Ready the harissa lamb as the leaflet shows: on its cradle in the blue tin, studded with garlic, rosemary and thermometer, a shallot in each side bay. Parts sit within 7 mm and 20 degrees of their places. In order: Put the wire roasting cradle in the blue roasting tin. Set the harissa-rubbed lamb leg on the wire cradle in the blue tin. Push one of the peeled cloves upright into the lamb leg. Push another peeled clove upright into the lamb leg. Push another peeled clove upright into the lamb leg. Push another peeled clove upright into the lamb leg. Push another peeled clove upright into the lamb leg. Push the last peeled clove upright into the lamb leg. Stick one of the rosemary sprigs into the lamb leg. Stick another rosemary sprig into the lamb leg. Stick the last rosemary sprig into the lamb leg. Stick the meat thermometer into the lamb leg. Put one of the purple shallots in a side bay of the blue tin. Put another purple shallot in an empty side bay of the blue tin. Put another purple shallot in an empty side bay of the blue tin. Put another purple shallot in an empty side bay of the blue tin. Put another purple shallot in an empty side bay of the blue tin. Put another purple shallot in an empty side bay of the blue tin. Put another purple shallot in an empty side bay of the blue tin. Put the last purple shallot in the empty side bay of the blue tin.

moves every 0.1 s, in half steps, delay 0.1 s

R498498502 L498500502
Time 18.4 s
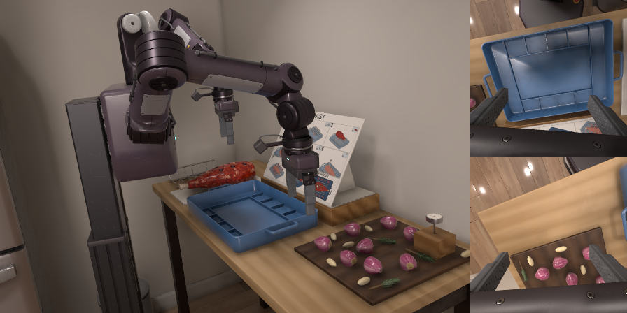C515 R530588477500600500479500598110e465497447 L487567575500600500479500598110e445470637

R498494502 L498496502
R498484502e504486503 L498486502e502486498
R496472501e504472501 L496472501e502472498
R496460501e504462501 L496460501e502462498
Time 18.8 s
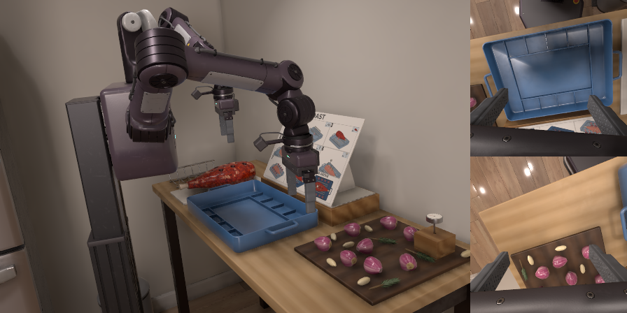C515 R531586477500600500479500598110e465496447 L487565575500600500479500598110e445469637

R496452501e502458502 L495452503e500458498
R498446502e501454504 L498448502e498456500
R498452502e503456505 L498452502e500458498
R498458502e504458503 L498458502e502460498
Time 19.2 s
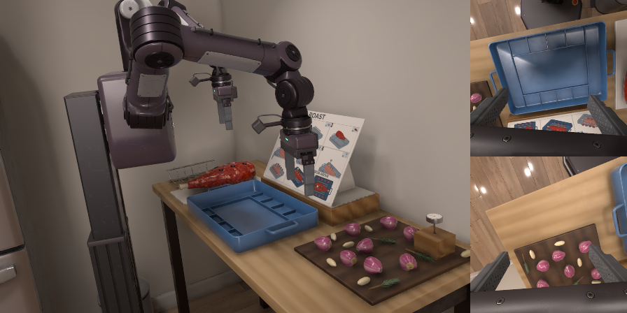C515 R531575477500600500479500598110e464487447 L487554575500600500479500598110e444459638

R498460502e504460503 L498460502e503460496
R498458502e504460501 L498460502e503460496
R496458501e504460501 L496460501e504460499
R496460501e504460501 L495462503e504460499
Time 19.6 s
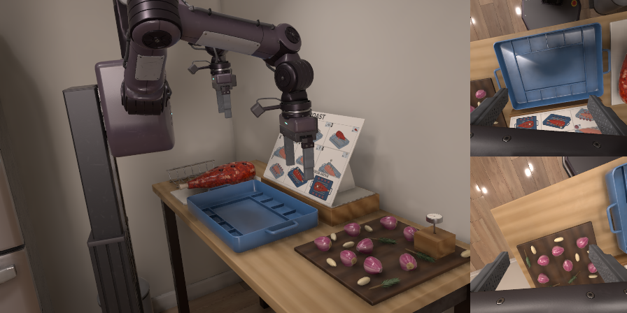C515 R531566477500600500479500598110e465478447 L487545575500600500479500598110e444450638

R496458501e504458503 L497460504e502460498
R497460504e504460503 L498462502e503462496
R497462504e505462503 L498462502e505462497
R498462502e504460501 L498462502e505462497
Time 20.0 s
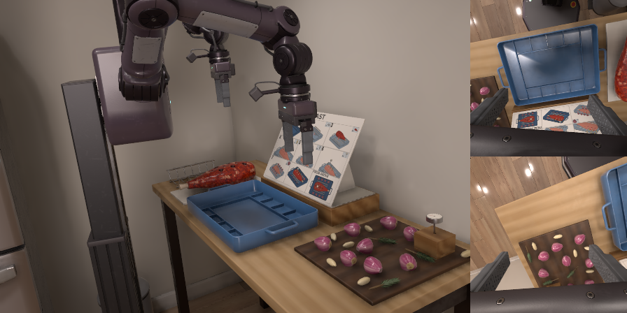C515 R531558477500600500479500598110e464469447 L487537575500600500479500598110e444442638

R496462501e504460501 L496462501e505462497
R496468501e506464499 L496470501e509462496
R496480501e508476500 L495484503e509474496
R498494502
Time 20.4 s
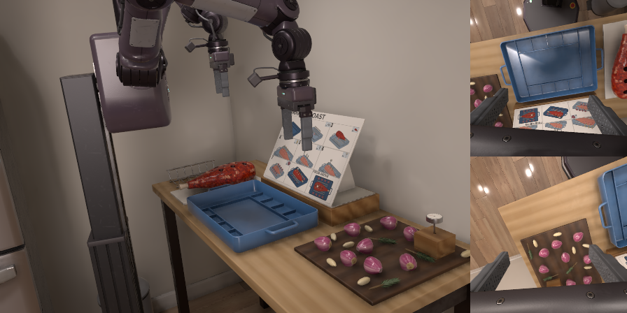C515 R530551477500600500479500598110e465461447 L487530575500600500479500598110e445433638

L498498502
hold
hold
hold
L497502526500492500492
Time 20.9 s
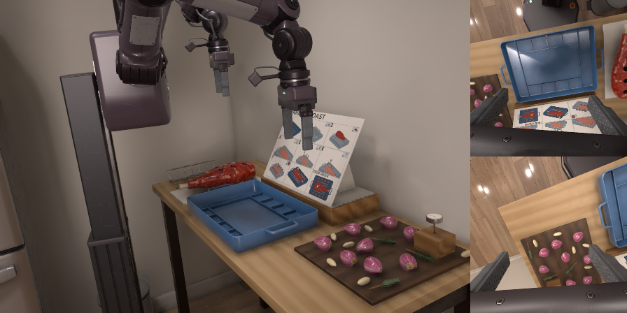C515 R531551477500600500479500598110e465460447 L487530575500600500479500598110e445432637

L499510553500484500500
L500524576498476500500e499522555
L501536592500470500500e508538571
L501546604500466500500e511550582
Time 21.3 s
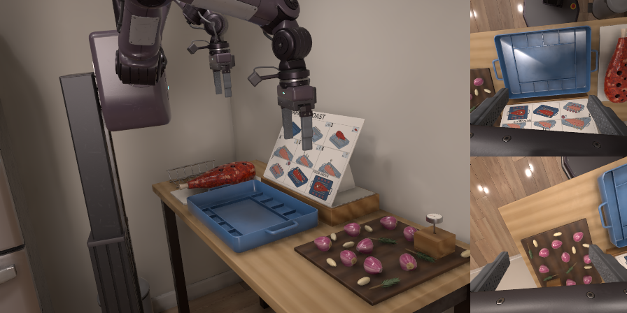C515 R530551476500600500479500598110e465460447 L487532584500600499468500595102e444434645

L498552608500464498500e506560587
L494556607502462498500e497564583
L490558604502462500500e489574581
L487558603502462500500e476574577
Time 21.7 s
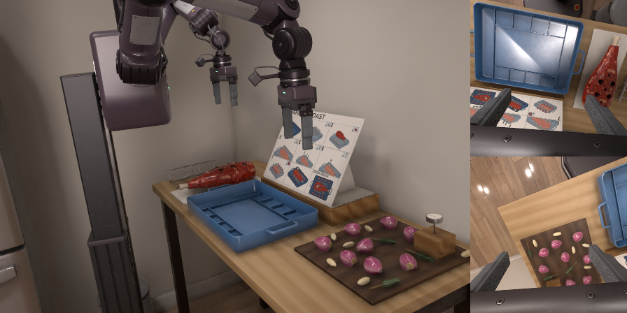C515 R531551477500600500479500598110e465460447 L488544608500600499443501582102e444447665

L482560605502464498500e460566565
L480562604500464498500e452578564
L476562603500462498500e445588560
L472564603502462500500e439586548
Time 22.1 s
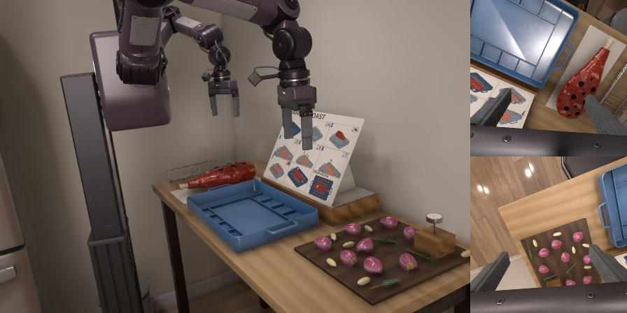C515 R531551477500600500479500598110e465460447 L485558630500600499423501563102e435465681

L469566598502462500500e432600541
L466566595502462498500e420614532
L462566594502462498500e414608519
L456566593502462500500
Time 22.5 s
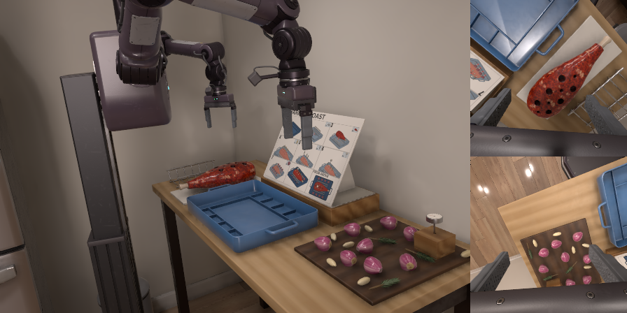C515 R531551477500600500479500598110e465460447 L479571649500600499409500542102e418488691

L453564588502464500500
L458554573502470498500e437536489
L466542556502476498500e457510491
L472538547502478498500e471496494
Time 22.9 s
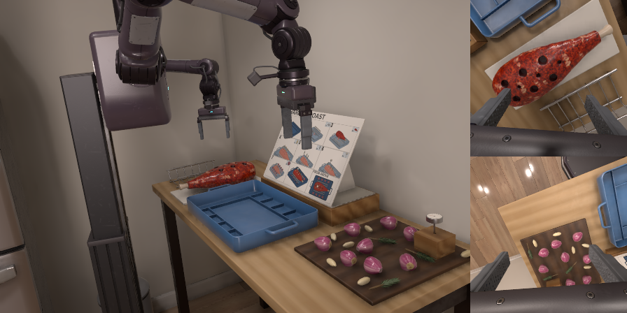C515 R530550477500600500479500598110e465459447 L468587670500600499401500513102e400503690

Re504504503 L473534539500480500500e478488495
Re504502503 L477526532500484500500e488478498
L478520526500488500500e494478501
Re504496503 L479520522500490500500e496480499
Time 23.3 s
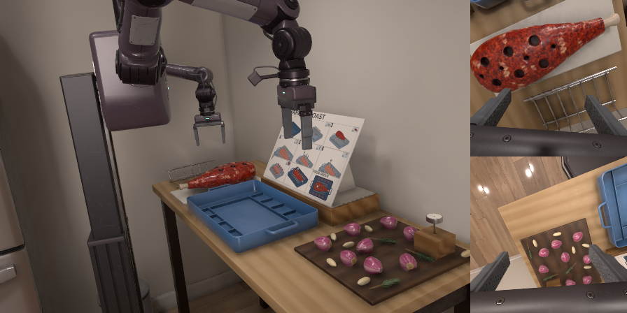C515 R531551477500600500479500598110e465460447 L463594679500600500400500498102e394500688

L479520522500488498500e496484497
L477520522500488500500e496488497
L479522524500488500500e498490498
L466540538500480500500e495490497
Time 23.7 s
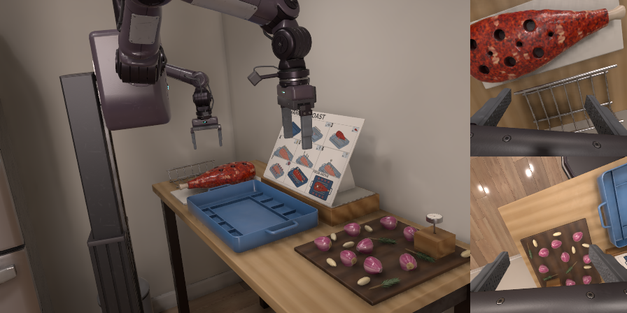C515 R531550477500600500479500598110e465459447 L459599685500600500401500490102e393496688

L447558556500470500500
L440562563500468500500
L445558556500470498500
L457550540502476498500
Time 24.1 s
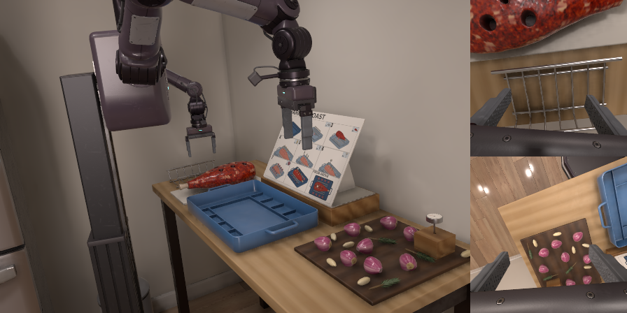C515 R531551477500600500479500598110e465460447 L451609694500600499404499473102e391495687

L470538526502482500500
L485522513500490500500
hold
hold
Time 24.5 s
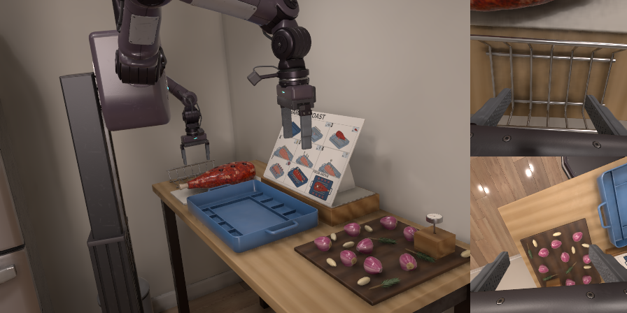C515 R530550477500600500479500598110e465460447 L442619703500600500410500457102e393495688

hold
hold
hold
L498498498
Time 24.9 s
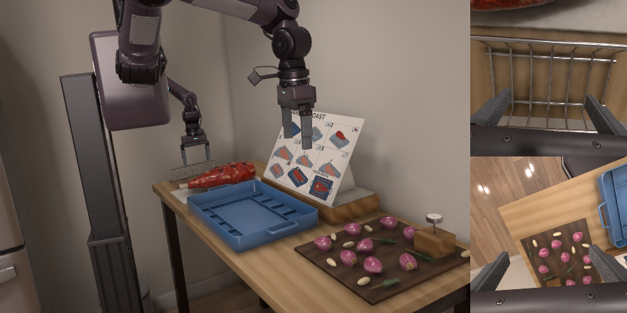C515 R531550477500600500479500598110e465460447 L442619703500600500410500457102e393495688

hold
L498498498
hold
L496498497
hold
L496512499500498500500
L493546505500496500500
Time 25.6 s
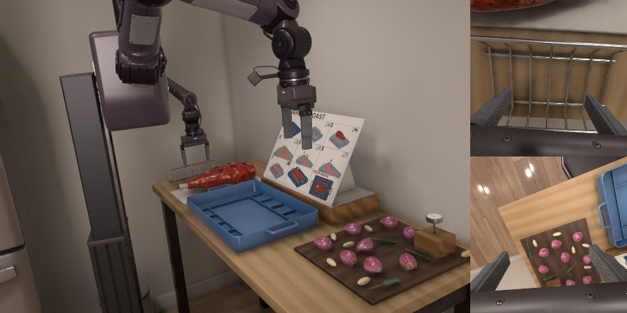C515 R530550477500600500479500598110e465460447 L442619702500600500410500457102e393495687

L492572507500496500500
L493576503
L498564500
L498546498
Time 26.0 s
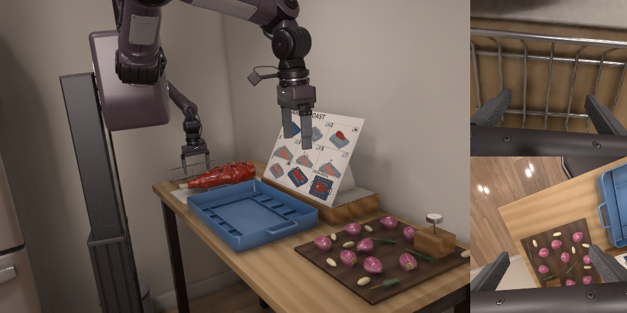C515 R531550477500600500479500598110e465460447 L441633704500600499411500455102e401501690

L498528498
L496510499
hold
L498498500
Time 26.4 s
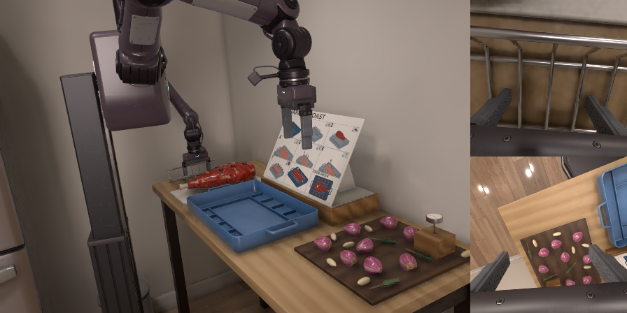C515 R531550477500600500479500598110e465460447 L441640703500600499411500455102e407505691

hold
L498498498500500500472
L498498500
hold
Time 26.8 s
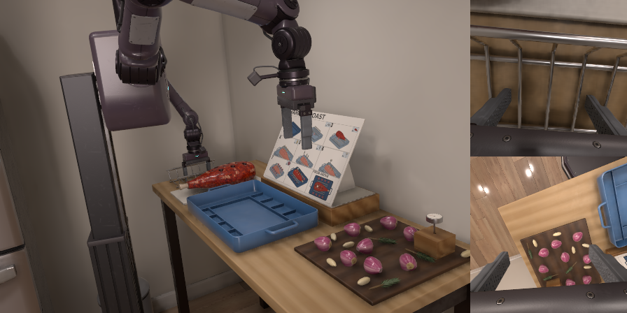C515 R530550477500600500479500598110e465460447 L441640704500600500411500455102e407504691

hold
hold
hold
L498488498
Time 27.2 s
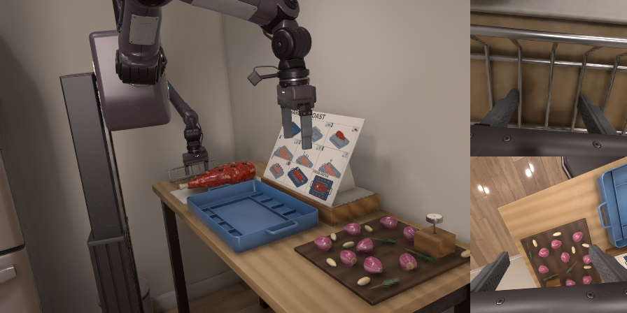C515 R530550477500600500479500598110e465460447 L441640704500600500411500455081e407504691

L498460498
L501434496500504498504
L505418485500514500500
L510418469500522500500
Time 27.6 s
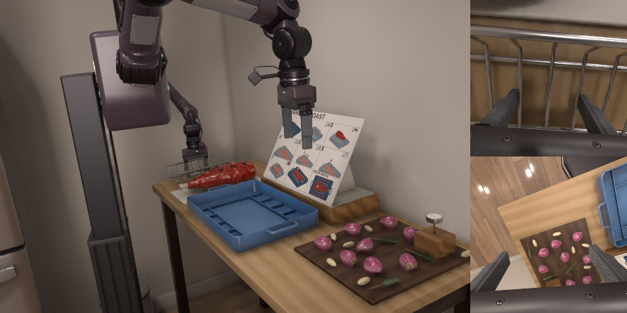C515 R531550478500600500479500598110e465460447 L441633704500600500410500456081e401500690

R497500495 L517430457500524500500
Re505500503 L521442449500522500500e495468497
L526444446500522500500e506462499
L532442425500530500500e508470500
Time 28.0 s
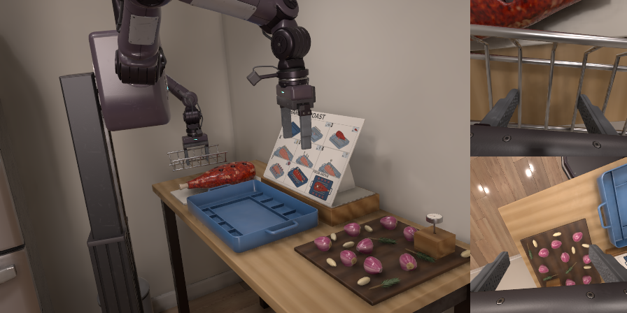C515 R530550477500600500479500598110e465460447 L445617696500600500404500472081e394493688

L544438407500534498500e510488500
L546444395500536500500
L547452391500538500500
L550462390500538498500
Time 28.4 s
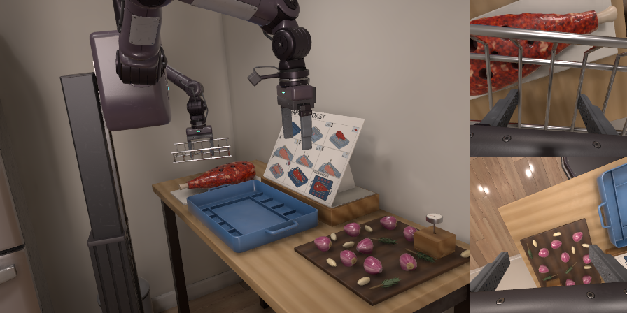C515 R530551477500600500479500598110e465460447 L454605676500600500400500497081e396490688

L550472390500536500500
L552480388500536500500
L552486386498536500500
L552492386498536500500e617584490
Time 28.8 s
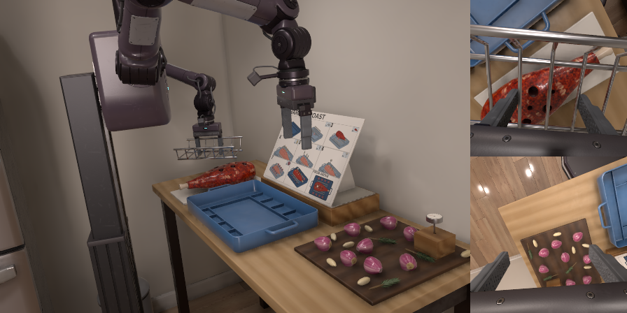C515 R530550477500600500479500598110e465460447 L465599652500600501403500526081e409504691

L551498384500536500500e637562478
L550504386500538498500e649534462
L550512386500538500500e650514450
L550518386498536500500e647496435
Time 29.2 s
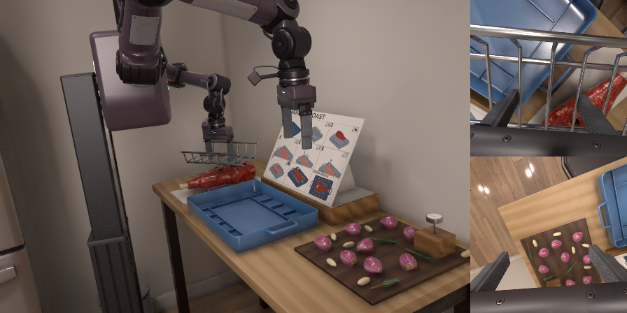C515 R531550477500600500479500598110e465460447 L476599630500600500413500549081e438518686

L548522387498536500500e639480421
L547528391498538500500e628470404
L545534393498538498500e614464393
L540534404498532498500e590474394
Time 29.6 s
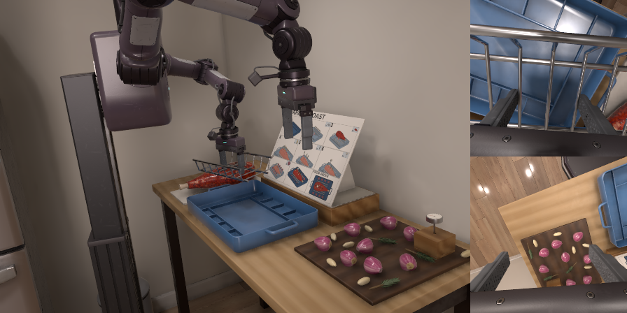C515 R531551477500600500479500598110e465460447 L489605602500600500433500574081e469515669

L535532421498528500500
L524530442498522500500
L512526462498516500500
L504514482
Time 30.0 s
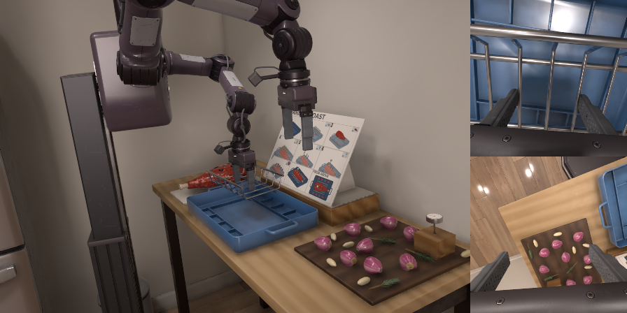C515 R531551476500600500479500598110e465460447 L497614584500600500451500587081e483513649

L499502496
L498496502500500498500
hold
hold
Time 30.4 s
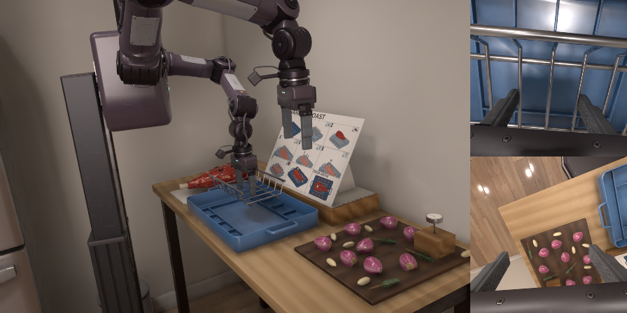C515 R531550477500600500479500598110e465460447 L498616581500600500454500589081e484515647

hold
hold
L497496504
L497496505
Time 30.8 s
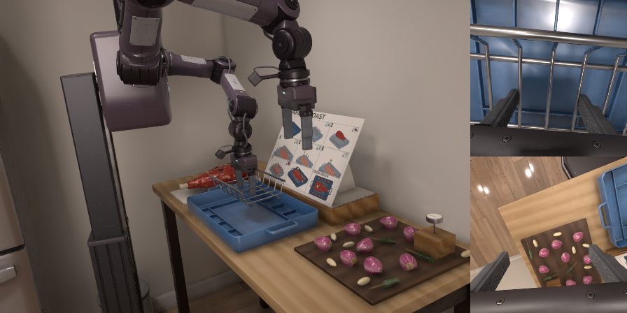C515 R531551477500600500479500598110e465460447 L498616581501600500454500589081e484515647

hold
hold
hold
L494536501
L491574502500500502500e509516469
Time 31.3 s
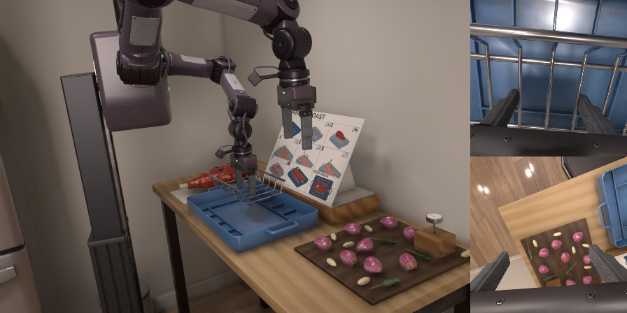C515 R531551477500600500479500598110e465460447 L498616582501600500454500589081e484515647

L493584503e517500457
L500574502e516502454
L498558502e510510463
L498538502e505510475
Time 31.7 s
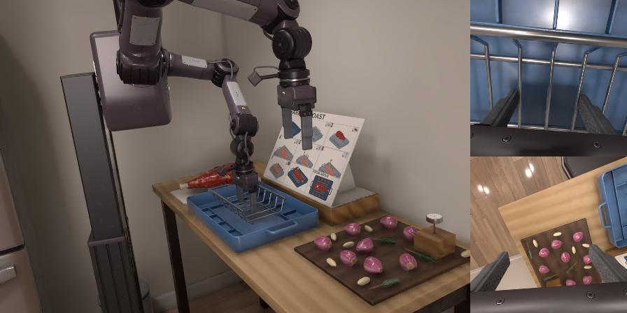C515 R531551477500600500479500598110e465460447 L497632582500600500454500589081e486517639

L498516502e503504486
hold
L497498504
hold
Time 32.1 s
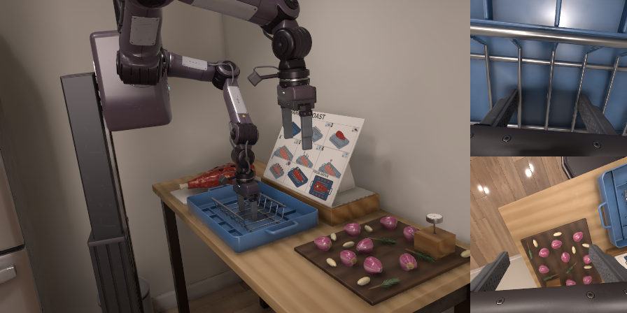C515 R530551477500600500479500598110e465460447 L497639582500600500454500589081e487518636

L498500502500502498519
hold
L496500501500500500500
hold
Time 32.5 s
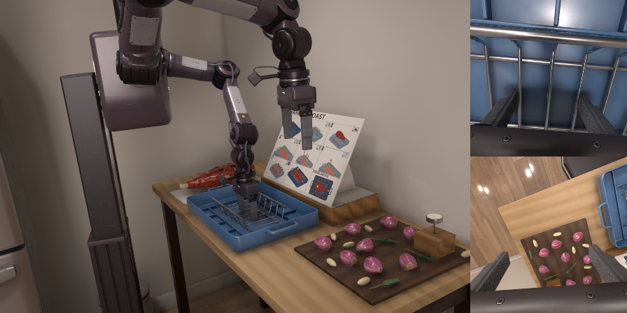C515 R530551477500600500479500598110e465460447 L498639582500600500454500589081e487518635

hold
L498500502
hold
hold
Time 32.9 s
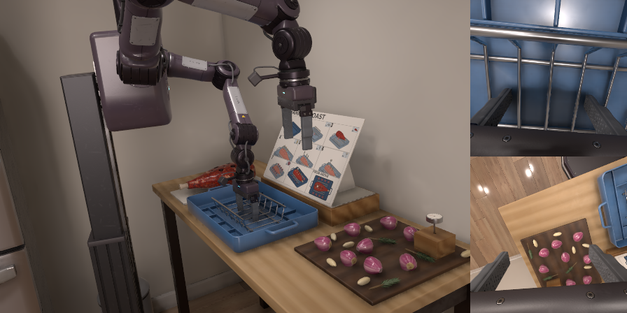C515 R531551477500600500479500598110e465460447 L497639582500600500454500589100e487519635

L498478502500500500510
L498454502
L498432502
L500422502498496500500
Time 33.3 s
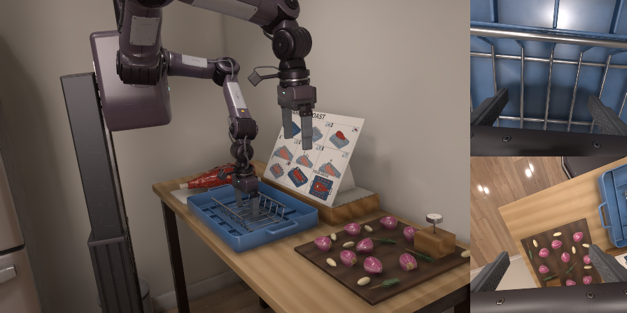C515 R531551477500600500479500598110e465460447 L497633582500600500454500589110e487515637

L506430501500472500500
L514442501500444500500
L525442499500424500500
L533436499500412500500
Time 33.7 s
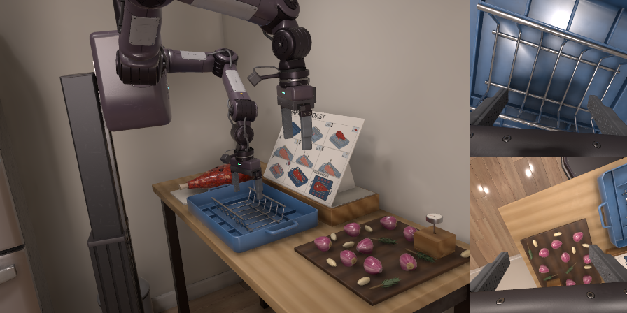C515 R530551477500600500479500598110e465460447 L500618582500600500430500572110e487508642

L539434498500408500500
L541436498500406500500
L541436498500406500500e502480498
L543436499500406500500e506464489
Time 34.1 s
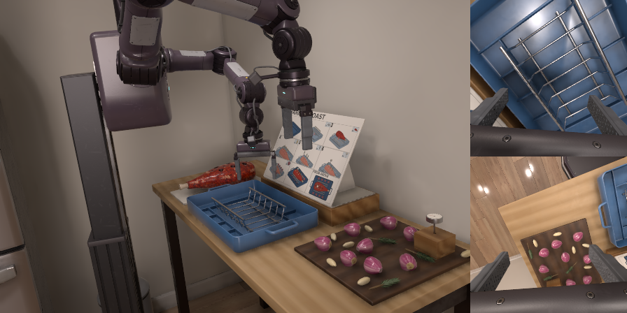C515 R531551477500600500479500598110e465460447 L509604581500600500400500509110e486505645

L544438497500406500500e510446482
L546440497500406500500e509434475
L546440497500408500500e506436473
L545440499500408500500e504446470
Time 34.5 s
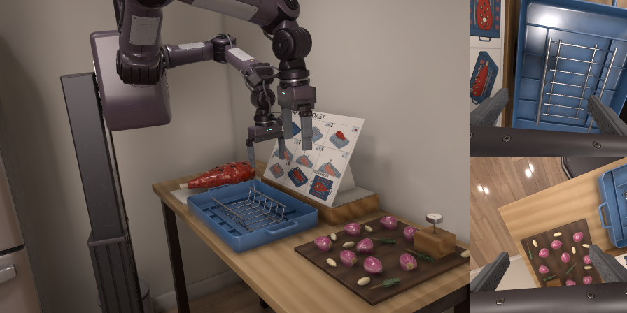C515 R531551477500600500479500598110e465460447 L520590580500600500419500441110e488494642

L541448498500416500500e503466474
L539456498500428498500e504472470
L531476500500444500500e503482476
L522490501500460500500
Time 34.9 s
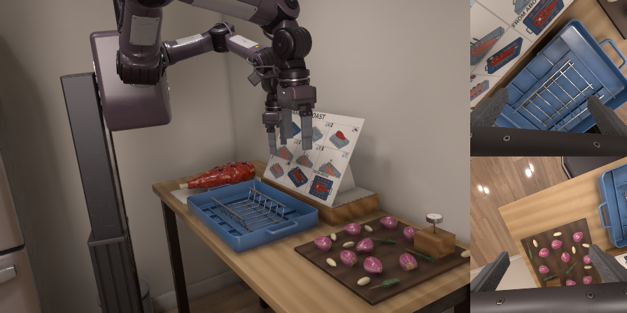C515 R531551477500600500479500598110e465460447 L529579580500600500467500406110e488485637

L510498502500478498500
hold
L495498503500500500500
hold
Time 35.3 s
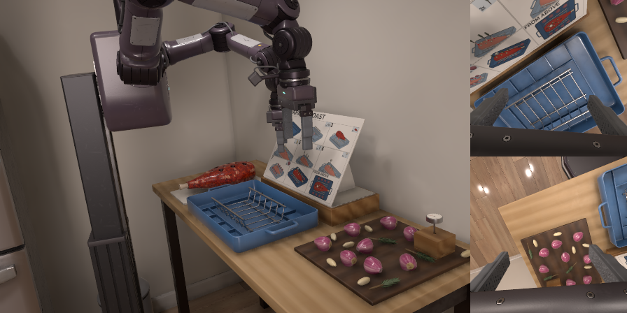C515 R531551477500600500479500598110e465460447 L532579580500600500481500402110e489484635

L498498502
R495500503
R490508516509502498500
R484516536519504496500
R477526552526504495500
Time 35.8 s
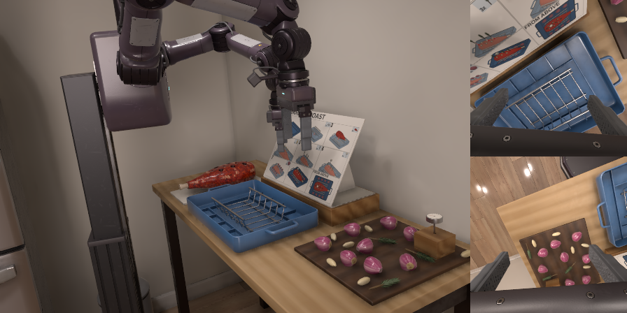C515 R530552478500600503480497598110e464462445 L532579580500600500481500402110e489484635

R472534566532504494500
R469538577536500495500e481580463
R466540585537492498500e487570475
R463542590535484497500e493554484
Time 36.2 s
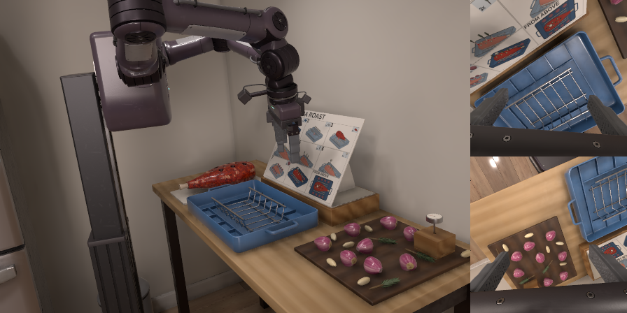C515 R526558490504597523482478596110e459477437 L532579579500600500481500402110e489484635

R462542594533478497500
R461542596531472496500
R457542597530466494500
R458540595526458491500e529642508
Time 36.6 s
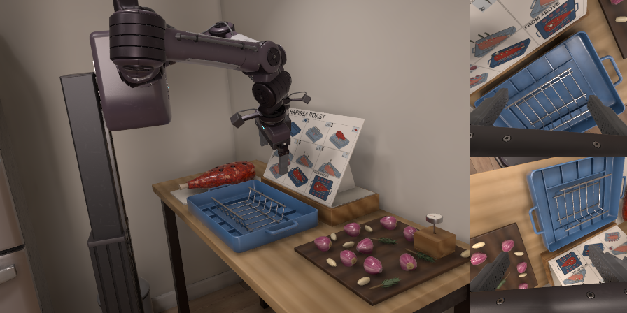C515 R518569513499586550466452581110e459490434 L532579580500600500481500402110e489484635

R456540595522450490500e535660526
R453538598519444486500e547648549
R450536600516438483500e557612559
R449536600511432478500e574570565
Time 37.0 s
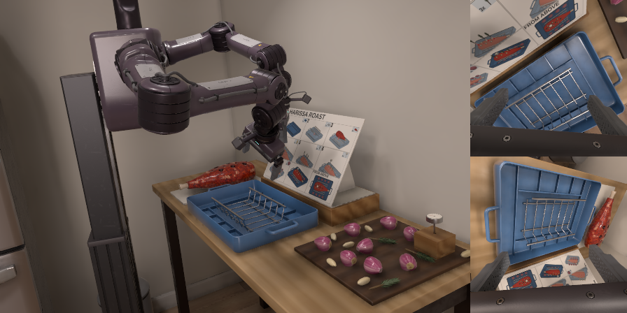C515 R510577531487577562440444557110e466520439 L532579579500600500481500402110e489484635

R449536596508428471500e586538569
R451538590505424468500e592520577
R449540585502420464500e600502588
R453540580498418459500e603480601
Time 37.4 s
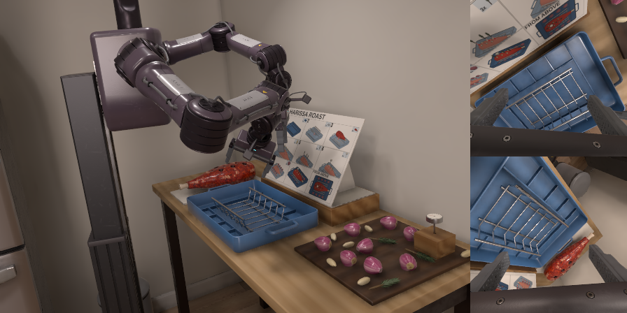C515 R498587555467578554409458505110e484531454 L532579580500600500481500402110e489484635

R456542573495418456500e599470615
R459540567491420455500e587464631
R462540566489420453500e574458646
R467538561487422452500e556450661
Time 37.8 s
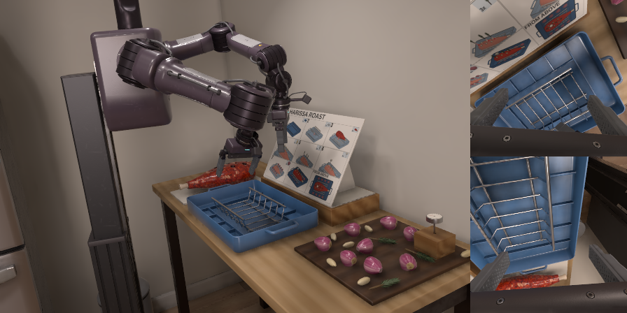C515 R490595570466588532413483455110e505525479 L532579580500600500481500402110e489484635

R472536557484424452500e538438671
R479530551483432456500e513434670
R483524541484442460500e491438651
R487518532486456468500e476456624
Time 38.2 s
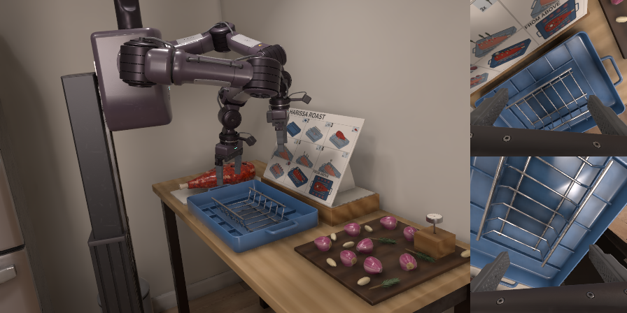C515 R484604584493600505456502410110e514512516 L532579580500600500481500402110e489484634

R491512523490468478500e477474583
R494506511496482489500
hold
R497498495500500500500
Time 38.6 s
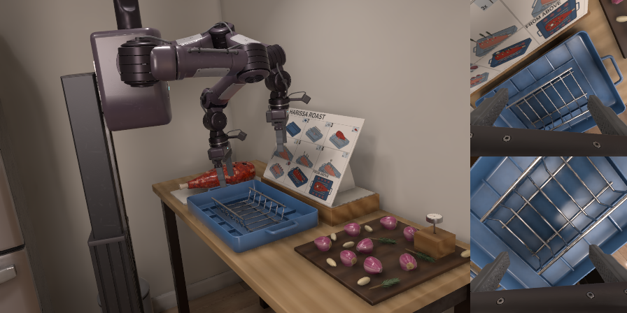C515 R482608590510599498481500402110e509506536 L532579580500600500481500402110e489484634

hold
R496500499
B502502507
B505505518
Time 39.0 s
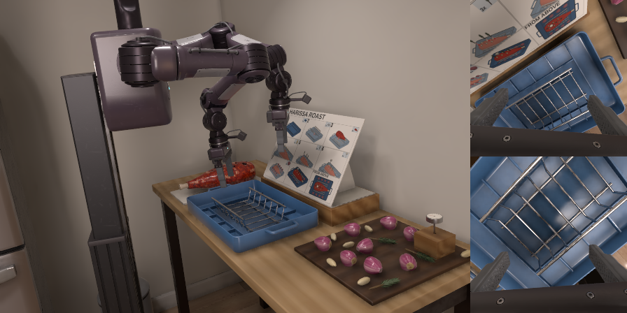C515 R482608590510599498481500402110e509506536 L532579580500600500481500402110e489484634

B508508530
B511511542
B513514552
B515516561
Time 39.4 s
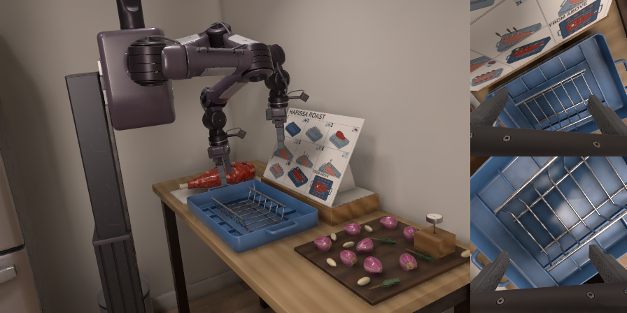C515 R482608599510599499490500401110e513506548 L532579593500600500489500401110e484484645

B517518567
B518519571
B518520573
B517520574
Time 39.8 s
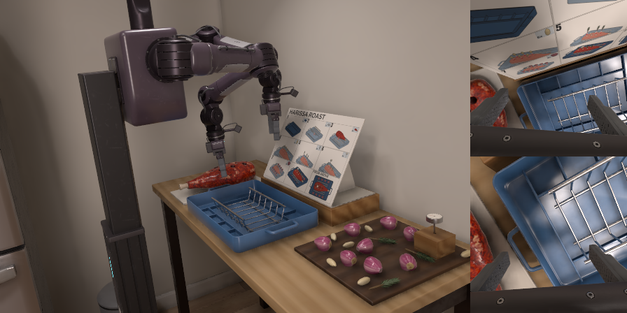C515 R478608619510599501507500400110e518506578 L529579622500600500507500400110e470484667

B517519572
B517518568
B515516561
B513514553
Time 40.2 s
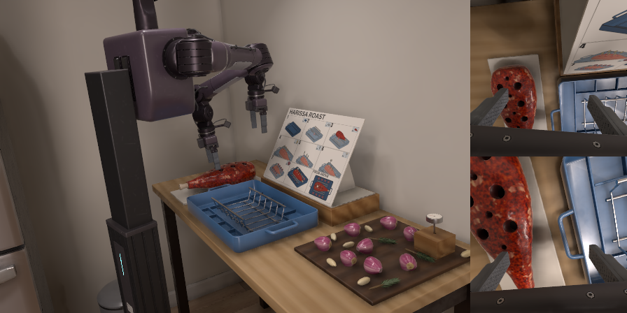C515 R468608643510599503529500404110e516506612 L516579658500600500529500404110e450484688

B511512543
B508509532
B505505520
B502501508
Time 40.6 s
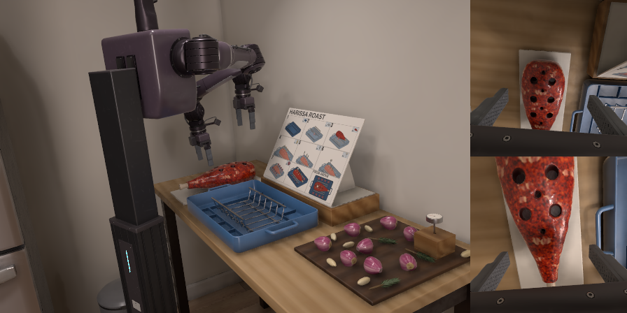C515 R457608659510599504545500410110e511506632 L502579681500600500544500410110e435484698

hold
hold
R500498498
hold
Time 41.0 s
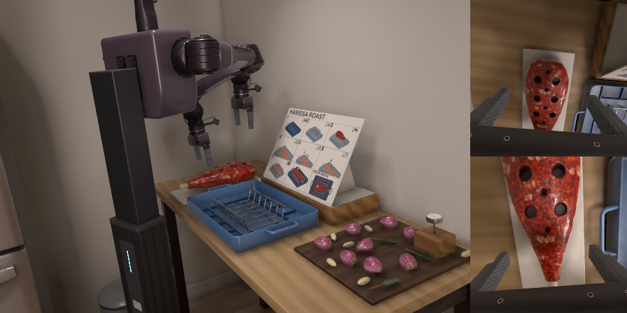C515 R457608659509599505546500411110e511506634 L502579682500600500545500411110e434484699

hold
hold
hold
hold
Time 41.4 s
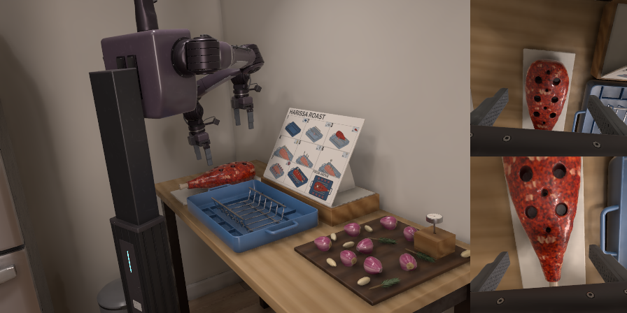C515 R456608660509599505546500411110e511506634 L501579683500600500546500411110e434484699

hold
R504518499 L506538499
R510536502 L511576504
R514544503 L507584504
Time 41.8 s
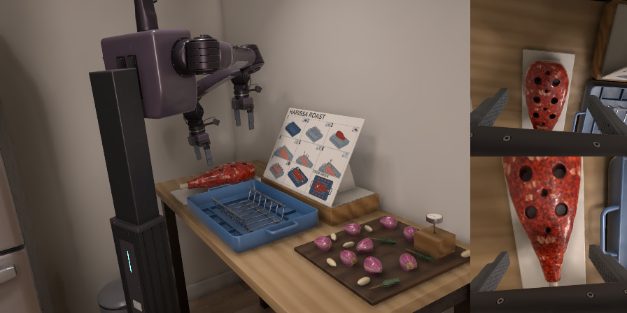C515 R457609660510599505546500411110e511507634 L502582683500600500545500411110e435486698

R514542503 L502576500
R508540500 L498582498
R502538498 L498590498
R500536500 L499594496
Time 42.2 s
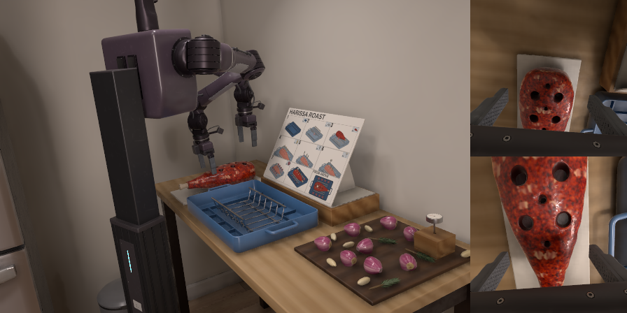C515 R460619661509599504546500411110e511512633 L503601683500600500546500411110e439497696

R502538500 L498594498
R504544501 L498594500
R504548501 L498588498
R504538499e501534488 L498568498
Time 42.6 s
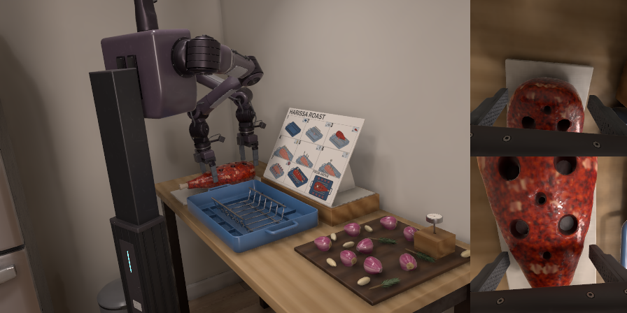C515 R460628661509599504546500411110e509517633 L503623683500600500546500411110e442511691

R502526498e505532487 L498546498
L498524498
L498506498
R498498500
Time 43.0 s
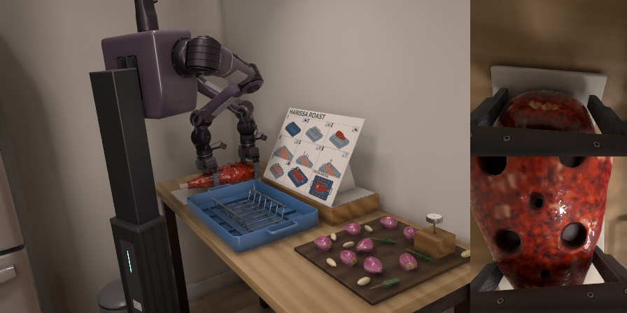C515 R461635661509599505546500411110e509523631 L503634683500600500545500411110e444519687

hold
hold
hold
R499498496
R497498495 L499498496
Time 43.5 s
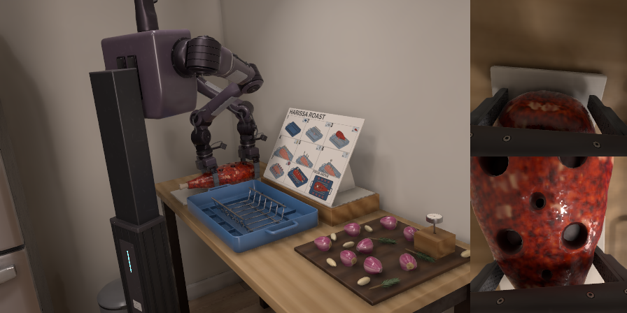C515 R461635661509599505546500411110e508523631 L503634683500600500545500411110e444519687

R499498496
hold
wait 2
R498498498502500500462
hold
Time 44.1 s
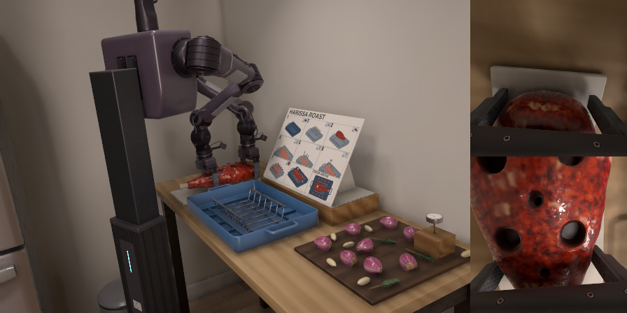C515 R461634661509599505546500411110e509523631 L503634683500600500545500411110e444519687

hold
hold
hold
hold
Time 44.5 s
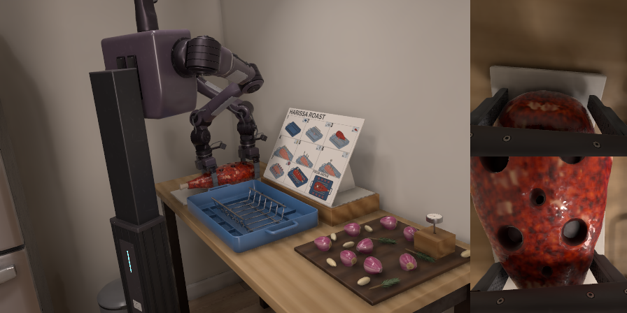C515 R460634661509599505546501411094e509523631 L503634683500600500545500411110e444519687

hold
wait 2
L498498498500500500477
hold
hold
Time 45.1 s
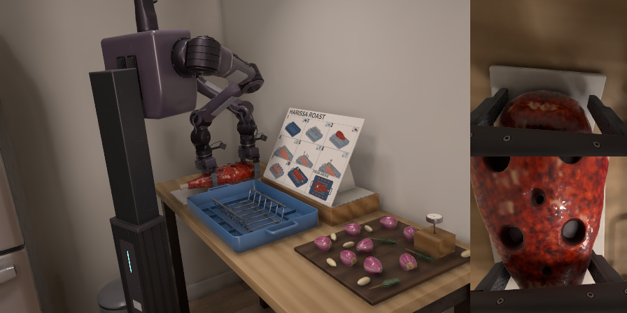C515 R460634661509599506546501411091e509523631 L503634683500600500545500411110e444519687

L498498500
hold
hold
hold
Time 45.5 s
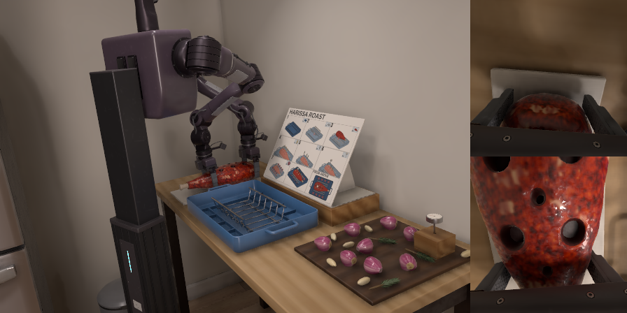C515 R460634661509599505546501411090e509523631 L504634684500600500545500411094e444519687

hold
R506498501 L488498491
R509498504 L484498488
R511492504 L484492488
R511486504 L482486488
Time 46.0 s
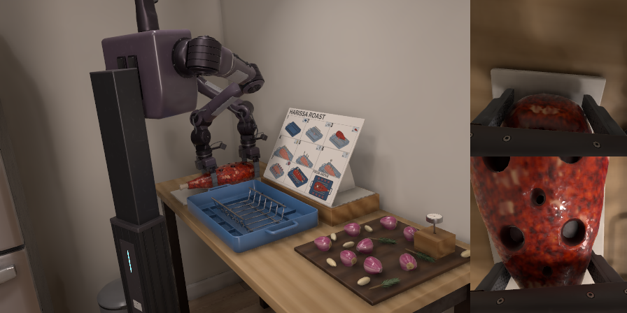C515 R460634661508600505546501411089e509523630 L504634684501600501546500411094e444519687

R515474507501502496500 L484474490
R515462507 L484466488
R515452507 L486458489
R515450505501500496500 L484456490499498504500e500468510
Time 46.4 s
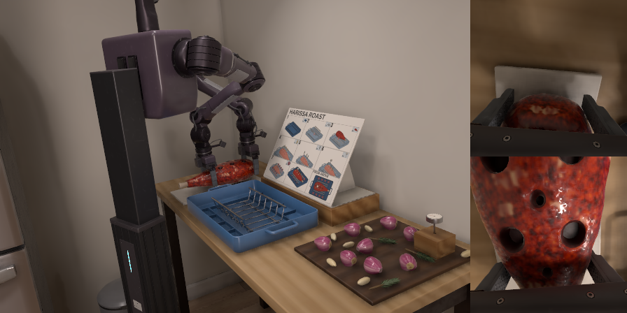C515 R460631660508600504546500411089e510522631 L504630684502600501546500411094e442516690

R521460498503490496500 L480466496499488504500e498478510
R523474488503480496500 L475480501499478504504
R526480481503472495500 L469486502499470504500
R529480478503468495500 L467486503499466504500
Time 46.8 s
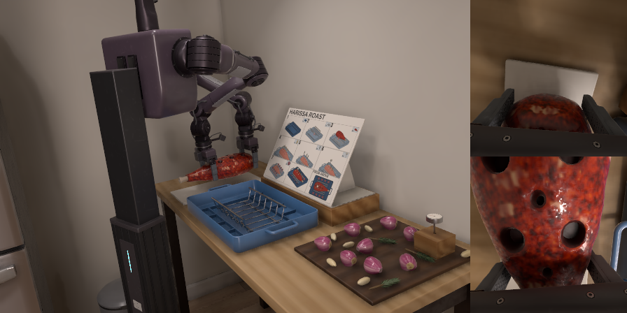C515 R461625658507600505554501416089e514517630 L503624685502600501554500416093e441511693

R529480478503466496500 L463486500497464504504
R529480478503466496500 L462486496497464504500
R531480480503466496500 L461486492498464502500
R530480484503466496500 L461486492498466502500
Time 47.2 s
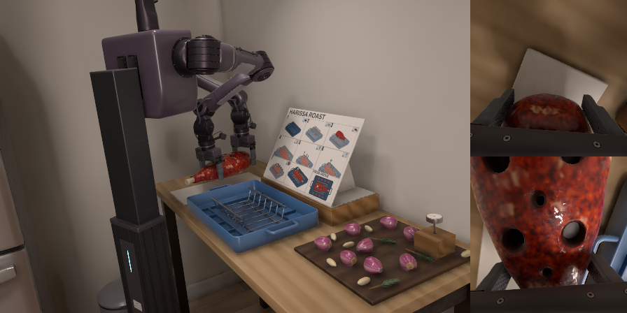C515 R465623651505600507575500434089e519512627 L498622688501600501575500434093e435512698

R532480486505466497500e523462486 L460486487497466504500
R531482488505466497500 L460488486497464504500
R531480490505466497500 L459488483496464501500
R530480492505466497500 L459486479496464501500
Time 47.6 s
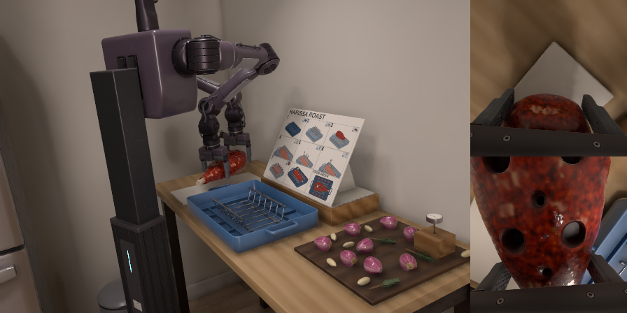C515 R470621644503600508591500458089e524506625 L491620690501600502591500458093e428512703

R529480496506466499500e536482465 L462486478498466502500
R529480498506466499500e542494456 L462486476498466502500
R529482500506466499500e540500453 L463486472496466501500
R528482502506466499500e541502449 L463486470496466499500
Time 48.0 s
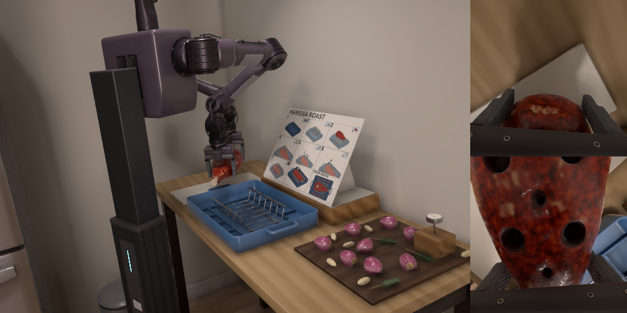C515 R475619640502600508598500482089e531503618 L484618689500600502598500482093e421513707

R525480505504466499500e537502452 L464486468496466499500
R523480509504466501500e529490461 L464486468496466499500
R522482511506466501500e525494458 L466486466496464497500
R522480513506466501500e525490460 L469486463496466497500
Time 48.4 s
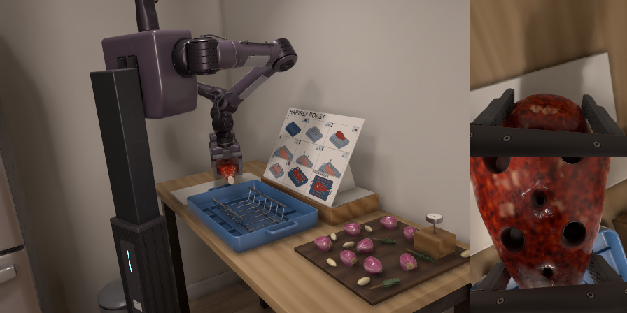C515 R482618637499600508599500515089e538504609 L475617686499600502599501514093e414515709

R518482512506466501500e521490466 L470486459496466497500
R518482514506466501500e520498463 L472486459496466497500
R513484517505470503500e515500468 L478488461496468497500
R508486518505474503500 L483490464498472498500
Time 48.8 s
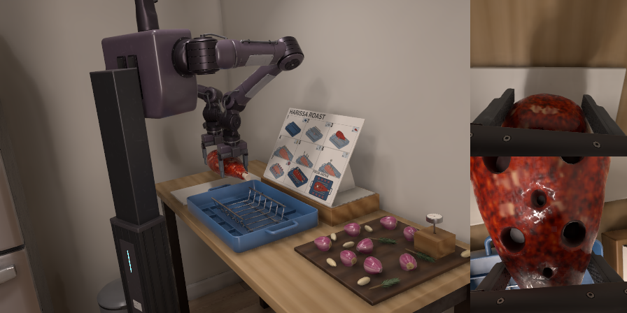C515 R487617636497600508592499539089e543504601 L468616682499600502592500538093e408516711

R504488519505480503500 L488492469498478498500
R500488518504486503500e504500491 L495494474497486495500
R496488518504494503500 L500492480497492495500
hold
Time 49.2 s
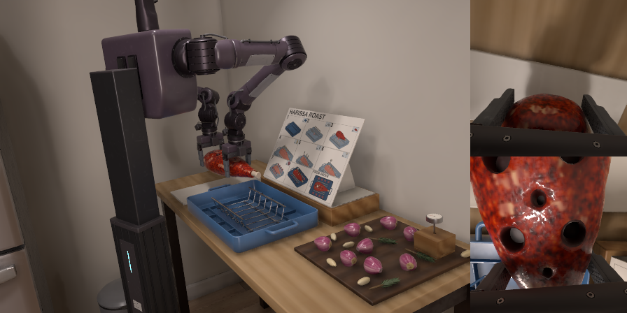C515 R491617637496600507582499557089e544504598 L462616678498600502582501557093e405518711

hold
hold
B498498499
B492490495
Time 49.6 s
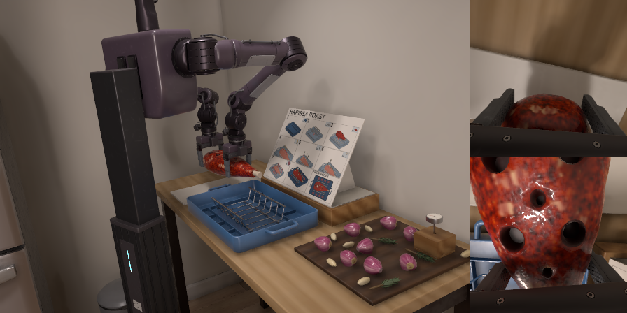C515 R491617637495600507581500558090e544504597 L462616678498600502582501557093e405518711

L510490484 B483480490
B475470485
B468462481
B464456478
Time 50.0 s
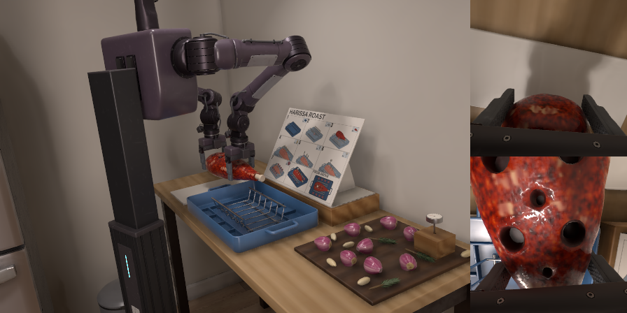C515 R494617627496600507583500556089e546504583 L466616668498600501584501555093e410518701

B461454476
B461454477
B464458479
B468463481
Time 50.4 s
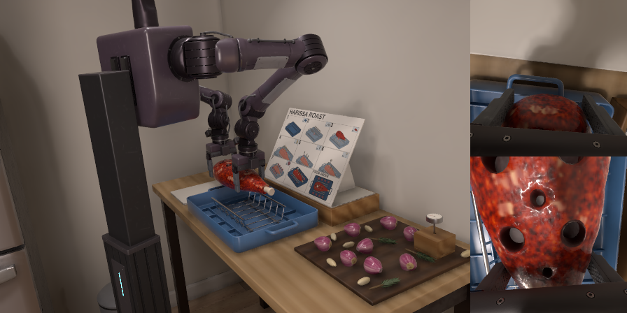C515 R502617589496600508587499549090e550504548 L477616633498600502588501548093e422518676

B474469483
B481477488
B490488494
hold
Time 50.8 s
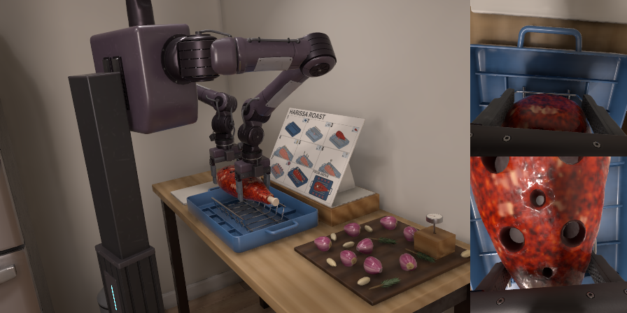C515 R504617569496600508589499545090e550504524 L481616614498600502590501544093e429518657

hold
R485520534502502500500 L500530502495498495500 B500500500
R485552534502502498500 L498562502495498493500
R485552521e488548520 L500558490
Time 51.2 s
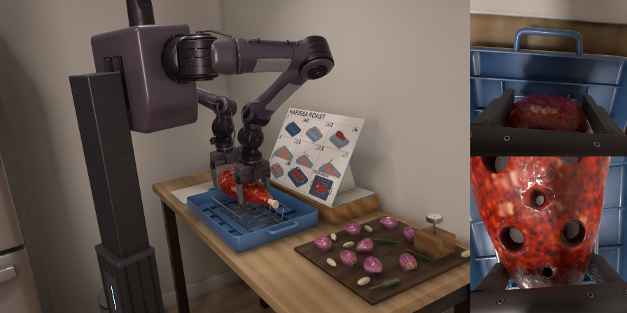C515 R503622572497600507589500546089e549506525 L480622617499600501590501544093e429520656

R489534512506502501500e492544498 L506538483
R492522511e495532495 L508524479
R493512513 L508514483
R496506511504502501500 L506508491498498500500
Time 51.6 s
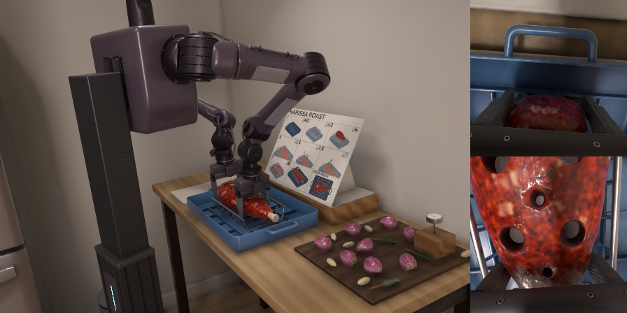C515 R503632572498600507589499546089e547516526 L480632616500600501590500544093e428525654

R495504505502500500500 L501502494500498500500
L499500494
hold
R495500503500500498500
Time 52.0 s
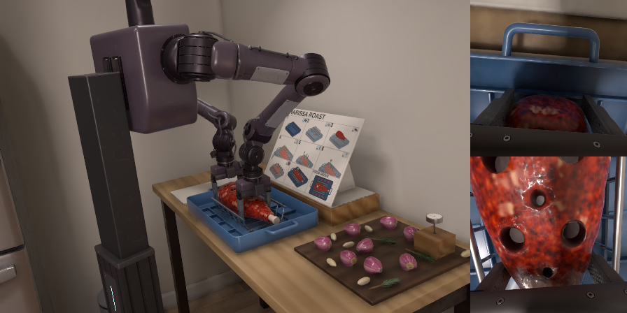C515 R503633572497600507589500546090e547517526 L480633617499600501589500545093e429526654

hold
L501500494
R495500505
R491500512 L501500494500500500500
R490498518 L501498496500498500500
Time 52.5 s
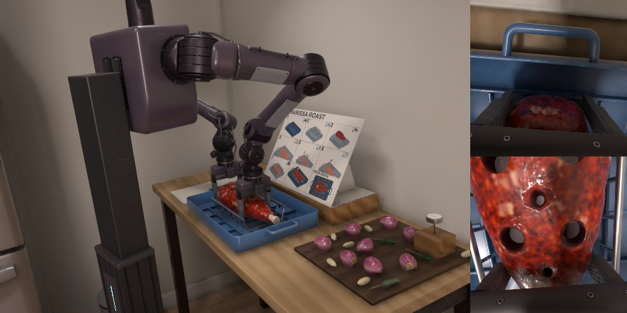C515 R503633572497600507589500546090e547517526 L480633617499600501589501545092e429526654

R490488520502500498500 L501486496
R490478518 L503476495
R491474512 L507476487
R491480504 L506482481
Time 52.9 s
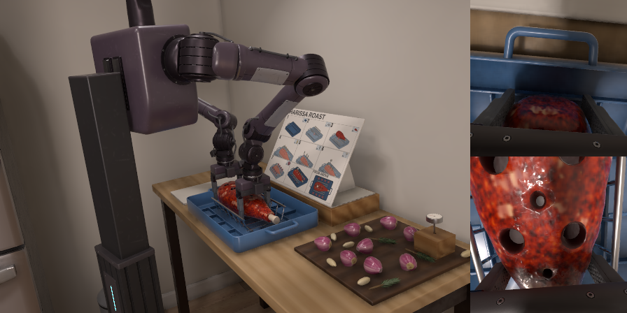C515 R503632573497600505589500546090e547517527 L480632618498600502589501546092e429526654

R493492505 L506492479498500498500
R494500507 L508502483
R494504507 L506506489
R494502507 L503506495496500497500
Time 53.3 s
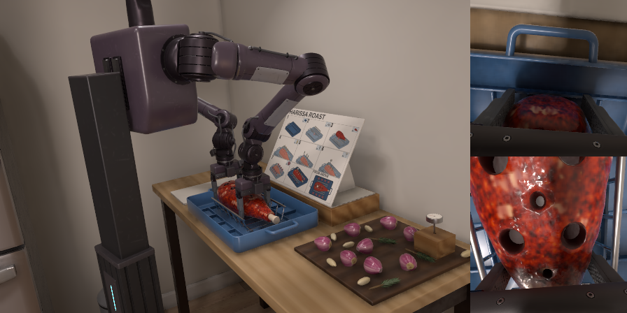C515 R503633572498600505589500546090e547517527 L480632616498600503589501546092e429526653

R494500507504500499500 L501502496
hold
hold
R493500513
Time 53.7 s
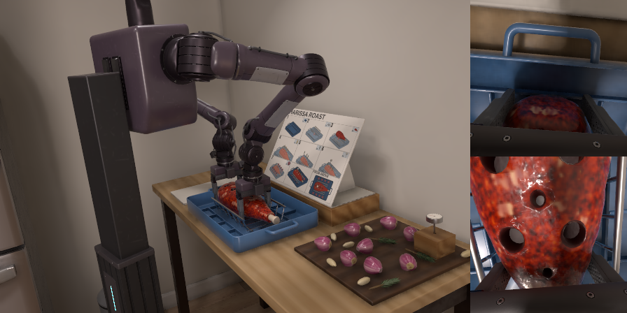C515 R503633572497600506589500546090e547517526 L480633617499600501589501546092e429527654

R490498516500500500500 L501498496500498500500
R490488518 L501488496
R490478518 L501478494
R493474513 L506474489498500498500
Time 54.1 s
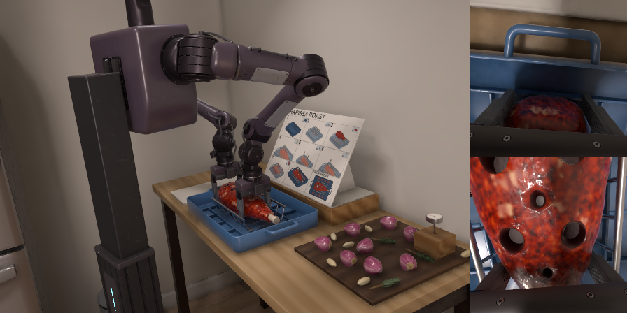C515 R503633572497600505589500546090e547517527 L480633617498600502589501546092e428527654

R492480507504502499500 L508480483
R491492504 L508492481
R492500507 L506502483
R494504507 L504506489
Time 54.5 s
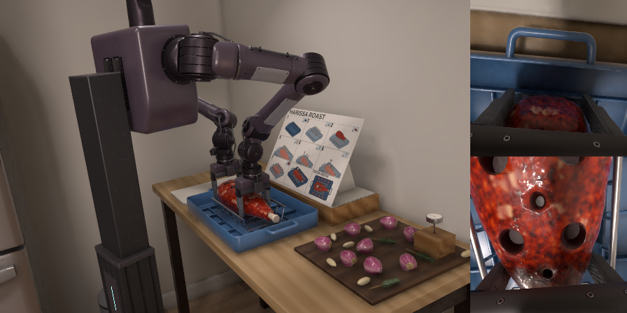C515 R503632572498600505589499546090e547517527 L480631617498600503589500546091e429526654

R496504507 L503506495
L503502496498500498500
R497500505
hold
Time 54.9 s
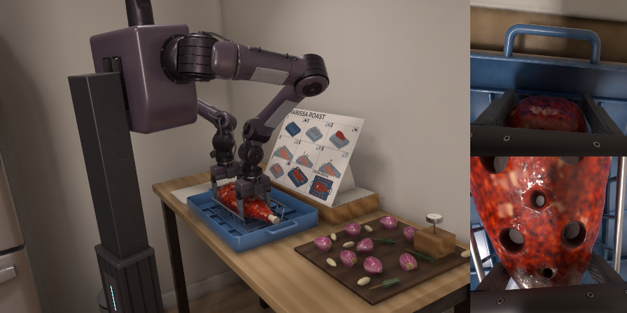C515 R503633572498600506589500546090e547517527 L480633617498600502589500546091e429527653

hold
R497500505502500498514 L503498495500500498519
hold
hold
hold
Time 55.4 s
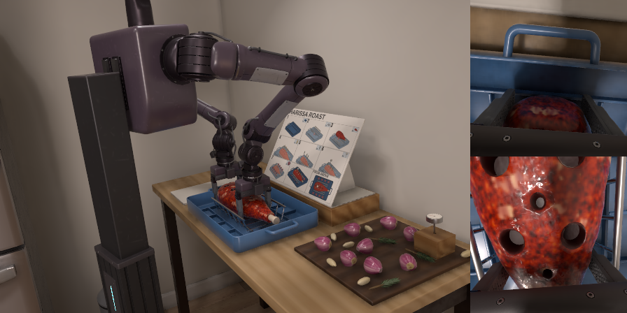C515 R503633573498600506589499545102e547517526 L480633617498600502589500546092e429527653

hold
hold
hold
hold
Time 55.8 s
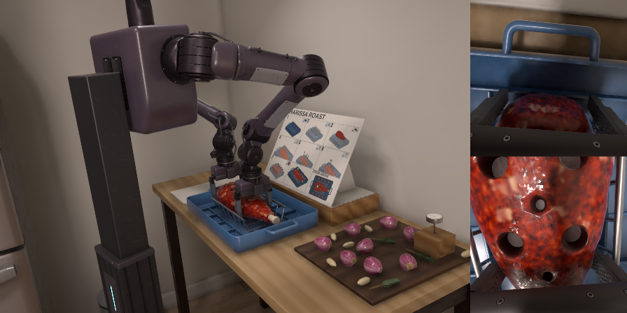C515 R503633573498600507589499546104e547518527 L480633616499600502589500546110e429527653

R498478498 L498478500e503484505
R499454496 L498456500
R499434494 L498434498
R500420492504500503500 L496420497
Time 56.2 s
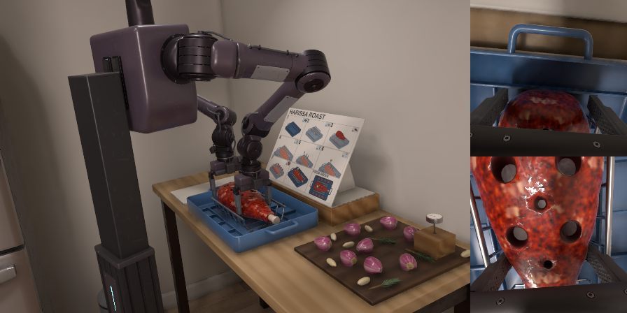C515 R503627572498600507589499546104e548515526 L480626616499600502589500546110e429524654

R500414490514500509500 L491420512
R501418486526500514500 L482428529e471454522
R501426484528500514500 L470428547498500500500e458432526
R501434484526500514500 L461424559e446418525
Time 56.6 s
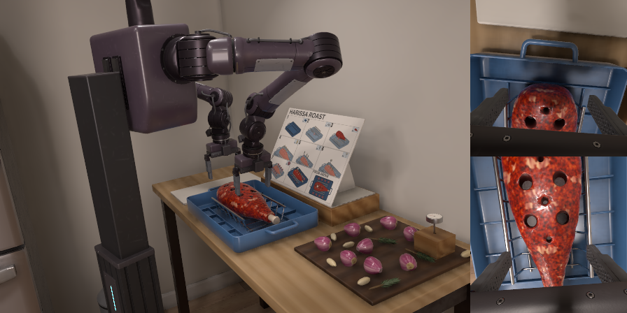C515 R503611571493598517589499545104e552505510 L479611620500600502589499546110e424515659

R499440485526500514500 L457424569e432424521
R499442487524500513500 L456426573e426442513
R499446487520500512500e470502391 L454428572e424442502
R501452486518500510500e465504405 L454432574498500502500e429450497
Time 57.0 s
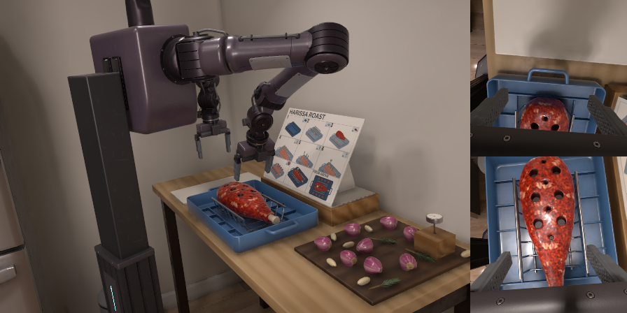C515 R504595567482591538589499545104e550500484 L469593636500600501589499546110e408499664

R503456484518500510500 L459442569e434458494
R503454486518498510500 L463456562e446472493
R501460484518498510500 L471476549500500500500e460486494
R503468484517500508500 L479492534
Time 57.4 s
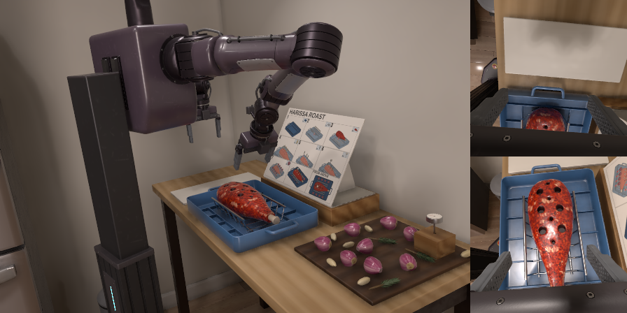C515 R505585564475583550589500546104e541500463 L460581651500600500589500546110e392490662

R501482488511500504500 L488498516
R499492496504500503500
L500500500
R500500500
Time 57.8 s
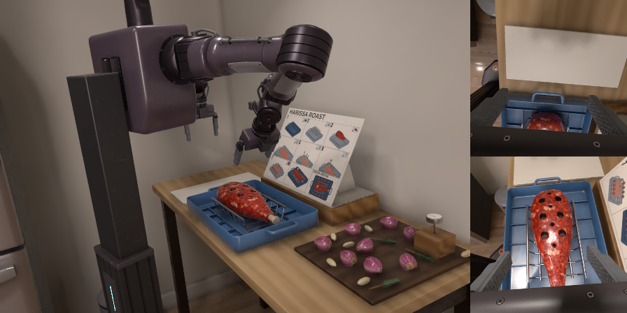C515 R505581562472579555589500546104e533501454 L458581654500600500589500546110e389490662

L498500500
hold
R497500495
R497502495
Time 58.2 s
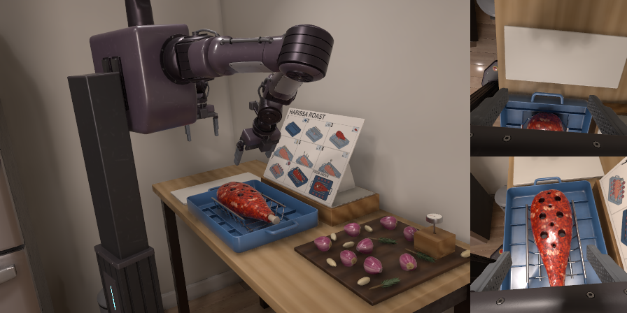C515 R505582562472579555589500546104e533501454 L458581655500600500589500546110e389490662

hold
hold
hold
hold
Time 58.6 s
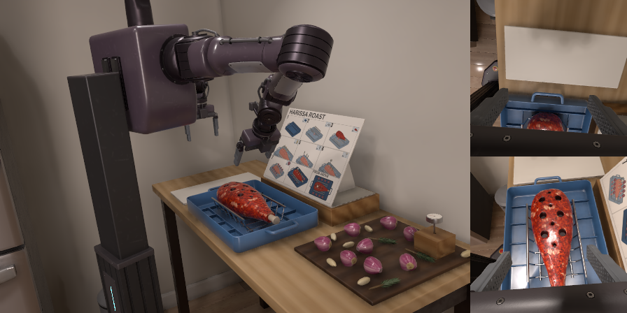C515 R505582562472579555589500546104e533501454 L458581654500600500589500546110e389490662

R498498498 L508498481498500500500
L518502461496500497500
L530520443495500497500
L537540432493500496500
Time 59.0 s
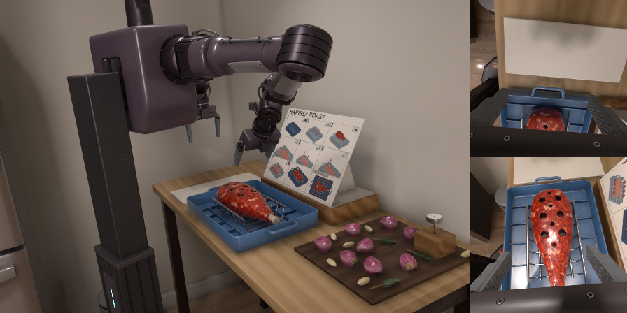C515 R505582562472579555589500546104e533501453 L461582649501600498589500546110e391490662

L540556427493498494500
L543562423493498494500
L540566425491500494500e569528500
L538568428491500494500e566534497
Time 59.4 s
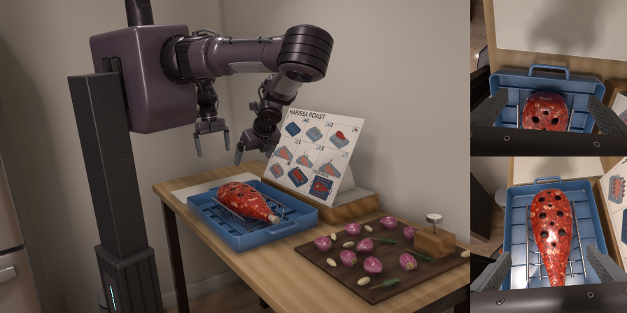C515 R505582562472579555589500546104e533501454 L471595633504600492588500547110e403495664

L534566436491500494500
L527560448493500496500
L518548465495500497500
L508538479496500497500
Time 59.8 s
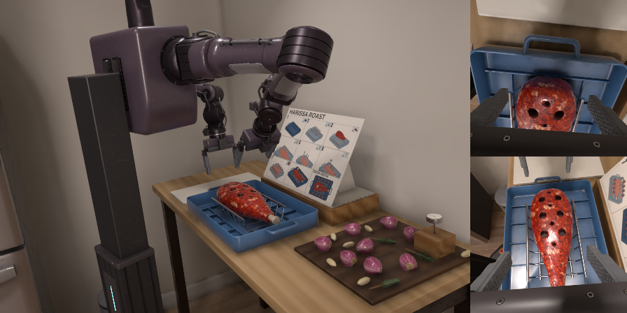C515 R505582562472579555589500546104e533501453 L478609620507599486588501547110e416503662

L502520490
L498504498498500498500
hold
hold
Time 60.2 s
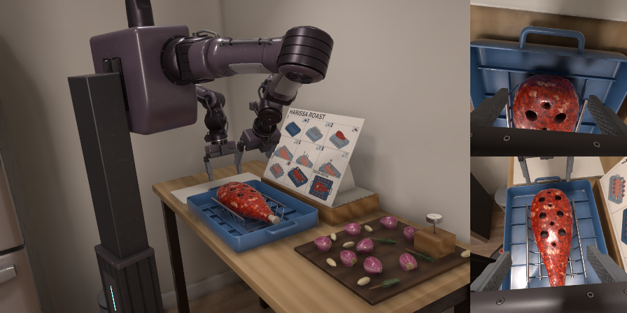C515 R505582562472579555589500546104e533501453 L479613618508598484588500547110e419507662

R496518509489500494506
R494540519476500489500
R494566529465500482500e588508645
R495584532460500477500e574530675
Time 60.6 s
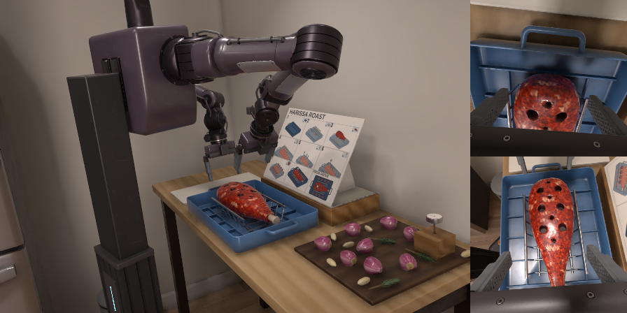C515 R505588564477586545589500546104e541501463 L479613618508598485588500547110e418507662

R490586531460500477500e550542682
R489578524463498480500e521536674
R491562512471498484500
R495544503478500487500
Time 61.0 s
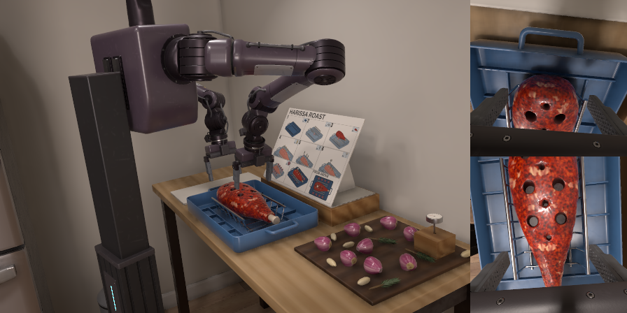C515 R504607571491598517589500546110e552508501 L479613618508598484588500547110e418507662

R498524500487500493500
hold
hold
hold
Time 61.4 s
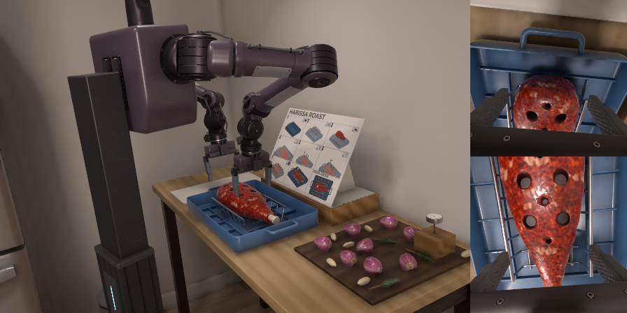C515 R503612571495599509589500546110e551511514 L479613618508598484588500547110e418507662

R498498498
hold
R498498500
hold
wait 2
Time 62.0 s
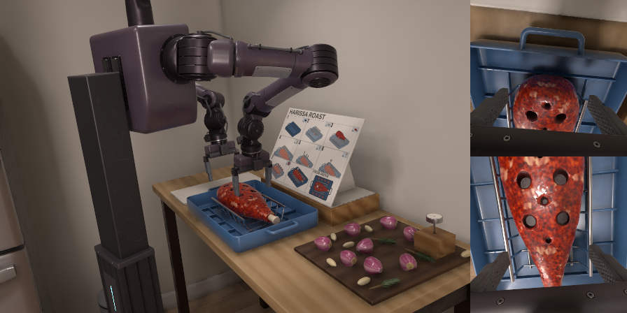C515 R504611571495599509589500546110e551511514 L479613618508598484588500547110e418507662

R498516502 L500512498
R497536504 L503528496
R495556505 L504550493
R495570505 L504566489
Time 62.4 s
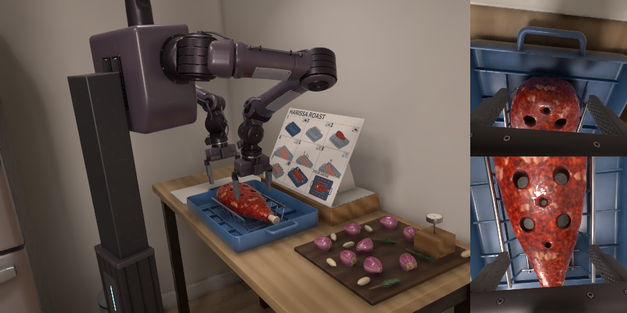C515 R503615572495599509589500546110e550513515 L479616618508598484588500547110e419509661

R497566504 L505564487
R498554502 L502554488
R496540501 L500540492
R496526501 L499526494e516514491
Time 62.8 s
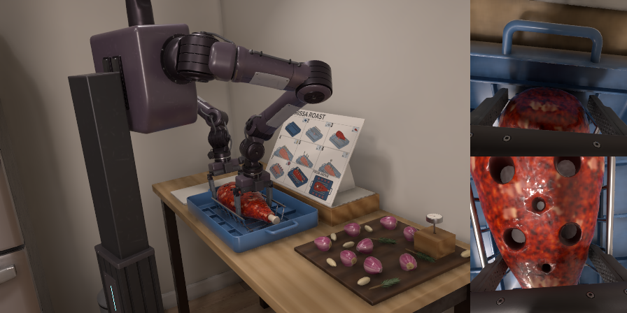C515 R503631573495599509589500546110e548521518 L481631616508598484588501547110e424517658

R498512500 Le513502495
R498502498
hold
L498500498
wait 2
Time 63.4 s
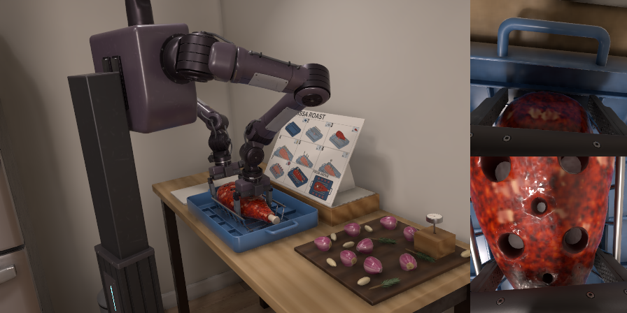C515 R502633574495599510589500546110e547523519 L481634615508598484588500547110e426518657

L500498498
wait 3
R498498498500500500463
hold
L498500498
R500500500
hold
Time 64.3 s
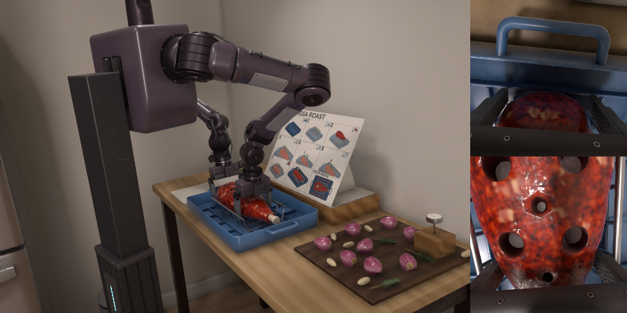C515 R502633573495599509589500546100e547523519 L481634615508598484588500547110e426518657

hold
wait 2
L498498500500500500477
hold
hold
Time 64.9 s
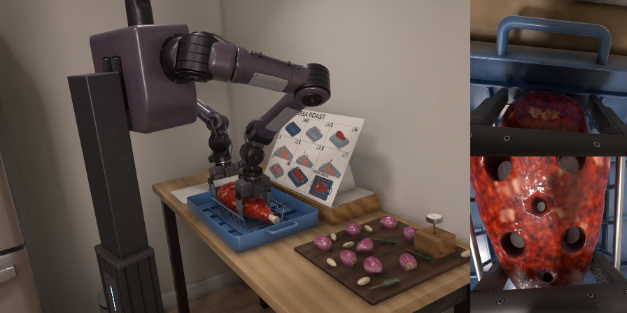C515 R503633573495599509589500546094e547523519 L481634615508598484588500547110e426518657

hold
hold
hold
hold
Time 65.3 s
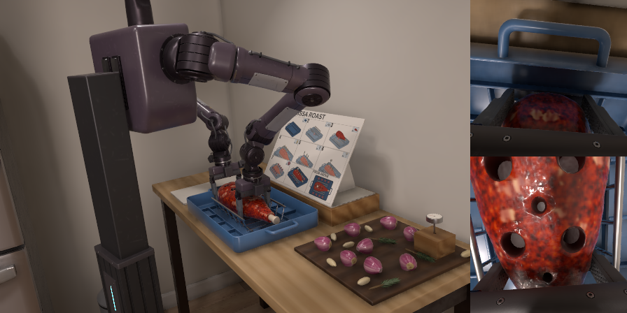C515 R503633573495599509589500546093e547523519 L480634615508598485588500547092e426518657

R498500500 L503498495
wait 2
R497500504 L504498491
R494498507 L506498489
R494494507 L507492487
R494486509 L507486485
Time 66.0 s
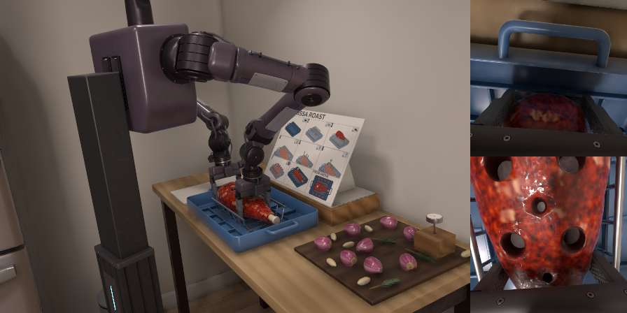C515 R503633573495600509589500546093e547523519 L480634616507599485588500547092e426518657

R494474509 L507474485
R492460511 L507460487
R490448510 L505450487
R490444508 L505448485
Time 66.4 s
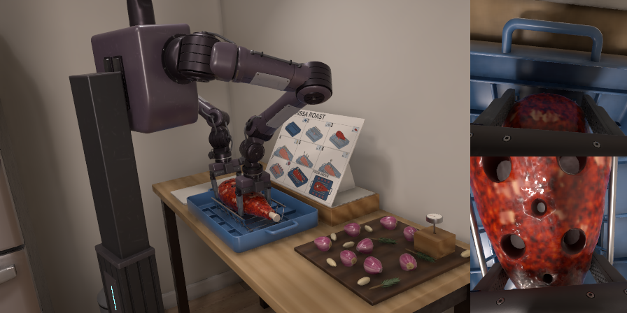C515 R503629573496600508589500546093e547522519 L481629615507599486588501547092e425517658

R493446503 L508450479
R496450497 L512454474
R496466499 L511470476498502498500
L510484484
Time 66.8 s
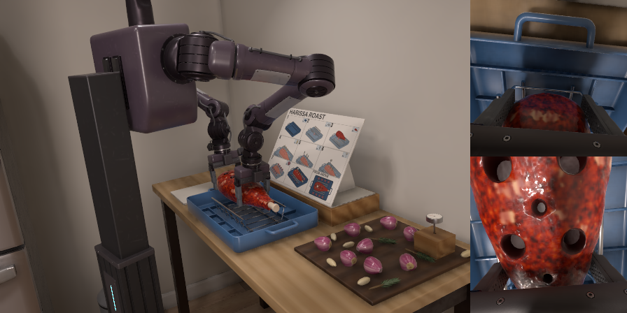C515 R503621571496600508589500546093e549517516 L481621613507599486588501547091e424513659

R492486511504500501500
R491486512
hold
R491490512 L505494487
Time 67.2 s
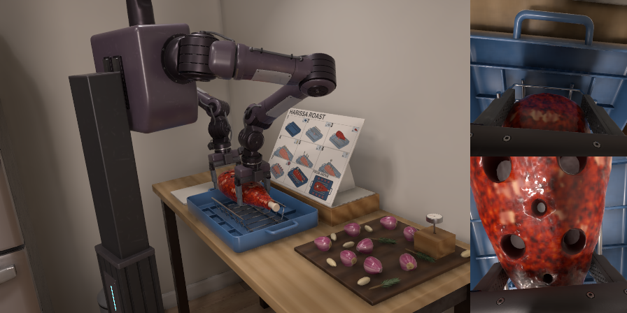C515 R503621571496600508589500546093e550517515 L482621613507599486589501546091e425512659

R490504516 L502508490498498498500
R490520520506498501500 L499524494
R490530518 L502534492e511514494
R491530514e492514517 L504534491
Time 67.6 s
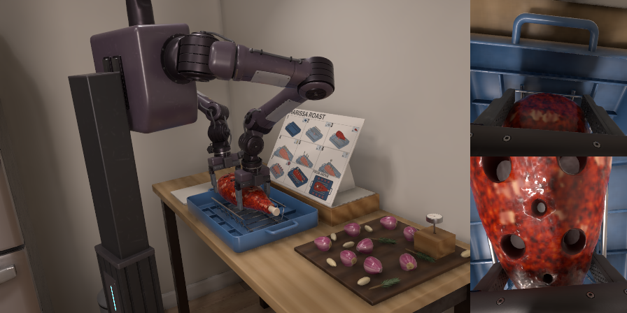C515 R503626572496600508588500547093e549519517 L481625614507599486588500547091e424514659

R492522511504500501500e495508515 L507526487
R492512511e496506511 L507516487
R492506511502500500500e494510509 L504510493498500498500
R492502511e496506511 L500504498500498500500
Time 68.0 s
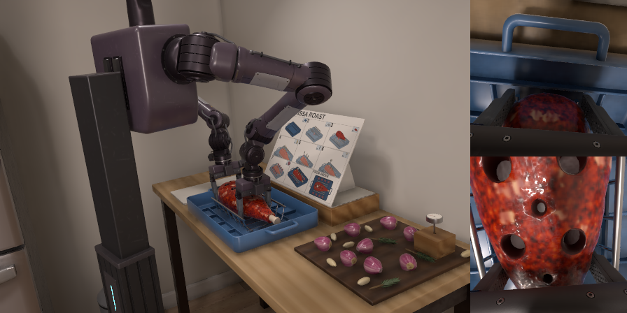C515 R503632572496600508589500546093e547522519 L481632614507599486588500547091e427518657

R492496509502500500500e498500510 L500498498
Re499500506 L502496498
hold
hold
R494498507502500500511 L503494496498500500519
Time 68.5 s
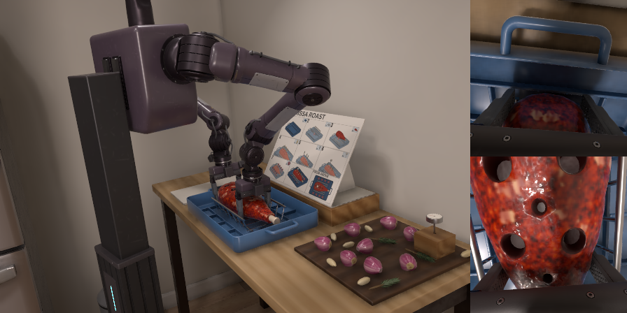C515 R503633572496600508589500546093e547523520 L480634615507599487588501548091e427518657

hold
hold
hold
hold
hold
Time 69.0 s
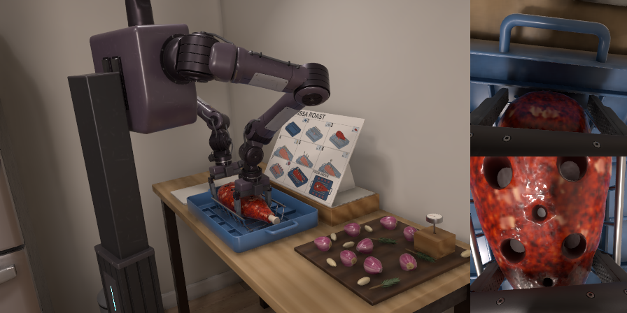C515 R502633574496600509589500546104e547523520 L481633615507599486588501547109e427518657

hold
hold
hold
hold
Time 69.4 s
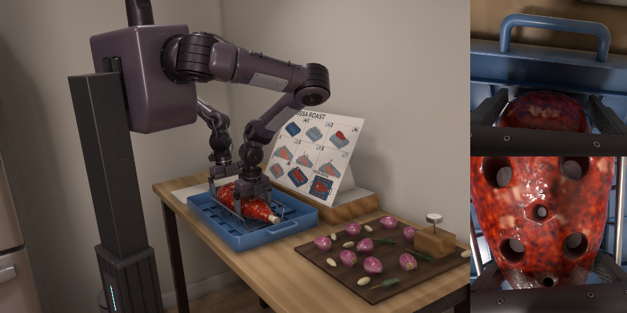C515 R502633574496600509589500546104e547523520 L481633615507599486588501548110e427518657

R498476498 L496478501
R501454494 L495454505
R502434492 L494434507
R500420490502500500500 L492422511
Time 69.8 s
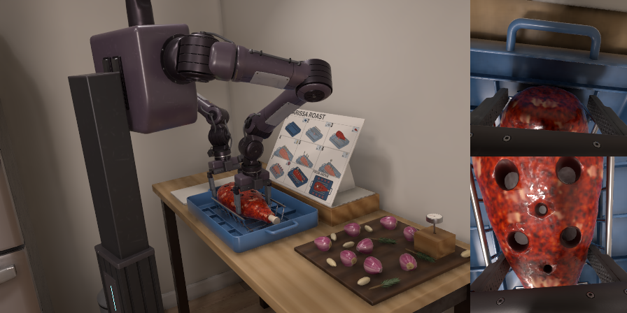C515 R503627573496600509589500546104e548520519 L480626616507599486588501548110e425515658

R500414490513500507500 L486424519504500501500
R501416486524500513500 L479432532506500501500
R504426482528500514500 L472430545505502503500e461452512
R504436482526500514500 L466422556507502506500e455444511
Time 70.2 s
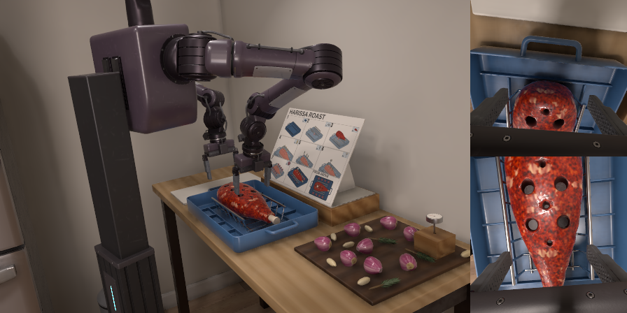C515 R503608571490597521589500546104e552511505 L477610622506599489588500547110e418506662

R501438484524500513500 L460422565507500506500
R501440486522500511500 L457424569507500504500
R501446486520500510500 L457428571507500504500
R501452486518500510500 L456430573507500504500
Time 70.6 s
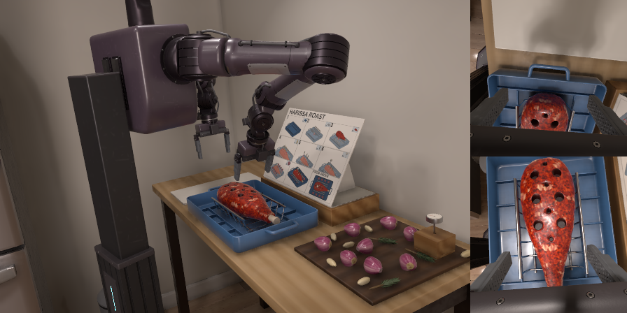C515 R504596567482592536589499546104e548505480 L470595634504600493588500547110e404495664

R501456486518500510500 L459440567507500506500
R503456486518500510500 L465452558507502506500
R504458482518500510500 L474472546e475484495
R504466480516500510500 L480490535504500501500
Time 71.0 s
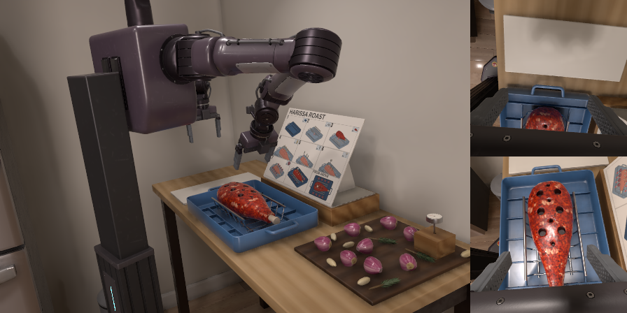C515 R505585564475583550589499546104e540503462 L460581651501600499589500546110e392491662

R501480488511500506500 L488498518
R499494496
hold
hold
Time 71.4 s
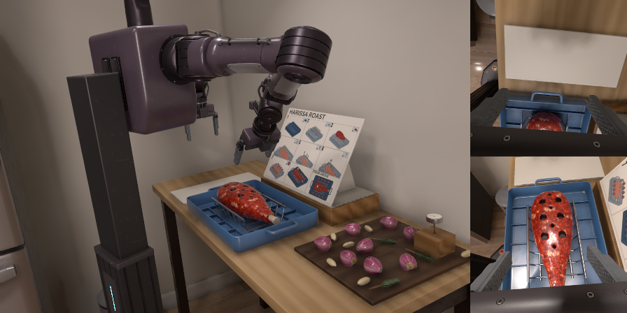C515 R505581562471578555589500546104e533502453 L458580654500600500589500546110e389489662

hold
hold
R499500496
hold
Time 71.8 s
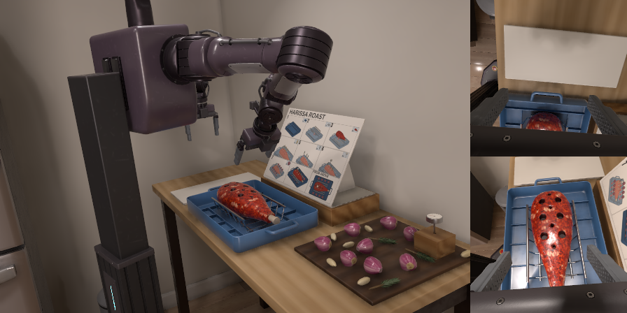C515 R505581562471578555589500546104e533502453 L459581654500600500589500546110e389489662

R498500498
L498500500
hold
B500499501
B497493511
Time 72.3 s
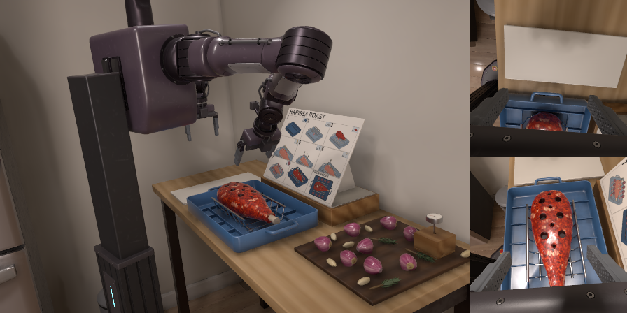C515 R505582562471578555589500546104e532502453 L459581654500600500589500546110e389490662

B493484526
B491478537
B492479534
B495487519
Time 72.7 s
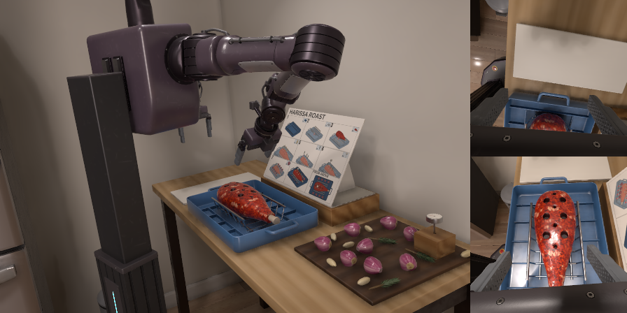C515 R505582561467578553585500553104e540502454 L451581649500600500584500554110e382490653

hold
hold
hold
hold
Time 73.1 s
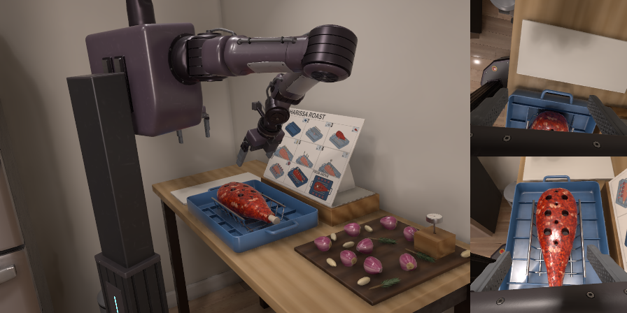C515 R506582560466578552584500555104e544502455 L450581648500600500583500555110e380490648

hold
hold
hold
hold
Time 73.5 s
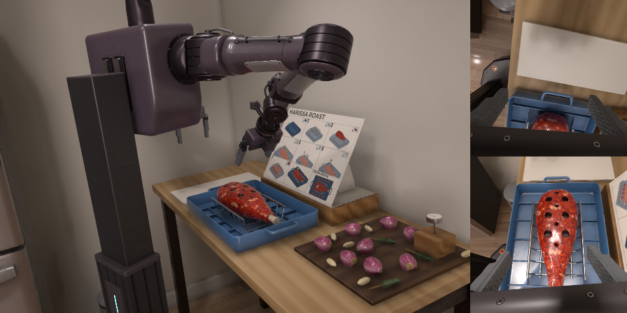C515 R505581560466578552584500555104e544502455 L449581648500600500583500555110e379490648

hold
R510488502491500496500
R523476497482502490500
R542474494475502484500
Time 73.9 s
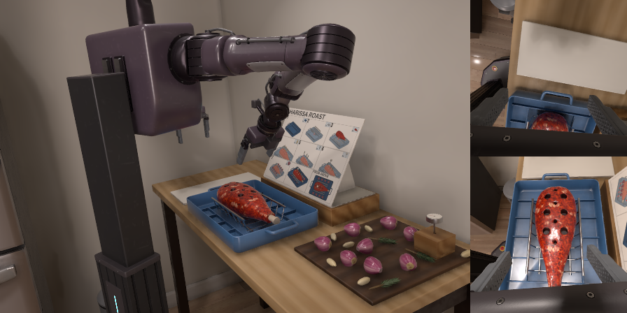C515 R508580560468581548584501555104e545501456 L450581648500600500583500555110e380490648

R560476494467502481500
R575478493461504480500
R583480493460504477500
R585482495460504477500e535466595
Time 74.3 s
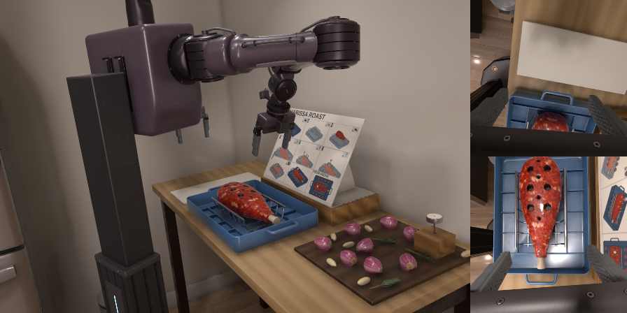C515 R520576559479593530585502553104e552498468 L450581648500600500583500555110e380490648

R585484493458504477500e527448604
R586488491458504475500e517438606
R584490491461504473500e505436605
R577494492464504476500e495438601
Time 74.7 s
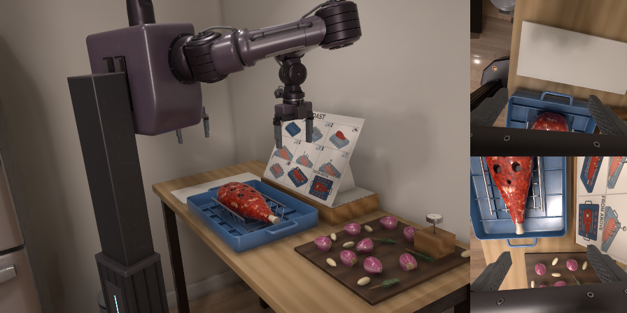C515 R539572558497600500587503549104e557488488 L450581648500600500583500555110e380489648

R567500494470502479500e487442593
R550508494475502483500e485460581
R532512492482502488500e485472564
R515508495491500494500
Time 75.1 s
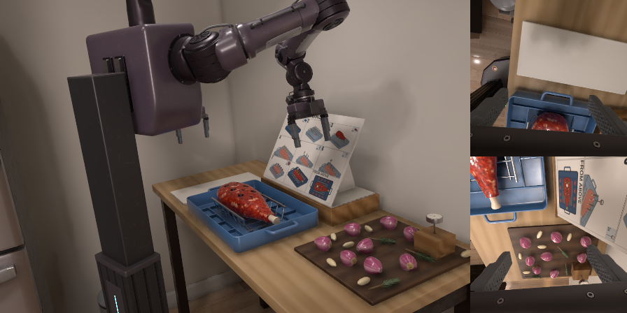C515 R554573557512596476589500546104e555477507 L450581648500600500583500555110e379490648

hold
hold
hold
hold
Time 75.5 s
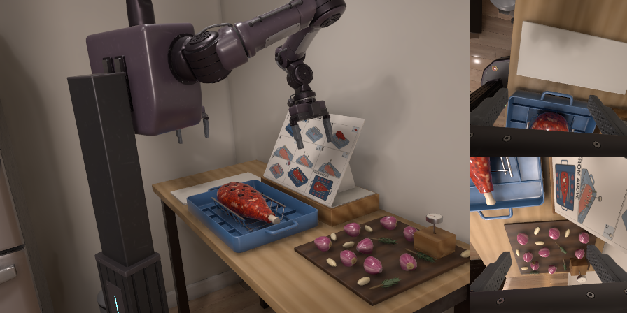C515 R556574557514595473589500546104e554475511 L450581648500600500583500555110e379490648

R500502490507520495460e498490491
R500504480514540491460e500490471
R500514469519556488460e508508453
R502528464523570486500e512528441
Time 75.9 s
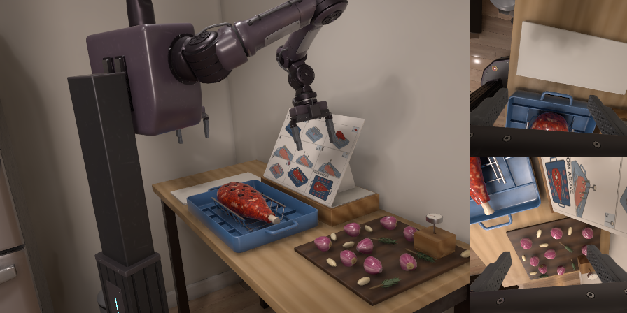C515 R556575555514596476596493527104e554473507 L450581648500600500583500555110e379490648

R504538462527580487460e513540429
R503542464529586490460e508548424
R503542464528588492460
R501544465528590494460
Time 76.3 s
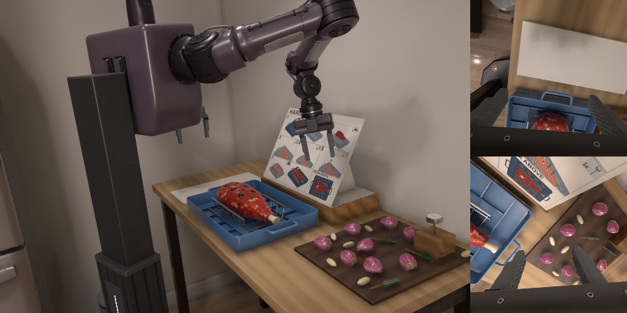C515 R557582548512598487595485472064e556481491 L450581648500600500583500555110e379490648

R499544467527590497464
R499544465527590499500e482560421
R501542465526590503500e474560419
R503542464525590505500
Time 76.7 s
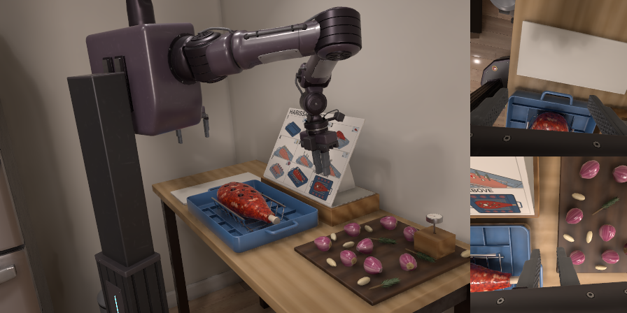C515 R557593540510600502546498411022e554493472 L450581648500600500583500555110e379489648

R503544468525590509500
R500544469524588513500
R500544469525588516500
R502544470525588517500
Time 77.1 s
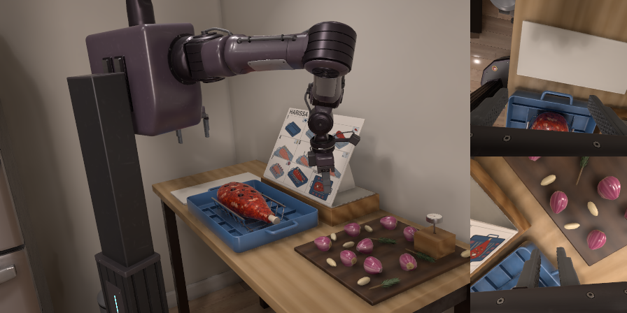C515 R558603533507599516478517404022e546500457 L450581648500600500583500555110e379490648

R500544469524588521500
R500544471523588525500
R502544472523586527500
R499544473521584529500
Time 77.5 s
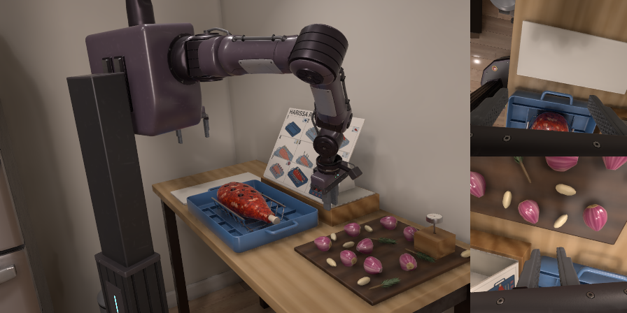C515 R559614526505595529420522444022e538502449 L450581648500600500583500555110e380490648

R501540478519576528500
R500536482517564526500e511498508
R499530487514550521500
R497520493511536517500
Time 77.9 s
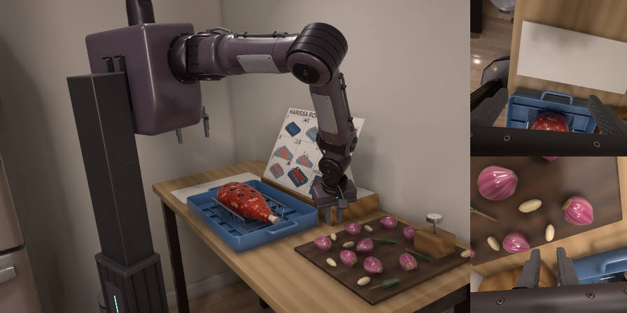C515 R559622522504592539401508492022e538502448 L450581648500600500583500555110e380489648

R498510498506518509500
R498502498502506502500
hold
hold
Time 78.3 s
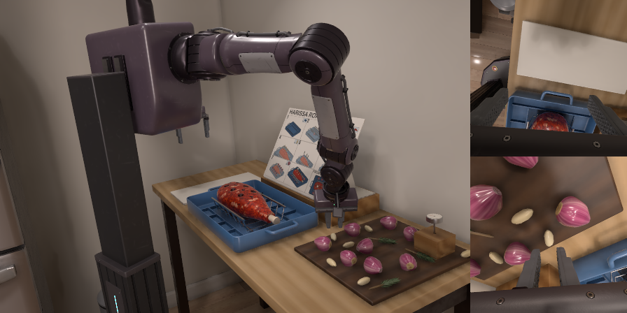C515 R559625521504590543400500509022e539502449 L450581648500600500583500555110e380489648

hold
hold
R498496502
R497496504
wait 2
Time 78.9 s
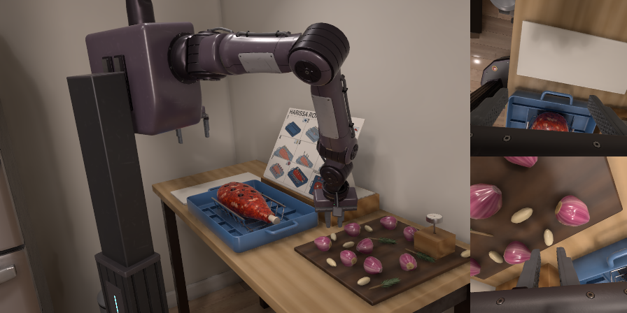C515 R559625522504590542400500509022e539502449 L450581648500600500583500555110e380489648

hold
R498518502500498500500
R497538504
R500542502
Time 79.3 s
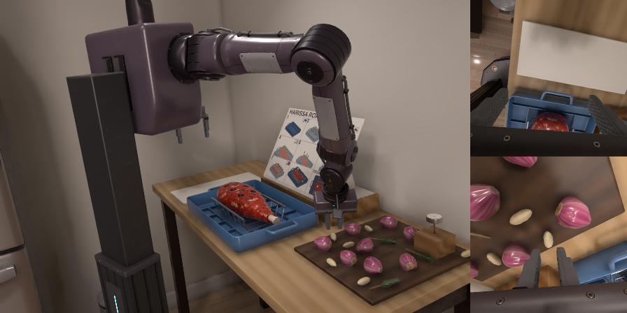C515 R559626522504590542400500509022e540502450 L450581648500600500583500555110e380489648

R500536500e518520530
R498526500e510518519
R495518497
R496506499
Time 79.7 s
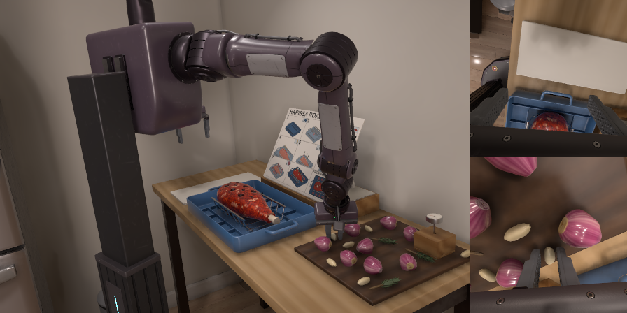C515 R559635522503591542400500508022e545506457 L450581648500600500583500555110e380489648

hold
hold
hold
R498500500498500500492
hold
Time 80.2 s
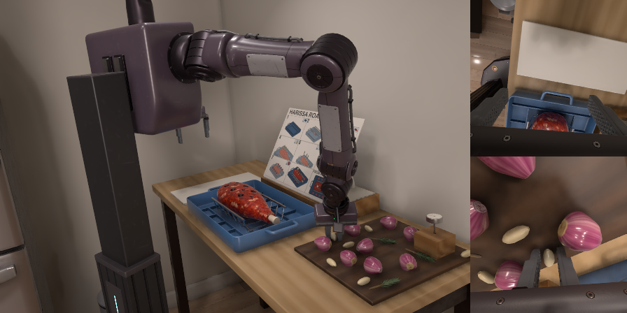C515 R559636522503591542400500508022e545507457 L450581648500600500583500555110e380489648

R498498500
hold
hold
hold
R498488500
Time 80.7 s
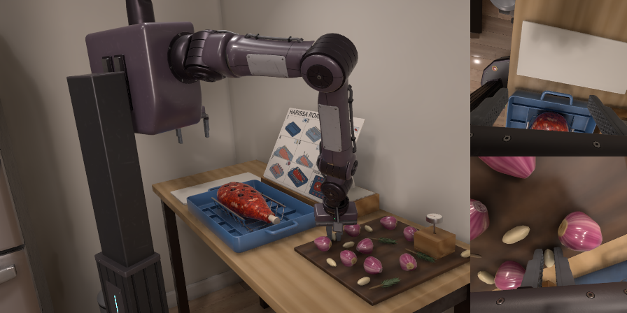C515 R559636522503591542400500508014e545507458 L450581648500600500583500555110e380489648

R498466500
R489454512504486493500
R473454533508464479500
R454458556511444468500
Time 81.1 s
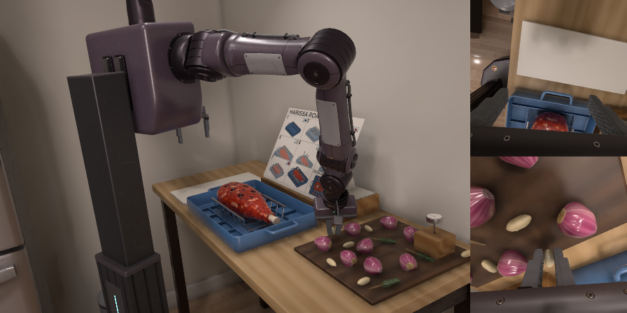C515 R558630524504590543400502504014e543504454 L450581648500600500583500555110e380489648

R439460577515430458500
R433464588514426452500
R430466590513426448500
R428466589514426444500
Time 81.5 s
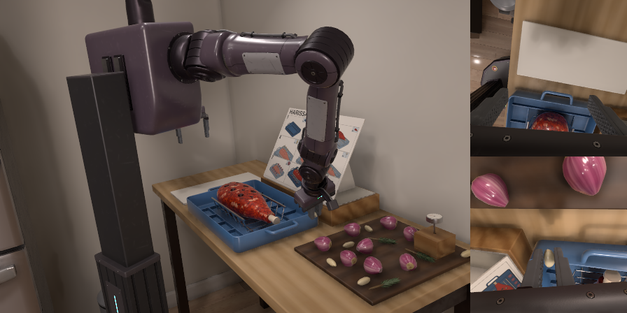C515 R546622539506584554415533459014e543504454 L450581648500600500583500555110e380489648

R427468587514428442500
R429470587513432439500
R428472589514434435500
R428474589512436433500e521556564
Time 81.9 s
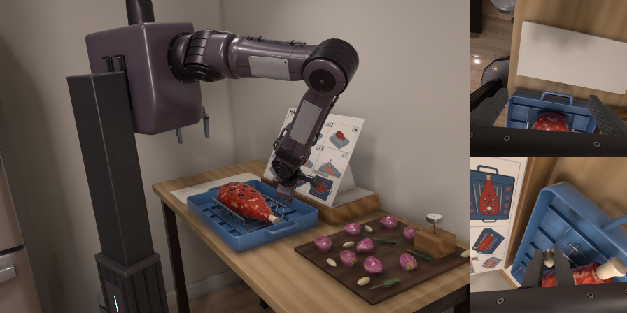C515 R531615559509575566470565430014e547510462 L450581648500600500583500555110e380489648

R428474589510438431500
R429474587511440429500
R431476588511444427500
R429478587510446422500e497562610
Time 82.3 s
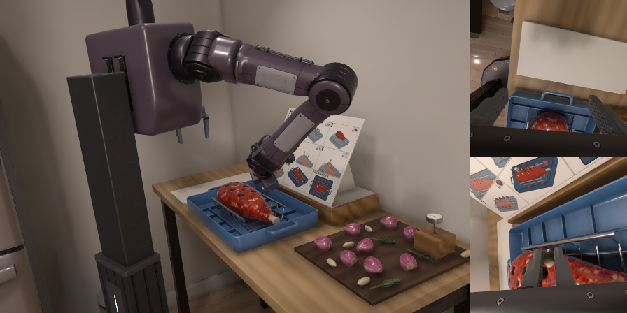C515 R517610577511565575531570436014e551523478 L450581648500600500583500555110e380489648

R427478587509450420500e485562609
R431482584508456424500e471564592
R438488573508462432500
R451494557506470444500
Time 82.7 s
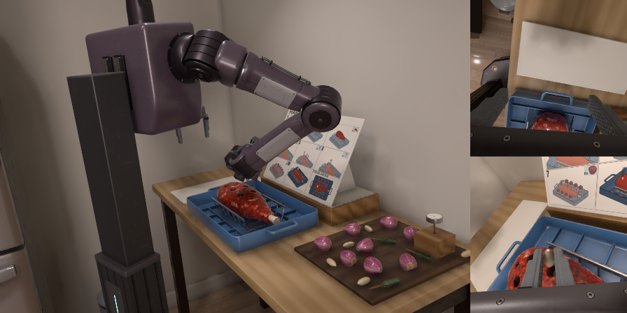C515 R500605599514551585588533466014e548538500 L450581648500600500583500555110e380489648

R465502542505478456500
R479506524504486472500
R491504506501494488500
hold
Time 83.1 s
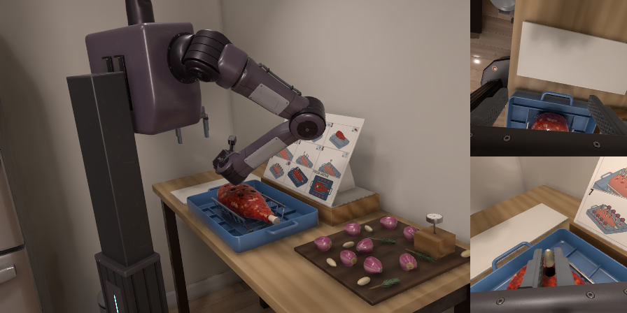C515 R492605609514543589598503483014e542544513 L449581648500600500583500555110e380489648

hold
R501498496
hold
hold
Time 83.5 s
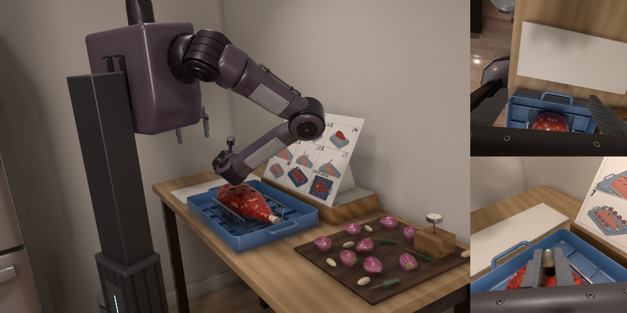C515 R491605609514543589599500484014e542544514 L450581648500600500583500555110e380489648

R503498496
R503498495
hold
R499500496
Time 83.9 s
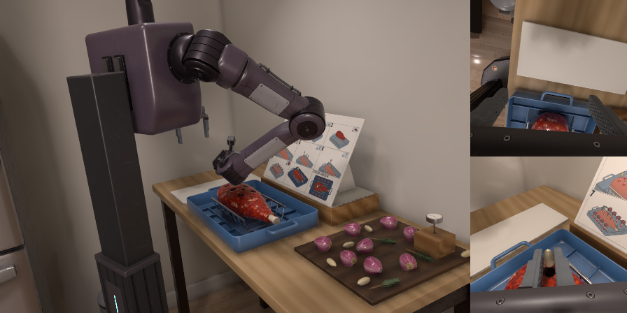C515 R492605609514543589599500484014e542544513 L450581648500600500583500555110e380489648

hold
hold
R498506498502500498500
R496514497504500499500
R497518495
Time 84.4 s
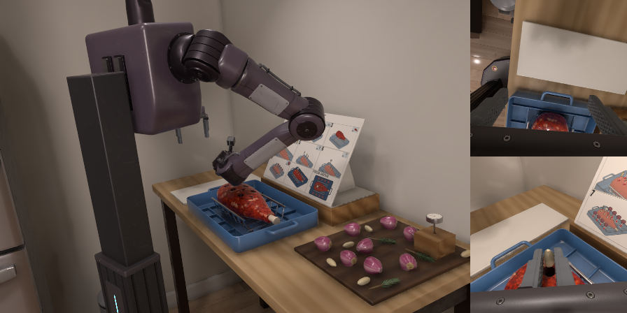C515 R491606609514542589599500484014e542544514 L450581648500600500583500555110e380489648

R499518496
R498518498
R500518498
R500514498e492512488
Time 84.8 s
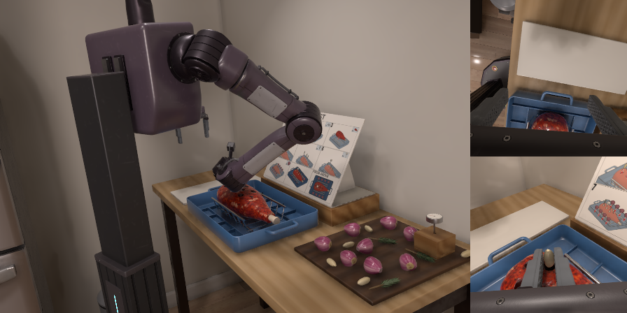C515 R491610609515541590599500484014e540547514 L450581648500600500583500555110e380489648

R501510496e491514484
R499506494
hold
R500498498
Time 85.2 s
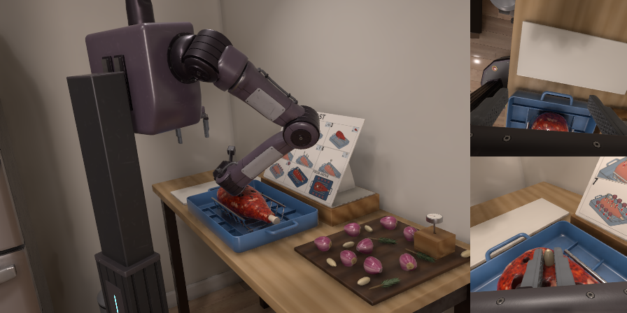C515 R491613609515541590599500484014e538549512 L450581648500600500583500555110e380489648

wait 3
R499498496500500500508
hold
hold
R500500498
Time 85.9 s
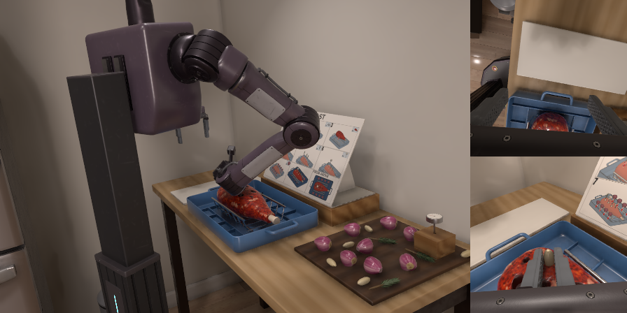C515 R491613609514541590599500484014e538549512 L450581648500600500583500555110e380489648

hold
hold
hold
hold
R497480483
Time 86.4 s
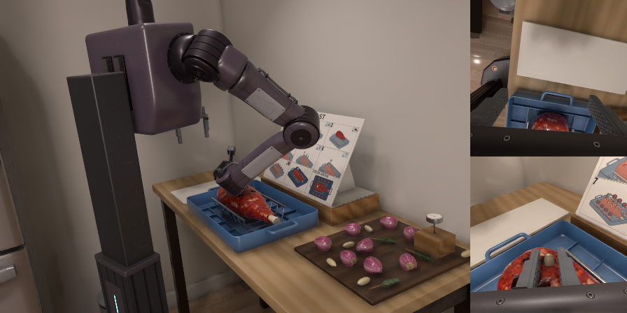C515 R491613609515541590599500484022e538549512 L450581648500600500583500555110e380489648

R499464467501502504500
R511468455499514522500
R526482446497526544500
R540494435495538562500
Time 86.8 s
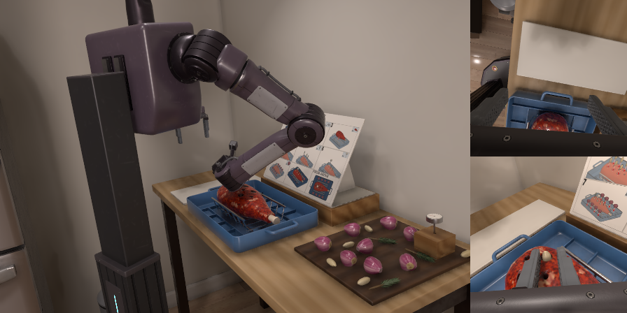C515 R493607602516544588597512477022e541547507 L449581648500600500583500555110e380489648

R552502427495548571500
R557504424497552573500e521460421
R555506424497554571500e518452422
R557508424498558569500e510450422
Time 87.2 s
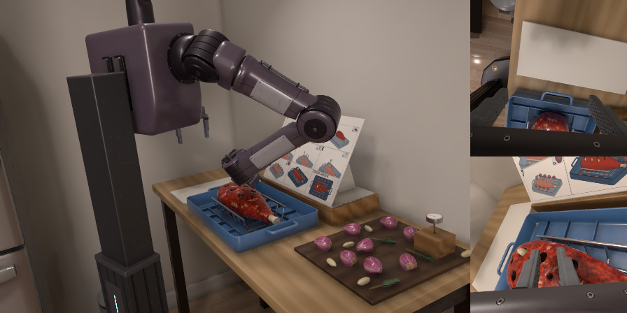C515 R504608586520556580564555446022e545540489 L450581648500600500583500555110e380489648

R557510424498562567500e507446426
R556508426501564564500e502446433
R556510426502566560500e499444436
R557512424502568558500
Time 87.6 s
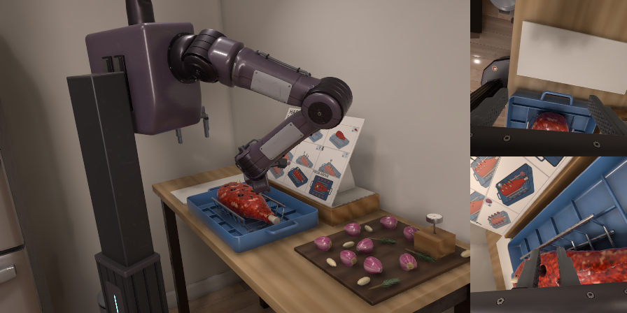C515 R517610570524568570500572430022e547529473 L450581648500600500583500555110e380489648

R556510426503570556500
R556510426503574552500
R556512426504576550500
R556512426507576546500
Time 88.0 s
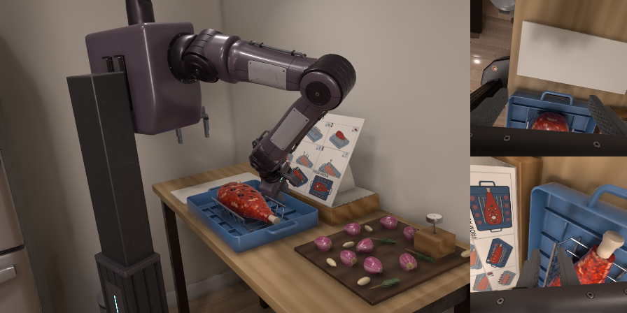C515 R530613554528577557437560450022e545516460 L450581648500600500583500555110e380489648

R558512426507580542500
R558512426508582540500
R556514426509582537500
R556514426510582533500
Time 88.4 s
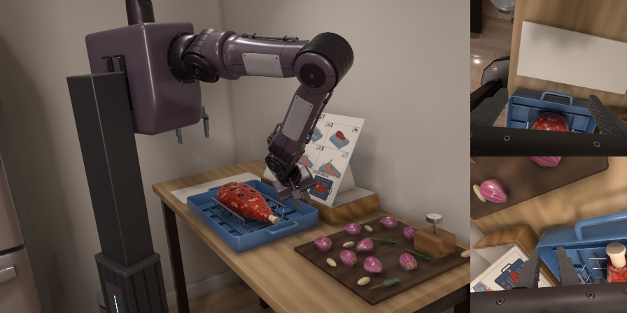C515 R543616537532584542406535503022e542506453 L450581648500600500583500555110e380489648

R556514426512584529500
R556516428513586525500
R556518428512586521500
R550518435511580517500
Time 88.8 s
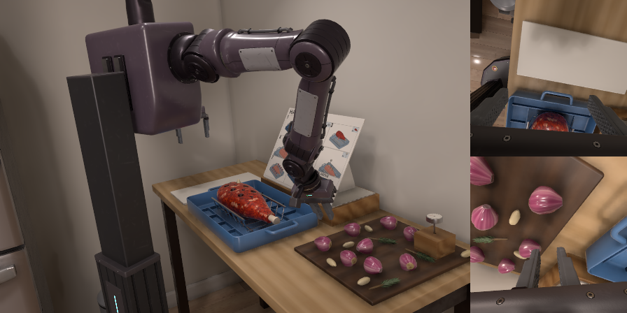C515 R554619523536588530418515555022e539500450 L450581648500600500583500555110e380489648

R542518445512568513500
R529518459511552508500
R518518473507538506500
R507510487504522503500
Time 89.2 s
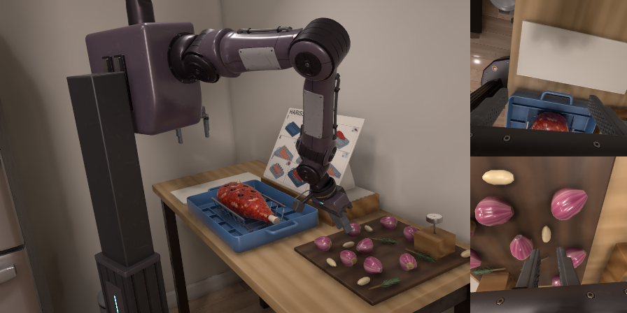C515 R564623511539590518456502590022e539499449 L450581648500600500583500555110e380489648

hold
hold
hold
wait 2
R496500501
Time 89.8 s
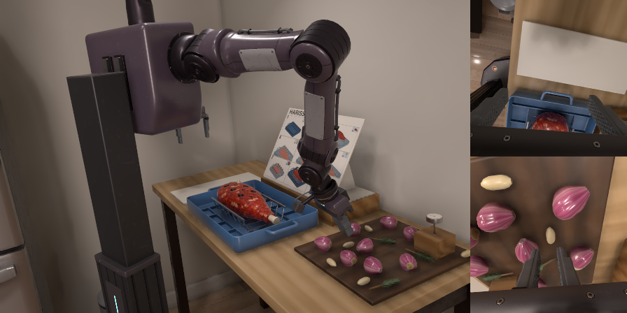C515 R565625509539591515465500594022e540500450 L450581648500600500583500555110e380489648

hold
hold
hold
R496518501500498500500
R495538505500496500500
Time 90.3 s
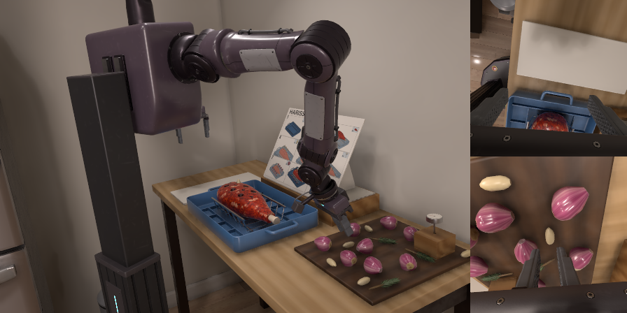C515 R565625510539591515465500594022e540501450 L450581648500600500583500555110e380489648

R495542503
R496536499
R498526500
R498518500
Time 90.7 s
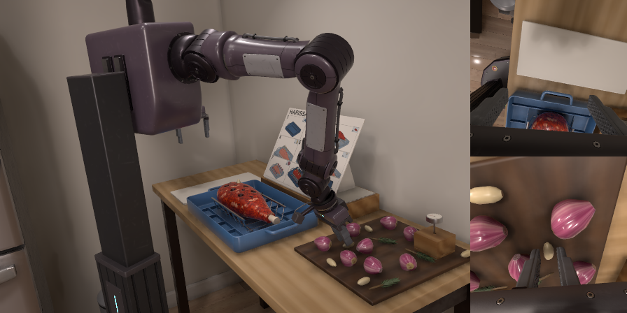C515 R565633510539591516463500593022e542507453 L450581648500600500583500555110e380489648

hold
hold
hold
R498500500500500500491
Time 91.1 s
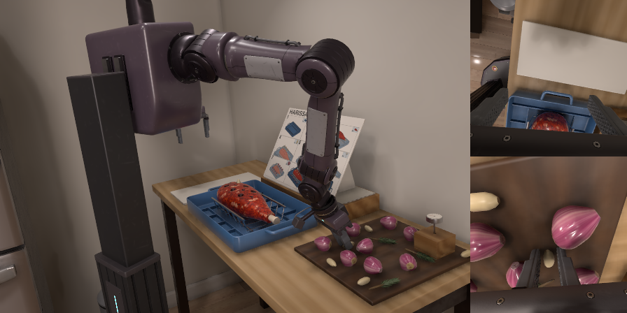C515 R565636510539591516463500593022e542509454 L450581648500600500583500555110e380489648

hold
hold
hold
hold
hold
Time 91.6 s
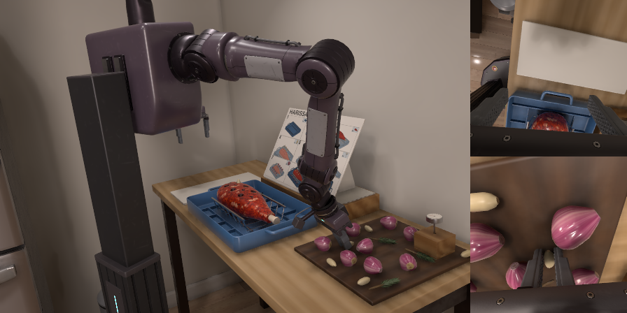C515 R565636510539591516463500593014e543509454 L450581648500600500583500555110e380489648

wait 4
Re495506495
hold
R496498497e493508494
Re493508494
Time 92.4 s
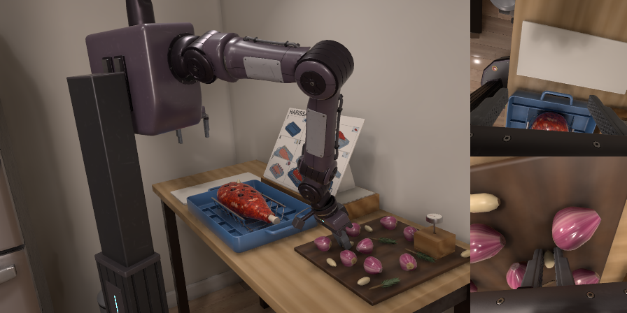C515 R564636510539591516463500593014e542509454 L450581648500600500583500555110e380489648

hold
Re493508494
hold
hold
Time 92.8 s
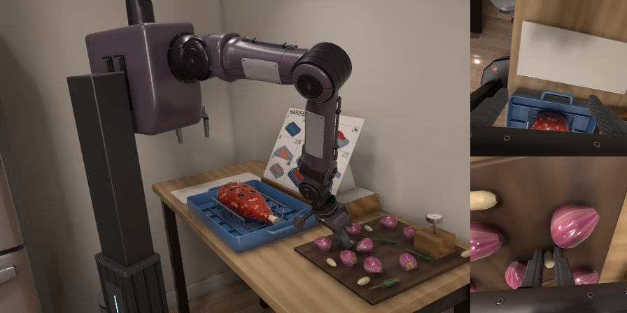C515 R564636510539591516463500593014e540510452 L450581648500600500583500555110e380489648

Re491508492
hold
Re489510492
hold
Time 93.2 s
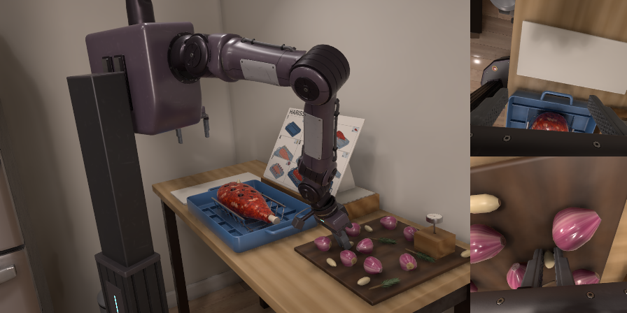C515 R565636510539591516463500593014e539511451 L450581648500600500583500555110e380489648

Re488510489
R500498502
Re484512487
R500480502
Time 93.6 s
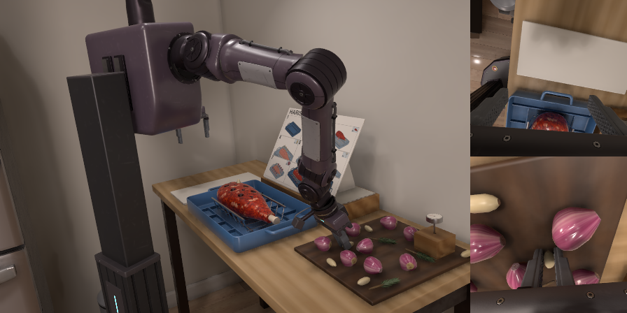C515 R565636510539591516463500593014e537513449 L450581648500600500583500555110e380489648

R495462497498498500500
R487464516495486497500
R466480536489468496500
R448484554483450494500
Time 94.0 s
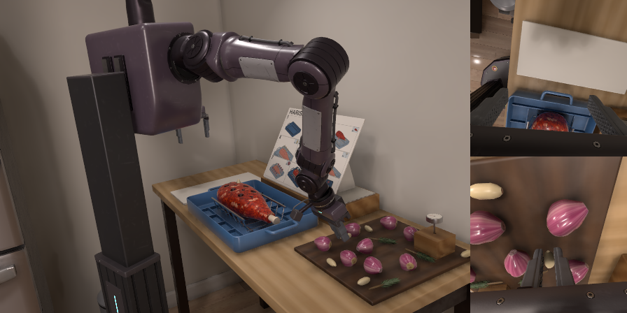C515 R563631512539591516459502591014e538508449 L450581648500600500583500555110e380489648

R433480566477436491500
R425472574474426486500
R422464580473420482500
R422462582474418480500
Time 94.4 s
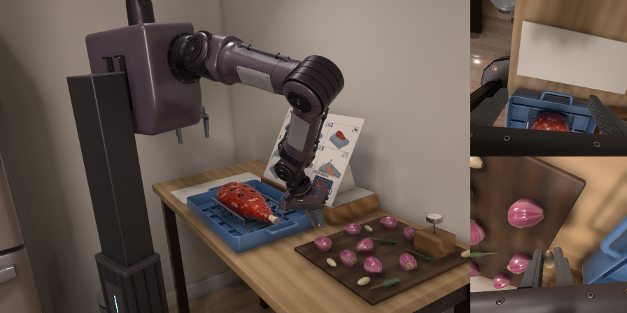C515 R548625528537591519419522555014e535516448 L450581648500600500583500555110e380489648

R424460580474418478500
R432462572474424476500
R442466563479434475500
R450472555482442478500
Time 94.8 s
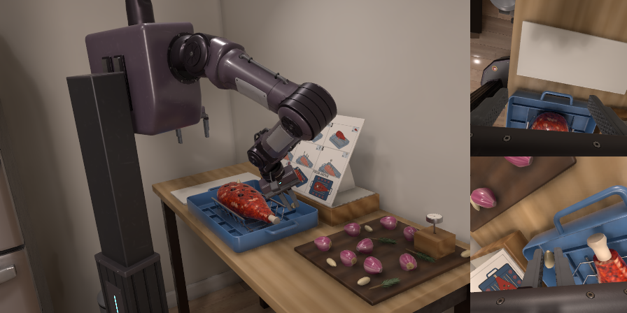C515 R532617545540588524409542496014e533529452 L450581648500600500583500555110e380489648

R458478542486452481500
R465482531487462483500
R470484528489468483500
R470486528491468486500
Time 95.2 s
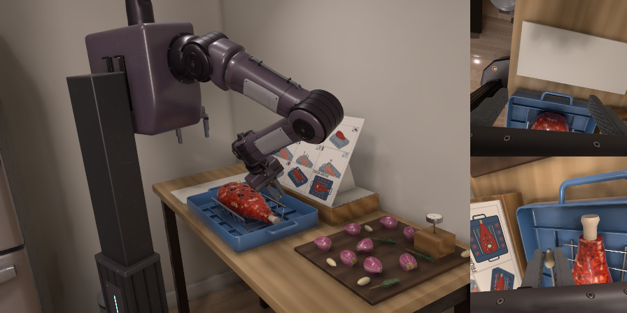C515 R524612555543585529424552462014e539534463 L450581648500600500583500555110e380489648

R470486528489468485500
R465484529489468483500
R467484530490466480500
R469486530488466479500
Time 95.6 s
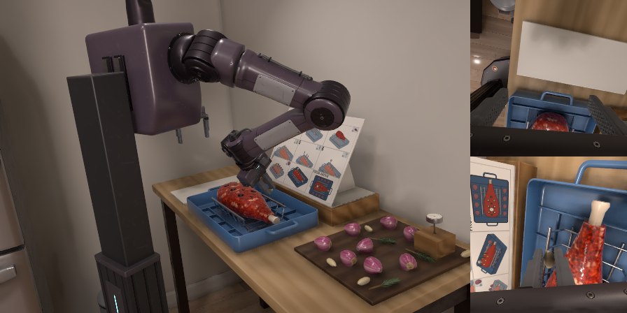C515 R517608562546582533443556440014e549532483 L450581648500600500583500555110e380489648

R467486530488466481500e508496581
R455482540483456472500e499496604
R441478559480440459500
R432480572478432450500
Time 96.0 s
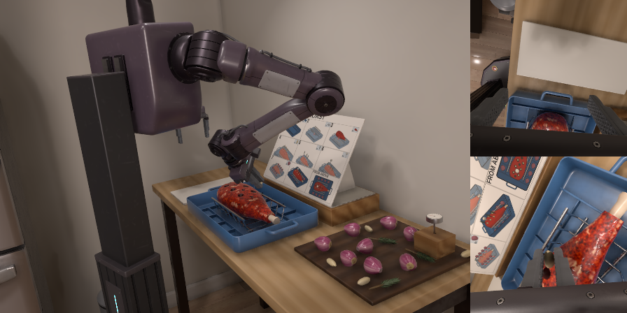C515 R509605571551576540478557421014e553528508 L450581648500600500583500555110e380489648

R429486575477432446500e452510623
R429494575477436442500
R427500575480438439500
R431506567484446441500
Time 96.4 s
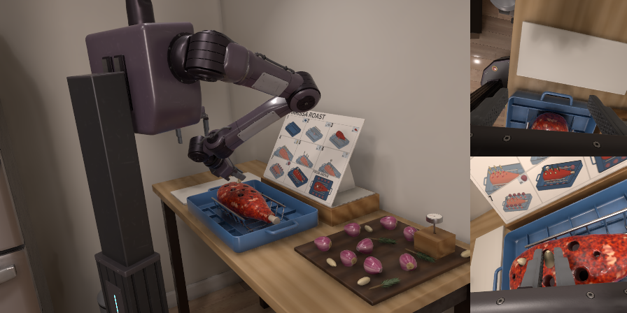C515 R494603589557561555542536417014e542529536 L450581648500600500583500555110e380489648

R441512559485454446500
R451514547489464455500
R464514535493474466500
R480510518496486481500
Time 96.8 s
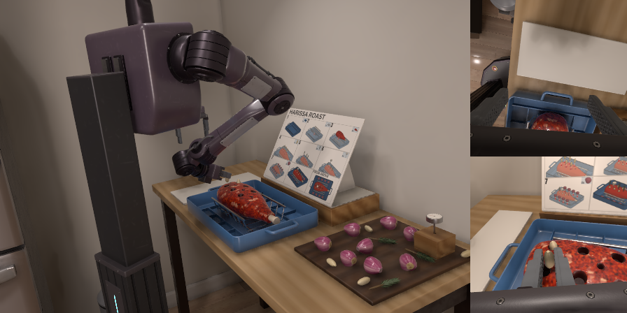C515 R482605601558546568573508432014e526532552 L449581648500600500583500555110e380489648

R493504505
R498500498
hold
hold
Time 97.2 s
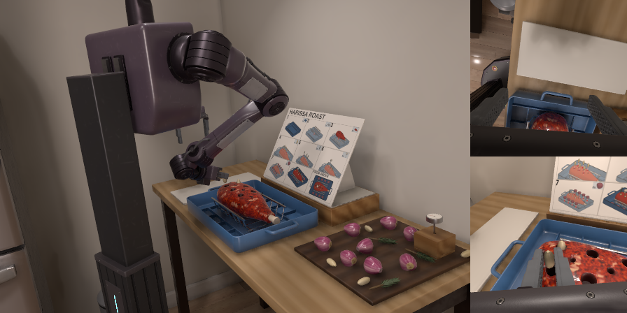C515 R479607604557542570578500437014e522533555 L450581648500600500583500555110e380489648

hold
R501498496
R503500495
hold
hold
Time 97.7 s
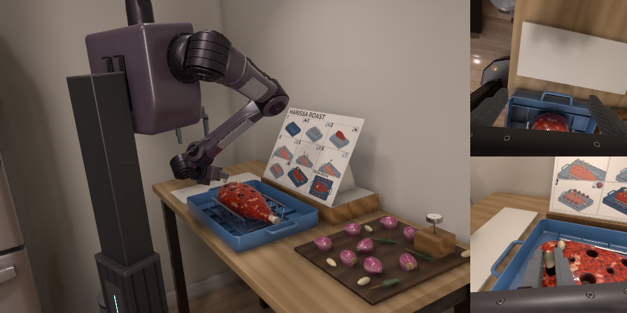C515 R480607603557543570578500437014e522533555 L449581648500600500583500555110e380489648

R501510496
R501520496502500498500
R501522496
R500518498
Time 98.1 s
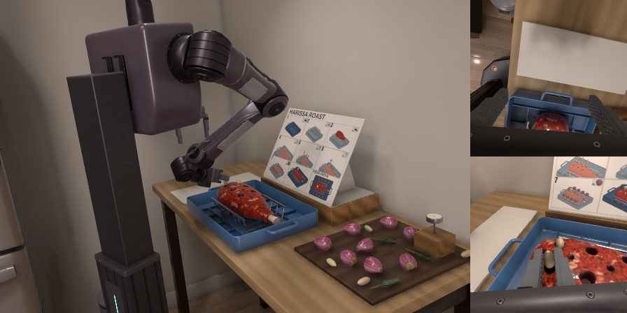C515 R480609603557542570578500437014e521534555 L450581648500600500583500555110e380489648

R500514498
R501510496
hold
hold
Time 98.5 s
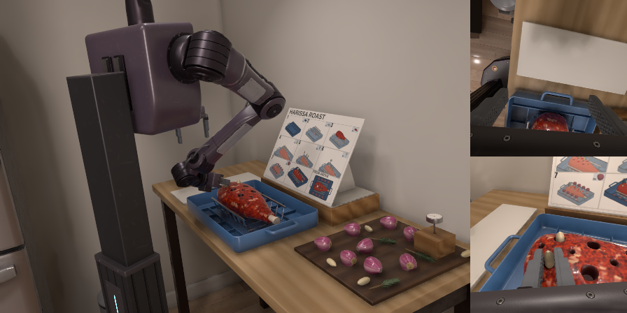C515 R480612603558541571578500437014e520535555 L449581648500600500583500555110e380489648

R498500498
hold
R500498498500500500508
R501498496
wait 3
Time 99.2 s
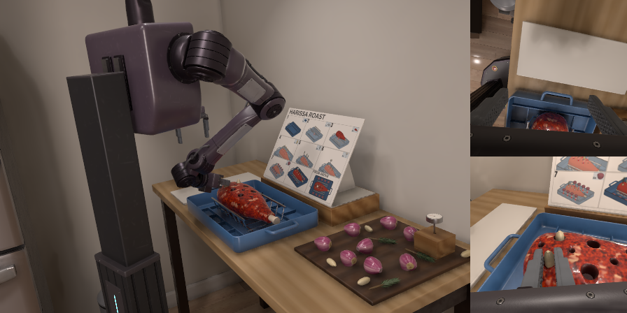C515 R480613603557542570578500437019e519535555 L450581648500600500583500555110e380489648

hold
hold
hold
hold
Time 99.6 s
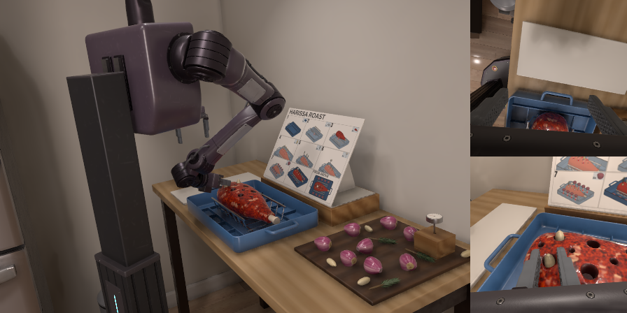C515 R480613603557542570578500437022e519535555 L450581648500600500583500555110e380489648

hold
hold
hold
hold
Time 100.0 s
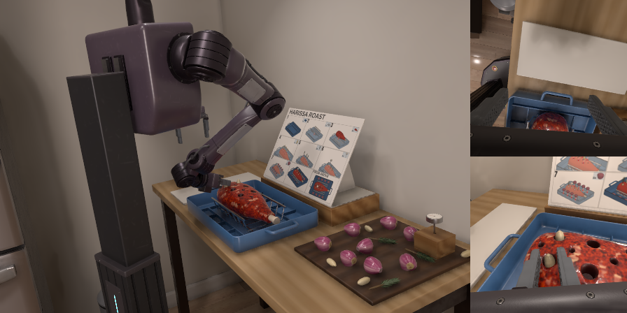C515 R480613603557542570578500437022e519535555 L450581648500600500583500555110e380489648

R492480488
R484460478
R488440481
R496432491e522474501
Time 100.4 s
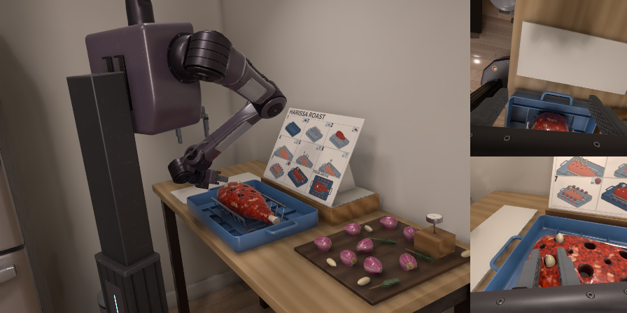C515 R478607600557542570578500437022e520535555 L450581648500600500583500555110e380489648

R502454498
hold
R500498498
hold
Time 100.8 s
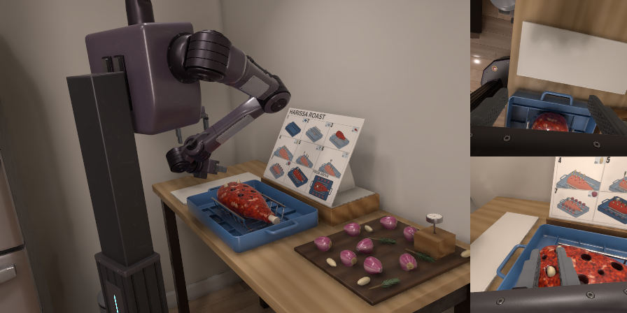C515 R478599600557542570578500437022e524531555 L450581648500600500583500555110e380489648

hold
hold
R505498497503504507500
R511498498503510513500
R515498499504514519500
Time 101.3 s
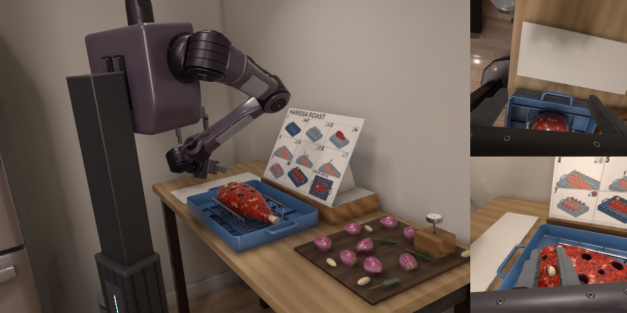C515 R478599600557542570577502436022e524531555 L449581648500600500583500555110e380489648

R518498500509518524500
R526496501512524529500e532510466
R534492505513528535500
R540488504517532538500
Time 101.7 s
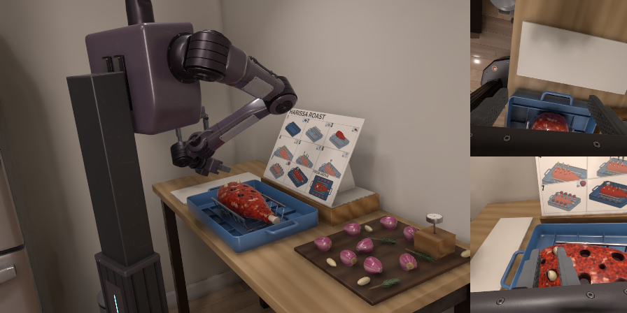C515 R482599601559549564565519426022e529532549 L450581648500600500583500555110e380489648

R548484506522536541500
R560480508527540545500e544508436
R572474509531546545500e546508426
R582466507534548544500e541504421
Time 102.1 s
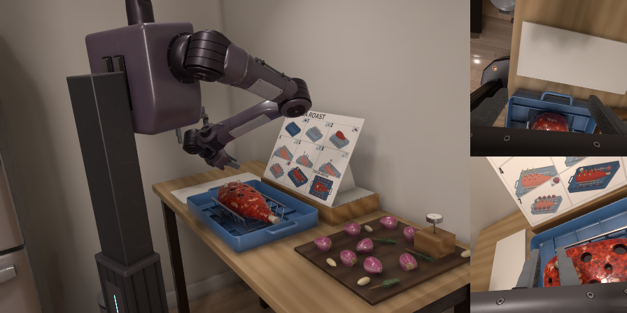C515 R491596603558557558538544418022e539534537 L450581648500600500583500555110e380489648

R593458507540550541500e540498416
R606448502545552540500e537492412
R617440496548552537500e533488409
R629430490553552531500e526484403
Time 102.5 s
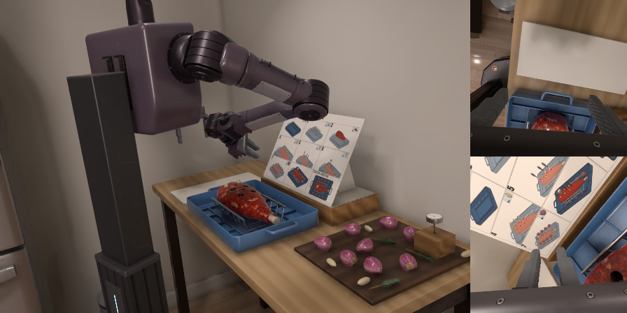C515 R511588605559562552488571430022e548533519 L450581648500600500583500555110e380489648

R633420481555552528500e520480402
R637410469557550522500e514474403
R635402459558546516500e509468406
R629392451559542510500e503460409
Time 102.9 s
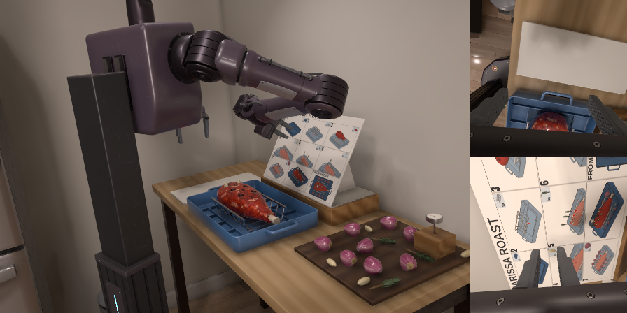C515 R544569602567554552446583483022e553528497 L450581648500600500583500555110e379489648

R620386443558538506500e496458411
R611378437557534502500e491458416
R596376434554528497500e487454426
R579376435550522494500
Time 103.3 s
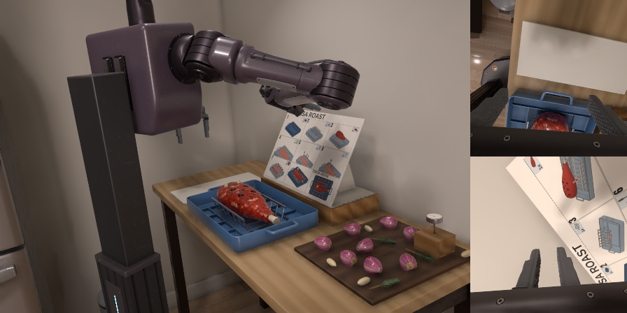C515 R571544590579535550444575536022e552519476 L450581648500600500583500555110e379489648

R565378436547518491500
R550382439541514488500
R534388446537510487500
R524400452533506489500
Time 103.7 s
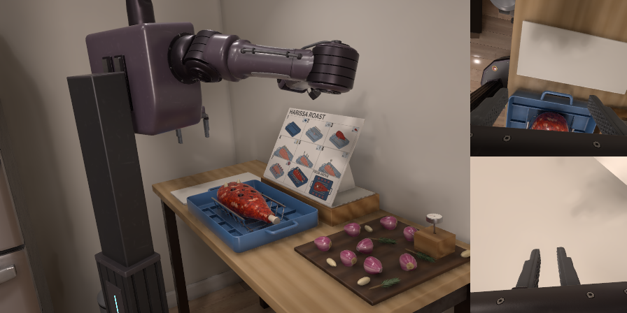C515 R586518576587513547455559567022e547508461 L450581648500600500583500555110e380489648

R514412460527504489500
R507426467521504488500
R501440474517502489500
R500456480511500494500
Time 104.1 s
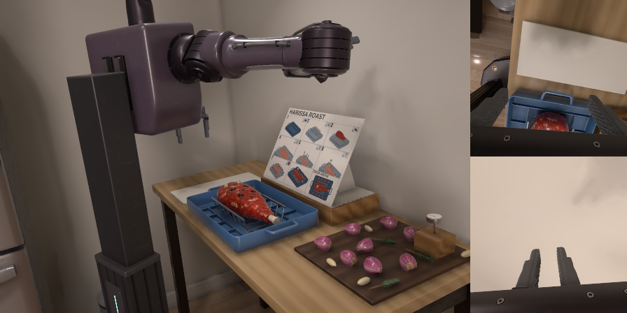C515 R589500568589497545461547579022e543500454 L450581648500600500583500555110e380489648

R499470487509500496500
R498484491
hold
hold
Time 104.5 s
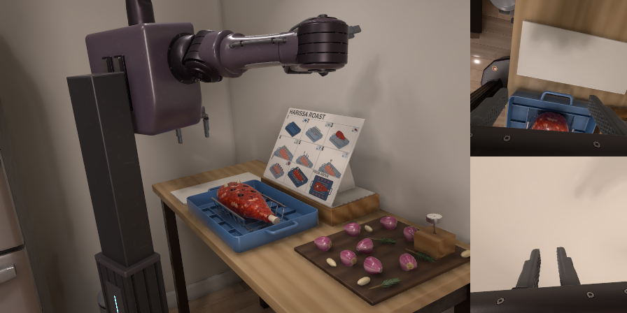C515 R590492564589489544464542583022e541498451 L450581648500600500583500555110e380489648

hold
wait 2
R494498499
hold
hold
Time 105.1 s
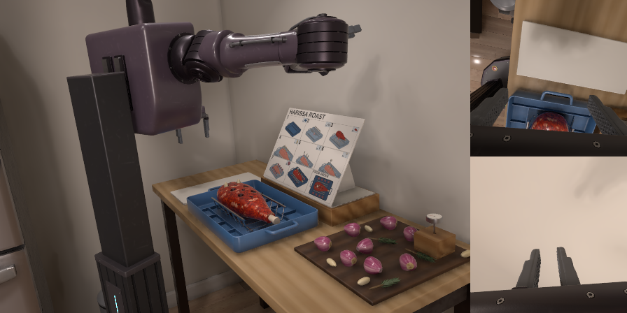C515 R590492564589489544464542583022e541498451 L450581648500600500583500555110e380489648

hold
R498502498
R502514498500498502500
R513536499497498505500
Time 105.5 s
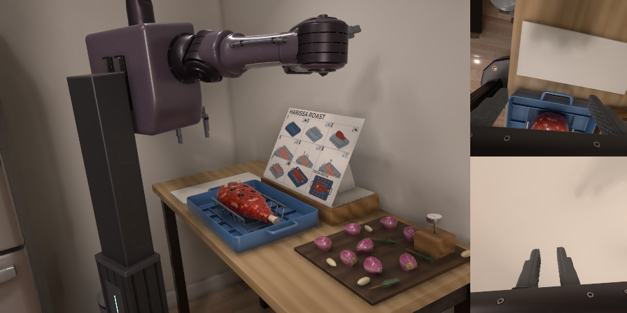C515 R590492564589489545463542583022e541498452 L450581648500600500583500555110e380489648

R521562496496498509500
R528592494493496515500
R532620486492494519500
R532646472491494525500
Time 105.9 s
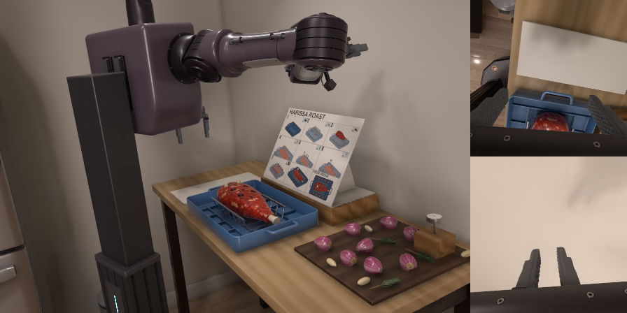C515 R594505564588497547459542581022e540497451 L450581648500600500583500555110e380489648

R528670455490494531500
R519690430488496536500e487494485
R505704407487498542500e485494483
R490706383488502547500e485492485
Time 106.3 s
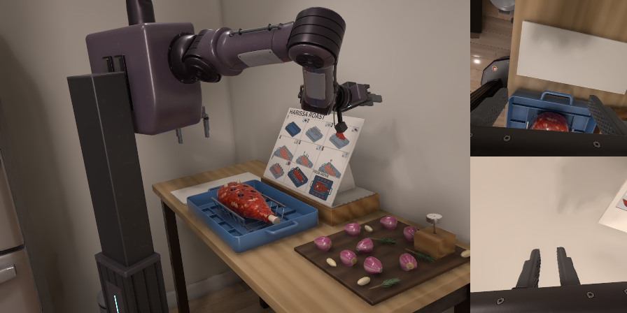C515 R601548552583524549445536575022e538495448 L450581648500600500583500555110e380489648

R468708359487506550500e484492487
R450694338487510552500e483488484
R433674324487514552500e482488486
R417652319489516553500e484488488
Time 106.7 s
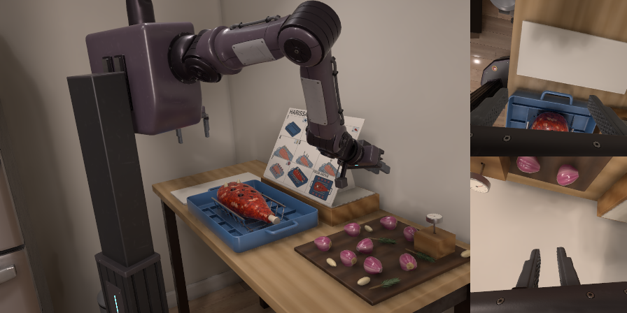C515 R596588525572555543438522576022e534492444 L450581648500600500583500555110e380489648

R409622321490518549500e484484488
R406594333489520545500e486486491
R412570353490520539500e486490491
R423548382491518531500e488492491
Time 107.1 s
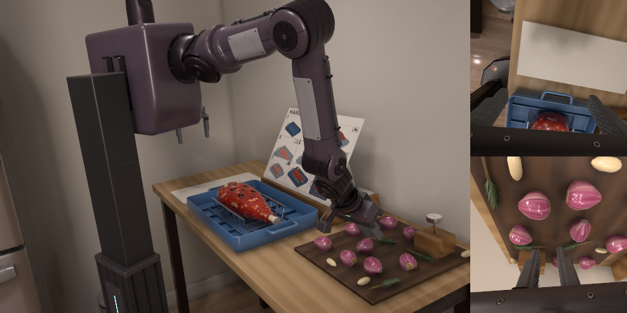C515 R574619481549583528445504584022e530489442 L450581647500600500583500555110e380489648

R437530409493514523500
R459516442495510513500
R479506473496506507500
hold
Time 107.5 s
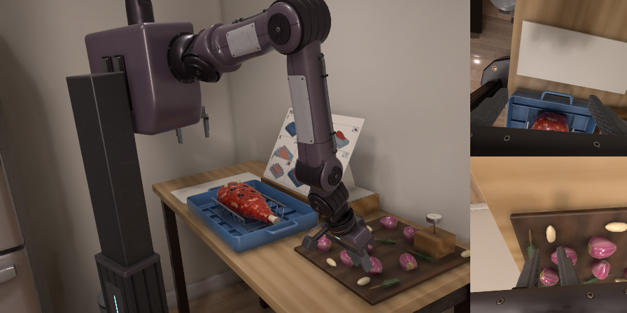C515 R563625464538590520454500589022e528487441 L450581647500600500583500555110e380489648

R498498502500500500500
hold
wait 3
R498498502
hold
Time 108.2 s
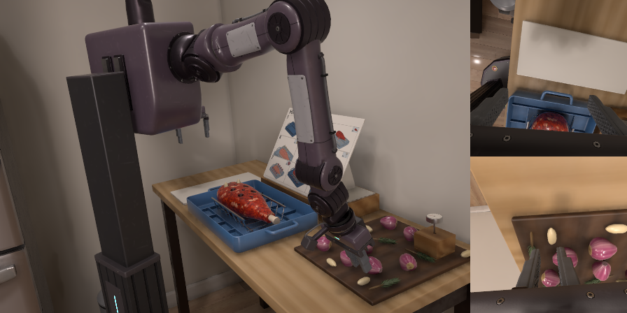C515 R562625464537591519454500589022e528487441 L450581648500600500583500555110e380489648

hold
hold
R495518505500498500500
R492538509500496498500
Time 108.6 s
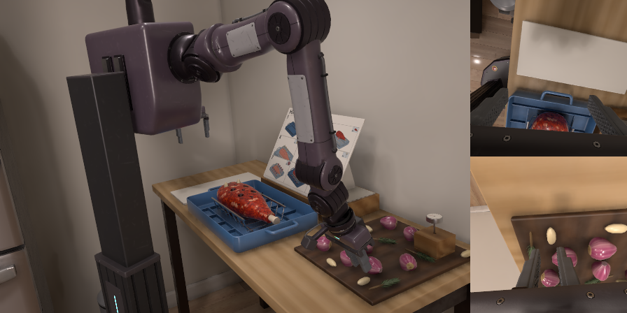C515 R562625464537591519454500589022e528487441 L450581648500600500583500555110e380489648

R495542505
R498536502
R498526500
R496518499
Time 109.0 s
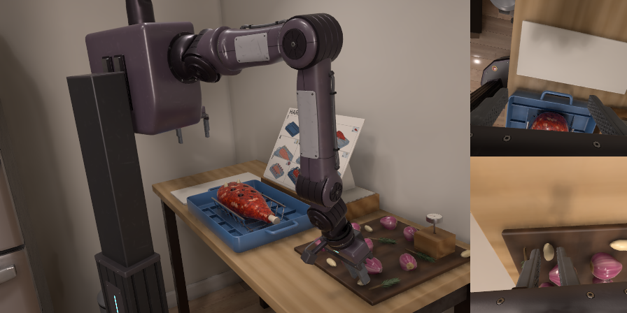C515 R562634466538590520452500588022e534495445 L450581648500600500583500555110e380489648

R498508500500500500500
hold
hold
R496498501500500500491
hold
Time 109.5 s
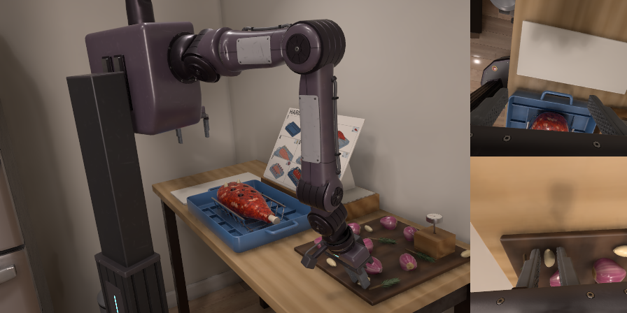C515 R562636465537591520452500588022e536498446 L450581648500600500583500555110e380489648

R498498500
hold
hold
hold
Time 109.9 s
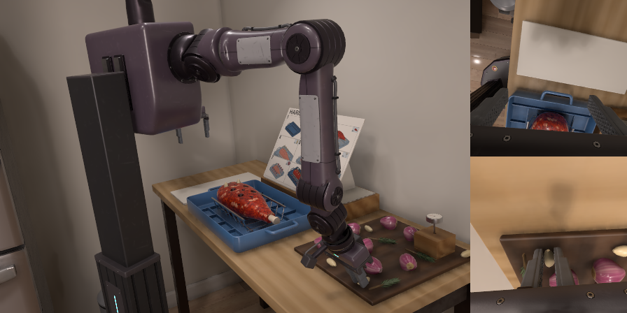C515 R562636465537591520452500588014e536498446 L450581648500600500583500555110e380489648

R498496500
R498478500e493482496
R495460505500496500500e484464488
R484456525497474495500
R470460553492450490500
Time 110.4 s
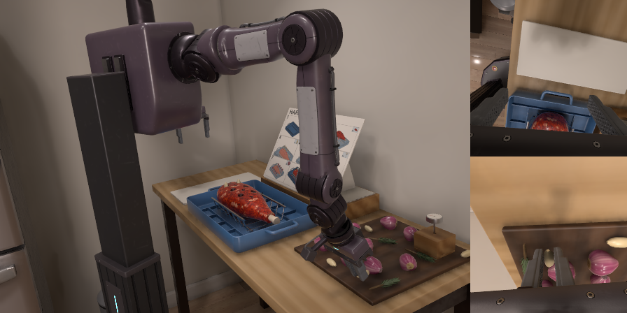C515 R562632466537591521451500587014e534493445 L450581648500600500583500555110e380489648

R461464578489432483500
R454470593488422479500
R449474598489418475500
R449476600491418474500
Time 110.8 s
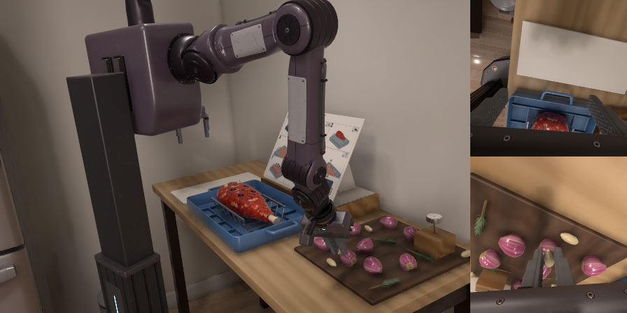C515 R552623484534588533413516548014e532489444 L450581648500600500583500555110e380489648

R449476600490418469500
R449478600491420465500
R449478600493422464500
R449478600494422460500
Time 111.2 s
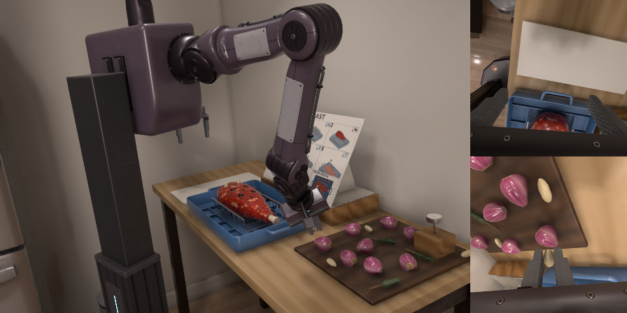C515 R543619504531584545407537495014e534491445 L450581648500600500583500555110e380489648

R449480600495424456500
R449480600495426454500
R449480600496428450500
R449480598497430448500
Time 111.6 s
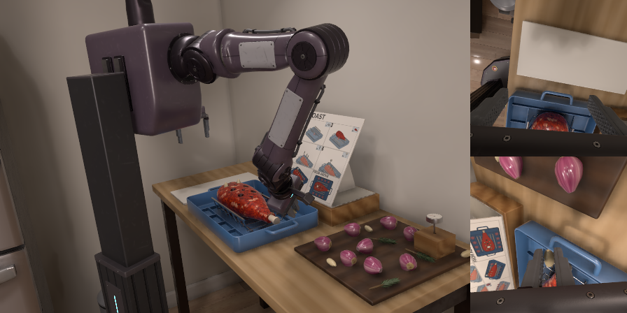C515 R530614530526576560448563443014e538500448 L450581648500600500583500555110e380489648

R449482598497432446500
R449482600500432443500e521568545
R449482600500434441500
R450482600501438437500
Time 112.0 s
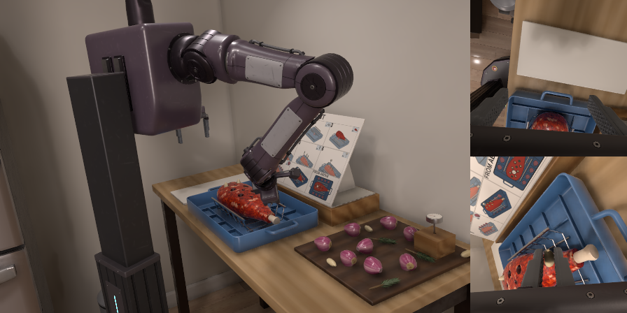C515 R519610552522566572512571431014e542515456 L450581648500600500583500555110e380489648

R449484598501442435500
R447484597504442433500
R449484598504446431500
R449486596504450431500e499560584
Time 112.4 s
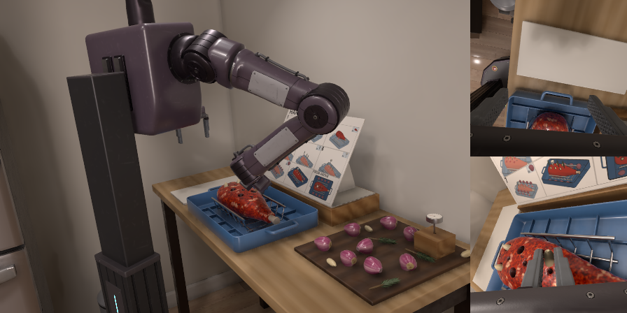C515 R510607572518556580565555447014e544531469 L450581648500600500583500555110e380489648

R453490586503456435500e497548583
R460496573504462442500
R470502555504472454500
R478506536503480468500
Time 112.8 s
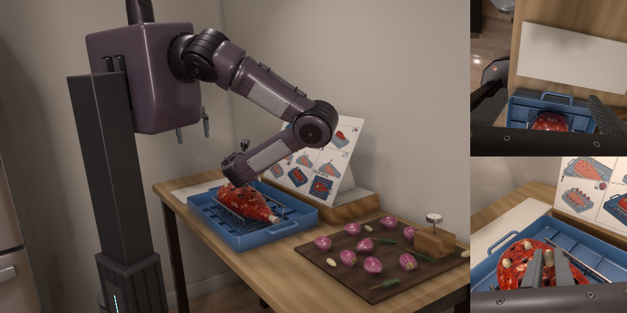C515 R499605593515545588597511479014e543543487 L450581648500600500583500555110e380489648

R488504516501490484500
hold
hold
R501500496502500500500
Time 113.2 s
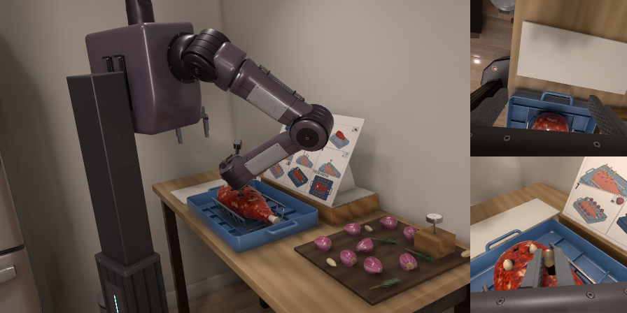C515 R497606597514543589599500485014e541546492 L450581648500600500583500555110e380489648

hold
R500502498500500500500
R502504498
R502508498
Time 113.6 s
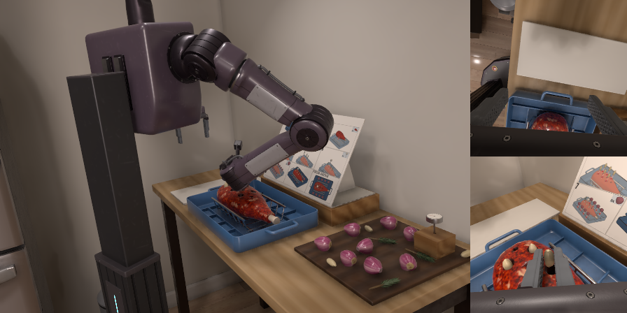C515 R497606597514542590599500485014e541546492 L450581648500600500583500555110e380489648

R500514498
R499520496
R499520496
R500516498
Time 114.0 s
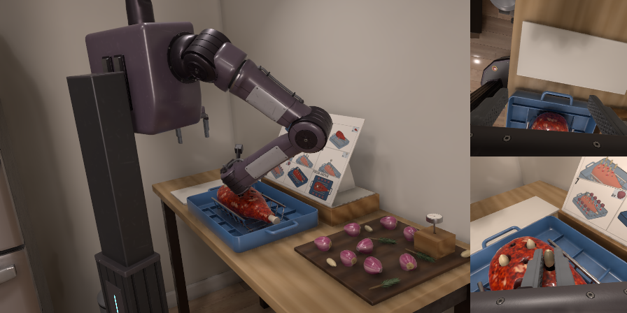C515 R497610597514542590599500485014e541547492 L450581648500600500583500555110e380489648

R500512498
R498508498498500498500
hold
R500500498500500500500
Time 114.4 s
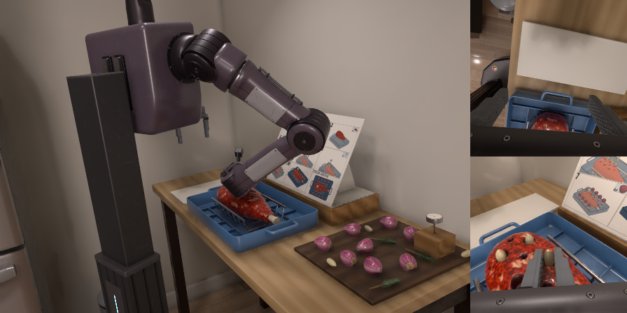C515 R497613597514543589599499485014e540548493 L450581648500600500583500555110e380489648

hold
hold
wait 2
R501498494
hold
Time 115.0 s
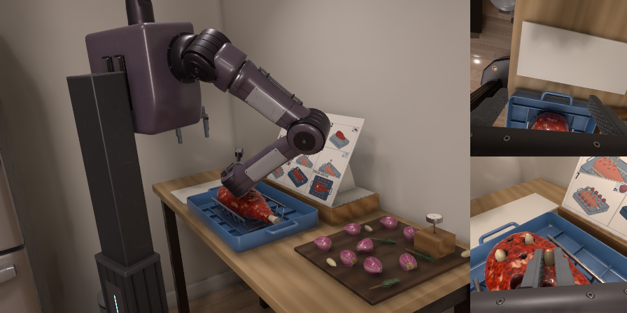C515 R498613597514543589599499485014e540548493 L450581648500600500583500555110e380489648

hold
hold
R498500498500500500508
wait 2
R500498498
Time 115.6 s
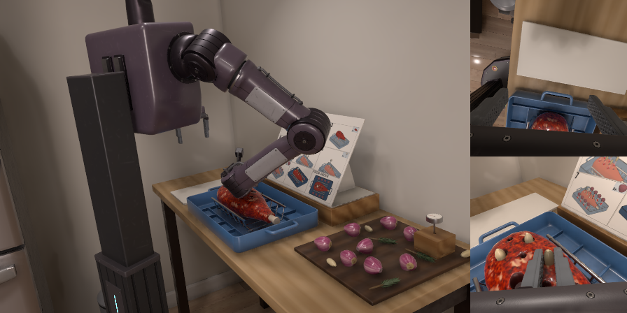C515 R498613596514543589599499485014e540548493 L450581648500600500583500555110e380489648

hold
hold
hold
hold
hold
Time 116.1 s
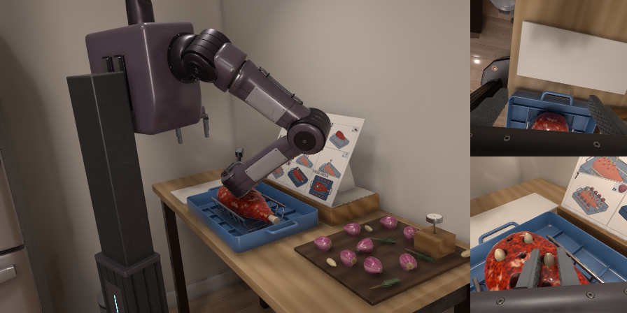C515 R498613597514543589599499485022e540548493 L450581648500600500583500555110e380489648

hold
hold
hold
hold
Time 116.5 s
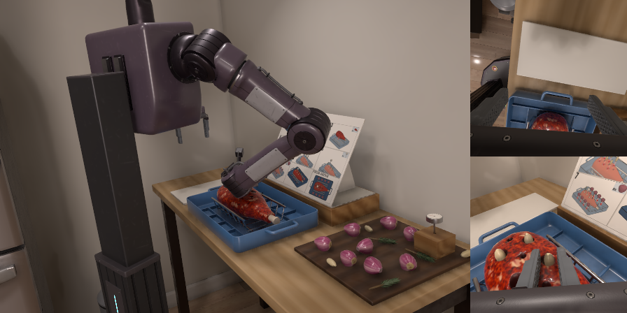C515 R498613597514543589599499485022e540548493 L450581648500600500583500555110e380489648

hold
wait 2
R495482474
R494466452499502504500
R508472434497510522500e520464451
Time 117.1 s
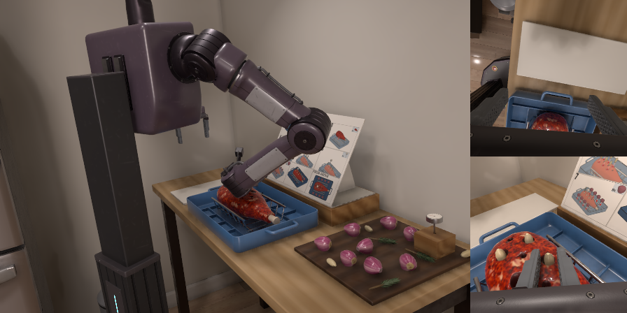C515 R497611595514543589599499485022e540547491 L450581648500600500583500555110e380489648

R523486421495520544500e525448438
R540496406491528562500
R550504398490534569500
R553510393487538571500
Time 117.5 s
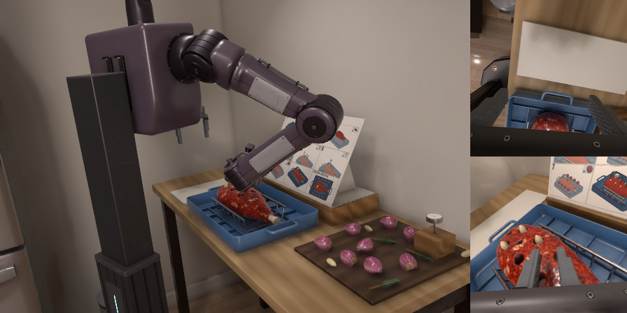C515 R502607578512551585592527471022e545536477 L450581648500600500583500555110e380489648

R554512391487542571500
R556512391485544570500
R555512395484546568500
R555514395482548566500
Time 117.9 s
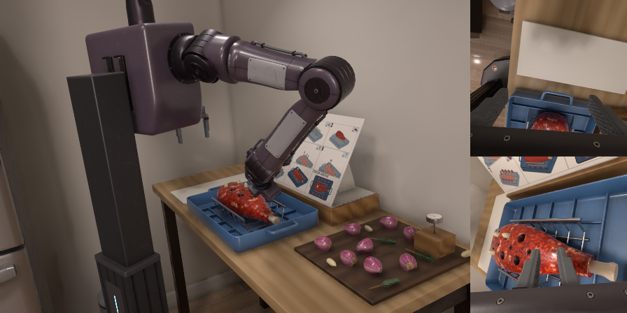C515 R513610557506562578559561446022e543513457 L450581648500600500583500555110e380489648

R555514393481550563500
R557516393479554561500
R555518393478556559500
R555518393476558556500e468464475
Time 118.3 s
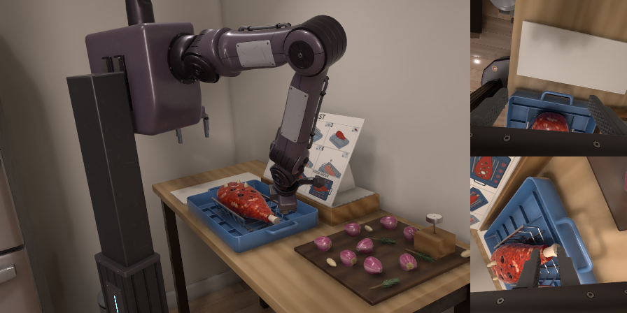C515 R527613530499575566493565425022e536496446 L450581648500600500583500555110e380489648

R557518395474558554500
R555520395473560550500
R552522397474562548500
R548522408475556542500
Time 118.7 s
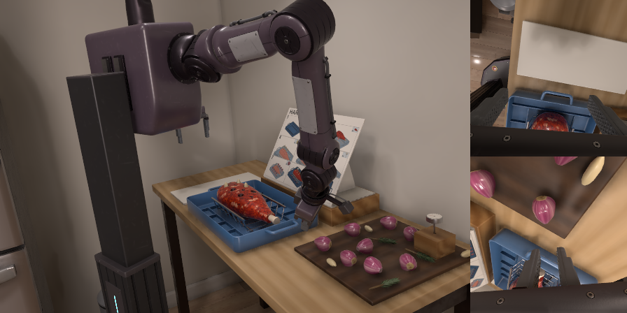C515 R540618507492585552437536431022e530489442 L450581648500600500583500555110e380489648

R541522421477548534500
R531524441481540525500
R520522461486530518500
R508512479492514509500
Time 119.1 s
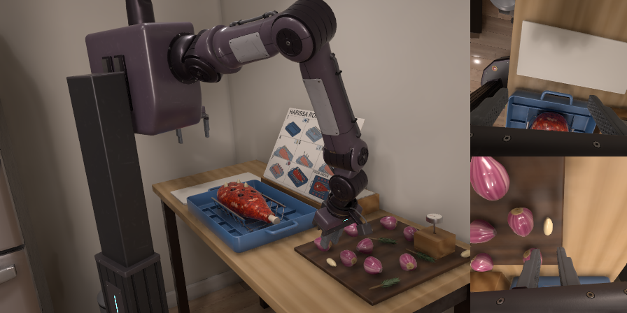C515 R548622490486589542411508454022e531490443 L450581648500600500583500555110e380489648

hold
R496498501500500500500
R496498501
hold
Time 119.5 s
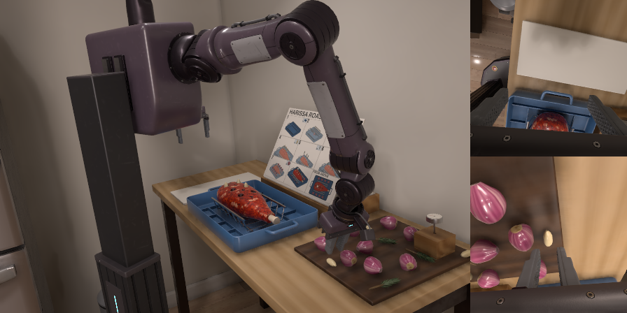C515 R551625487484590540407500463022e532492443 L450581648500600500583500555110e380489648

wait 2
R496500501
hold
R496498501
hold
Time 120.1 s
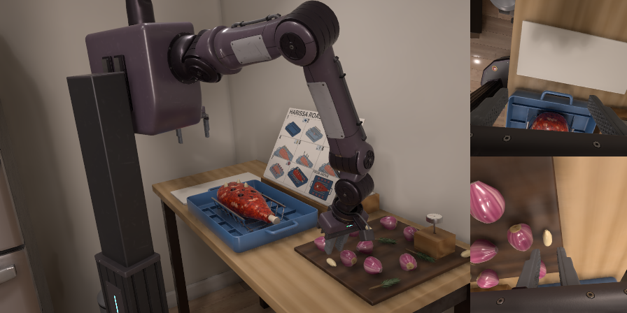C515 R550625487484590540407500463022e533492443 L450581648500600500583500555110e380489648

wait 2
R497518505505498487500
R494536511509496477500
R492538507506496483500
R498534502
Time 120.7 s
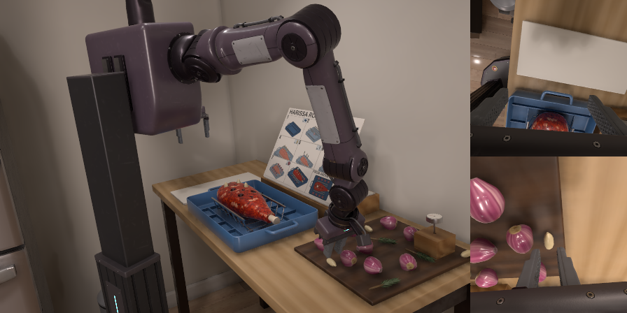C515 R550629488491590543408509462022e534494444 L450581648500600500583500555110e380489648

R498526500
R496518499
R498510498
R498502500
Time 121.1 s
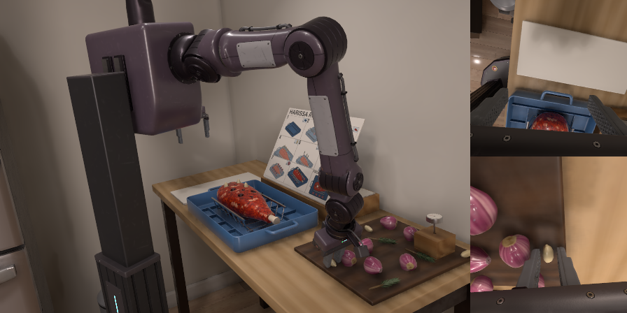C515 R550635489494590543409512461022e537498447 L450581648500600500583500555110e380489648

hold
hold
R498498500500500500491
hold
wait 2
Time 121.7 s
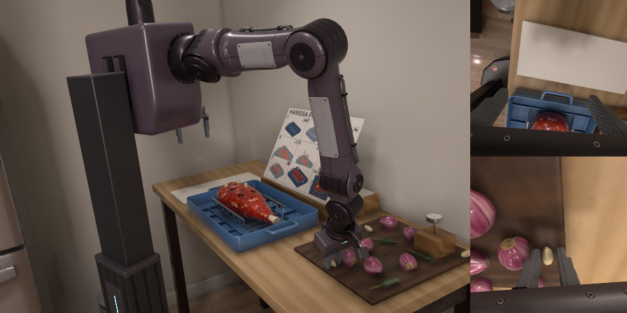C515 R550636488494590543409512461022e537499447 L450581648500600500583500555110e380489648

hold
hold
R498494500
R498478500
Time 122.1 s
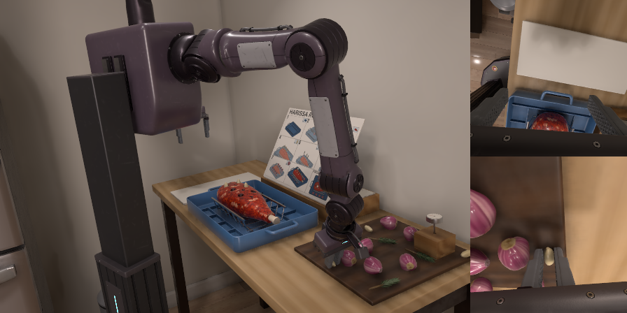C515 R550636489494590543409512461014e537499447 L450581648500600500583500555110e380489648

R495460505502496498500
R480454528509480488500
R462456555515460477500e481476484
R446460581519446467500e486492489
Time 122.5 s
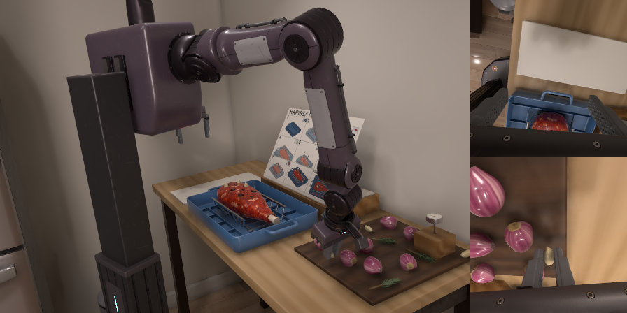C515 R548629491494589545412517456014e534494444 L450581647500600500583500555110e380489648

R439464598523438460500
R434466603524436456500
R433468605522436452500
R433472605523438450500
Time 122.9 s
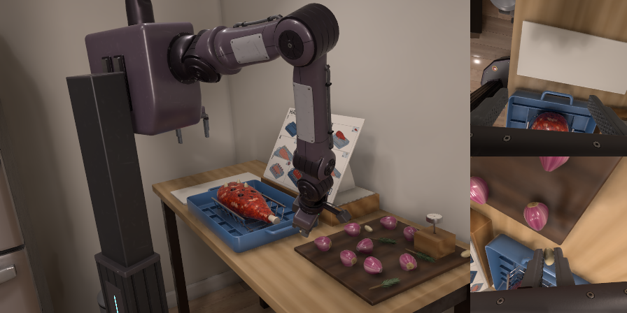C515 R537622508496583555442543431014e533493444 L450581648500600500583500555110e380489648

R434474603523440448500
R431474604522442445500
R431474604520444443500
R434476603521446441500
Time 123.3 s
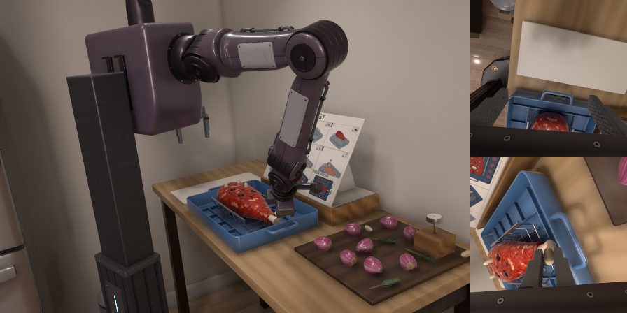C515 R521615535498573569507569428014e539501449 L450581648500600500583500555110e380489648

R434476603521448439500
R431478604521450437500e526588571
R431478604522454435500e520592580
R434480603520456433500e508594588
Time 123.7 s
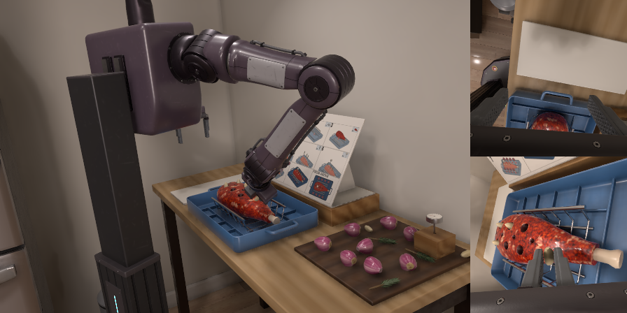C515 R506610558500561579563561453014e545518461 L450581648500600500583500555110e380489648

R432484600519458430500e497592591
R438488591517464436500e488582587
R447492577513472446500e481568580
R459500557511478455500
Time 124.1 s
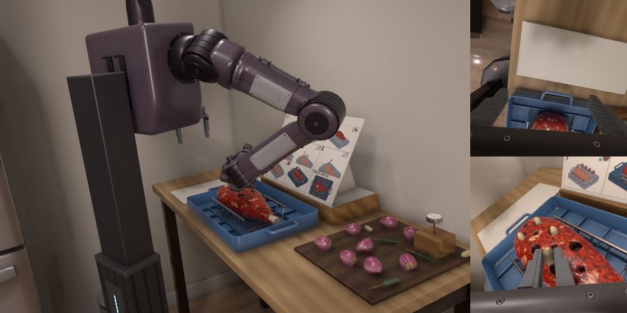C515 R492606581502549587596524484014e544538480 L450581648500600500583500555110e380489648

R471508539509484467500
R486506519506492483500
hold
R501498496500500500500
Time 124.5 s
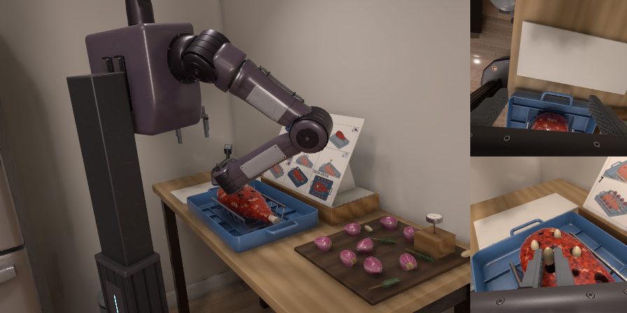C515 R486607591503542591600500497014e541547490 L450581648500600500583500555110e380489648

hold
R498500498
R500506498
R500514498
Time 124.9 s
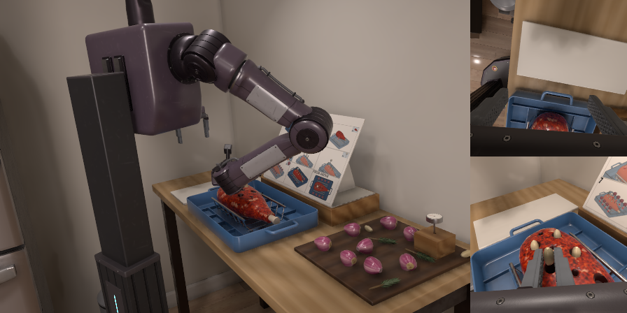C515 R486607591503542591600500497014e541547490 L450581648500600500583500555110e380489648

R500518498
R498518498
R499516496
R501512496
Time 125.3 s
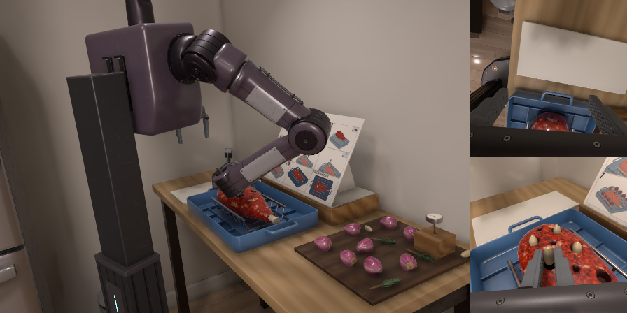C515 R486611591503542591600500497014e540548491 L450581648500600500583500555110e380489648

hold
hold
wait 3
R501498496
hold
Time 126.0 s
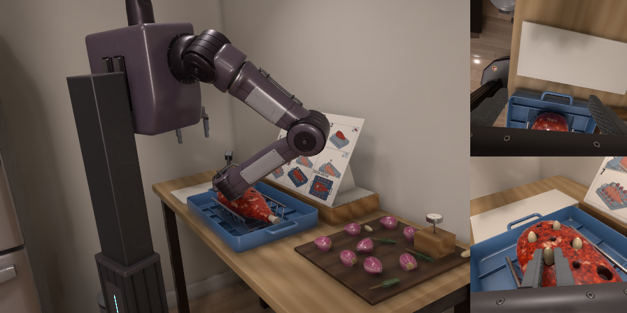C515 R486613591503542591600500497014e539549491 L450581648500600500583500555110e380489648

hold
hold
R501500496500500500508
hold
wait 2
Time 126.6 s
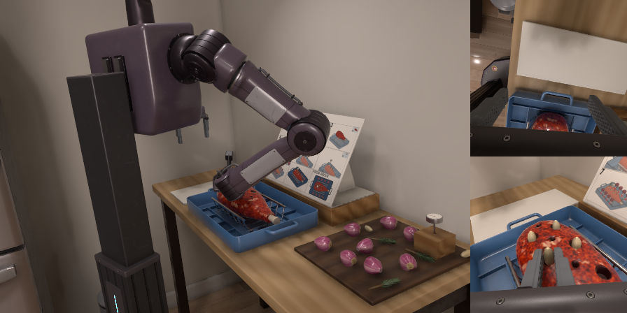C515 R486613590503542591600500497021e539548491 L450581648500600500583500555110e380489648

hold
hold
hold
hold
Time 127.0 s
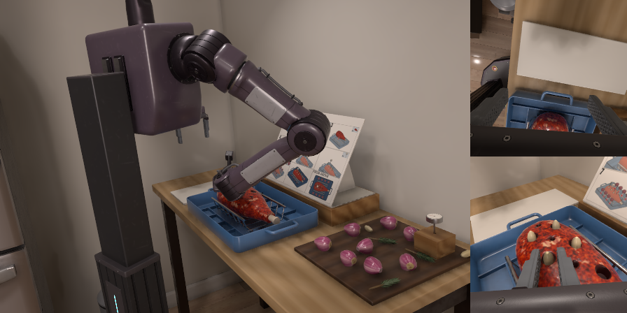C515 R486613590503542591600500497022e539548491 L450581648500600500583500555110e380489648

hold
R499480475
R500464453
R515464440490498498500
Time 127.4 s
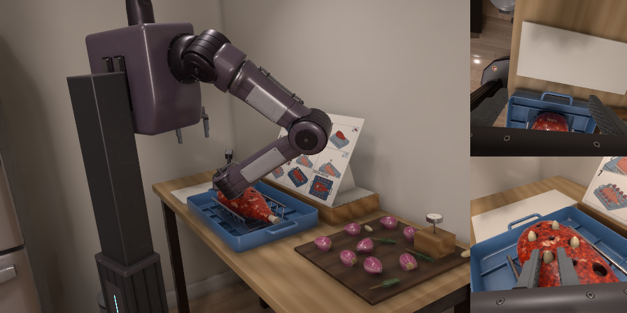C515 R486610587503543590600500497022e540547489 L450581648500600500583500555110e380489648

R536472434480498496500
R565484432474498497500e540404437
R590496433468496495500
R603504438466494495500
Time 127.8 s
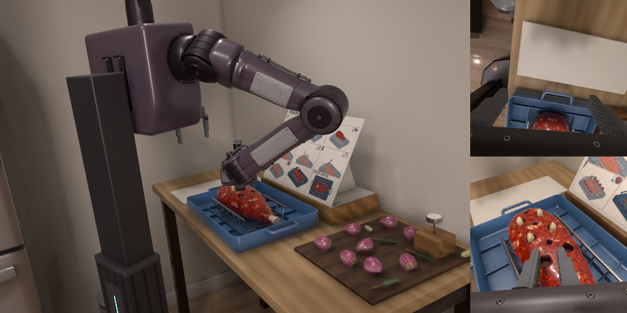C515 R497605573503556583600497499022e546533477 L450581648500600500583500555110e380489648

R606510441466496495500
R606514443468496497500
R606516444466494497500
R607518447466494497500
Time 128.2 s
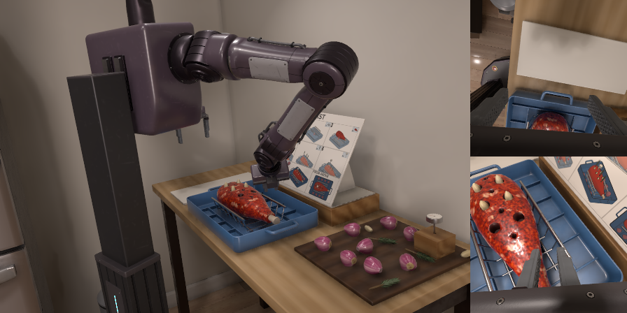C515 R521608560502575566600494504022e546510460 L450581648500600500583500555110e380489648

R609520449466494497500
R609524449464492497500
R608524451466492497500
R606524453465492499500
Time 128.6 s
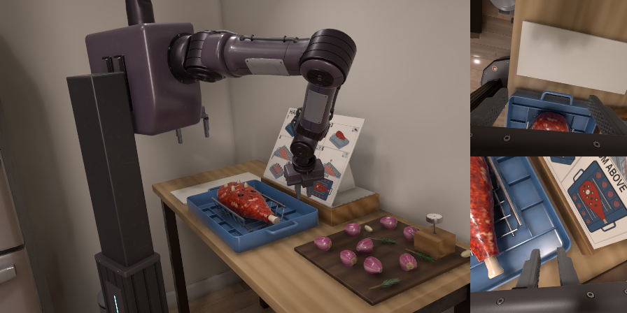C515 R546612549502589545599493510022e545505456 L450581648500600500583500555110e380489648

R606524453465492499500e529506547
R606526455465492499500e533508558
R603528456465494499500e533512566
R592530460469494500500e530512570
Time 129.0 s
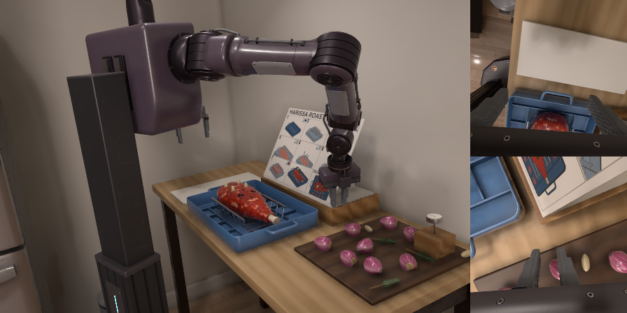C515 R570618539500598520598496517022e550506465 L450581648500600500583500555110e380489648

R578528467474494499500e524516568
R558526475480494498500e519518563
R536524483484496499500
R516512491
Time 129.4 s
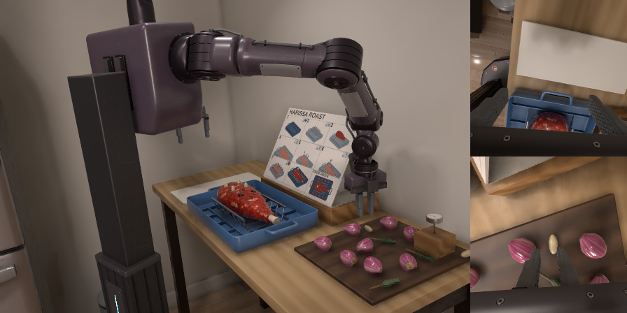C515 R586625532500600502598500522022e555509478 L450581648500600500583500555110e380489648

hold
hold
R498500498
hold
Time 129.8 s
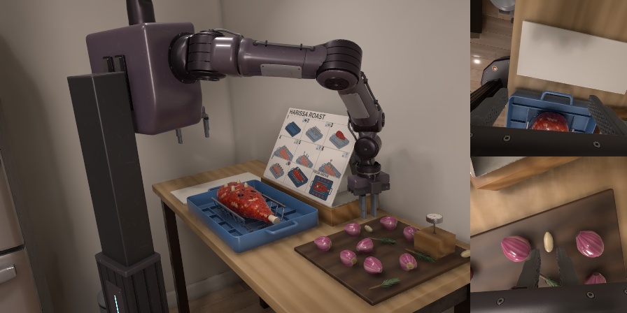C515 R587626532500600500598500522022e556510482 L450581648500600500583500555110e379489648

R498504500
R498528500
R498552500500502500500
R498550500
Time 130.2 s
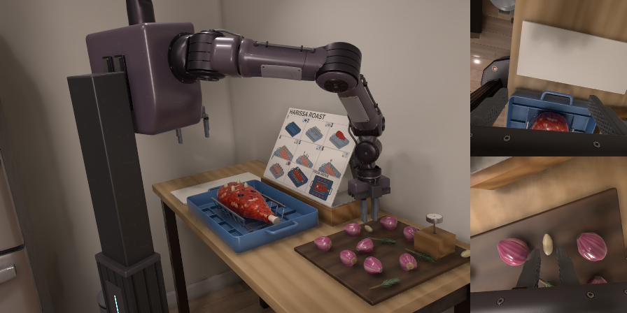C515 R588631531500600500598500522022e556511483 L450581648500600500583500555110e380489648

R498534500500502500500
R496518497
hold
hold
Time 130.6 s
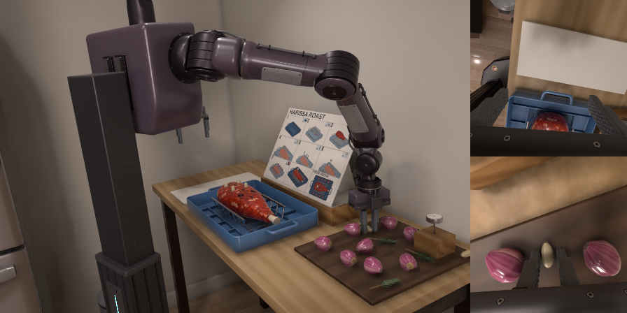C515 R588637532500600500598500521022e556516487 L450581648500600500583500555110e379489648

hold
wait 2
R498498502
hold
hold
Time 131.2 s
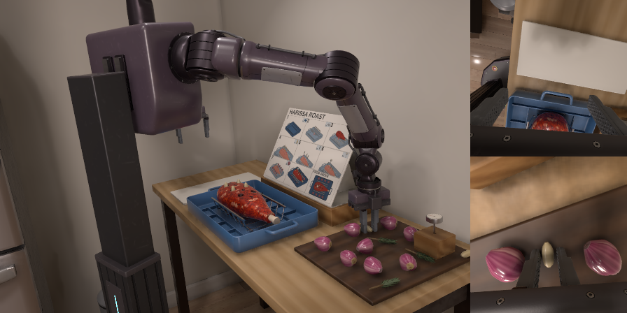C515 R588637532500600500598500520022e556516487 L450581648500600500583500555110e380489648

hold
R496498499500500500491
hold
hold
hold
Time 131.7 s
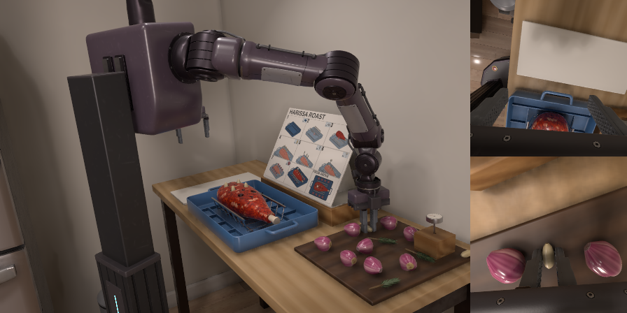C515 R587637532500600500598500520014e556516487 L450581648500600500583500555110e380489648

R498496498
R498484498
R496470499500496500500
R490454498500484500500
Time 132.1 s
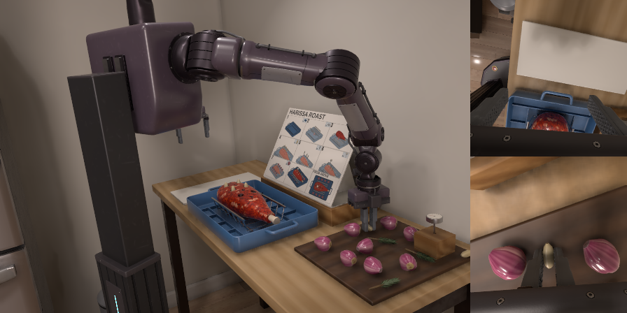C515 R587635532500600500598500521014e556515487 L450581648500600500583500555110e379489648

R478442495500470500500
R453448490500456500500
R425466486500450500500
R414496482500448500500
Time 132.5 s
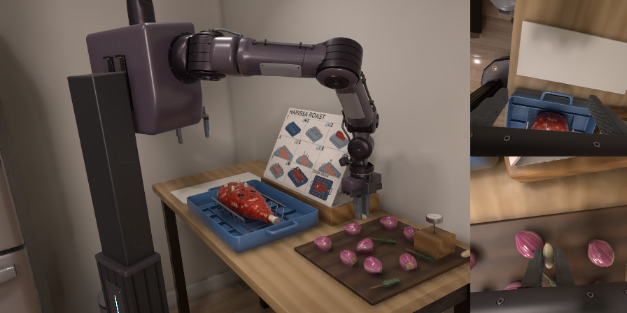C515 R580625530500600500589500546014e555509479 L450581648500600500583500555110e379489648

R416524482500448500500
R437544489500454500500
R461552492500462502500
R482544496500478500500
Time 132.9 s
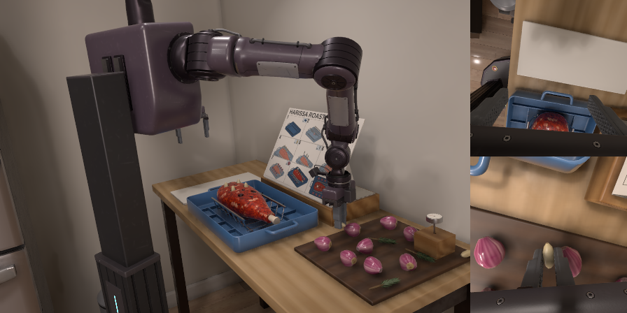C515 R565629527500600500569500573014e554509474 L450581647500600500583500555110e380489648

R494532499
R498516500
hold
R496498497
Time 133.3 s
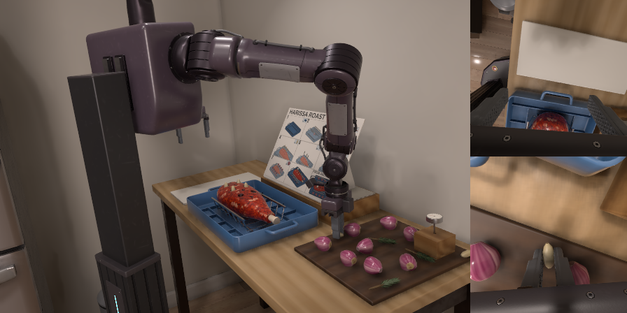C515 R563637527500600500561500579014e554512477 L450581648500600500583500555110e380489648

hold
R498498500500500500508
hold
hold
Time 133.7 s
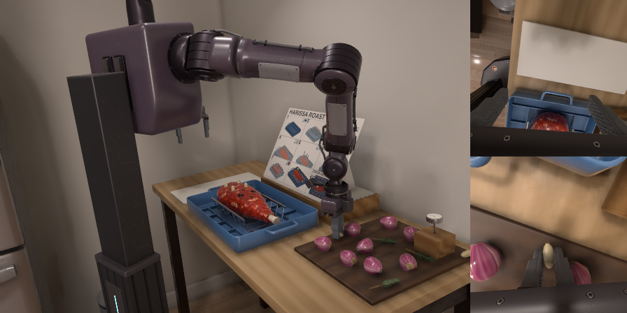C515 R563637527500600500561500579014e554512477 L450581648500600500583500555110e380489648

hold
hold
hold
R494494501492500490500
R491490504484500480500e511502537
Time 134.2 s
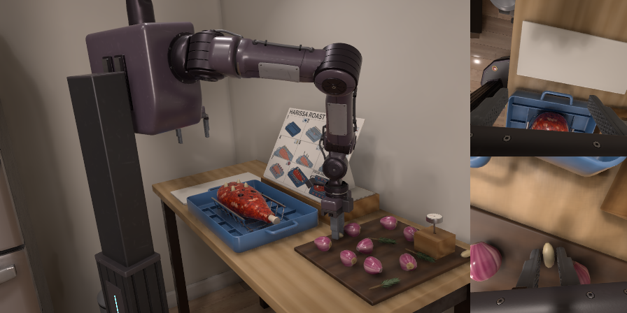C515 R563637527501600499562500579022e554512477 L450581648500600500583500555110e380489648

R488490508479500473500
R488494508478498471500
R489502506483498476500
R491506502489500483500
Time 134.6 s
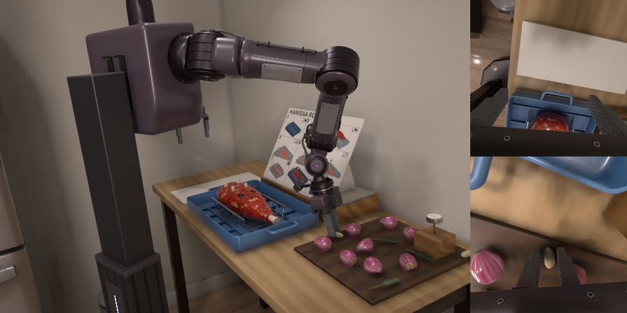C515 R561636529521597484561500579022e556514487 L450581648500600500583500555110e380489648

R496504499493500492500
hold
hold
L498498498
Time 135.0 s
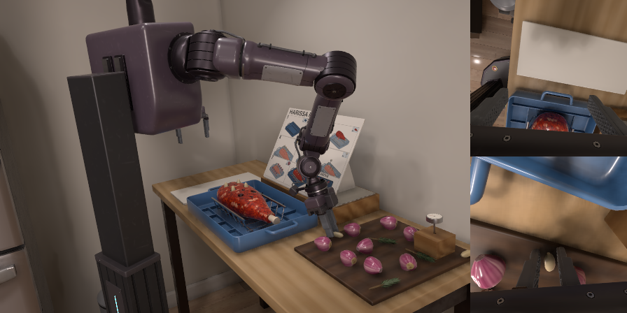C515 R560636529526595480561500579022e556516493 L450581648500600500583500555110e379489648

R498498500500500500491
hold
hold
hold
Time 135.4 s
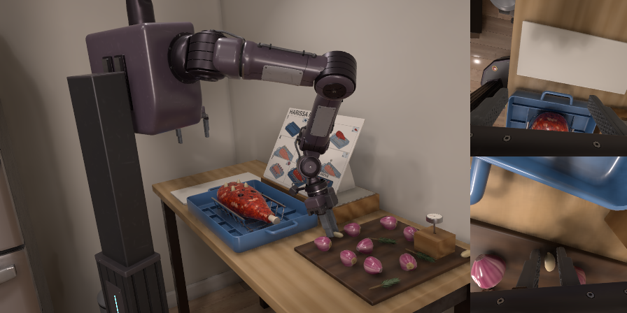C515 R560636529526595480561500579022e556516493 L450581648500600500583500555110e379489648

R500500498
hold
R498496498
R498478498
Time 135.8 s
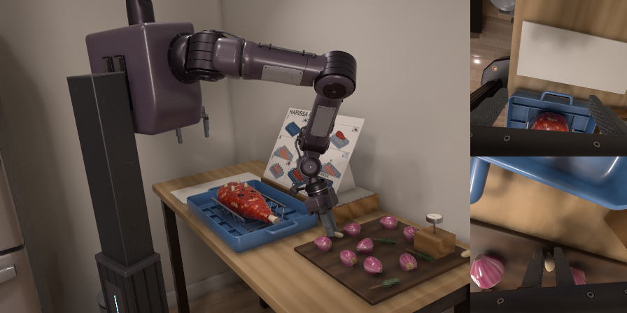C515 R560636529526595480561500579014e556516493 L450581648500600500583500555110e379489648

R496460501502500500500
R483456515512502511500
R465460529522504521500
R452462545531504527500
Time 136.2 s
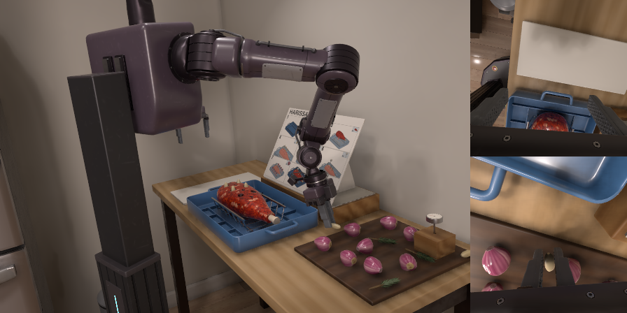C515 R559630531522596484561499579014e557512488 L450581648500600500583500555110e379489648

R439464557536504532500
R434466564537506536500
R431468565537506536500
R431468565539504537500
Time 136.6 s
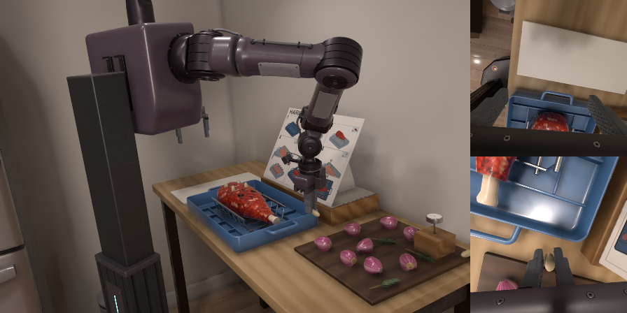C515 R546622543499600508565494576014e554508476 L450581648500600500583500555110e379489648

R431468565539504539500
R429470565537504538500
R430470563537506538500e500506502
R432470563537506540500e501512506
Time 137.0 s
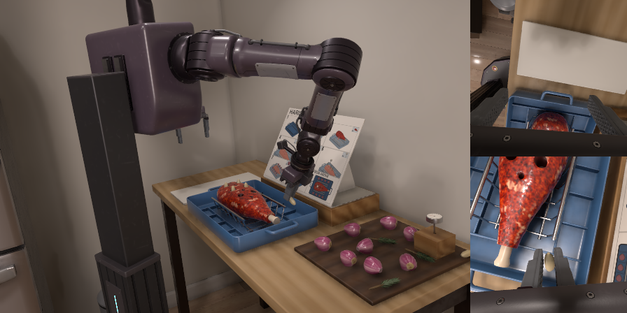C515 R531615557472589536569492572014e552509471 L450581648500600500583500555110e380489648

R432470563535504540500e503524517
R430474563535502540500
R432474561535502538500
R439480555531504535500
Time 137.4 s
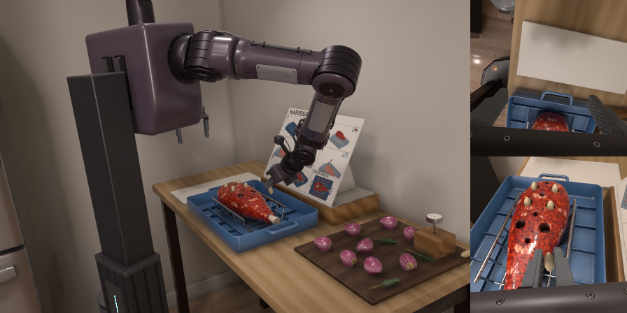C515 R516608572450564558573496568014e553513473 L450581648500600500583500555110e380489648

R447486546528502532500
R458496534521502525500
R471506521515502517500
R486504509509500508500
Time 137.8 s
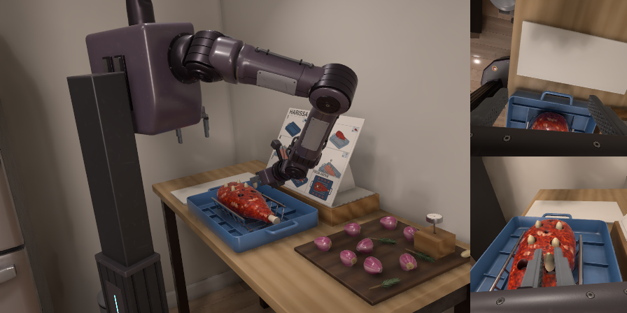C515 R505605583439538570575500566014e552522479 L450581648500600500583500555110e380489648

R496500501504500503500
hold
hold
R498500498
hold
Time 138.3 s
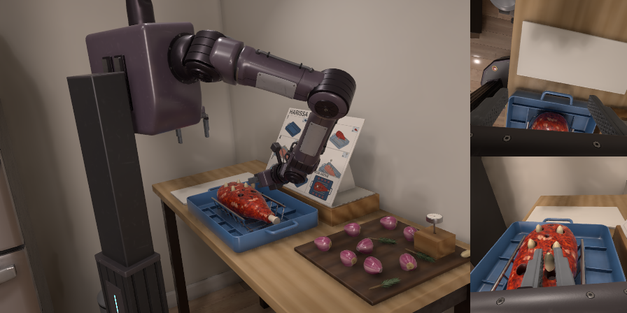C515 R504606584438532571575500566014e551525481 L450581648500600500583500555110e380489648

hold
R500502498
hold
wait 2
R498512500
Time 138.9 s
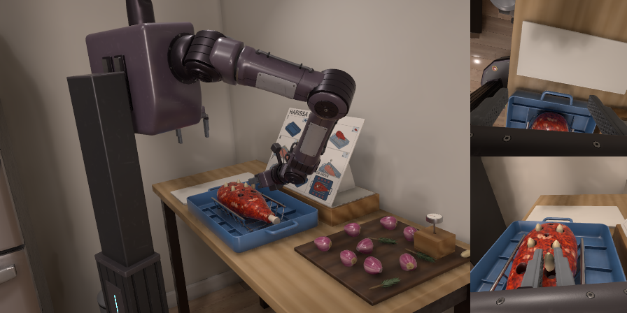C515 R504607584438532571575500566014e551525481 L450581648500600500583500555110e380489648

R498526500
R496526499
R498522498500500498500
R498516498
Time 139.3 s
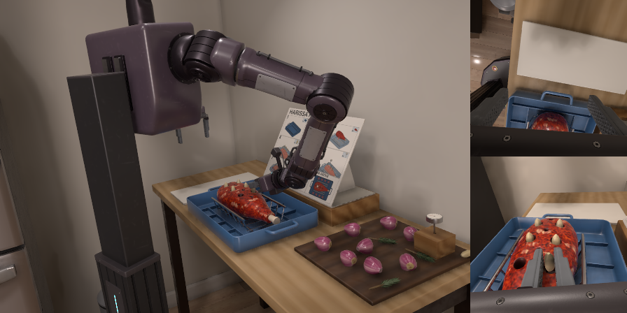C515 R503611584438532571575500566014e551528483 L450581648500600500583500555110e380489648

R498510498
R498504498
hold
hold
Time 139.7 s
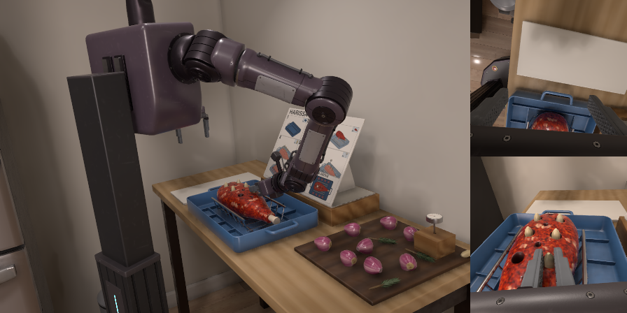C515 R503614584438533571575500566014e550529484 L450581648500600500583500555110e380489648

R500500498500500500508
hold
hold
hold
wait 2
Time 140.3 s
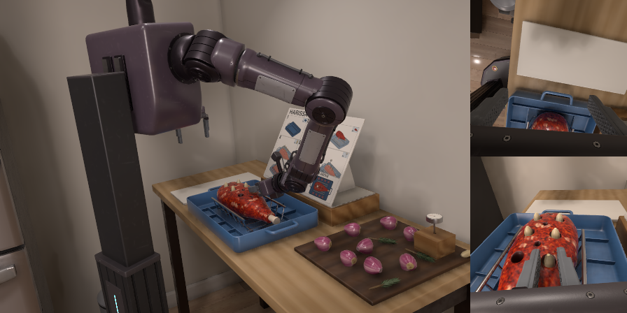C515 R504614584438533571575500566022e550530484 L450581648500600500583500555110e380489648

R498498500
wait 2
R504472491
R509442486
R508422489
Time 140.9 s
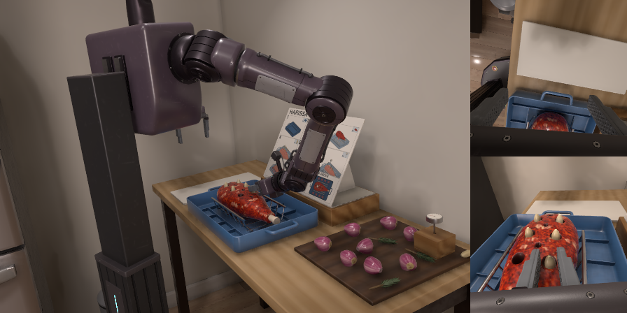C515 R504611584438533571575500566022e551528483 L450581648500600500583500555110e380489648

R501410496
R495404503
R492406507
R491424506
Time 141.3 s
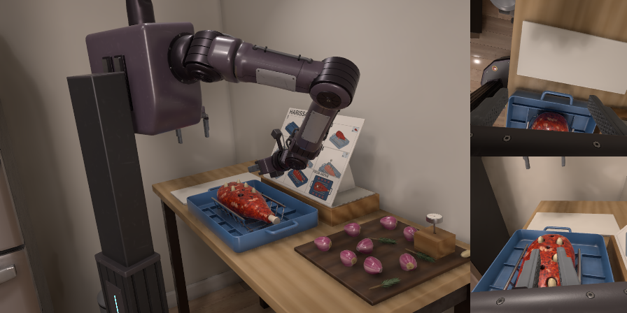C515 R505595582438533571575499566022e552517474 L450581648500600500583500555110e380489648

R493448505
R495472503
hold
hold
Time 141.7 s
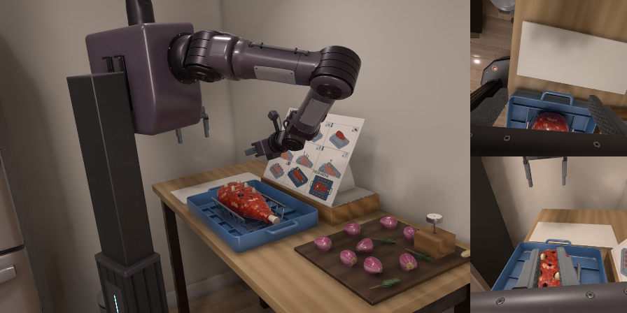C515 R504581584438533571575500566022e551513470 L450581648500600500583500555110e380489648

hold
B500499501
B497494510
B494485527
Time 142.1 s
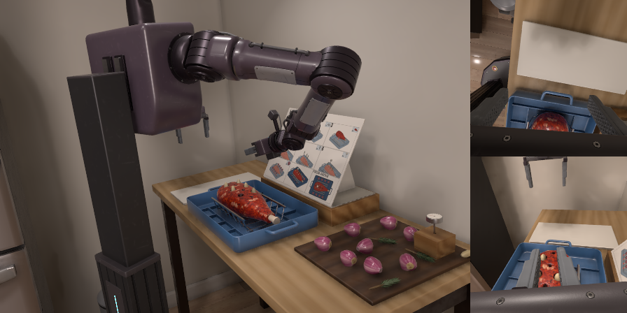C515 R503580584437533571575500566022e551513470 L449581648500600500583500556110e380489648

B490476545
B488469555
B487467558
B489469555
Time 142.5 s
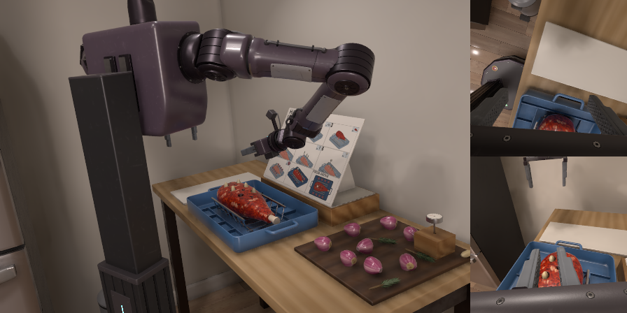C515 R500580584430533563566500575022e562513476 L439581640500600500576500565110e369489632

B491476544
B494485527
R496500507500500500500 B498495510
hold
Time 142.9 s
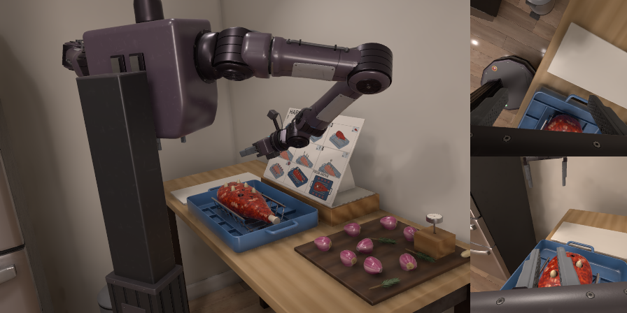C515 R498580581421532553556500583022e573513484 L430580629500600500566500575110e362489612

hold
hold
hold
hold
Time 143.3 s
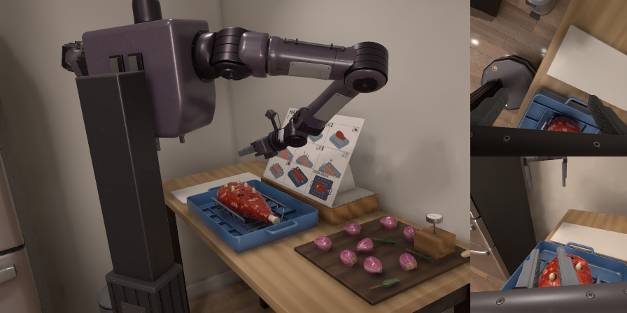C515 R497580583422533553556500583022e573513484 L429581630500600500566500575110e361489612

hold
hold
hold
hold
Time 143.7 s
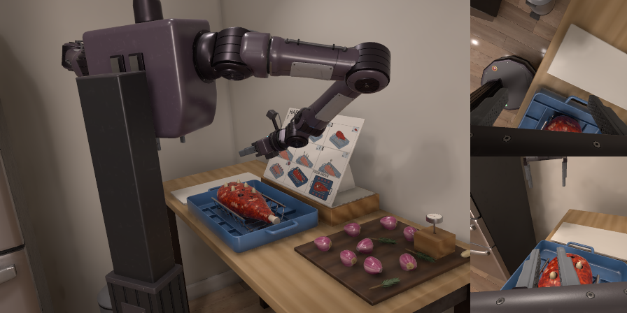C515 R498580582422532553556500583022e573513484 L429581629500600500566500575110e361489612

R508482481495500497525
R523462460491502494500
R537452438488504491500
R549450422484504488500
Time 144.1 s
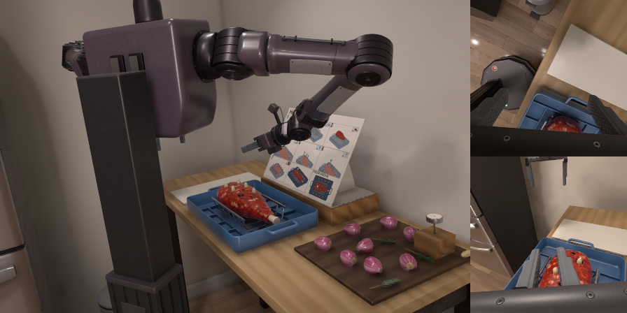C515 R501575576423537552557502582022e572509478 L429581630500600500566500575110e361489612

R561450413480502488500
R569454406478504487500
R575462405479504485500
R581468407479504485500
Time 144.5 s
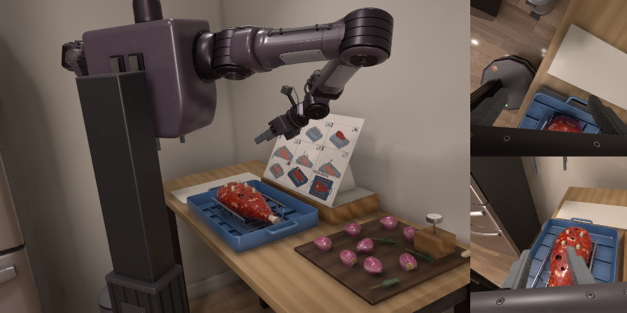C515 R516565557430552548560508579047e563496455 L429581629500600500566500575110e361489612

R589478406479506485500e443474439
R593488407479506485500e454480456
R598500412479506485500e472478478
R602510415481506486500e486476491
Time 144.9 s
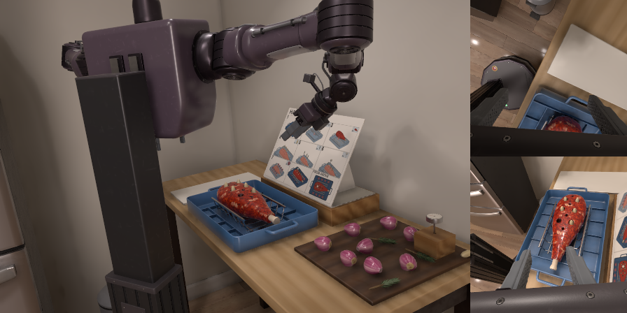C515 R533561539438566543565512575047e549489440 L429581629500600500566500575110e361489612

R607518420481506484500e499480504
R608526424479506483500e512482513
R607536428479508483500e520488523
R608544433481508484500e525486526
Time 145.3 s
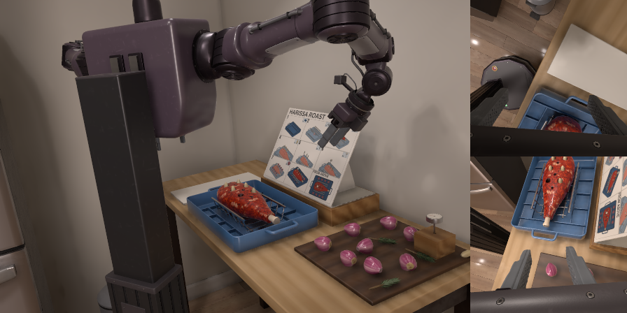C515 R556565522448578535570515569047e548484439 L429581629500600500566500575110e361489612

R609550437481508482500e531486535
R608556441481508482500
R606562444481510482500
R605566448481510482500
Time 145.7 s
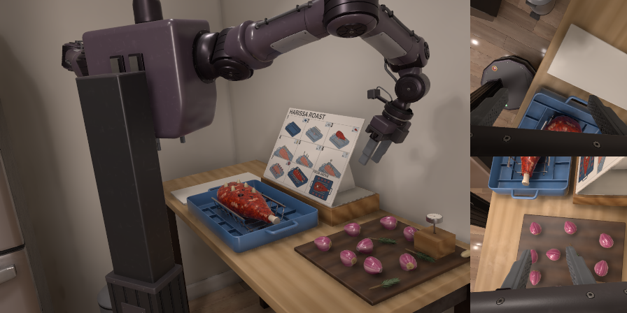C515 R583577506462589526577515561047e553482446 L429581629500600500566500575110e361489612

R604570450482510480500
R604574454484510480500
R601578456484510480500
R596584459484510480500
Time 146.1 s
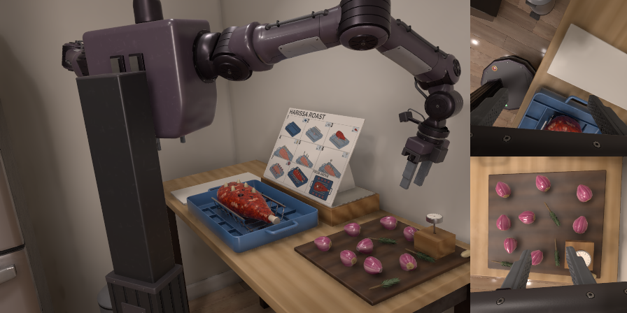C515 R606593496476596516584512553047e562488454 L429581629500600500566500575110e361489612

R594588462484510478500
R587592465484510478500
R572588470486510481500
R556580477487508483500
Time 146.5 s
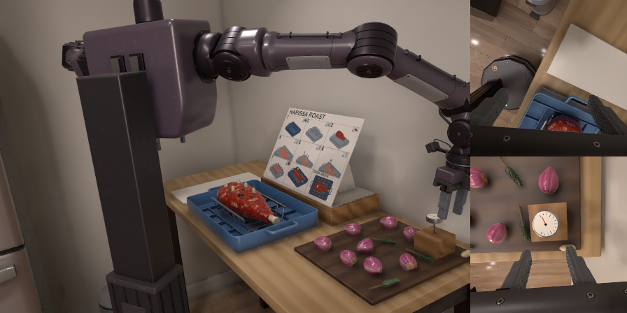C515 R626612488490599506589506545047e569503465 L429581629500600500566500575110e361489612

R536568485491506486500
R520552494494504489500
R503530495495502493500
R498508498
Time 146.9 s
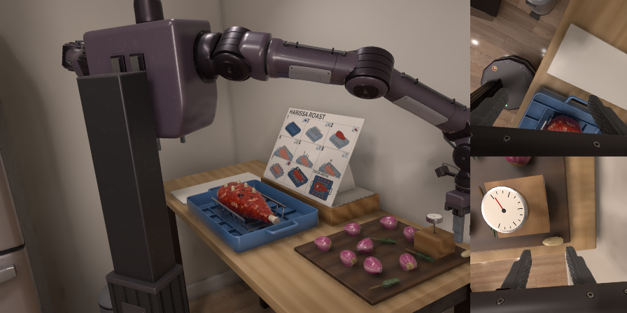C515 R634626485499600501591501541047e570515475 L429581630500600500566500575110e361489612

hold
hold
hold
hold
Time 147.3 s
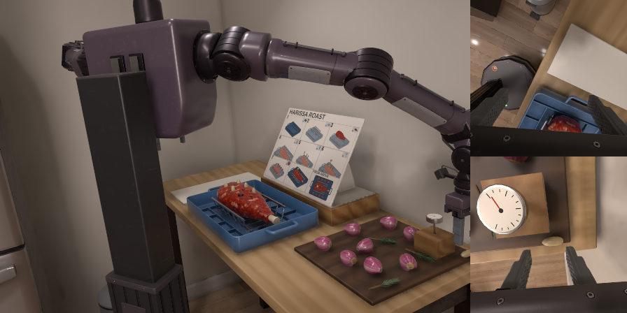C515 R634626485500600500591500541047e570516476 L429581629500600500566500575110e361489612

R496498501
R494496501
hold
R496496499
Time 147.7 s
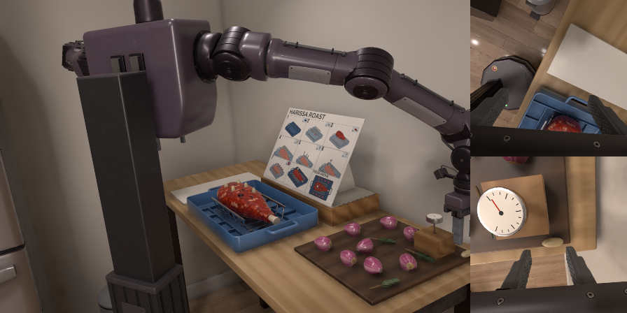C515 R633626486500600500591500541047e570515475 L429581629500600500566500575110e361489612

hold
hold
R501520504e500518529
R505538507500498500500e501538551
R504540509e500538551
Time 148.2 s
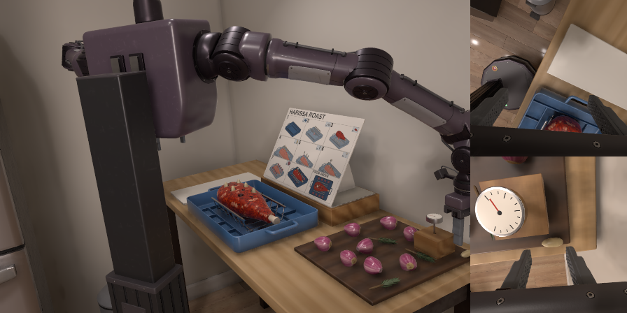C515 R634626486500600500591500541047e570517477 L429581629500600500566500575110e361489612

R500534502e497532536
R498524500e494526527
R495516497e494520519
R496506499
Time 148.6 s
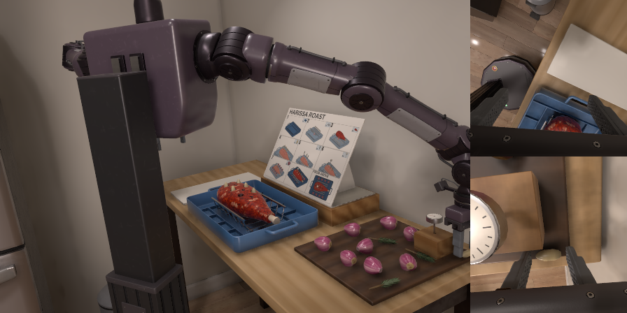C515 R635636487499600500591501542047e570524486 L429581630500600500566500575110e361489612

R496500499
hold
hold
R496498499500500498497
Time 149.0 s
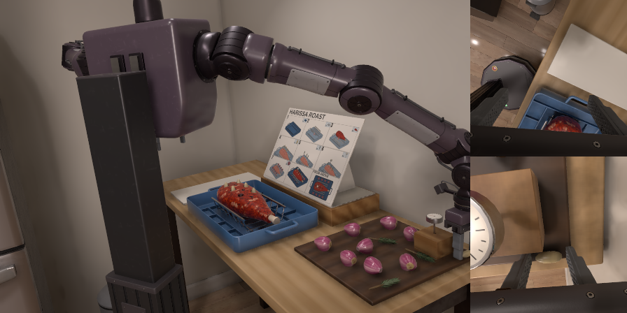C515 R635637487500600500591500542047e570525487 L429581629500600500566500575110e361489612

hold
R496496499500500500500
R496496497
R496496499500500500497
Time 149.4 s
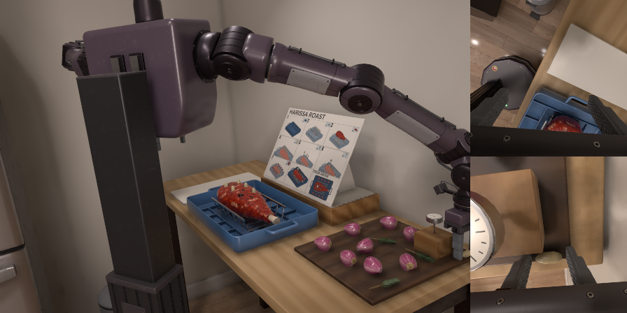C515 R635637487500600500591500542047e570525486 L429581629500600500566500575110e361489612

R496498499500500500497
hold
R494498499500500500497
hold
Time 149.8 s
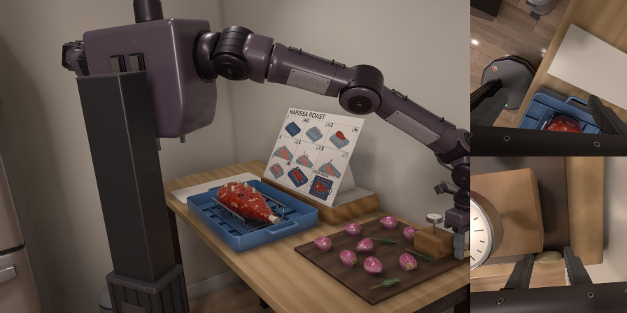C515 R635637487500600500591500542041e570525487 L429581629500600500566500575110e361489612

R496496499500500500497
hold
R496496501500500500497
hold
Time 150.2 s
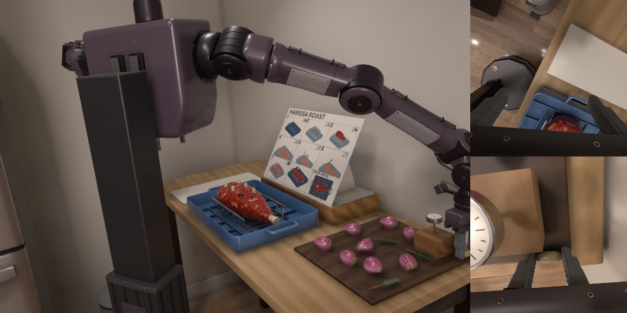C515 R635637487500600500591500542036e570525487 L429581629500600500566500575110e361489612

R496498499500500498497
R496490497500500498497
R496476497500500500497
R491460496500508500500
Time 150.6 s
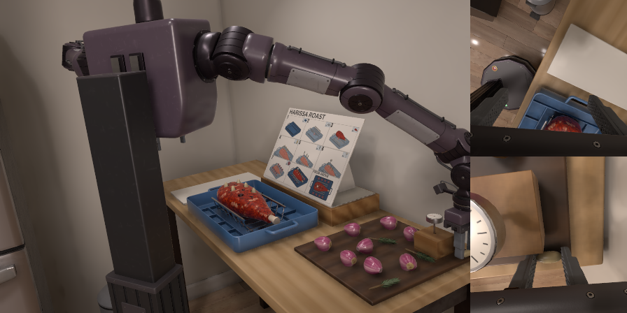C515 R635637487500600500591500542034e570524485 L429581629500600500566500575110e361489612

R478442495500522500497
R459438489500534500500
R435446486502540500500
R419456485502542500500
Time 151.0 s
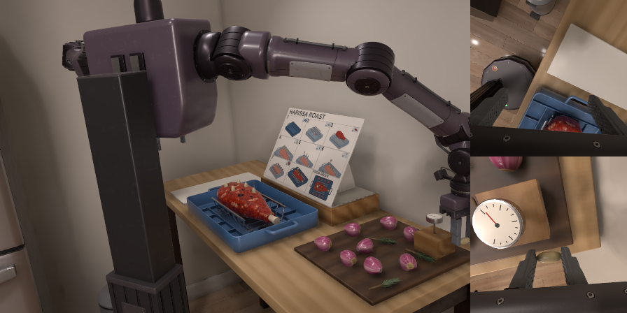C515 R631626486500600500596500528034e570511472 L429581629500600500566500575110e361489612

R405470486500544500500
R392484490500548502500
R387498495502550502500e473458455
R394512507502550500500e479478471
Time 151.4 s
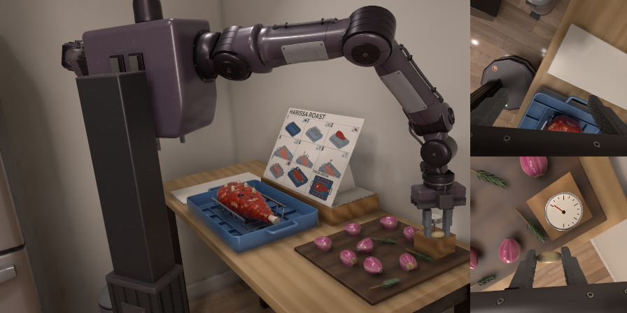C515 R611619482501600500600499493034e565494458 L429581629500600500566500575110e361489612

R416534529502550500500
R440552545500550502500
R473560552500544502500
R499558543500534500500
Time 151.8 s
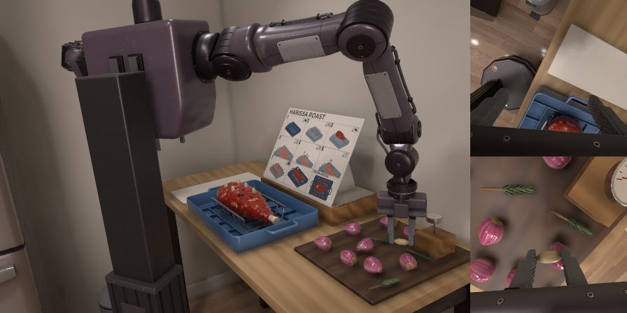C515 R593624486500600500592500461034e563494456 L429581629500600500566500575110e361489612

R503544523500518500500
R499530506
R496514497
hold
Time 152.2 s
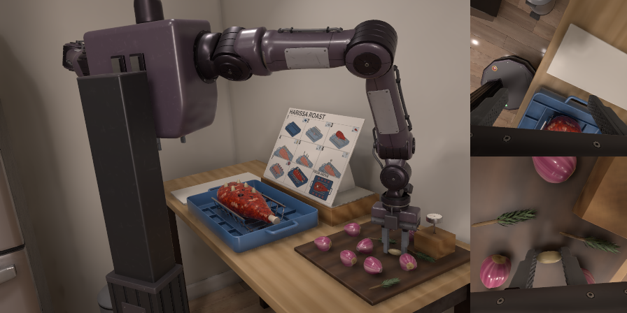C515 R593636494500600500582500442034e567503463 L430581630500600500566500575110e361489612

hold
hold
R498498500500500500513
R498498500
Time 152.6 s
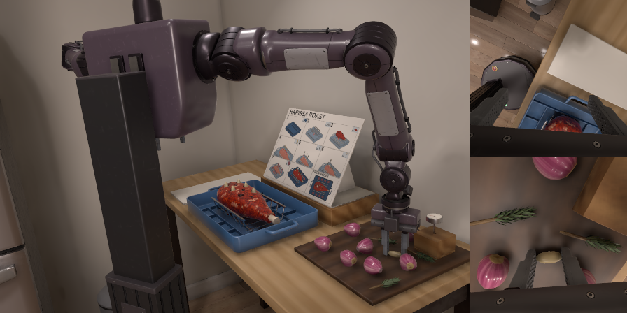C515 R592637494500600500582500443034e567503463 L429581629500600500566500575110e361489612

hold
hold
hold
hold
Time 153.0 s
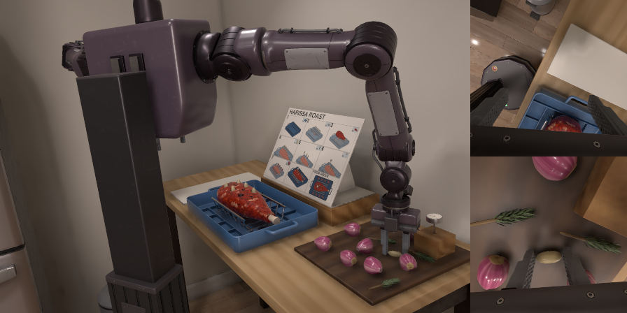C515 R592637494500600500582500443046e567503463 L429581629500600500566500575110e361489612

hold
hold
R498470500500500498475
R498444500500496498500
R498454498495476495500
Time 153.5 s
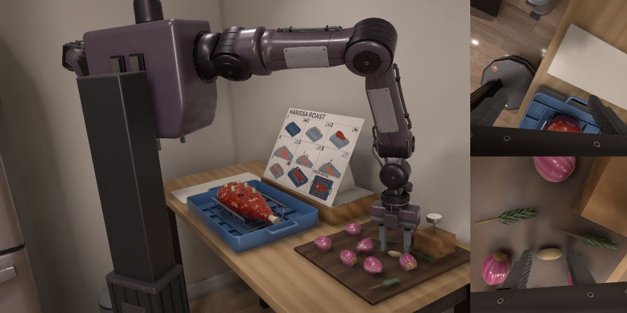C515 R593633494500600500582500443047e567501462 L430581630500600500566500575110e361489612

R496480499490452490500
R496490501486432487500
R496490501480420488500
R498490502476418489500
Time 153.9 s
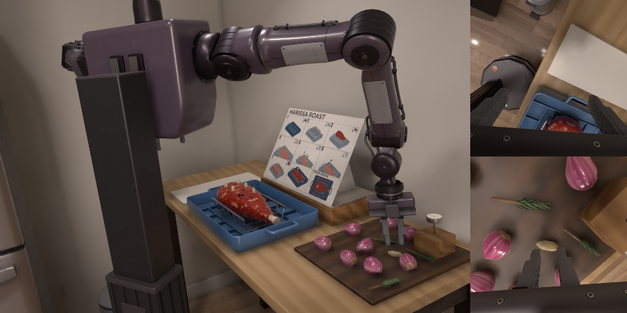C515 R592628494509599494598489481022e565498459 L429581629500600500566500575110e361489612

R496490501473418490500
R494490501471418492500
R494490499468420495500
R494490501470430498500
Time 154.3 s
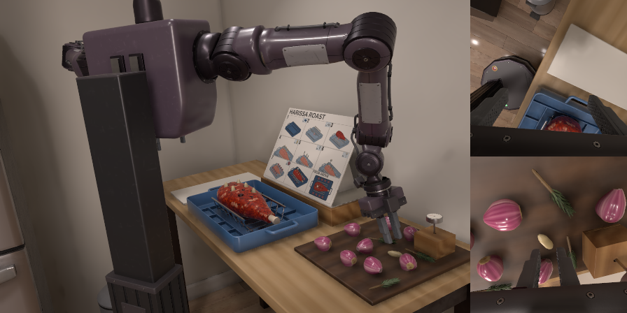C515 R592626494524596483588486545022e566499460 L429581629500600500566500575110e361489612

R493492503472440498500
R496496501476454499500
R496498501482466500500
R498498498490482500500
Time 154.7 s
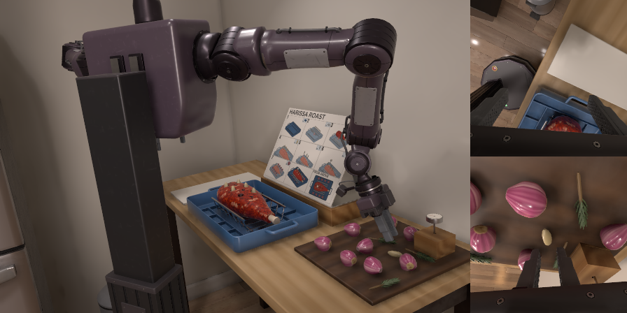C515 R591625495533591476562498579022e567502463 L429581630500600500566500575110e361489612

hold
hold
hold
hold
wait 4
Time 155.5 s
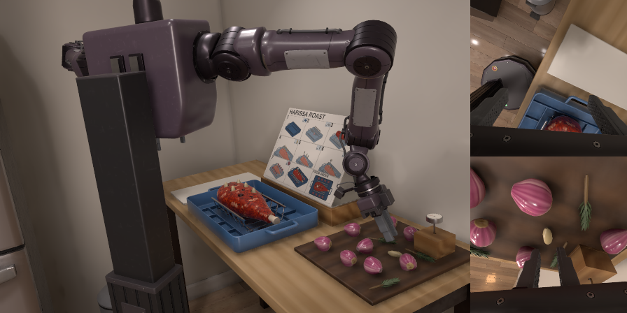C515 R591625495534591475558500582022e568502463 L429581630500600500566500575110e361489612

R496520497500498500500
R495540497500496498500
R496542499
R498534500502498500500
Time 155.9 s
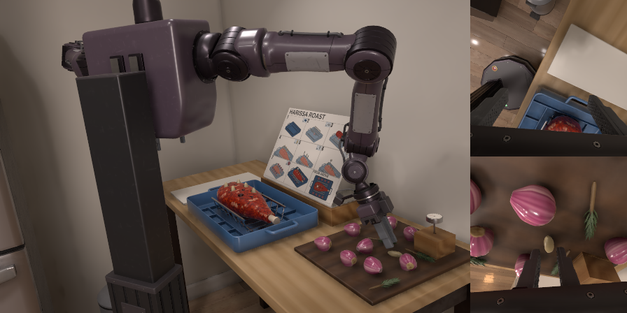C515 R591631495535590476556500583022e568505465 L429581629500600500566500575110e361489612

R498526498
R498518498500500500500
R498508500
hold
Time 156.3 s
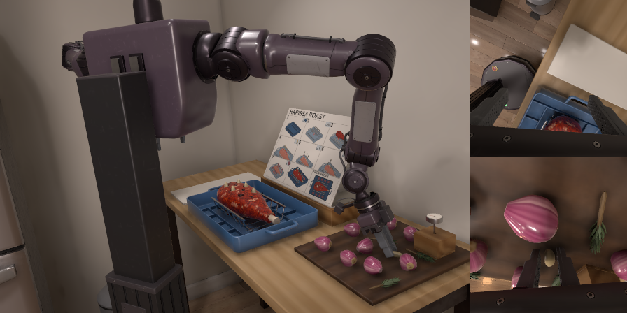C515 R591636495535591476556500583022e569509467 L429581629500600500566500575110e361489612

hold
R498498500500500500492
hold
hold
R498498498
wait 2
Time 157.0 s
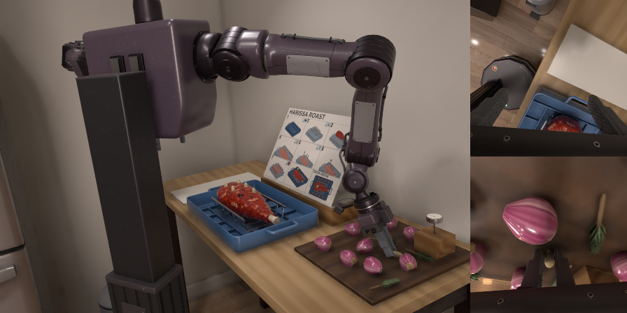C515 R591636495535591476556500583014e569509468 L429581629500600500566500575110e361489612

R498494500
R498476500
R496458501502500500500
R479446512511504504500
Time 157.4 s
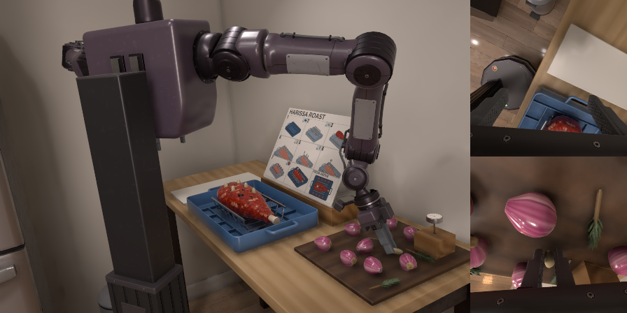C515 R591633495535591477556500583014e569508467 L429581630500600500566500575110e361489612

R461442531525506509500
R438446550532508515500
R419452567535512518500e483466466
R411460575537512520500
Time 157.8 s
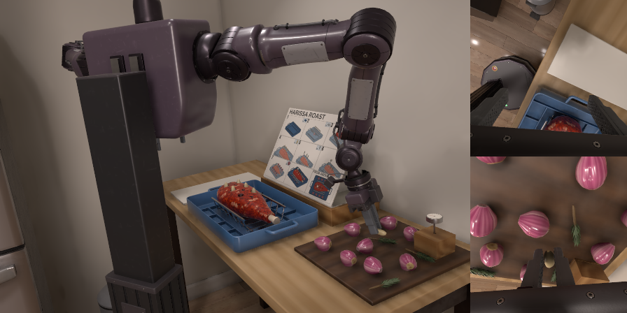C515 R580621503526596493561490579014e566497459 L429581629500600500566500575110e361489612

R408468579539512520500
R406474576538512522500
R406476576536512524500
R404478578536512524500
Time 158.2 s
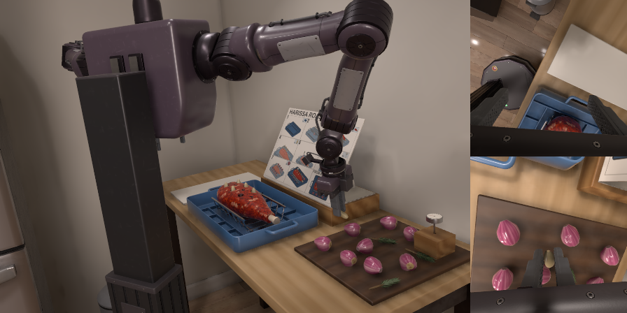C515 R560614521511598519571479568014e562492454 L429581630500600500566500575110e361489612

R404478578536512524500
R404480578535510526500
R404482578535510528500
R406482578533510527500
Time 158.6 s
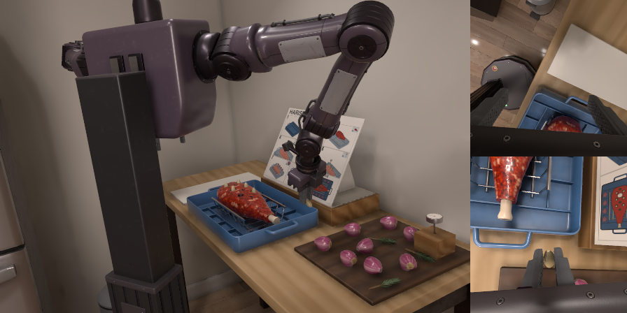C515 R539610539495590544580477555014e563494456 L429581629500600500566500575110e361489612

R406484578533510527500
R404484578533508527500
R404486576533508529500
R405488574533508529500e515578566
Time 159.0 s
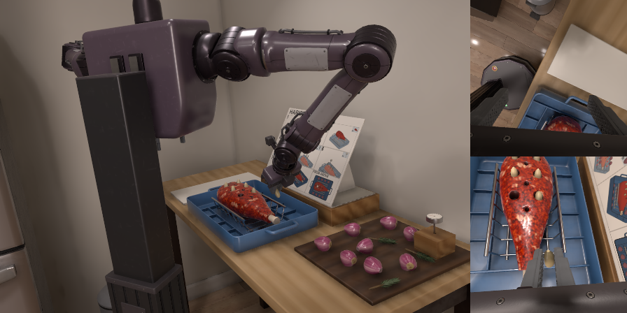C515 R518606557481573565588483544014e568504464 L429581630500600500566500575110e361489612

R407490573531506529500e506584571
R416492568529504527500
R427500556523504525500
R446506542518504520500
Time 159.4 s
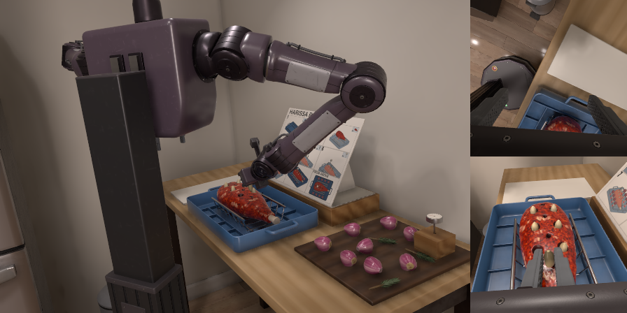C515 R499604573471552581593494537014e569523477 L429581630500600500566500575110e361489612

R462510527514502513500
R479506512507500506500
R496500501502500502500
hold
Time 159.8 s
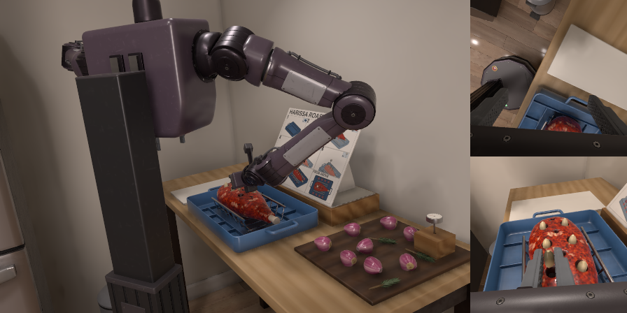C515 R492606578468542585593500536014e565533484 L429581630500600500566500575110e361489612

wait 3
R500500498
hold
R501500496
hold
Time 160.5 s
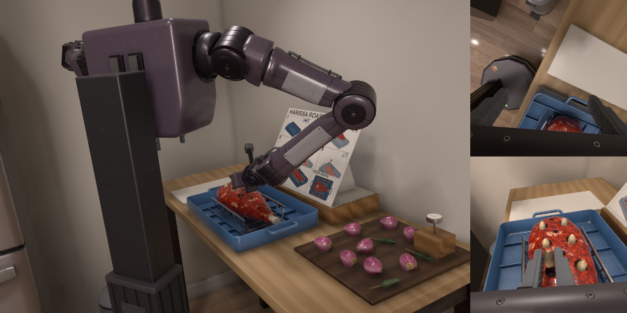C515 R492606578468542585593500536014e565533484 L429581630500600500566500575110e361489612

hold
hold
R500516500502500500500
R500532500
R500532498
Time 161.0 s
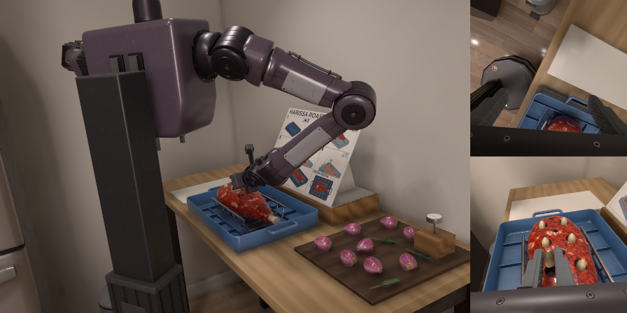C515 R492606578468542585593500536014e565534484 L429581630500600500566500575110e361489612

R500522498
R500516498
R498510498
R498504498
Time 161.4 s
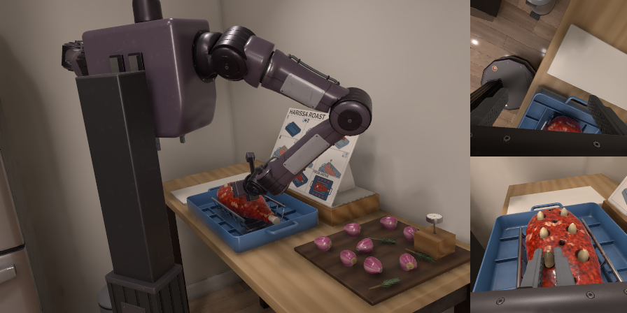C515 R492613578468542585593500536014e563537486 L429581630500600500566500575110e361489612

hold
hold
R500500498500500498508
hold
hold
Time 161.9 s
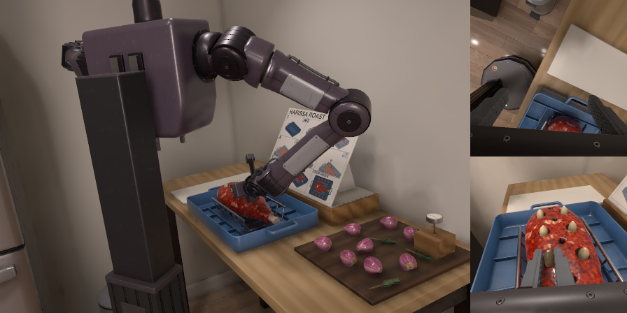C515 R492614578468542585593499536014e563538486 L429581630500600500566500575110e361489612

R498498498
hold
hold
hold
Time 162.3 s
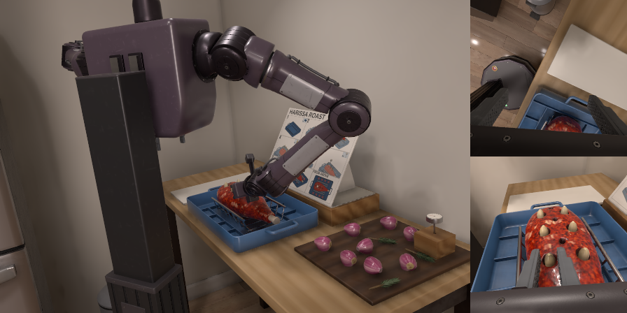C515 R492614578468542585593499536022e563538486 L429581630500600500566500575110e361489612

hold
hold
R509480477500500500509
R518466453498500502500
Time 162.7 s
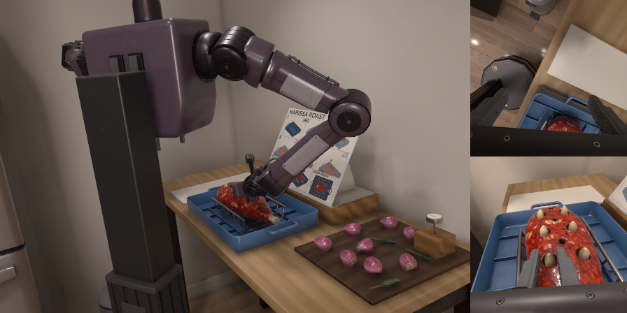C515 R493613578468542585593499536022e563538486 L429581630500600500566500575110e361489612

R532474437487504512500
R544488427476508519500
R559498414464512525500
R568504402457516530500
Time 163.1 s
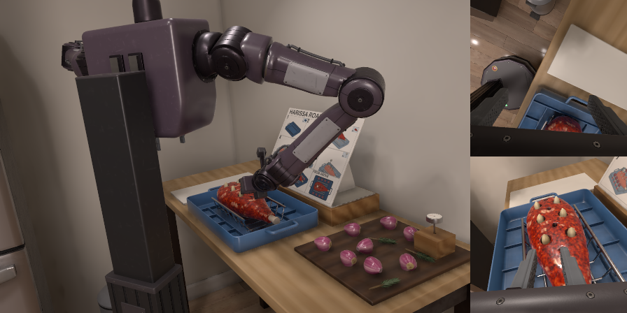C515 R501609563467550580594513531031e567525476 L429581629500600500566500575110e361489612

R573508397455518529500
R573510397455520527500
R573510397456522525500
R575510397454522525500
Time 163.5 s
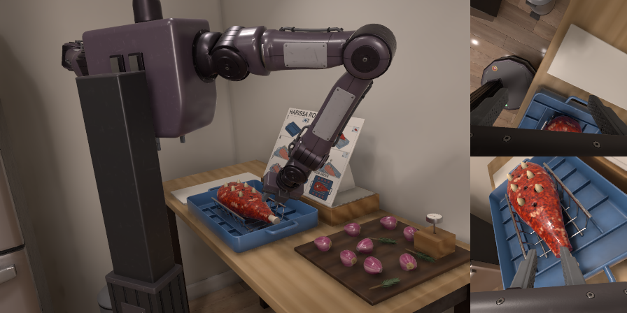C515 R517611541464567565591541507031e567503462 L429581629500600500566500575110e361489612

R575512397452524523500e473442462
R575512397453526521500e474456468
R575512397453528519500e480468479
R575514395454528517500e486476487
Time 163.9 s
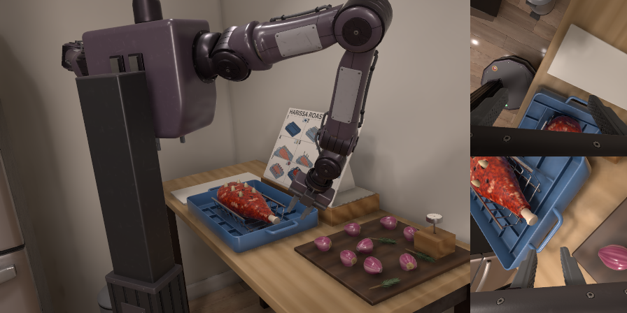C515 R534613518462581545581553473031e561489453 L429581629500600500566500575110e361489612

R575514397452528513500
R575514397453528511500
R573514397453530509500
R573516397454530507500
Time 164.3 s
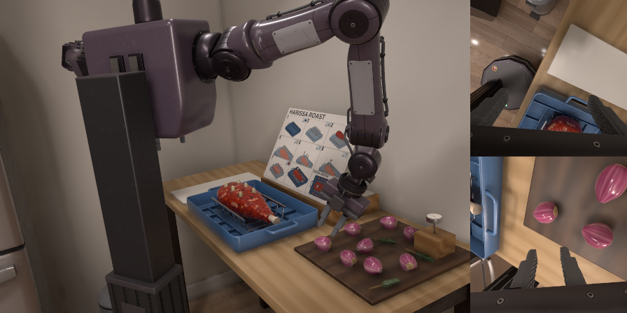C515 R551617495461589523565544438031e559485451 L429581629500600500566500575110e361489612

R573518397452530504500
R572518401453530502500
R566518410457528501500
R555518424464524498500
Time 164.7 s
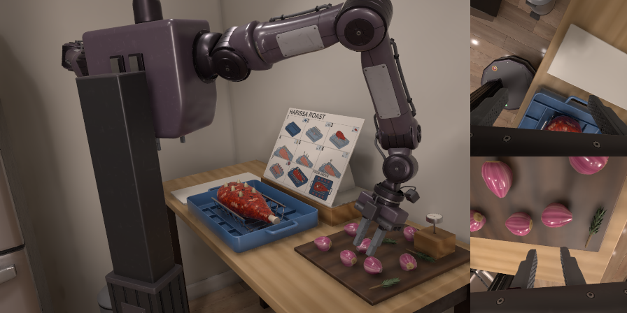C515 R568620472460592499546519413031e562488455 L429581629500600500566500575110e361489612

R539520441470518498500
R527520461478512497500
R512512480488506498500
R502504492
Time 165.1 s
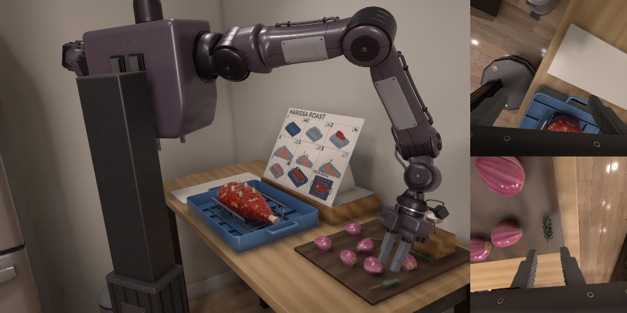C515 R576625461460591486534501406031e565496459 L429581629500600500566500575110e361489612

hold
R496498499
R496502501
R499518504
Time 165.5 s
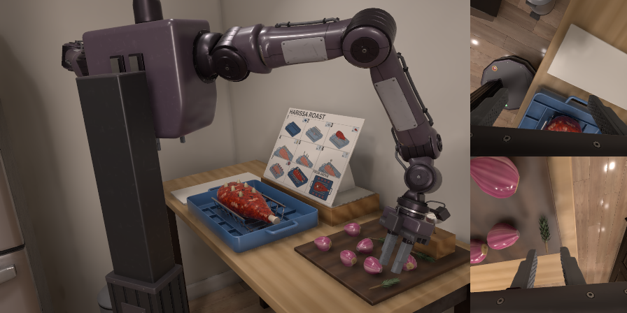C515 R576625460460591486534500406031e566497459 L429581629500600500566500575110e361489612

R500536508
R499540506
R498536502
R496526499
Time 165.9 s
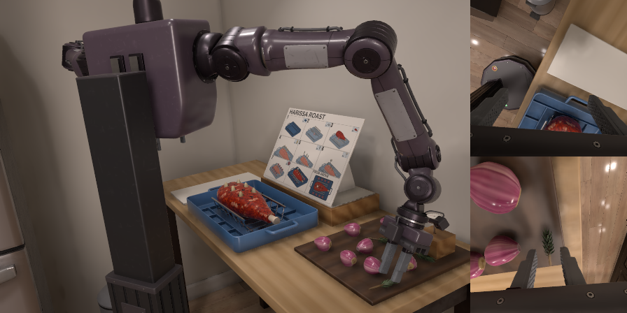C515 R576633462460591486534500406031e567502462 L429581629500600500566500575110e361489612

R496518497
hold
hold
hold
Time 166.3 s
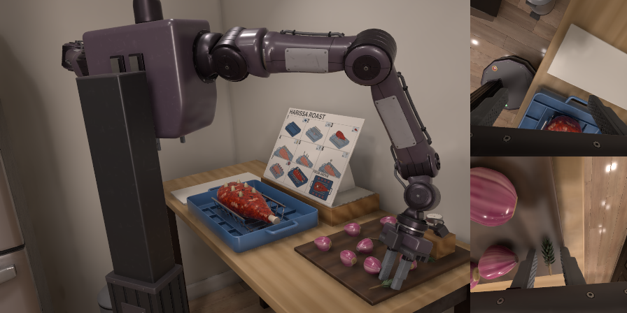C515 R576636462460591486534500406031e568506464 L429581629500600500566500575110e361489612

hold
hold
R496498501
hold
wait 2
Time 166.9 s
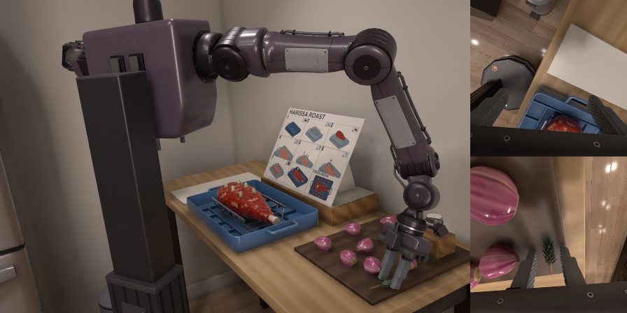C515 R576636462460591486534500406031e567506464 L429581629500600500566500575110e361489612

R498498500500500500485
hold
hold
hold
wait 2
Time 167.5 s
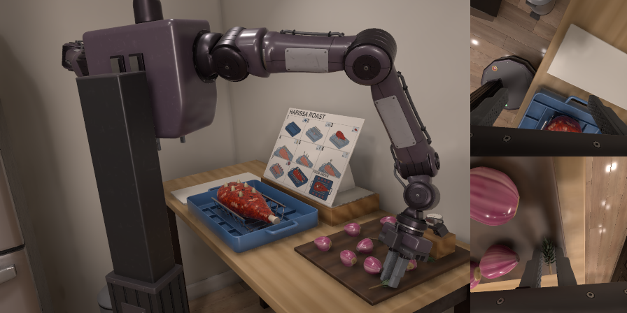C515 R576636462460591486534500406017e568506464 L429581629500600500566500575110e361489612

R496486499
R496466499
R489454514506496499500
R471450539516490499500
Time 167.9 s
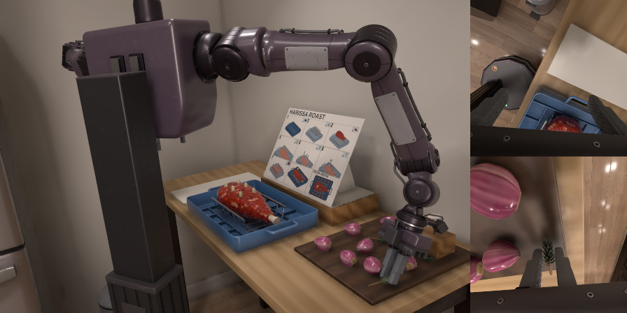C515 R576634462460591486534500406017e567503462 L429581629500600500566500575110e361489612

R455450566527486497500
R443450586533480497500e475446464
R434450599537478498500
R434454603538478496500
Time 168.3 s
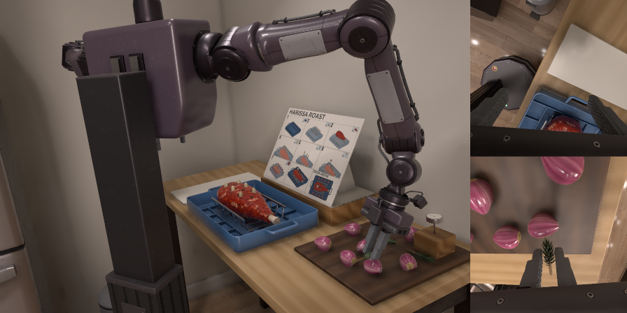C515 R568622476463593498544516412017e563490455 L429581629500600500566500575110e361489612

R434456601536478493500
R434458603537478491500
R432462602537478491500
R431464604537478489500
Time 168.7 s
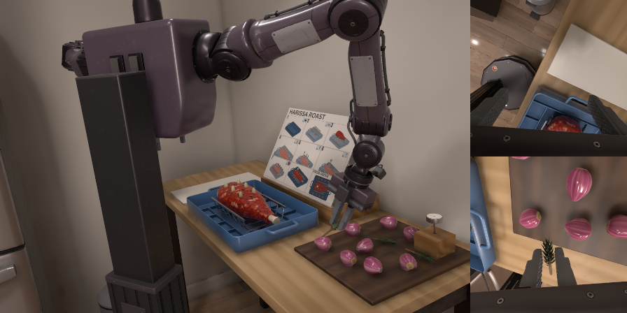C515 R553612499466592518560536428017e558483451 L429581629500600500566500575110e361489612

R431466604537478487500e497508495
R431468604535480487500e503518496
R431470604536480485500
R431472604536480483500
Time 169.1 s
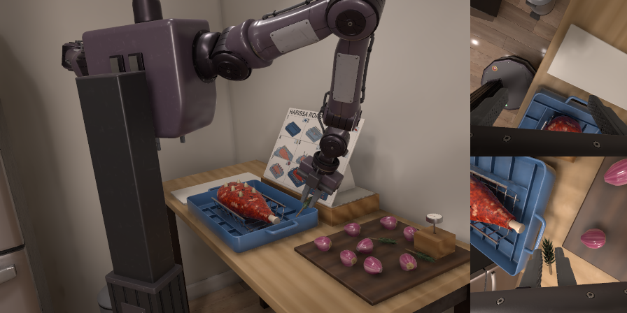C515 R538605522470588538574546451017e557483449 L429581630500600500566500575110e361489612

R431476606534480483500
R431480606534480483500
R431482606535482481500
R431484604535484479500
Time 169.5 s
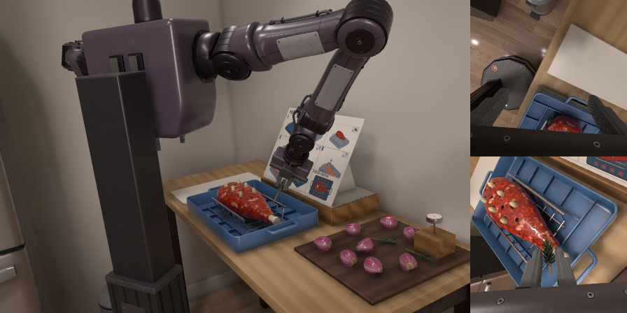C515 R525600543474580554585546473017e563493456 L429581629500600500566500575110e361489612

R429486604534484476500
R429490604534484476500
R429492604534486476500
R431496606532486474500e493606601
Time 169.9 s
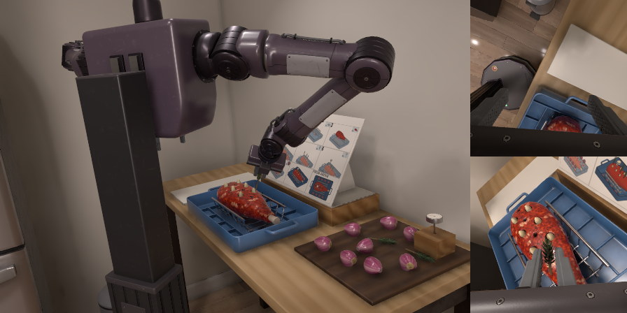C515 R508596570478566572594533498017e569513471 L429581630500600500566500575110e361489612

R431500604532488472500e478604606
R429504604532488472500e462600604
R433508596530490474500e451588596
R441508586528492475500
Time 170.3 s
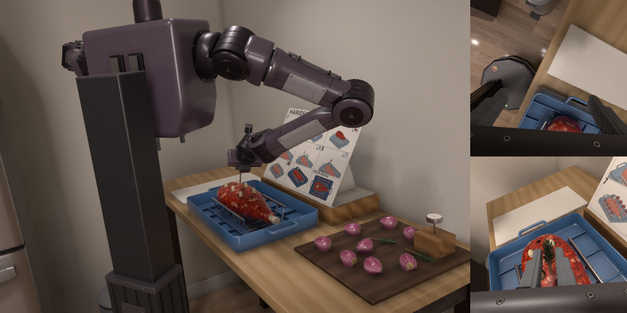C515 R493596594483551584598512513017e565536493 L429581630500600500566500575110e361489612

R453512568523494478500
R467516548518496483500
R482514527510498490500
R494506509
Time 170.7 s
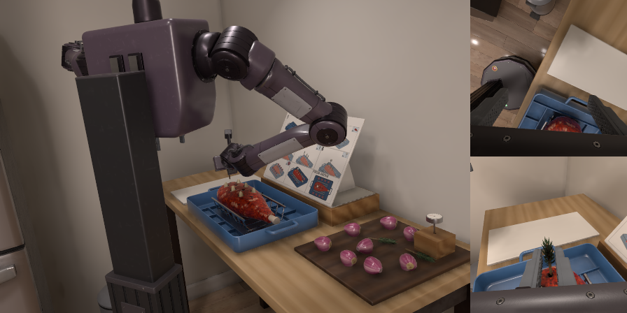C515 R482599610486539591598493518017e554549508 L429581630500600500566500575110e361489612

hold
R501498496502500500500
hold
hold
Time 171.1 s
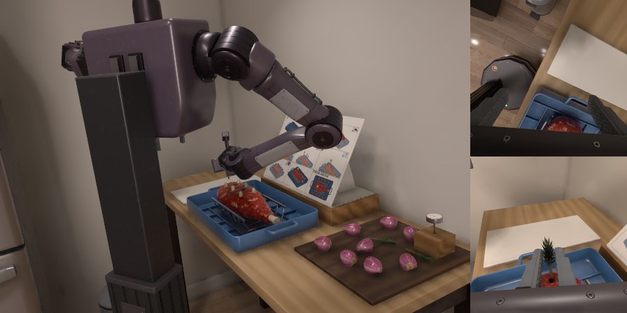C515 R481599612486537592598491518017e553550510 L429581630500600500566500575110e361489612

R502504498
R502510498
R501512496
R501512496
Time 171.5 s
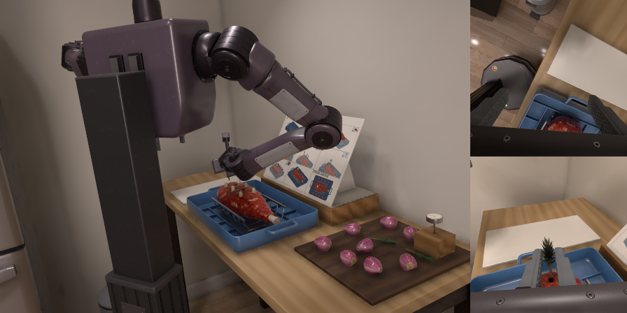C515 R481601612486537592598491518017e552550510 L429581630500600500566500575110e361489612

R500512498
R502516498
R503520496
R503524496
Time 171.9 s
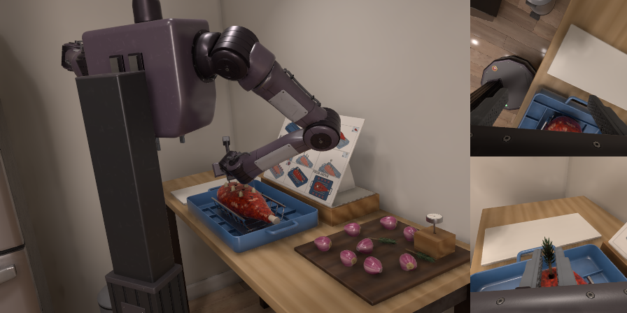C515 R481603612486537592598491518017e551551510 L429581630500600500566500575110e361489612

R502522498
R500518498
R500510498
hold
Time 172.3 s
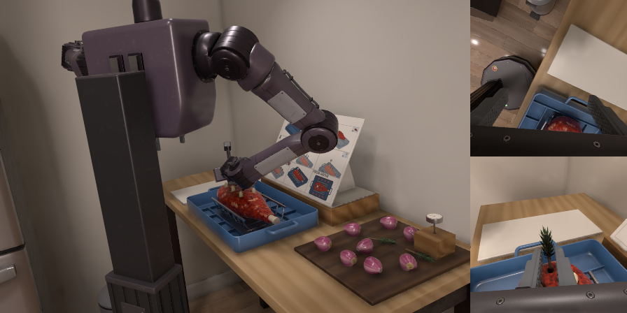C515 R481608612486537592598491518017e550553510 L429581630500600500566500575110e361489612

hold
R501500496
R501500496500500500514
hold
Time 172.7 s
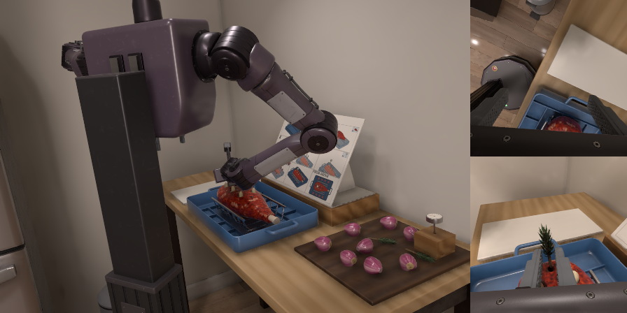C515 R481609612486537592598491518017e549553510 L429581630500600500566500575110e361489612

hold
hold
hold
hold
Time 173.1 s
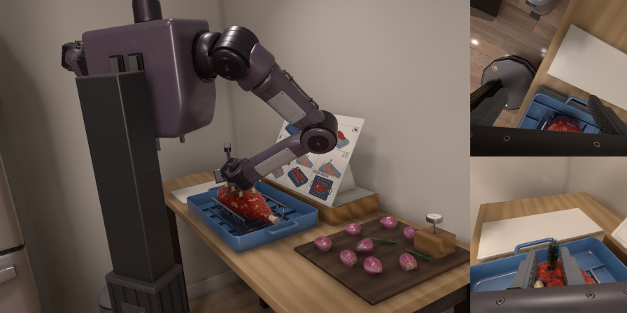C515 R481609612486537592598491518031e549553510 L429581630500600500566500575110e361489612

hold
R500498498
hold
hold
hold
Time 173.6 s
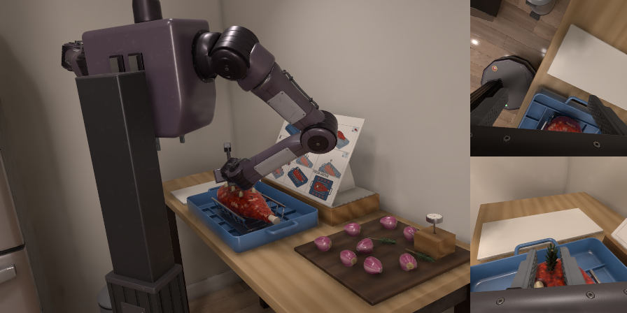C515 R481609612486537592598491518031e549553510 L429581630500600500566500575110e361489612

hold
R503498496
R503498495
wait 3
R503484474
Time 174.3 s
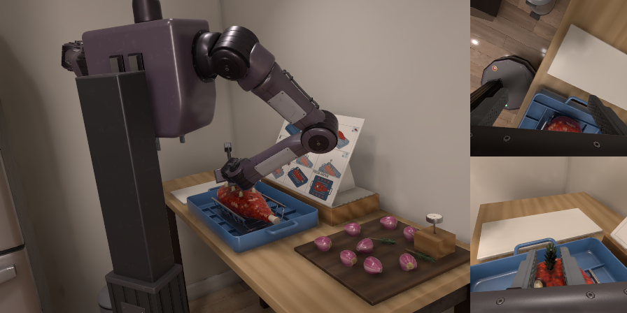C515 R482609612486537592598491518031e550553510 L429581630500600500566500575110e361489612

R507468448498502502500
R520468435490506516500
R538474428483512531500
R560486421475518542500e557436432
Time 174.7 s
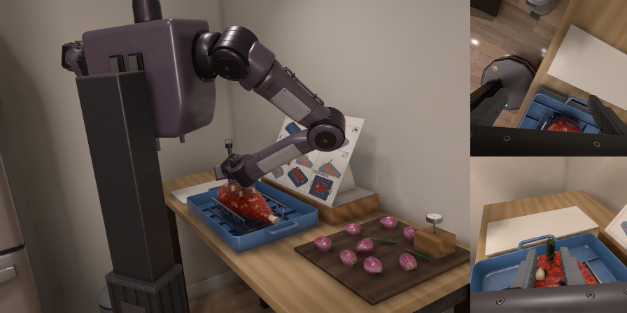C515 R484604603486540591599497516031e555549503 L429581630500600500566500575110e361489612

R577496414470520547500
R589502415467524548500
R593506415467526548500
R591510417468528546500
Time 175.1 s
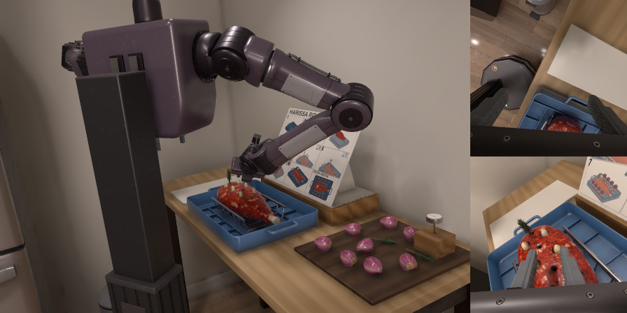C515 R500603585484554583595532498031e566532485 L429581630500600500566500575110e361489612

R593512419466532544500
R594514422465534542500
R594516422465534542500
R594518422465536540500
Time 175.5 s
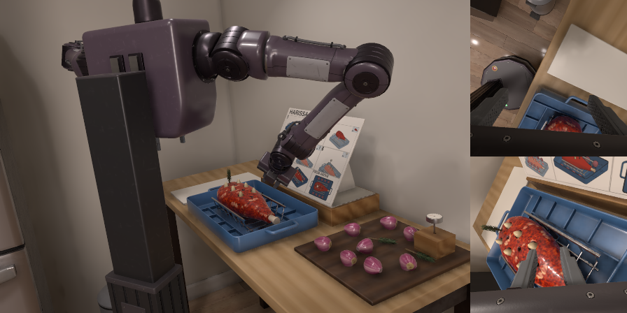C515 R518605569482566573578555470031e569511469 L429581629500600500566500575110e361489612

R596518424466538538500
R596518424464540535500
R596520424462540533500
R596520424463542531500
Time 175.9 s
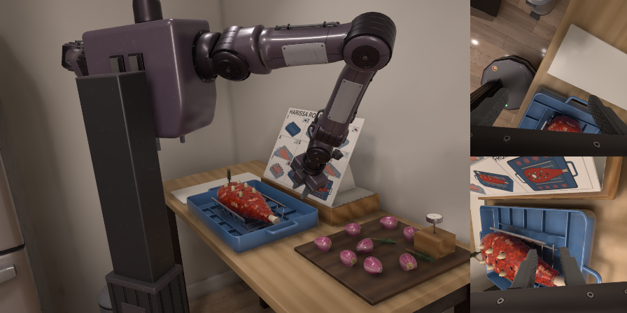C515 R542609550478579557542561432031e566498460 L429581630500600500566500575110e361489612

R595520426463544529500
R595522426464544525500
R595524426463546523500
R595524426461546522500
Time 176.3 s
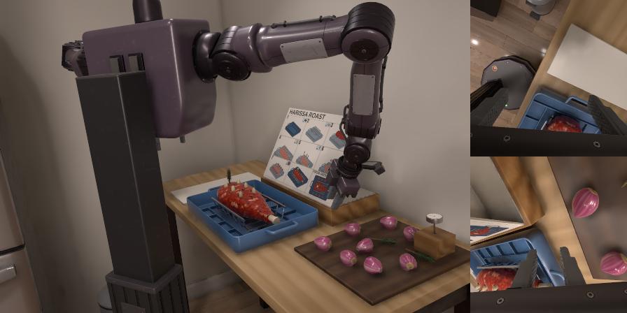C515 R561614535476587543508546412031e565494458 L429581629500600500566500575110e361489612

R593526427461546520500
R585526436466542515500
R571526445471536510500
R549524459476528507500
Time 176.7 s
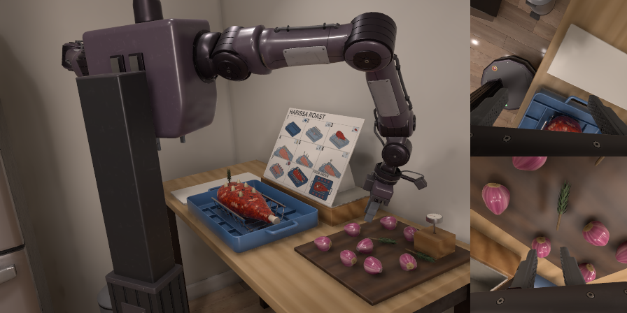C515 R585620518472593525466514407031e567500462 L429581629500600500566500575110e361489612

R532522472481520504500
R515512485489510502500
R503502495
R498498500500500498500
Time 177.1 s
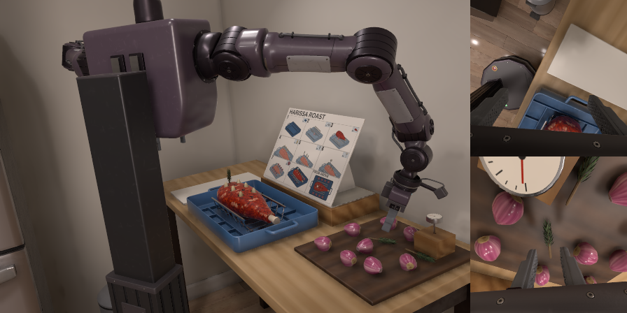C515 R593625511471594516451500413031e569506467 L429581629500600500566500575110e361489612

hold
hold
hold
hold
hold
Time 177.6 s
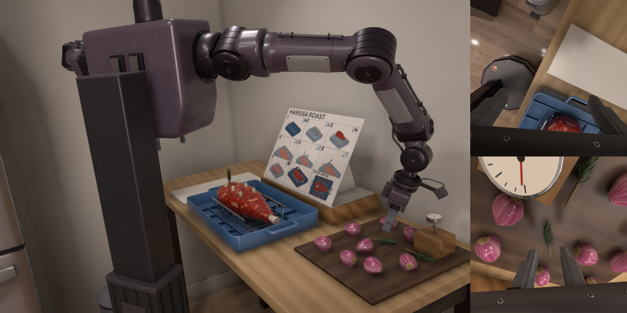C515 R593625511472595516451500413031e569506467 L429581629500600500566500575110e361489612

R496498501
hold
R496498499
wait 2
R496528499
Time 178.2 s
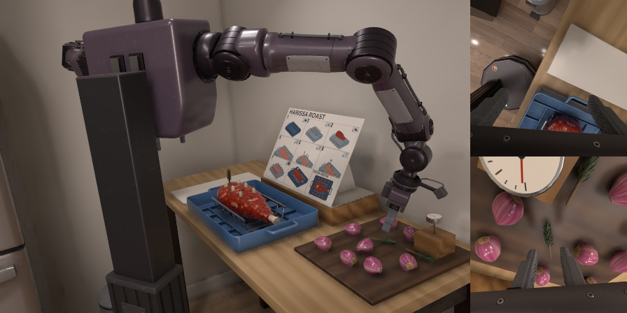C515 R593625511472595516451500413031e569506467 L429581629500600500566500575110e361489612

R496554499
R498552500
R500536498
R498518500
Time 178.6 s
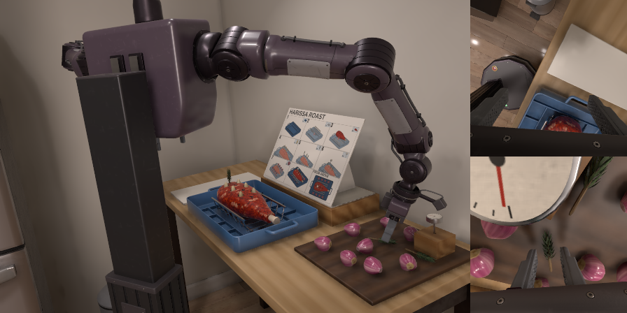C515 R593634511471594516451500413031e570511471 L429581629500600500566500575110e361489612

hold
hold
hold
R498498500500498500485
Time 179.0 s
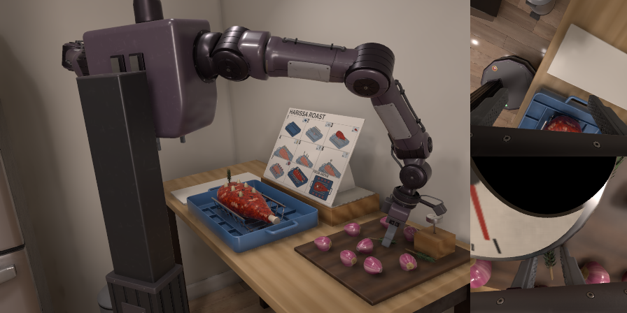C515 R593637511472595516451500413031e570513472 L429581629500600500566500575110e361489612

R498498500
R496498499500500500500
hold
hold
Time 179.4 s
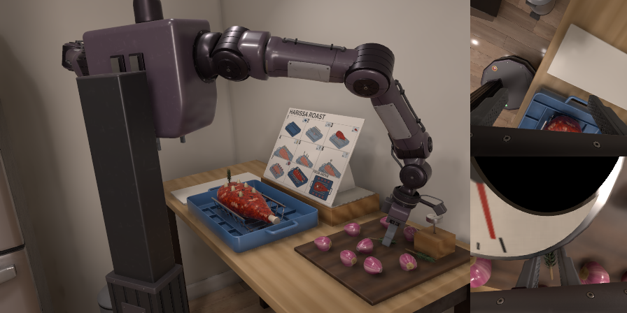C515 R593637511471595516451500413017e570513472 L429581630500600500566500575110e361489612

hold
R498494500
R498476500
R493458503502496498500
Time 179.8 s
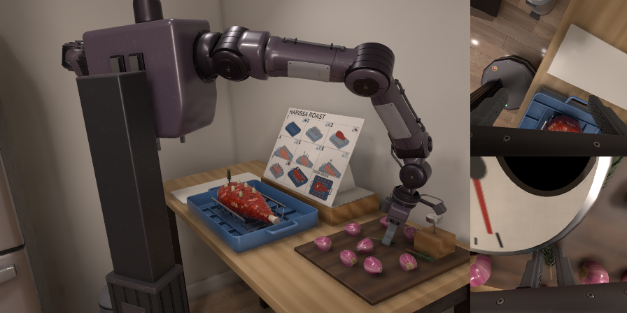C515 R593636511471595516451500413016e570513472 L429581629500600500566500575110e361489612

R472450519515478499500
R442450541529456500500
R418454560542438496500
R403456572548430494500
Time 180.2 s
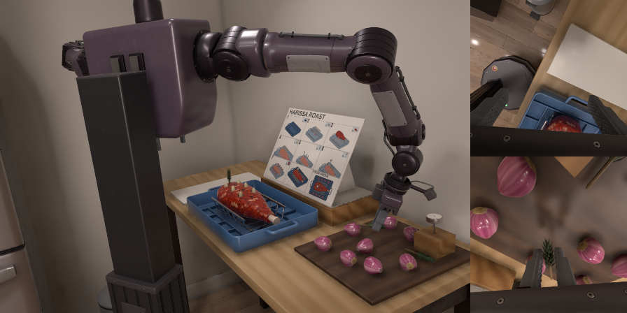C515 R585625518468592523473514405016e569506466 L429581629500600500566500575110e361489612

R399458575553430491500
R396460576556430487500
R394462576557432483500
R396462576559434480500
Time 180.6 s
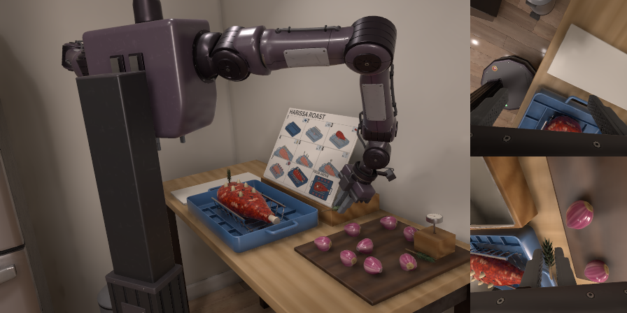C515 R562616535459582539527552419016e567500463 L429581629500600500566500575110e361489612

R396462578562438476500
R394464578563440474500
R394466576563444472500
R396466576566446469500
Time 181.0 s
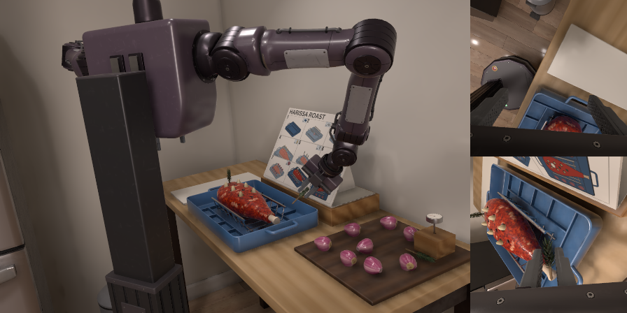C515 R539608552451569553566569471016e568502463 L429581629500600500566500575110e361489612

R397468574569450465500
R396470576569454463500
R397472574567458461500e507556546
R397474572568460459500e503562552
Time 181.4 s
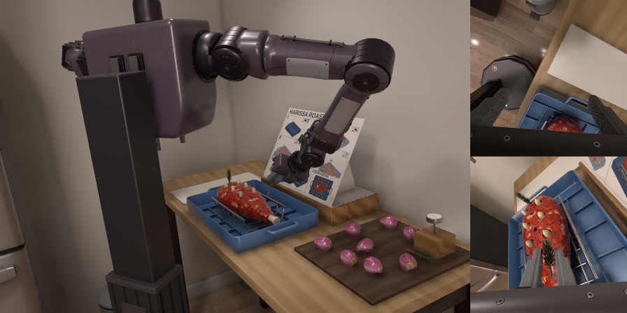C515 R516602570445552565582547532016e569511469 L429581630500600500566500575110e361489612

R408476567563468462500e498562549
R421484557556474467500
R438496542545482473500
R457506528533488480500
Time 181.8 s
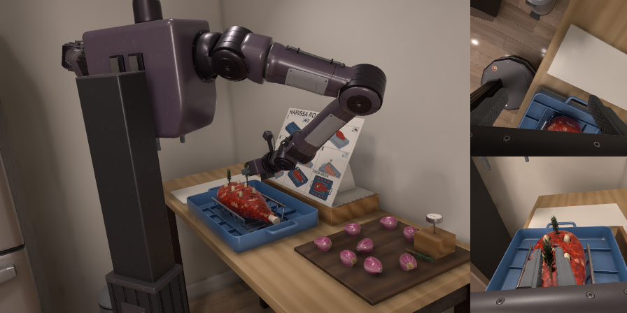C515 R499598583441538572579507561016e569524480 L429581630500600500566500575110e361489612

R477504512517494489500
R494500501505498495500
hold
hold
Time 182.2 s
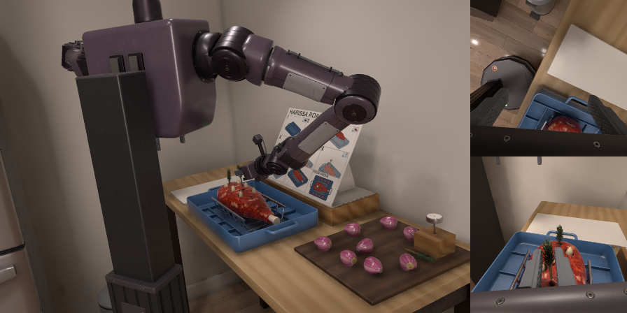C515 R493598587441532574575489565016e567530484 L429581630500600500566500575110e361489612

hold
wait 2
R502498498
hold
hold
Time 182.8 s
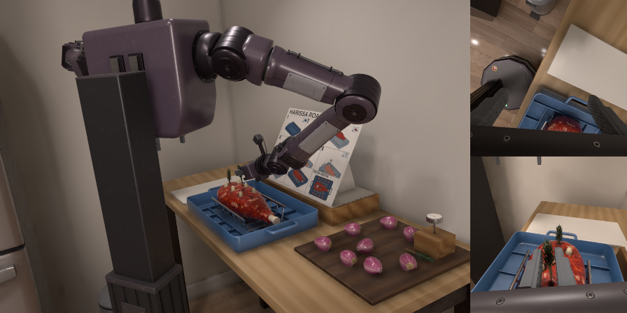C515 R493598587441532574575489565016e567530484 L429581630500600500566500575110e361489612

hold
R498510498
R498518498
R498520498
R500518500
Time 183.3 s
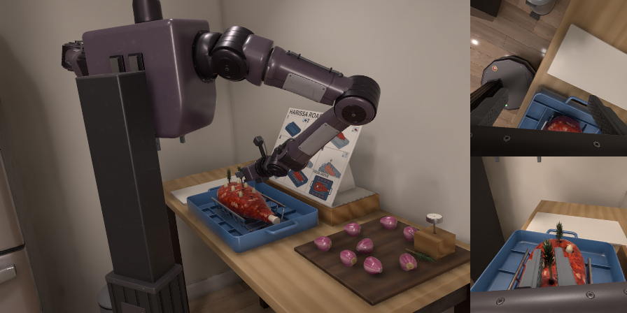C515 R493600587441532574575489565016e567531484 L429581630500600500566500575110e361489612

R500520498
R500522498
R500520498
R500516498
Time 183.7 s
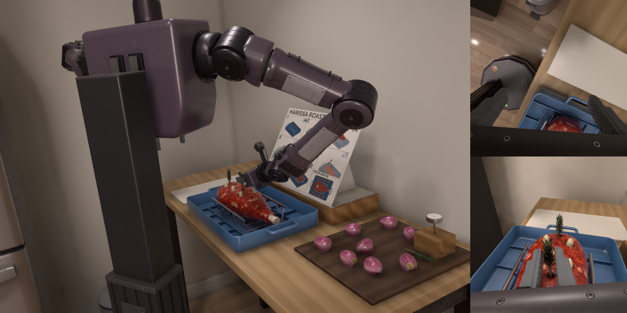C515 R493605587441532574575489565016e566534485 L429581630500600500566500575110e361489612

R500510498
hold
hold
hold
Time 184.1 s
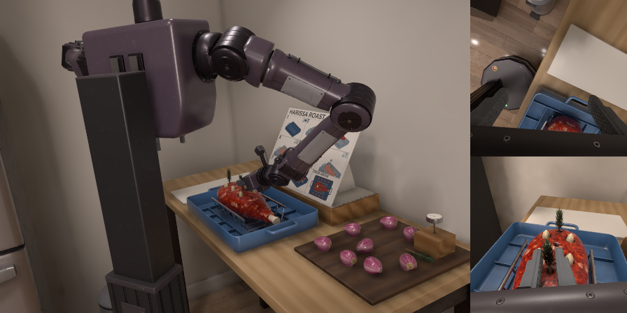C515 R494608587441532574575489565016e565535486 L429581630500600500566500575110e361489612

hold
hold
R498498498500500500515
hold
hold
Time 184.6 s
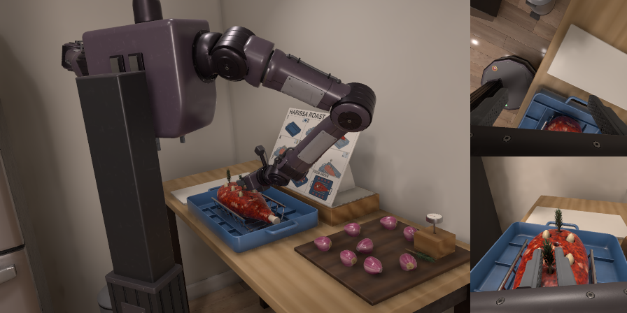C515 R493608587441532574575489565016e565535486 L429581630500600500566500575110e361489612

hold
hold
hold
hold
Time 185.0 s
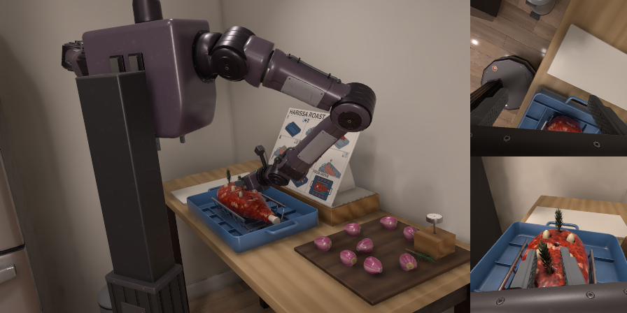C515 R493608587441532574575489565031e565535486 L429581630500600500566500575110e361489612

hold
R513484478500500500540
R529470457498500502540
R546478446487506503540
R557492441472510506540
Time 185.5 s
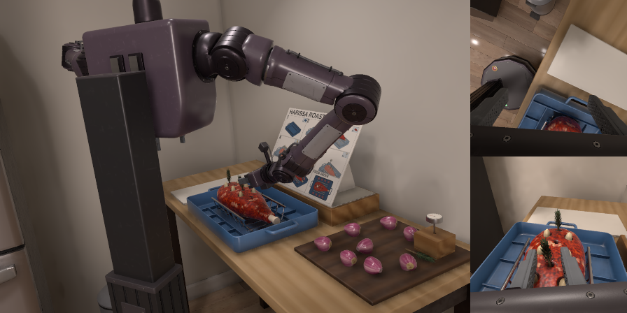C515 R498604581441534573576491565039e567530482 L429581630500600500566500575110e361489612

R572502431461514510540
R585508426457518511536
R590512423455520511500
R590514423455522509500
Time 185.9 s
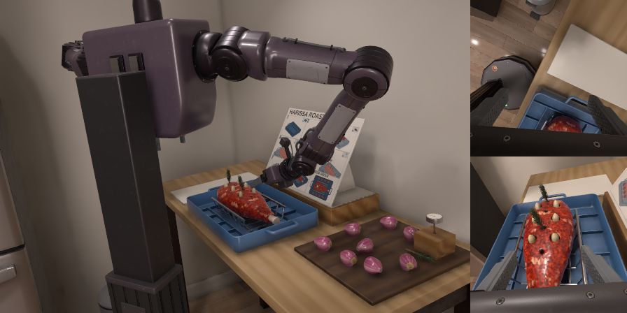C515 R515605566447551567583516554095e569515471 L429581630500600500566500575110e361489612

R588514422455524509500
R590514421458526507500
R590514421458528506500
R590516421458530504500
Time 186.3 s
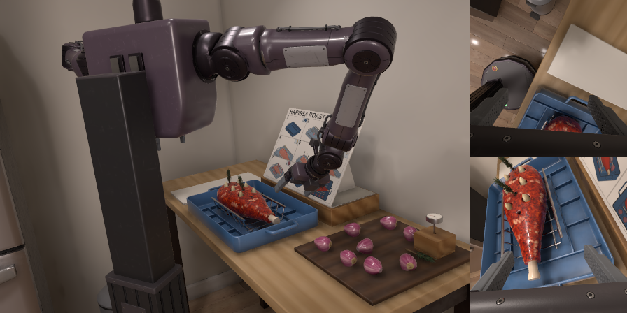C515 R535608549455569557589535528097e567501462 L429581629500600500566500575110e361489612

R592516421461532502500
R590516421461534502500
R590518421461534500500e491486484
R592518421464536498500
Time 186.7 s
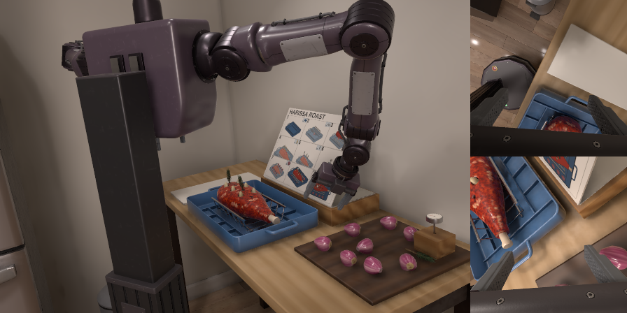C515 R556612531466584543591541493097e565492458 L429581629500600500566500575110e361489612

R592516421464538497500
R591518419464538495500
R590518421467538491500
R590518423469540491500
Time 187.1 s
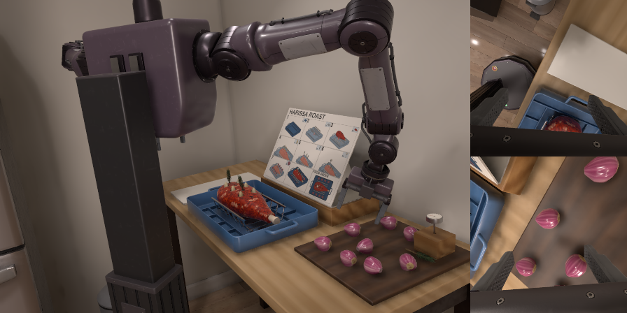C515 R577616513479594527584532456097e563491456 L429581629500600500566500575110e361489612

R590520421471540490500
R588522422472540488500
R578520430474538486500
R568520441480532488500
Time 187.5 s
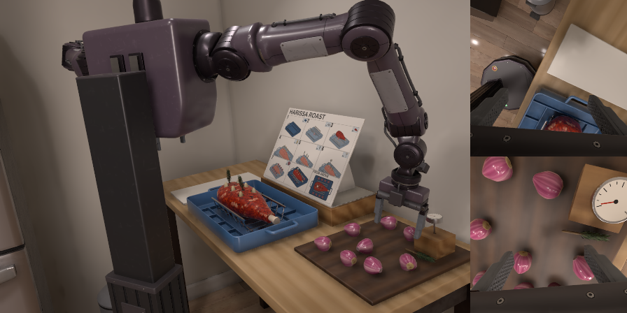C515 R597621496492599510567513427097e565493458 L429581629500600500566500575110e361489612

R551520453484524488500
R533518468489518492500
R513510484495510495500
hold
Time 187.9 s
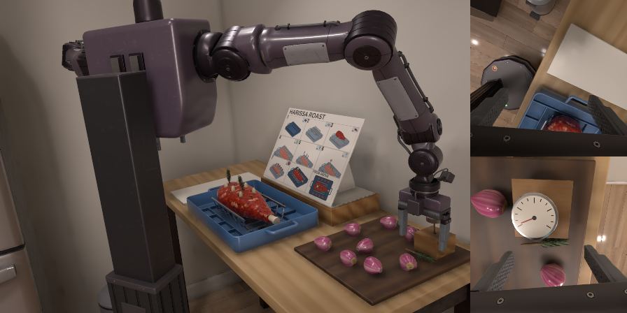C515 R608626487499600501554501416097e566498461 L429581629500600500566500575110e361489612

hold
R498498502
hold
hold
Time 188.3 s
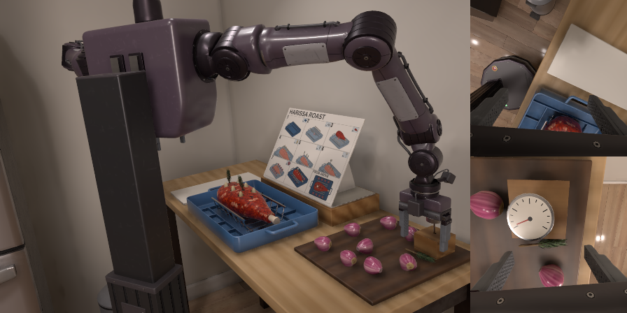C515 R608626487500600500554500416097e566498461 L429581629500600500566500575110e361489612

R492502507
R489510512
R492530509
R496548501
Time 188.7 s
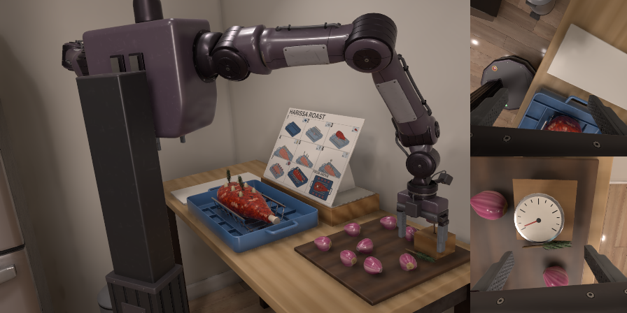C515 R607627489500600500554501416097e567499462 L429581629500600500566500575110e361489612

R498546500
R498532500
R496514499
R496502497
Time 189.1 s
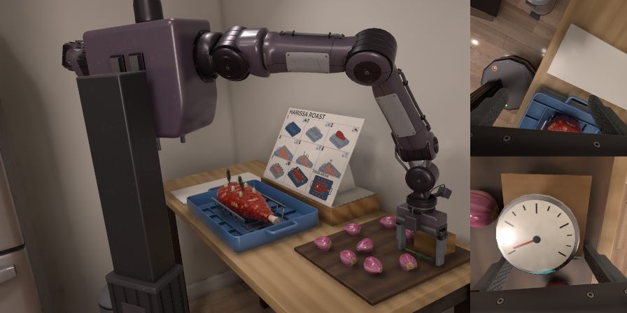C515 R607637490499600500554501416097e568506465 L429581629500600500566500575110e361489612

hold
hold
hold
hold
R496498499
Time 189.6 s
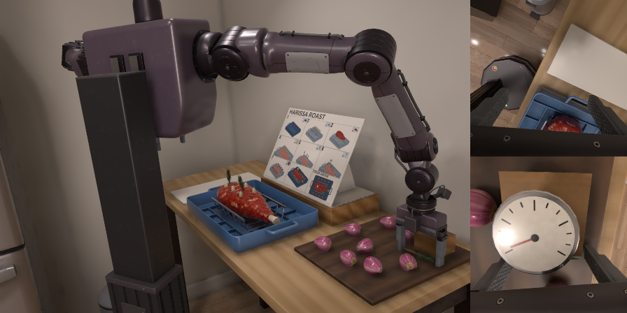C515 R607637489500600500554500416097e568506466 L429581629500600500566500575110e361489612

hold
R496498499
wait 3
R498498500500500500487
hold
hold
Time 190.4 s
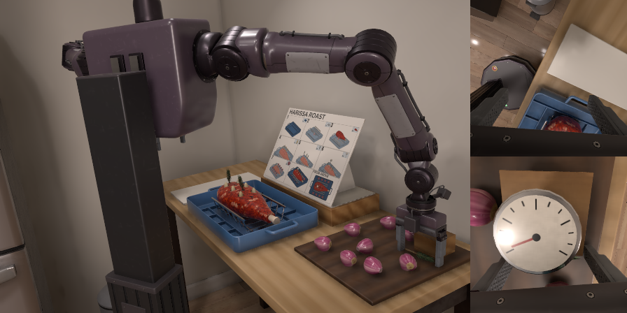C515 R606637489500600500554500416097e568506466 L429581629500600500566500575110e361489612

hold
hold
hold
R496490499
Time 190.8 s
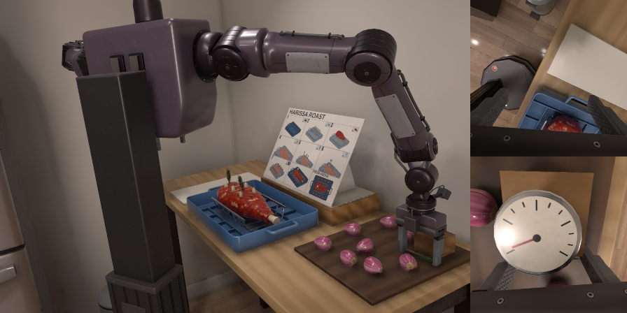C515 R606637490500600500554500416084e568506466 L429581629500600500566500575110e361489612

R496476499
R485470511500510498500
R462474535500528498500
R444488554500542500500
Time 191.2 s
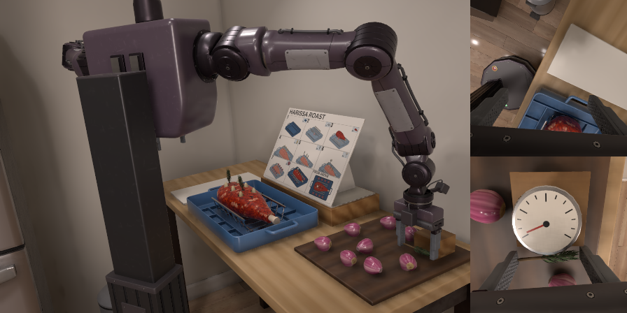C515 R604633492500600500549500413084e568503464 L429581629500600500566500575110e361489612

R441504559500546500500
R454516545500534500500
R477524522500516500500
R494522501
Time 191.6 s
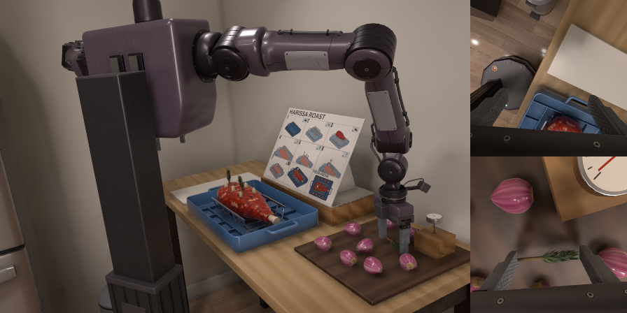C515 R594634502500600500524500403084e568504465 L429581630500600500566500575110e361489612

R499512496
hold
hold
hold
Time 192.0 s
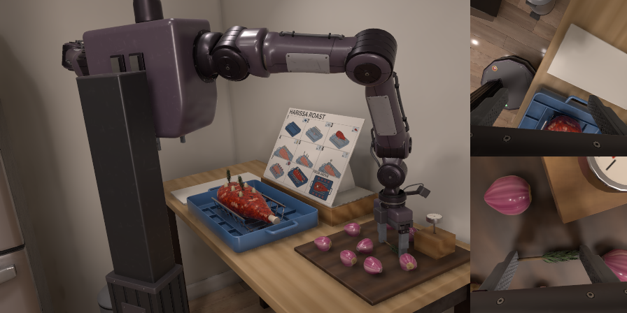C515 R594637502500600500522500402084e568506466 L429581629500600500566500575110e361489612

hold
R498498500500500500513
R498498500
hold
hold
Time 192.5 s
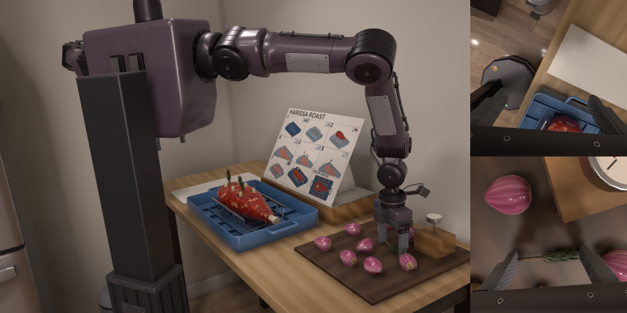C515 R594637502500600500522500402084e568506466 L429581629500600500566500575110e361489612

hold
hold
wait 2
R498468500500500500460
R498444500502504500460
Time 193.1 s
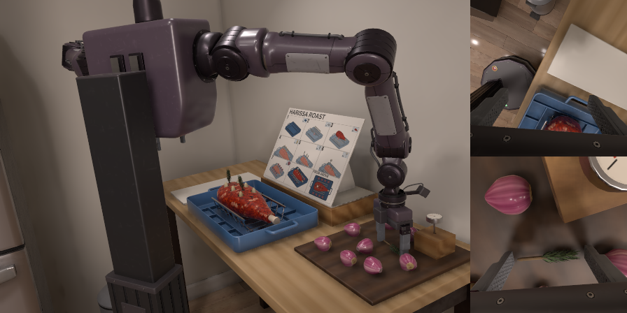C515 R594637502500600500522500402097e568506466 L429581629500600500566500575110e361489612

R498454498508524502460
R496480497513548505500
R499490496516568510460
R499490496520580512460
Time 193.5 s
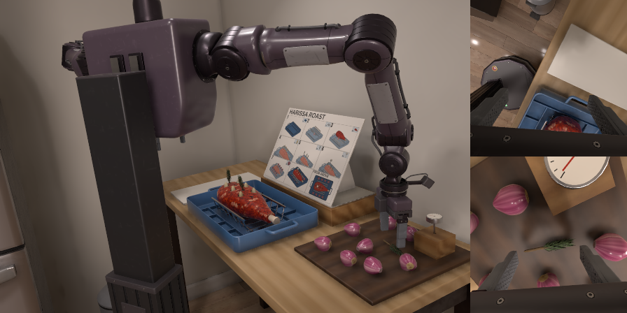C515 R594629502499600504509504400085e567499462 L429581629500600500566500575110e361489612

R499488494519582516468
R499488494518582520500
R499488496519582524500e493494486
R499490494517580526500
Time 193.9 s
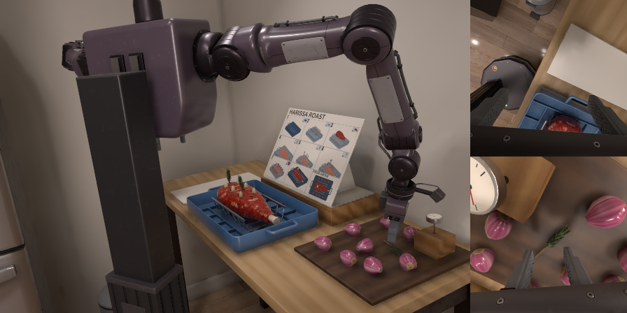C515 R594627502495597522443515419033e565495459 L429581629500600500566500575110e361489612

R499490494515572526500
R498492491513560525500
R499494496510546520500
R498498498507534516500
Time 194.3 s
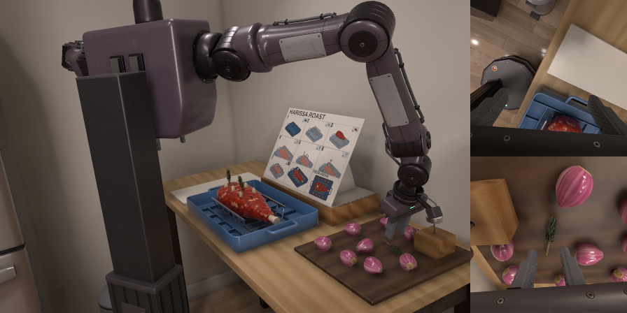C515 R594625500492593535410508458031e564494457 L429581629500600500566500575110e361489612

R496498499504518509500
hold
R498498500500500500500
hold
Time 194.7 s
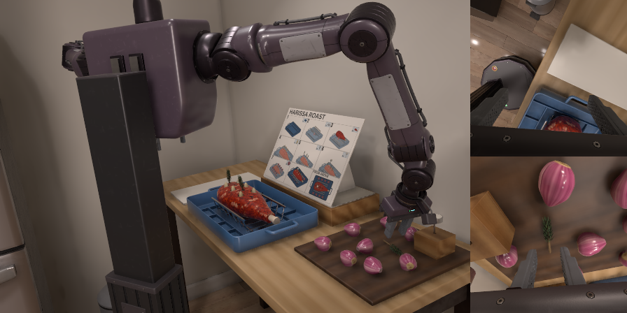C515 R594625500491591541402500478031e564494457 L429581629500600500566500575110e361489612

R498504500
R498528498
R496550497
R496550499
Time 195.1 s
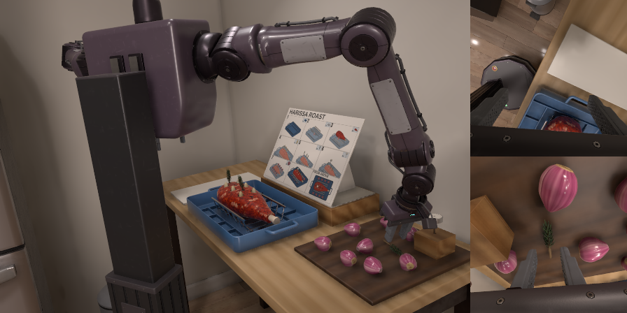C515 R594629500490591541403500478031e565496458 L429581629500600500566500575110e361489612

R498536498
R498518498
hold
hold
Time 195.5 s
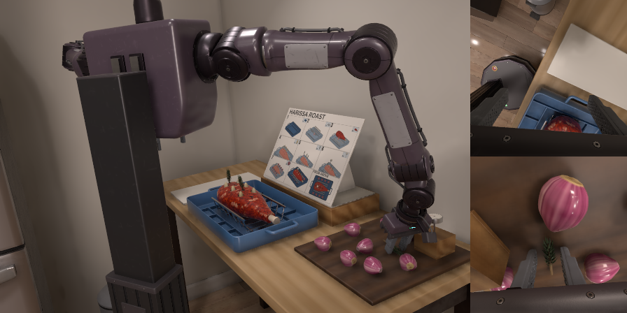C515 R594636500490591541403500478031e567503462 L429581629500600500566500575110e361489612

hold
R498498500500498500485
hold
hold
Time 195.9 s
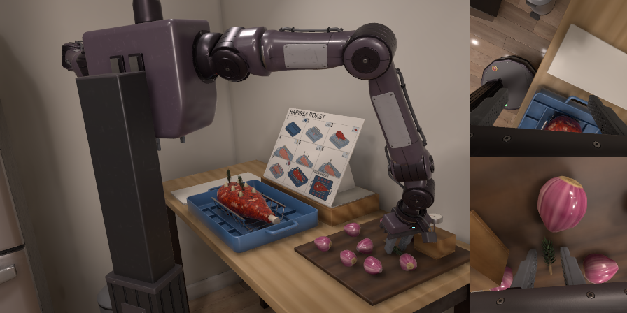C515 R594636500490591541403500477031e567503462 L429581629500600500566500575110e361489612

hold
hold
hold
R496494499
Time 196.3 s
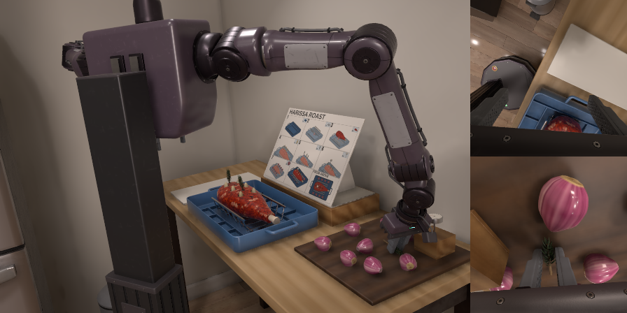C515 R594636500490591541403500477017e567503462 L429581629500600500566500575110e361489612

R496476499
R495458503500498498500
R478452518508478489500
R452454535516454481500
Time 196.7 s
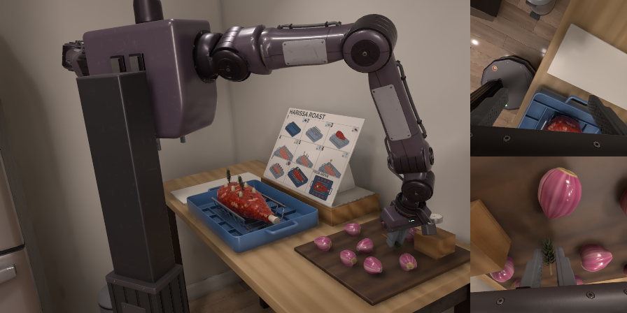C515 R593630501490590542403502474017e566499460 L429581629500600500566500575110e361489612

R432458551524436472500
R419460563527426467500
R413464566528424463500
R412464567531426459500
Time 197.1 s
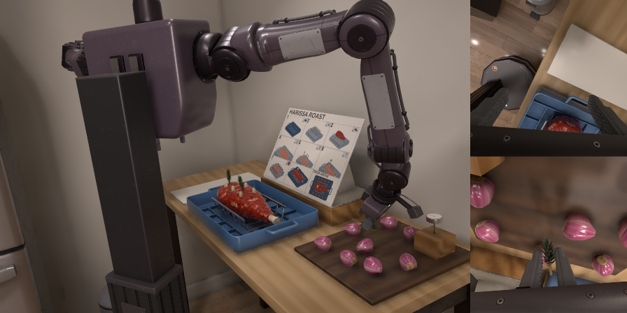C515 R578621513486584552431529434017e564492456 L429581629500600500566500575110e361489612

R412466567533428458500
R412468567534430456500e499502496
R411470565535432452500
R412470567535434450500
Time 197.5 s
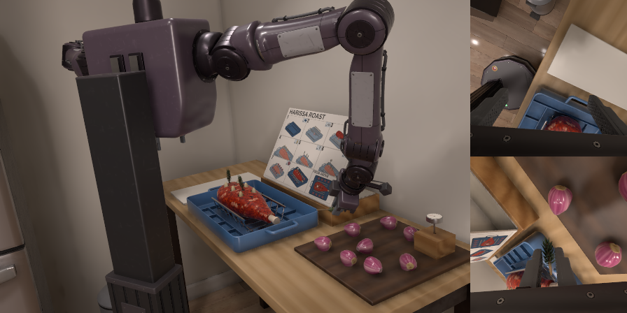C515 R561615526482577562480558421017e563490456 L429581630500600500566500575110e361489612

R410472567535436448500
R412472567538438447500
R410472567539440443500
R411472565539444441500
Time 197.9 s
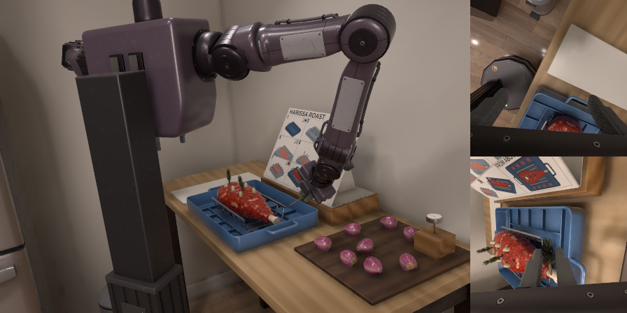C515 R542609541478566572541573446017e565495458 L429581629500600500566500575110e361489612

R411474565539448441500
R411476565541450439500
R410476567542452435500
R413480566540454435500
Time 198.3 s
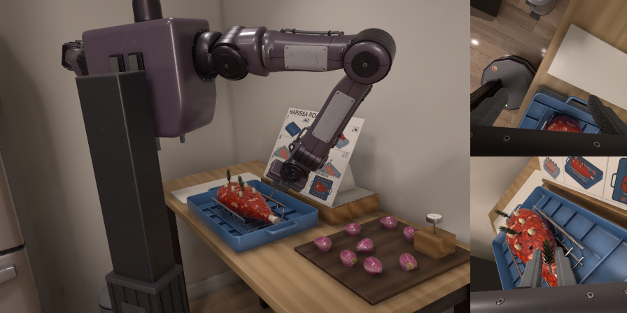C515 R520602558474552581588547498017e567505463 L429581629500600500566500575110e361489612

R420484559537460440500
R431490549533468448500
R448498536527478459500
R464504525519484469500
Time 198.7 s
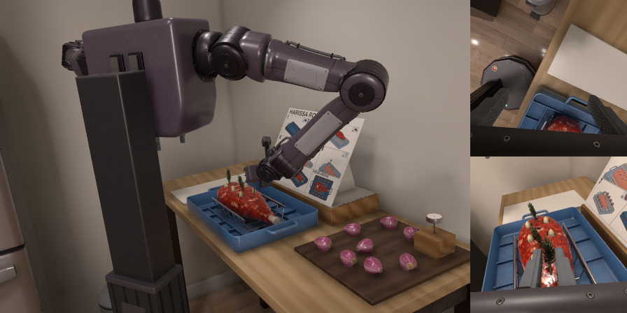C515 R503600571471541586595503530017e567521472 L429581630500600500566500575110e361489612

R481504510510490482500
R494502501
hold
hold
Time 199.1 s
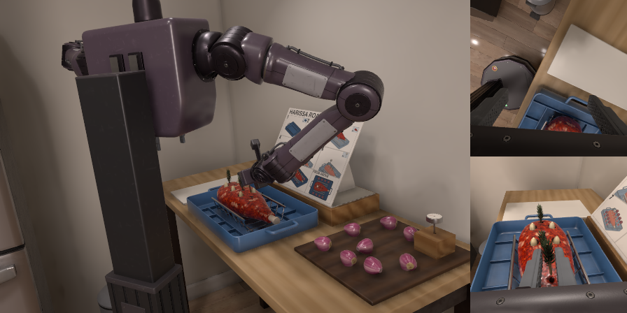C515 R500601574471539587593490536017e566527475 L429581630500600500566500575110e361489612

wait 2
R501498496
hold
R501500496
hold
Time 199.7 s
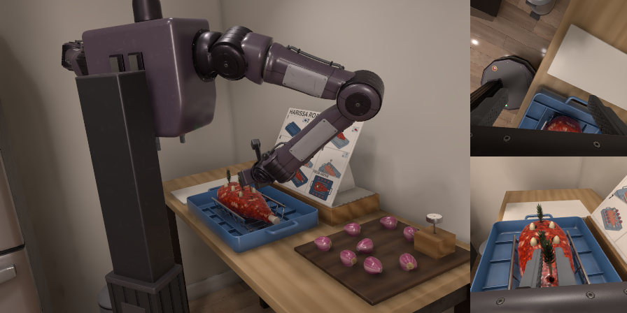C515 R500600574471539587593490536017e566527475 L429581630500600500566500575110e361489612

hold
hold
R500502500
R500506500
R500510500
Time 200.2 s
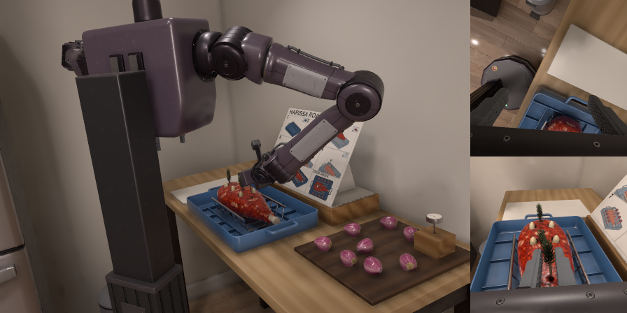C515 R501601574471539587593490536017e566527475 L429581630500600500566500575110e361489612

R498512498
R498514498e501510513
R500516498
R502518500
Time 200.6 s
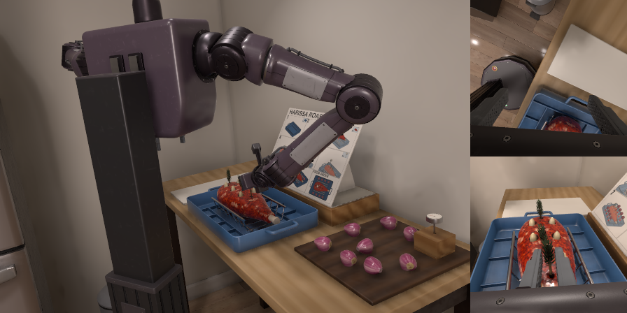C515 R500604574471539587593490536017e566529477 L429581630500600500566500575110e361489612

R500522498
R500522498
R500518498
R500508500
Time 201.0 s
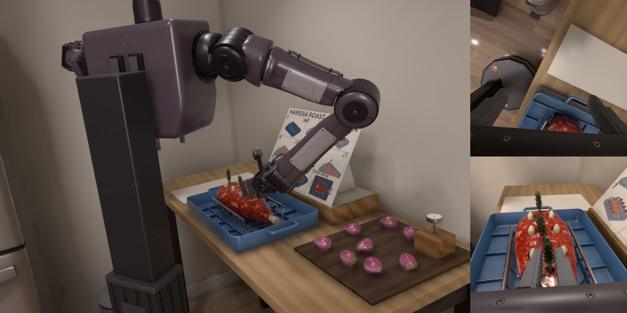C515 R501609574471539587593490536017e565531478 L429581630500600500566500575110e361489612

hold
hold
hold
R498500498502500500514
hold
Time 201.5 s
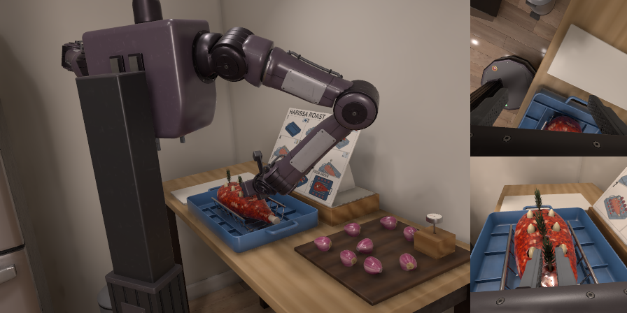C515 R501610574471539587593490536017e565532479 L429581630500600500566500575110e361489612

R498500498500500500500
hold
R500498498
hold
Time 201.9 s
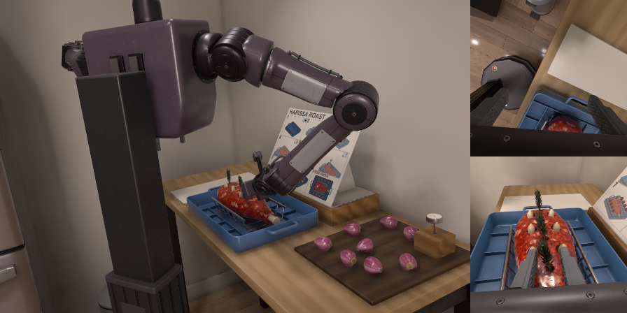C515 R501610574471539588593490535031e565533479 L429581630500600500566500575110e361489612

hold
hold
R505482475500500500529
R514466452497502504500
R532470445486510519500
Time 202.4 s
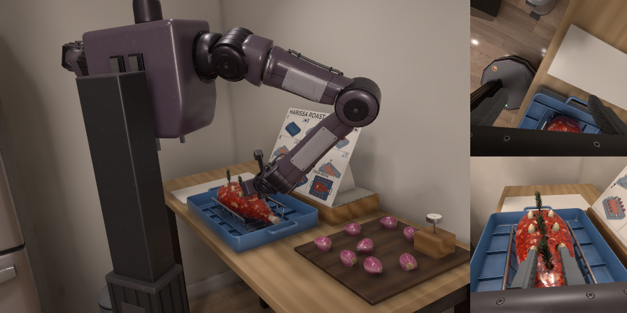C515 R502607571471539587593491535031e565531477 L429581630500600500566500575110e361489612

R552482448473522539500
R573488446467534552500
R588490443461540559500
R594492442458546563500
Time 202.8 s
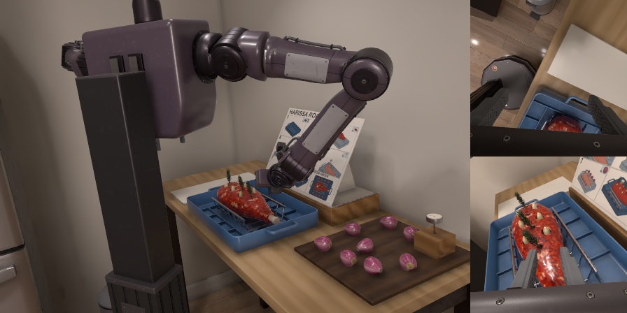C515 R515603558474548583595526515034e567515467 L429581629500600500566500575110e361489612

R596494442459550561500
R594496440459552559500
R594496440461554557500
R596496442462558555500
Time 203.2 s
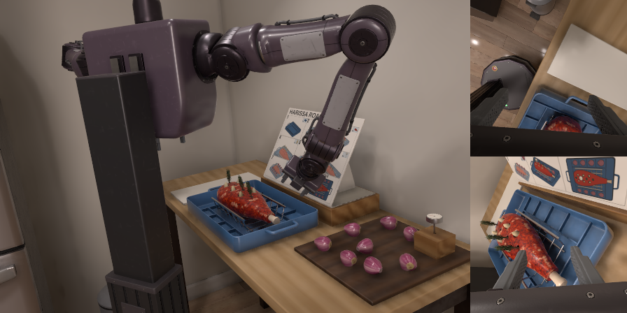C515 R537602545478563575570564467060e565495458 L429581629500600500566500575110e361489612

R596496442462562553500e475456474
R595496444463564549500e475466474
R598498443465566548500
R598498441466570546500
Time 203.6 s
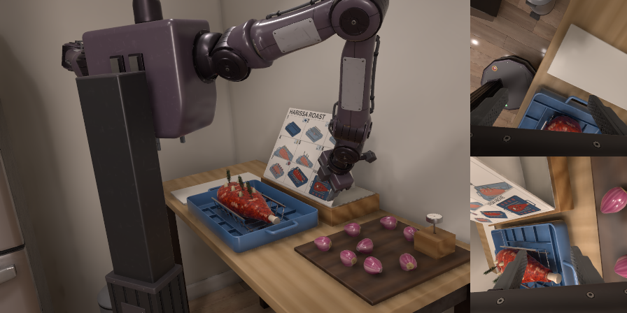C515 R559602533484575564516566427060e559484452 L429581629500600500566500575110e361489612

R596498442467572542500
R595498444469572539500
R596500442472574537500
R596500442473576533500
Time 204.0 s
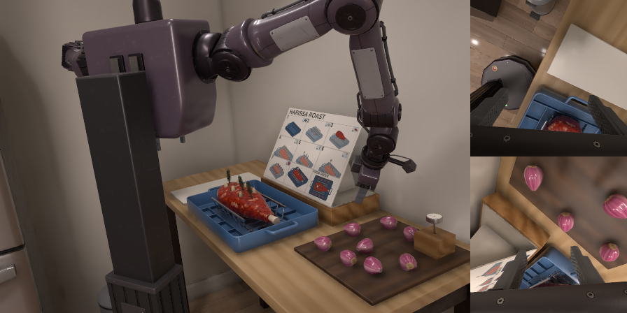C515 R578602522489584553462546420060e557480450 L429581629500600500566500575110e361489612

R597500445473578531500
R596502442474580527500
R594504442475580523500
R586506451480574518500
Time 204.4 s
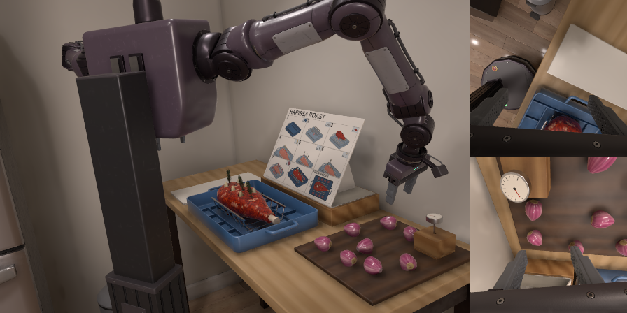C515 R603602507496593538410513459060e558483451 L429581629500600500566500575110e361489612

R572508458483566513500
R554512466488550510500
R536514477491536506500
R515508487495520503500
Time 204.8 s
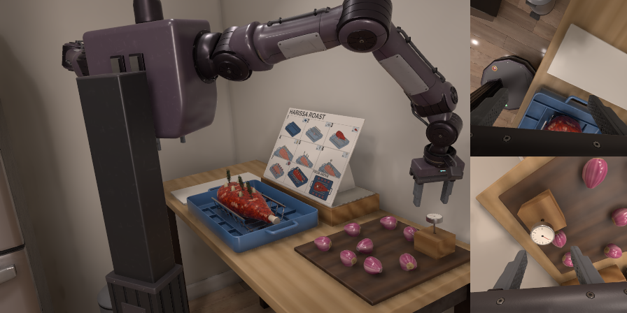C515 R618605499501596527400501501060e562489454 L429581629500600500566500575110e361489612

R503500496
hold
hold
hold
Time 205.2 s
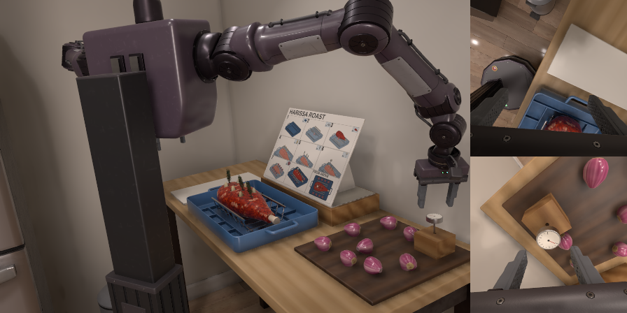C515 R619606498502597526400500507060e563490455 L429581629500600500566500575110e361489612

hold
R496498499
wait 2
R496526497498500498500
R496552497496500497500
R498552500
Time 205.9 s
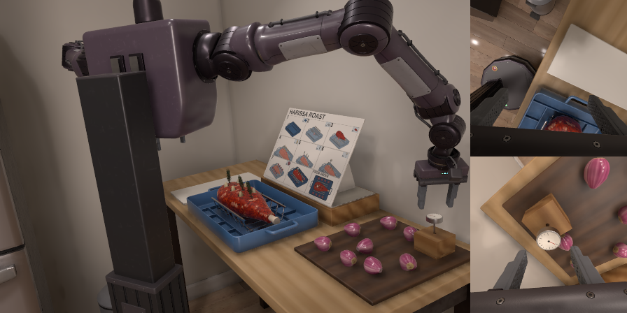C515 R619608498502597526400501507060e563491456 L429581629500600500566500575110e361489612

R498536500
R496518499
hold
hold
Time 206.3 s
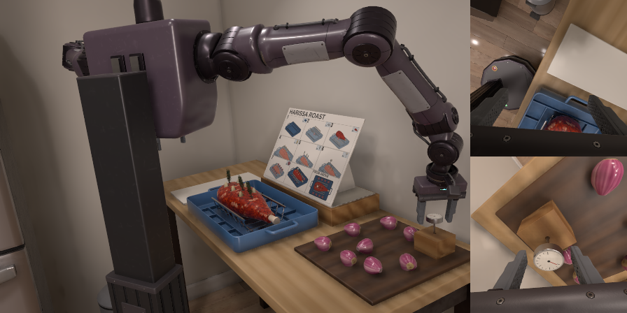C515 R619617498502597525400501507060e566496459 L430581630500600500566500575110e361489612

hold
R498498500500500500473
hold
R498498500
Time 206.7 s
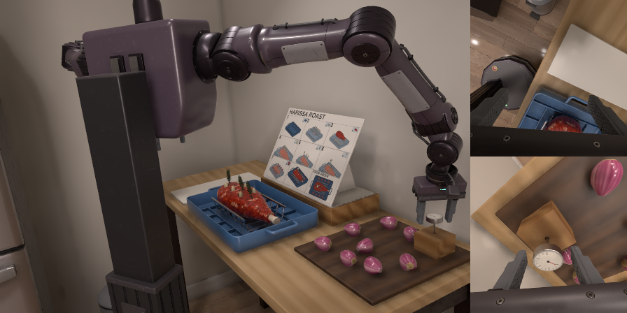C515 R619617498503597525400501507060e566496459 L429581629500600500566500575110e361489612

hold
hold
hold
R496494499
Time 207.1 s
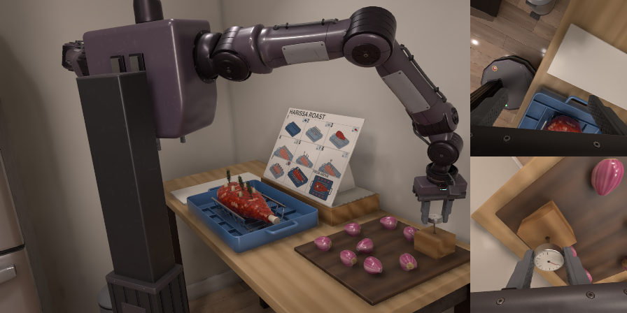C515 R619617498503597525400501507038e566496459 L429581629500600500566500575110e361489612

R498476500
R498456500
R496436499
R491424504e479472471
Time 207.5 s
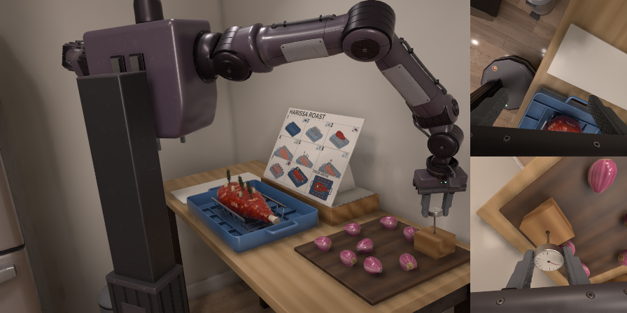C515 R619611498503597524400501507038e564493457 L429581629500600500566500575110e361489612

R469436520e479474473
R445456540e482476480
R425470556500502500500
R412472569502502500500
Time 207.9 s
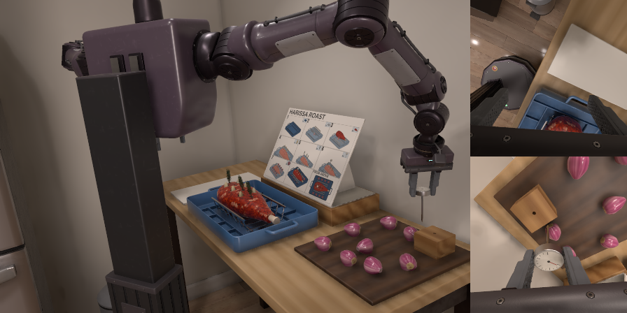C515 R613599503503597524400501507038e560486452 L429581629500600500566500575110e361489612

R403474574
R403476574
R401480571
R403480572502502500500
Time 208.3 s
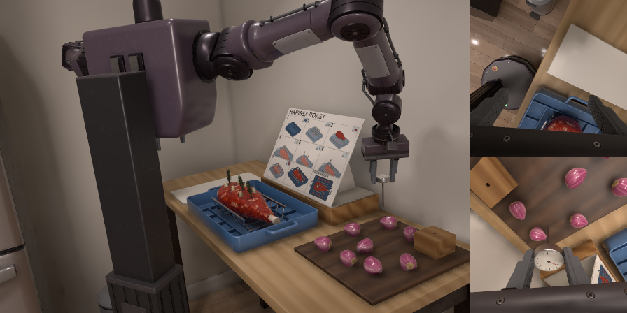C515 R590593521503597525400501508038e557484449 L429581629500600500566500575110e361489612

R403480574
R403482574502500502500
R403484574502500502500
R403484574
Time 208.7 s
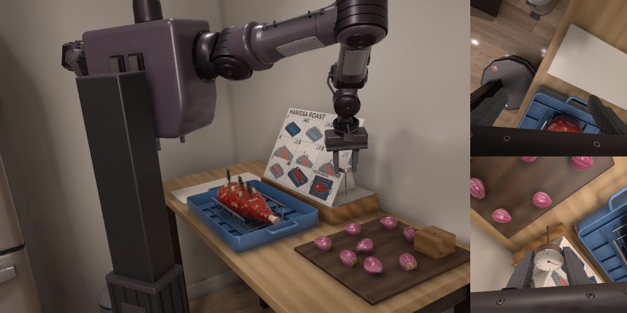C515 R569589537503597526400501509038e560487452 L429581629500600500566500575110e361489612

R403484574
R403484574502502500500
R403484572
R403484572e533576617
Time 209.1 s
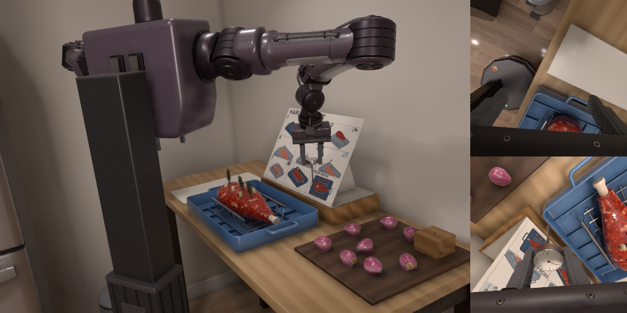C515 R550586552503596527400500510038e568499464 L429581630500600500566500575110e361489612

R401486573e525572636
R400488575e513548654
R399488573502502502500e497518659
R401486573e485482660
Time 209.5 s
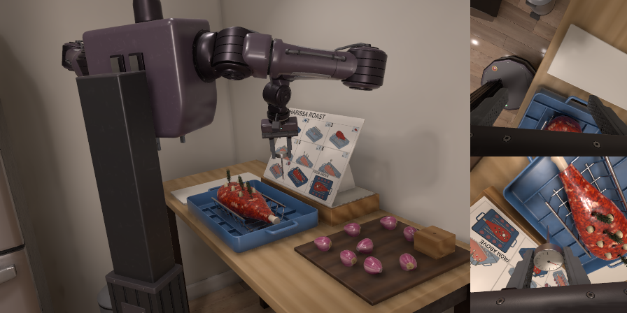C515 R527583571503596527401500510038e573514493 L429581630500600500566500575110e361489612

R401488571e471460657
R401490571e454442652
R401492571502502500500e436430642
R404494570e423428623 Le505500503
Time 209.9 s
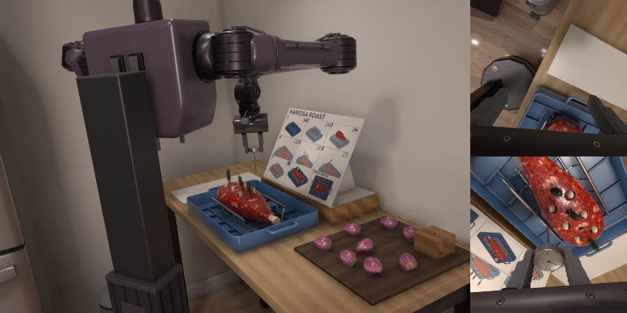C515 R505581587503596528401500511038e567506528 L429581630500600500566500575110e361489612

R416502560e425448595
R433512547e437488568
R462532525e464516535
R491548504
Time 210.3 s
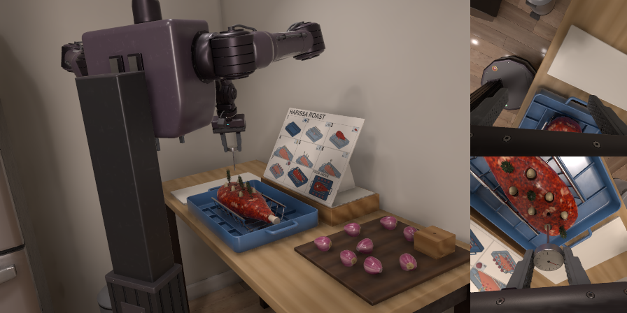C515 R489582599504596528401500512038e551495551 L428581630500600500566500575110e361490612

R503544495
R503532495e500532498
R501516496502500500500e503524496
hold
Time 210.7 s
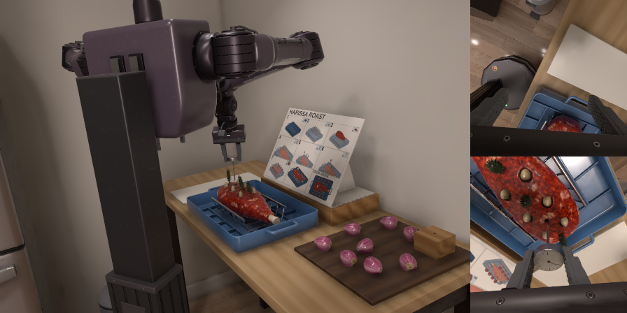C515 R488592600503596528401500512038e550502552 L429581630500600500566500575110e361489612

hold
hold
hold
hold
R503498495
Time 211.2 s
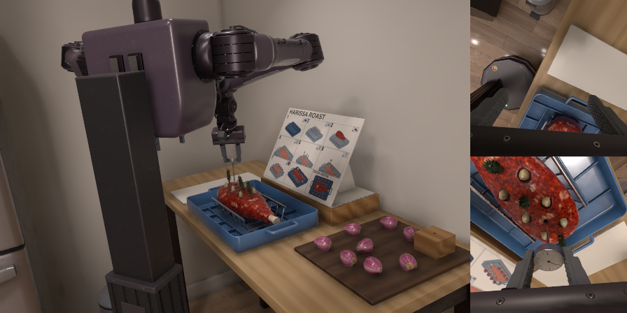C515 R488592600503596529401499512038e550503552 L429581630500600500566500575110e361489612

R503498495
hold
hold
R501502496502500498500
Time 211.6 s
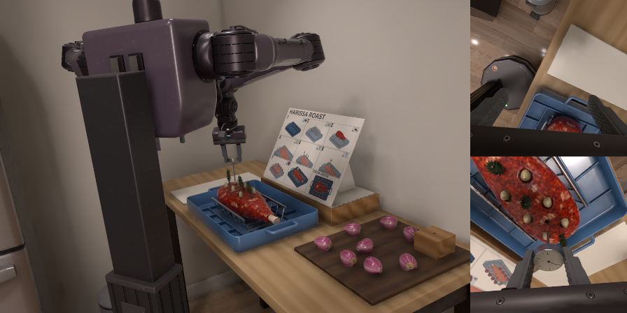C515 R489592600503596529401499512038e550503551 L429581630500600500566500575110e361489612

R500506498504500499500
R500510498
R503512496
R501512496
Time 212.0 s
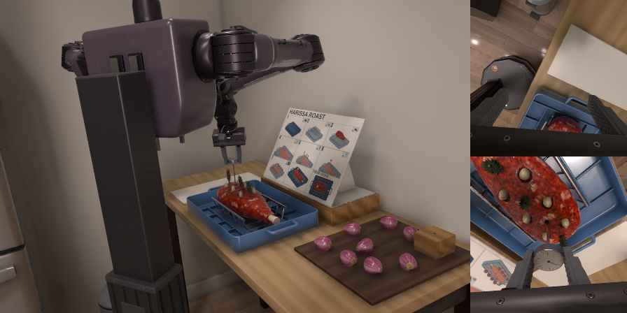C515 R489594600503595530401500512038e550504551 L429581630500600500566500575110e361489612

R501514496
R501516496
R500518498
R500522498
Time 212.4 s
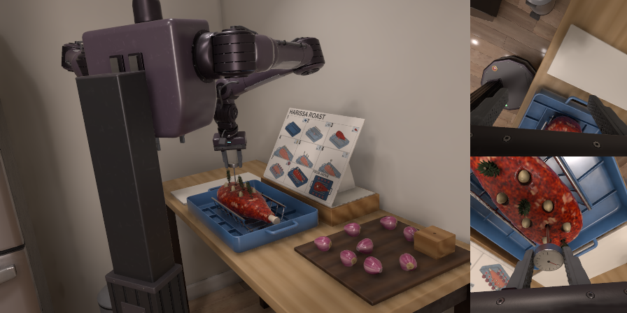C515 R489598600503595530401500512038e550506551 L429581630500600500566500575110e361489612

R501526496
R501526496
R501524496
R501520496
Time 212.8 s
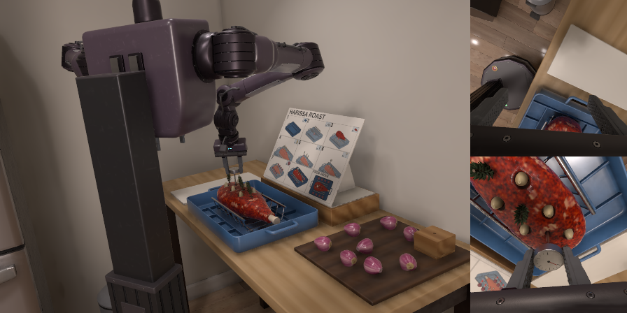C515 R489604600503595530401500512038e550509551 L429581630500600500566500575110e361489612

R500512498
hold
R501500496
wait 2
R500498498500500500521
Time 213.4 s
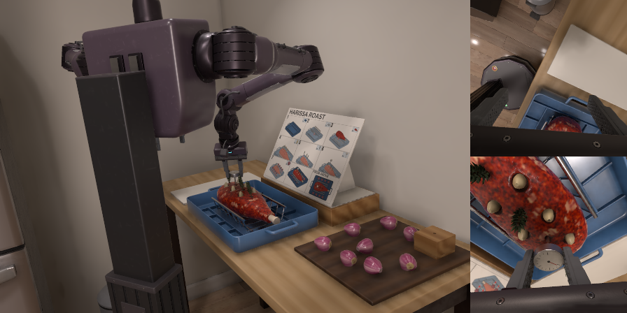C515 R488606600503595530401500512038e549511551 L429581630500600500566500575110e361489612

hold
hold
hold
hold
hold
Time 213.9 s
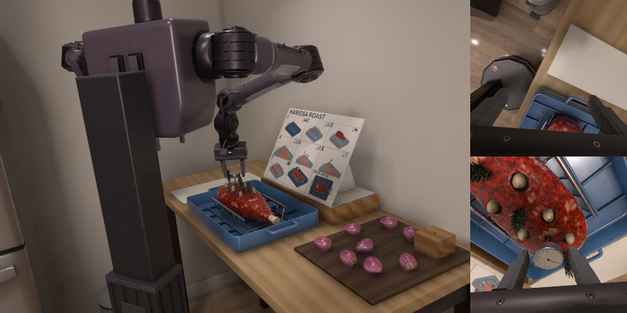C515 R488606600503595530401500512053e549511551 L429581630500600500566500575110e361489612

hold
hold
R502480490e502486500
R502458480500496498497e509474498
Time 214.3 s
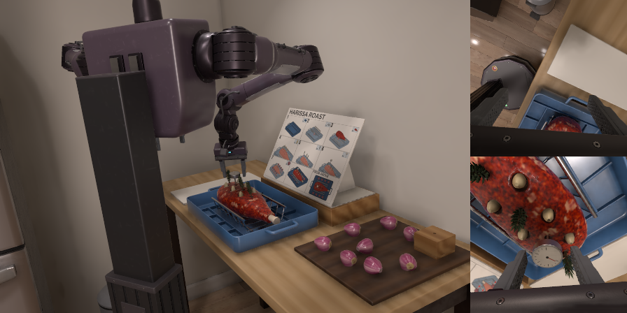C515 R488606600503595530401500512059e549511551 L429581630500600500566500575110e361489612

R513450460497474493500e519462486
R527454438493450486500e532452474
R548472416490430481500
R566492397486418479500
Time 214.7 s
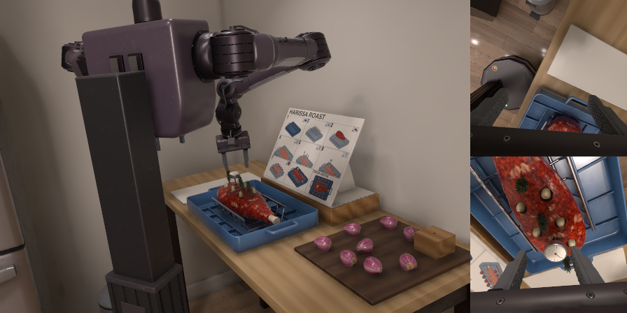C515 R493596590503596528401507484059e554503548 L429581630500600500566500575110e361489612

R574506391488414479500
R574516391488414481500e556478409
R571522396487414483500e549484404
R570524402489414483500e541488394
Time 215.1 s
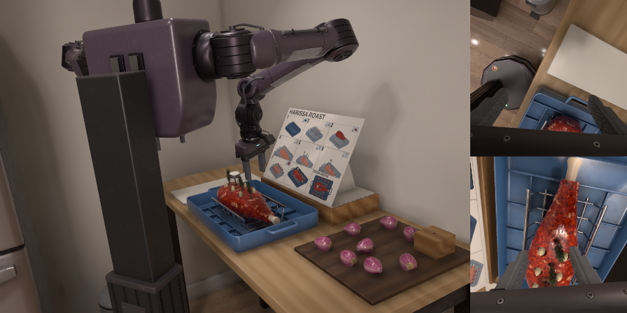C515 R509598566502598520433516427056e567497529 L429581630500600500566500575110e361489612

R567528404489416485500
R566530408488420487500
R563530413490424490500e513518370
R558530416491426492500e501530357
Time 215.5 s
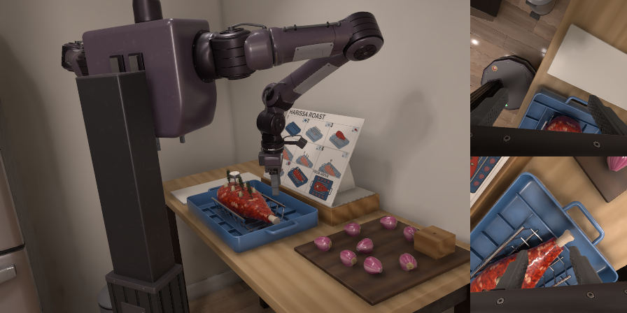C515 R524605546502599513490513401056e575496504 L429581630500600500566500575110e361489612

R558532416491426494500e482530359
R558534418491426494500e469524377
R558534420491426494500e466512397
R557536424491428496500e469500424
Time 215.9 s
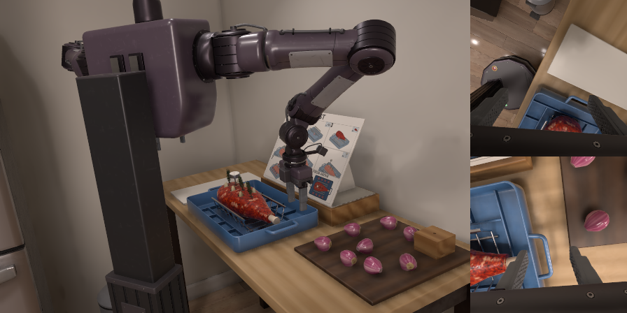C515 R536612528501600507545506411056e571502473 L429581629500600500566500575110e361489612

R554538429492430498500e477494446
R545538440494440499500e488492471
R532534456494454499500e497496493
R517522475496470499500e504502503
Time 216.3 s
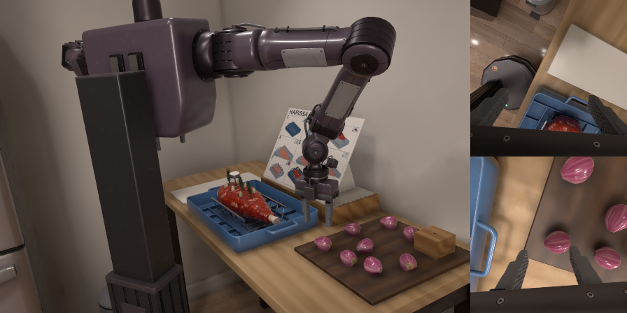C515 R547620515500600502578501438056e566501459 L429581629500600500566500575110e361489612

R504508491e504502503
R498500498e504500503
Re504500503
hold
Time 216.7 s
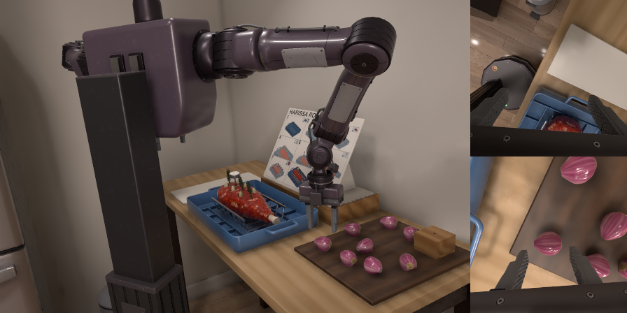C515 R549623512500600500586500449056e566501459 L429581630500600500566500575110e361489612

hold
hold
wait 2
R496500501
R494500501
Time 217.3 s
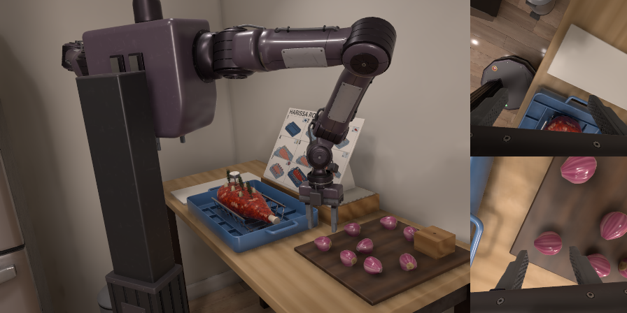C515 R549623512500600500586500449056e566501459 L429581630500600500566500575110e361489612

R496500499
hold
hold
R498518498500508500500
R499538496500514500500
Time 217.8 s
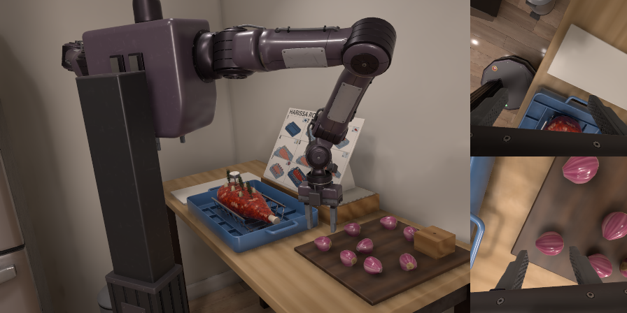C515 R549623512500600500586500449056e566501460 L429581630500600500566500575110e361489612

R498542498500510500500
R498536498e510516529
R498526498e504516519
R496518497
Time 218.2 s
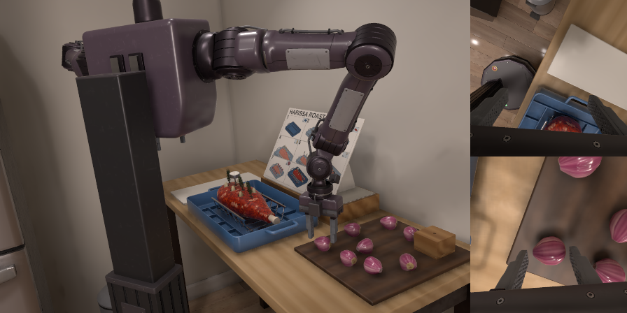C515 R549632512500600500582500443056e569504467 L429581630500600500566500575110e361489612

hold
hold
hold
R500500498
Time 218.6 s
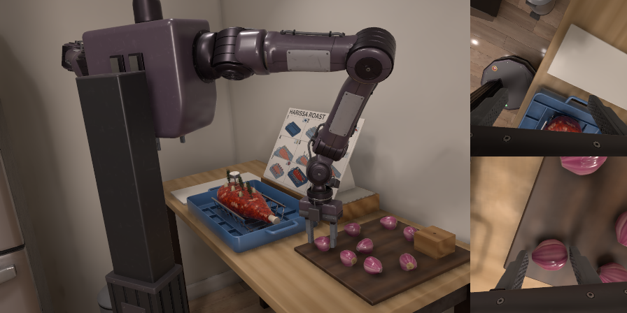C515 R548634512500600500582500443056e569506468 L429581629500600500566500575110e361489612

R500500498500500500489
hold
hold
hold
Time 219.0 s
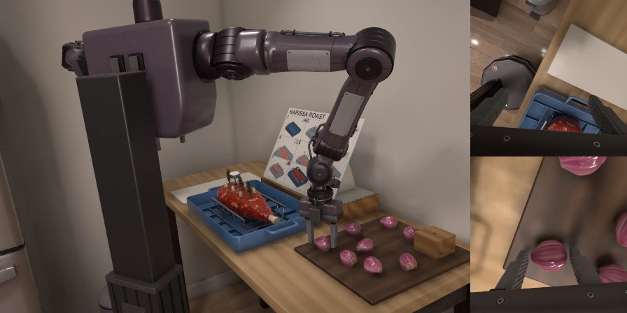C515 R548634512500600500582500443056e569506468 L429581630500600500566500575110e361489612

hold
hold
R498496500
R498478500
R498456502500502498500
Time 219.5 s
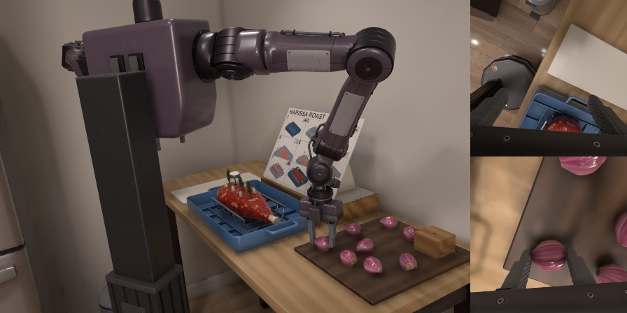C515 R548634512500600500582500443047e569506468 L429581629500600500566500575110e361489612

R495442513500508498500
R491436533500514500500
R485446562500518500500
R479460592500522500500
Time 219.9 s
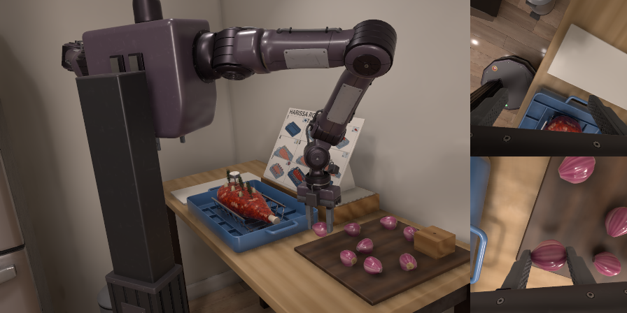C515 R548622516500600500579500438047e567502463 L429581629500600500566500575110e361489612

R477476608500524502500
R477488612500524500500
R477498610500524500500e518526620
R476506607500522500500
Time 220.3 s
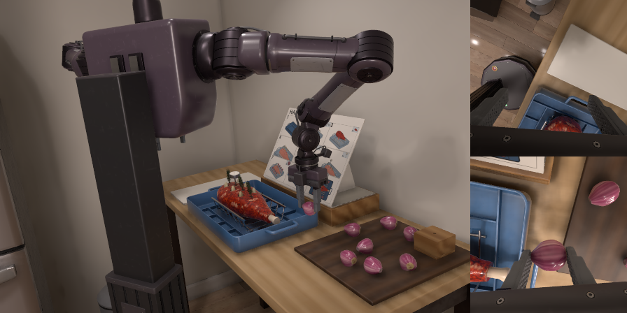C515 R543617538500600500567500426047e573508482 L429581630500600500566500575110e361489612

R476514605500522500500
R477520601500524500500
R480528586500520498500
R485538564502516498500
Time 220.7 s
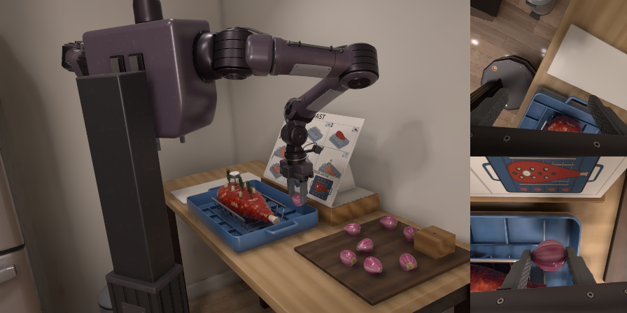C515 R538620562500600499552500415047e573514507 L429581630500600500566500575110e361489612

R493546531502510500500
R501550506
R501544496
R499534496
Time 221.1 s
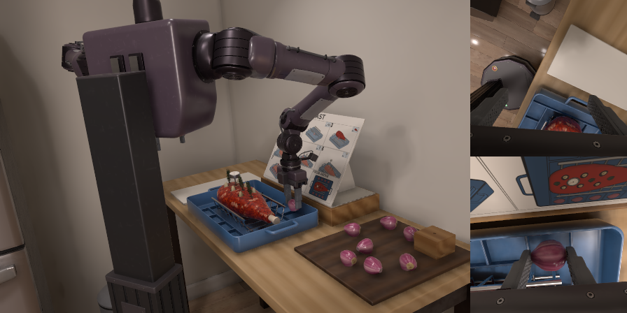C515 R537630571500600500546500411047e569520517 L429581630500600500566500575110e361489612

R500522498
R500514498
hold
hold
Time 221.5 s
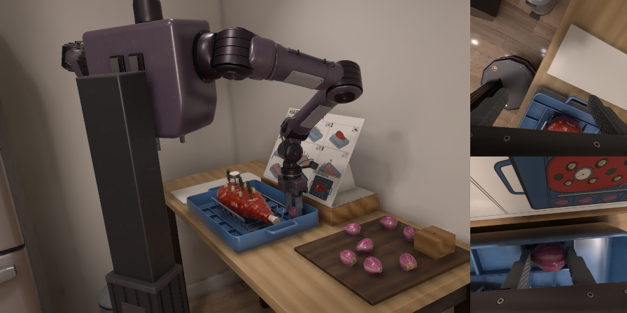C515 R537636571500600500546500411047e567523518 L429581630500600500566500575110e361489612

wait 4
R500498498
hold
hold
R501498496500500500510
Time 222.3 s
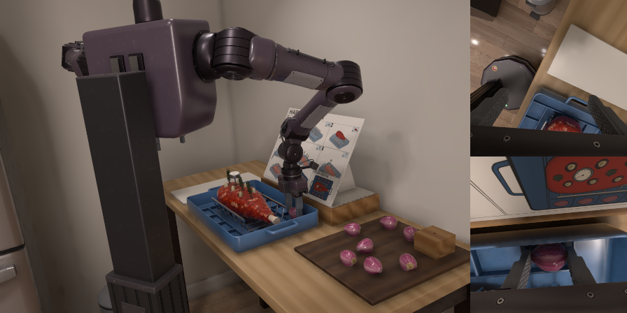C515 R537636571500600500546500411047e567523518 L429581630500600500566500575110e361489612

hold
hold
hold
hold
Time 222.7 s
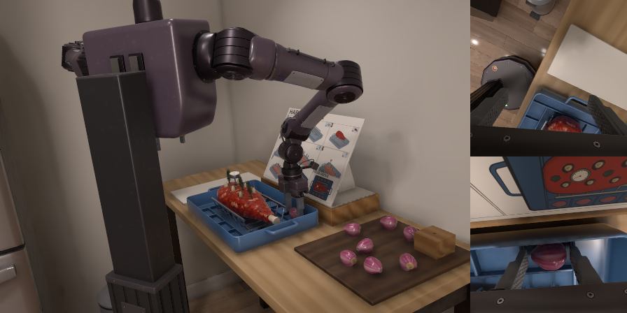C515 R537636571500600500546500411057e568523518 L429581630500600500566500575110e361489612

hold
R498470500e505482503
R501442496
R517438477500492500500
R537446452500484500500
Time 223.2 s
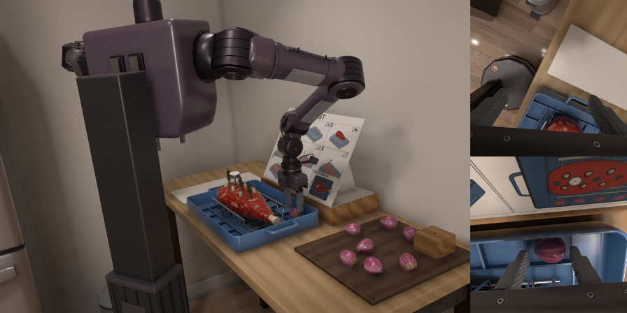C515 R537629571500600500546500411057e569519517 L429581630500600500566500575110e361490612

R555450432500478500500
R571456417500474500500
R576464410500472500500
R577472408500472500500
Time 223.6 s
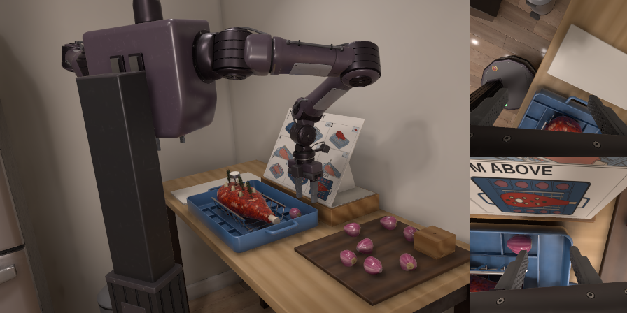C515 R549618558501600500559500420057e574511498 L429581630500600500566500575110e361490612

R577482408500474500500
R576494410498474500500
R565512422498474500500
R554528436500478500500
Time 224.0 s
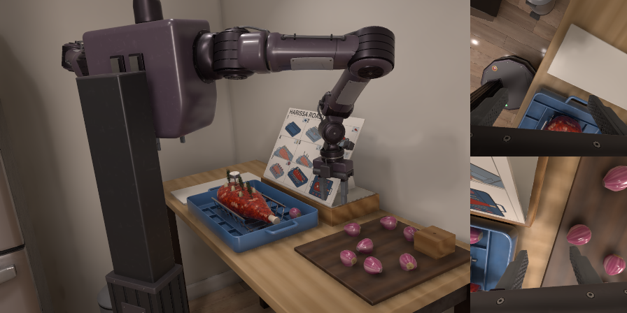C515 R566614537500600500575500433057e572504475 L429581629500600500566500575110e361490612

R535538458500484500500
R517538479500488500500
R504522493
R498506498
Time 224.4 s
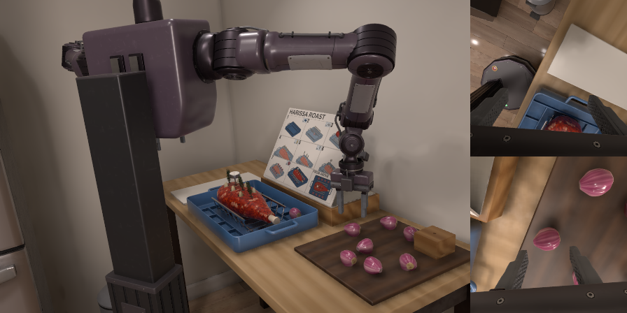C515 R574622528500600500583500444057e570504470 L429581629500600500566500575110e361490612

hold
hold
hold
hold
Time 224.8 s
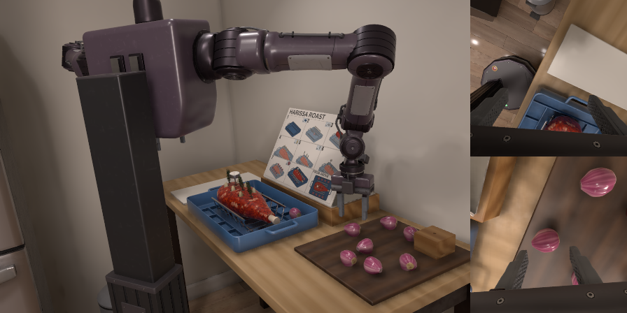C515 R575623527500600500583500444057e570504471 L429581630500600500566500575110e361490612

R498498502
hold
hold
hold
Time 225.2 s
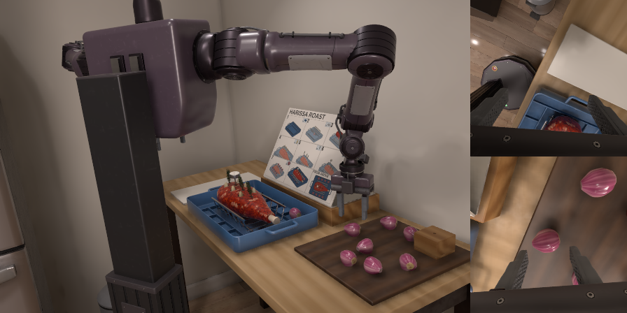C515 R574623528500600500583500444057e571504471 L429581630500600500566500575110e361490612

R495520503500484500500
R494540509500470500500e512510539
R495542505500478500500
R499534504
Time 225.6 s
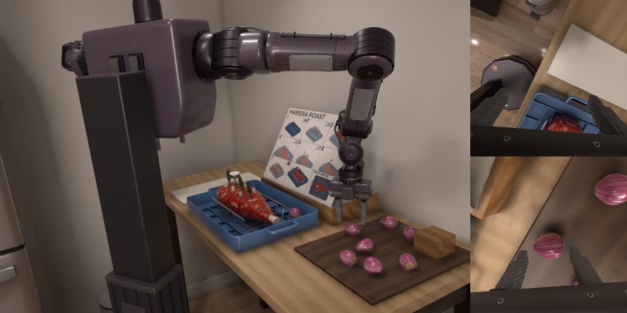C515 R574629529500600500590500456057e572506475 L429580629500600500566500575110e361489612

R497526495
R498516498
R498508498
hold
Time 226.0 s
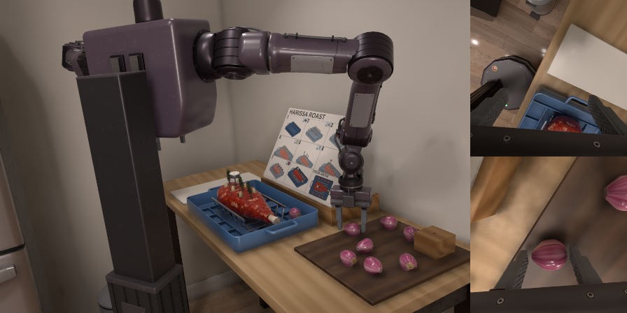C515 R574634529500600500590500457057e573508479 L429581629500600500566500575110e361489612

hold
R498498500500500498489
hold
hold
hold
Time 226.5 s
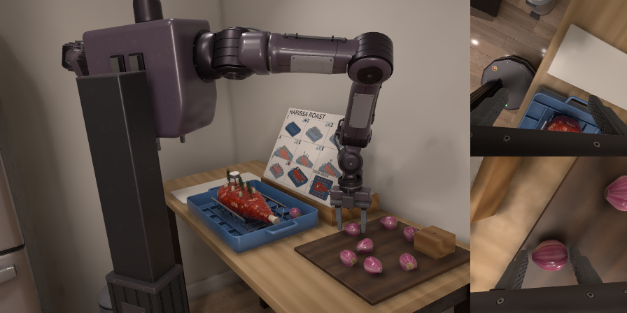C515 R574634529500600500590500457057e573508479 L429581630500600500566500575110e361489612

hold
hold
R498496500
R498478500
R498454500500502500500
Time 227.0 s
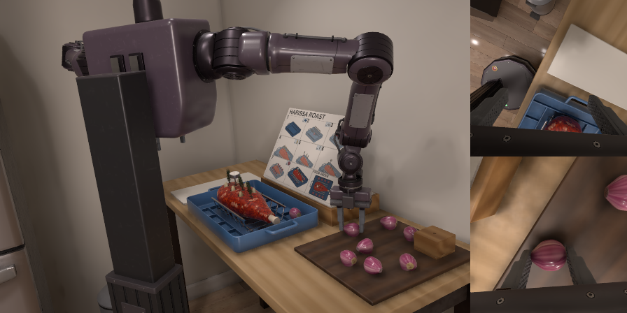C515 R574634529500600500590500457047e572508479 L429581629500600500566500575110e361489612

R493434505500508500500
R484422517500516500500
R465422542500522500500
R445432568500524500500
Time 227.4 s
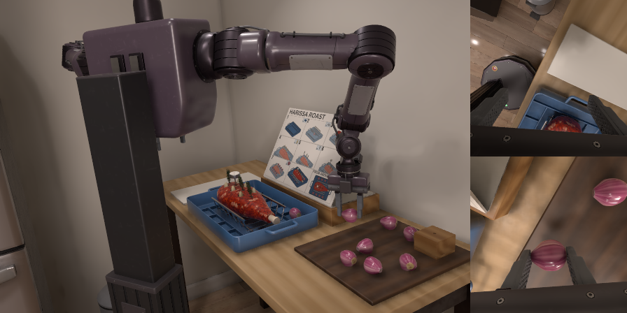C515 R572621531500600501587500451047e571504472 L429581629500600500566500575110e361489612

R431454588498526502500
R425476595498526502500
R423496596500526500500e511518615
R421508594500526500500e503516621
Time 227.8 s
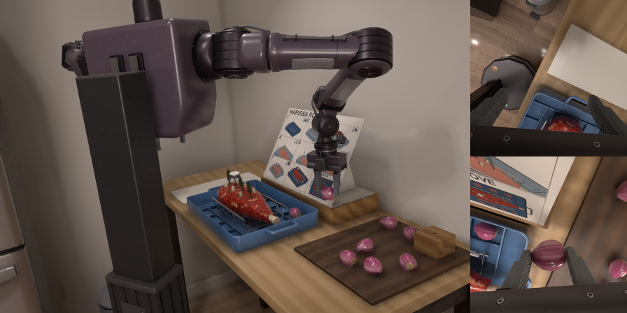C515 R559610549500600500576500435047e574505485 L429581630500600500566500575110e361489612

R423516592500526500500
R424522590500526500500
R424532590500528500500
R429538587502526500500
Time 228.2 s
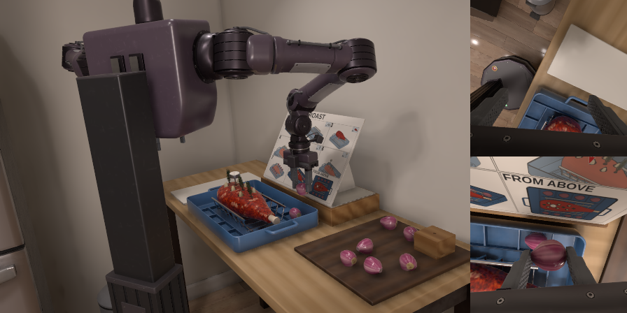C515 R542614570500600499562500422047e572511512 L429581630500600500566500575110e361490612

R442544574502522500500
R456548554502518498500
R476550526500510498500
R493550505
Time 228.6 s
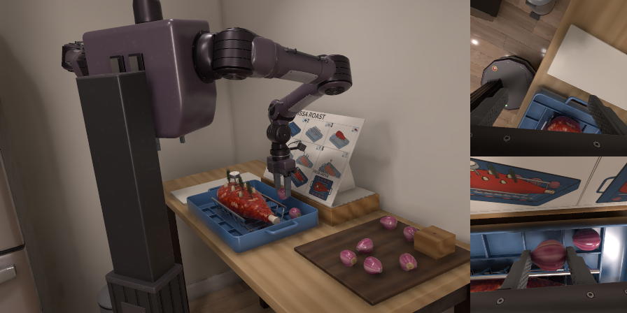C515 R529624587500600500547500412047e563520531 L429581630500600500566500575110e361490612

R503544496502500500500
R503534495
R501522496
R500512498
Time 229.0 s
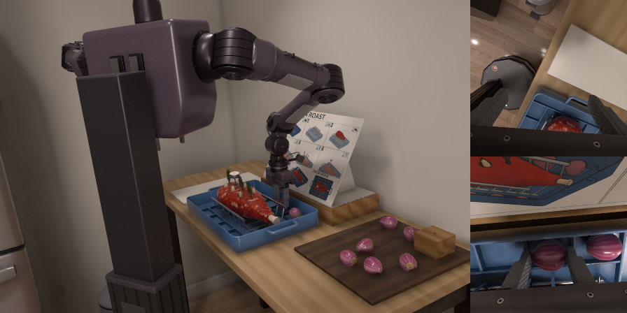C515 R528634588500600500546500411047e560525533 L429581630500600500566500575110e361490612

R500506498
hold
hold
hold
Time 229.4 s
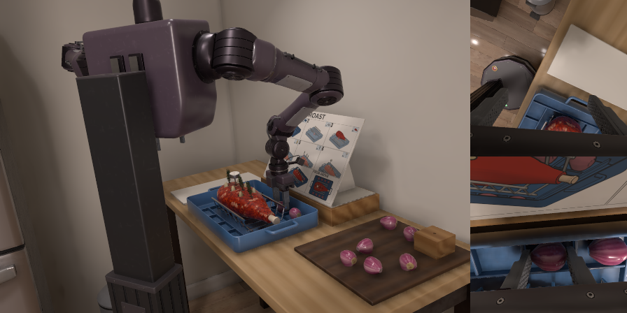C515 R528636588500600500546500411047e559526533 L429581630500600500566500575110e361490612

hold
hold
R503498496
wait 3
R500500498500500500510
hold
R501498496
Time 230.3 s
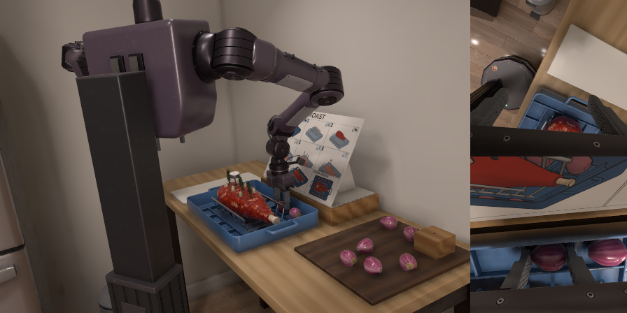C515 R528636588500600500546500411047e559526533 L429581630500600500566500575110e361490612

hold
hold
hold
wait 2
R500470498
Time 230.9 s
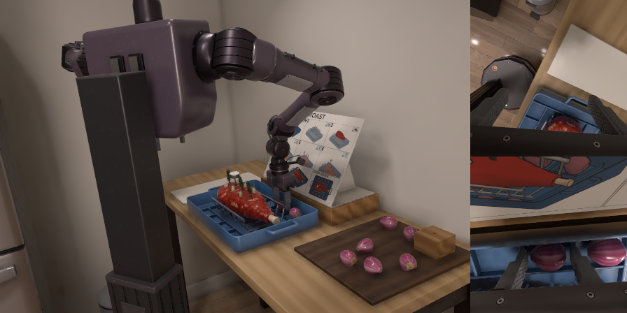C515 R528636588500600500546500411057e559526533 L429581630500600500566500575110e361490612

R501444494e515468495
R509444467
R520460435
R529472408
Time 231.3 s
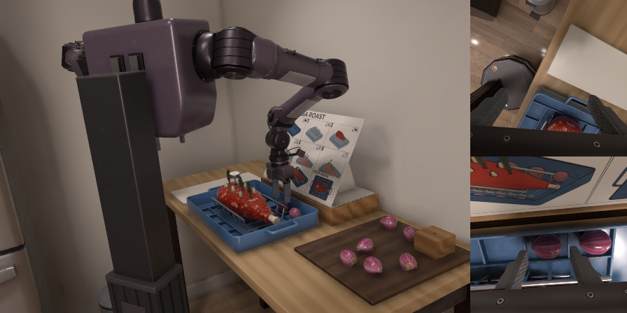C515 R529627585501600500546500411057e563521530 L429581630500600500566500575110e361489612

R537480393
R538484385
R539486383
R536490385
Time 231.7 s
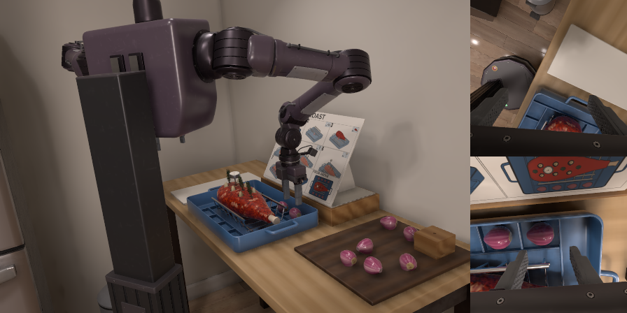C515 R537622563501600500546500411057e572515509 L429581629500600500566500575110e361489612

R536492385
R536492385
R536492385
R537496383
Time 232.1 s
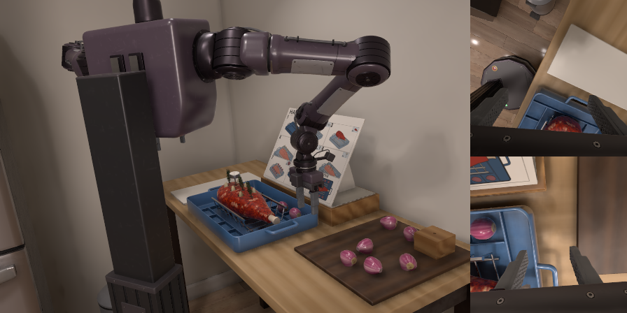C515 R544620541500600500546500411057e573509482 L429581630500600500566500575110e361489612

R539498383
R538498385500498500500
R536500389e449460412
R532504398
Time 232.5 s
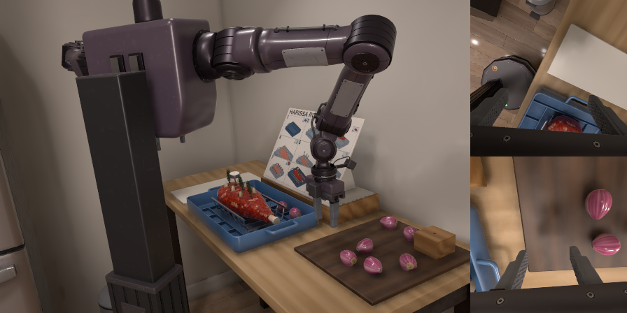C515 R553619512500600500547500412057e564499457 L429581629500600500566500575110e361489612

R526508414
R520512433
R516516454
R507510477
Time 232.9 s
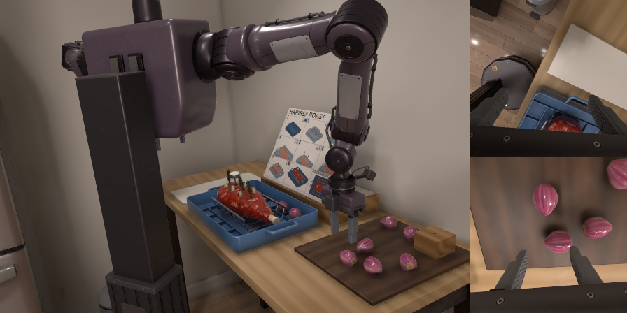C515 R560621493500600500547500412057e556492446 L429581629500600500566500575110e361489612

hold
R498500500
hold
R498504500
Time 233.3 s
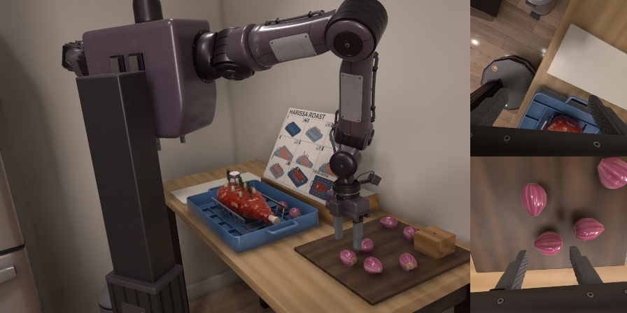C515 R561623490500600500547500412057e556492446 L429581630500600500566500575110e361489612

R498526500
R498550500
R498550500
R498536498
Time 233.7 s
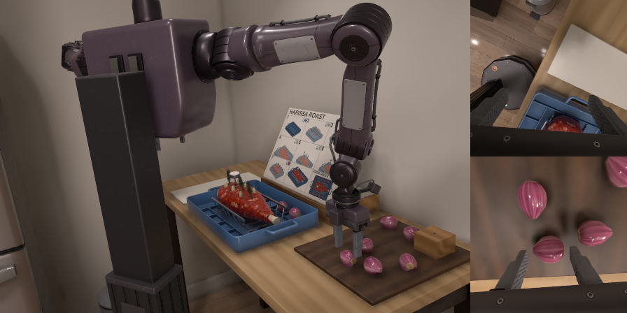C515 R561630490500600500547500412057e560495450 L429581629500600500566500575110e361489612

R496518497
hold
hold
hold
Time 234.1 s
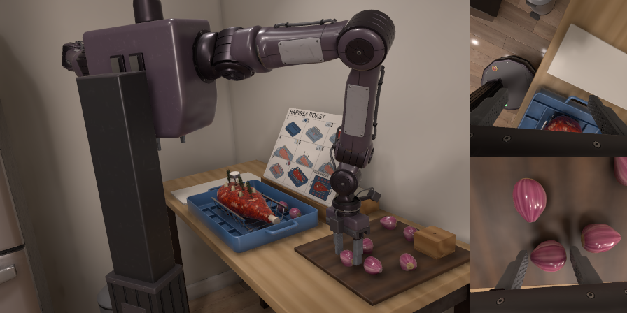C515 R561634490500600500547500412057e563497454 L429581629500600500566500575110e361489612

hold
hold
R498500502
hold
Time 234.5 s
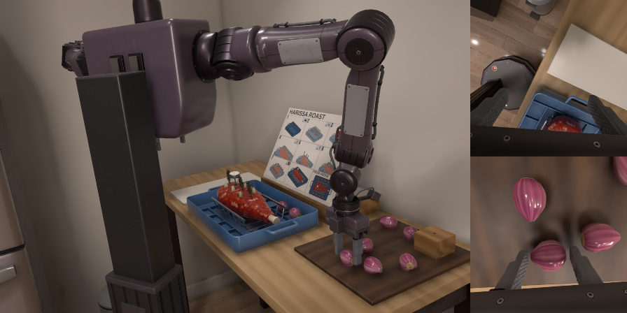C515 R561634490500600500547500412057e562497454 L429581630500600500566500575110e361489612

hold
hold
R498498500500500500489
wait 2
R498500500
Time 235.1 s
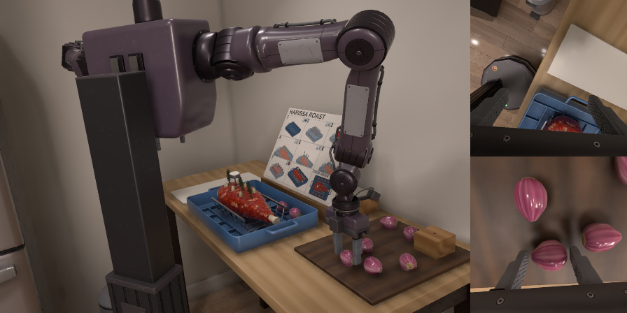C515 R560634490500600500547500412057e563498454 L429581629500600500566500575110e361489612

hold
hold
R498488500
R498468500
R484456509
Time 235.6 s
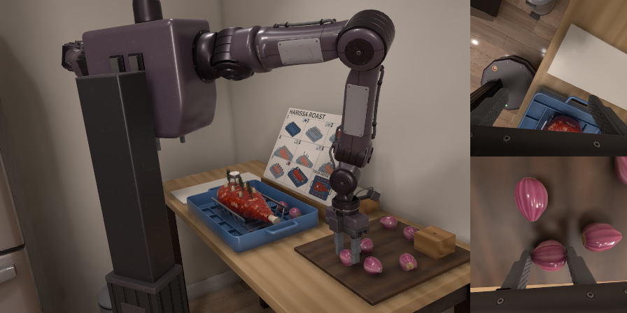C515 R560634490500600500547500412047e562497454 L429581629500600500566500575110e361489612

R459456528
R434460550
R416466568
R406472576
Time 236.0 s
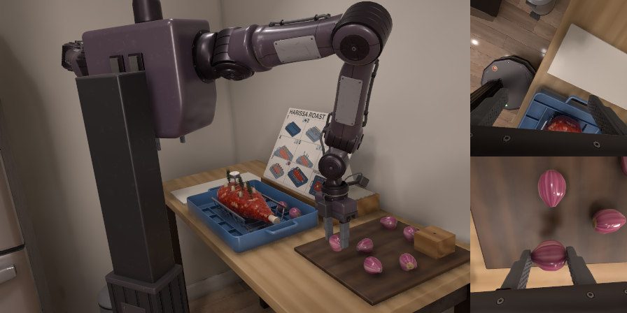C515 R552624497500600500547500412047e560494450 L429580629500600500566500575110e361489612

R404476576
R404480576500502500500
R400484575
R400484575e537568645
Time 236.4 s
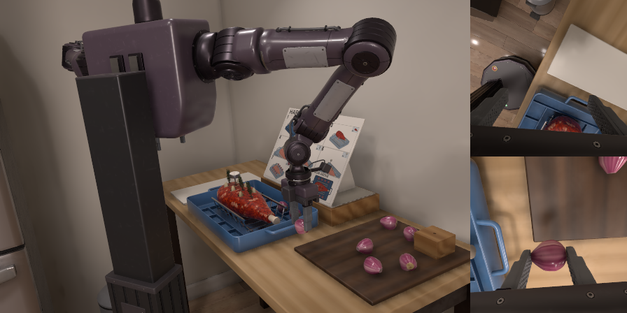C515 R532619514500600500547500411047e568503464 L429581630500600500566500575110e361489612

R402486576
R402490578
R400492577
R398494577e449550673
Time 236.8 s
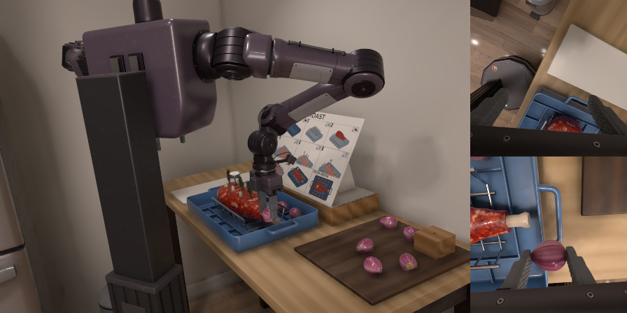C515 R513616529500600500547500412047e572519499 L429581630500600500566500575110e361489612

R398500577e430516677
R400506575e416494666
R402514576e406490638
R415528564e413506592
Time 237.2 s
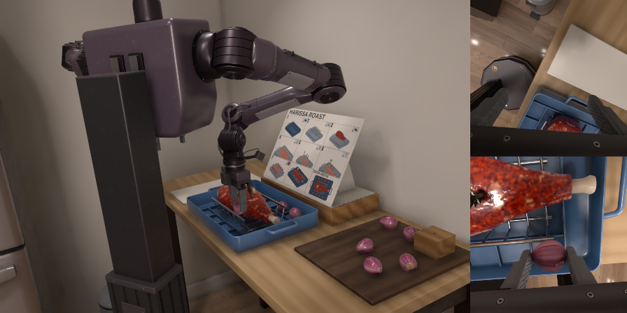C515 R489616549501600500546500411047e557524537 L429581630500600500566500575110e361489612

R435544546e435526548
R462554525e457534518
R488556508e480534496
R500550498e495532485
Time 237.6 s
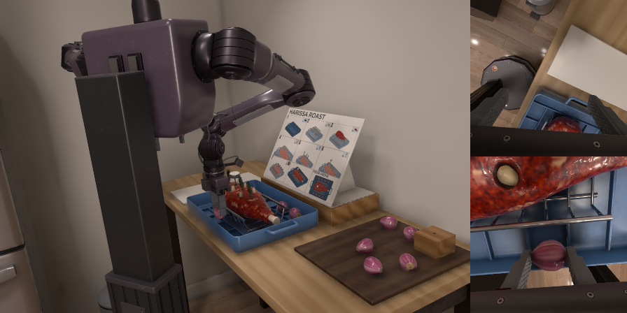C515 R475624560501600499546499411047e542529550 L428581630500600500566500575110e361489612

R503540496
R500528498
R498516498
R498508498
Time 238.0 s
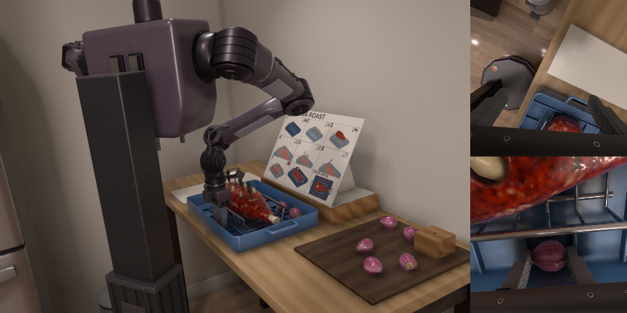C515 R474635560500600500546500411047e540534548 L429581630500600500566500575110e361489612

hold
R503500496
hold
hold
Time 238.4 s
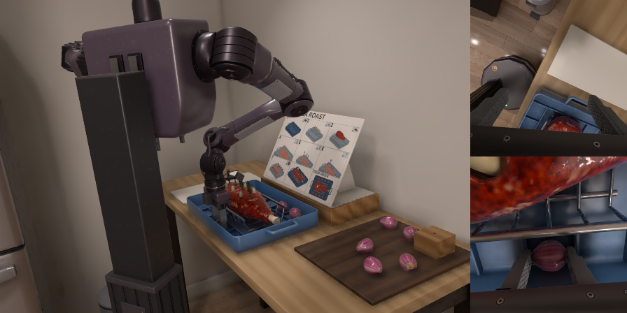C515 R474636561500600500546500411047e540535548 L429581630500600500566500575110e361489612

hold
hold
R501500496
R501500494
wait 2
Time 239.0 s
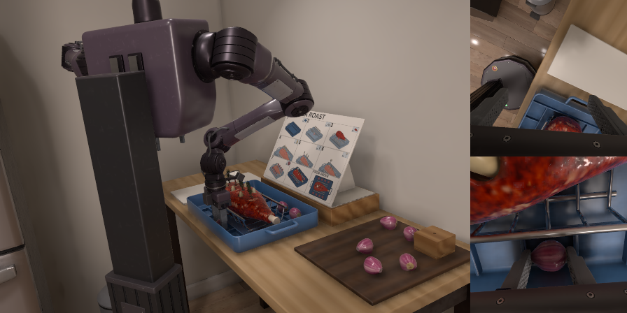C515 R474636560500600500546500411047e540535548 L429581630500600500566500575110e361489612

hold
R500500498500502500510
hold
R500500498500500500500
hold
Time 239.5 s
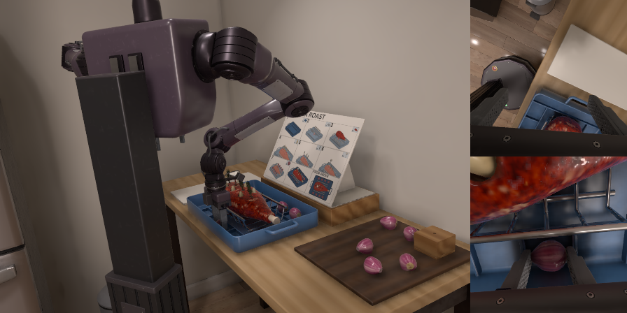C515 R474636560500600500545500411047e540535548 L429581630500600500566500575110e361489612

hold
hold
hold
hold
R501470496
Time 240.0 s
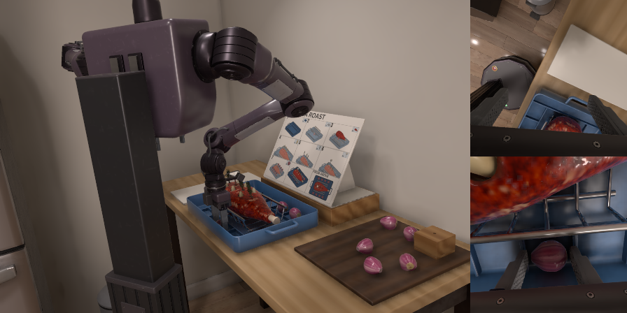C515 R474636560500600500546500411057e540535548 L429581630500600500566500575110e361489612

R505440495
R520434484
R538442465500498500500
R562452446
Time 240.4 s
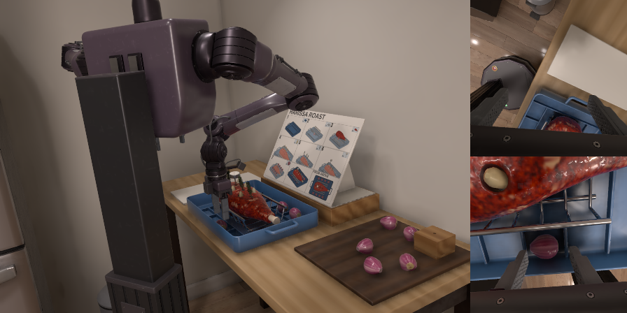C515 R477625558500600500546500411057e544530547 L429581630500600500566500575110e361489612

R585464428500498500500
R593476419e586456410
R593482419500498500500
R593488419
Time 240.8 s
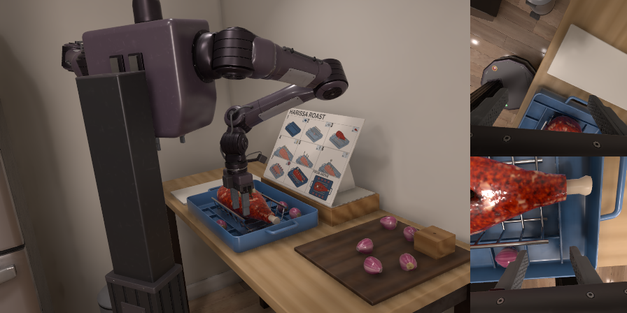C515 R493618545500600500547500412057e561522532 L429581630500600500566500575110e361489612

R593492419500498500500
R590494421500498500500
R587496424500498500500
R585498426
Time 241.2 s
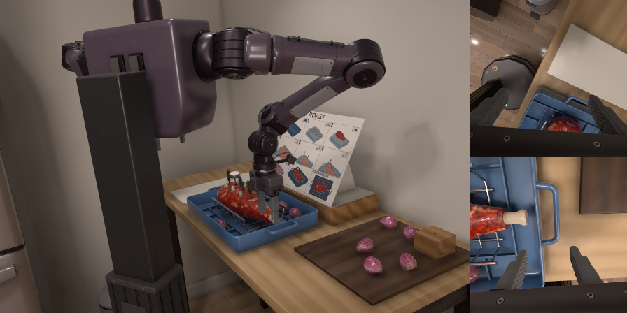C515 R515615525500600500549500413057e574511497 L429581630500600500566500575110e361489612

R585500428500498500500
R585502424500496500500
R591504419498496498500e436456376
R595504418
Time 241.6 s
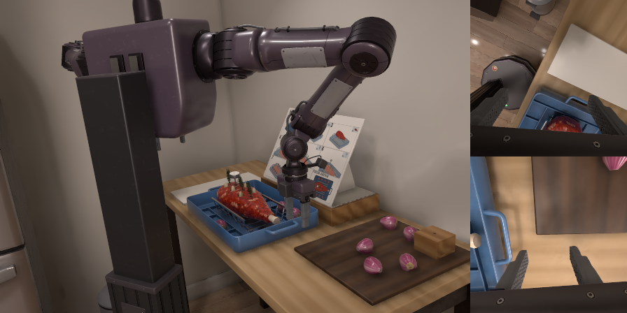C515 R532616511499600501550501413057e565501459 L429581629500600500566500575110e361489612

R595506418500498498500
R594508422500498500500
R592510421500496500500
R585514426e476488479
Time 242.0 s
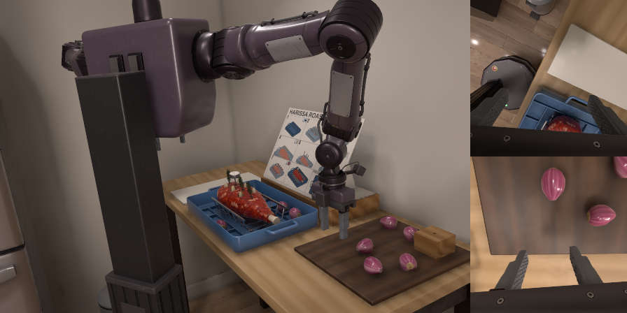C515 R556618492500600500551500414057e552492442 L429581629500600500566500575110e361489612

R575516434
R558516449
R541518462500498498500
R523514478
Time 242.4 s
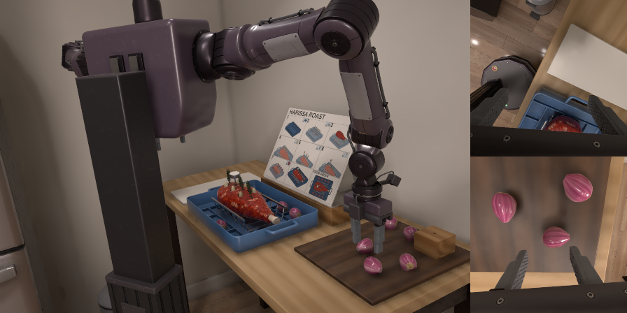C515 R571622479500600501552501415057e549490440 L429581629500600500566500575110e361489612

R506506491498500500500
hold
hold
hold
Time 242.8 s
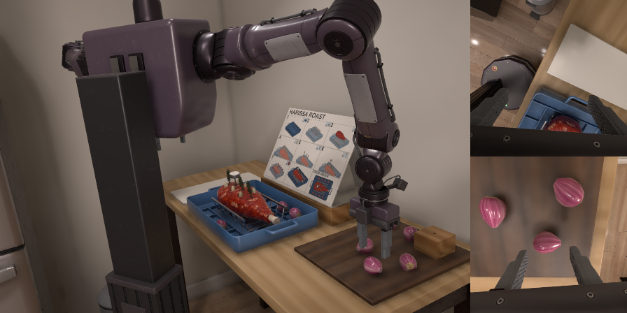C515 R573623477500600500553500415057e551491441 L429581630500600500566500575110e361489612

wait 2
R496498501
hold
R496498499
hold
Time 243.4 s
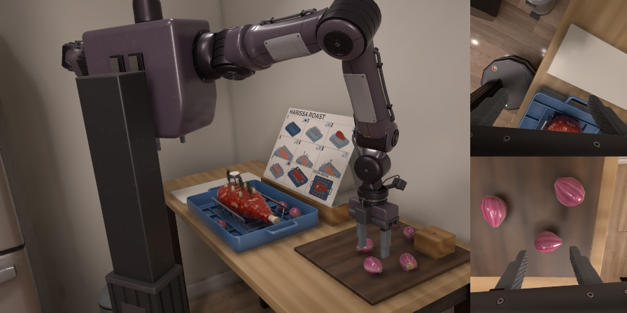C515 R573623477500600500553500415057e551491441 L429581629500600500566500575110e361489612

hold
R498528500
R498554500500502500500
R500552500
R500536500e531510537
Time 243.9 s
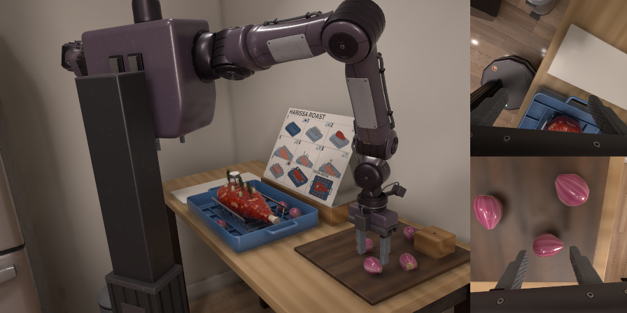C515 R572629477500600500552500415057e555493445 L429581629500600500566500575110e361489612

R498516500
hold
R496498499
hold
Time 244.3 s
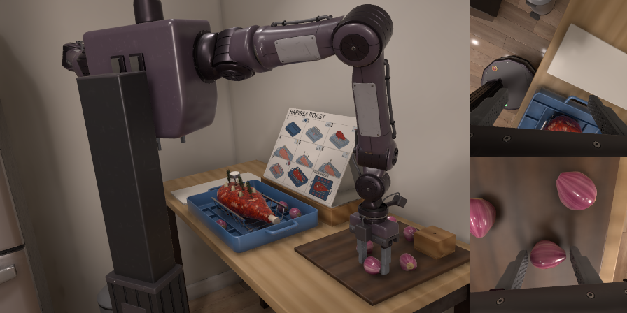C515 R573634477500600500552500415057e559495450 L429581630500600500566500575110e361490612

R498498498500500500488
hold
hold
hold
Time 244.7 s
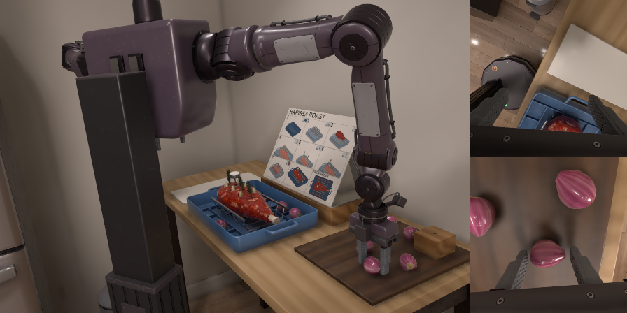C515 R573634477500600500552500415057e559495450 L429581629500600500566500575110e361490612

hold
hold
R498496500
R498478500
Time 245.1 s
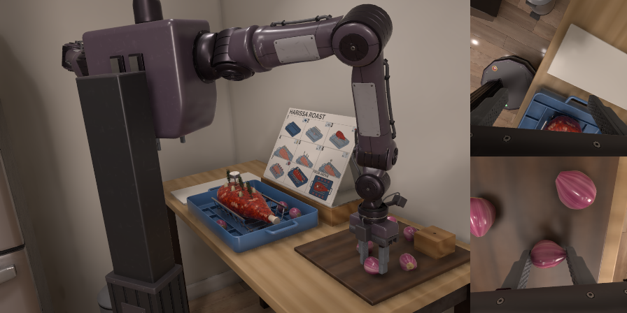C515 R573634477500600500552500415047e559495450 L429581629500600500566500575110e361490612

R493458503500496498500
R477444514500472498500
R457440528500444500500
R432450549500424500500e484480487
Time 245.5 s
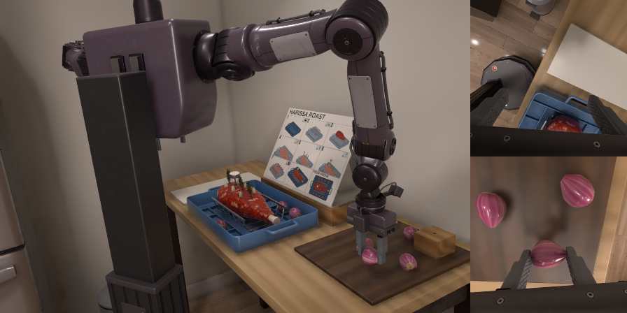C515 R571626478500600500560500420047e555491445 L429581629500600500566500575110e361490612

R411464565500412502500e502496502
R401476573500406502500e519508518
R399484573500404500500
R399490573500406500500
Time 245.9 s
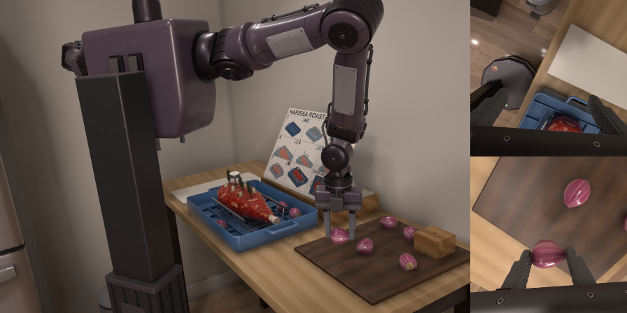C515 R556618489500600500593500464047e554488445 L429581629500600500566500575110e361490612

R397494572500406502500
R397498572500406502500
R397502572502408502500
R399504571502410500500e546588630
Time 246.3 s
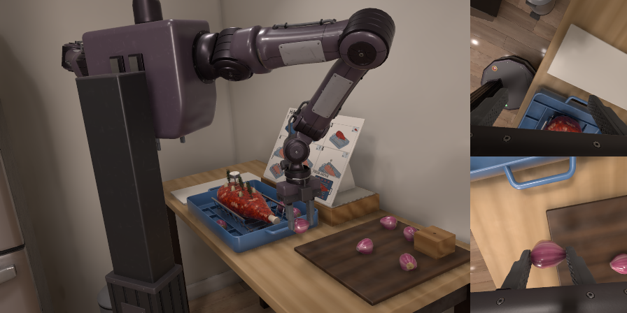C515 R531616508500600500590500544047e565499459 L429581629500600500566500575110e361490612

R402506569500410500500e531596656
R406508570500410500500e506596669
R400510569500410502500
R397512570500410500500
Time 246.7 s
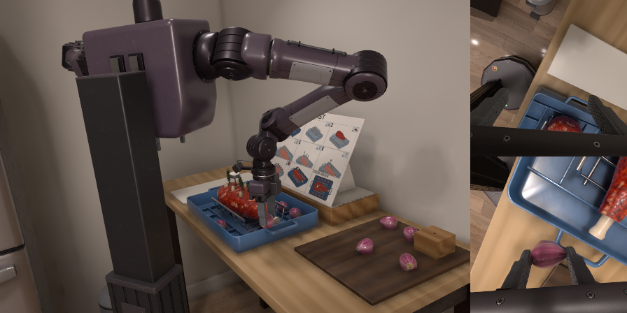C515 R509618524500600500540500592047e572520491 L429581630500600500566500575110e361489612

R397516570500410500500
R409522563500416502500e428534640
R427528548500428502500
R458540526502456500500
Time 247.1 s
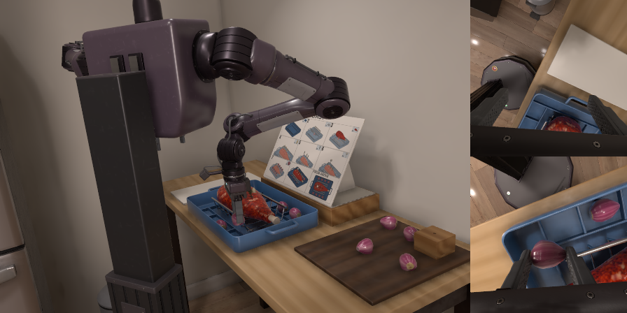C515 R488622540500600500473500596047e559534526 L429581630500600500566500575110e361489612

R486548507502484500500
R501546496
R501536494
R501526496
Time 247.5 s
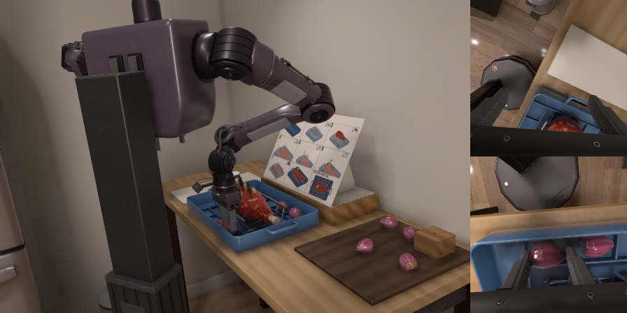C515 R482632544500600500454500589047e553538532 L429581630500600500566500575110e361489612

R500516500
hold
hold
R501500496
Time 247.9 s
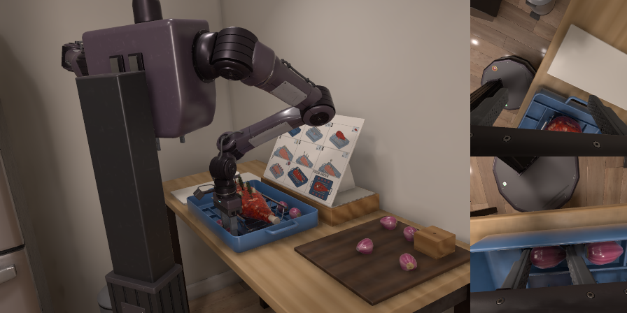C515 R483636544500600500454500589047e552539531 L429581630500600500566500575110e361489612

R501500496
hold
hold
hold
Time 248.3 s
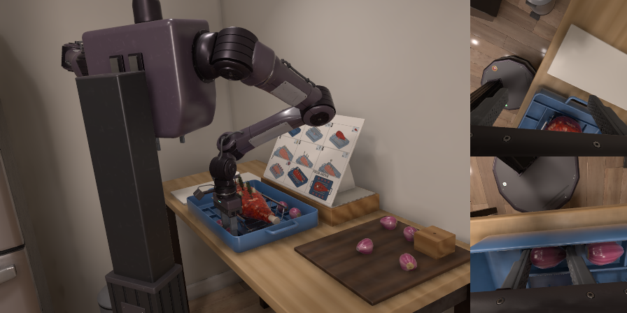C515 R483636543500600500454500589047e552539531 L429581630500600500566500575110e361489612

R503498496
hold
hold
R500500498500500500510
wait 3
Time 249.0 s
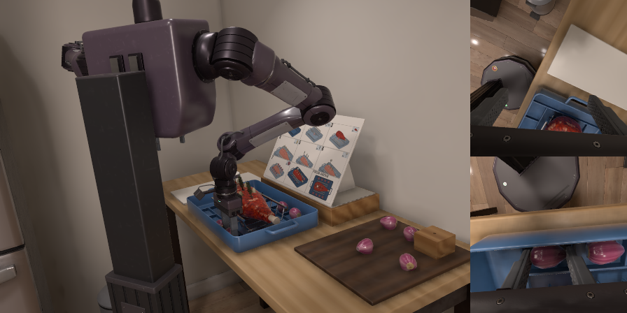C515 R483636543500600500454500589047e552539531 L429581630500600500566500575110e361489612

hold
hold
hold
hold
R500470498
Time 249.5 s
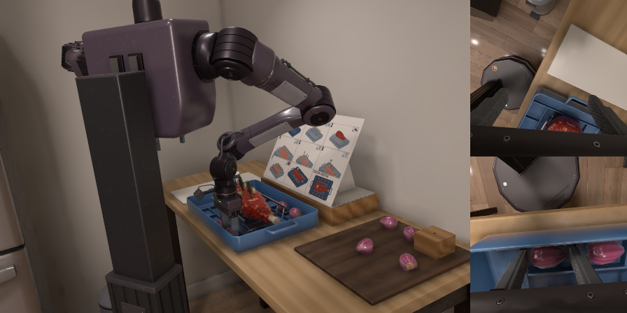C515 R483636543500600500454500589057e552539531 L429581630500600500566500575110e361489612

R505442497500502500500
R521434488500516500500
R543438478500530500500
R572450466500542500500
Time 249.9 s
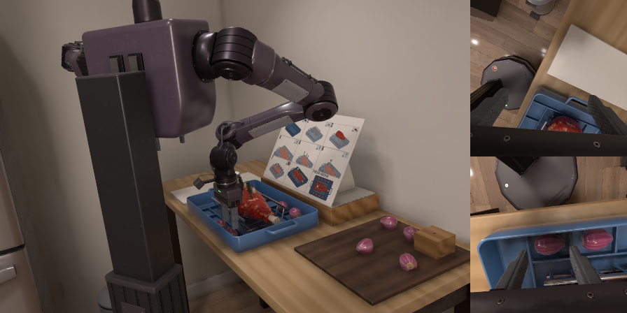C515 R485626543500600500459500591057e555535531 L429581630500600500566500575110e361489612

R598462453500550500500
R609474447500552500500
R611482448500552500500
R611490448500552498500
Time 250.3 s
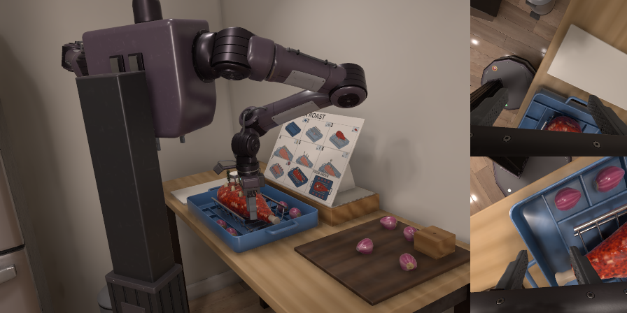C515 R504617534500600500493500600057e570523507 L429581630500600500566500575110e361489612

R611494448500552498500
R611498448500552500500
R613500450500552500500
R613504448500552500500
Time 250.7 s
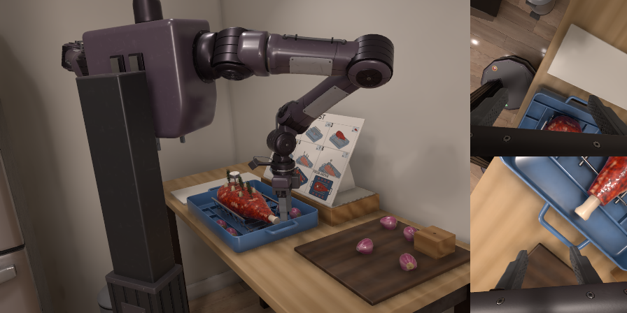C515 R529615523500600500533500594057e571507473 L429581629500600500566500575110e361489612

R611506448500552498500
R611510450500550498500
R607512449500550500500
R595514455500546500500e488492479
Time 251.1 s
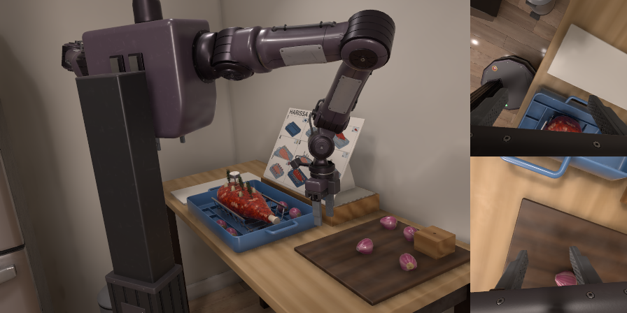C515 R554617512500600500567500574057e564497456 L429581629500600500566500575110e361489612

R582518462498540500500e494502491
R561520472500530498500
R539520480500522498500
R519512490498512500500
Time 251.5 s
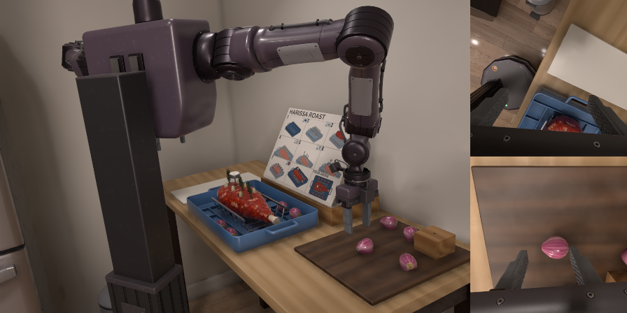C515 R572621503500600500586500550057e562496453 L429581629500600500566500575110e361489612

R503504496
R498498500500500498500
R496498499
hold
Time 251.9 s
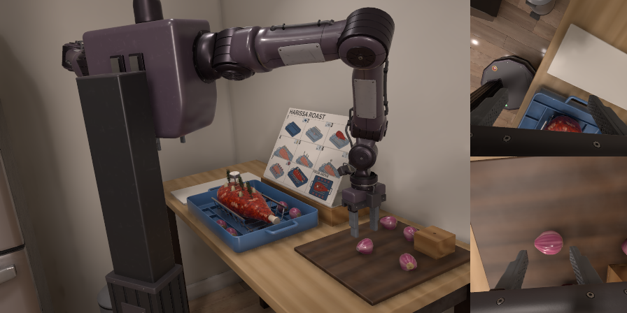C515 R575623502500600500589500545057e562497454 L429581630500600500566500575110e361489612

hold
hold
hold
R496498499
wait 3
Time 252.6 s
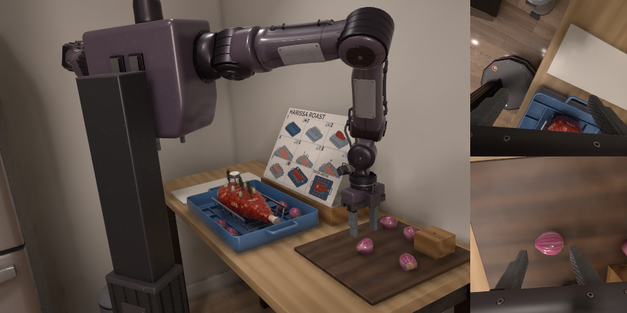C515 R575623502500600500589500546057e562497454 L429581630500600500566500575110e361489612

R498520498500506500500
R498538498500510500500
R498540500
R500536500
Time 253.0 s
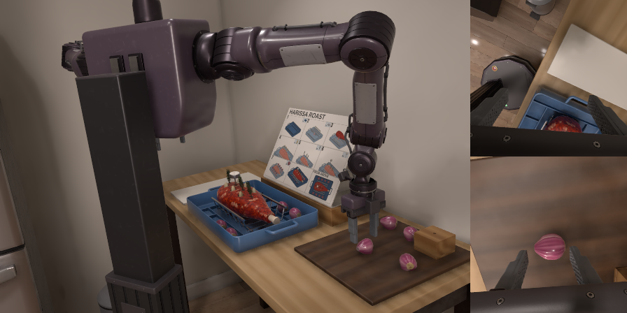C515 R575628502500600500591500542057e564498457 L429581629500600500566500575110e361489612

R498528498
R496516497
R498506498
R498502500
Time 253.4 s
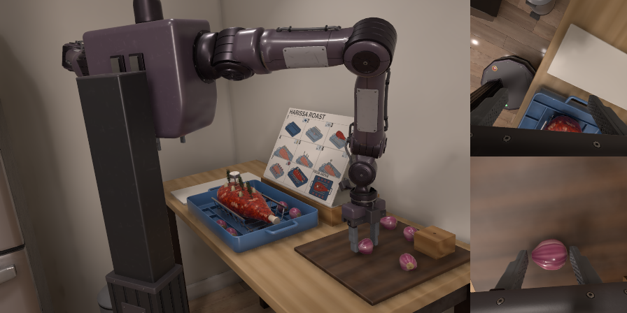C515 R575634502500600500591500542057e566501461 L429581629500600500566500575110e361489612

hold
R498498500
hold
hold
R498498500500500500489
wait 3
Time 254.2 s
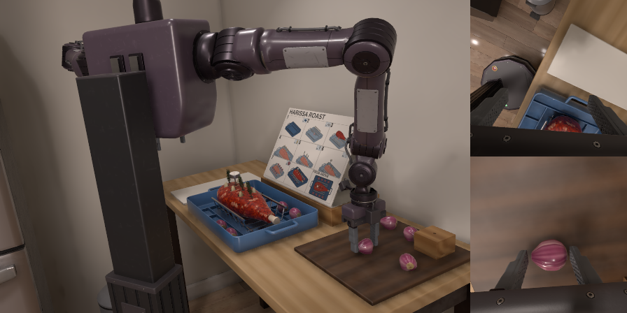C515 R575634502500600500591500542057e567501461 L429581629500600500566500575110e361489612

hold
hold
R498486500
R498466500
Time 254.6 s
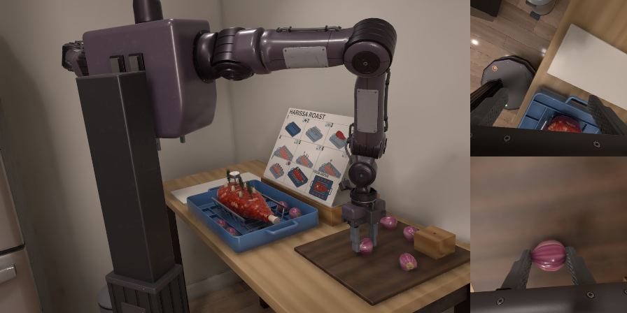C515 R575634502500600500591500542047e567501461 L429581629500600500566500575110e361489612

R492450509500508500500
R482444527500520500500
R469448553500530500500
R455458578500538500500
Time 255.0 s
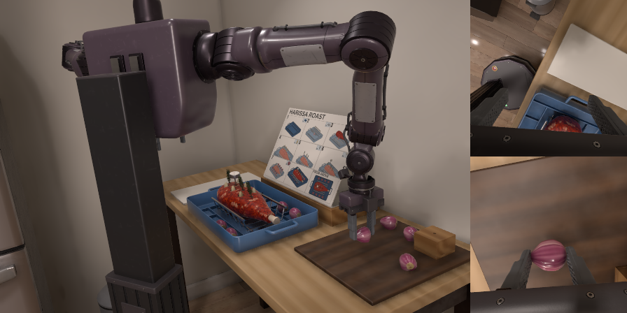C515 R573625505500600500594500535047e564498457 L429581629500600500566500575110e361489612

R447470595500540500500
R444480601500540500500
R442486600500542500500
R442490600500542500500e531530596
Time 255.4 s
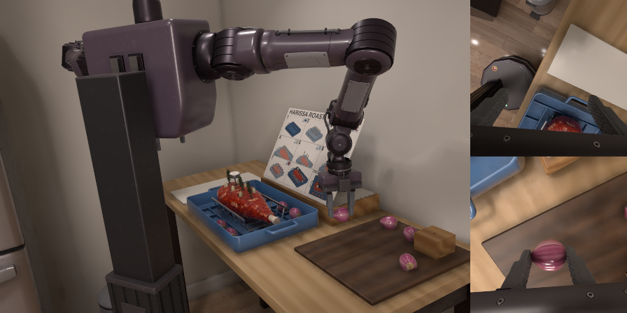C515 R563618525500600500600500506047e569502466 L429581630500600500566500575110e361489612

R442492600500542500500
R444494601500542500500
R442500600500544500500
R442502600500544500500
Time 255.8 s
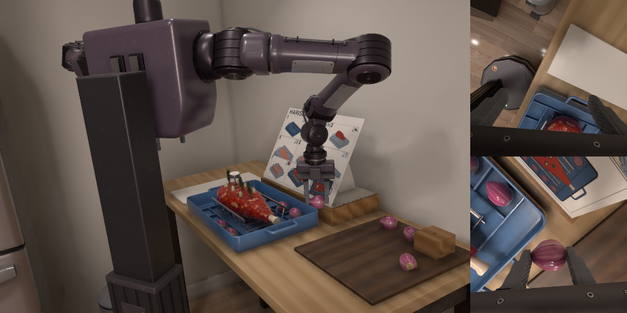C515 R550616547500600500597500474047e574509487 L429581630500600500566500575110e361489612

R443504598500542500500
R443504598500542500500
R445506599500542500500
R444508601502542498500
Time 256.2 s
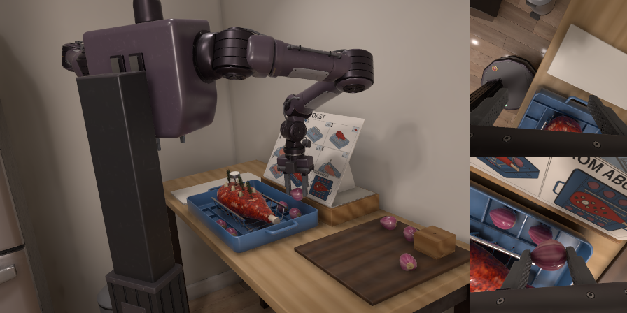C515 R540617567500600500585500448047e571517512 L429581630500600500566500575110e361489612

R444512601502542498500
R445516599500542500500e438524599
R449520587500538500500e434520588
R458524573502534500500
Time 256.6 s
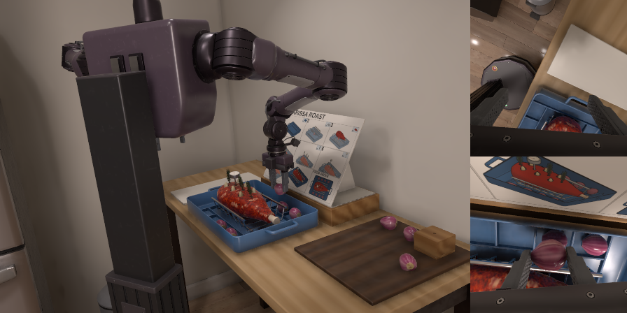C515 R527620590500600500564500423047e560523534 L429581630500600500566500575110e361490612

R472534547502524500500
R490544518
R502546500
R503540495
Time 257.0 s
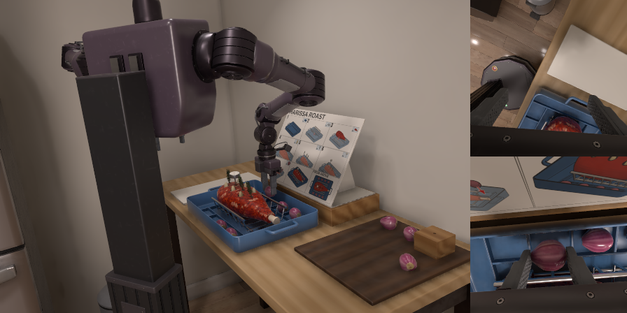C515 R519628605500600499546500411047e549528544 L429581630500600500566500575110e361489612

R501528496
R501518496
R500508498
hold
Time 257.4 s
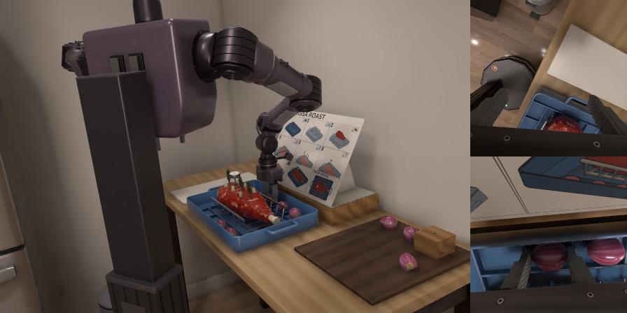C515 R519635605500600500546500411047e547531544 L429581630500600500566500575110e361489612

hold
hold
hold
hold
R503498495
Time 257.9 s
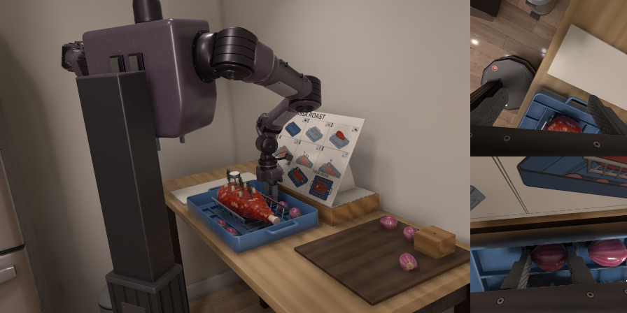C515 R519636605500600500546500411047e547532544 L429581630500600500566500575110e361489612

hold
hold
hold
R501498496500502500510
hold
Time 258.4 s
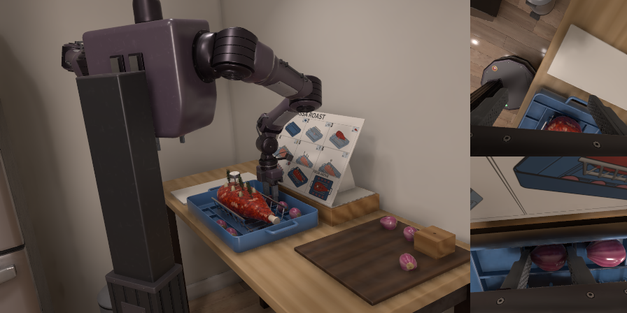C515 R520636604500600500546500411047e547532544 L429581630500600500566500575110e361489612

hold
hold
hold
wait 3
R500470498
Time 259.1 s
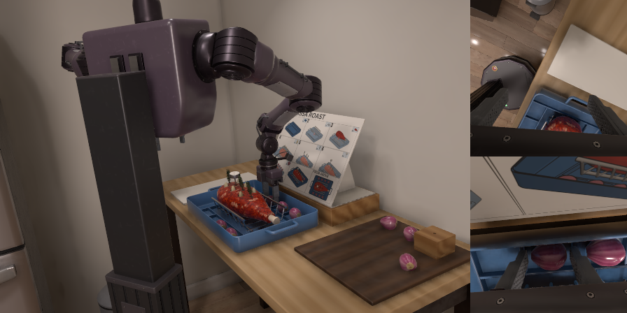C515 R520636604500600500545500411057e547532544 L429581630500600500566500575110e361489612

R501444494500498500500
R512442482500494500500
R521454466500490500500
R535456448500488500500
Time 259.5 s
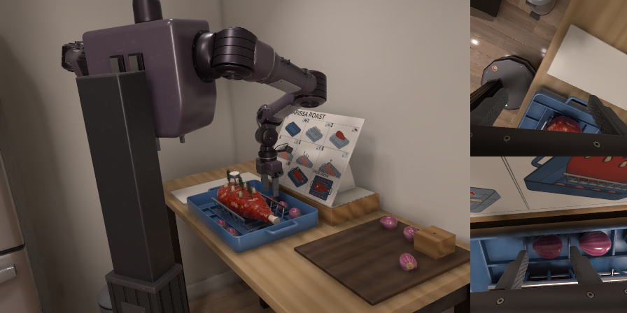C515 R521627603500600500547500412057e552528542 L429581630500600500566500575110e361489612

R547454432500484500500
R556452420500480500500
R561454413500478500500
R564460409500478502500
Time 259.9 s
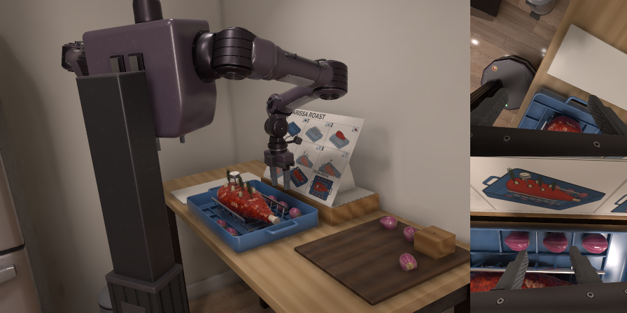C515 R529618592500600500556500417057e564521528 L429581630500600500566500575110e361489612

R566466410500480502500e540458408
R566472408498480500500e530462406
R568478408498478500500e518472404
R571486406500478500500e509474400
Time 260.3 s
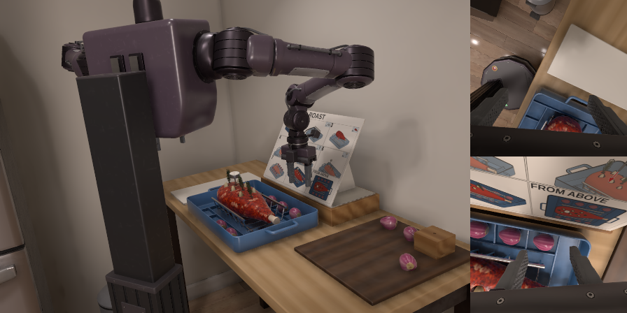C515 R545609569500600500570500429057e573513506 L429581630500600500566500575110e361489612

R573492407500480500500e502472400
R574498409500480500500e494474411
R576504412500478500500
R577512416500478500500
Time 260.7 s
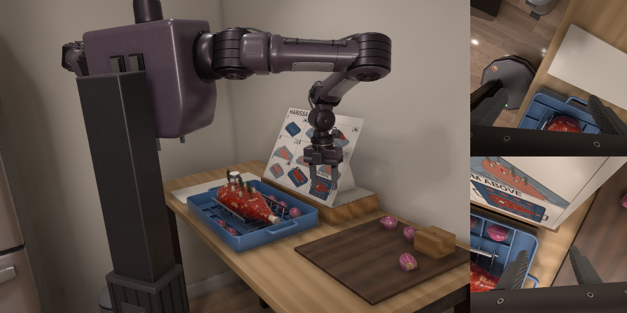C515 R561607549500600500581500441057e574506483 L429581629500600500566500575110e361490612

R578520418500478500500
R583526425500478500500
R587530436500478498500
R580532461500482498500
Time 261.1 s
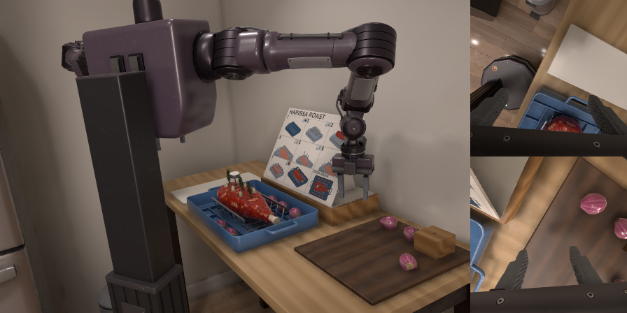C515 R579612531500600500590501456057e570503469 L429581629500600500566500575110e361489612

R570532490500486500500
R557528518500490500500
R546524532
R536518534
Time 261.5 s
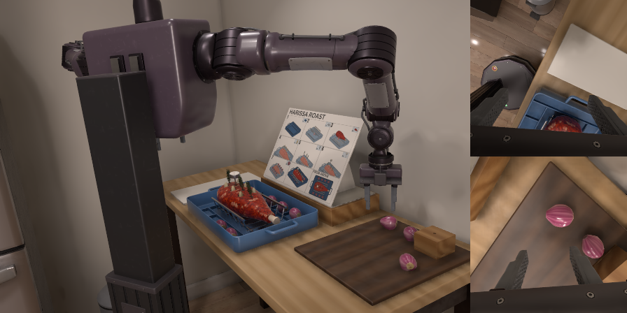C515 R596619528499600500594501466057e571505473 L429581629500600500566500575110e361489612

R527512526
R517506516
R511504508
hold
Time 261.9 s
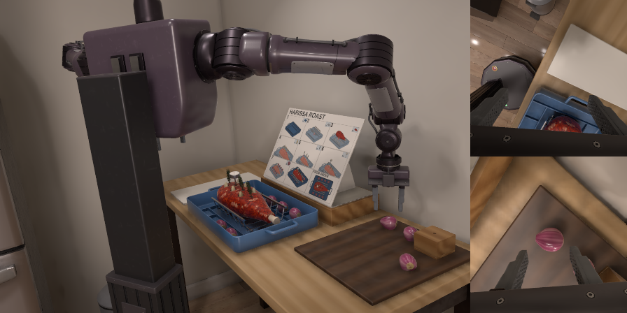C515 R603623534499600500594501466057e573509481 L429581630500600500566500575110e361489612

R498498502
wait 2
R498498500
hold
R498510498500506500500
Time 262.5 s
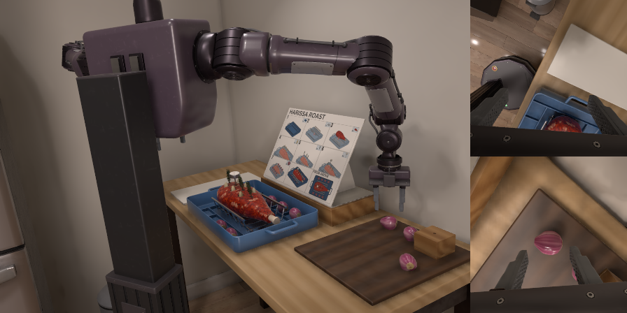C515 R603623535500600500594500466057e573509482 L429581630500600500566500575110e361489612

R496528497500514500500
R496538499498514500500
R496538499e500516529
R498532500e501514527
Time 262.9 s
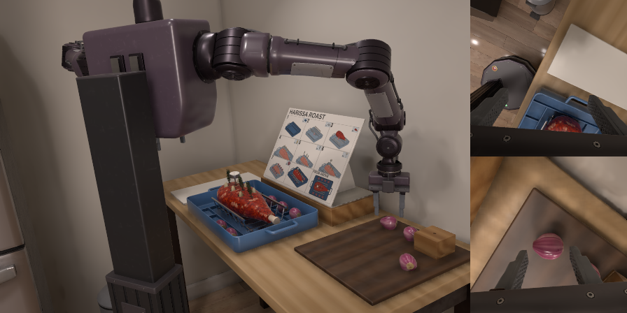C515 R603628535500600500591500459057e573512485 L429581629500600500566500575110e361489612

R498522500e499512516
R496512497e499508512
hold
R498498500
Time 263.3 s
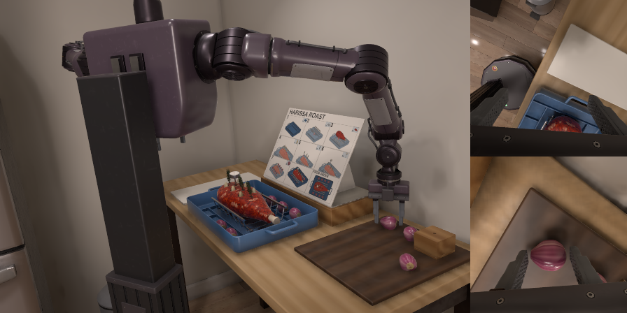C515 R603634535500600499591500459057e573514488 L429581630500600500566500575110e361489612

hold
hold
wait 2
R494498499
hold
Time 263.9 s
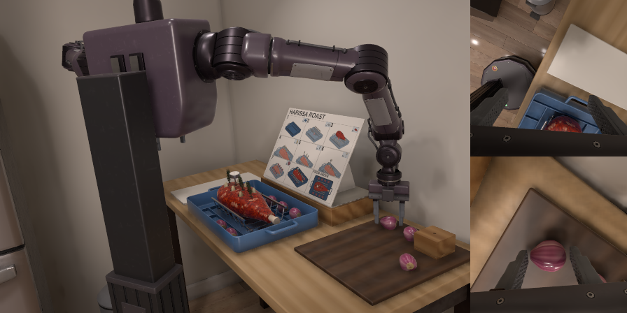C515 R603634535500600499591500459057e573514488 L429581630500600500566500575110e361489612

R496498499
hold
hold
R498498500500500498489
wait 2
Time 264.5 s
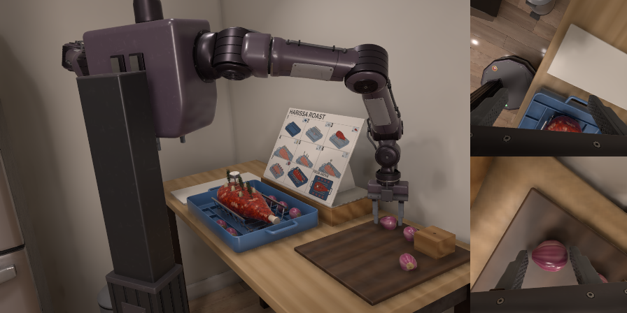C515 R603634535500600500591500459057e573514488 L429581629500600500566500575110e361489612

hold
hold
hold
R498486498
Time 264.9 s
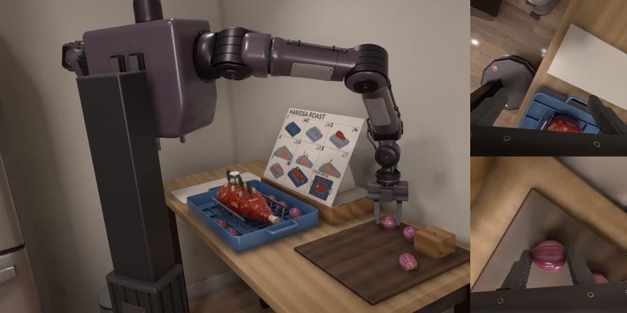C515 R603634535500600500591499459047e573514488 L429581629500600500566500575110e361489612

R498466498
R491458494
R477468483
R462476467
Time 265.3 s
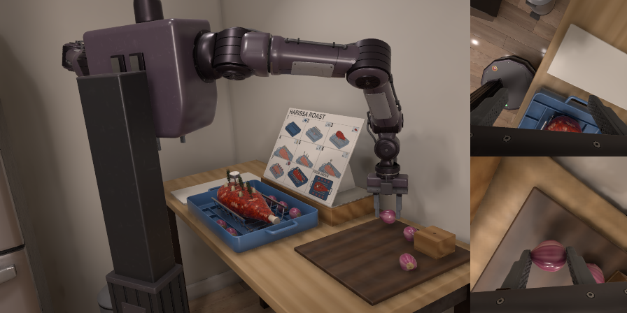C515 R602628534501600500591499459047e573511485 L429581630500600500566500575110e361489612

R449474459
R439470459502502502500
R429466467502506502500
R416466493500510500500
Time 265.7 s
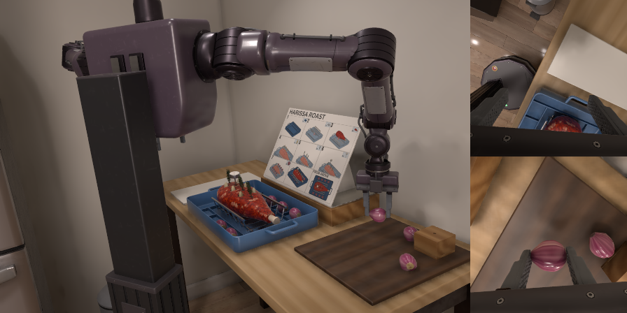C515 R590622526500600500591500458047e571506473 L429581629500600500566500575110e361489612

R400466528498514500500
R396468558500514500500
R402474576500514500500
R409480585500514502500
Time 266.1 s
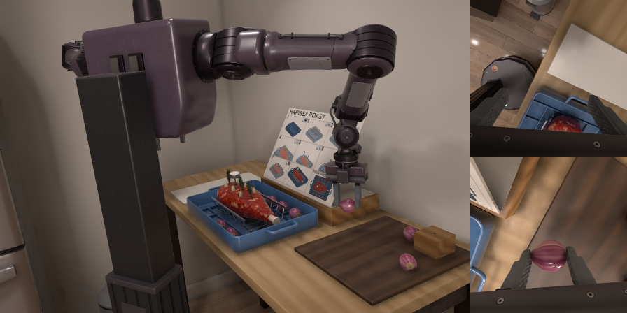C515 R569615534501600500586500449047e570504470 L429581629500600500566500575110e361489612

R413486592500514502500e519528596
R419488595500514500500
R424488599500514500500
R424492601500514500500
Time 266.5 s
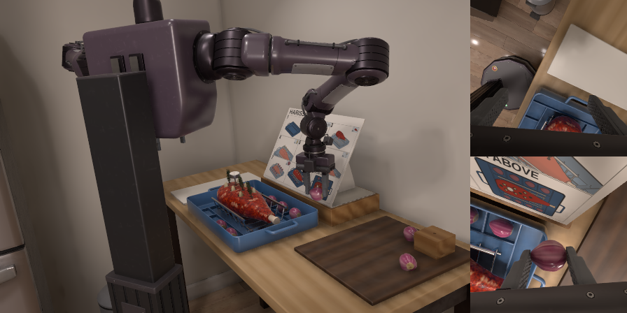C515 R553612552500600500581500441047e574510489 L429581630500600500566500575110e361490612

R427496603500514500500
R429498604500514500500
R431500604500514500500
R431504604500514500500e448514620
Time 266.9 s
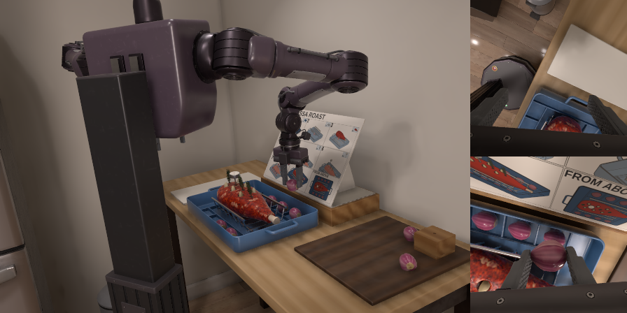C515 R535612578500600500573500432047e570517515 L429581630500600500566500575110e361490612

R433508606502514500500e440496618
R439510608502514500500e427500613
R439516606502512500500
R443522596502512500500
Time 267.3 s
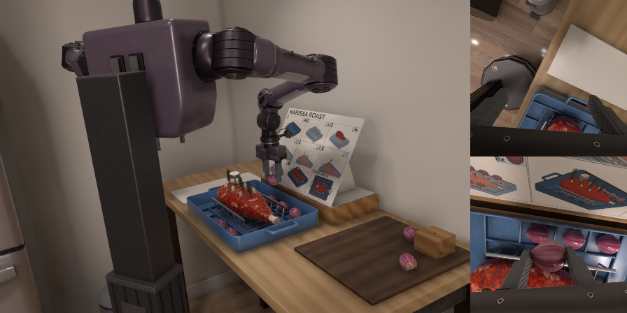C515 R521614603500600499565500424047e557518540 L429581630500600500566500575110e361489612

R452530584500512500500
R466536562502510500500
R480538537502506498500
R493542515502504498500
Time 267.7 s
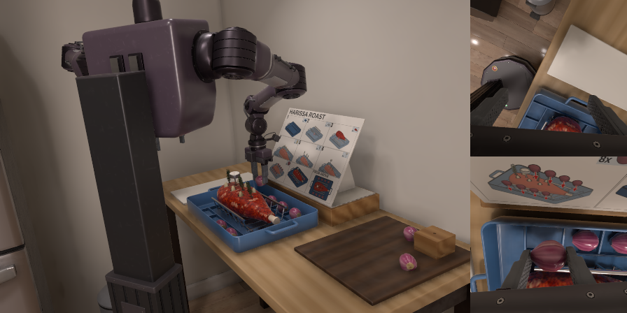C515 R512620619500600499559500419047e538523556 L429581630500600500566500575110e361489612

R499548504
R503550496
R501540496
R501528496
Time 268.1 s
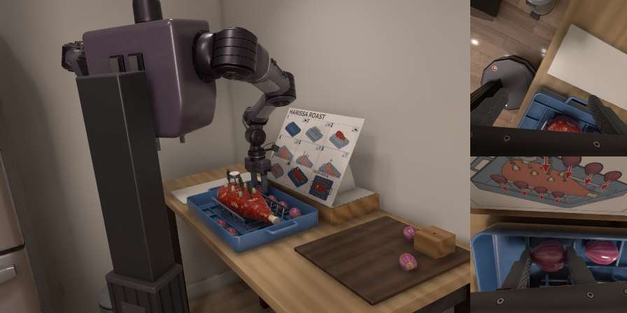C515 R511632621500600500558500418047e530528558 L429581630500600500566500575110e361489612

R501516496
R501508494500500500500
hold
hold
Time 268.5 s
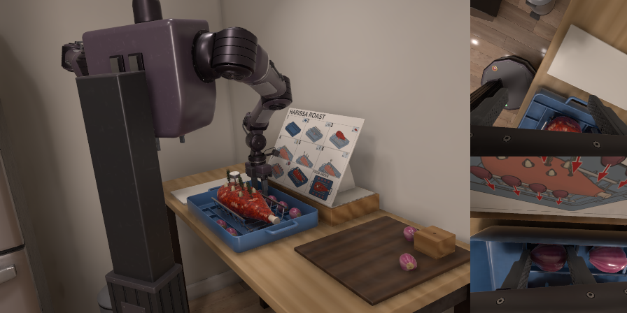C515 R511636621500600500558500418047e527530558 L429581630500600500566500575110e361489612

hold
hold
hold
R503496495
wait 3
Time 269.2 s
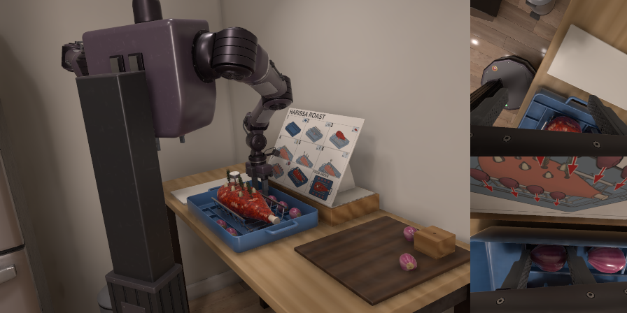C515 R511636621500600500558500418047e528530558 L429581630500600500566500575110e361489612

R501498496500500500510
hold
hold
R501498494
hold
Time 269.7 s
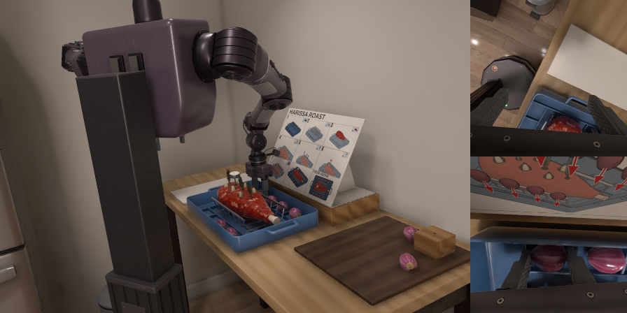C515 R511636621500600500558500418047e528530558 L429581630500600500566500575110e361489612

hold
hold
hold
R501468496
R502442490
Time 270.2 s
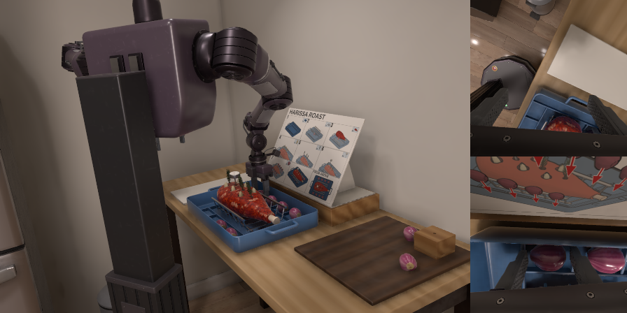C515 R511636621500600500558500418057e528530558 L429581630500600500566500575110e361489612

R519446467500506500500
R538466436500510500500
R554476409500514502500
R561482394500516502500
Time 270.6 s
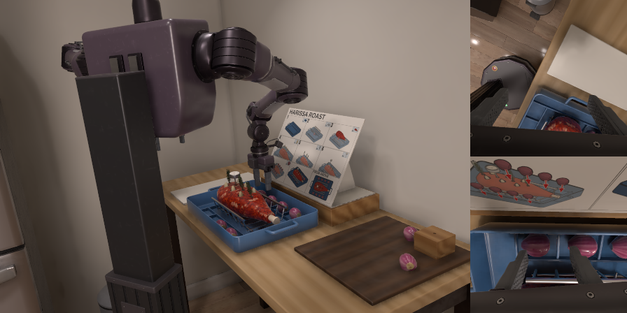C515 R514626617501600500555500417057e542526552 L429581630500600500566500575110e361489612

R562486388500516500500
R562488388500516500500
R562490390500516500500
R564492391498518500500
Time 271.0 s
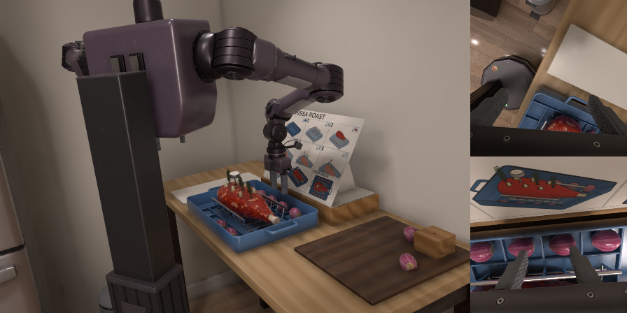C515 R529622591500600501544500410057e562524530 L429581630500600500566500575110e361489612

R564492389498518502500
R564492389500516502500
R564494389500516500500
R564494391500516500500
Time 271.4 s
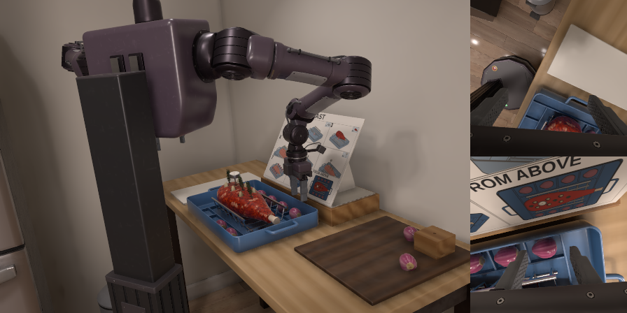C515 R542621570500600500533500405057e571519505 L429581630500600500566500575110e361489612

R564494391500516500500
R564494391500518500500
R564496391498518500500
R564496391498516500500
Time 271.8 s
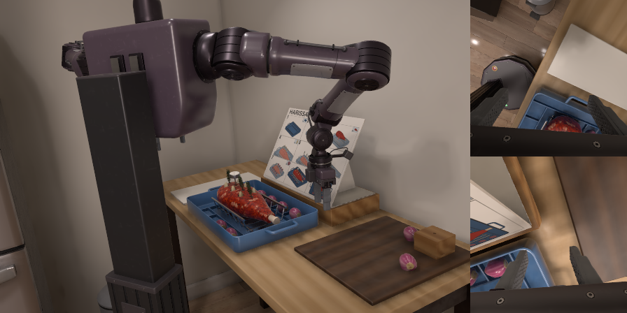C515 R558620543500600501519500402057e572511480 L429581629500600500566500575110e361489612

R564498391500516500500
R562498390500516500500
R562498390500516500500
R562500390500518500500
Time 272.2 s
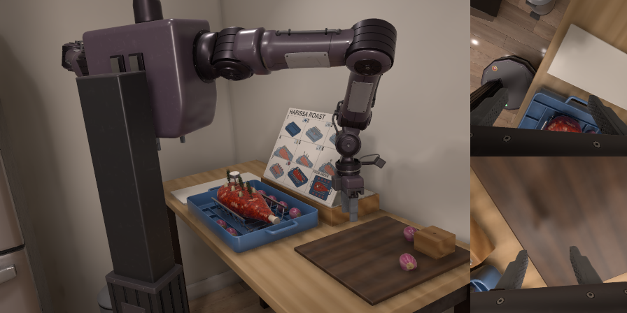C515 R572619518500600500506500400057e567500462 L429581629500600500566500575110e361489612

R564502391500518500500e474470458
R561502394500516498500e478480469
R555504405500514498500e483488476
R548506416500512500500e490490488
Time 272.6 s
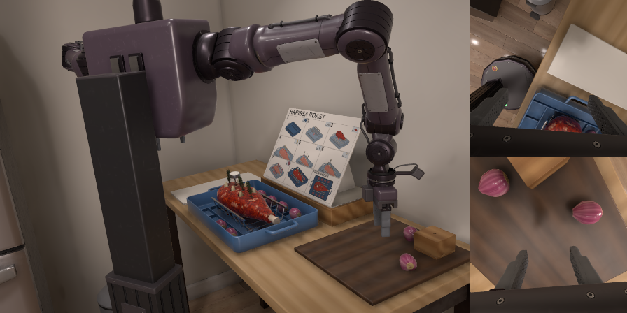C515 R586620495500600500493500400057e561493453 L429581629500600500566500575110e361489612

R535510438500510500500e500498500
R524512454498508500500
R511508478
hold
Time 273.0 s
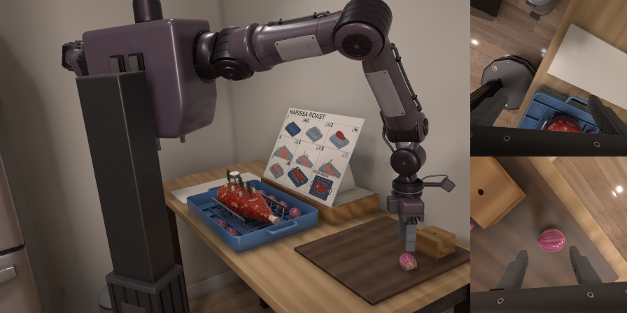C515 R595622480500600500485500401057e560492451 L429580629500600500566500575110e361489612

hold
hold
hold
hold
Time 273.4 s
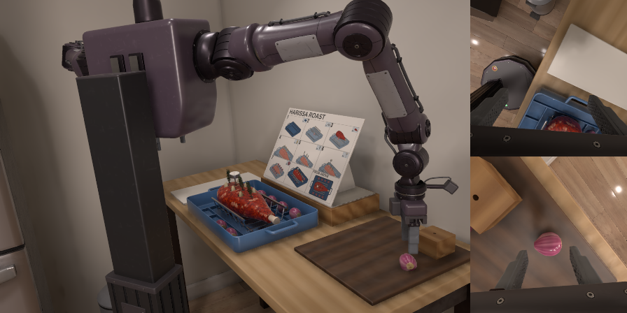C515 R596623479500600500485500401057e560492451 L429581629500600500566500575110e361489612

hold
R495500503
hold
hold
hold
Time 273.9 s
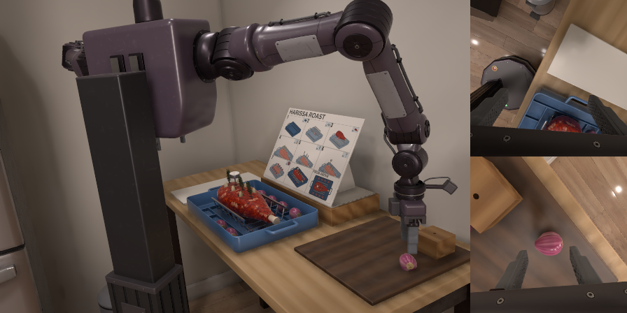C515 R595623480500600500485500401057e560492452 L429581629500600500566500575110e361489612

R496526499
R494554499
R496552501
R498534502500502498500
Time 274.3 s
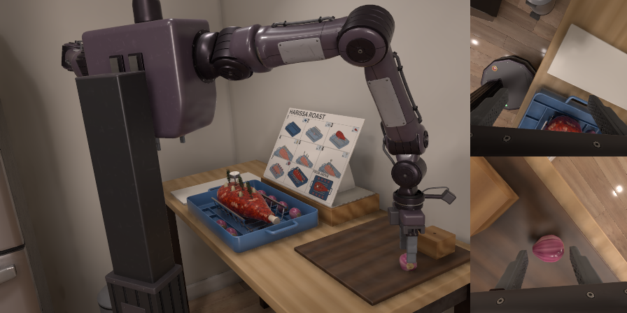C515 R595631480500600499485499401057e563496455 L429581629500600500566500575110e361489612

R498516500
hold
hold
hold
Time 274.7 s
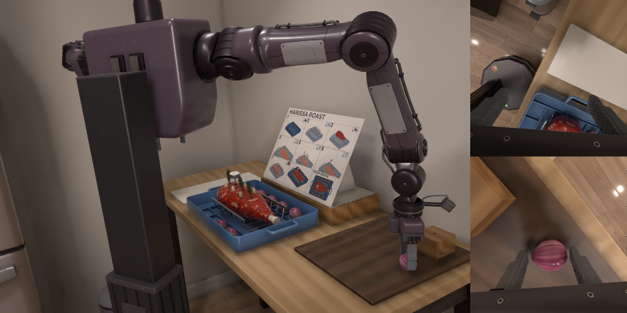C515 R595634480500600500484500401057e565498458 L429581629500600500566500575110e361489612

R498498500500500500488
hold
hold
hold
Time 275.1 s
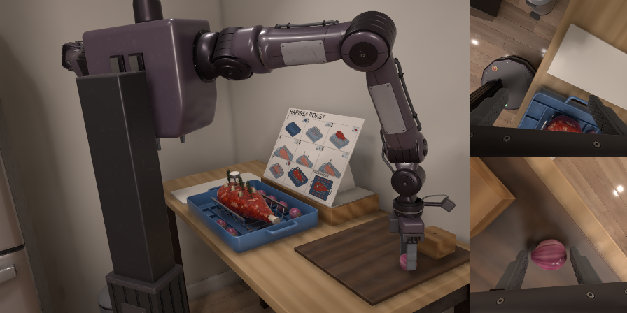C515 R595634480500600500484500401057e565498458 L429581629500600500566500575110e361489612

hold
hold
R498496500
R498478500
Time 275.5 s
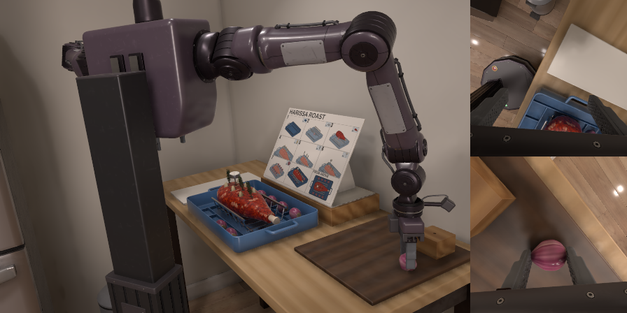C515 R595634480500600500484500401047e565498458 L429581629500600500566500575110e361489612

R493458503
R470456518500496500500
R445464538500492500500
R423470555500488500500
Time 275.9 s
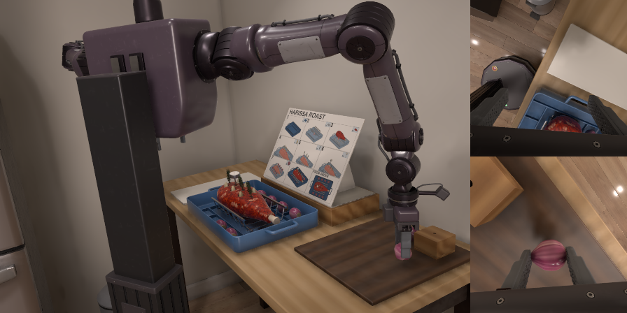C515 R591627483500600500486500401047e562494454 L429581629500600500566500575110e361489612

R408474567500486500500e492496488
R404480570500488500500
R403482572502488500500
R402484569500486502500
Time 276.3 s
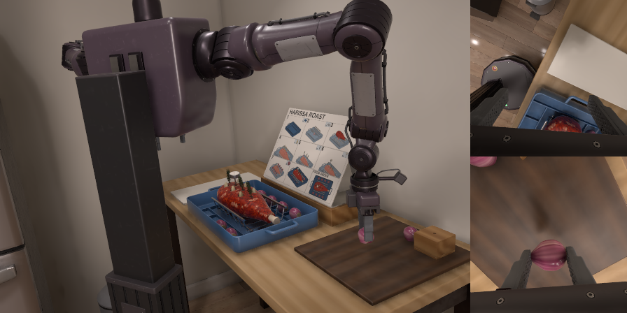C515 R571621497501600500495500400047e560493451 L429581629500600500566500575110e361489612

R402484569500486502500
R404486570500488500500
R402488569500488500500
R401490571500486500500
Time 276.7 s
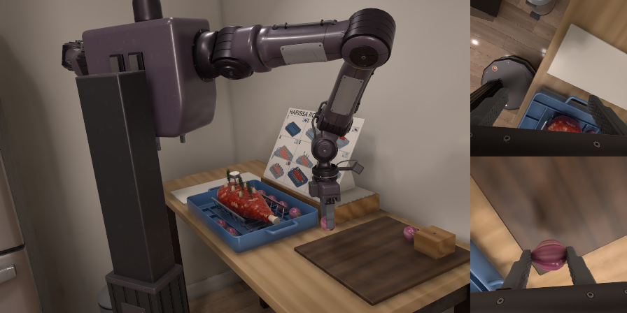C515 R550618513501600500506500400047e565497458 L429581629500600500566500575110e361489612

R403490572500486500500
R403490572500486502500
R404492570500486502500
R402494569500488500500e509566635
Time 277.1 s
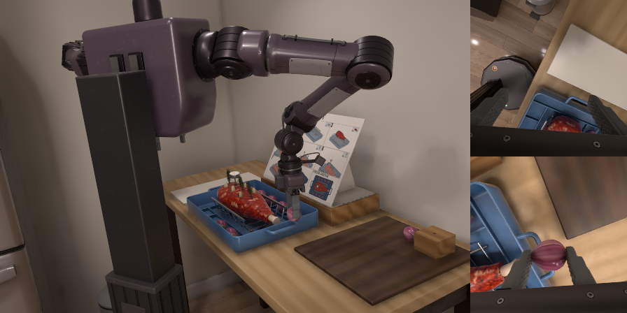C515 R531616528500600500515500401047e571510476 L429581630500600500566500575110e361489612

R401494571500488500500e494562648
R401494571500486500500e475556648
R399496571500486500500e459534659
R399498571502488500500e446498669
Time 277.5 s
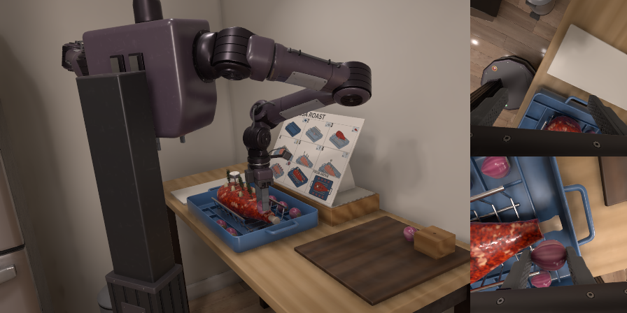C515 R507615546500600500527500404047e570524507 L429581630500600500566500575110e361489612

R402500569500488500500e431480661
R404502570500486500500e417476642
R404506568500486500500e410496610
R402514567502486502500e405514582
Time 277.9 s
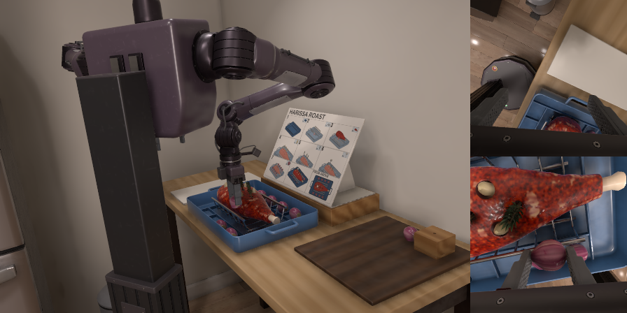C515 R486616562501600500536499407047e555522542 L429581630500600500566500575110e361489612

R407522564502486502500
R426532552502488500500
R448544536500492500500
R474552517500494502500
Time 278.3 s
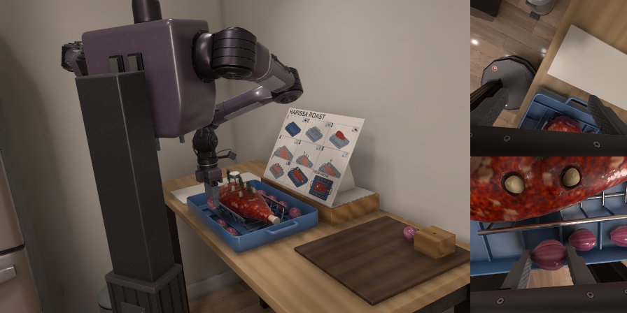C515 R467622575501600500544499410047e535526557 L429581630500600500566500575110e361489612

R495550503
R503544496502500500500
R503534495e494526489
R501522496
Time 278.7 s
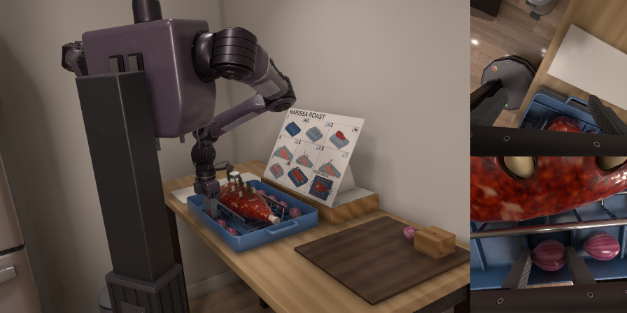C515 R465633577500600499546499411047e529531557 L429581630500600500566500575110e361489612

R500514498
hold
hold
hold
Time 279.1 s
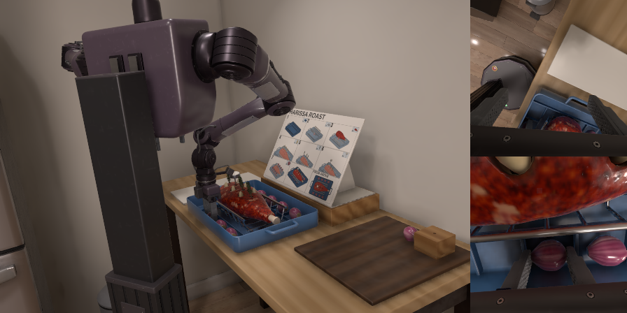C515 R465636577500600500546500411047e528534556 L429581630500600500566500575110e361489612

hold
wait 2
R503498495
hold
hold
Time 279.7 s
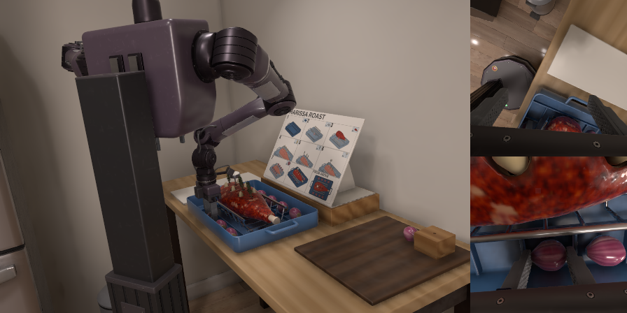C515 R466636577500600500546500411047e529534555 L429581630500600500566500575110e361489612

hold
R500500498500500500510
hold
hold
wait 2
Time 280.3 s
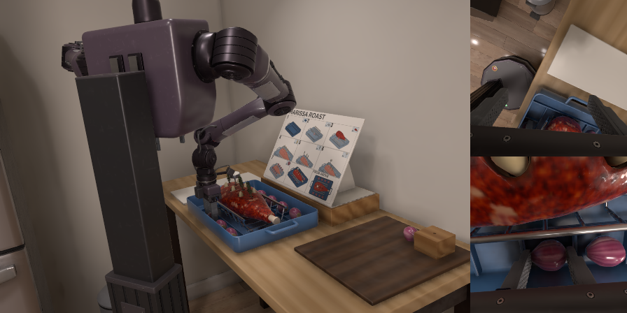C515 R466636577500600500546500411055e529534555 L429581630500600500566500575110e361489612

hold
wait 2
R503470496
R505440495502502500500
R518432481502512500500
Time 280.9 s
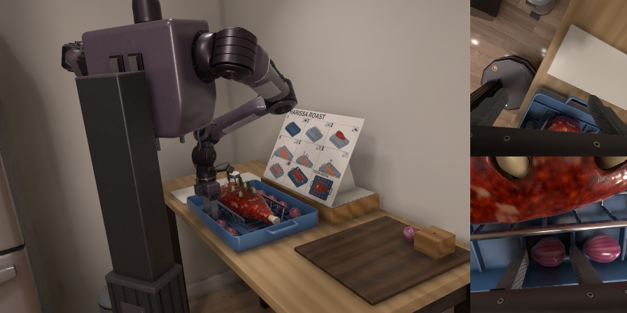C515 R466633576500600500546500411057e530533556 L429581630500600500566500575110e361489612

R539440461500522500500e549462492
R566452440498532500500e568452479
R585466424498536500500e586466451
R595476418500538500500e596480424
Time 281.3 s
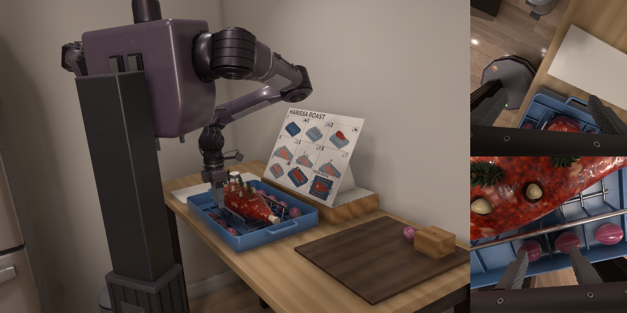C515 R476619567500600500528500404057e541525553 L429581630500600500566500575110e361489612

R601484419500540500500e593478409
R603488426500538500500e588476392
R605492430500538500500e581478368
R608496435498538500500
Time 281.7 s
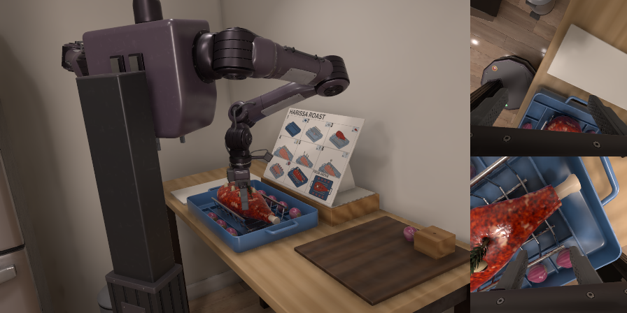C515 R499616550500600501499501400057e562520532 L429581630500600500566500575110e361489612

R611498437498538500500
R614498442500538498500
R618500445500540498500
R619502449500540500500
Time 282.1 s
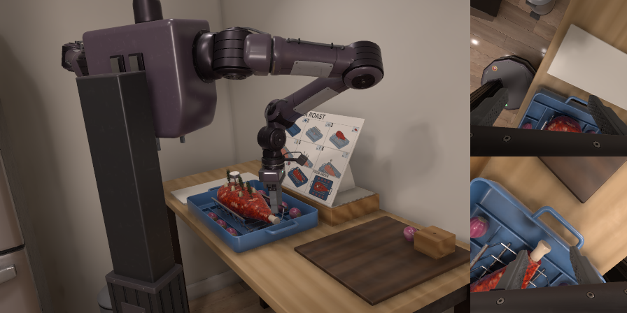C515 R523615537500600500469500405057e574512498 L429581630500600500566500575110e361489612

R620502454500538500500
R619502458500538500500
R620504462500540498500
R620506466500538498500
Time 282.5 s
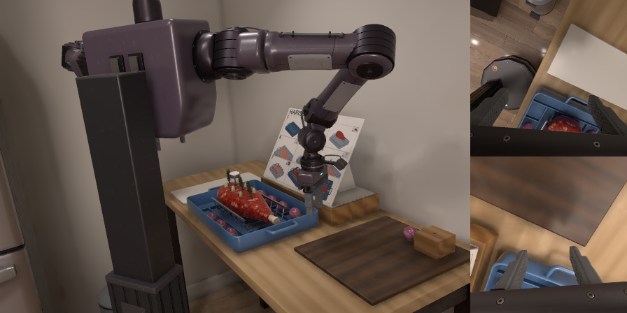C515 R550616528500600500442500418057e571504471 L429581629500600500566500575110e361489612

R619506468500538500500
R621506468500538500500
R621508470498538500500
R620508472498538498500
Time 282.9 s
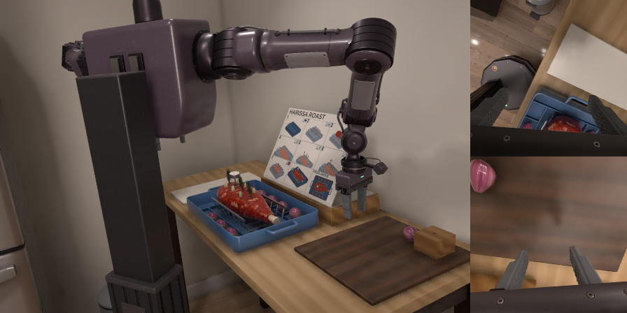C515 R578618521500600500421500439057e568501463 L429581629500600500566500575110e361489612

R618510476500538498500
R606510479500534498500
R592512480500530498500
R570514486500524498500e515510538
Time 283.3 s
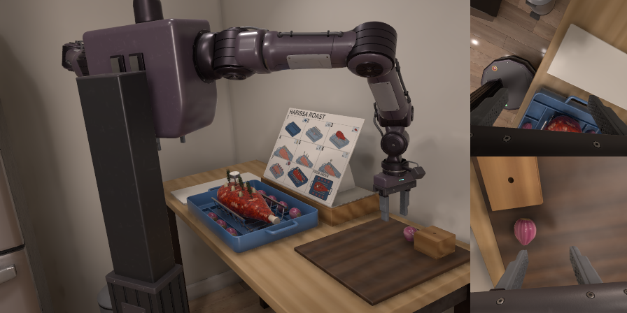C515 R603621516500600500407500463057e569503467 L429581629500600500566500575110e361489612

R547514491500516498500e511508535
R523506497500508498500e509506524
hold
hold
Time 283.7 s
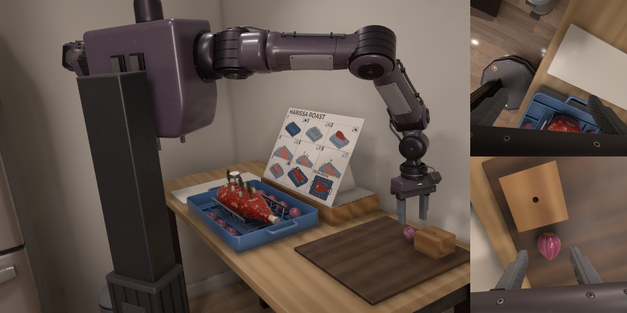C515 R612624514500600500404500473057e571504474 L429581630500600500566500575110e361489612

hold
hold
hold
hold
R496498501
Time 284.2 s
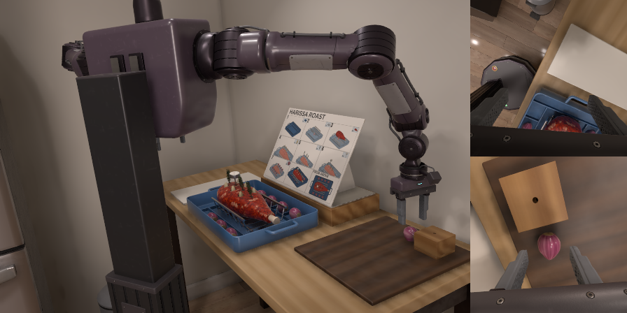C515 R612623514500600500404500473057e571504473 L429581629500600500566500575110e361489612

hold
hold
hold
R498526502500502500500
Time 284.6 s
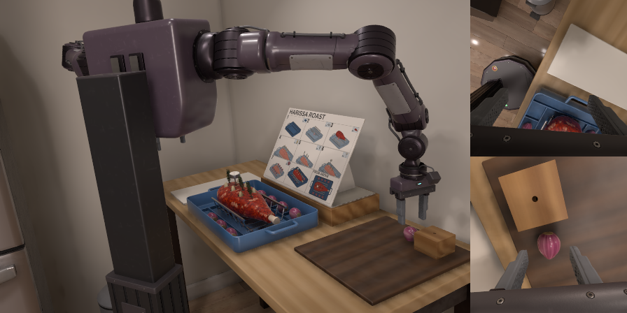C515 R612624514500600500404500473057e571504473 L429581629500600500566500575110e361489612

R498554502
R498552502
R498534502
R498516500
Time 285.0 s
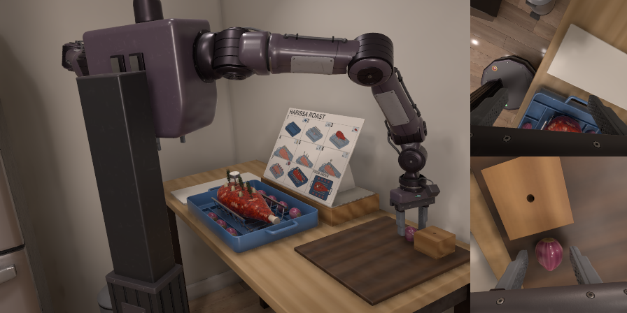C515 R612633515500600500404500474057e573508479 L429581630500600500566500575110e361489612

hold
hold
hold
R498498500500500500496
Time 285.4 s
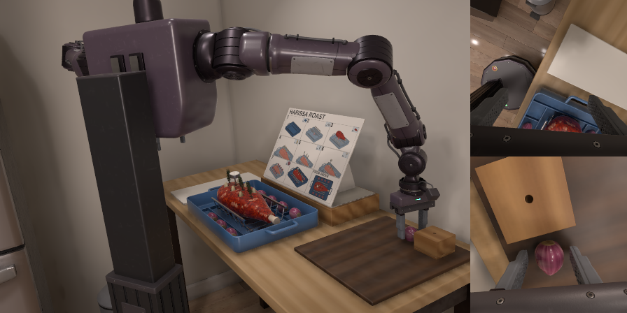C515 R612635514500600500404500474057e573509480 L429581629500600500566500575110e361489612

hold
hold
hold
R496498499500500500496
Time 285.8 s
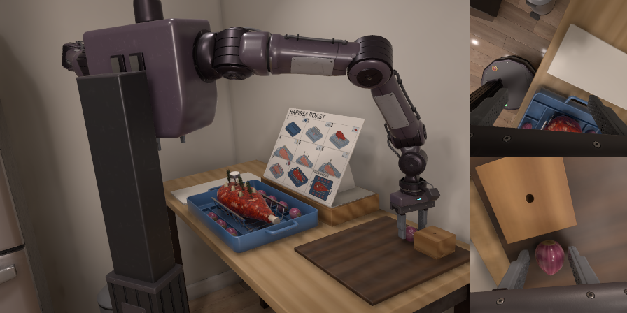C515 R612635515500600500404500474053e573509481 L429581630500600500566500575110e361489612

hold
R498498500500500500496
hold
R498498500500500500496
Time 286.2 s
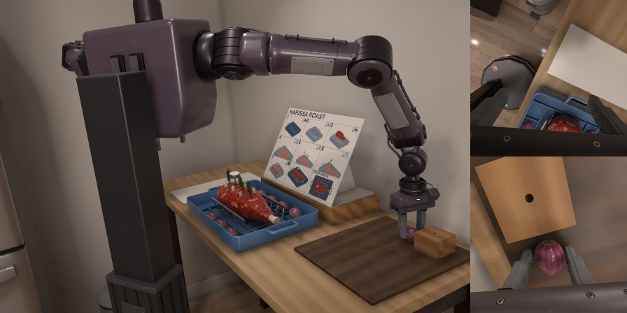C515 R612635515500600500404500474045e573510481 L429581629500600500566500575110e361489612

R496496497
R496496497500500500496
hold
R498496500
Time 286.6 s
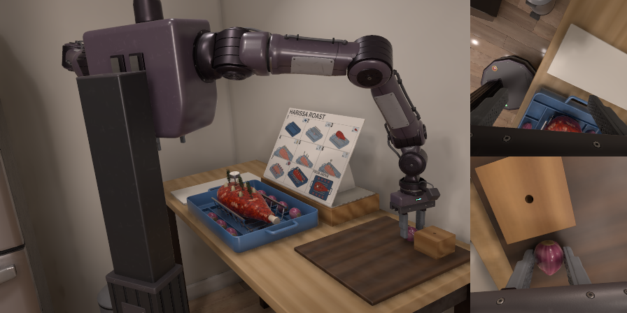C515 R612635515500600500404500474039e573509481 L429581629500600500566500575110e361489612

R498484500
R496472501500504498496
R480470508500524498500
R462476515500548500500
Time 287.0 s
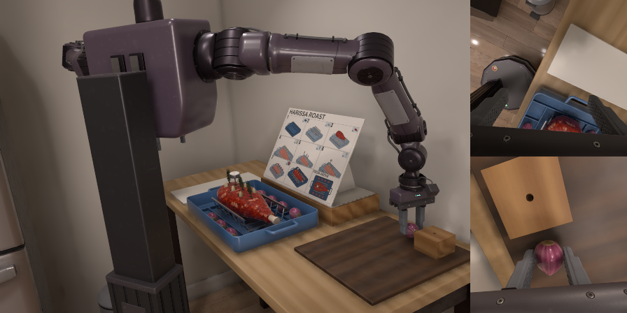C515 R612632515500600500403500475039e572508479 L429581630500600500566500575110e361489612

R446484521500564500500
R437490528500574500500
R434496531500580500500
R434502531500578500500
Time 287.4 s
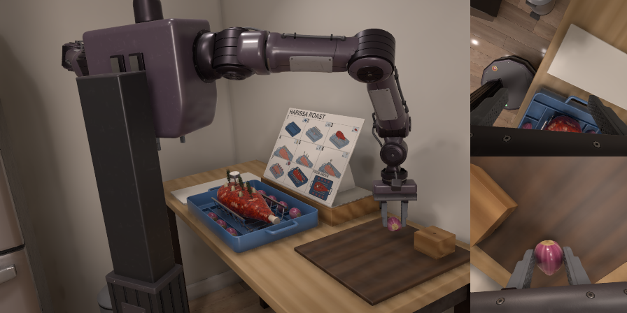C515 R600628520501600500404501528039e571506474 L429581629500600500566500575110e361489612

R444510525500570500500
R457518520502556500500
R474524509502532502500
R491526502e504508521
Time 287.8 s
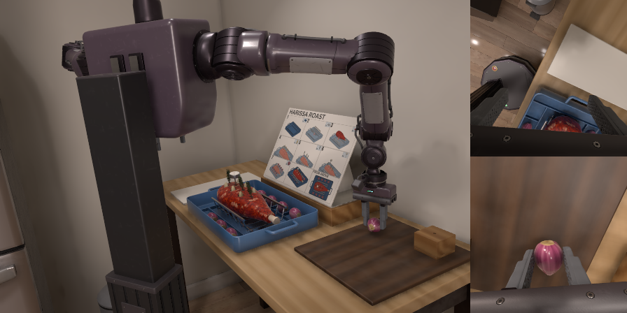C515 R589631526500600500427500569039e572508475 L429581630500600500566500575110e361489612

R498516500500502500500e504504519
hold
R498498498
hold
hold
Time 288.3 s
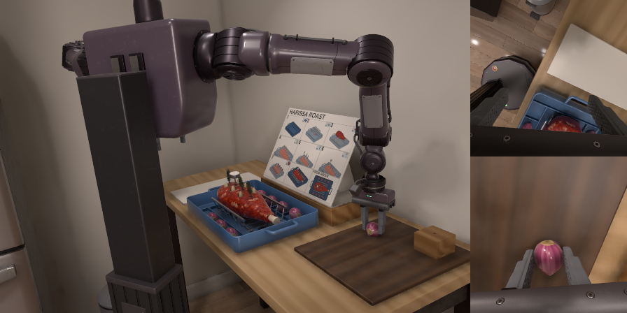C515 R589635526500600500429500570039e572509478 L429581630500600500566500575110e361489612

hold
R498498500500500500518
hold
hold
hold
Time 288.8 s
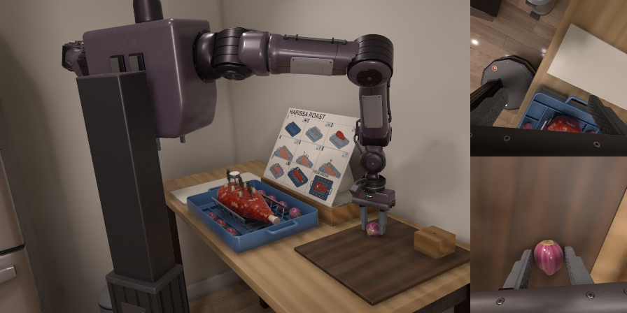C515 R589635526500600500429500570051e572509478 L429581630500600500566500575110e361489612

hold
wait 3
R498470498
R498444498500496498500
R498456500500476498500
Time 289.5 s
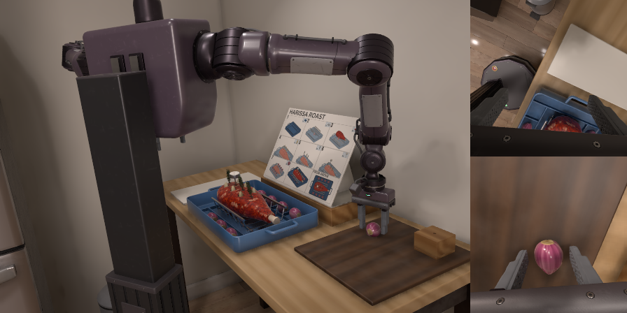C515 R589634526500600500429500570057e572508477 L429581630500600500566500575110e361489612

R496482499500452500500
R498490502500432502500
R500490500500420500500
R500492500500416500500
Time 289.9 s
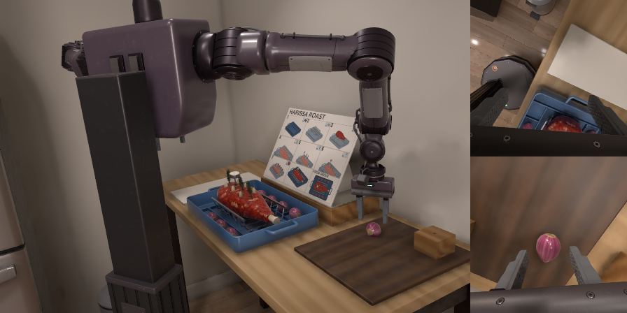C515 R588626526500600500410500543057e571506473 L429581629500600500566500575110e361489612

R500492500500416500500
R500490500500416500500
R498490500500418500500
R498490500500426500500
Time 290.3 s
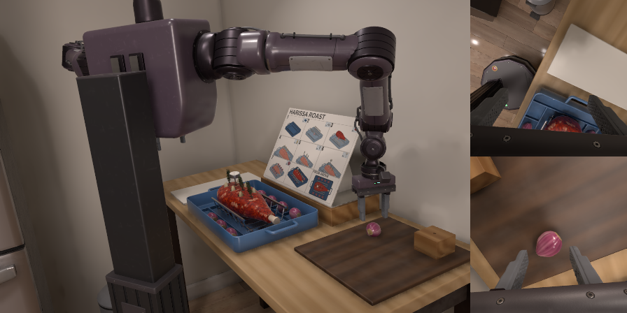C515 R589624526500600500402500480057e571505473 L429581629500600500566500575110e361489612

R498492500500436500500
R498494500500448500500
R498496500500462500500
R498498500500480498500
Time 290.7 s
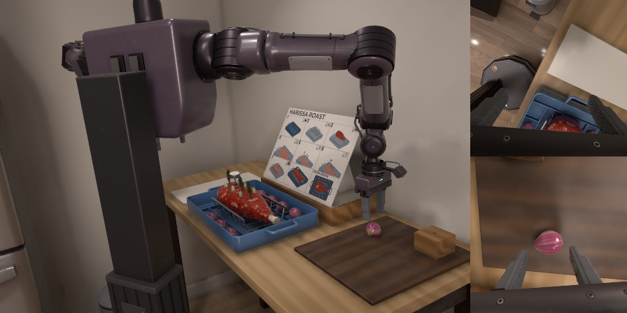C515 R589623526500600500424500436057e571505472 L429581629500600500566500575110e361489612

hold
R498498498500500500500
hold
R498502500500502500500
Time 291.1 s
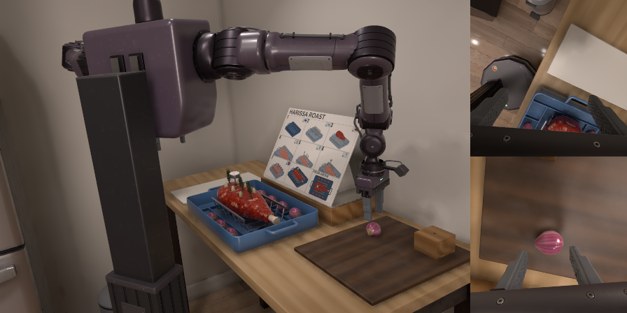C515 R589623526500600500430500429057e571505472 L429581629500600500566500575110e361489612

R498528500500506500500e507506524
R498552500500510500500e509514537
R500550500e507518534
R496536497e505514526
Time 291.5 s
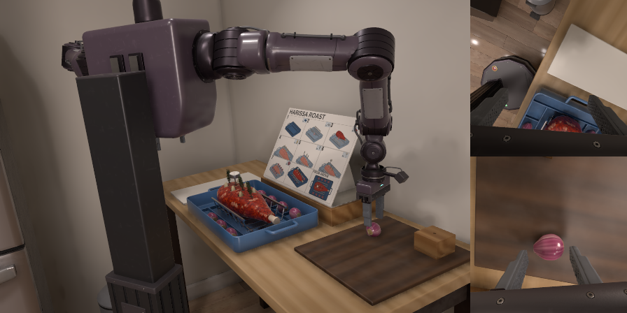C515 R589627526500600500428500431057e572506476 L429581629500600500566500575110e361489612

R498516500
hold
hold
hold
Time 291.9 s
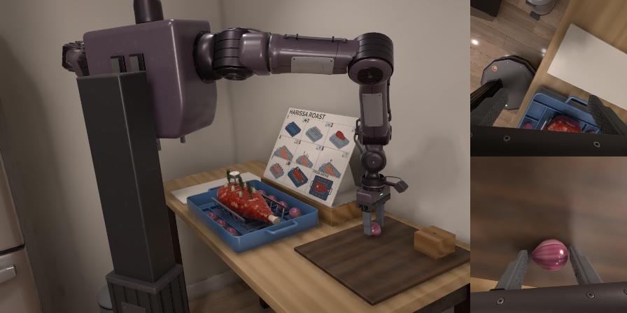C515 R589634527500600500426500432057e573508479 L429581630500600500566500575110e361490612

R498498498500500500489
hold
hold
hold
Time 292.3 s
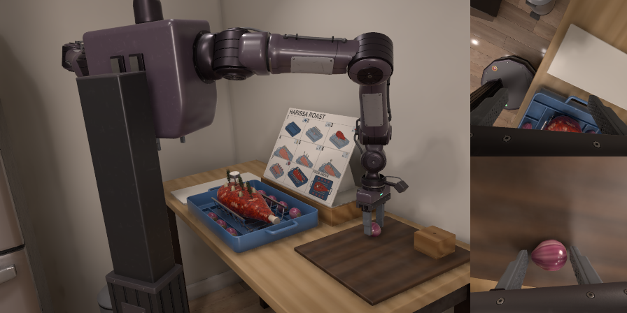C515 R589634526500600500426500432057e573508479 L429581630500600500566500575110e361490612

hold
hold
R498496500
R498478500
R494456501
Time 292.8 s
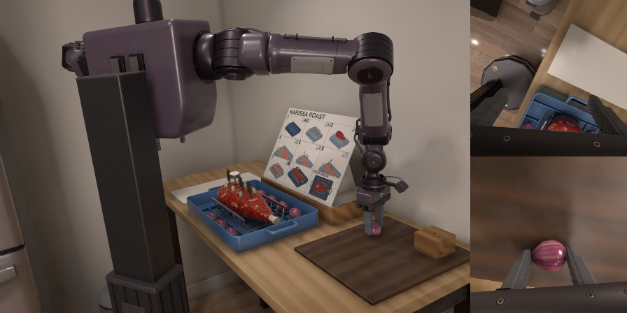C515 R589634526500600500426500432047e573508479 L429581629500600500566500575110e361490612

R470448506500492500500
R443446510500484500500
R417442515500478500500
R399440522500474500500
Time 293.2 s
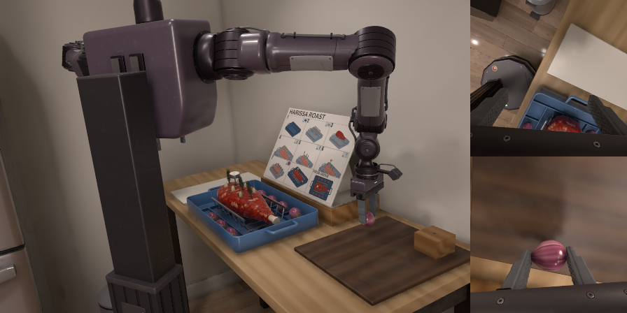C515 R583624528500600500431500428047e571504473 L429581629500600500566500575110e361490612

R393442525500474500500
R393446525500474500500
R392450526500472500500
R391454530500472500500
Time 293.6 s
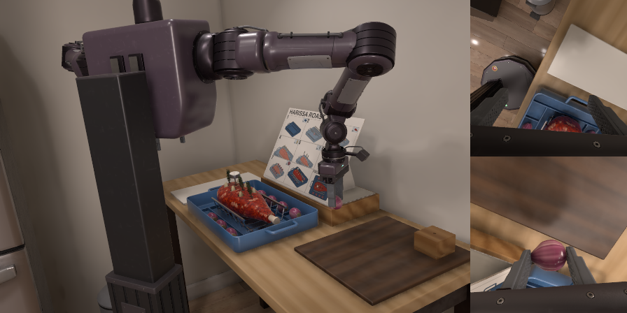C515 R563612532500600500444500417047e570503470 L429581629500600500566500575110e361490612

R389458532500472502500e518504569
R389462534500474502500
R388464536500474500500
R388470538498472500500
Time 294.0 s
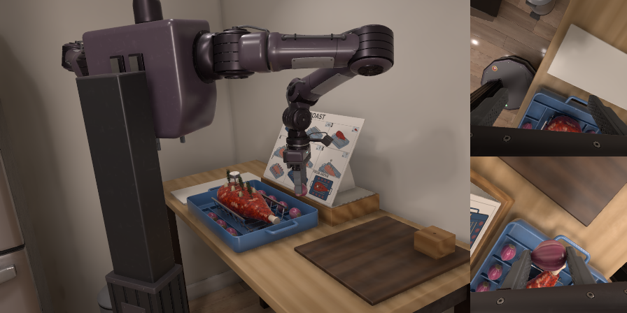C515 R536601540500600501465501406047e574504483 L429581629500600500566500575110e361490612

R387478544500472502500e490498657
R386484548500474502500e474474672
R391490551500474500500e448474671
R390500555500472500500e428478661
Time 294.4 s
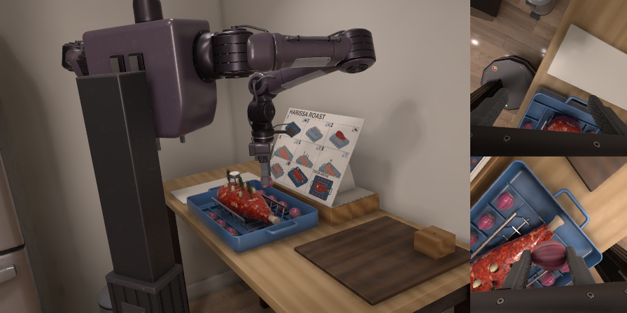C515 R515597549500600500483500401047e572503517 L429581630500600500566500575110e361489612

R394510557500472500500e416494638
R399518561500472500500e413514611
R403528563500472502500e410526589
R408536567502472502500e411526573
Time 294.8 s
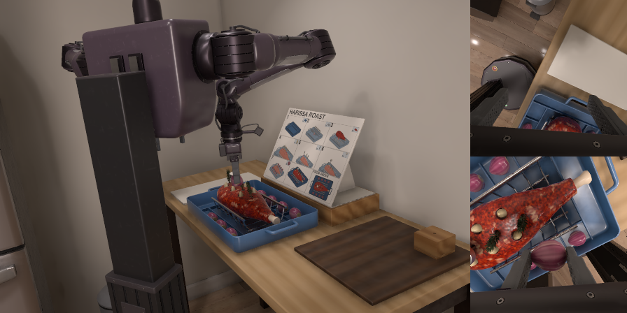C515 R491598562501600500504500400047e554502548 L429581630500600500566500575110e361490612

R417546566502472502500
R424554568502474500500
R430562571502474500500
R437566568502472500500e413546527
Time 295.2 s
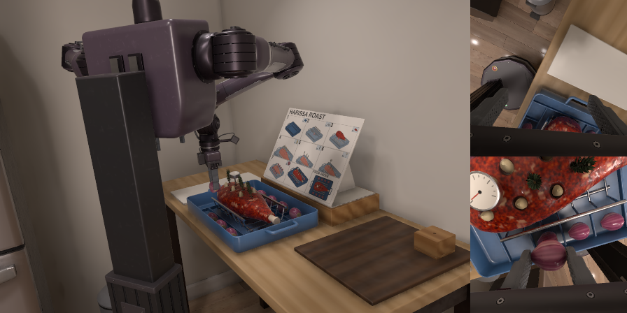C515 R469609579501600499527499404047e533509562 L429581630500600500566500575110e361489612

R449566557502476502500
R464562544502480502500
R485558523502488500500e460540498
R497552504e482548488
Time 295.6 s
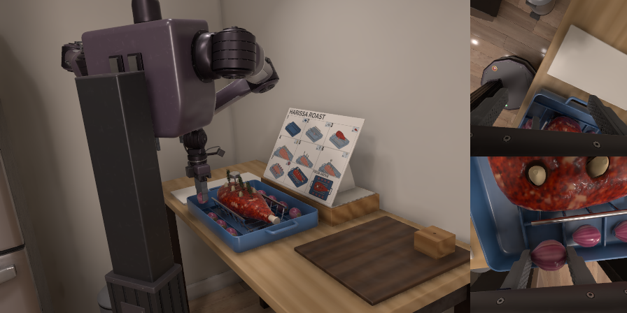C515 R457624593500600499545499410047e516518567 L429581630500600500566500575110e361489612

R505544495
R505536497
R502524498
R500512498
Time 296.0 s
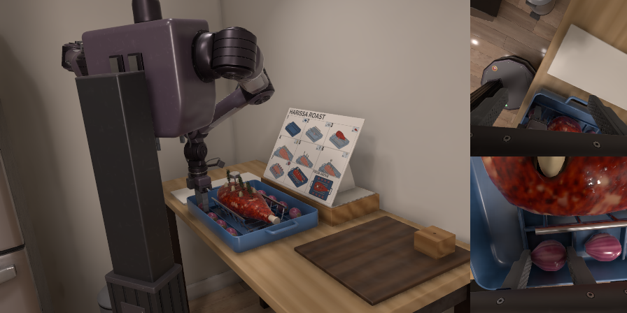C515 R457633594500600500546500411047e513526564 L429581630500600500566500575110e361489612

R500504498
R501500496
hold
hold
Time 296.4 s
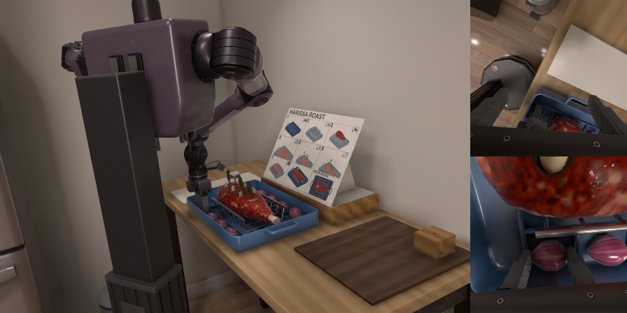C515 R457636594500600500546500411047e513527564 L429581630500600500566500575110e361489612

hold
hold
R503498496
hold
R503498496
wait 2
R501498496500500500510
hold
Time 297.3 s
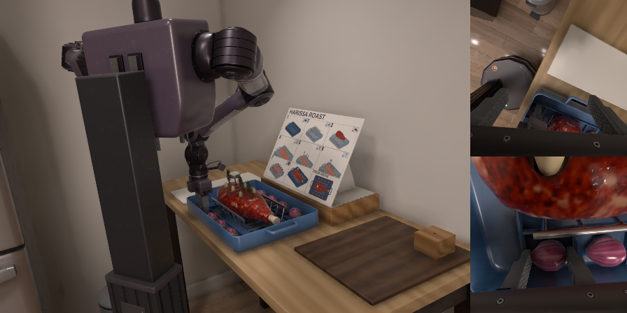C515 R457636593500600500546500411047e513527564 L429581630500600500566500575110e361489612

hold
hold
hold
hold
R500470498
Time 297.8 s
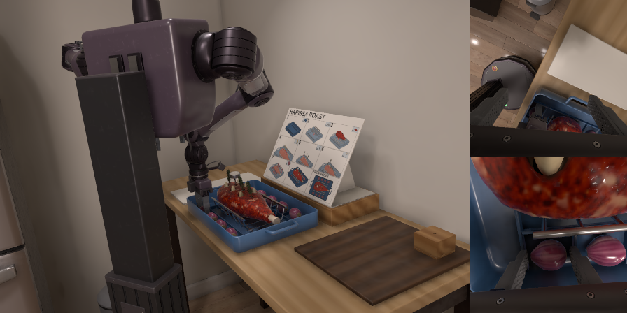C515 R457636593500600500546500411057e513527564 L429581630500600500566500575110e361489612

R502440498500496500500
R511426504500476500500
R521420508498452500500
R532406515496432499500
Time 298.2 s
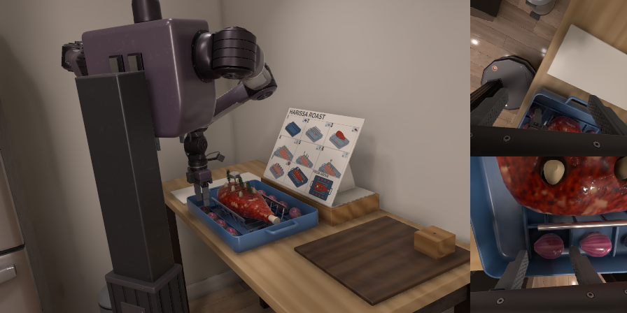C515 R458627594500600500549500413057e517521566 L429581630500600500566500575110e361489612

R543396521494420499500
R546392524494416501500
R548394524494416501500e519402498
R550394525494416501500
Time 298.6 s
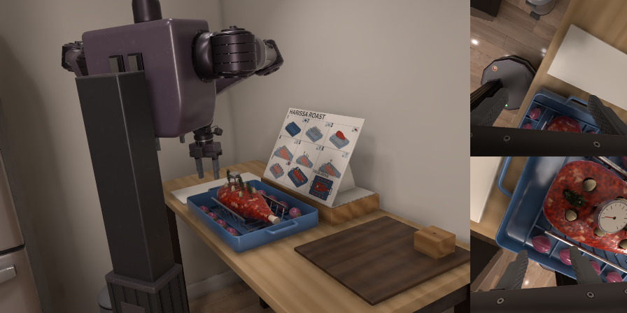C515 R467603599502600497591497458057e523502567 L429581630500600500566500575110e361489612

R552396525494418501500
R546408524493426503500
R543422521495436503500
R537446518495450503500
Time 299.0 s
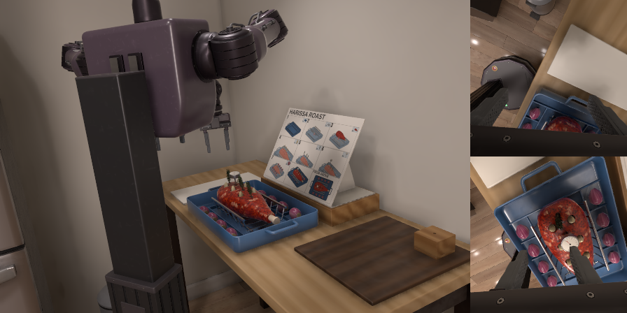C515 R477581605504600494598498518057e526482564 L429581630500600500566500575110e361489612

R530470512498462502500
R515486505498480502500
R504496499500494500500
R501500496
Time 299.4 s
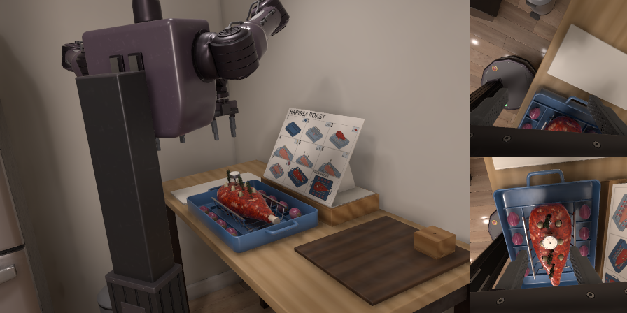C515 R483573608504600492589500546057e527475562 L429581630500600500566500575110e361489612

hold
hold
hold
hold
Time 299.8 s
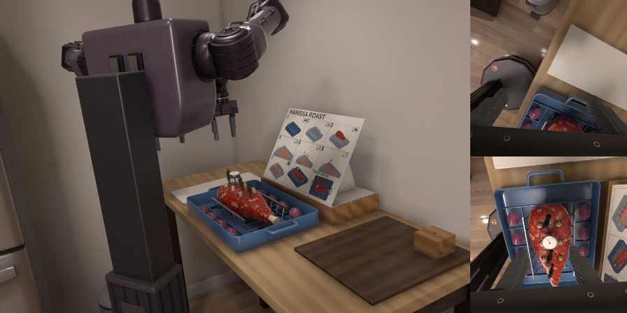C515 R483573608504600493589500546057e527475562 L429581630500600500566500575110e361489612

hold
hold
hold
hold
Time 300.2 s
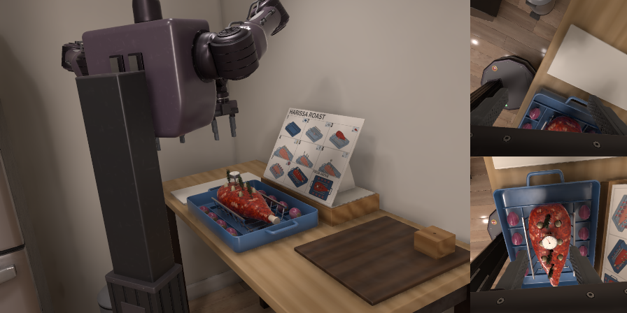C515 R484573608504600493589500546057e527475562 L429581630500600500566500575110e361489612

hold
hold
hold
hold
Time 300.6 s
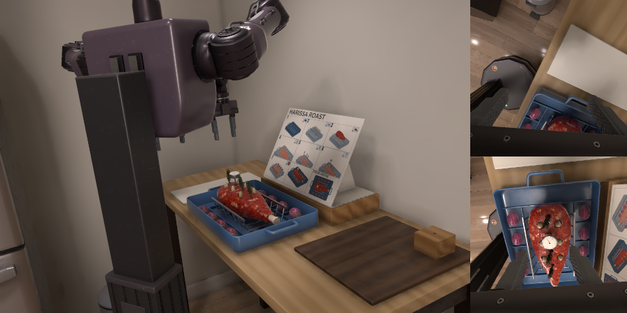C515 R483573608504600493589500546057e527475562 L429581630500600500566500575110e361489612

done
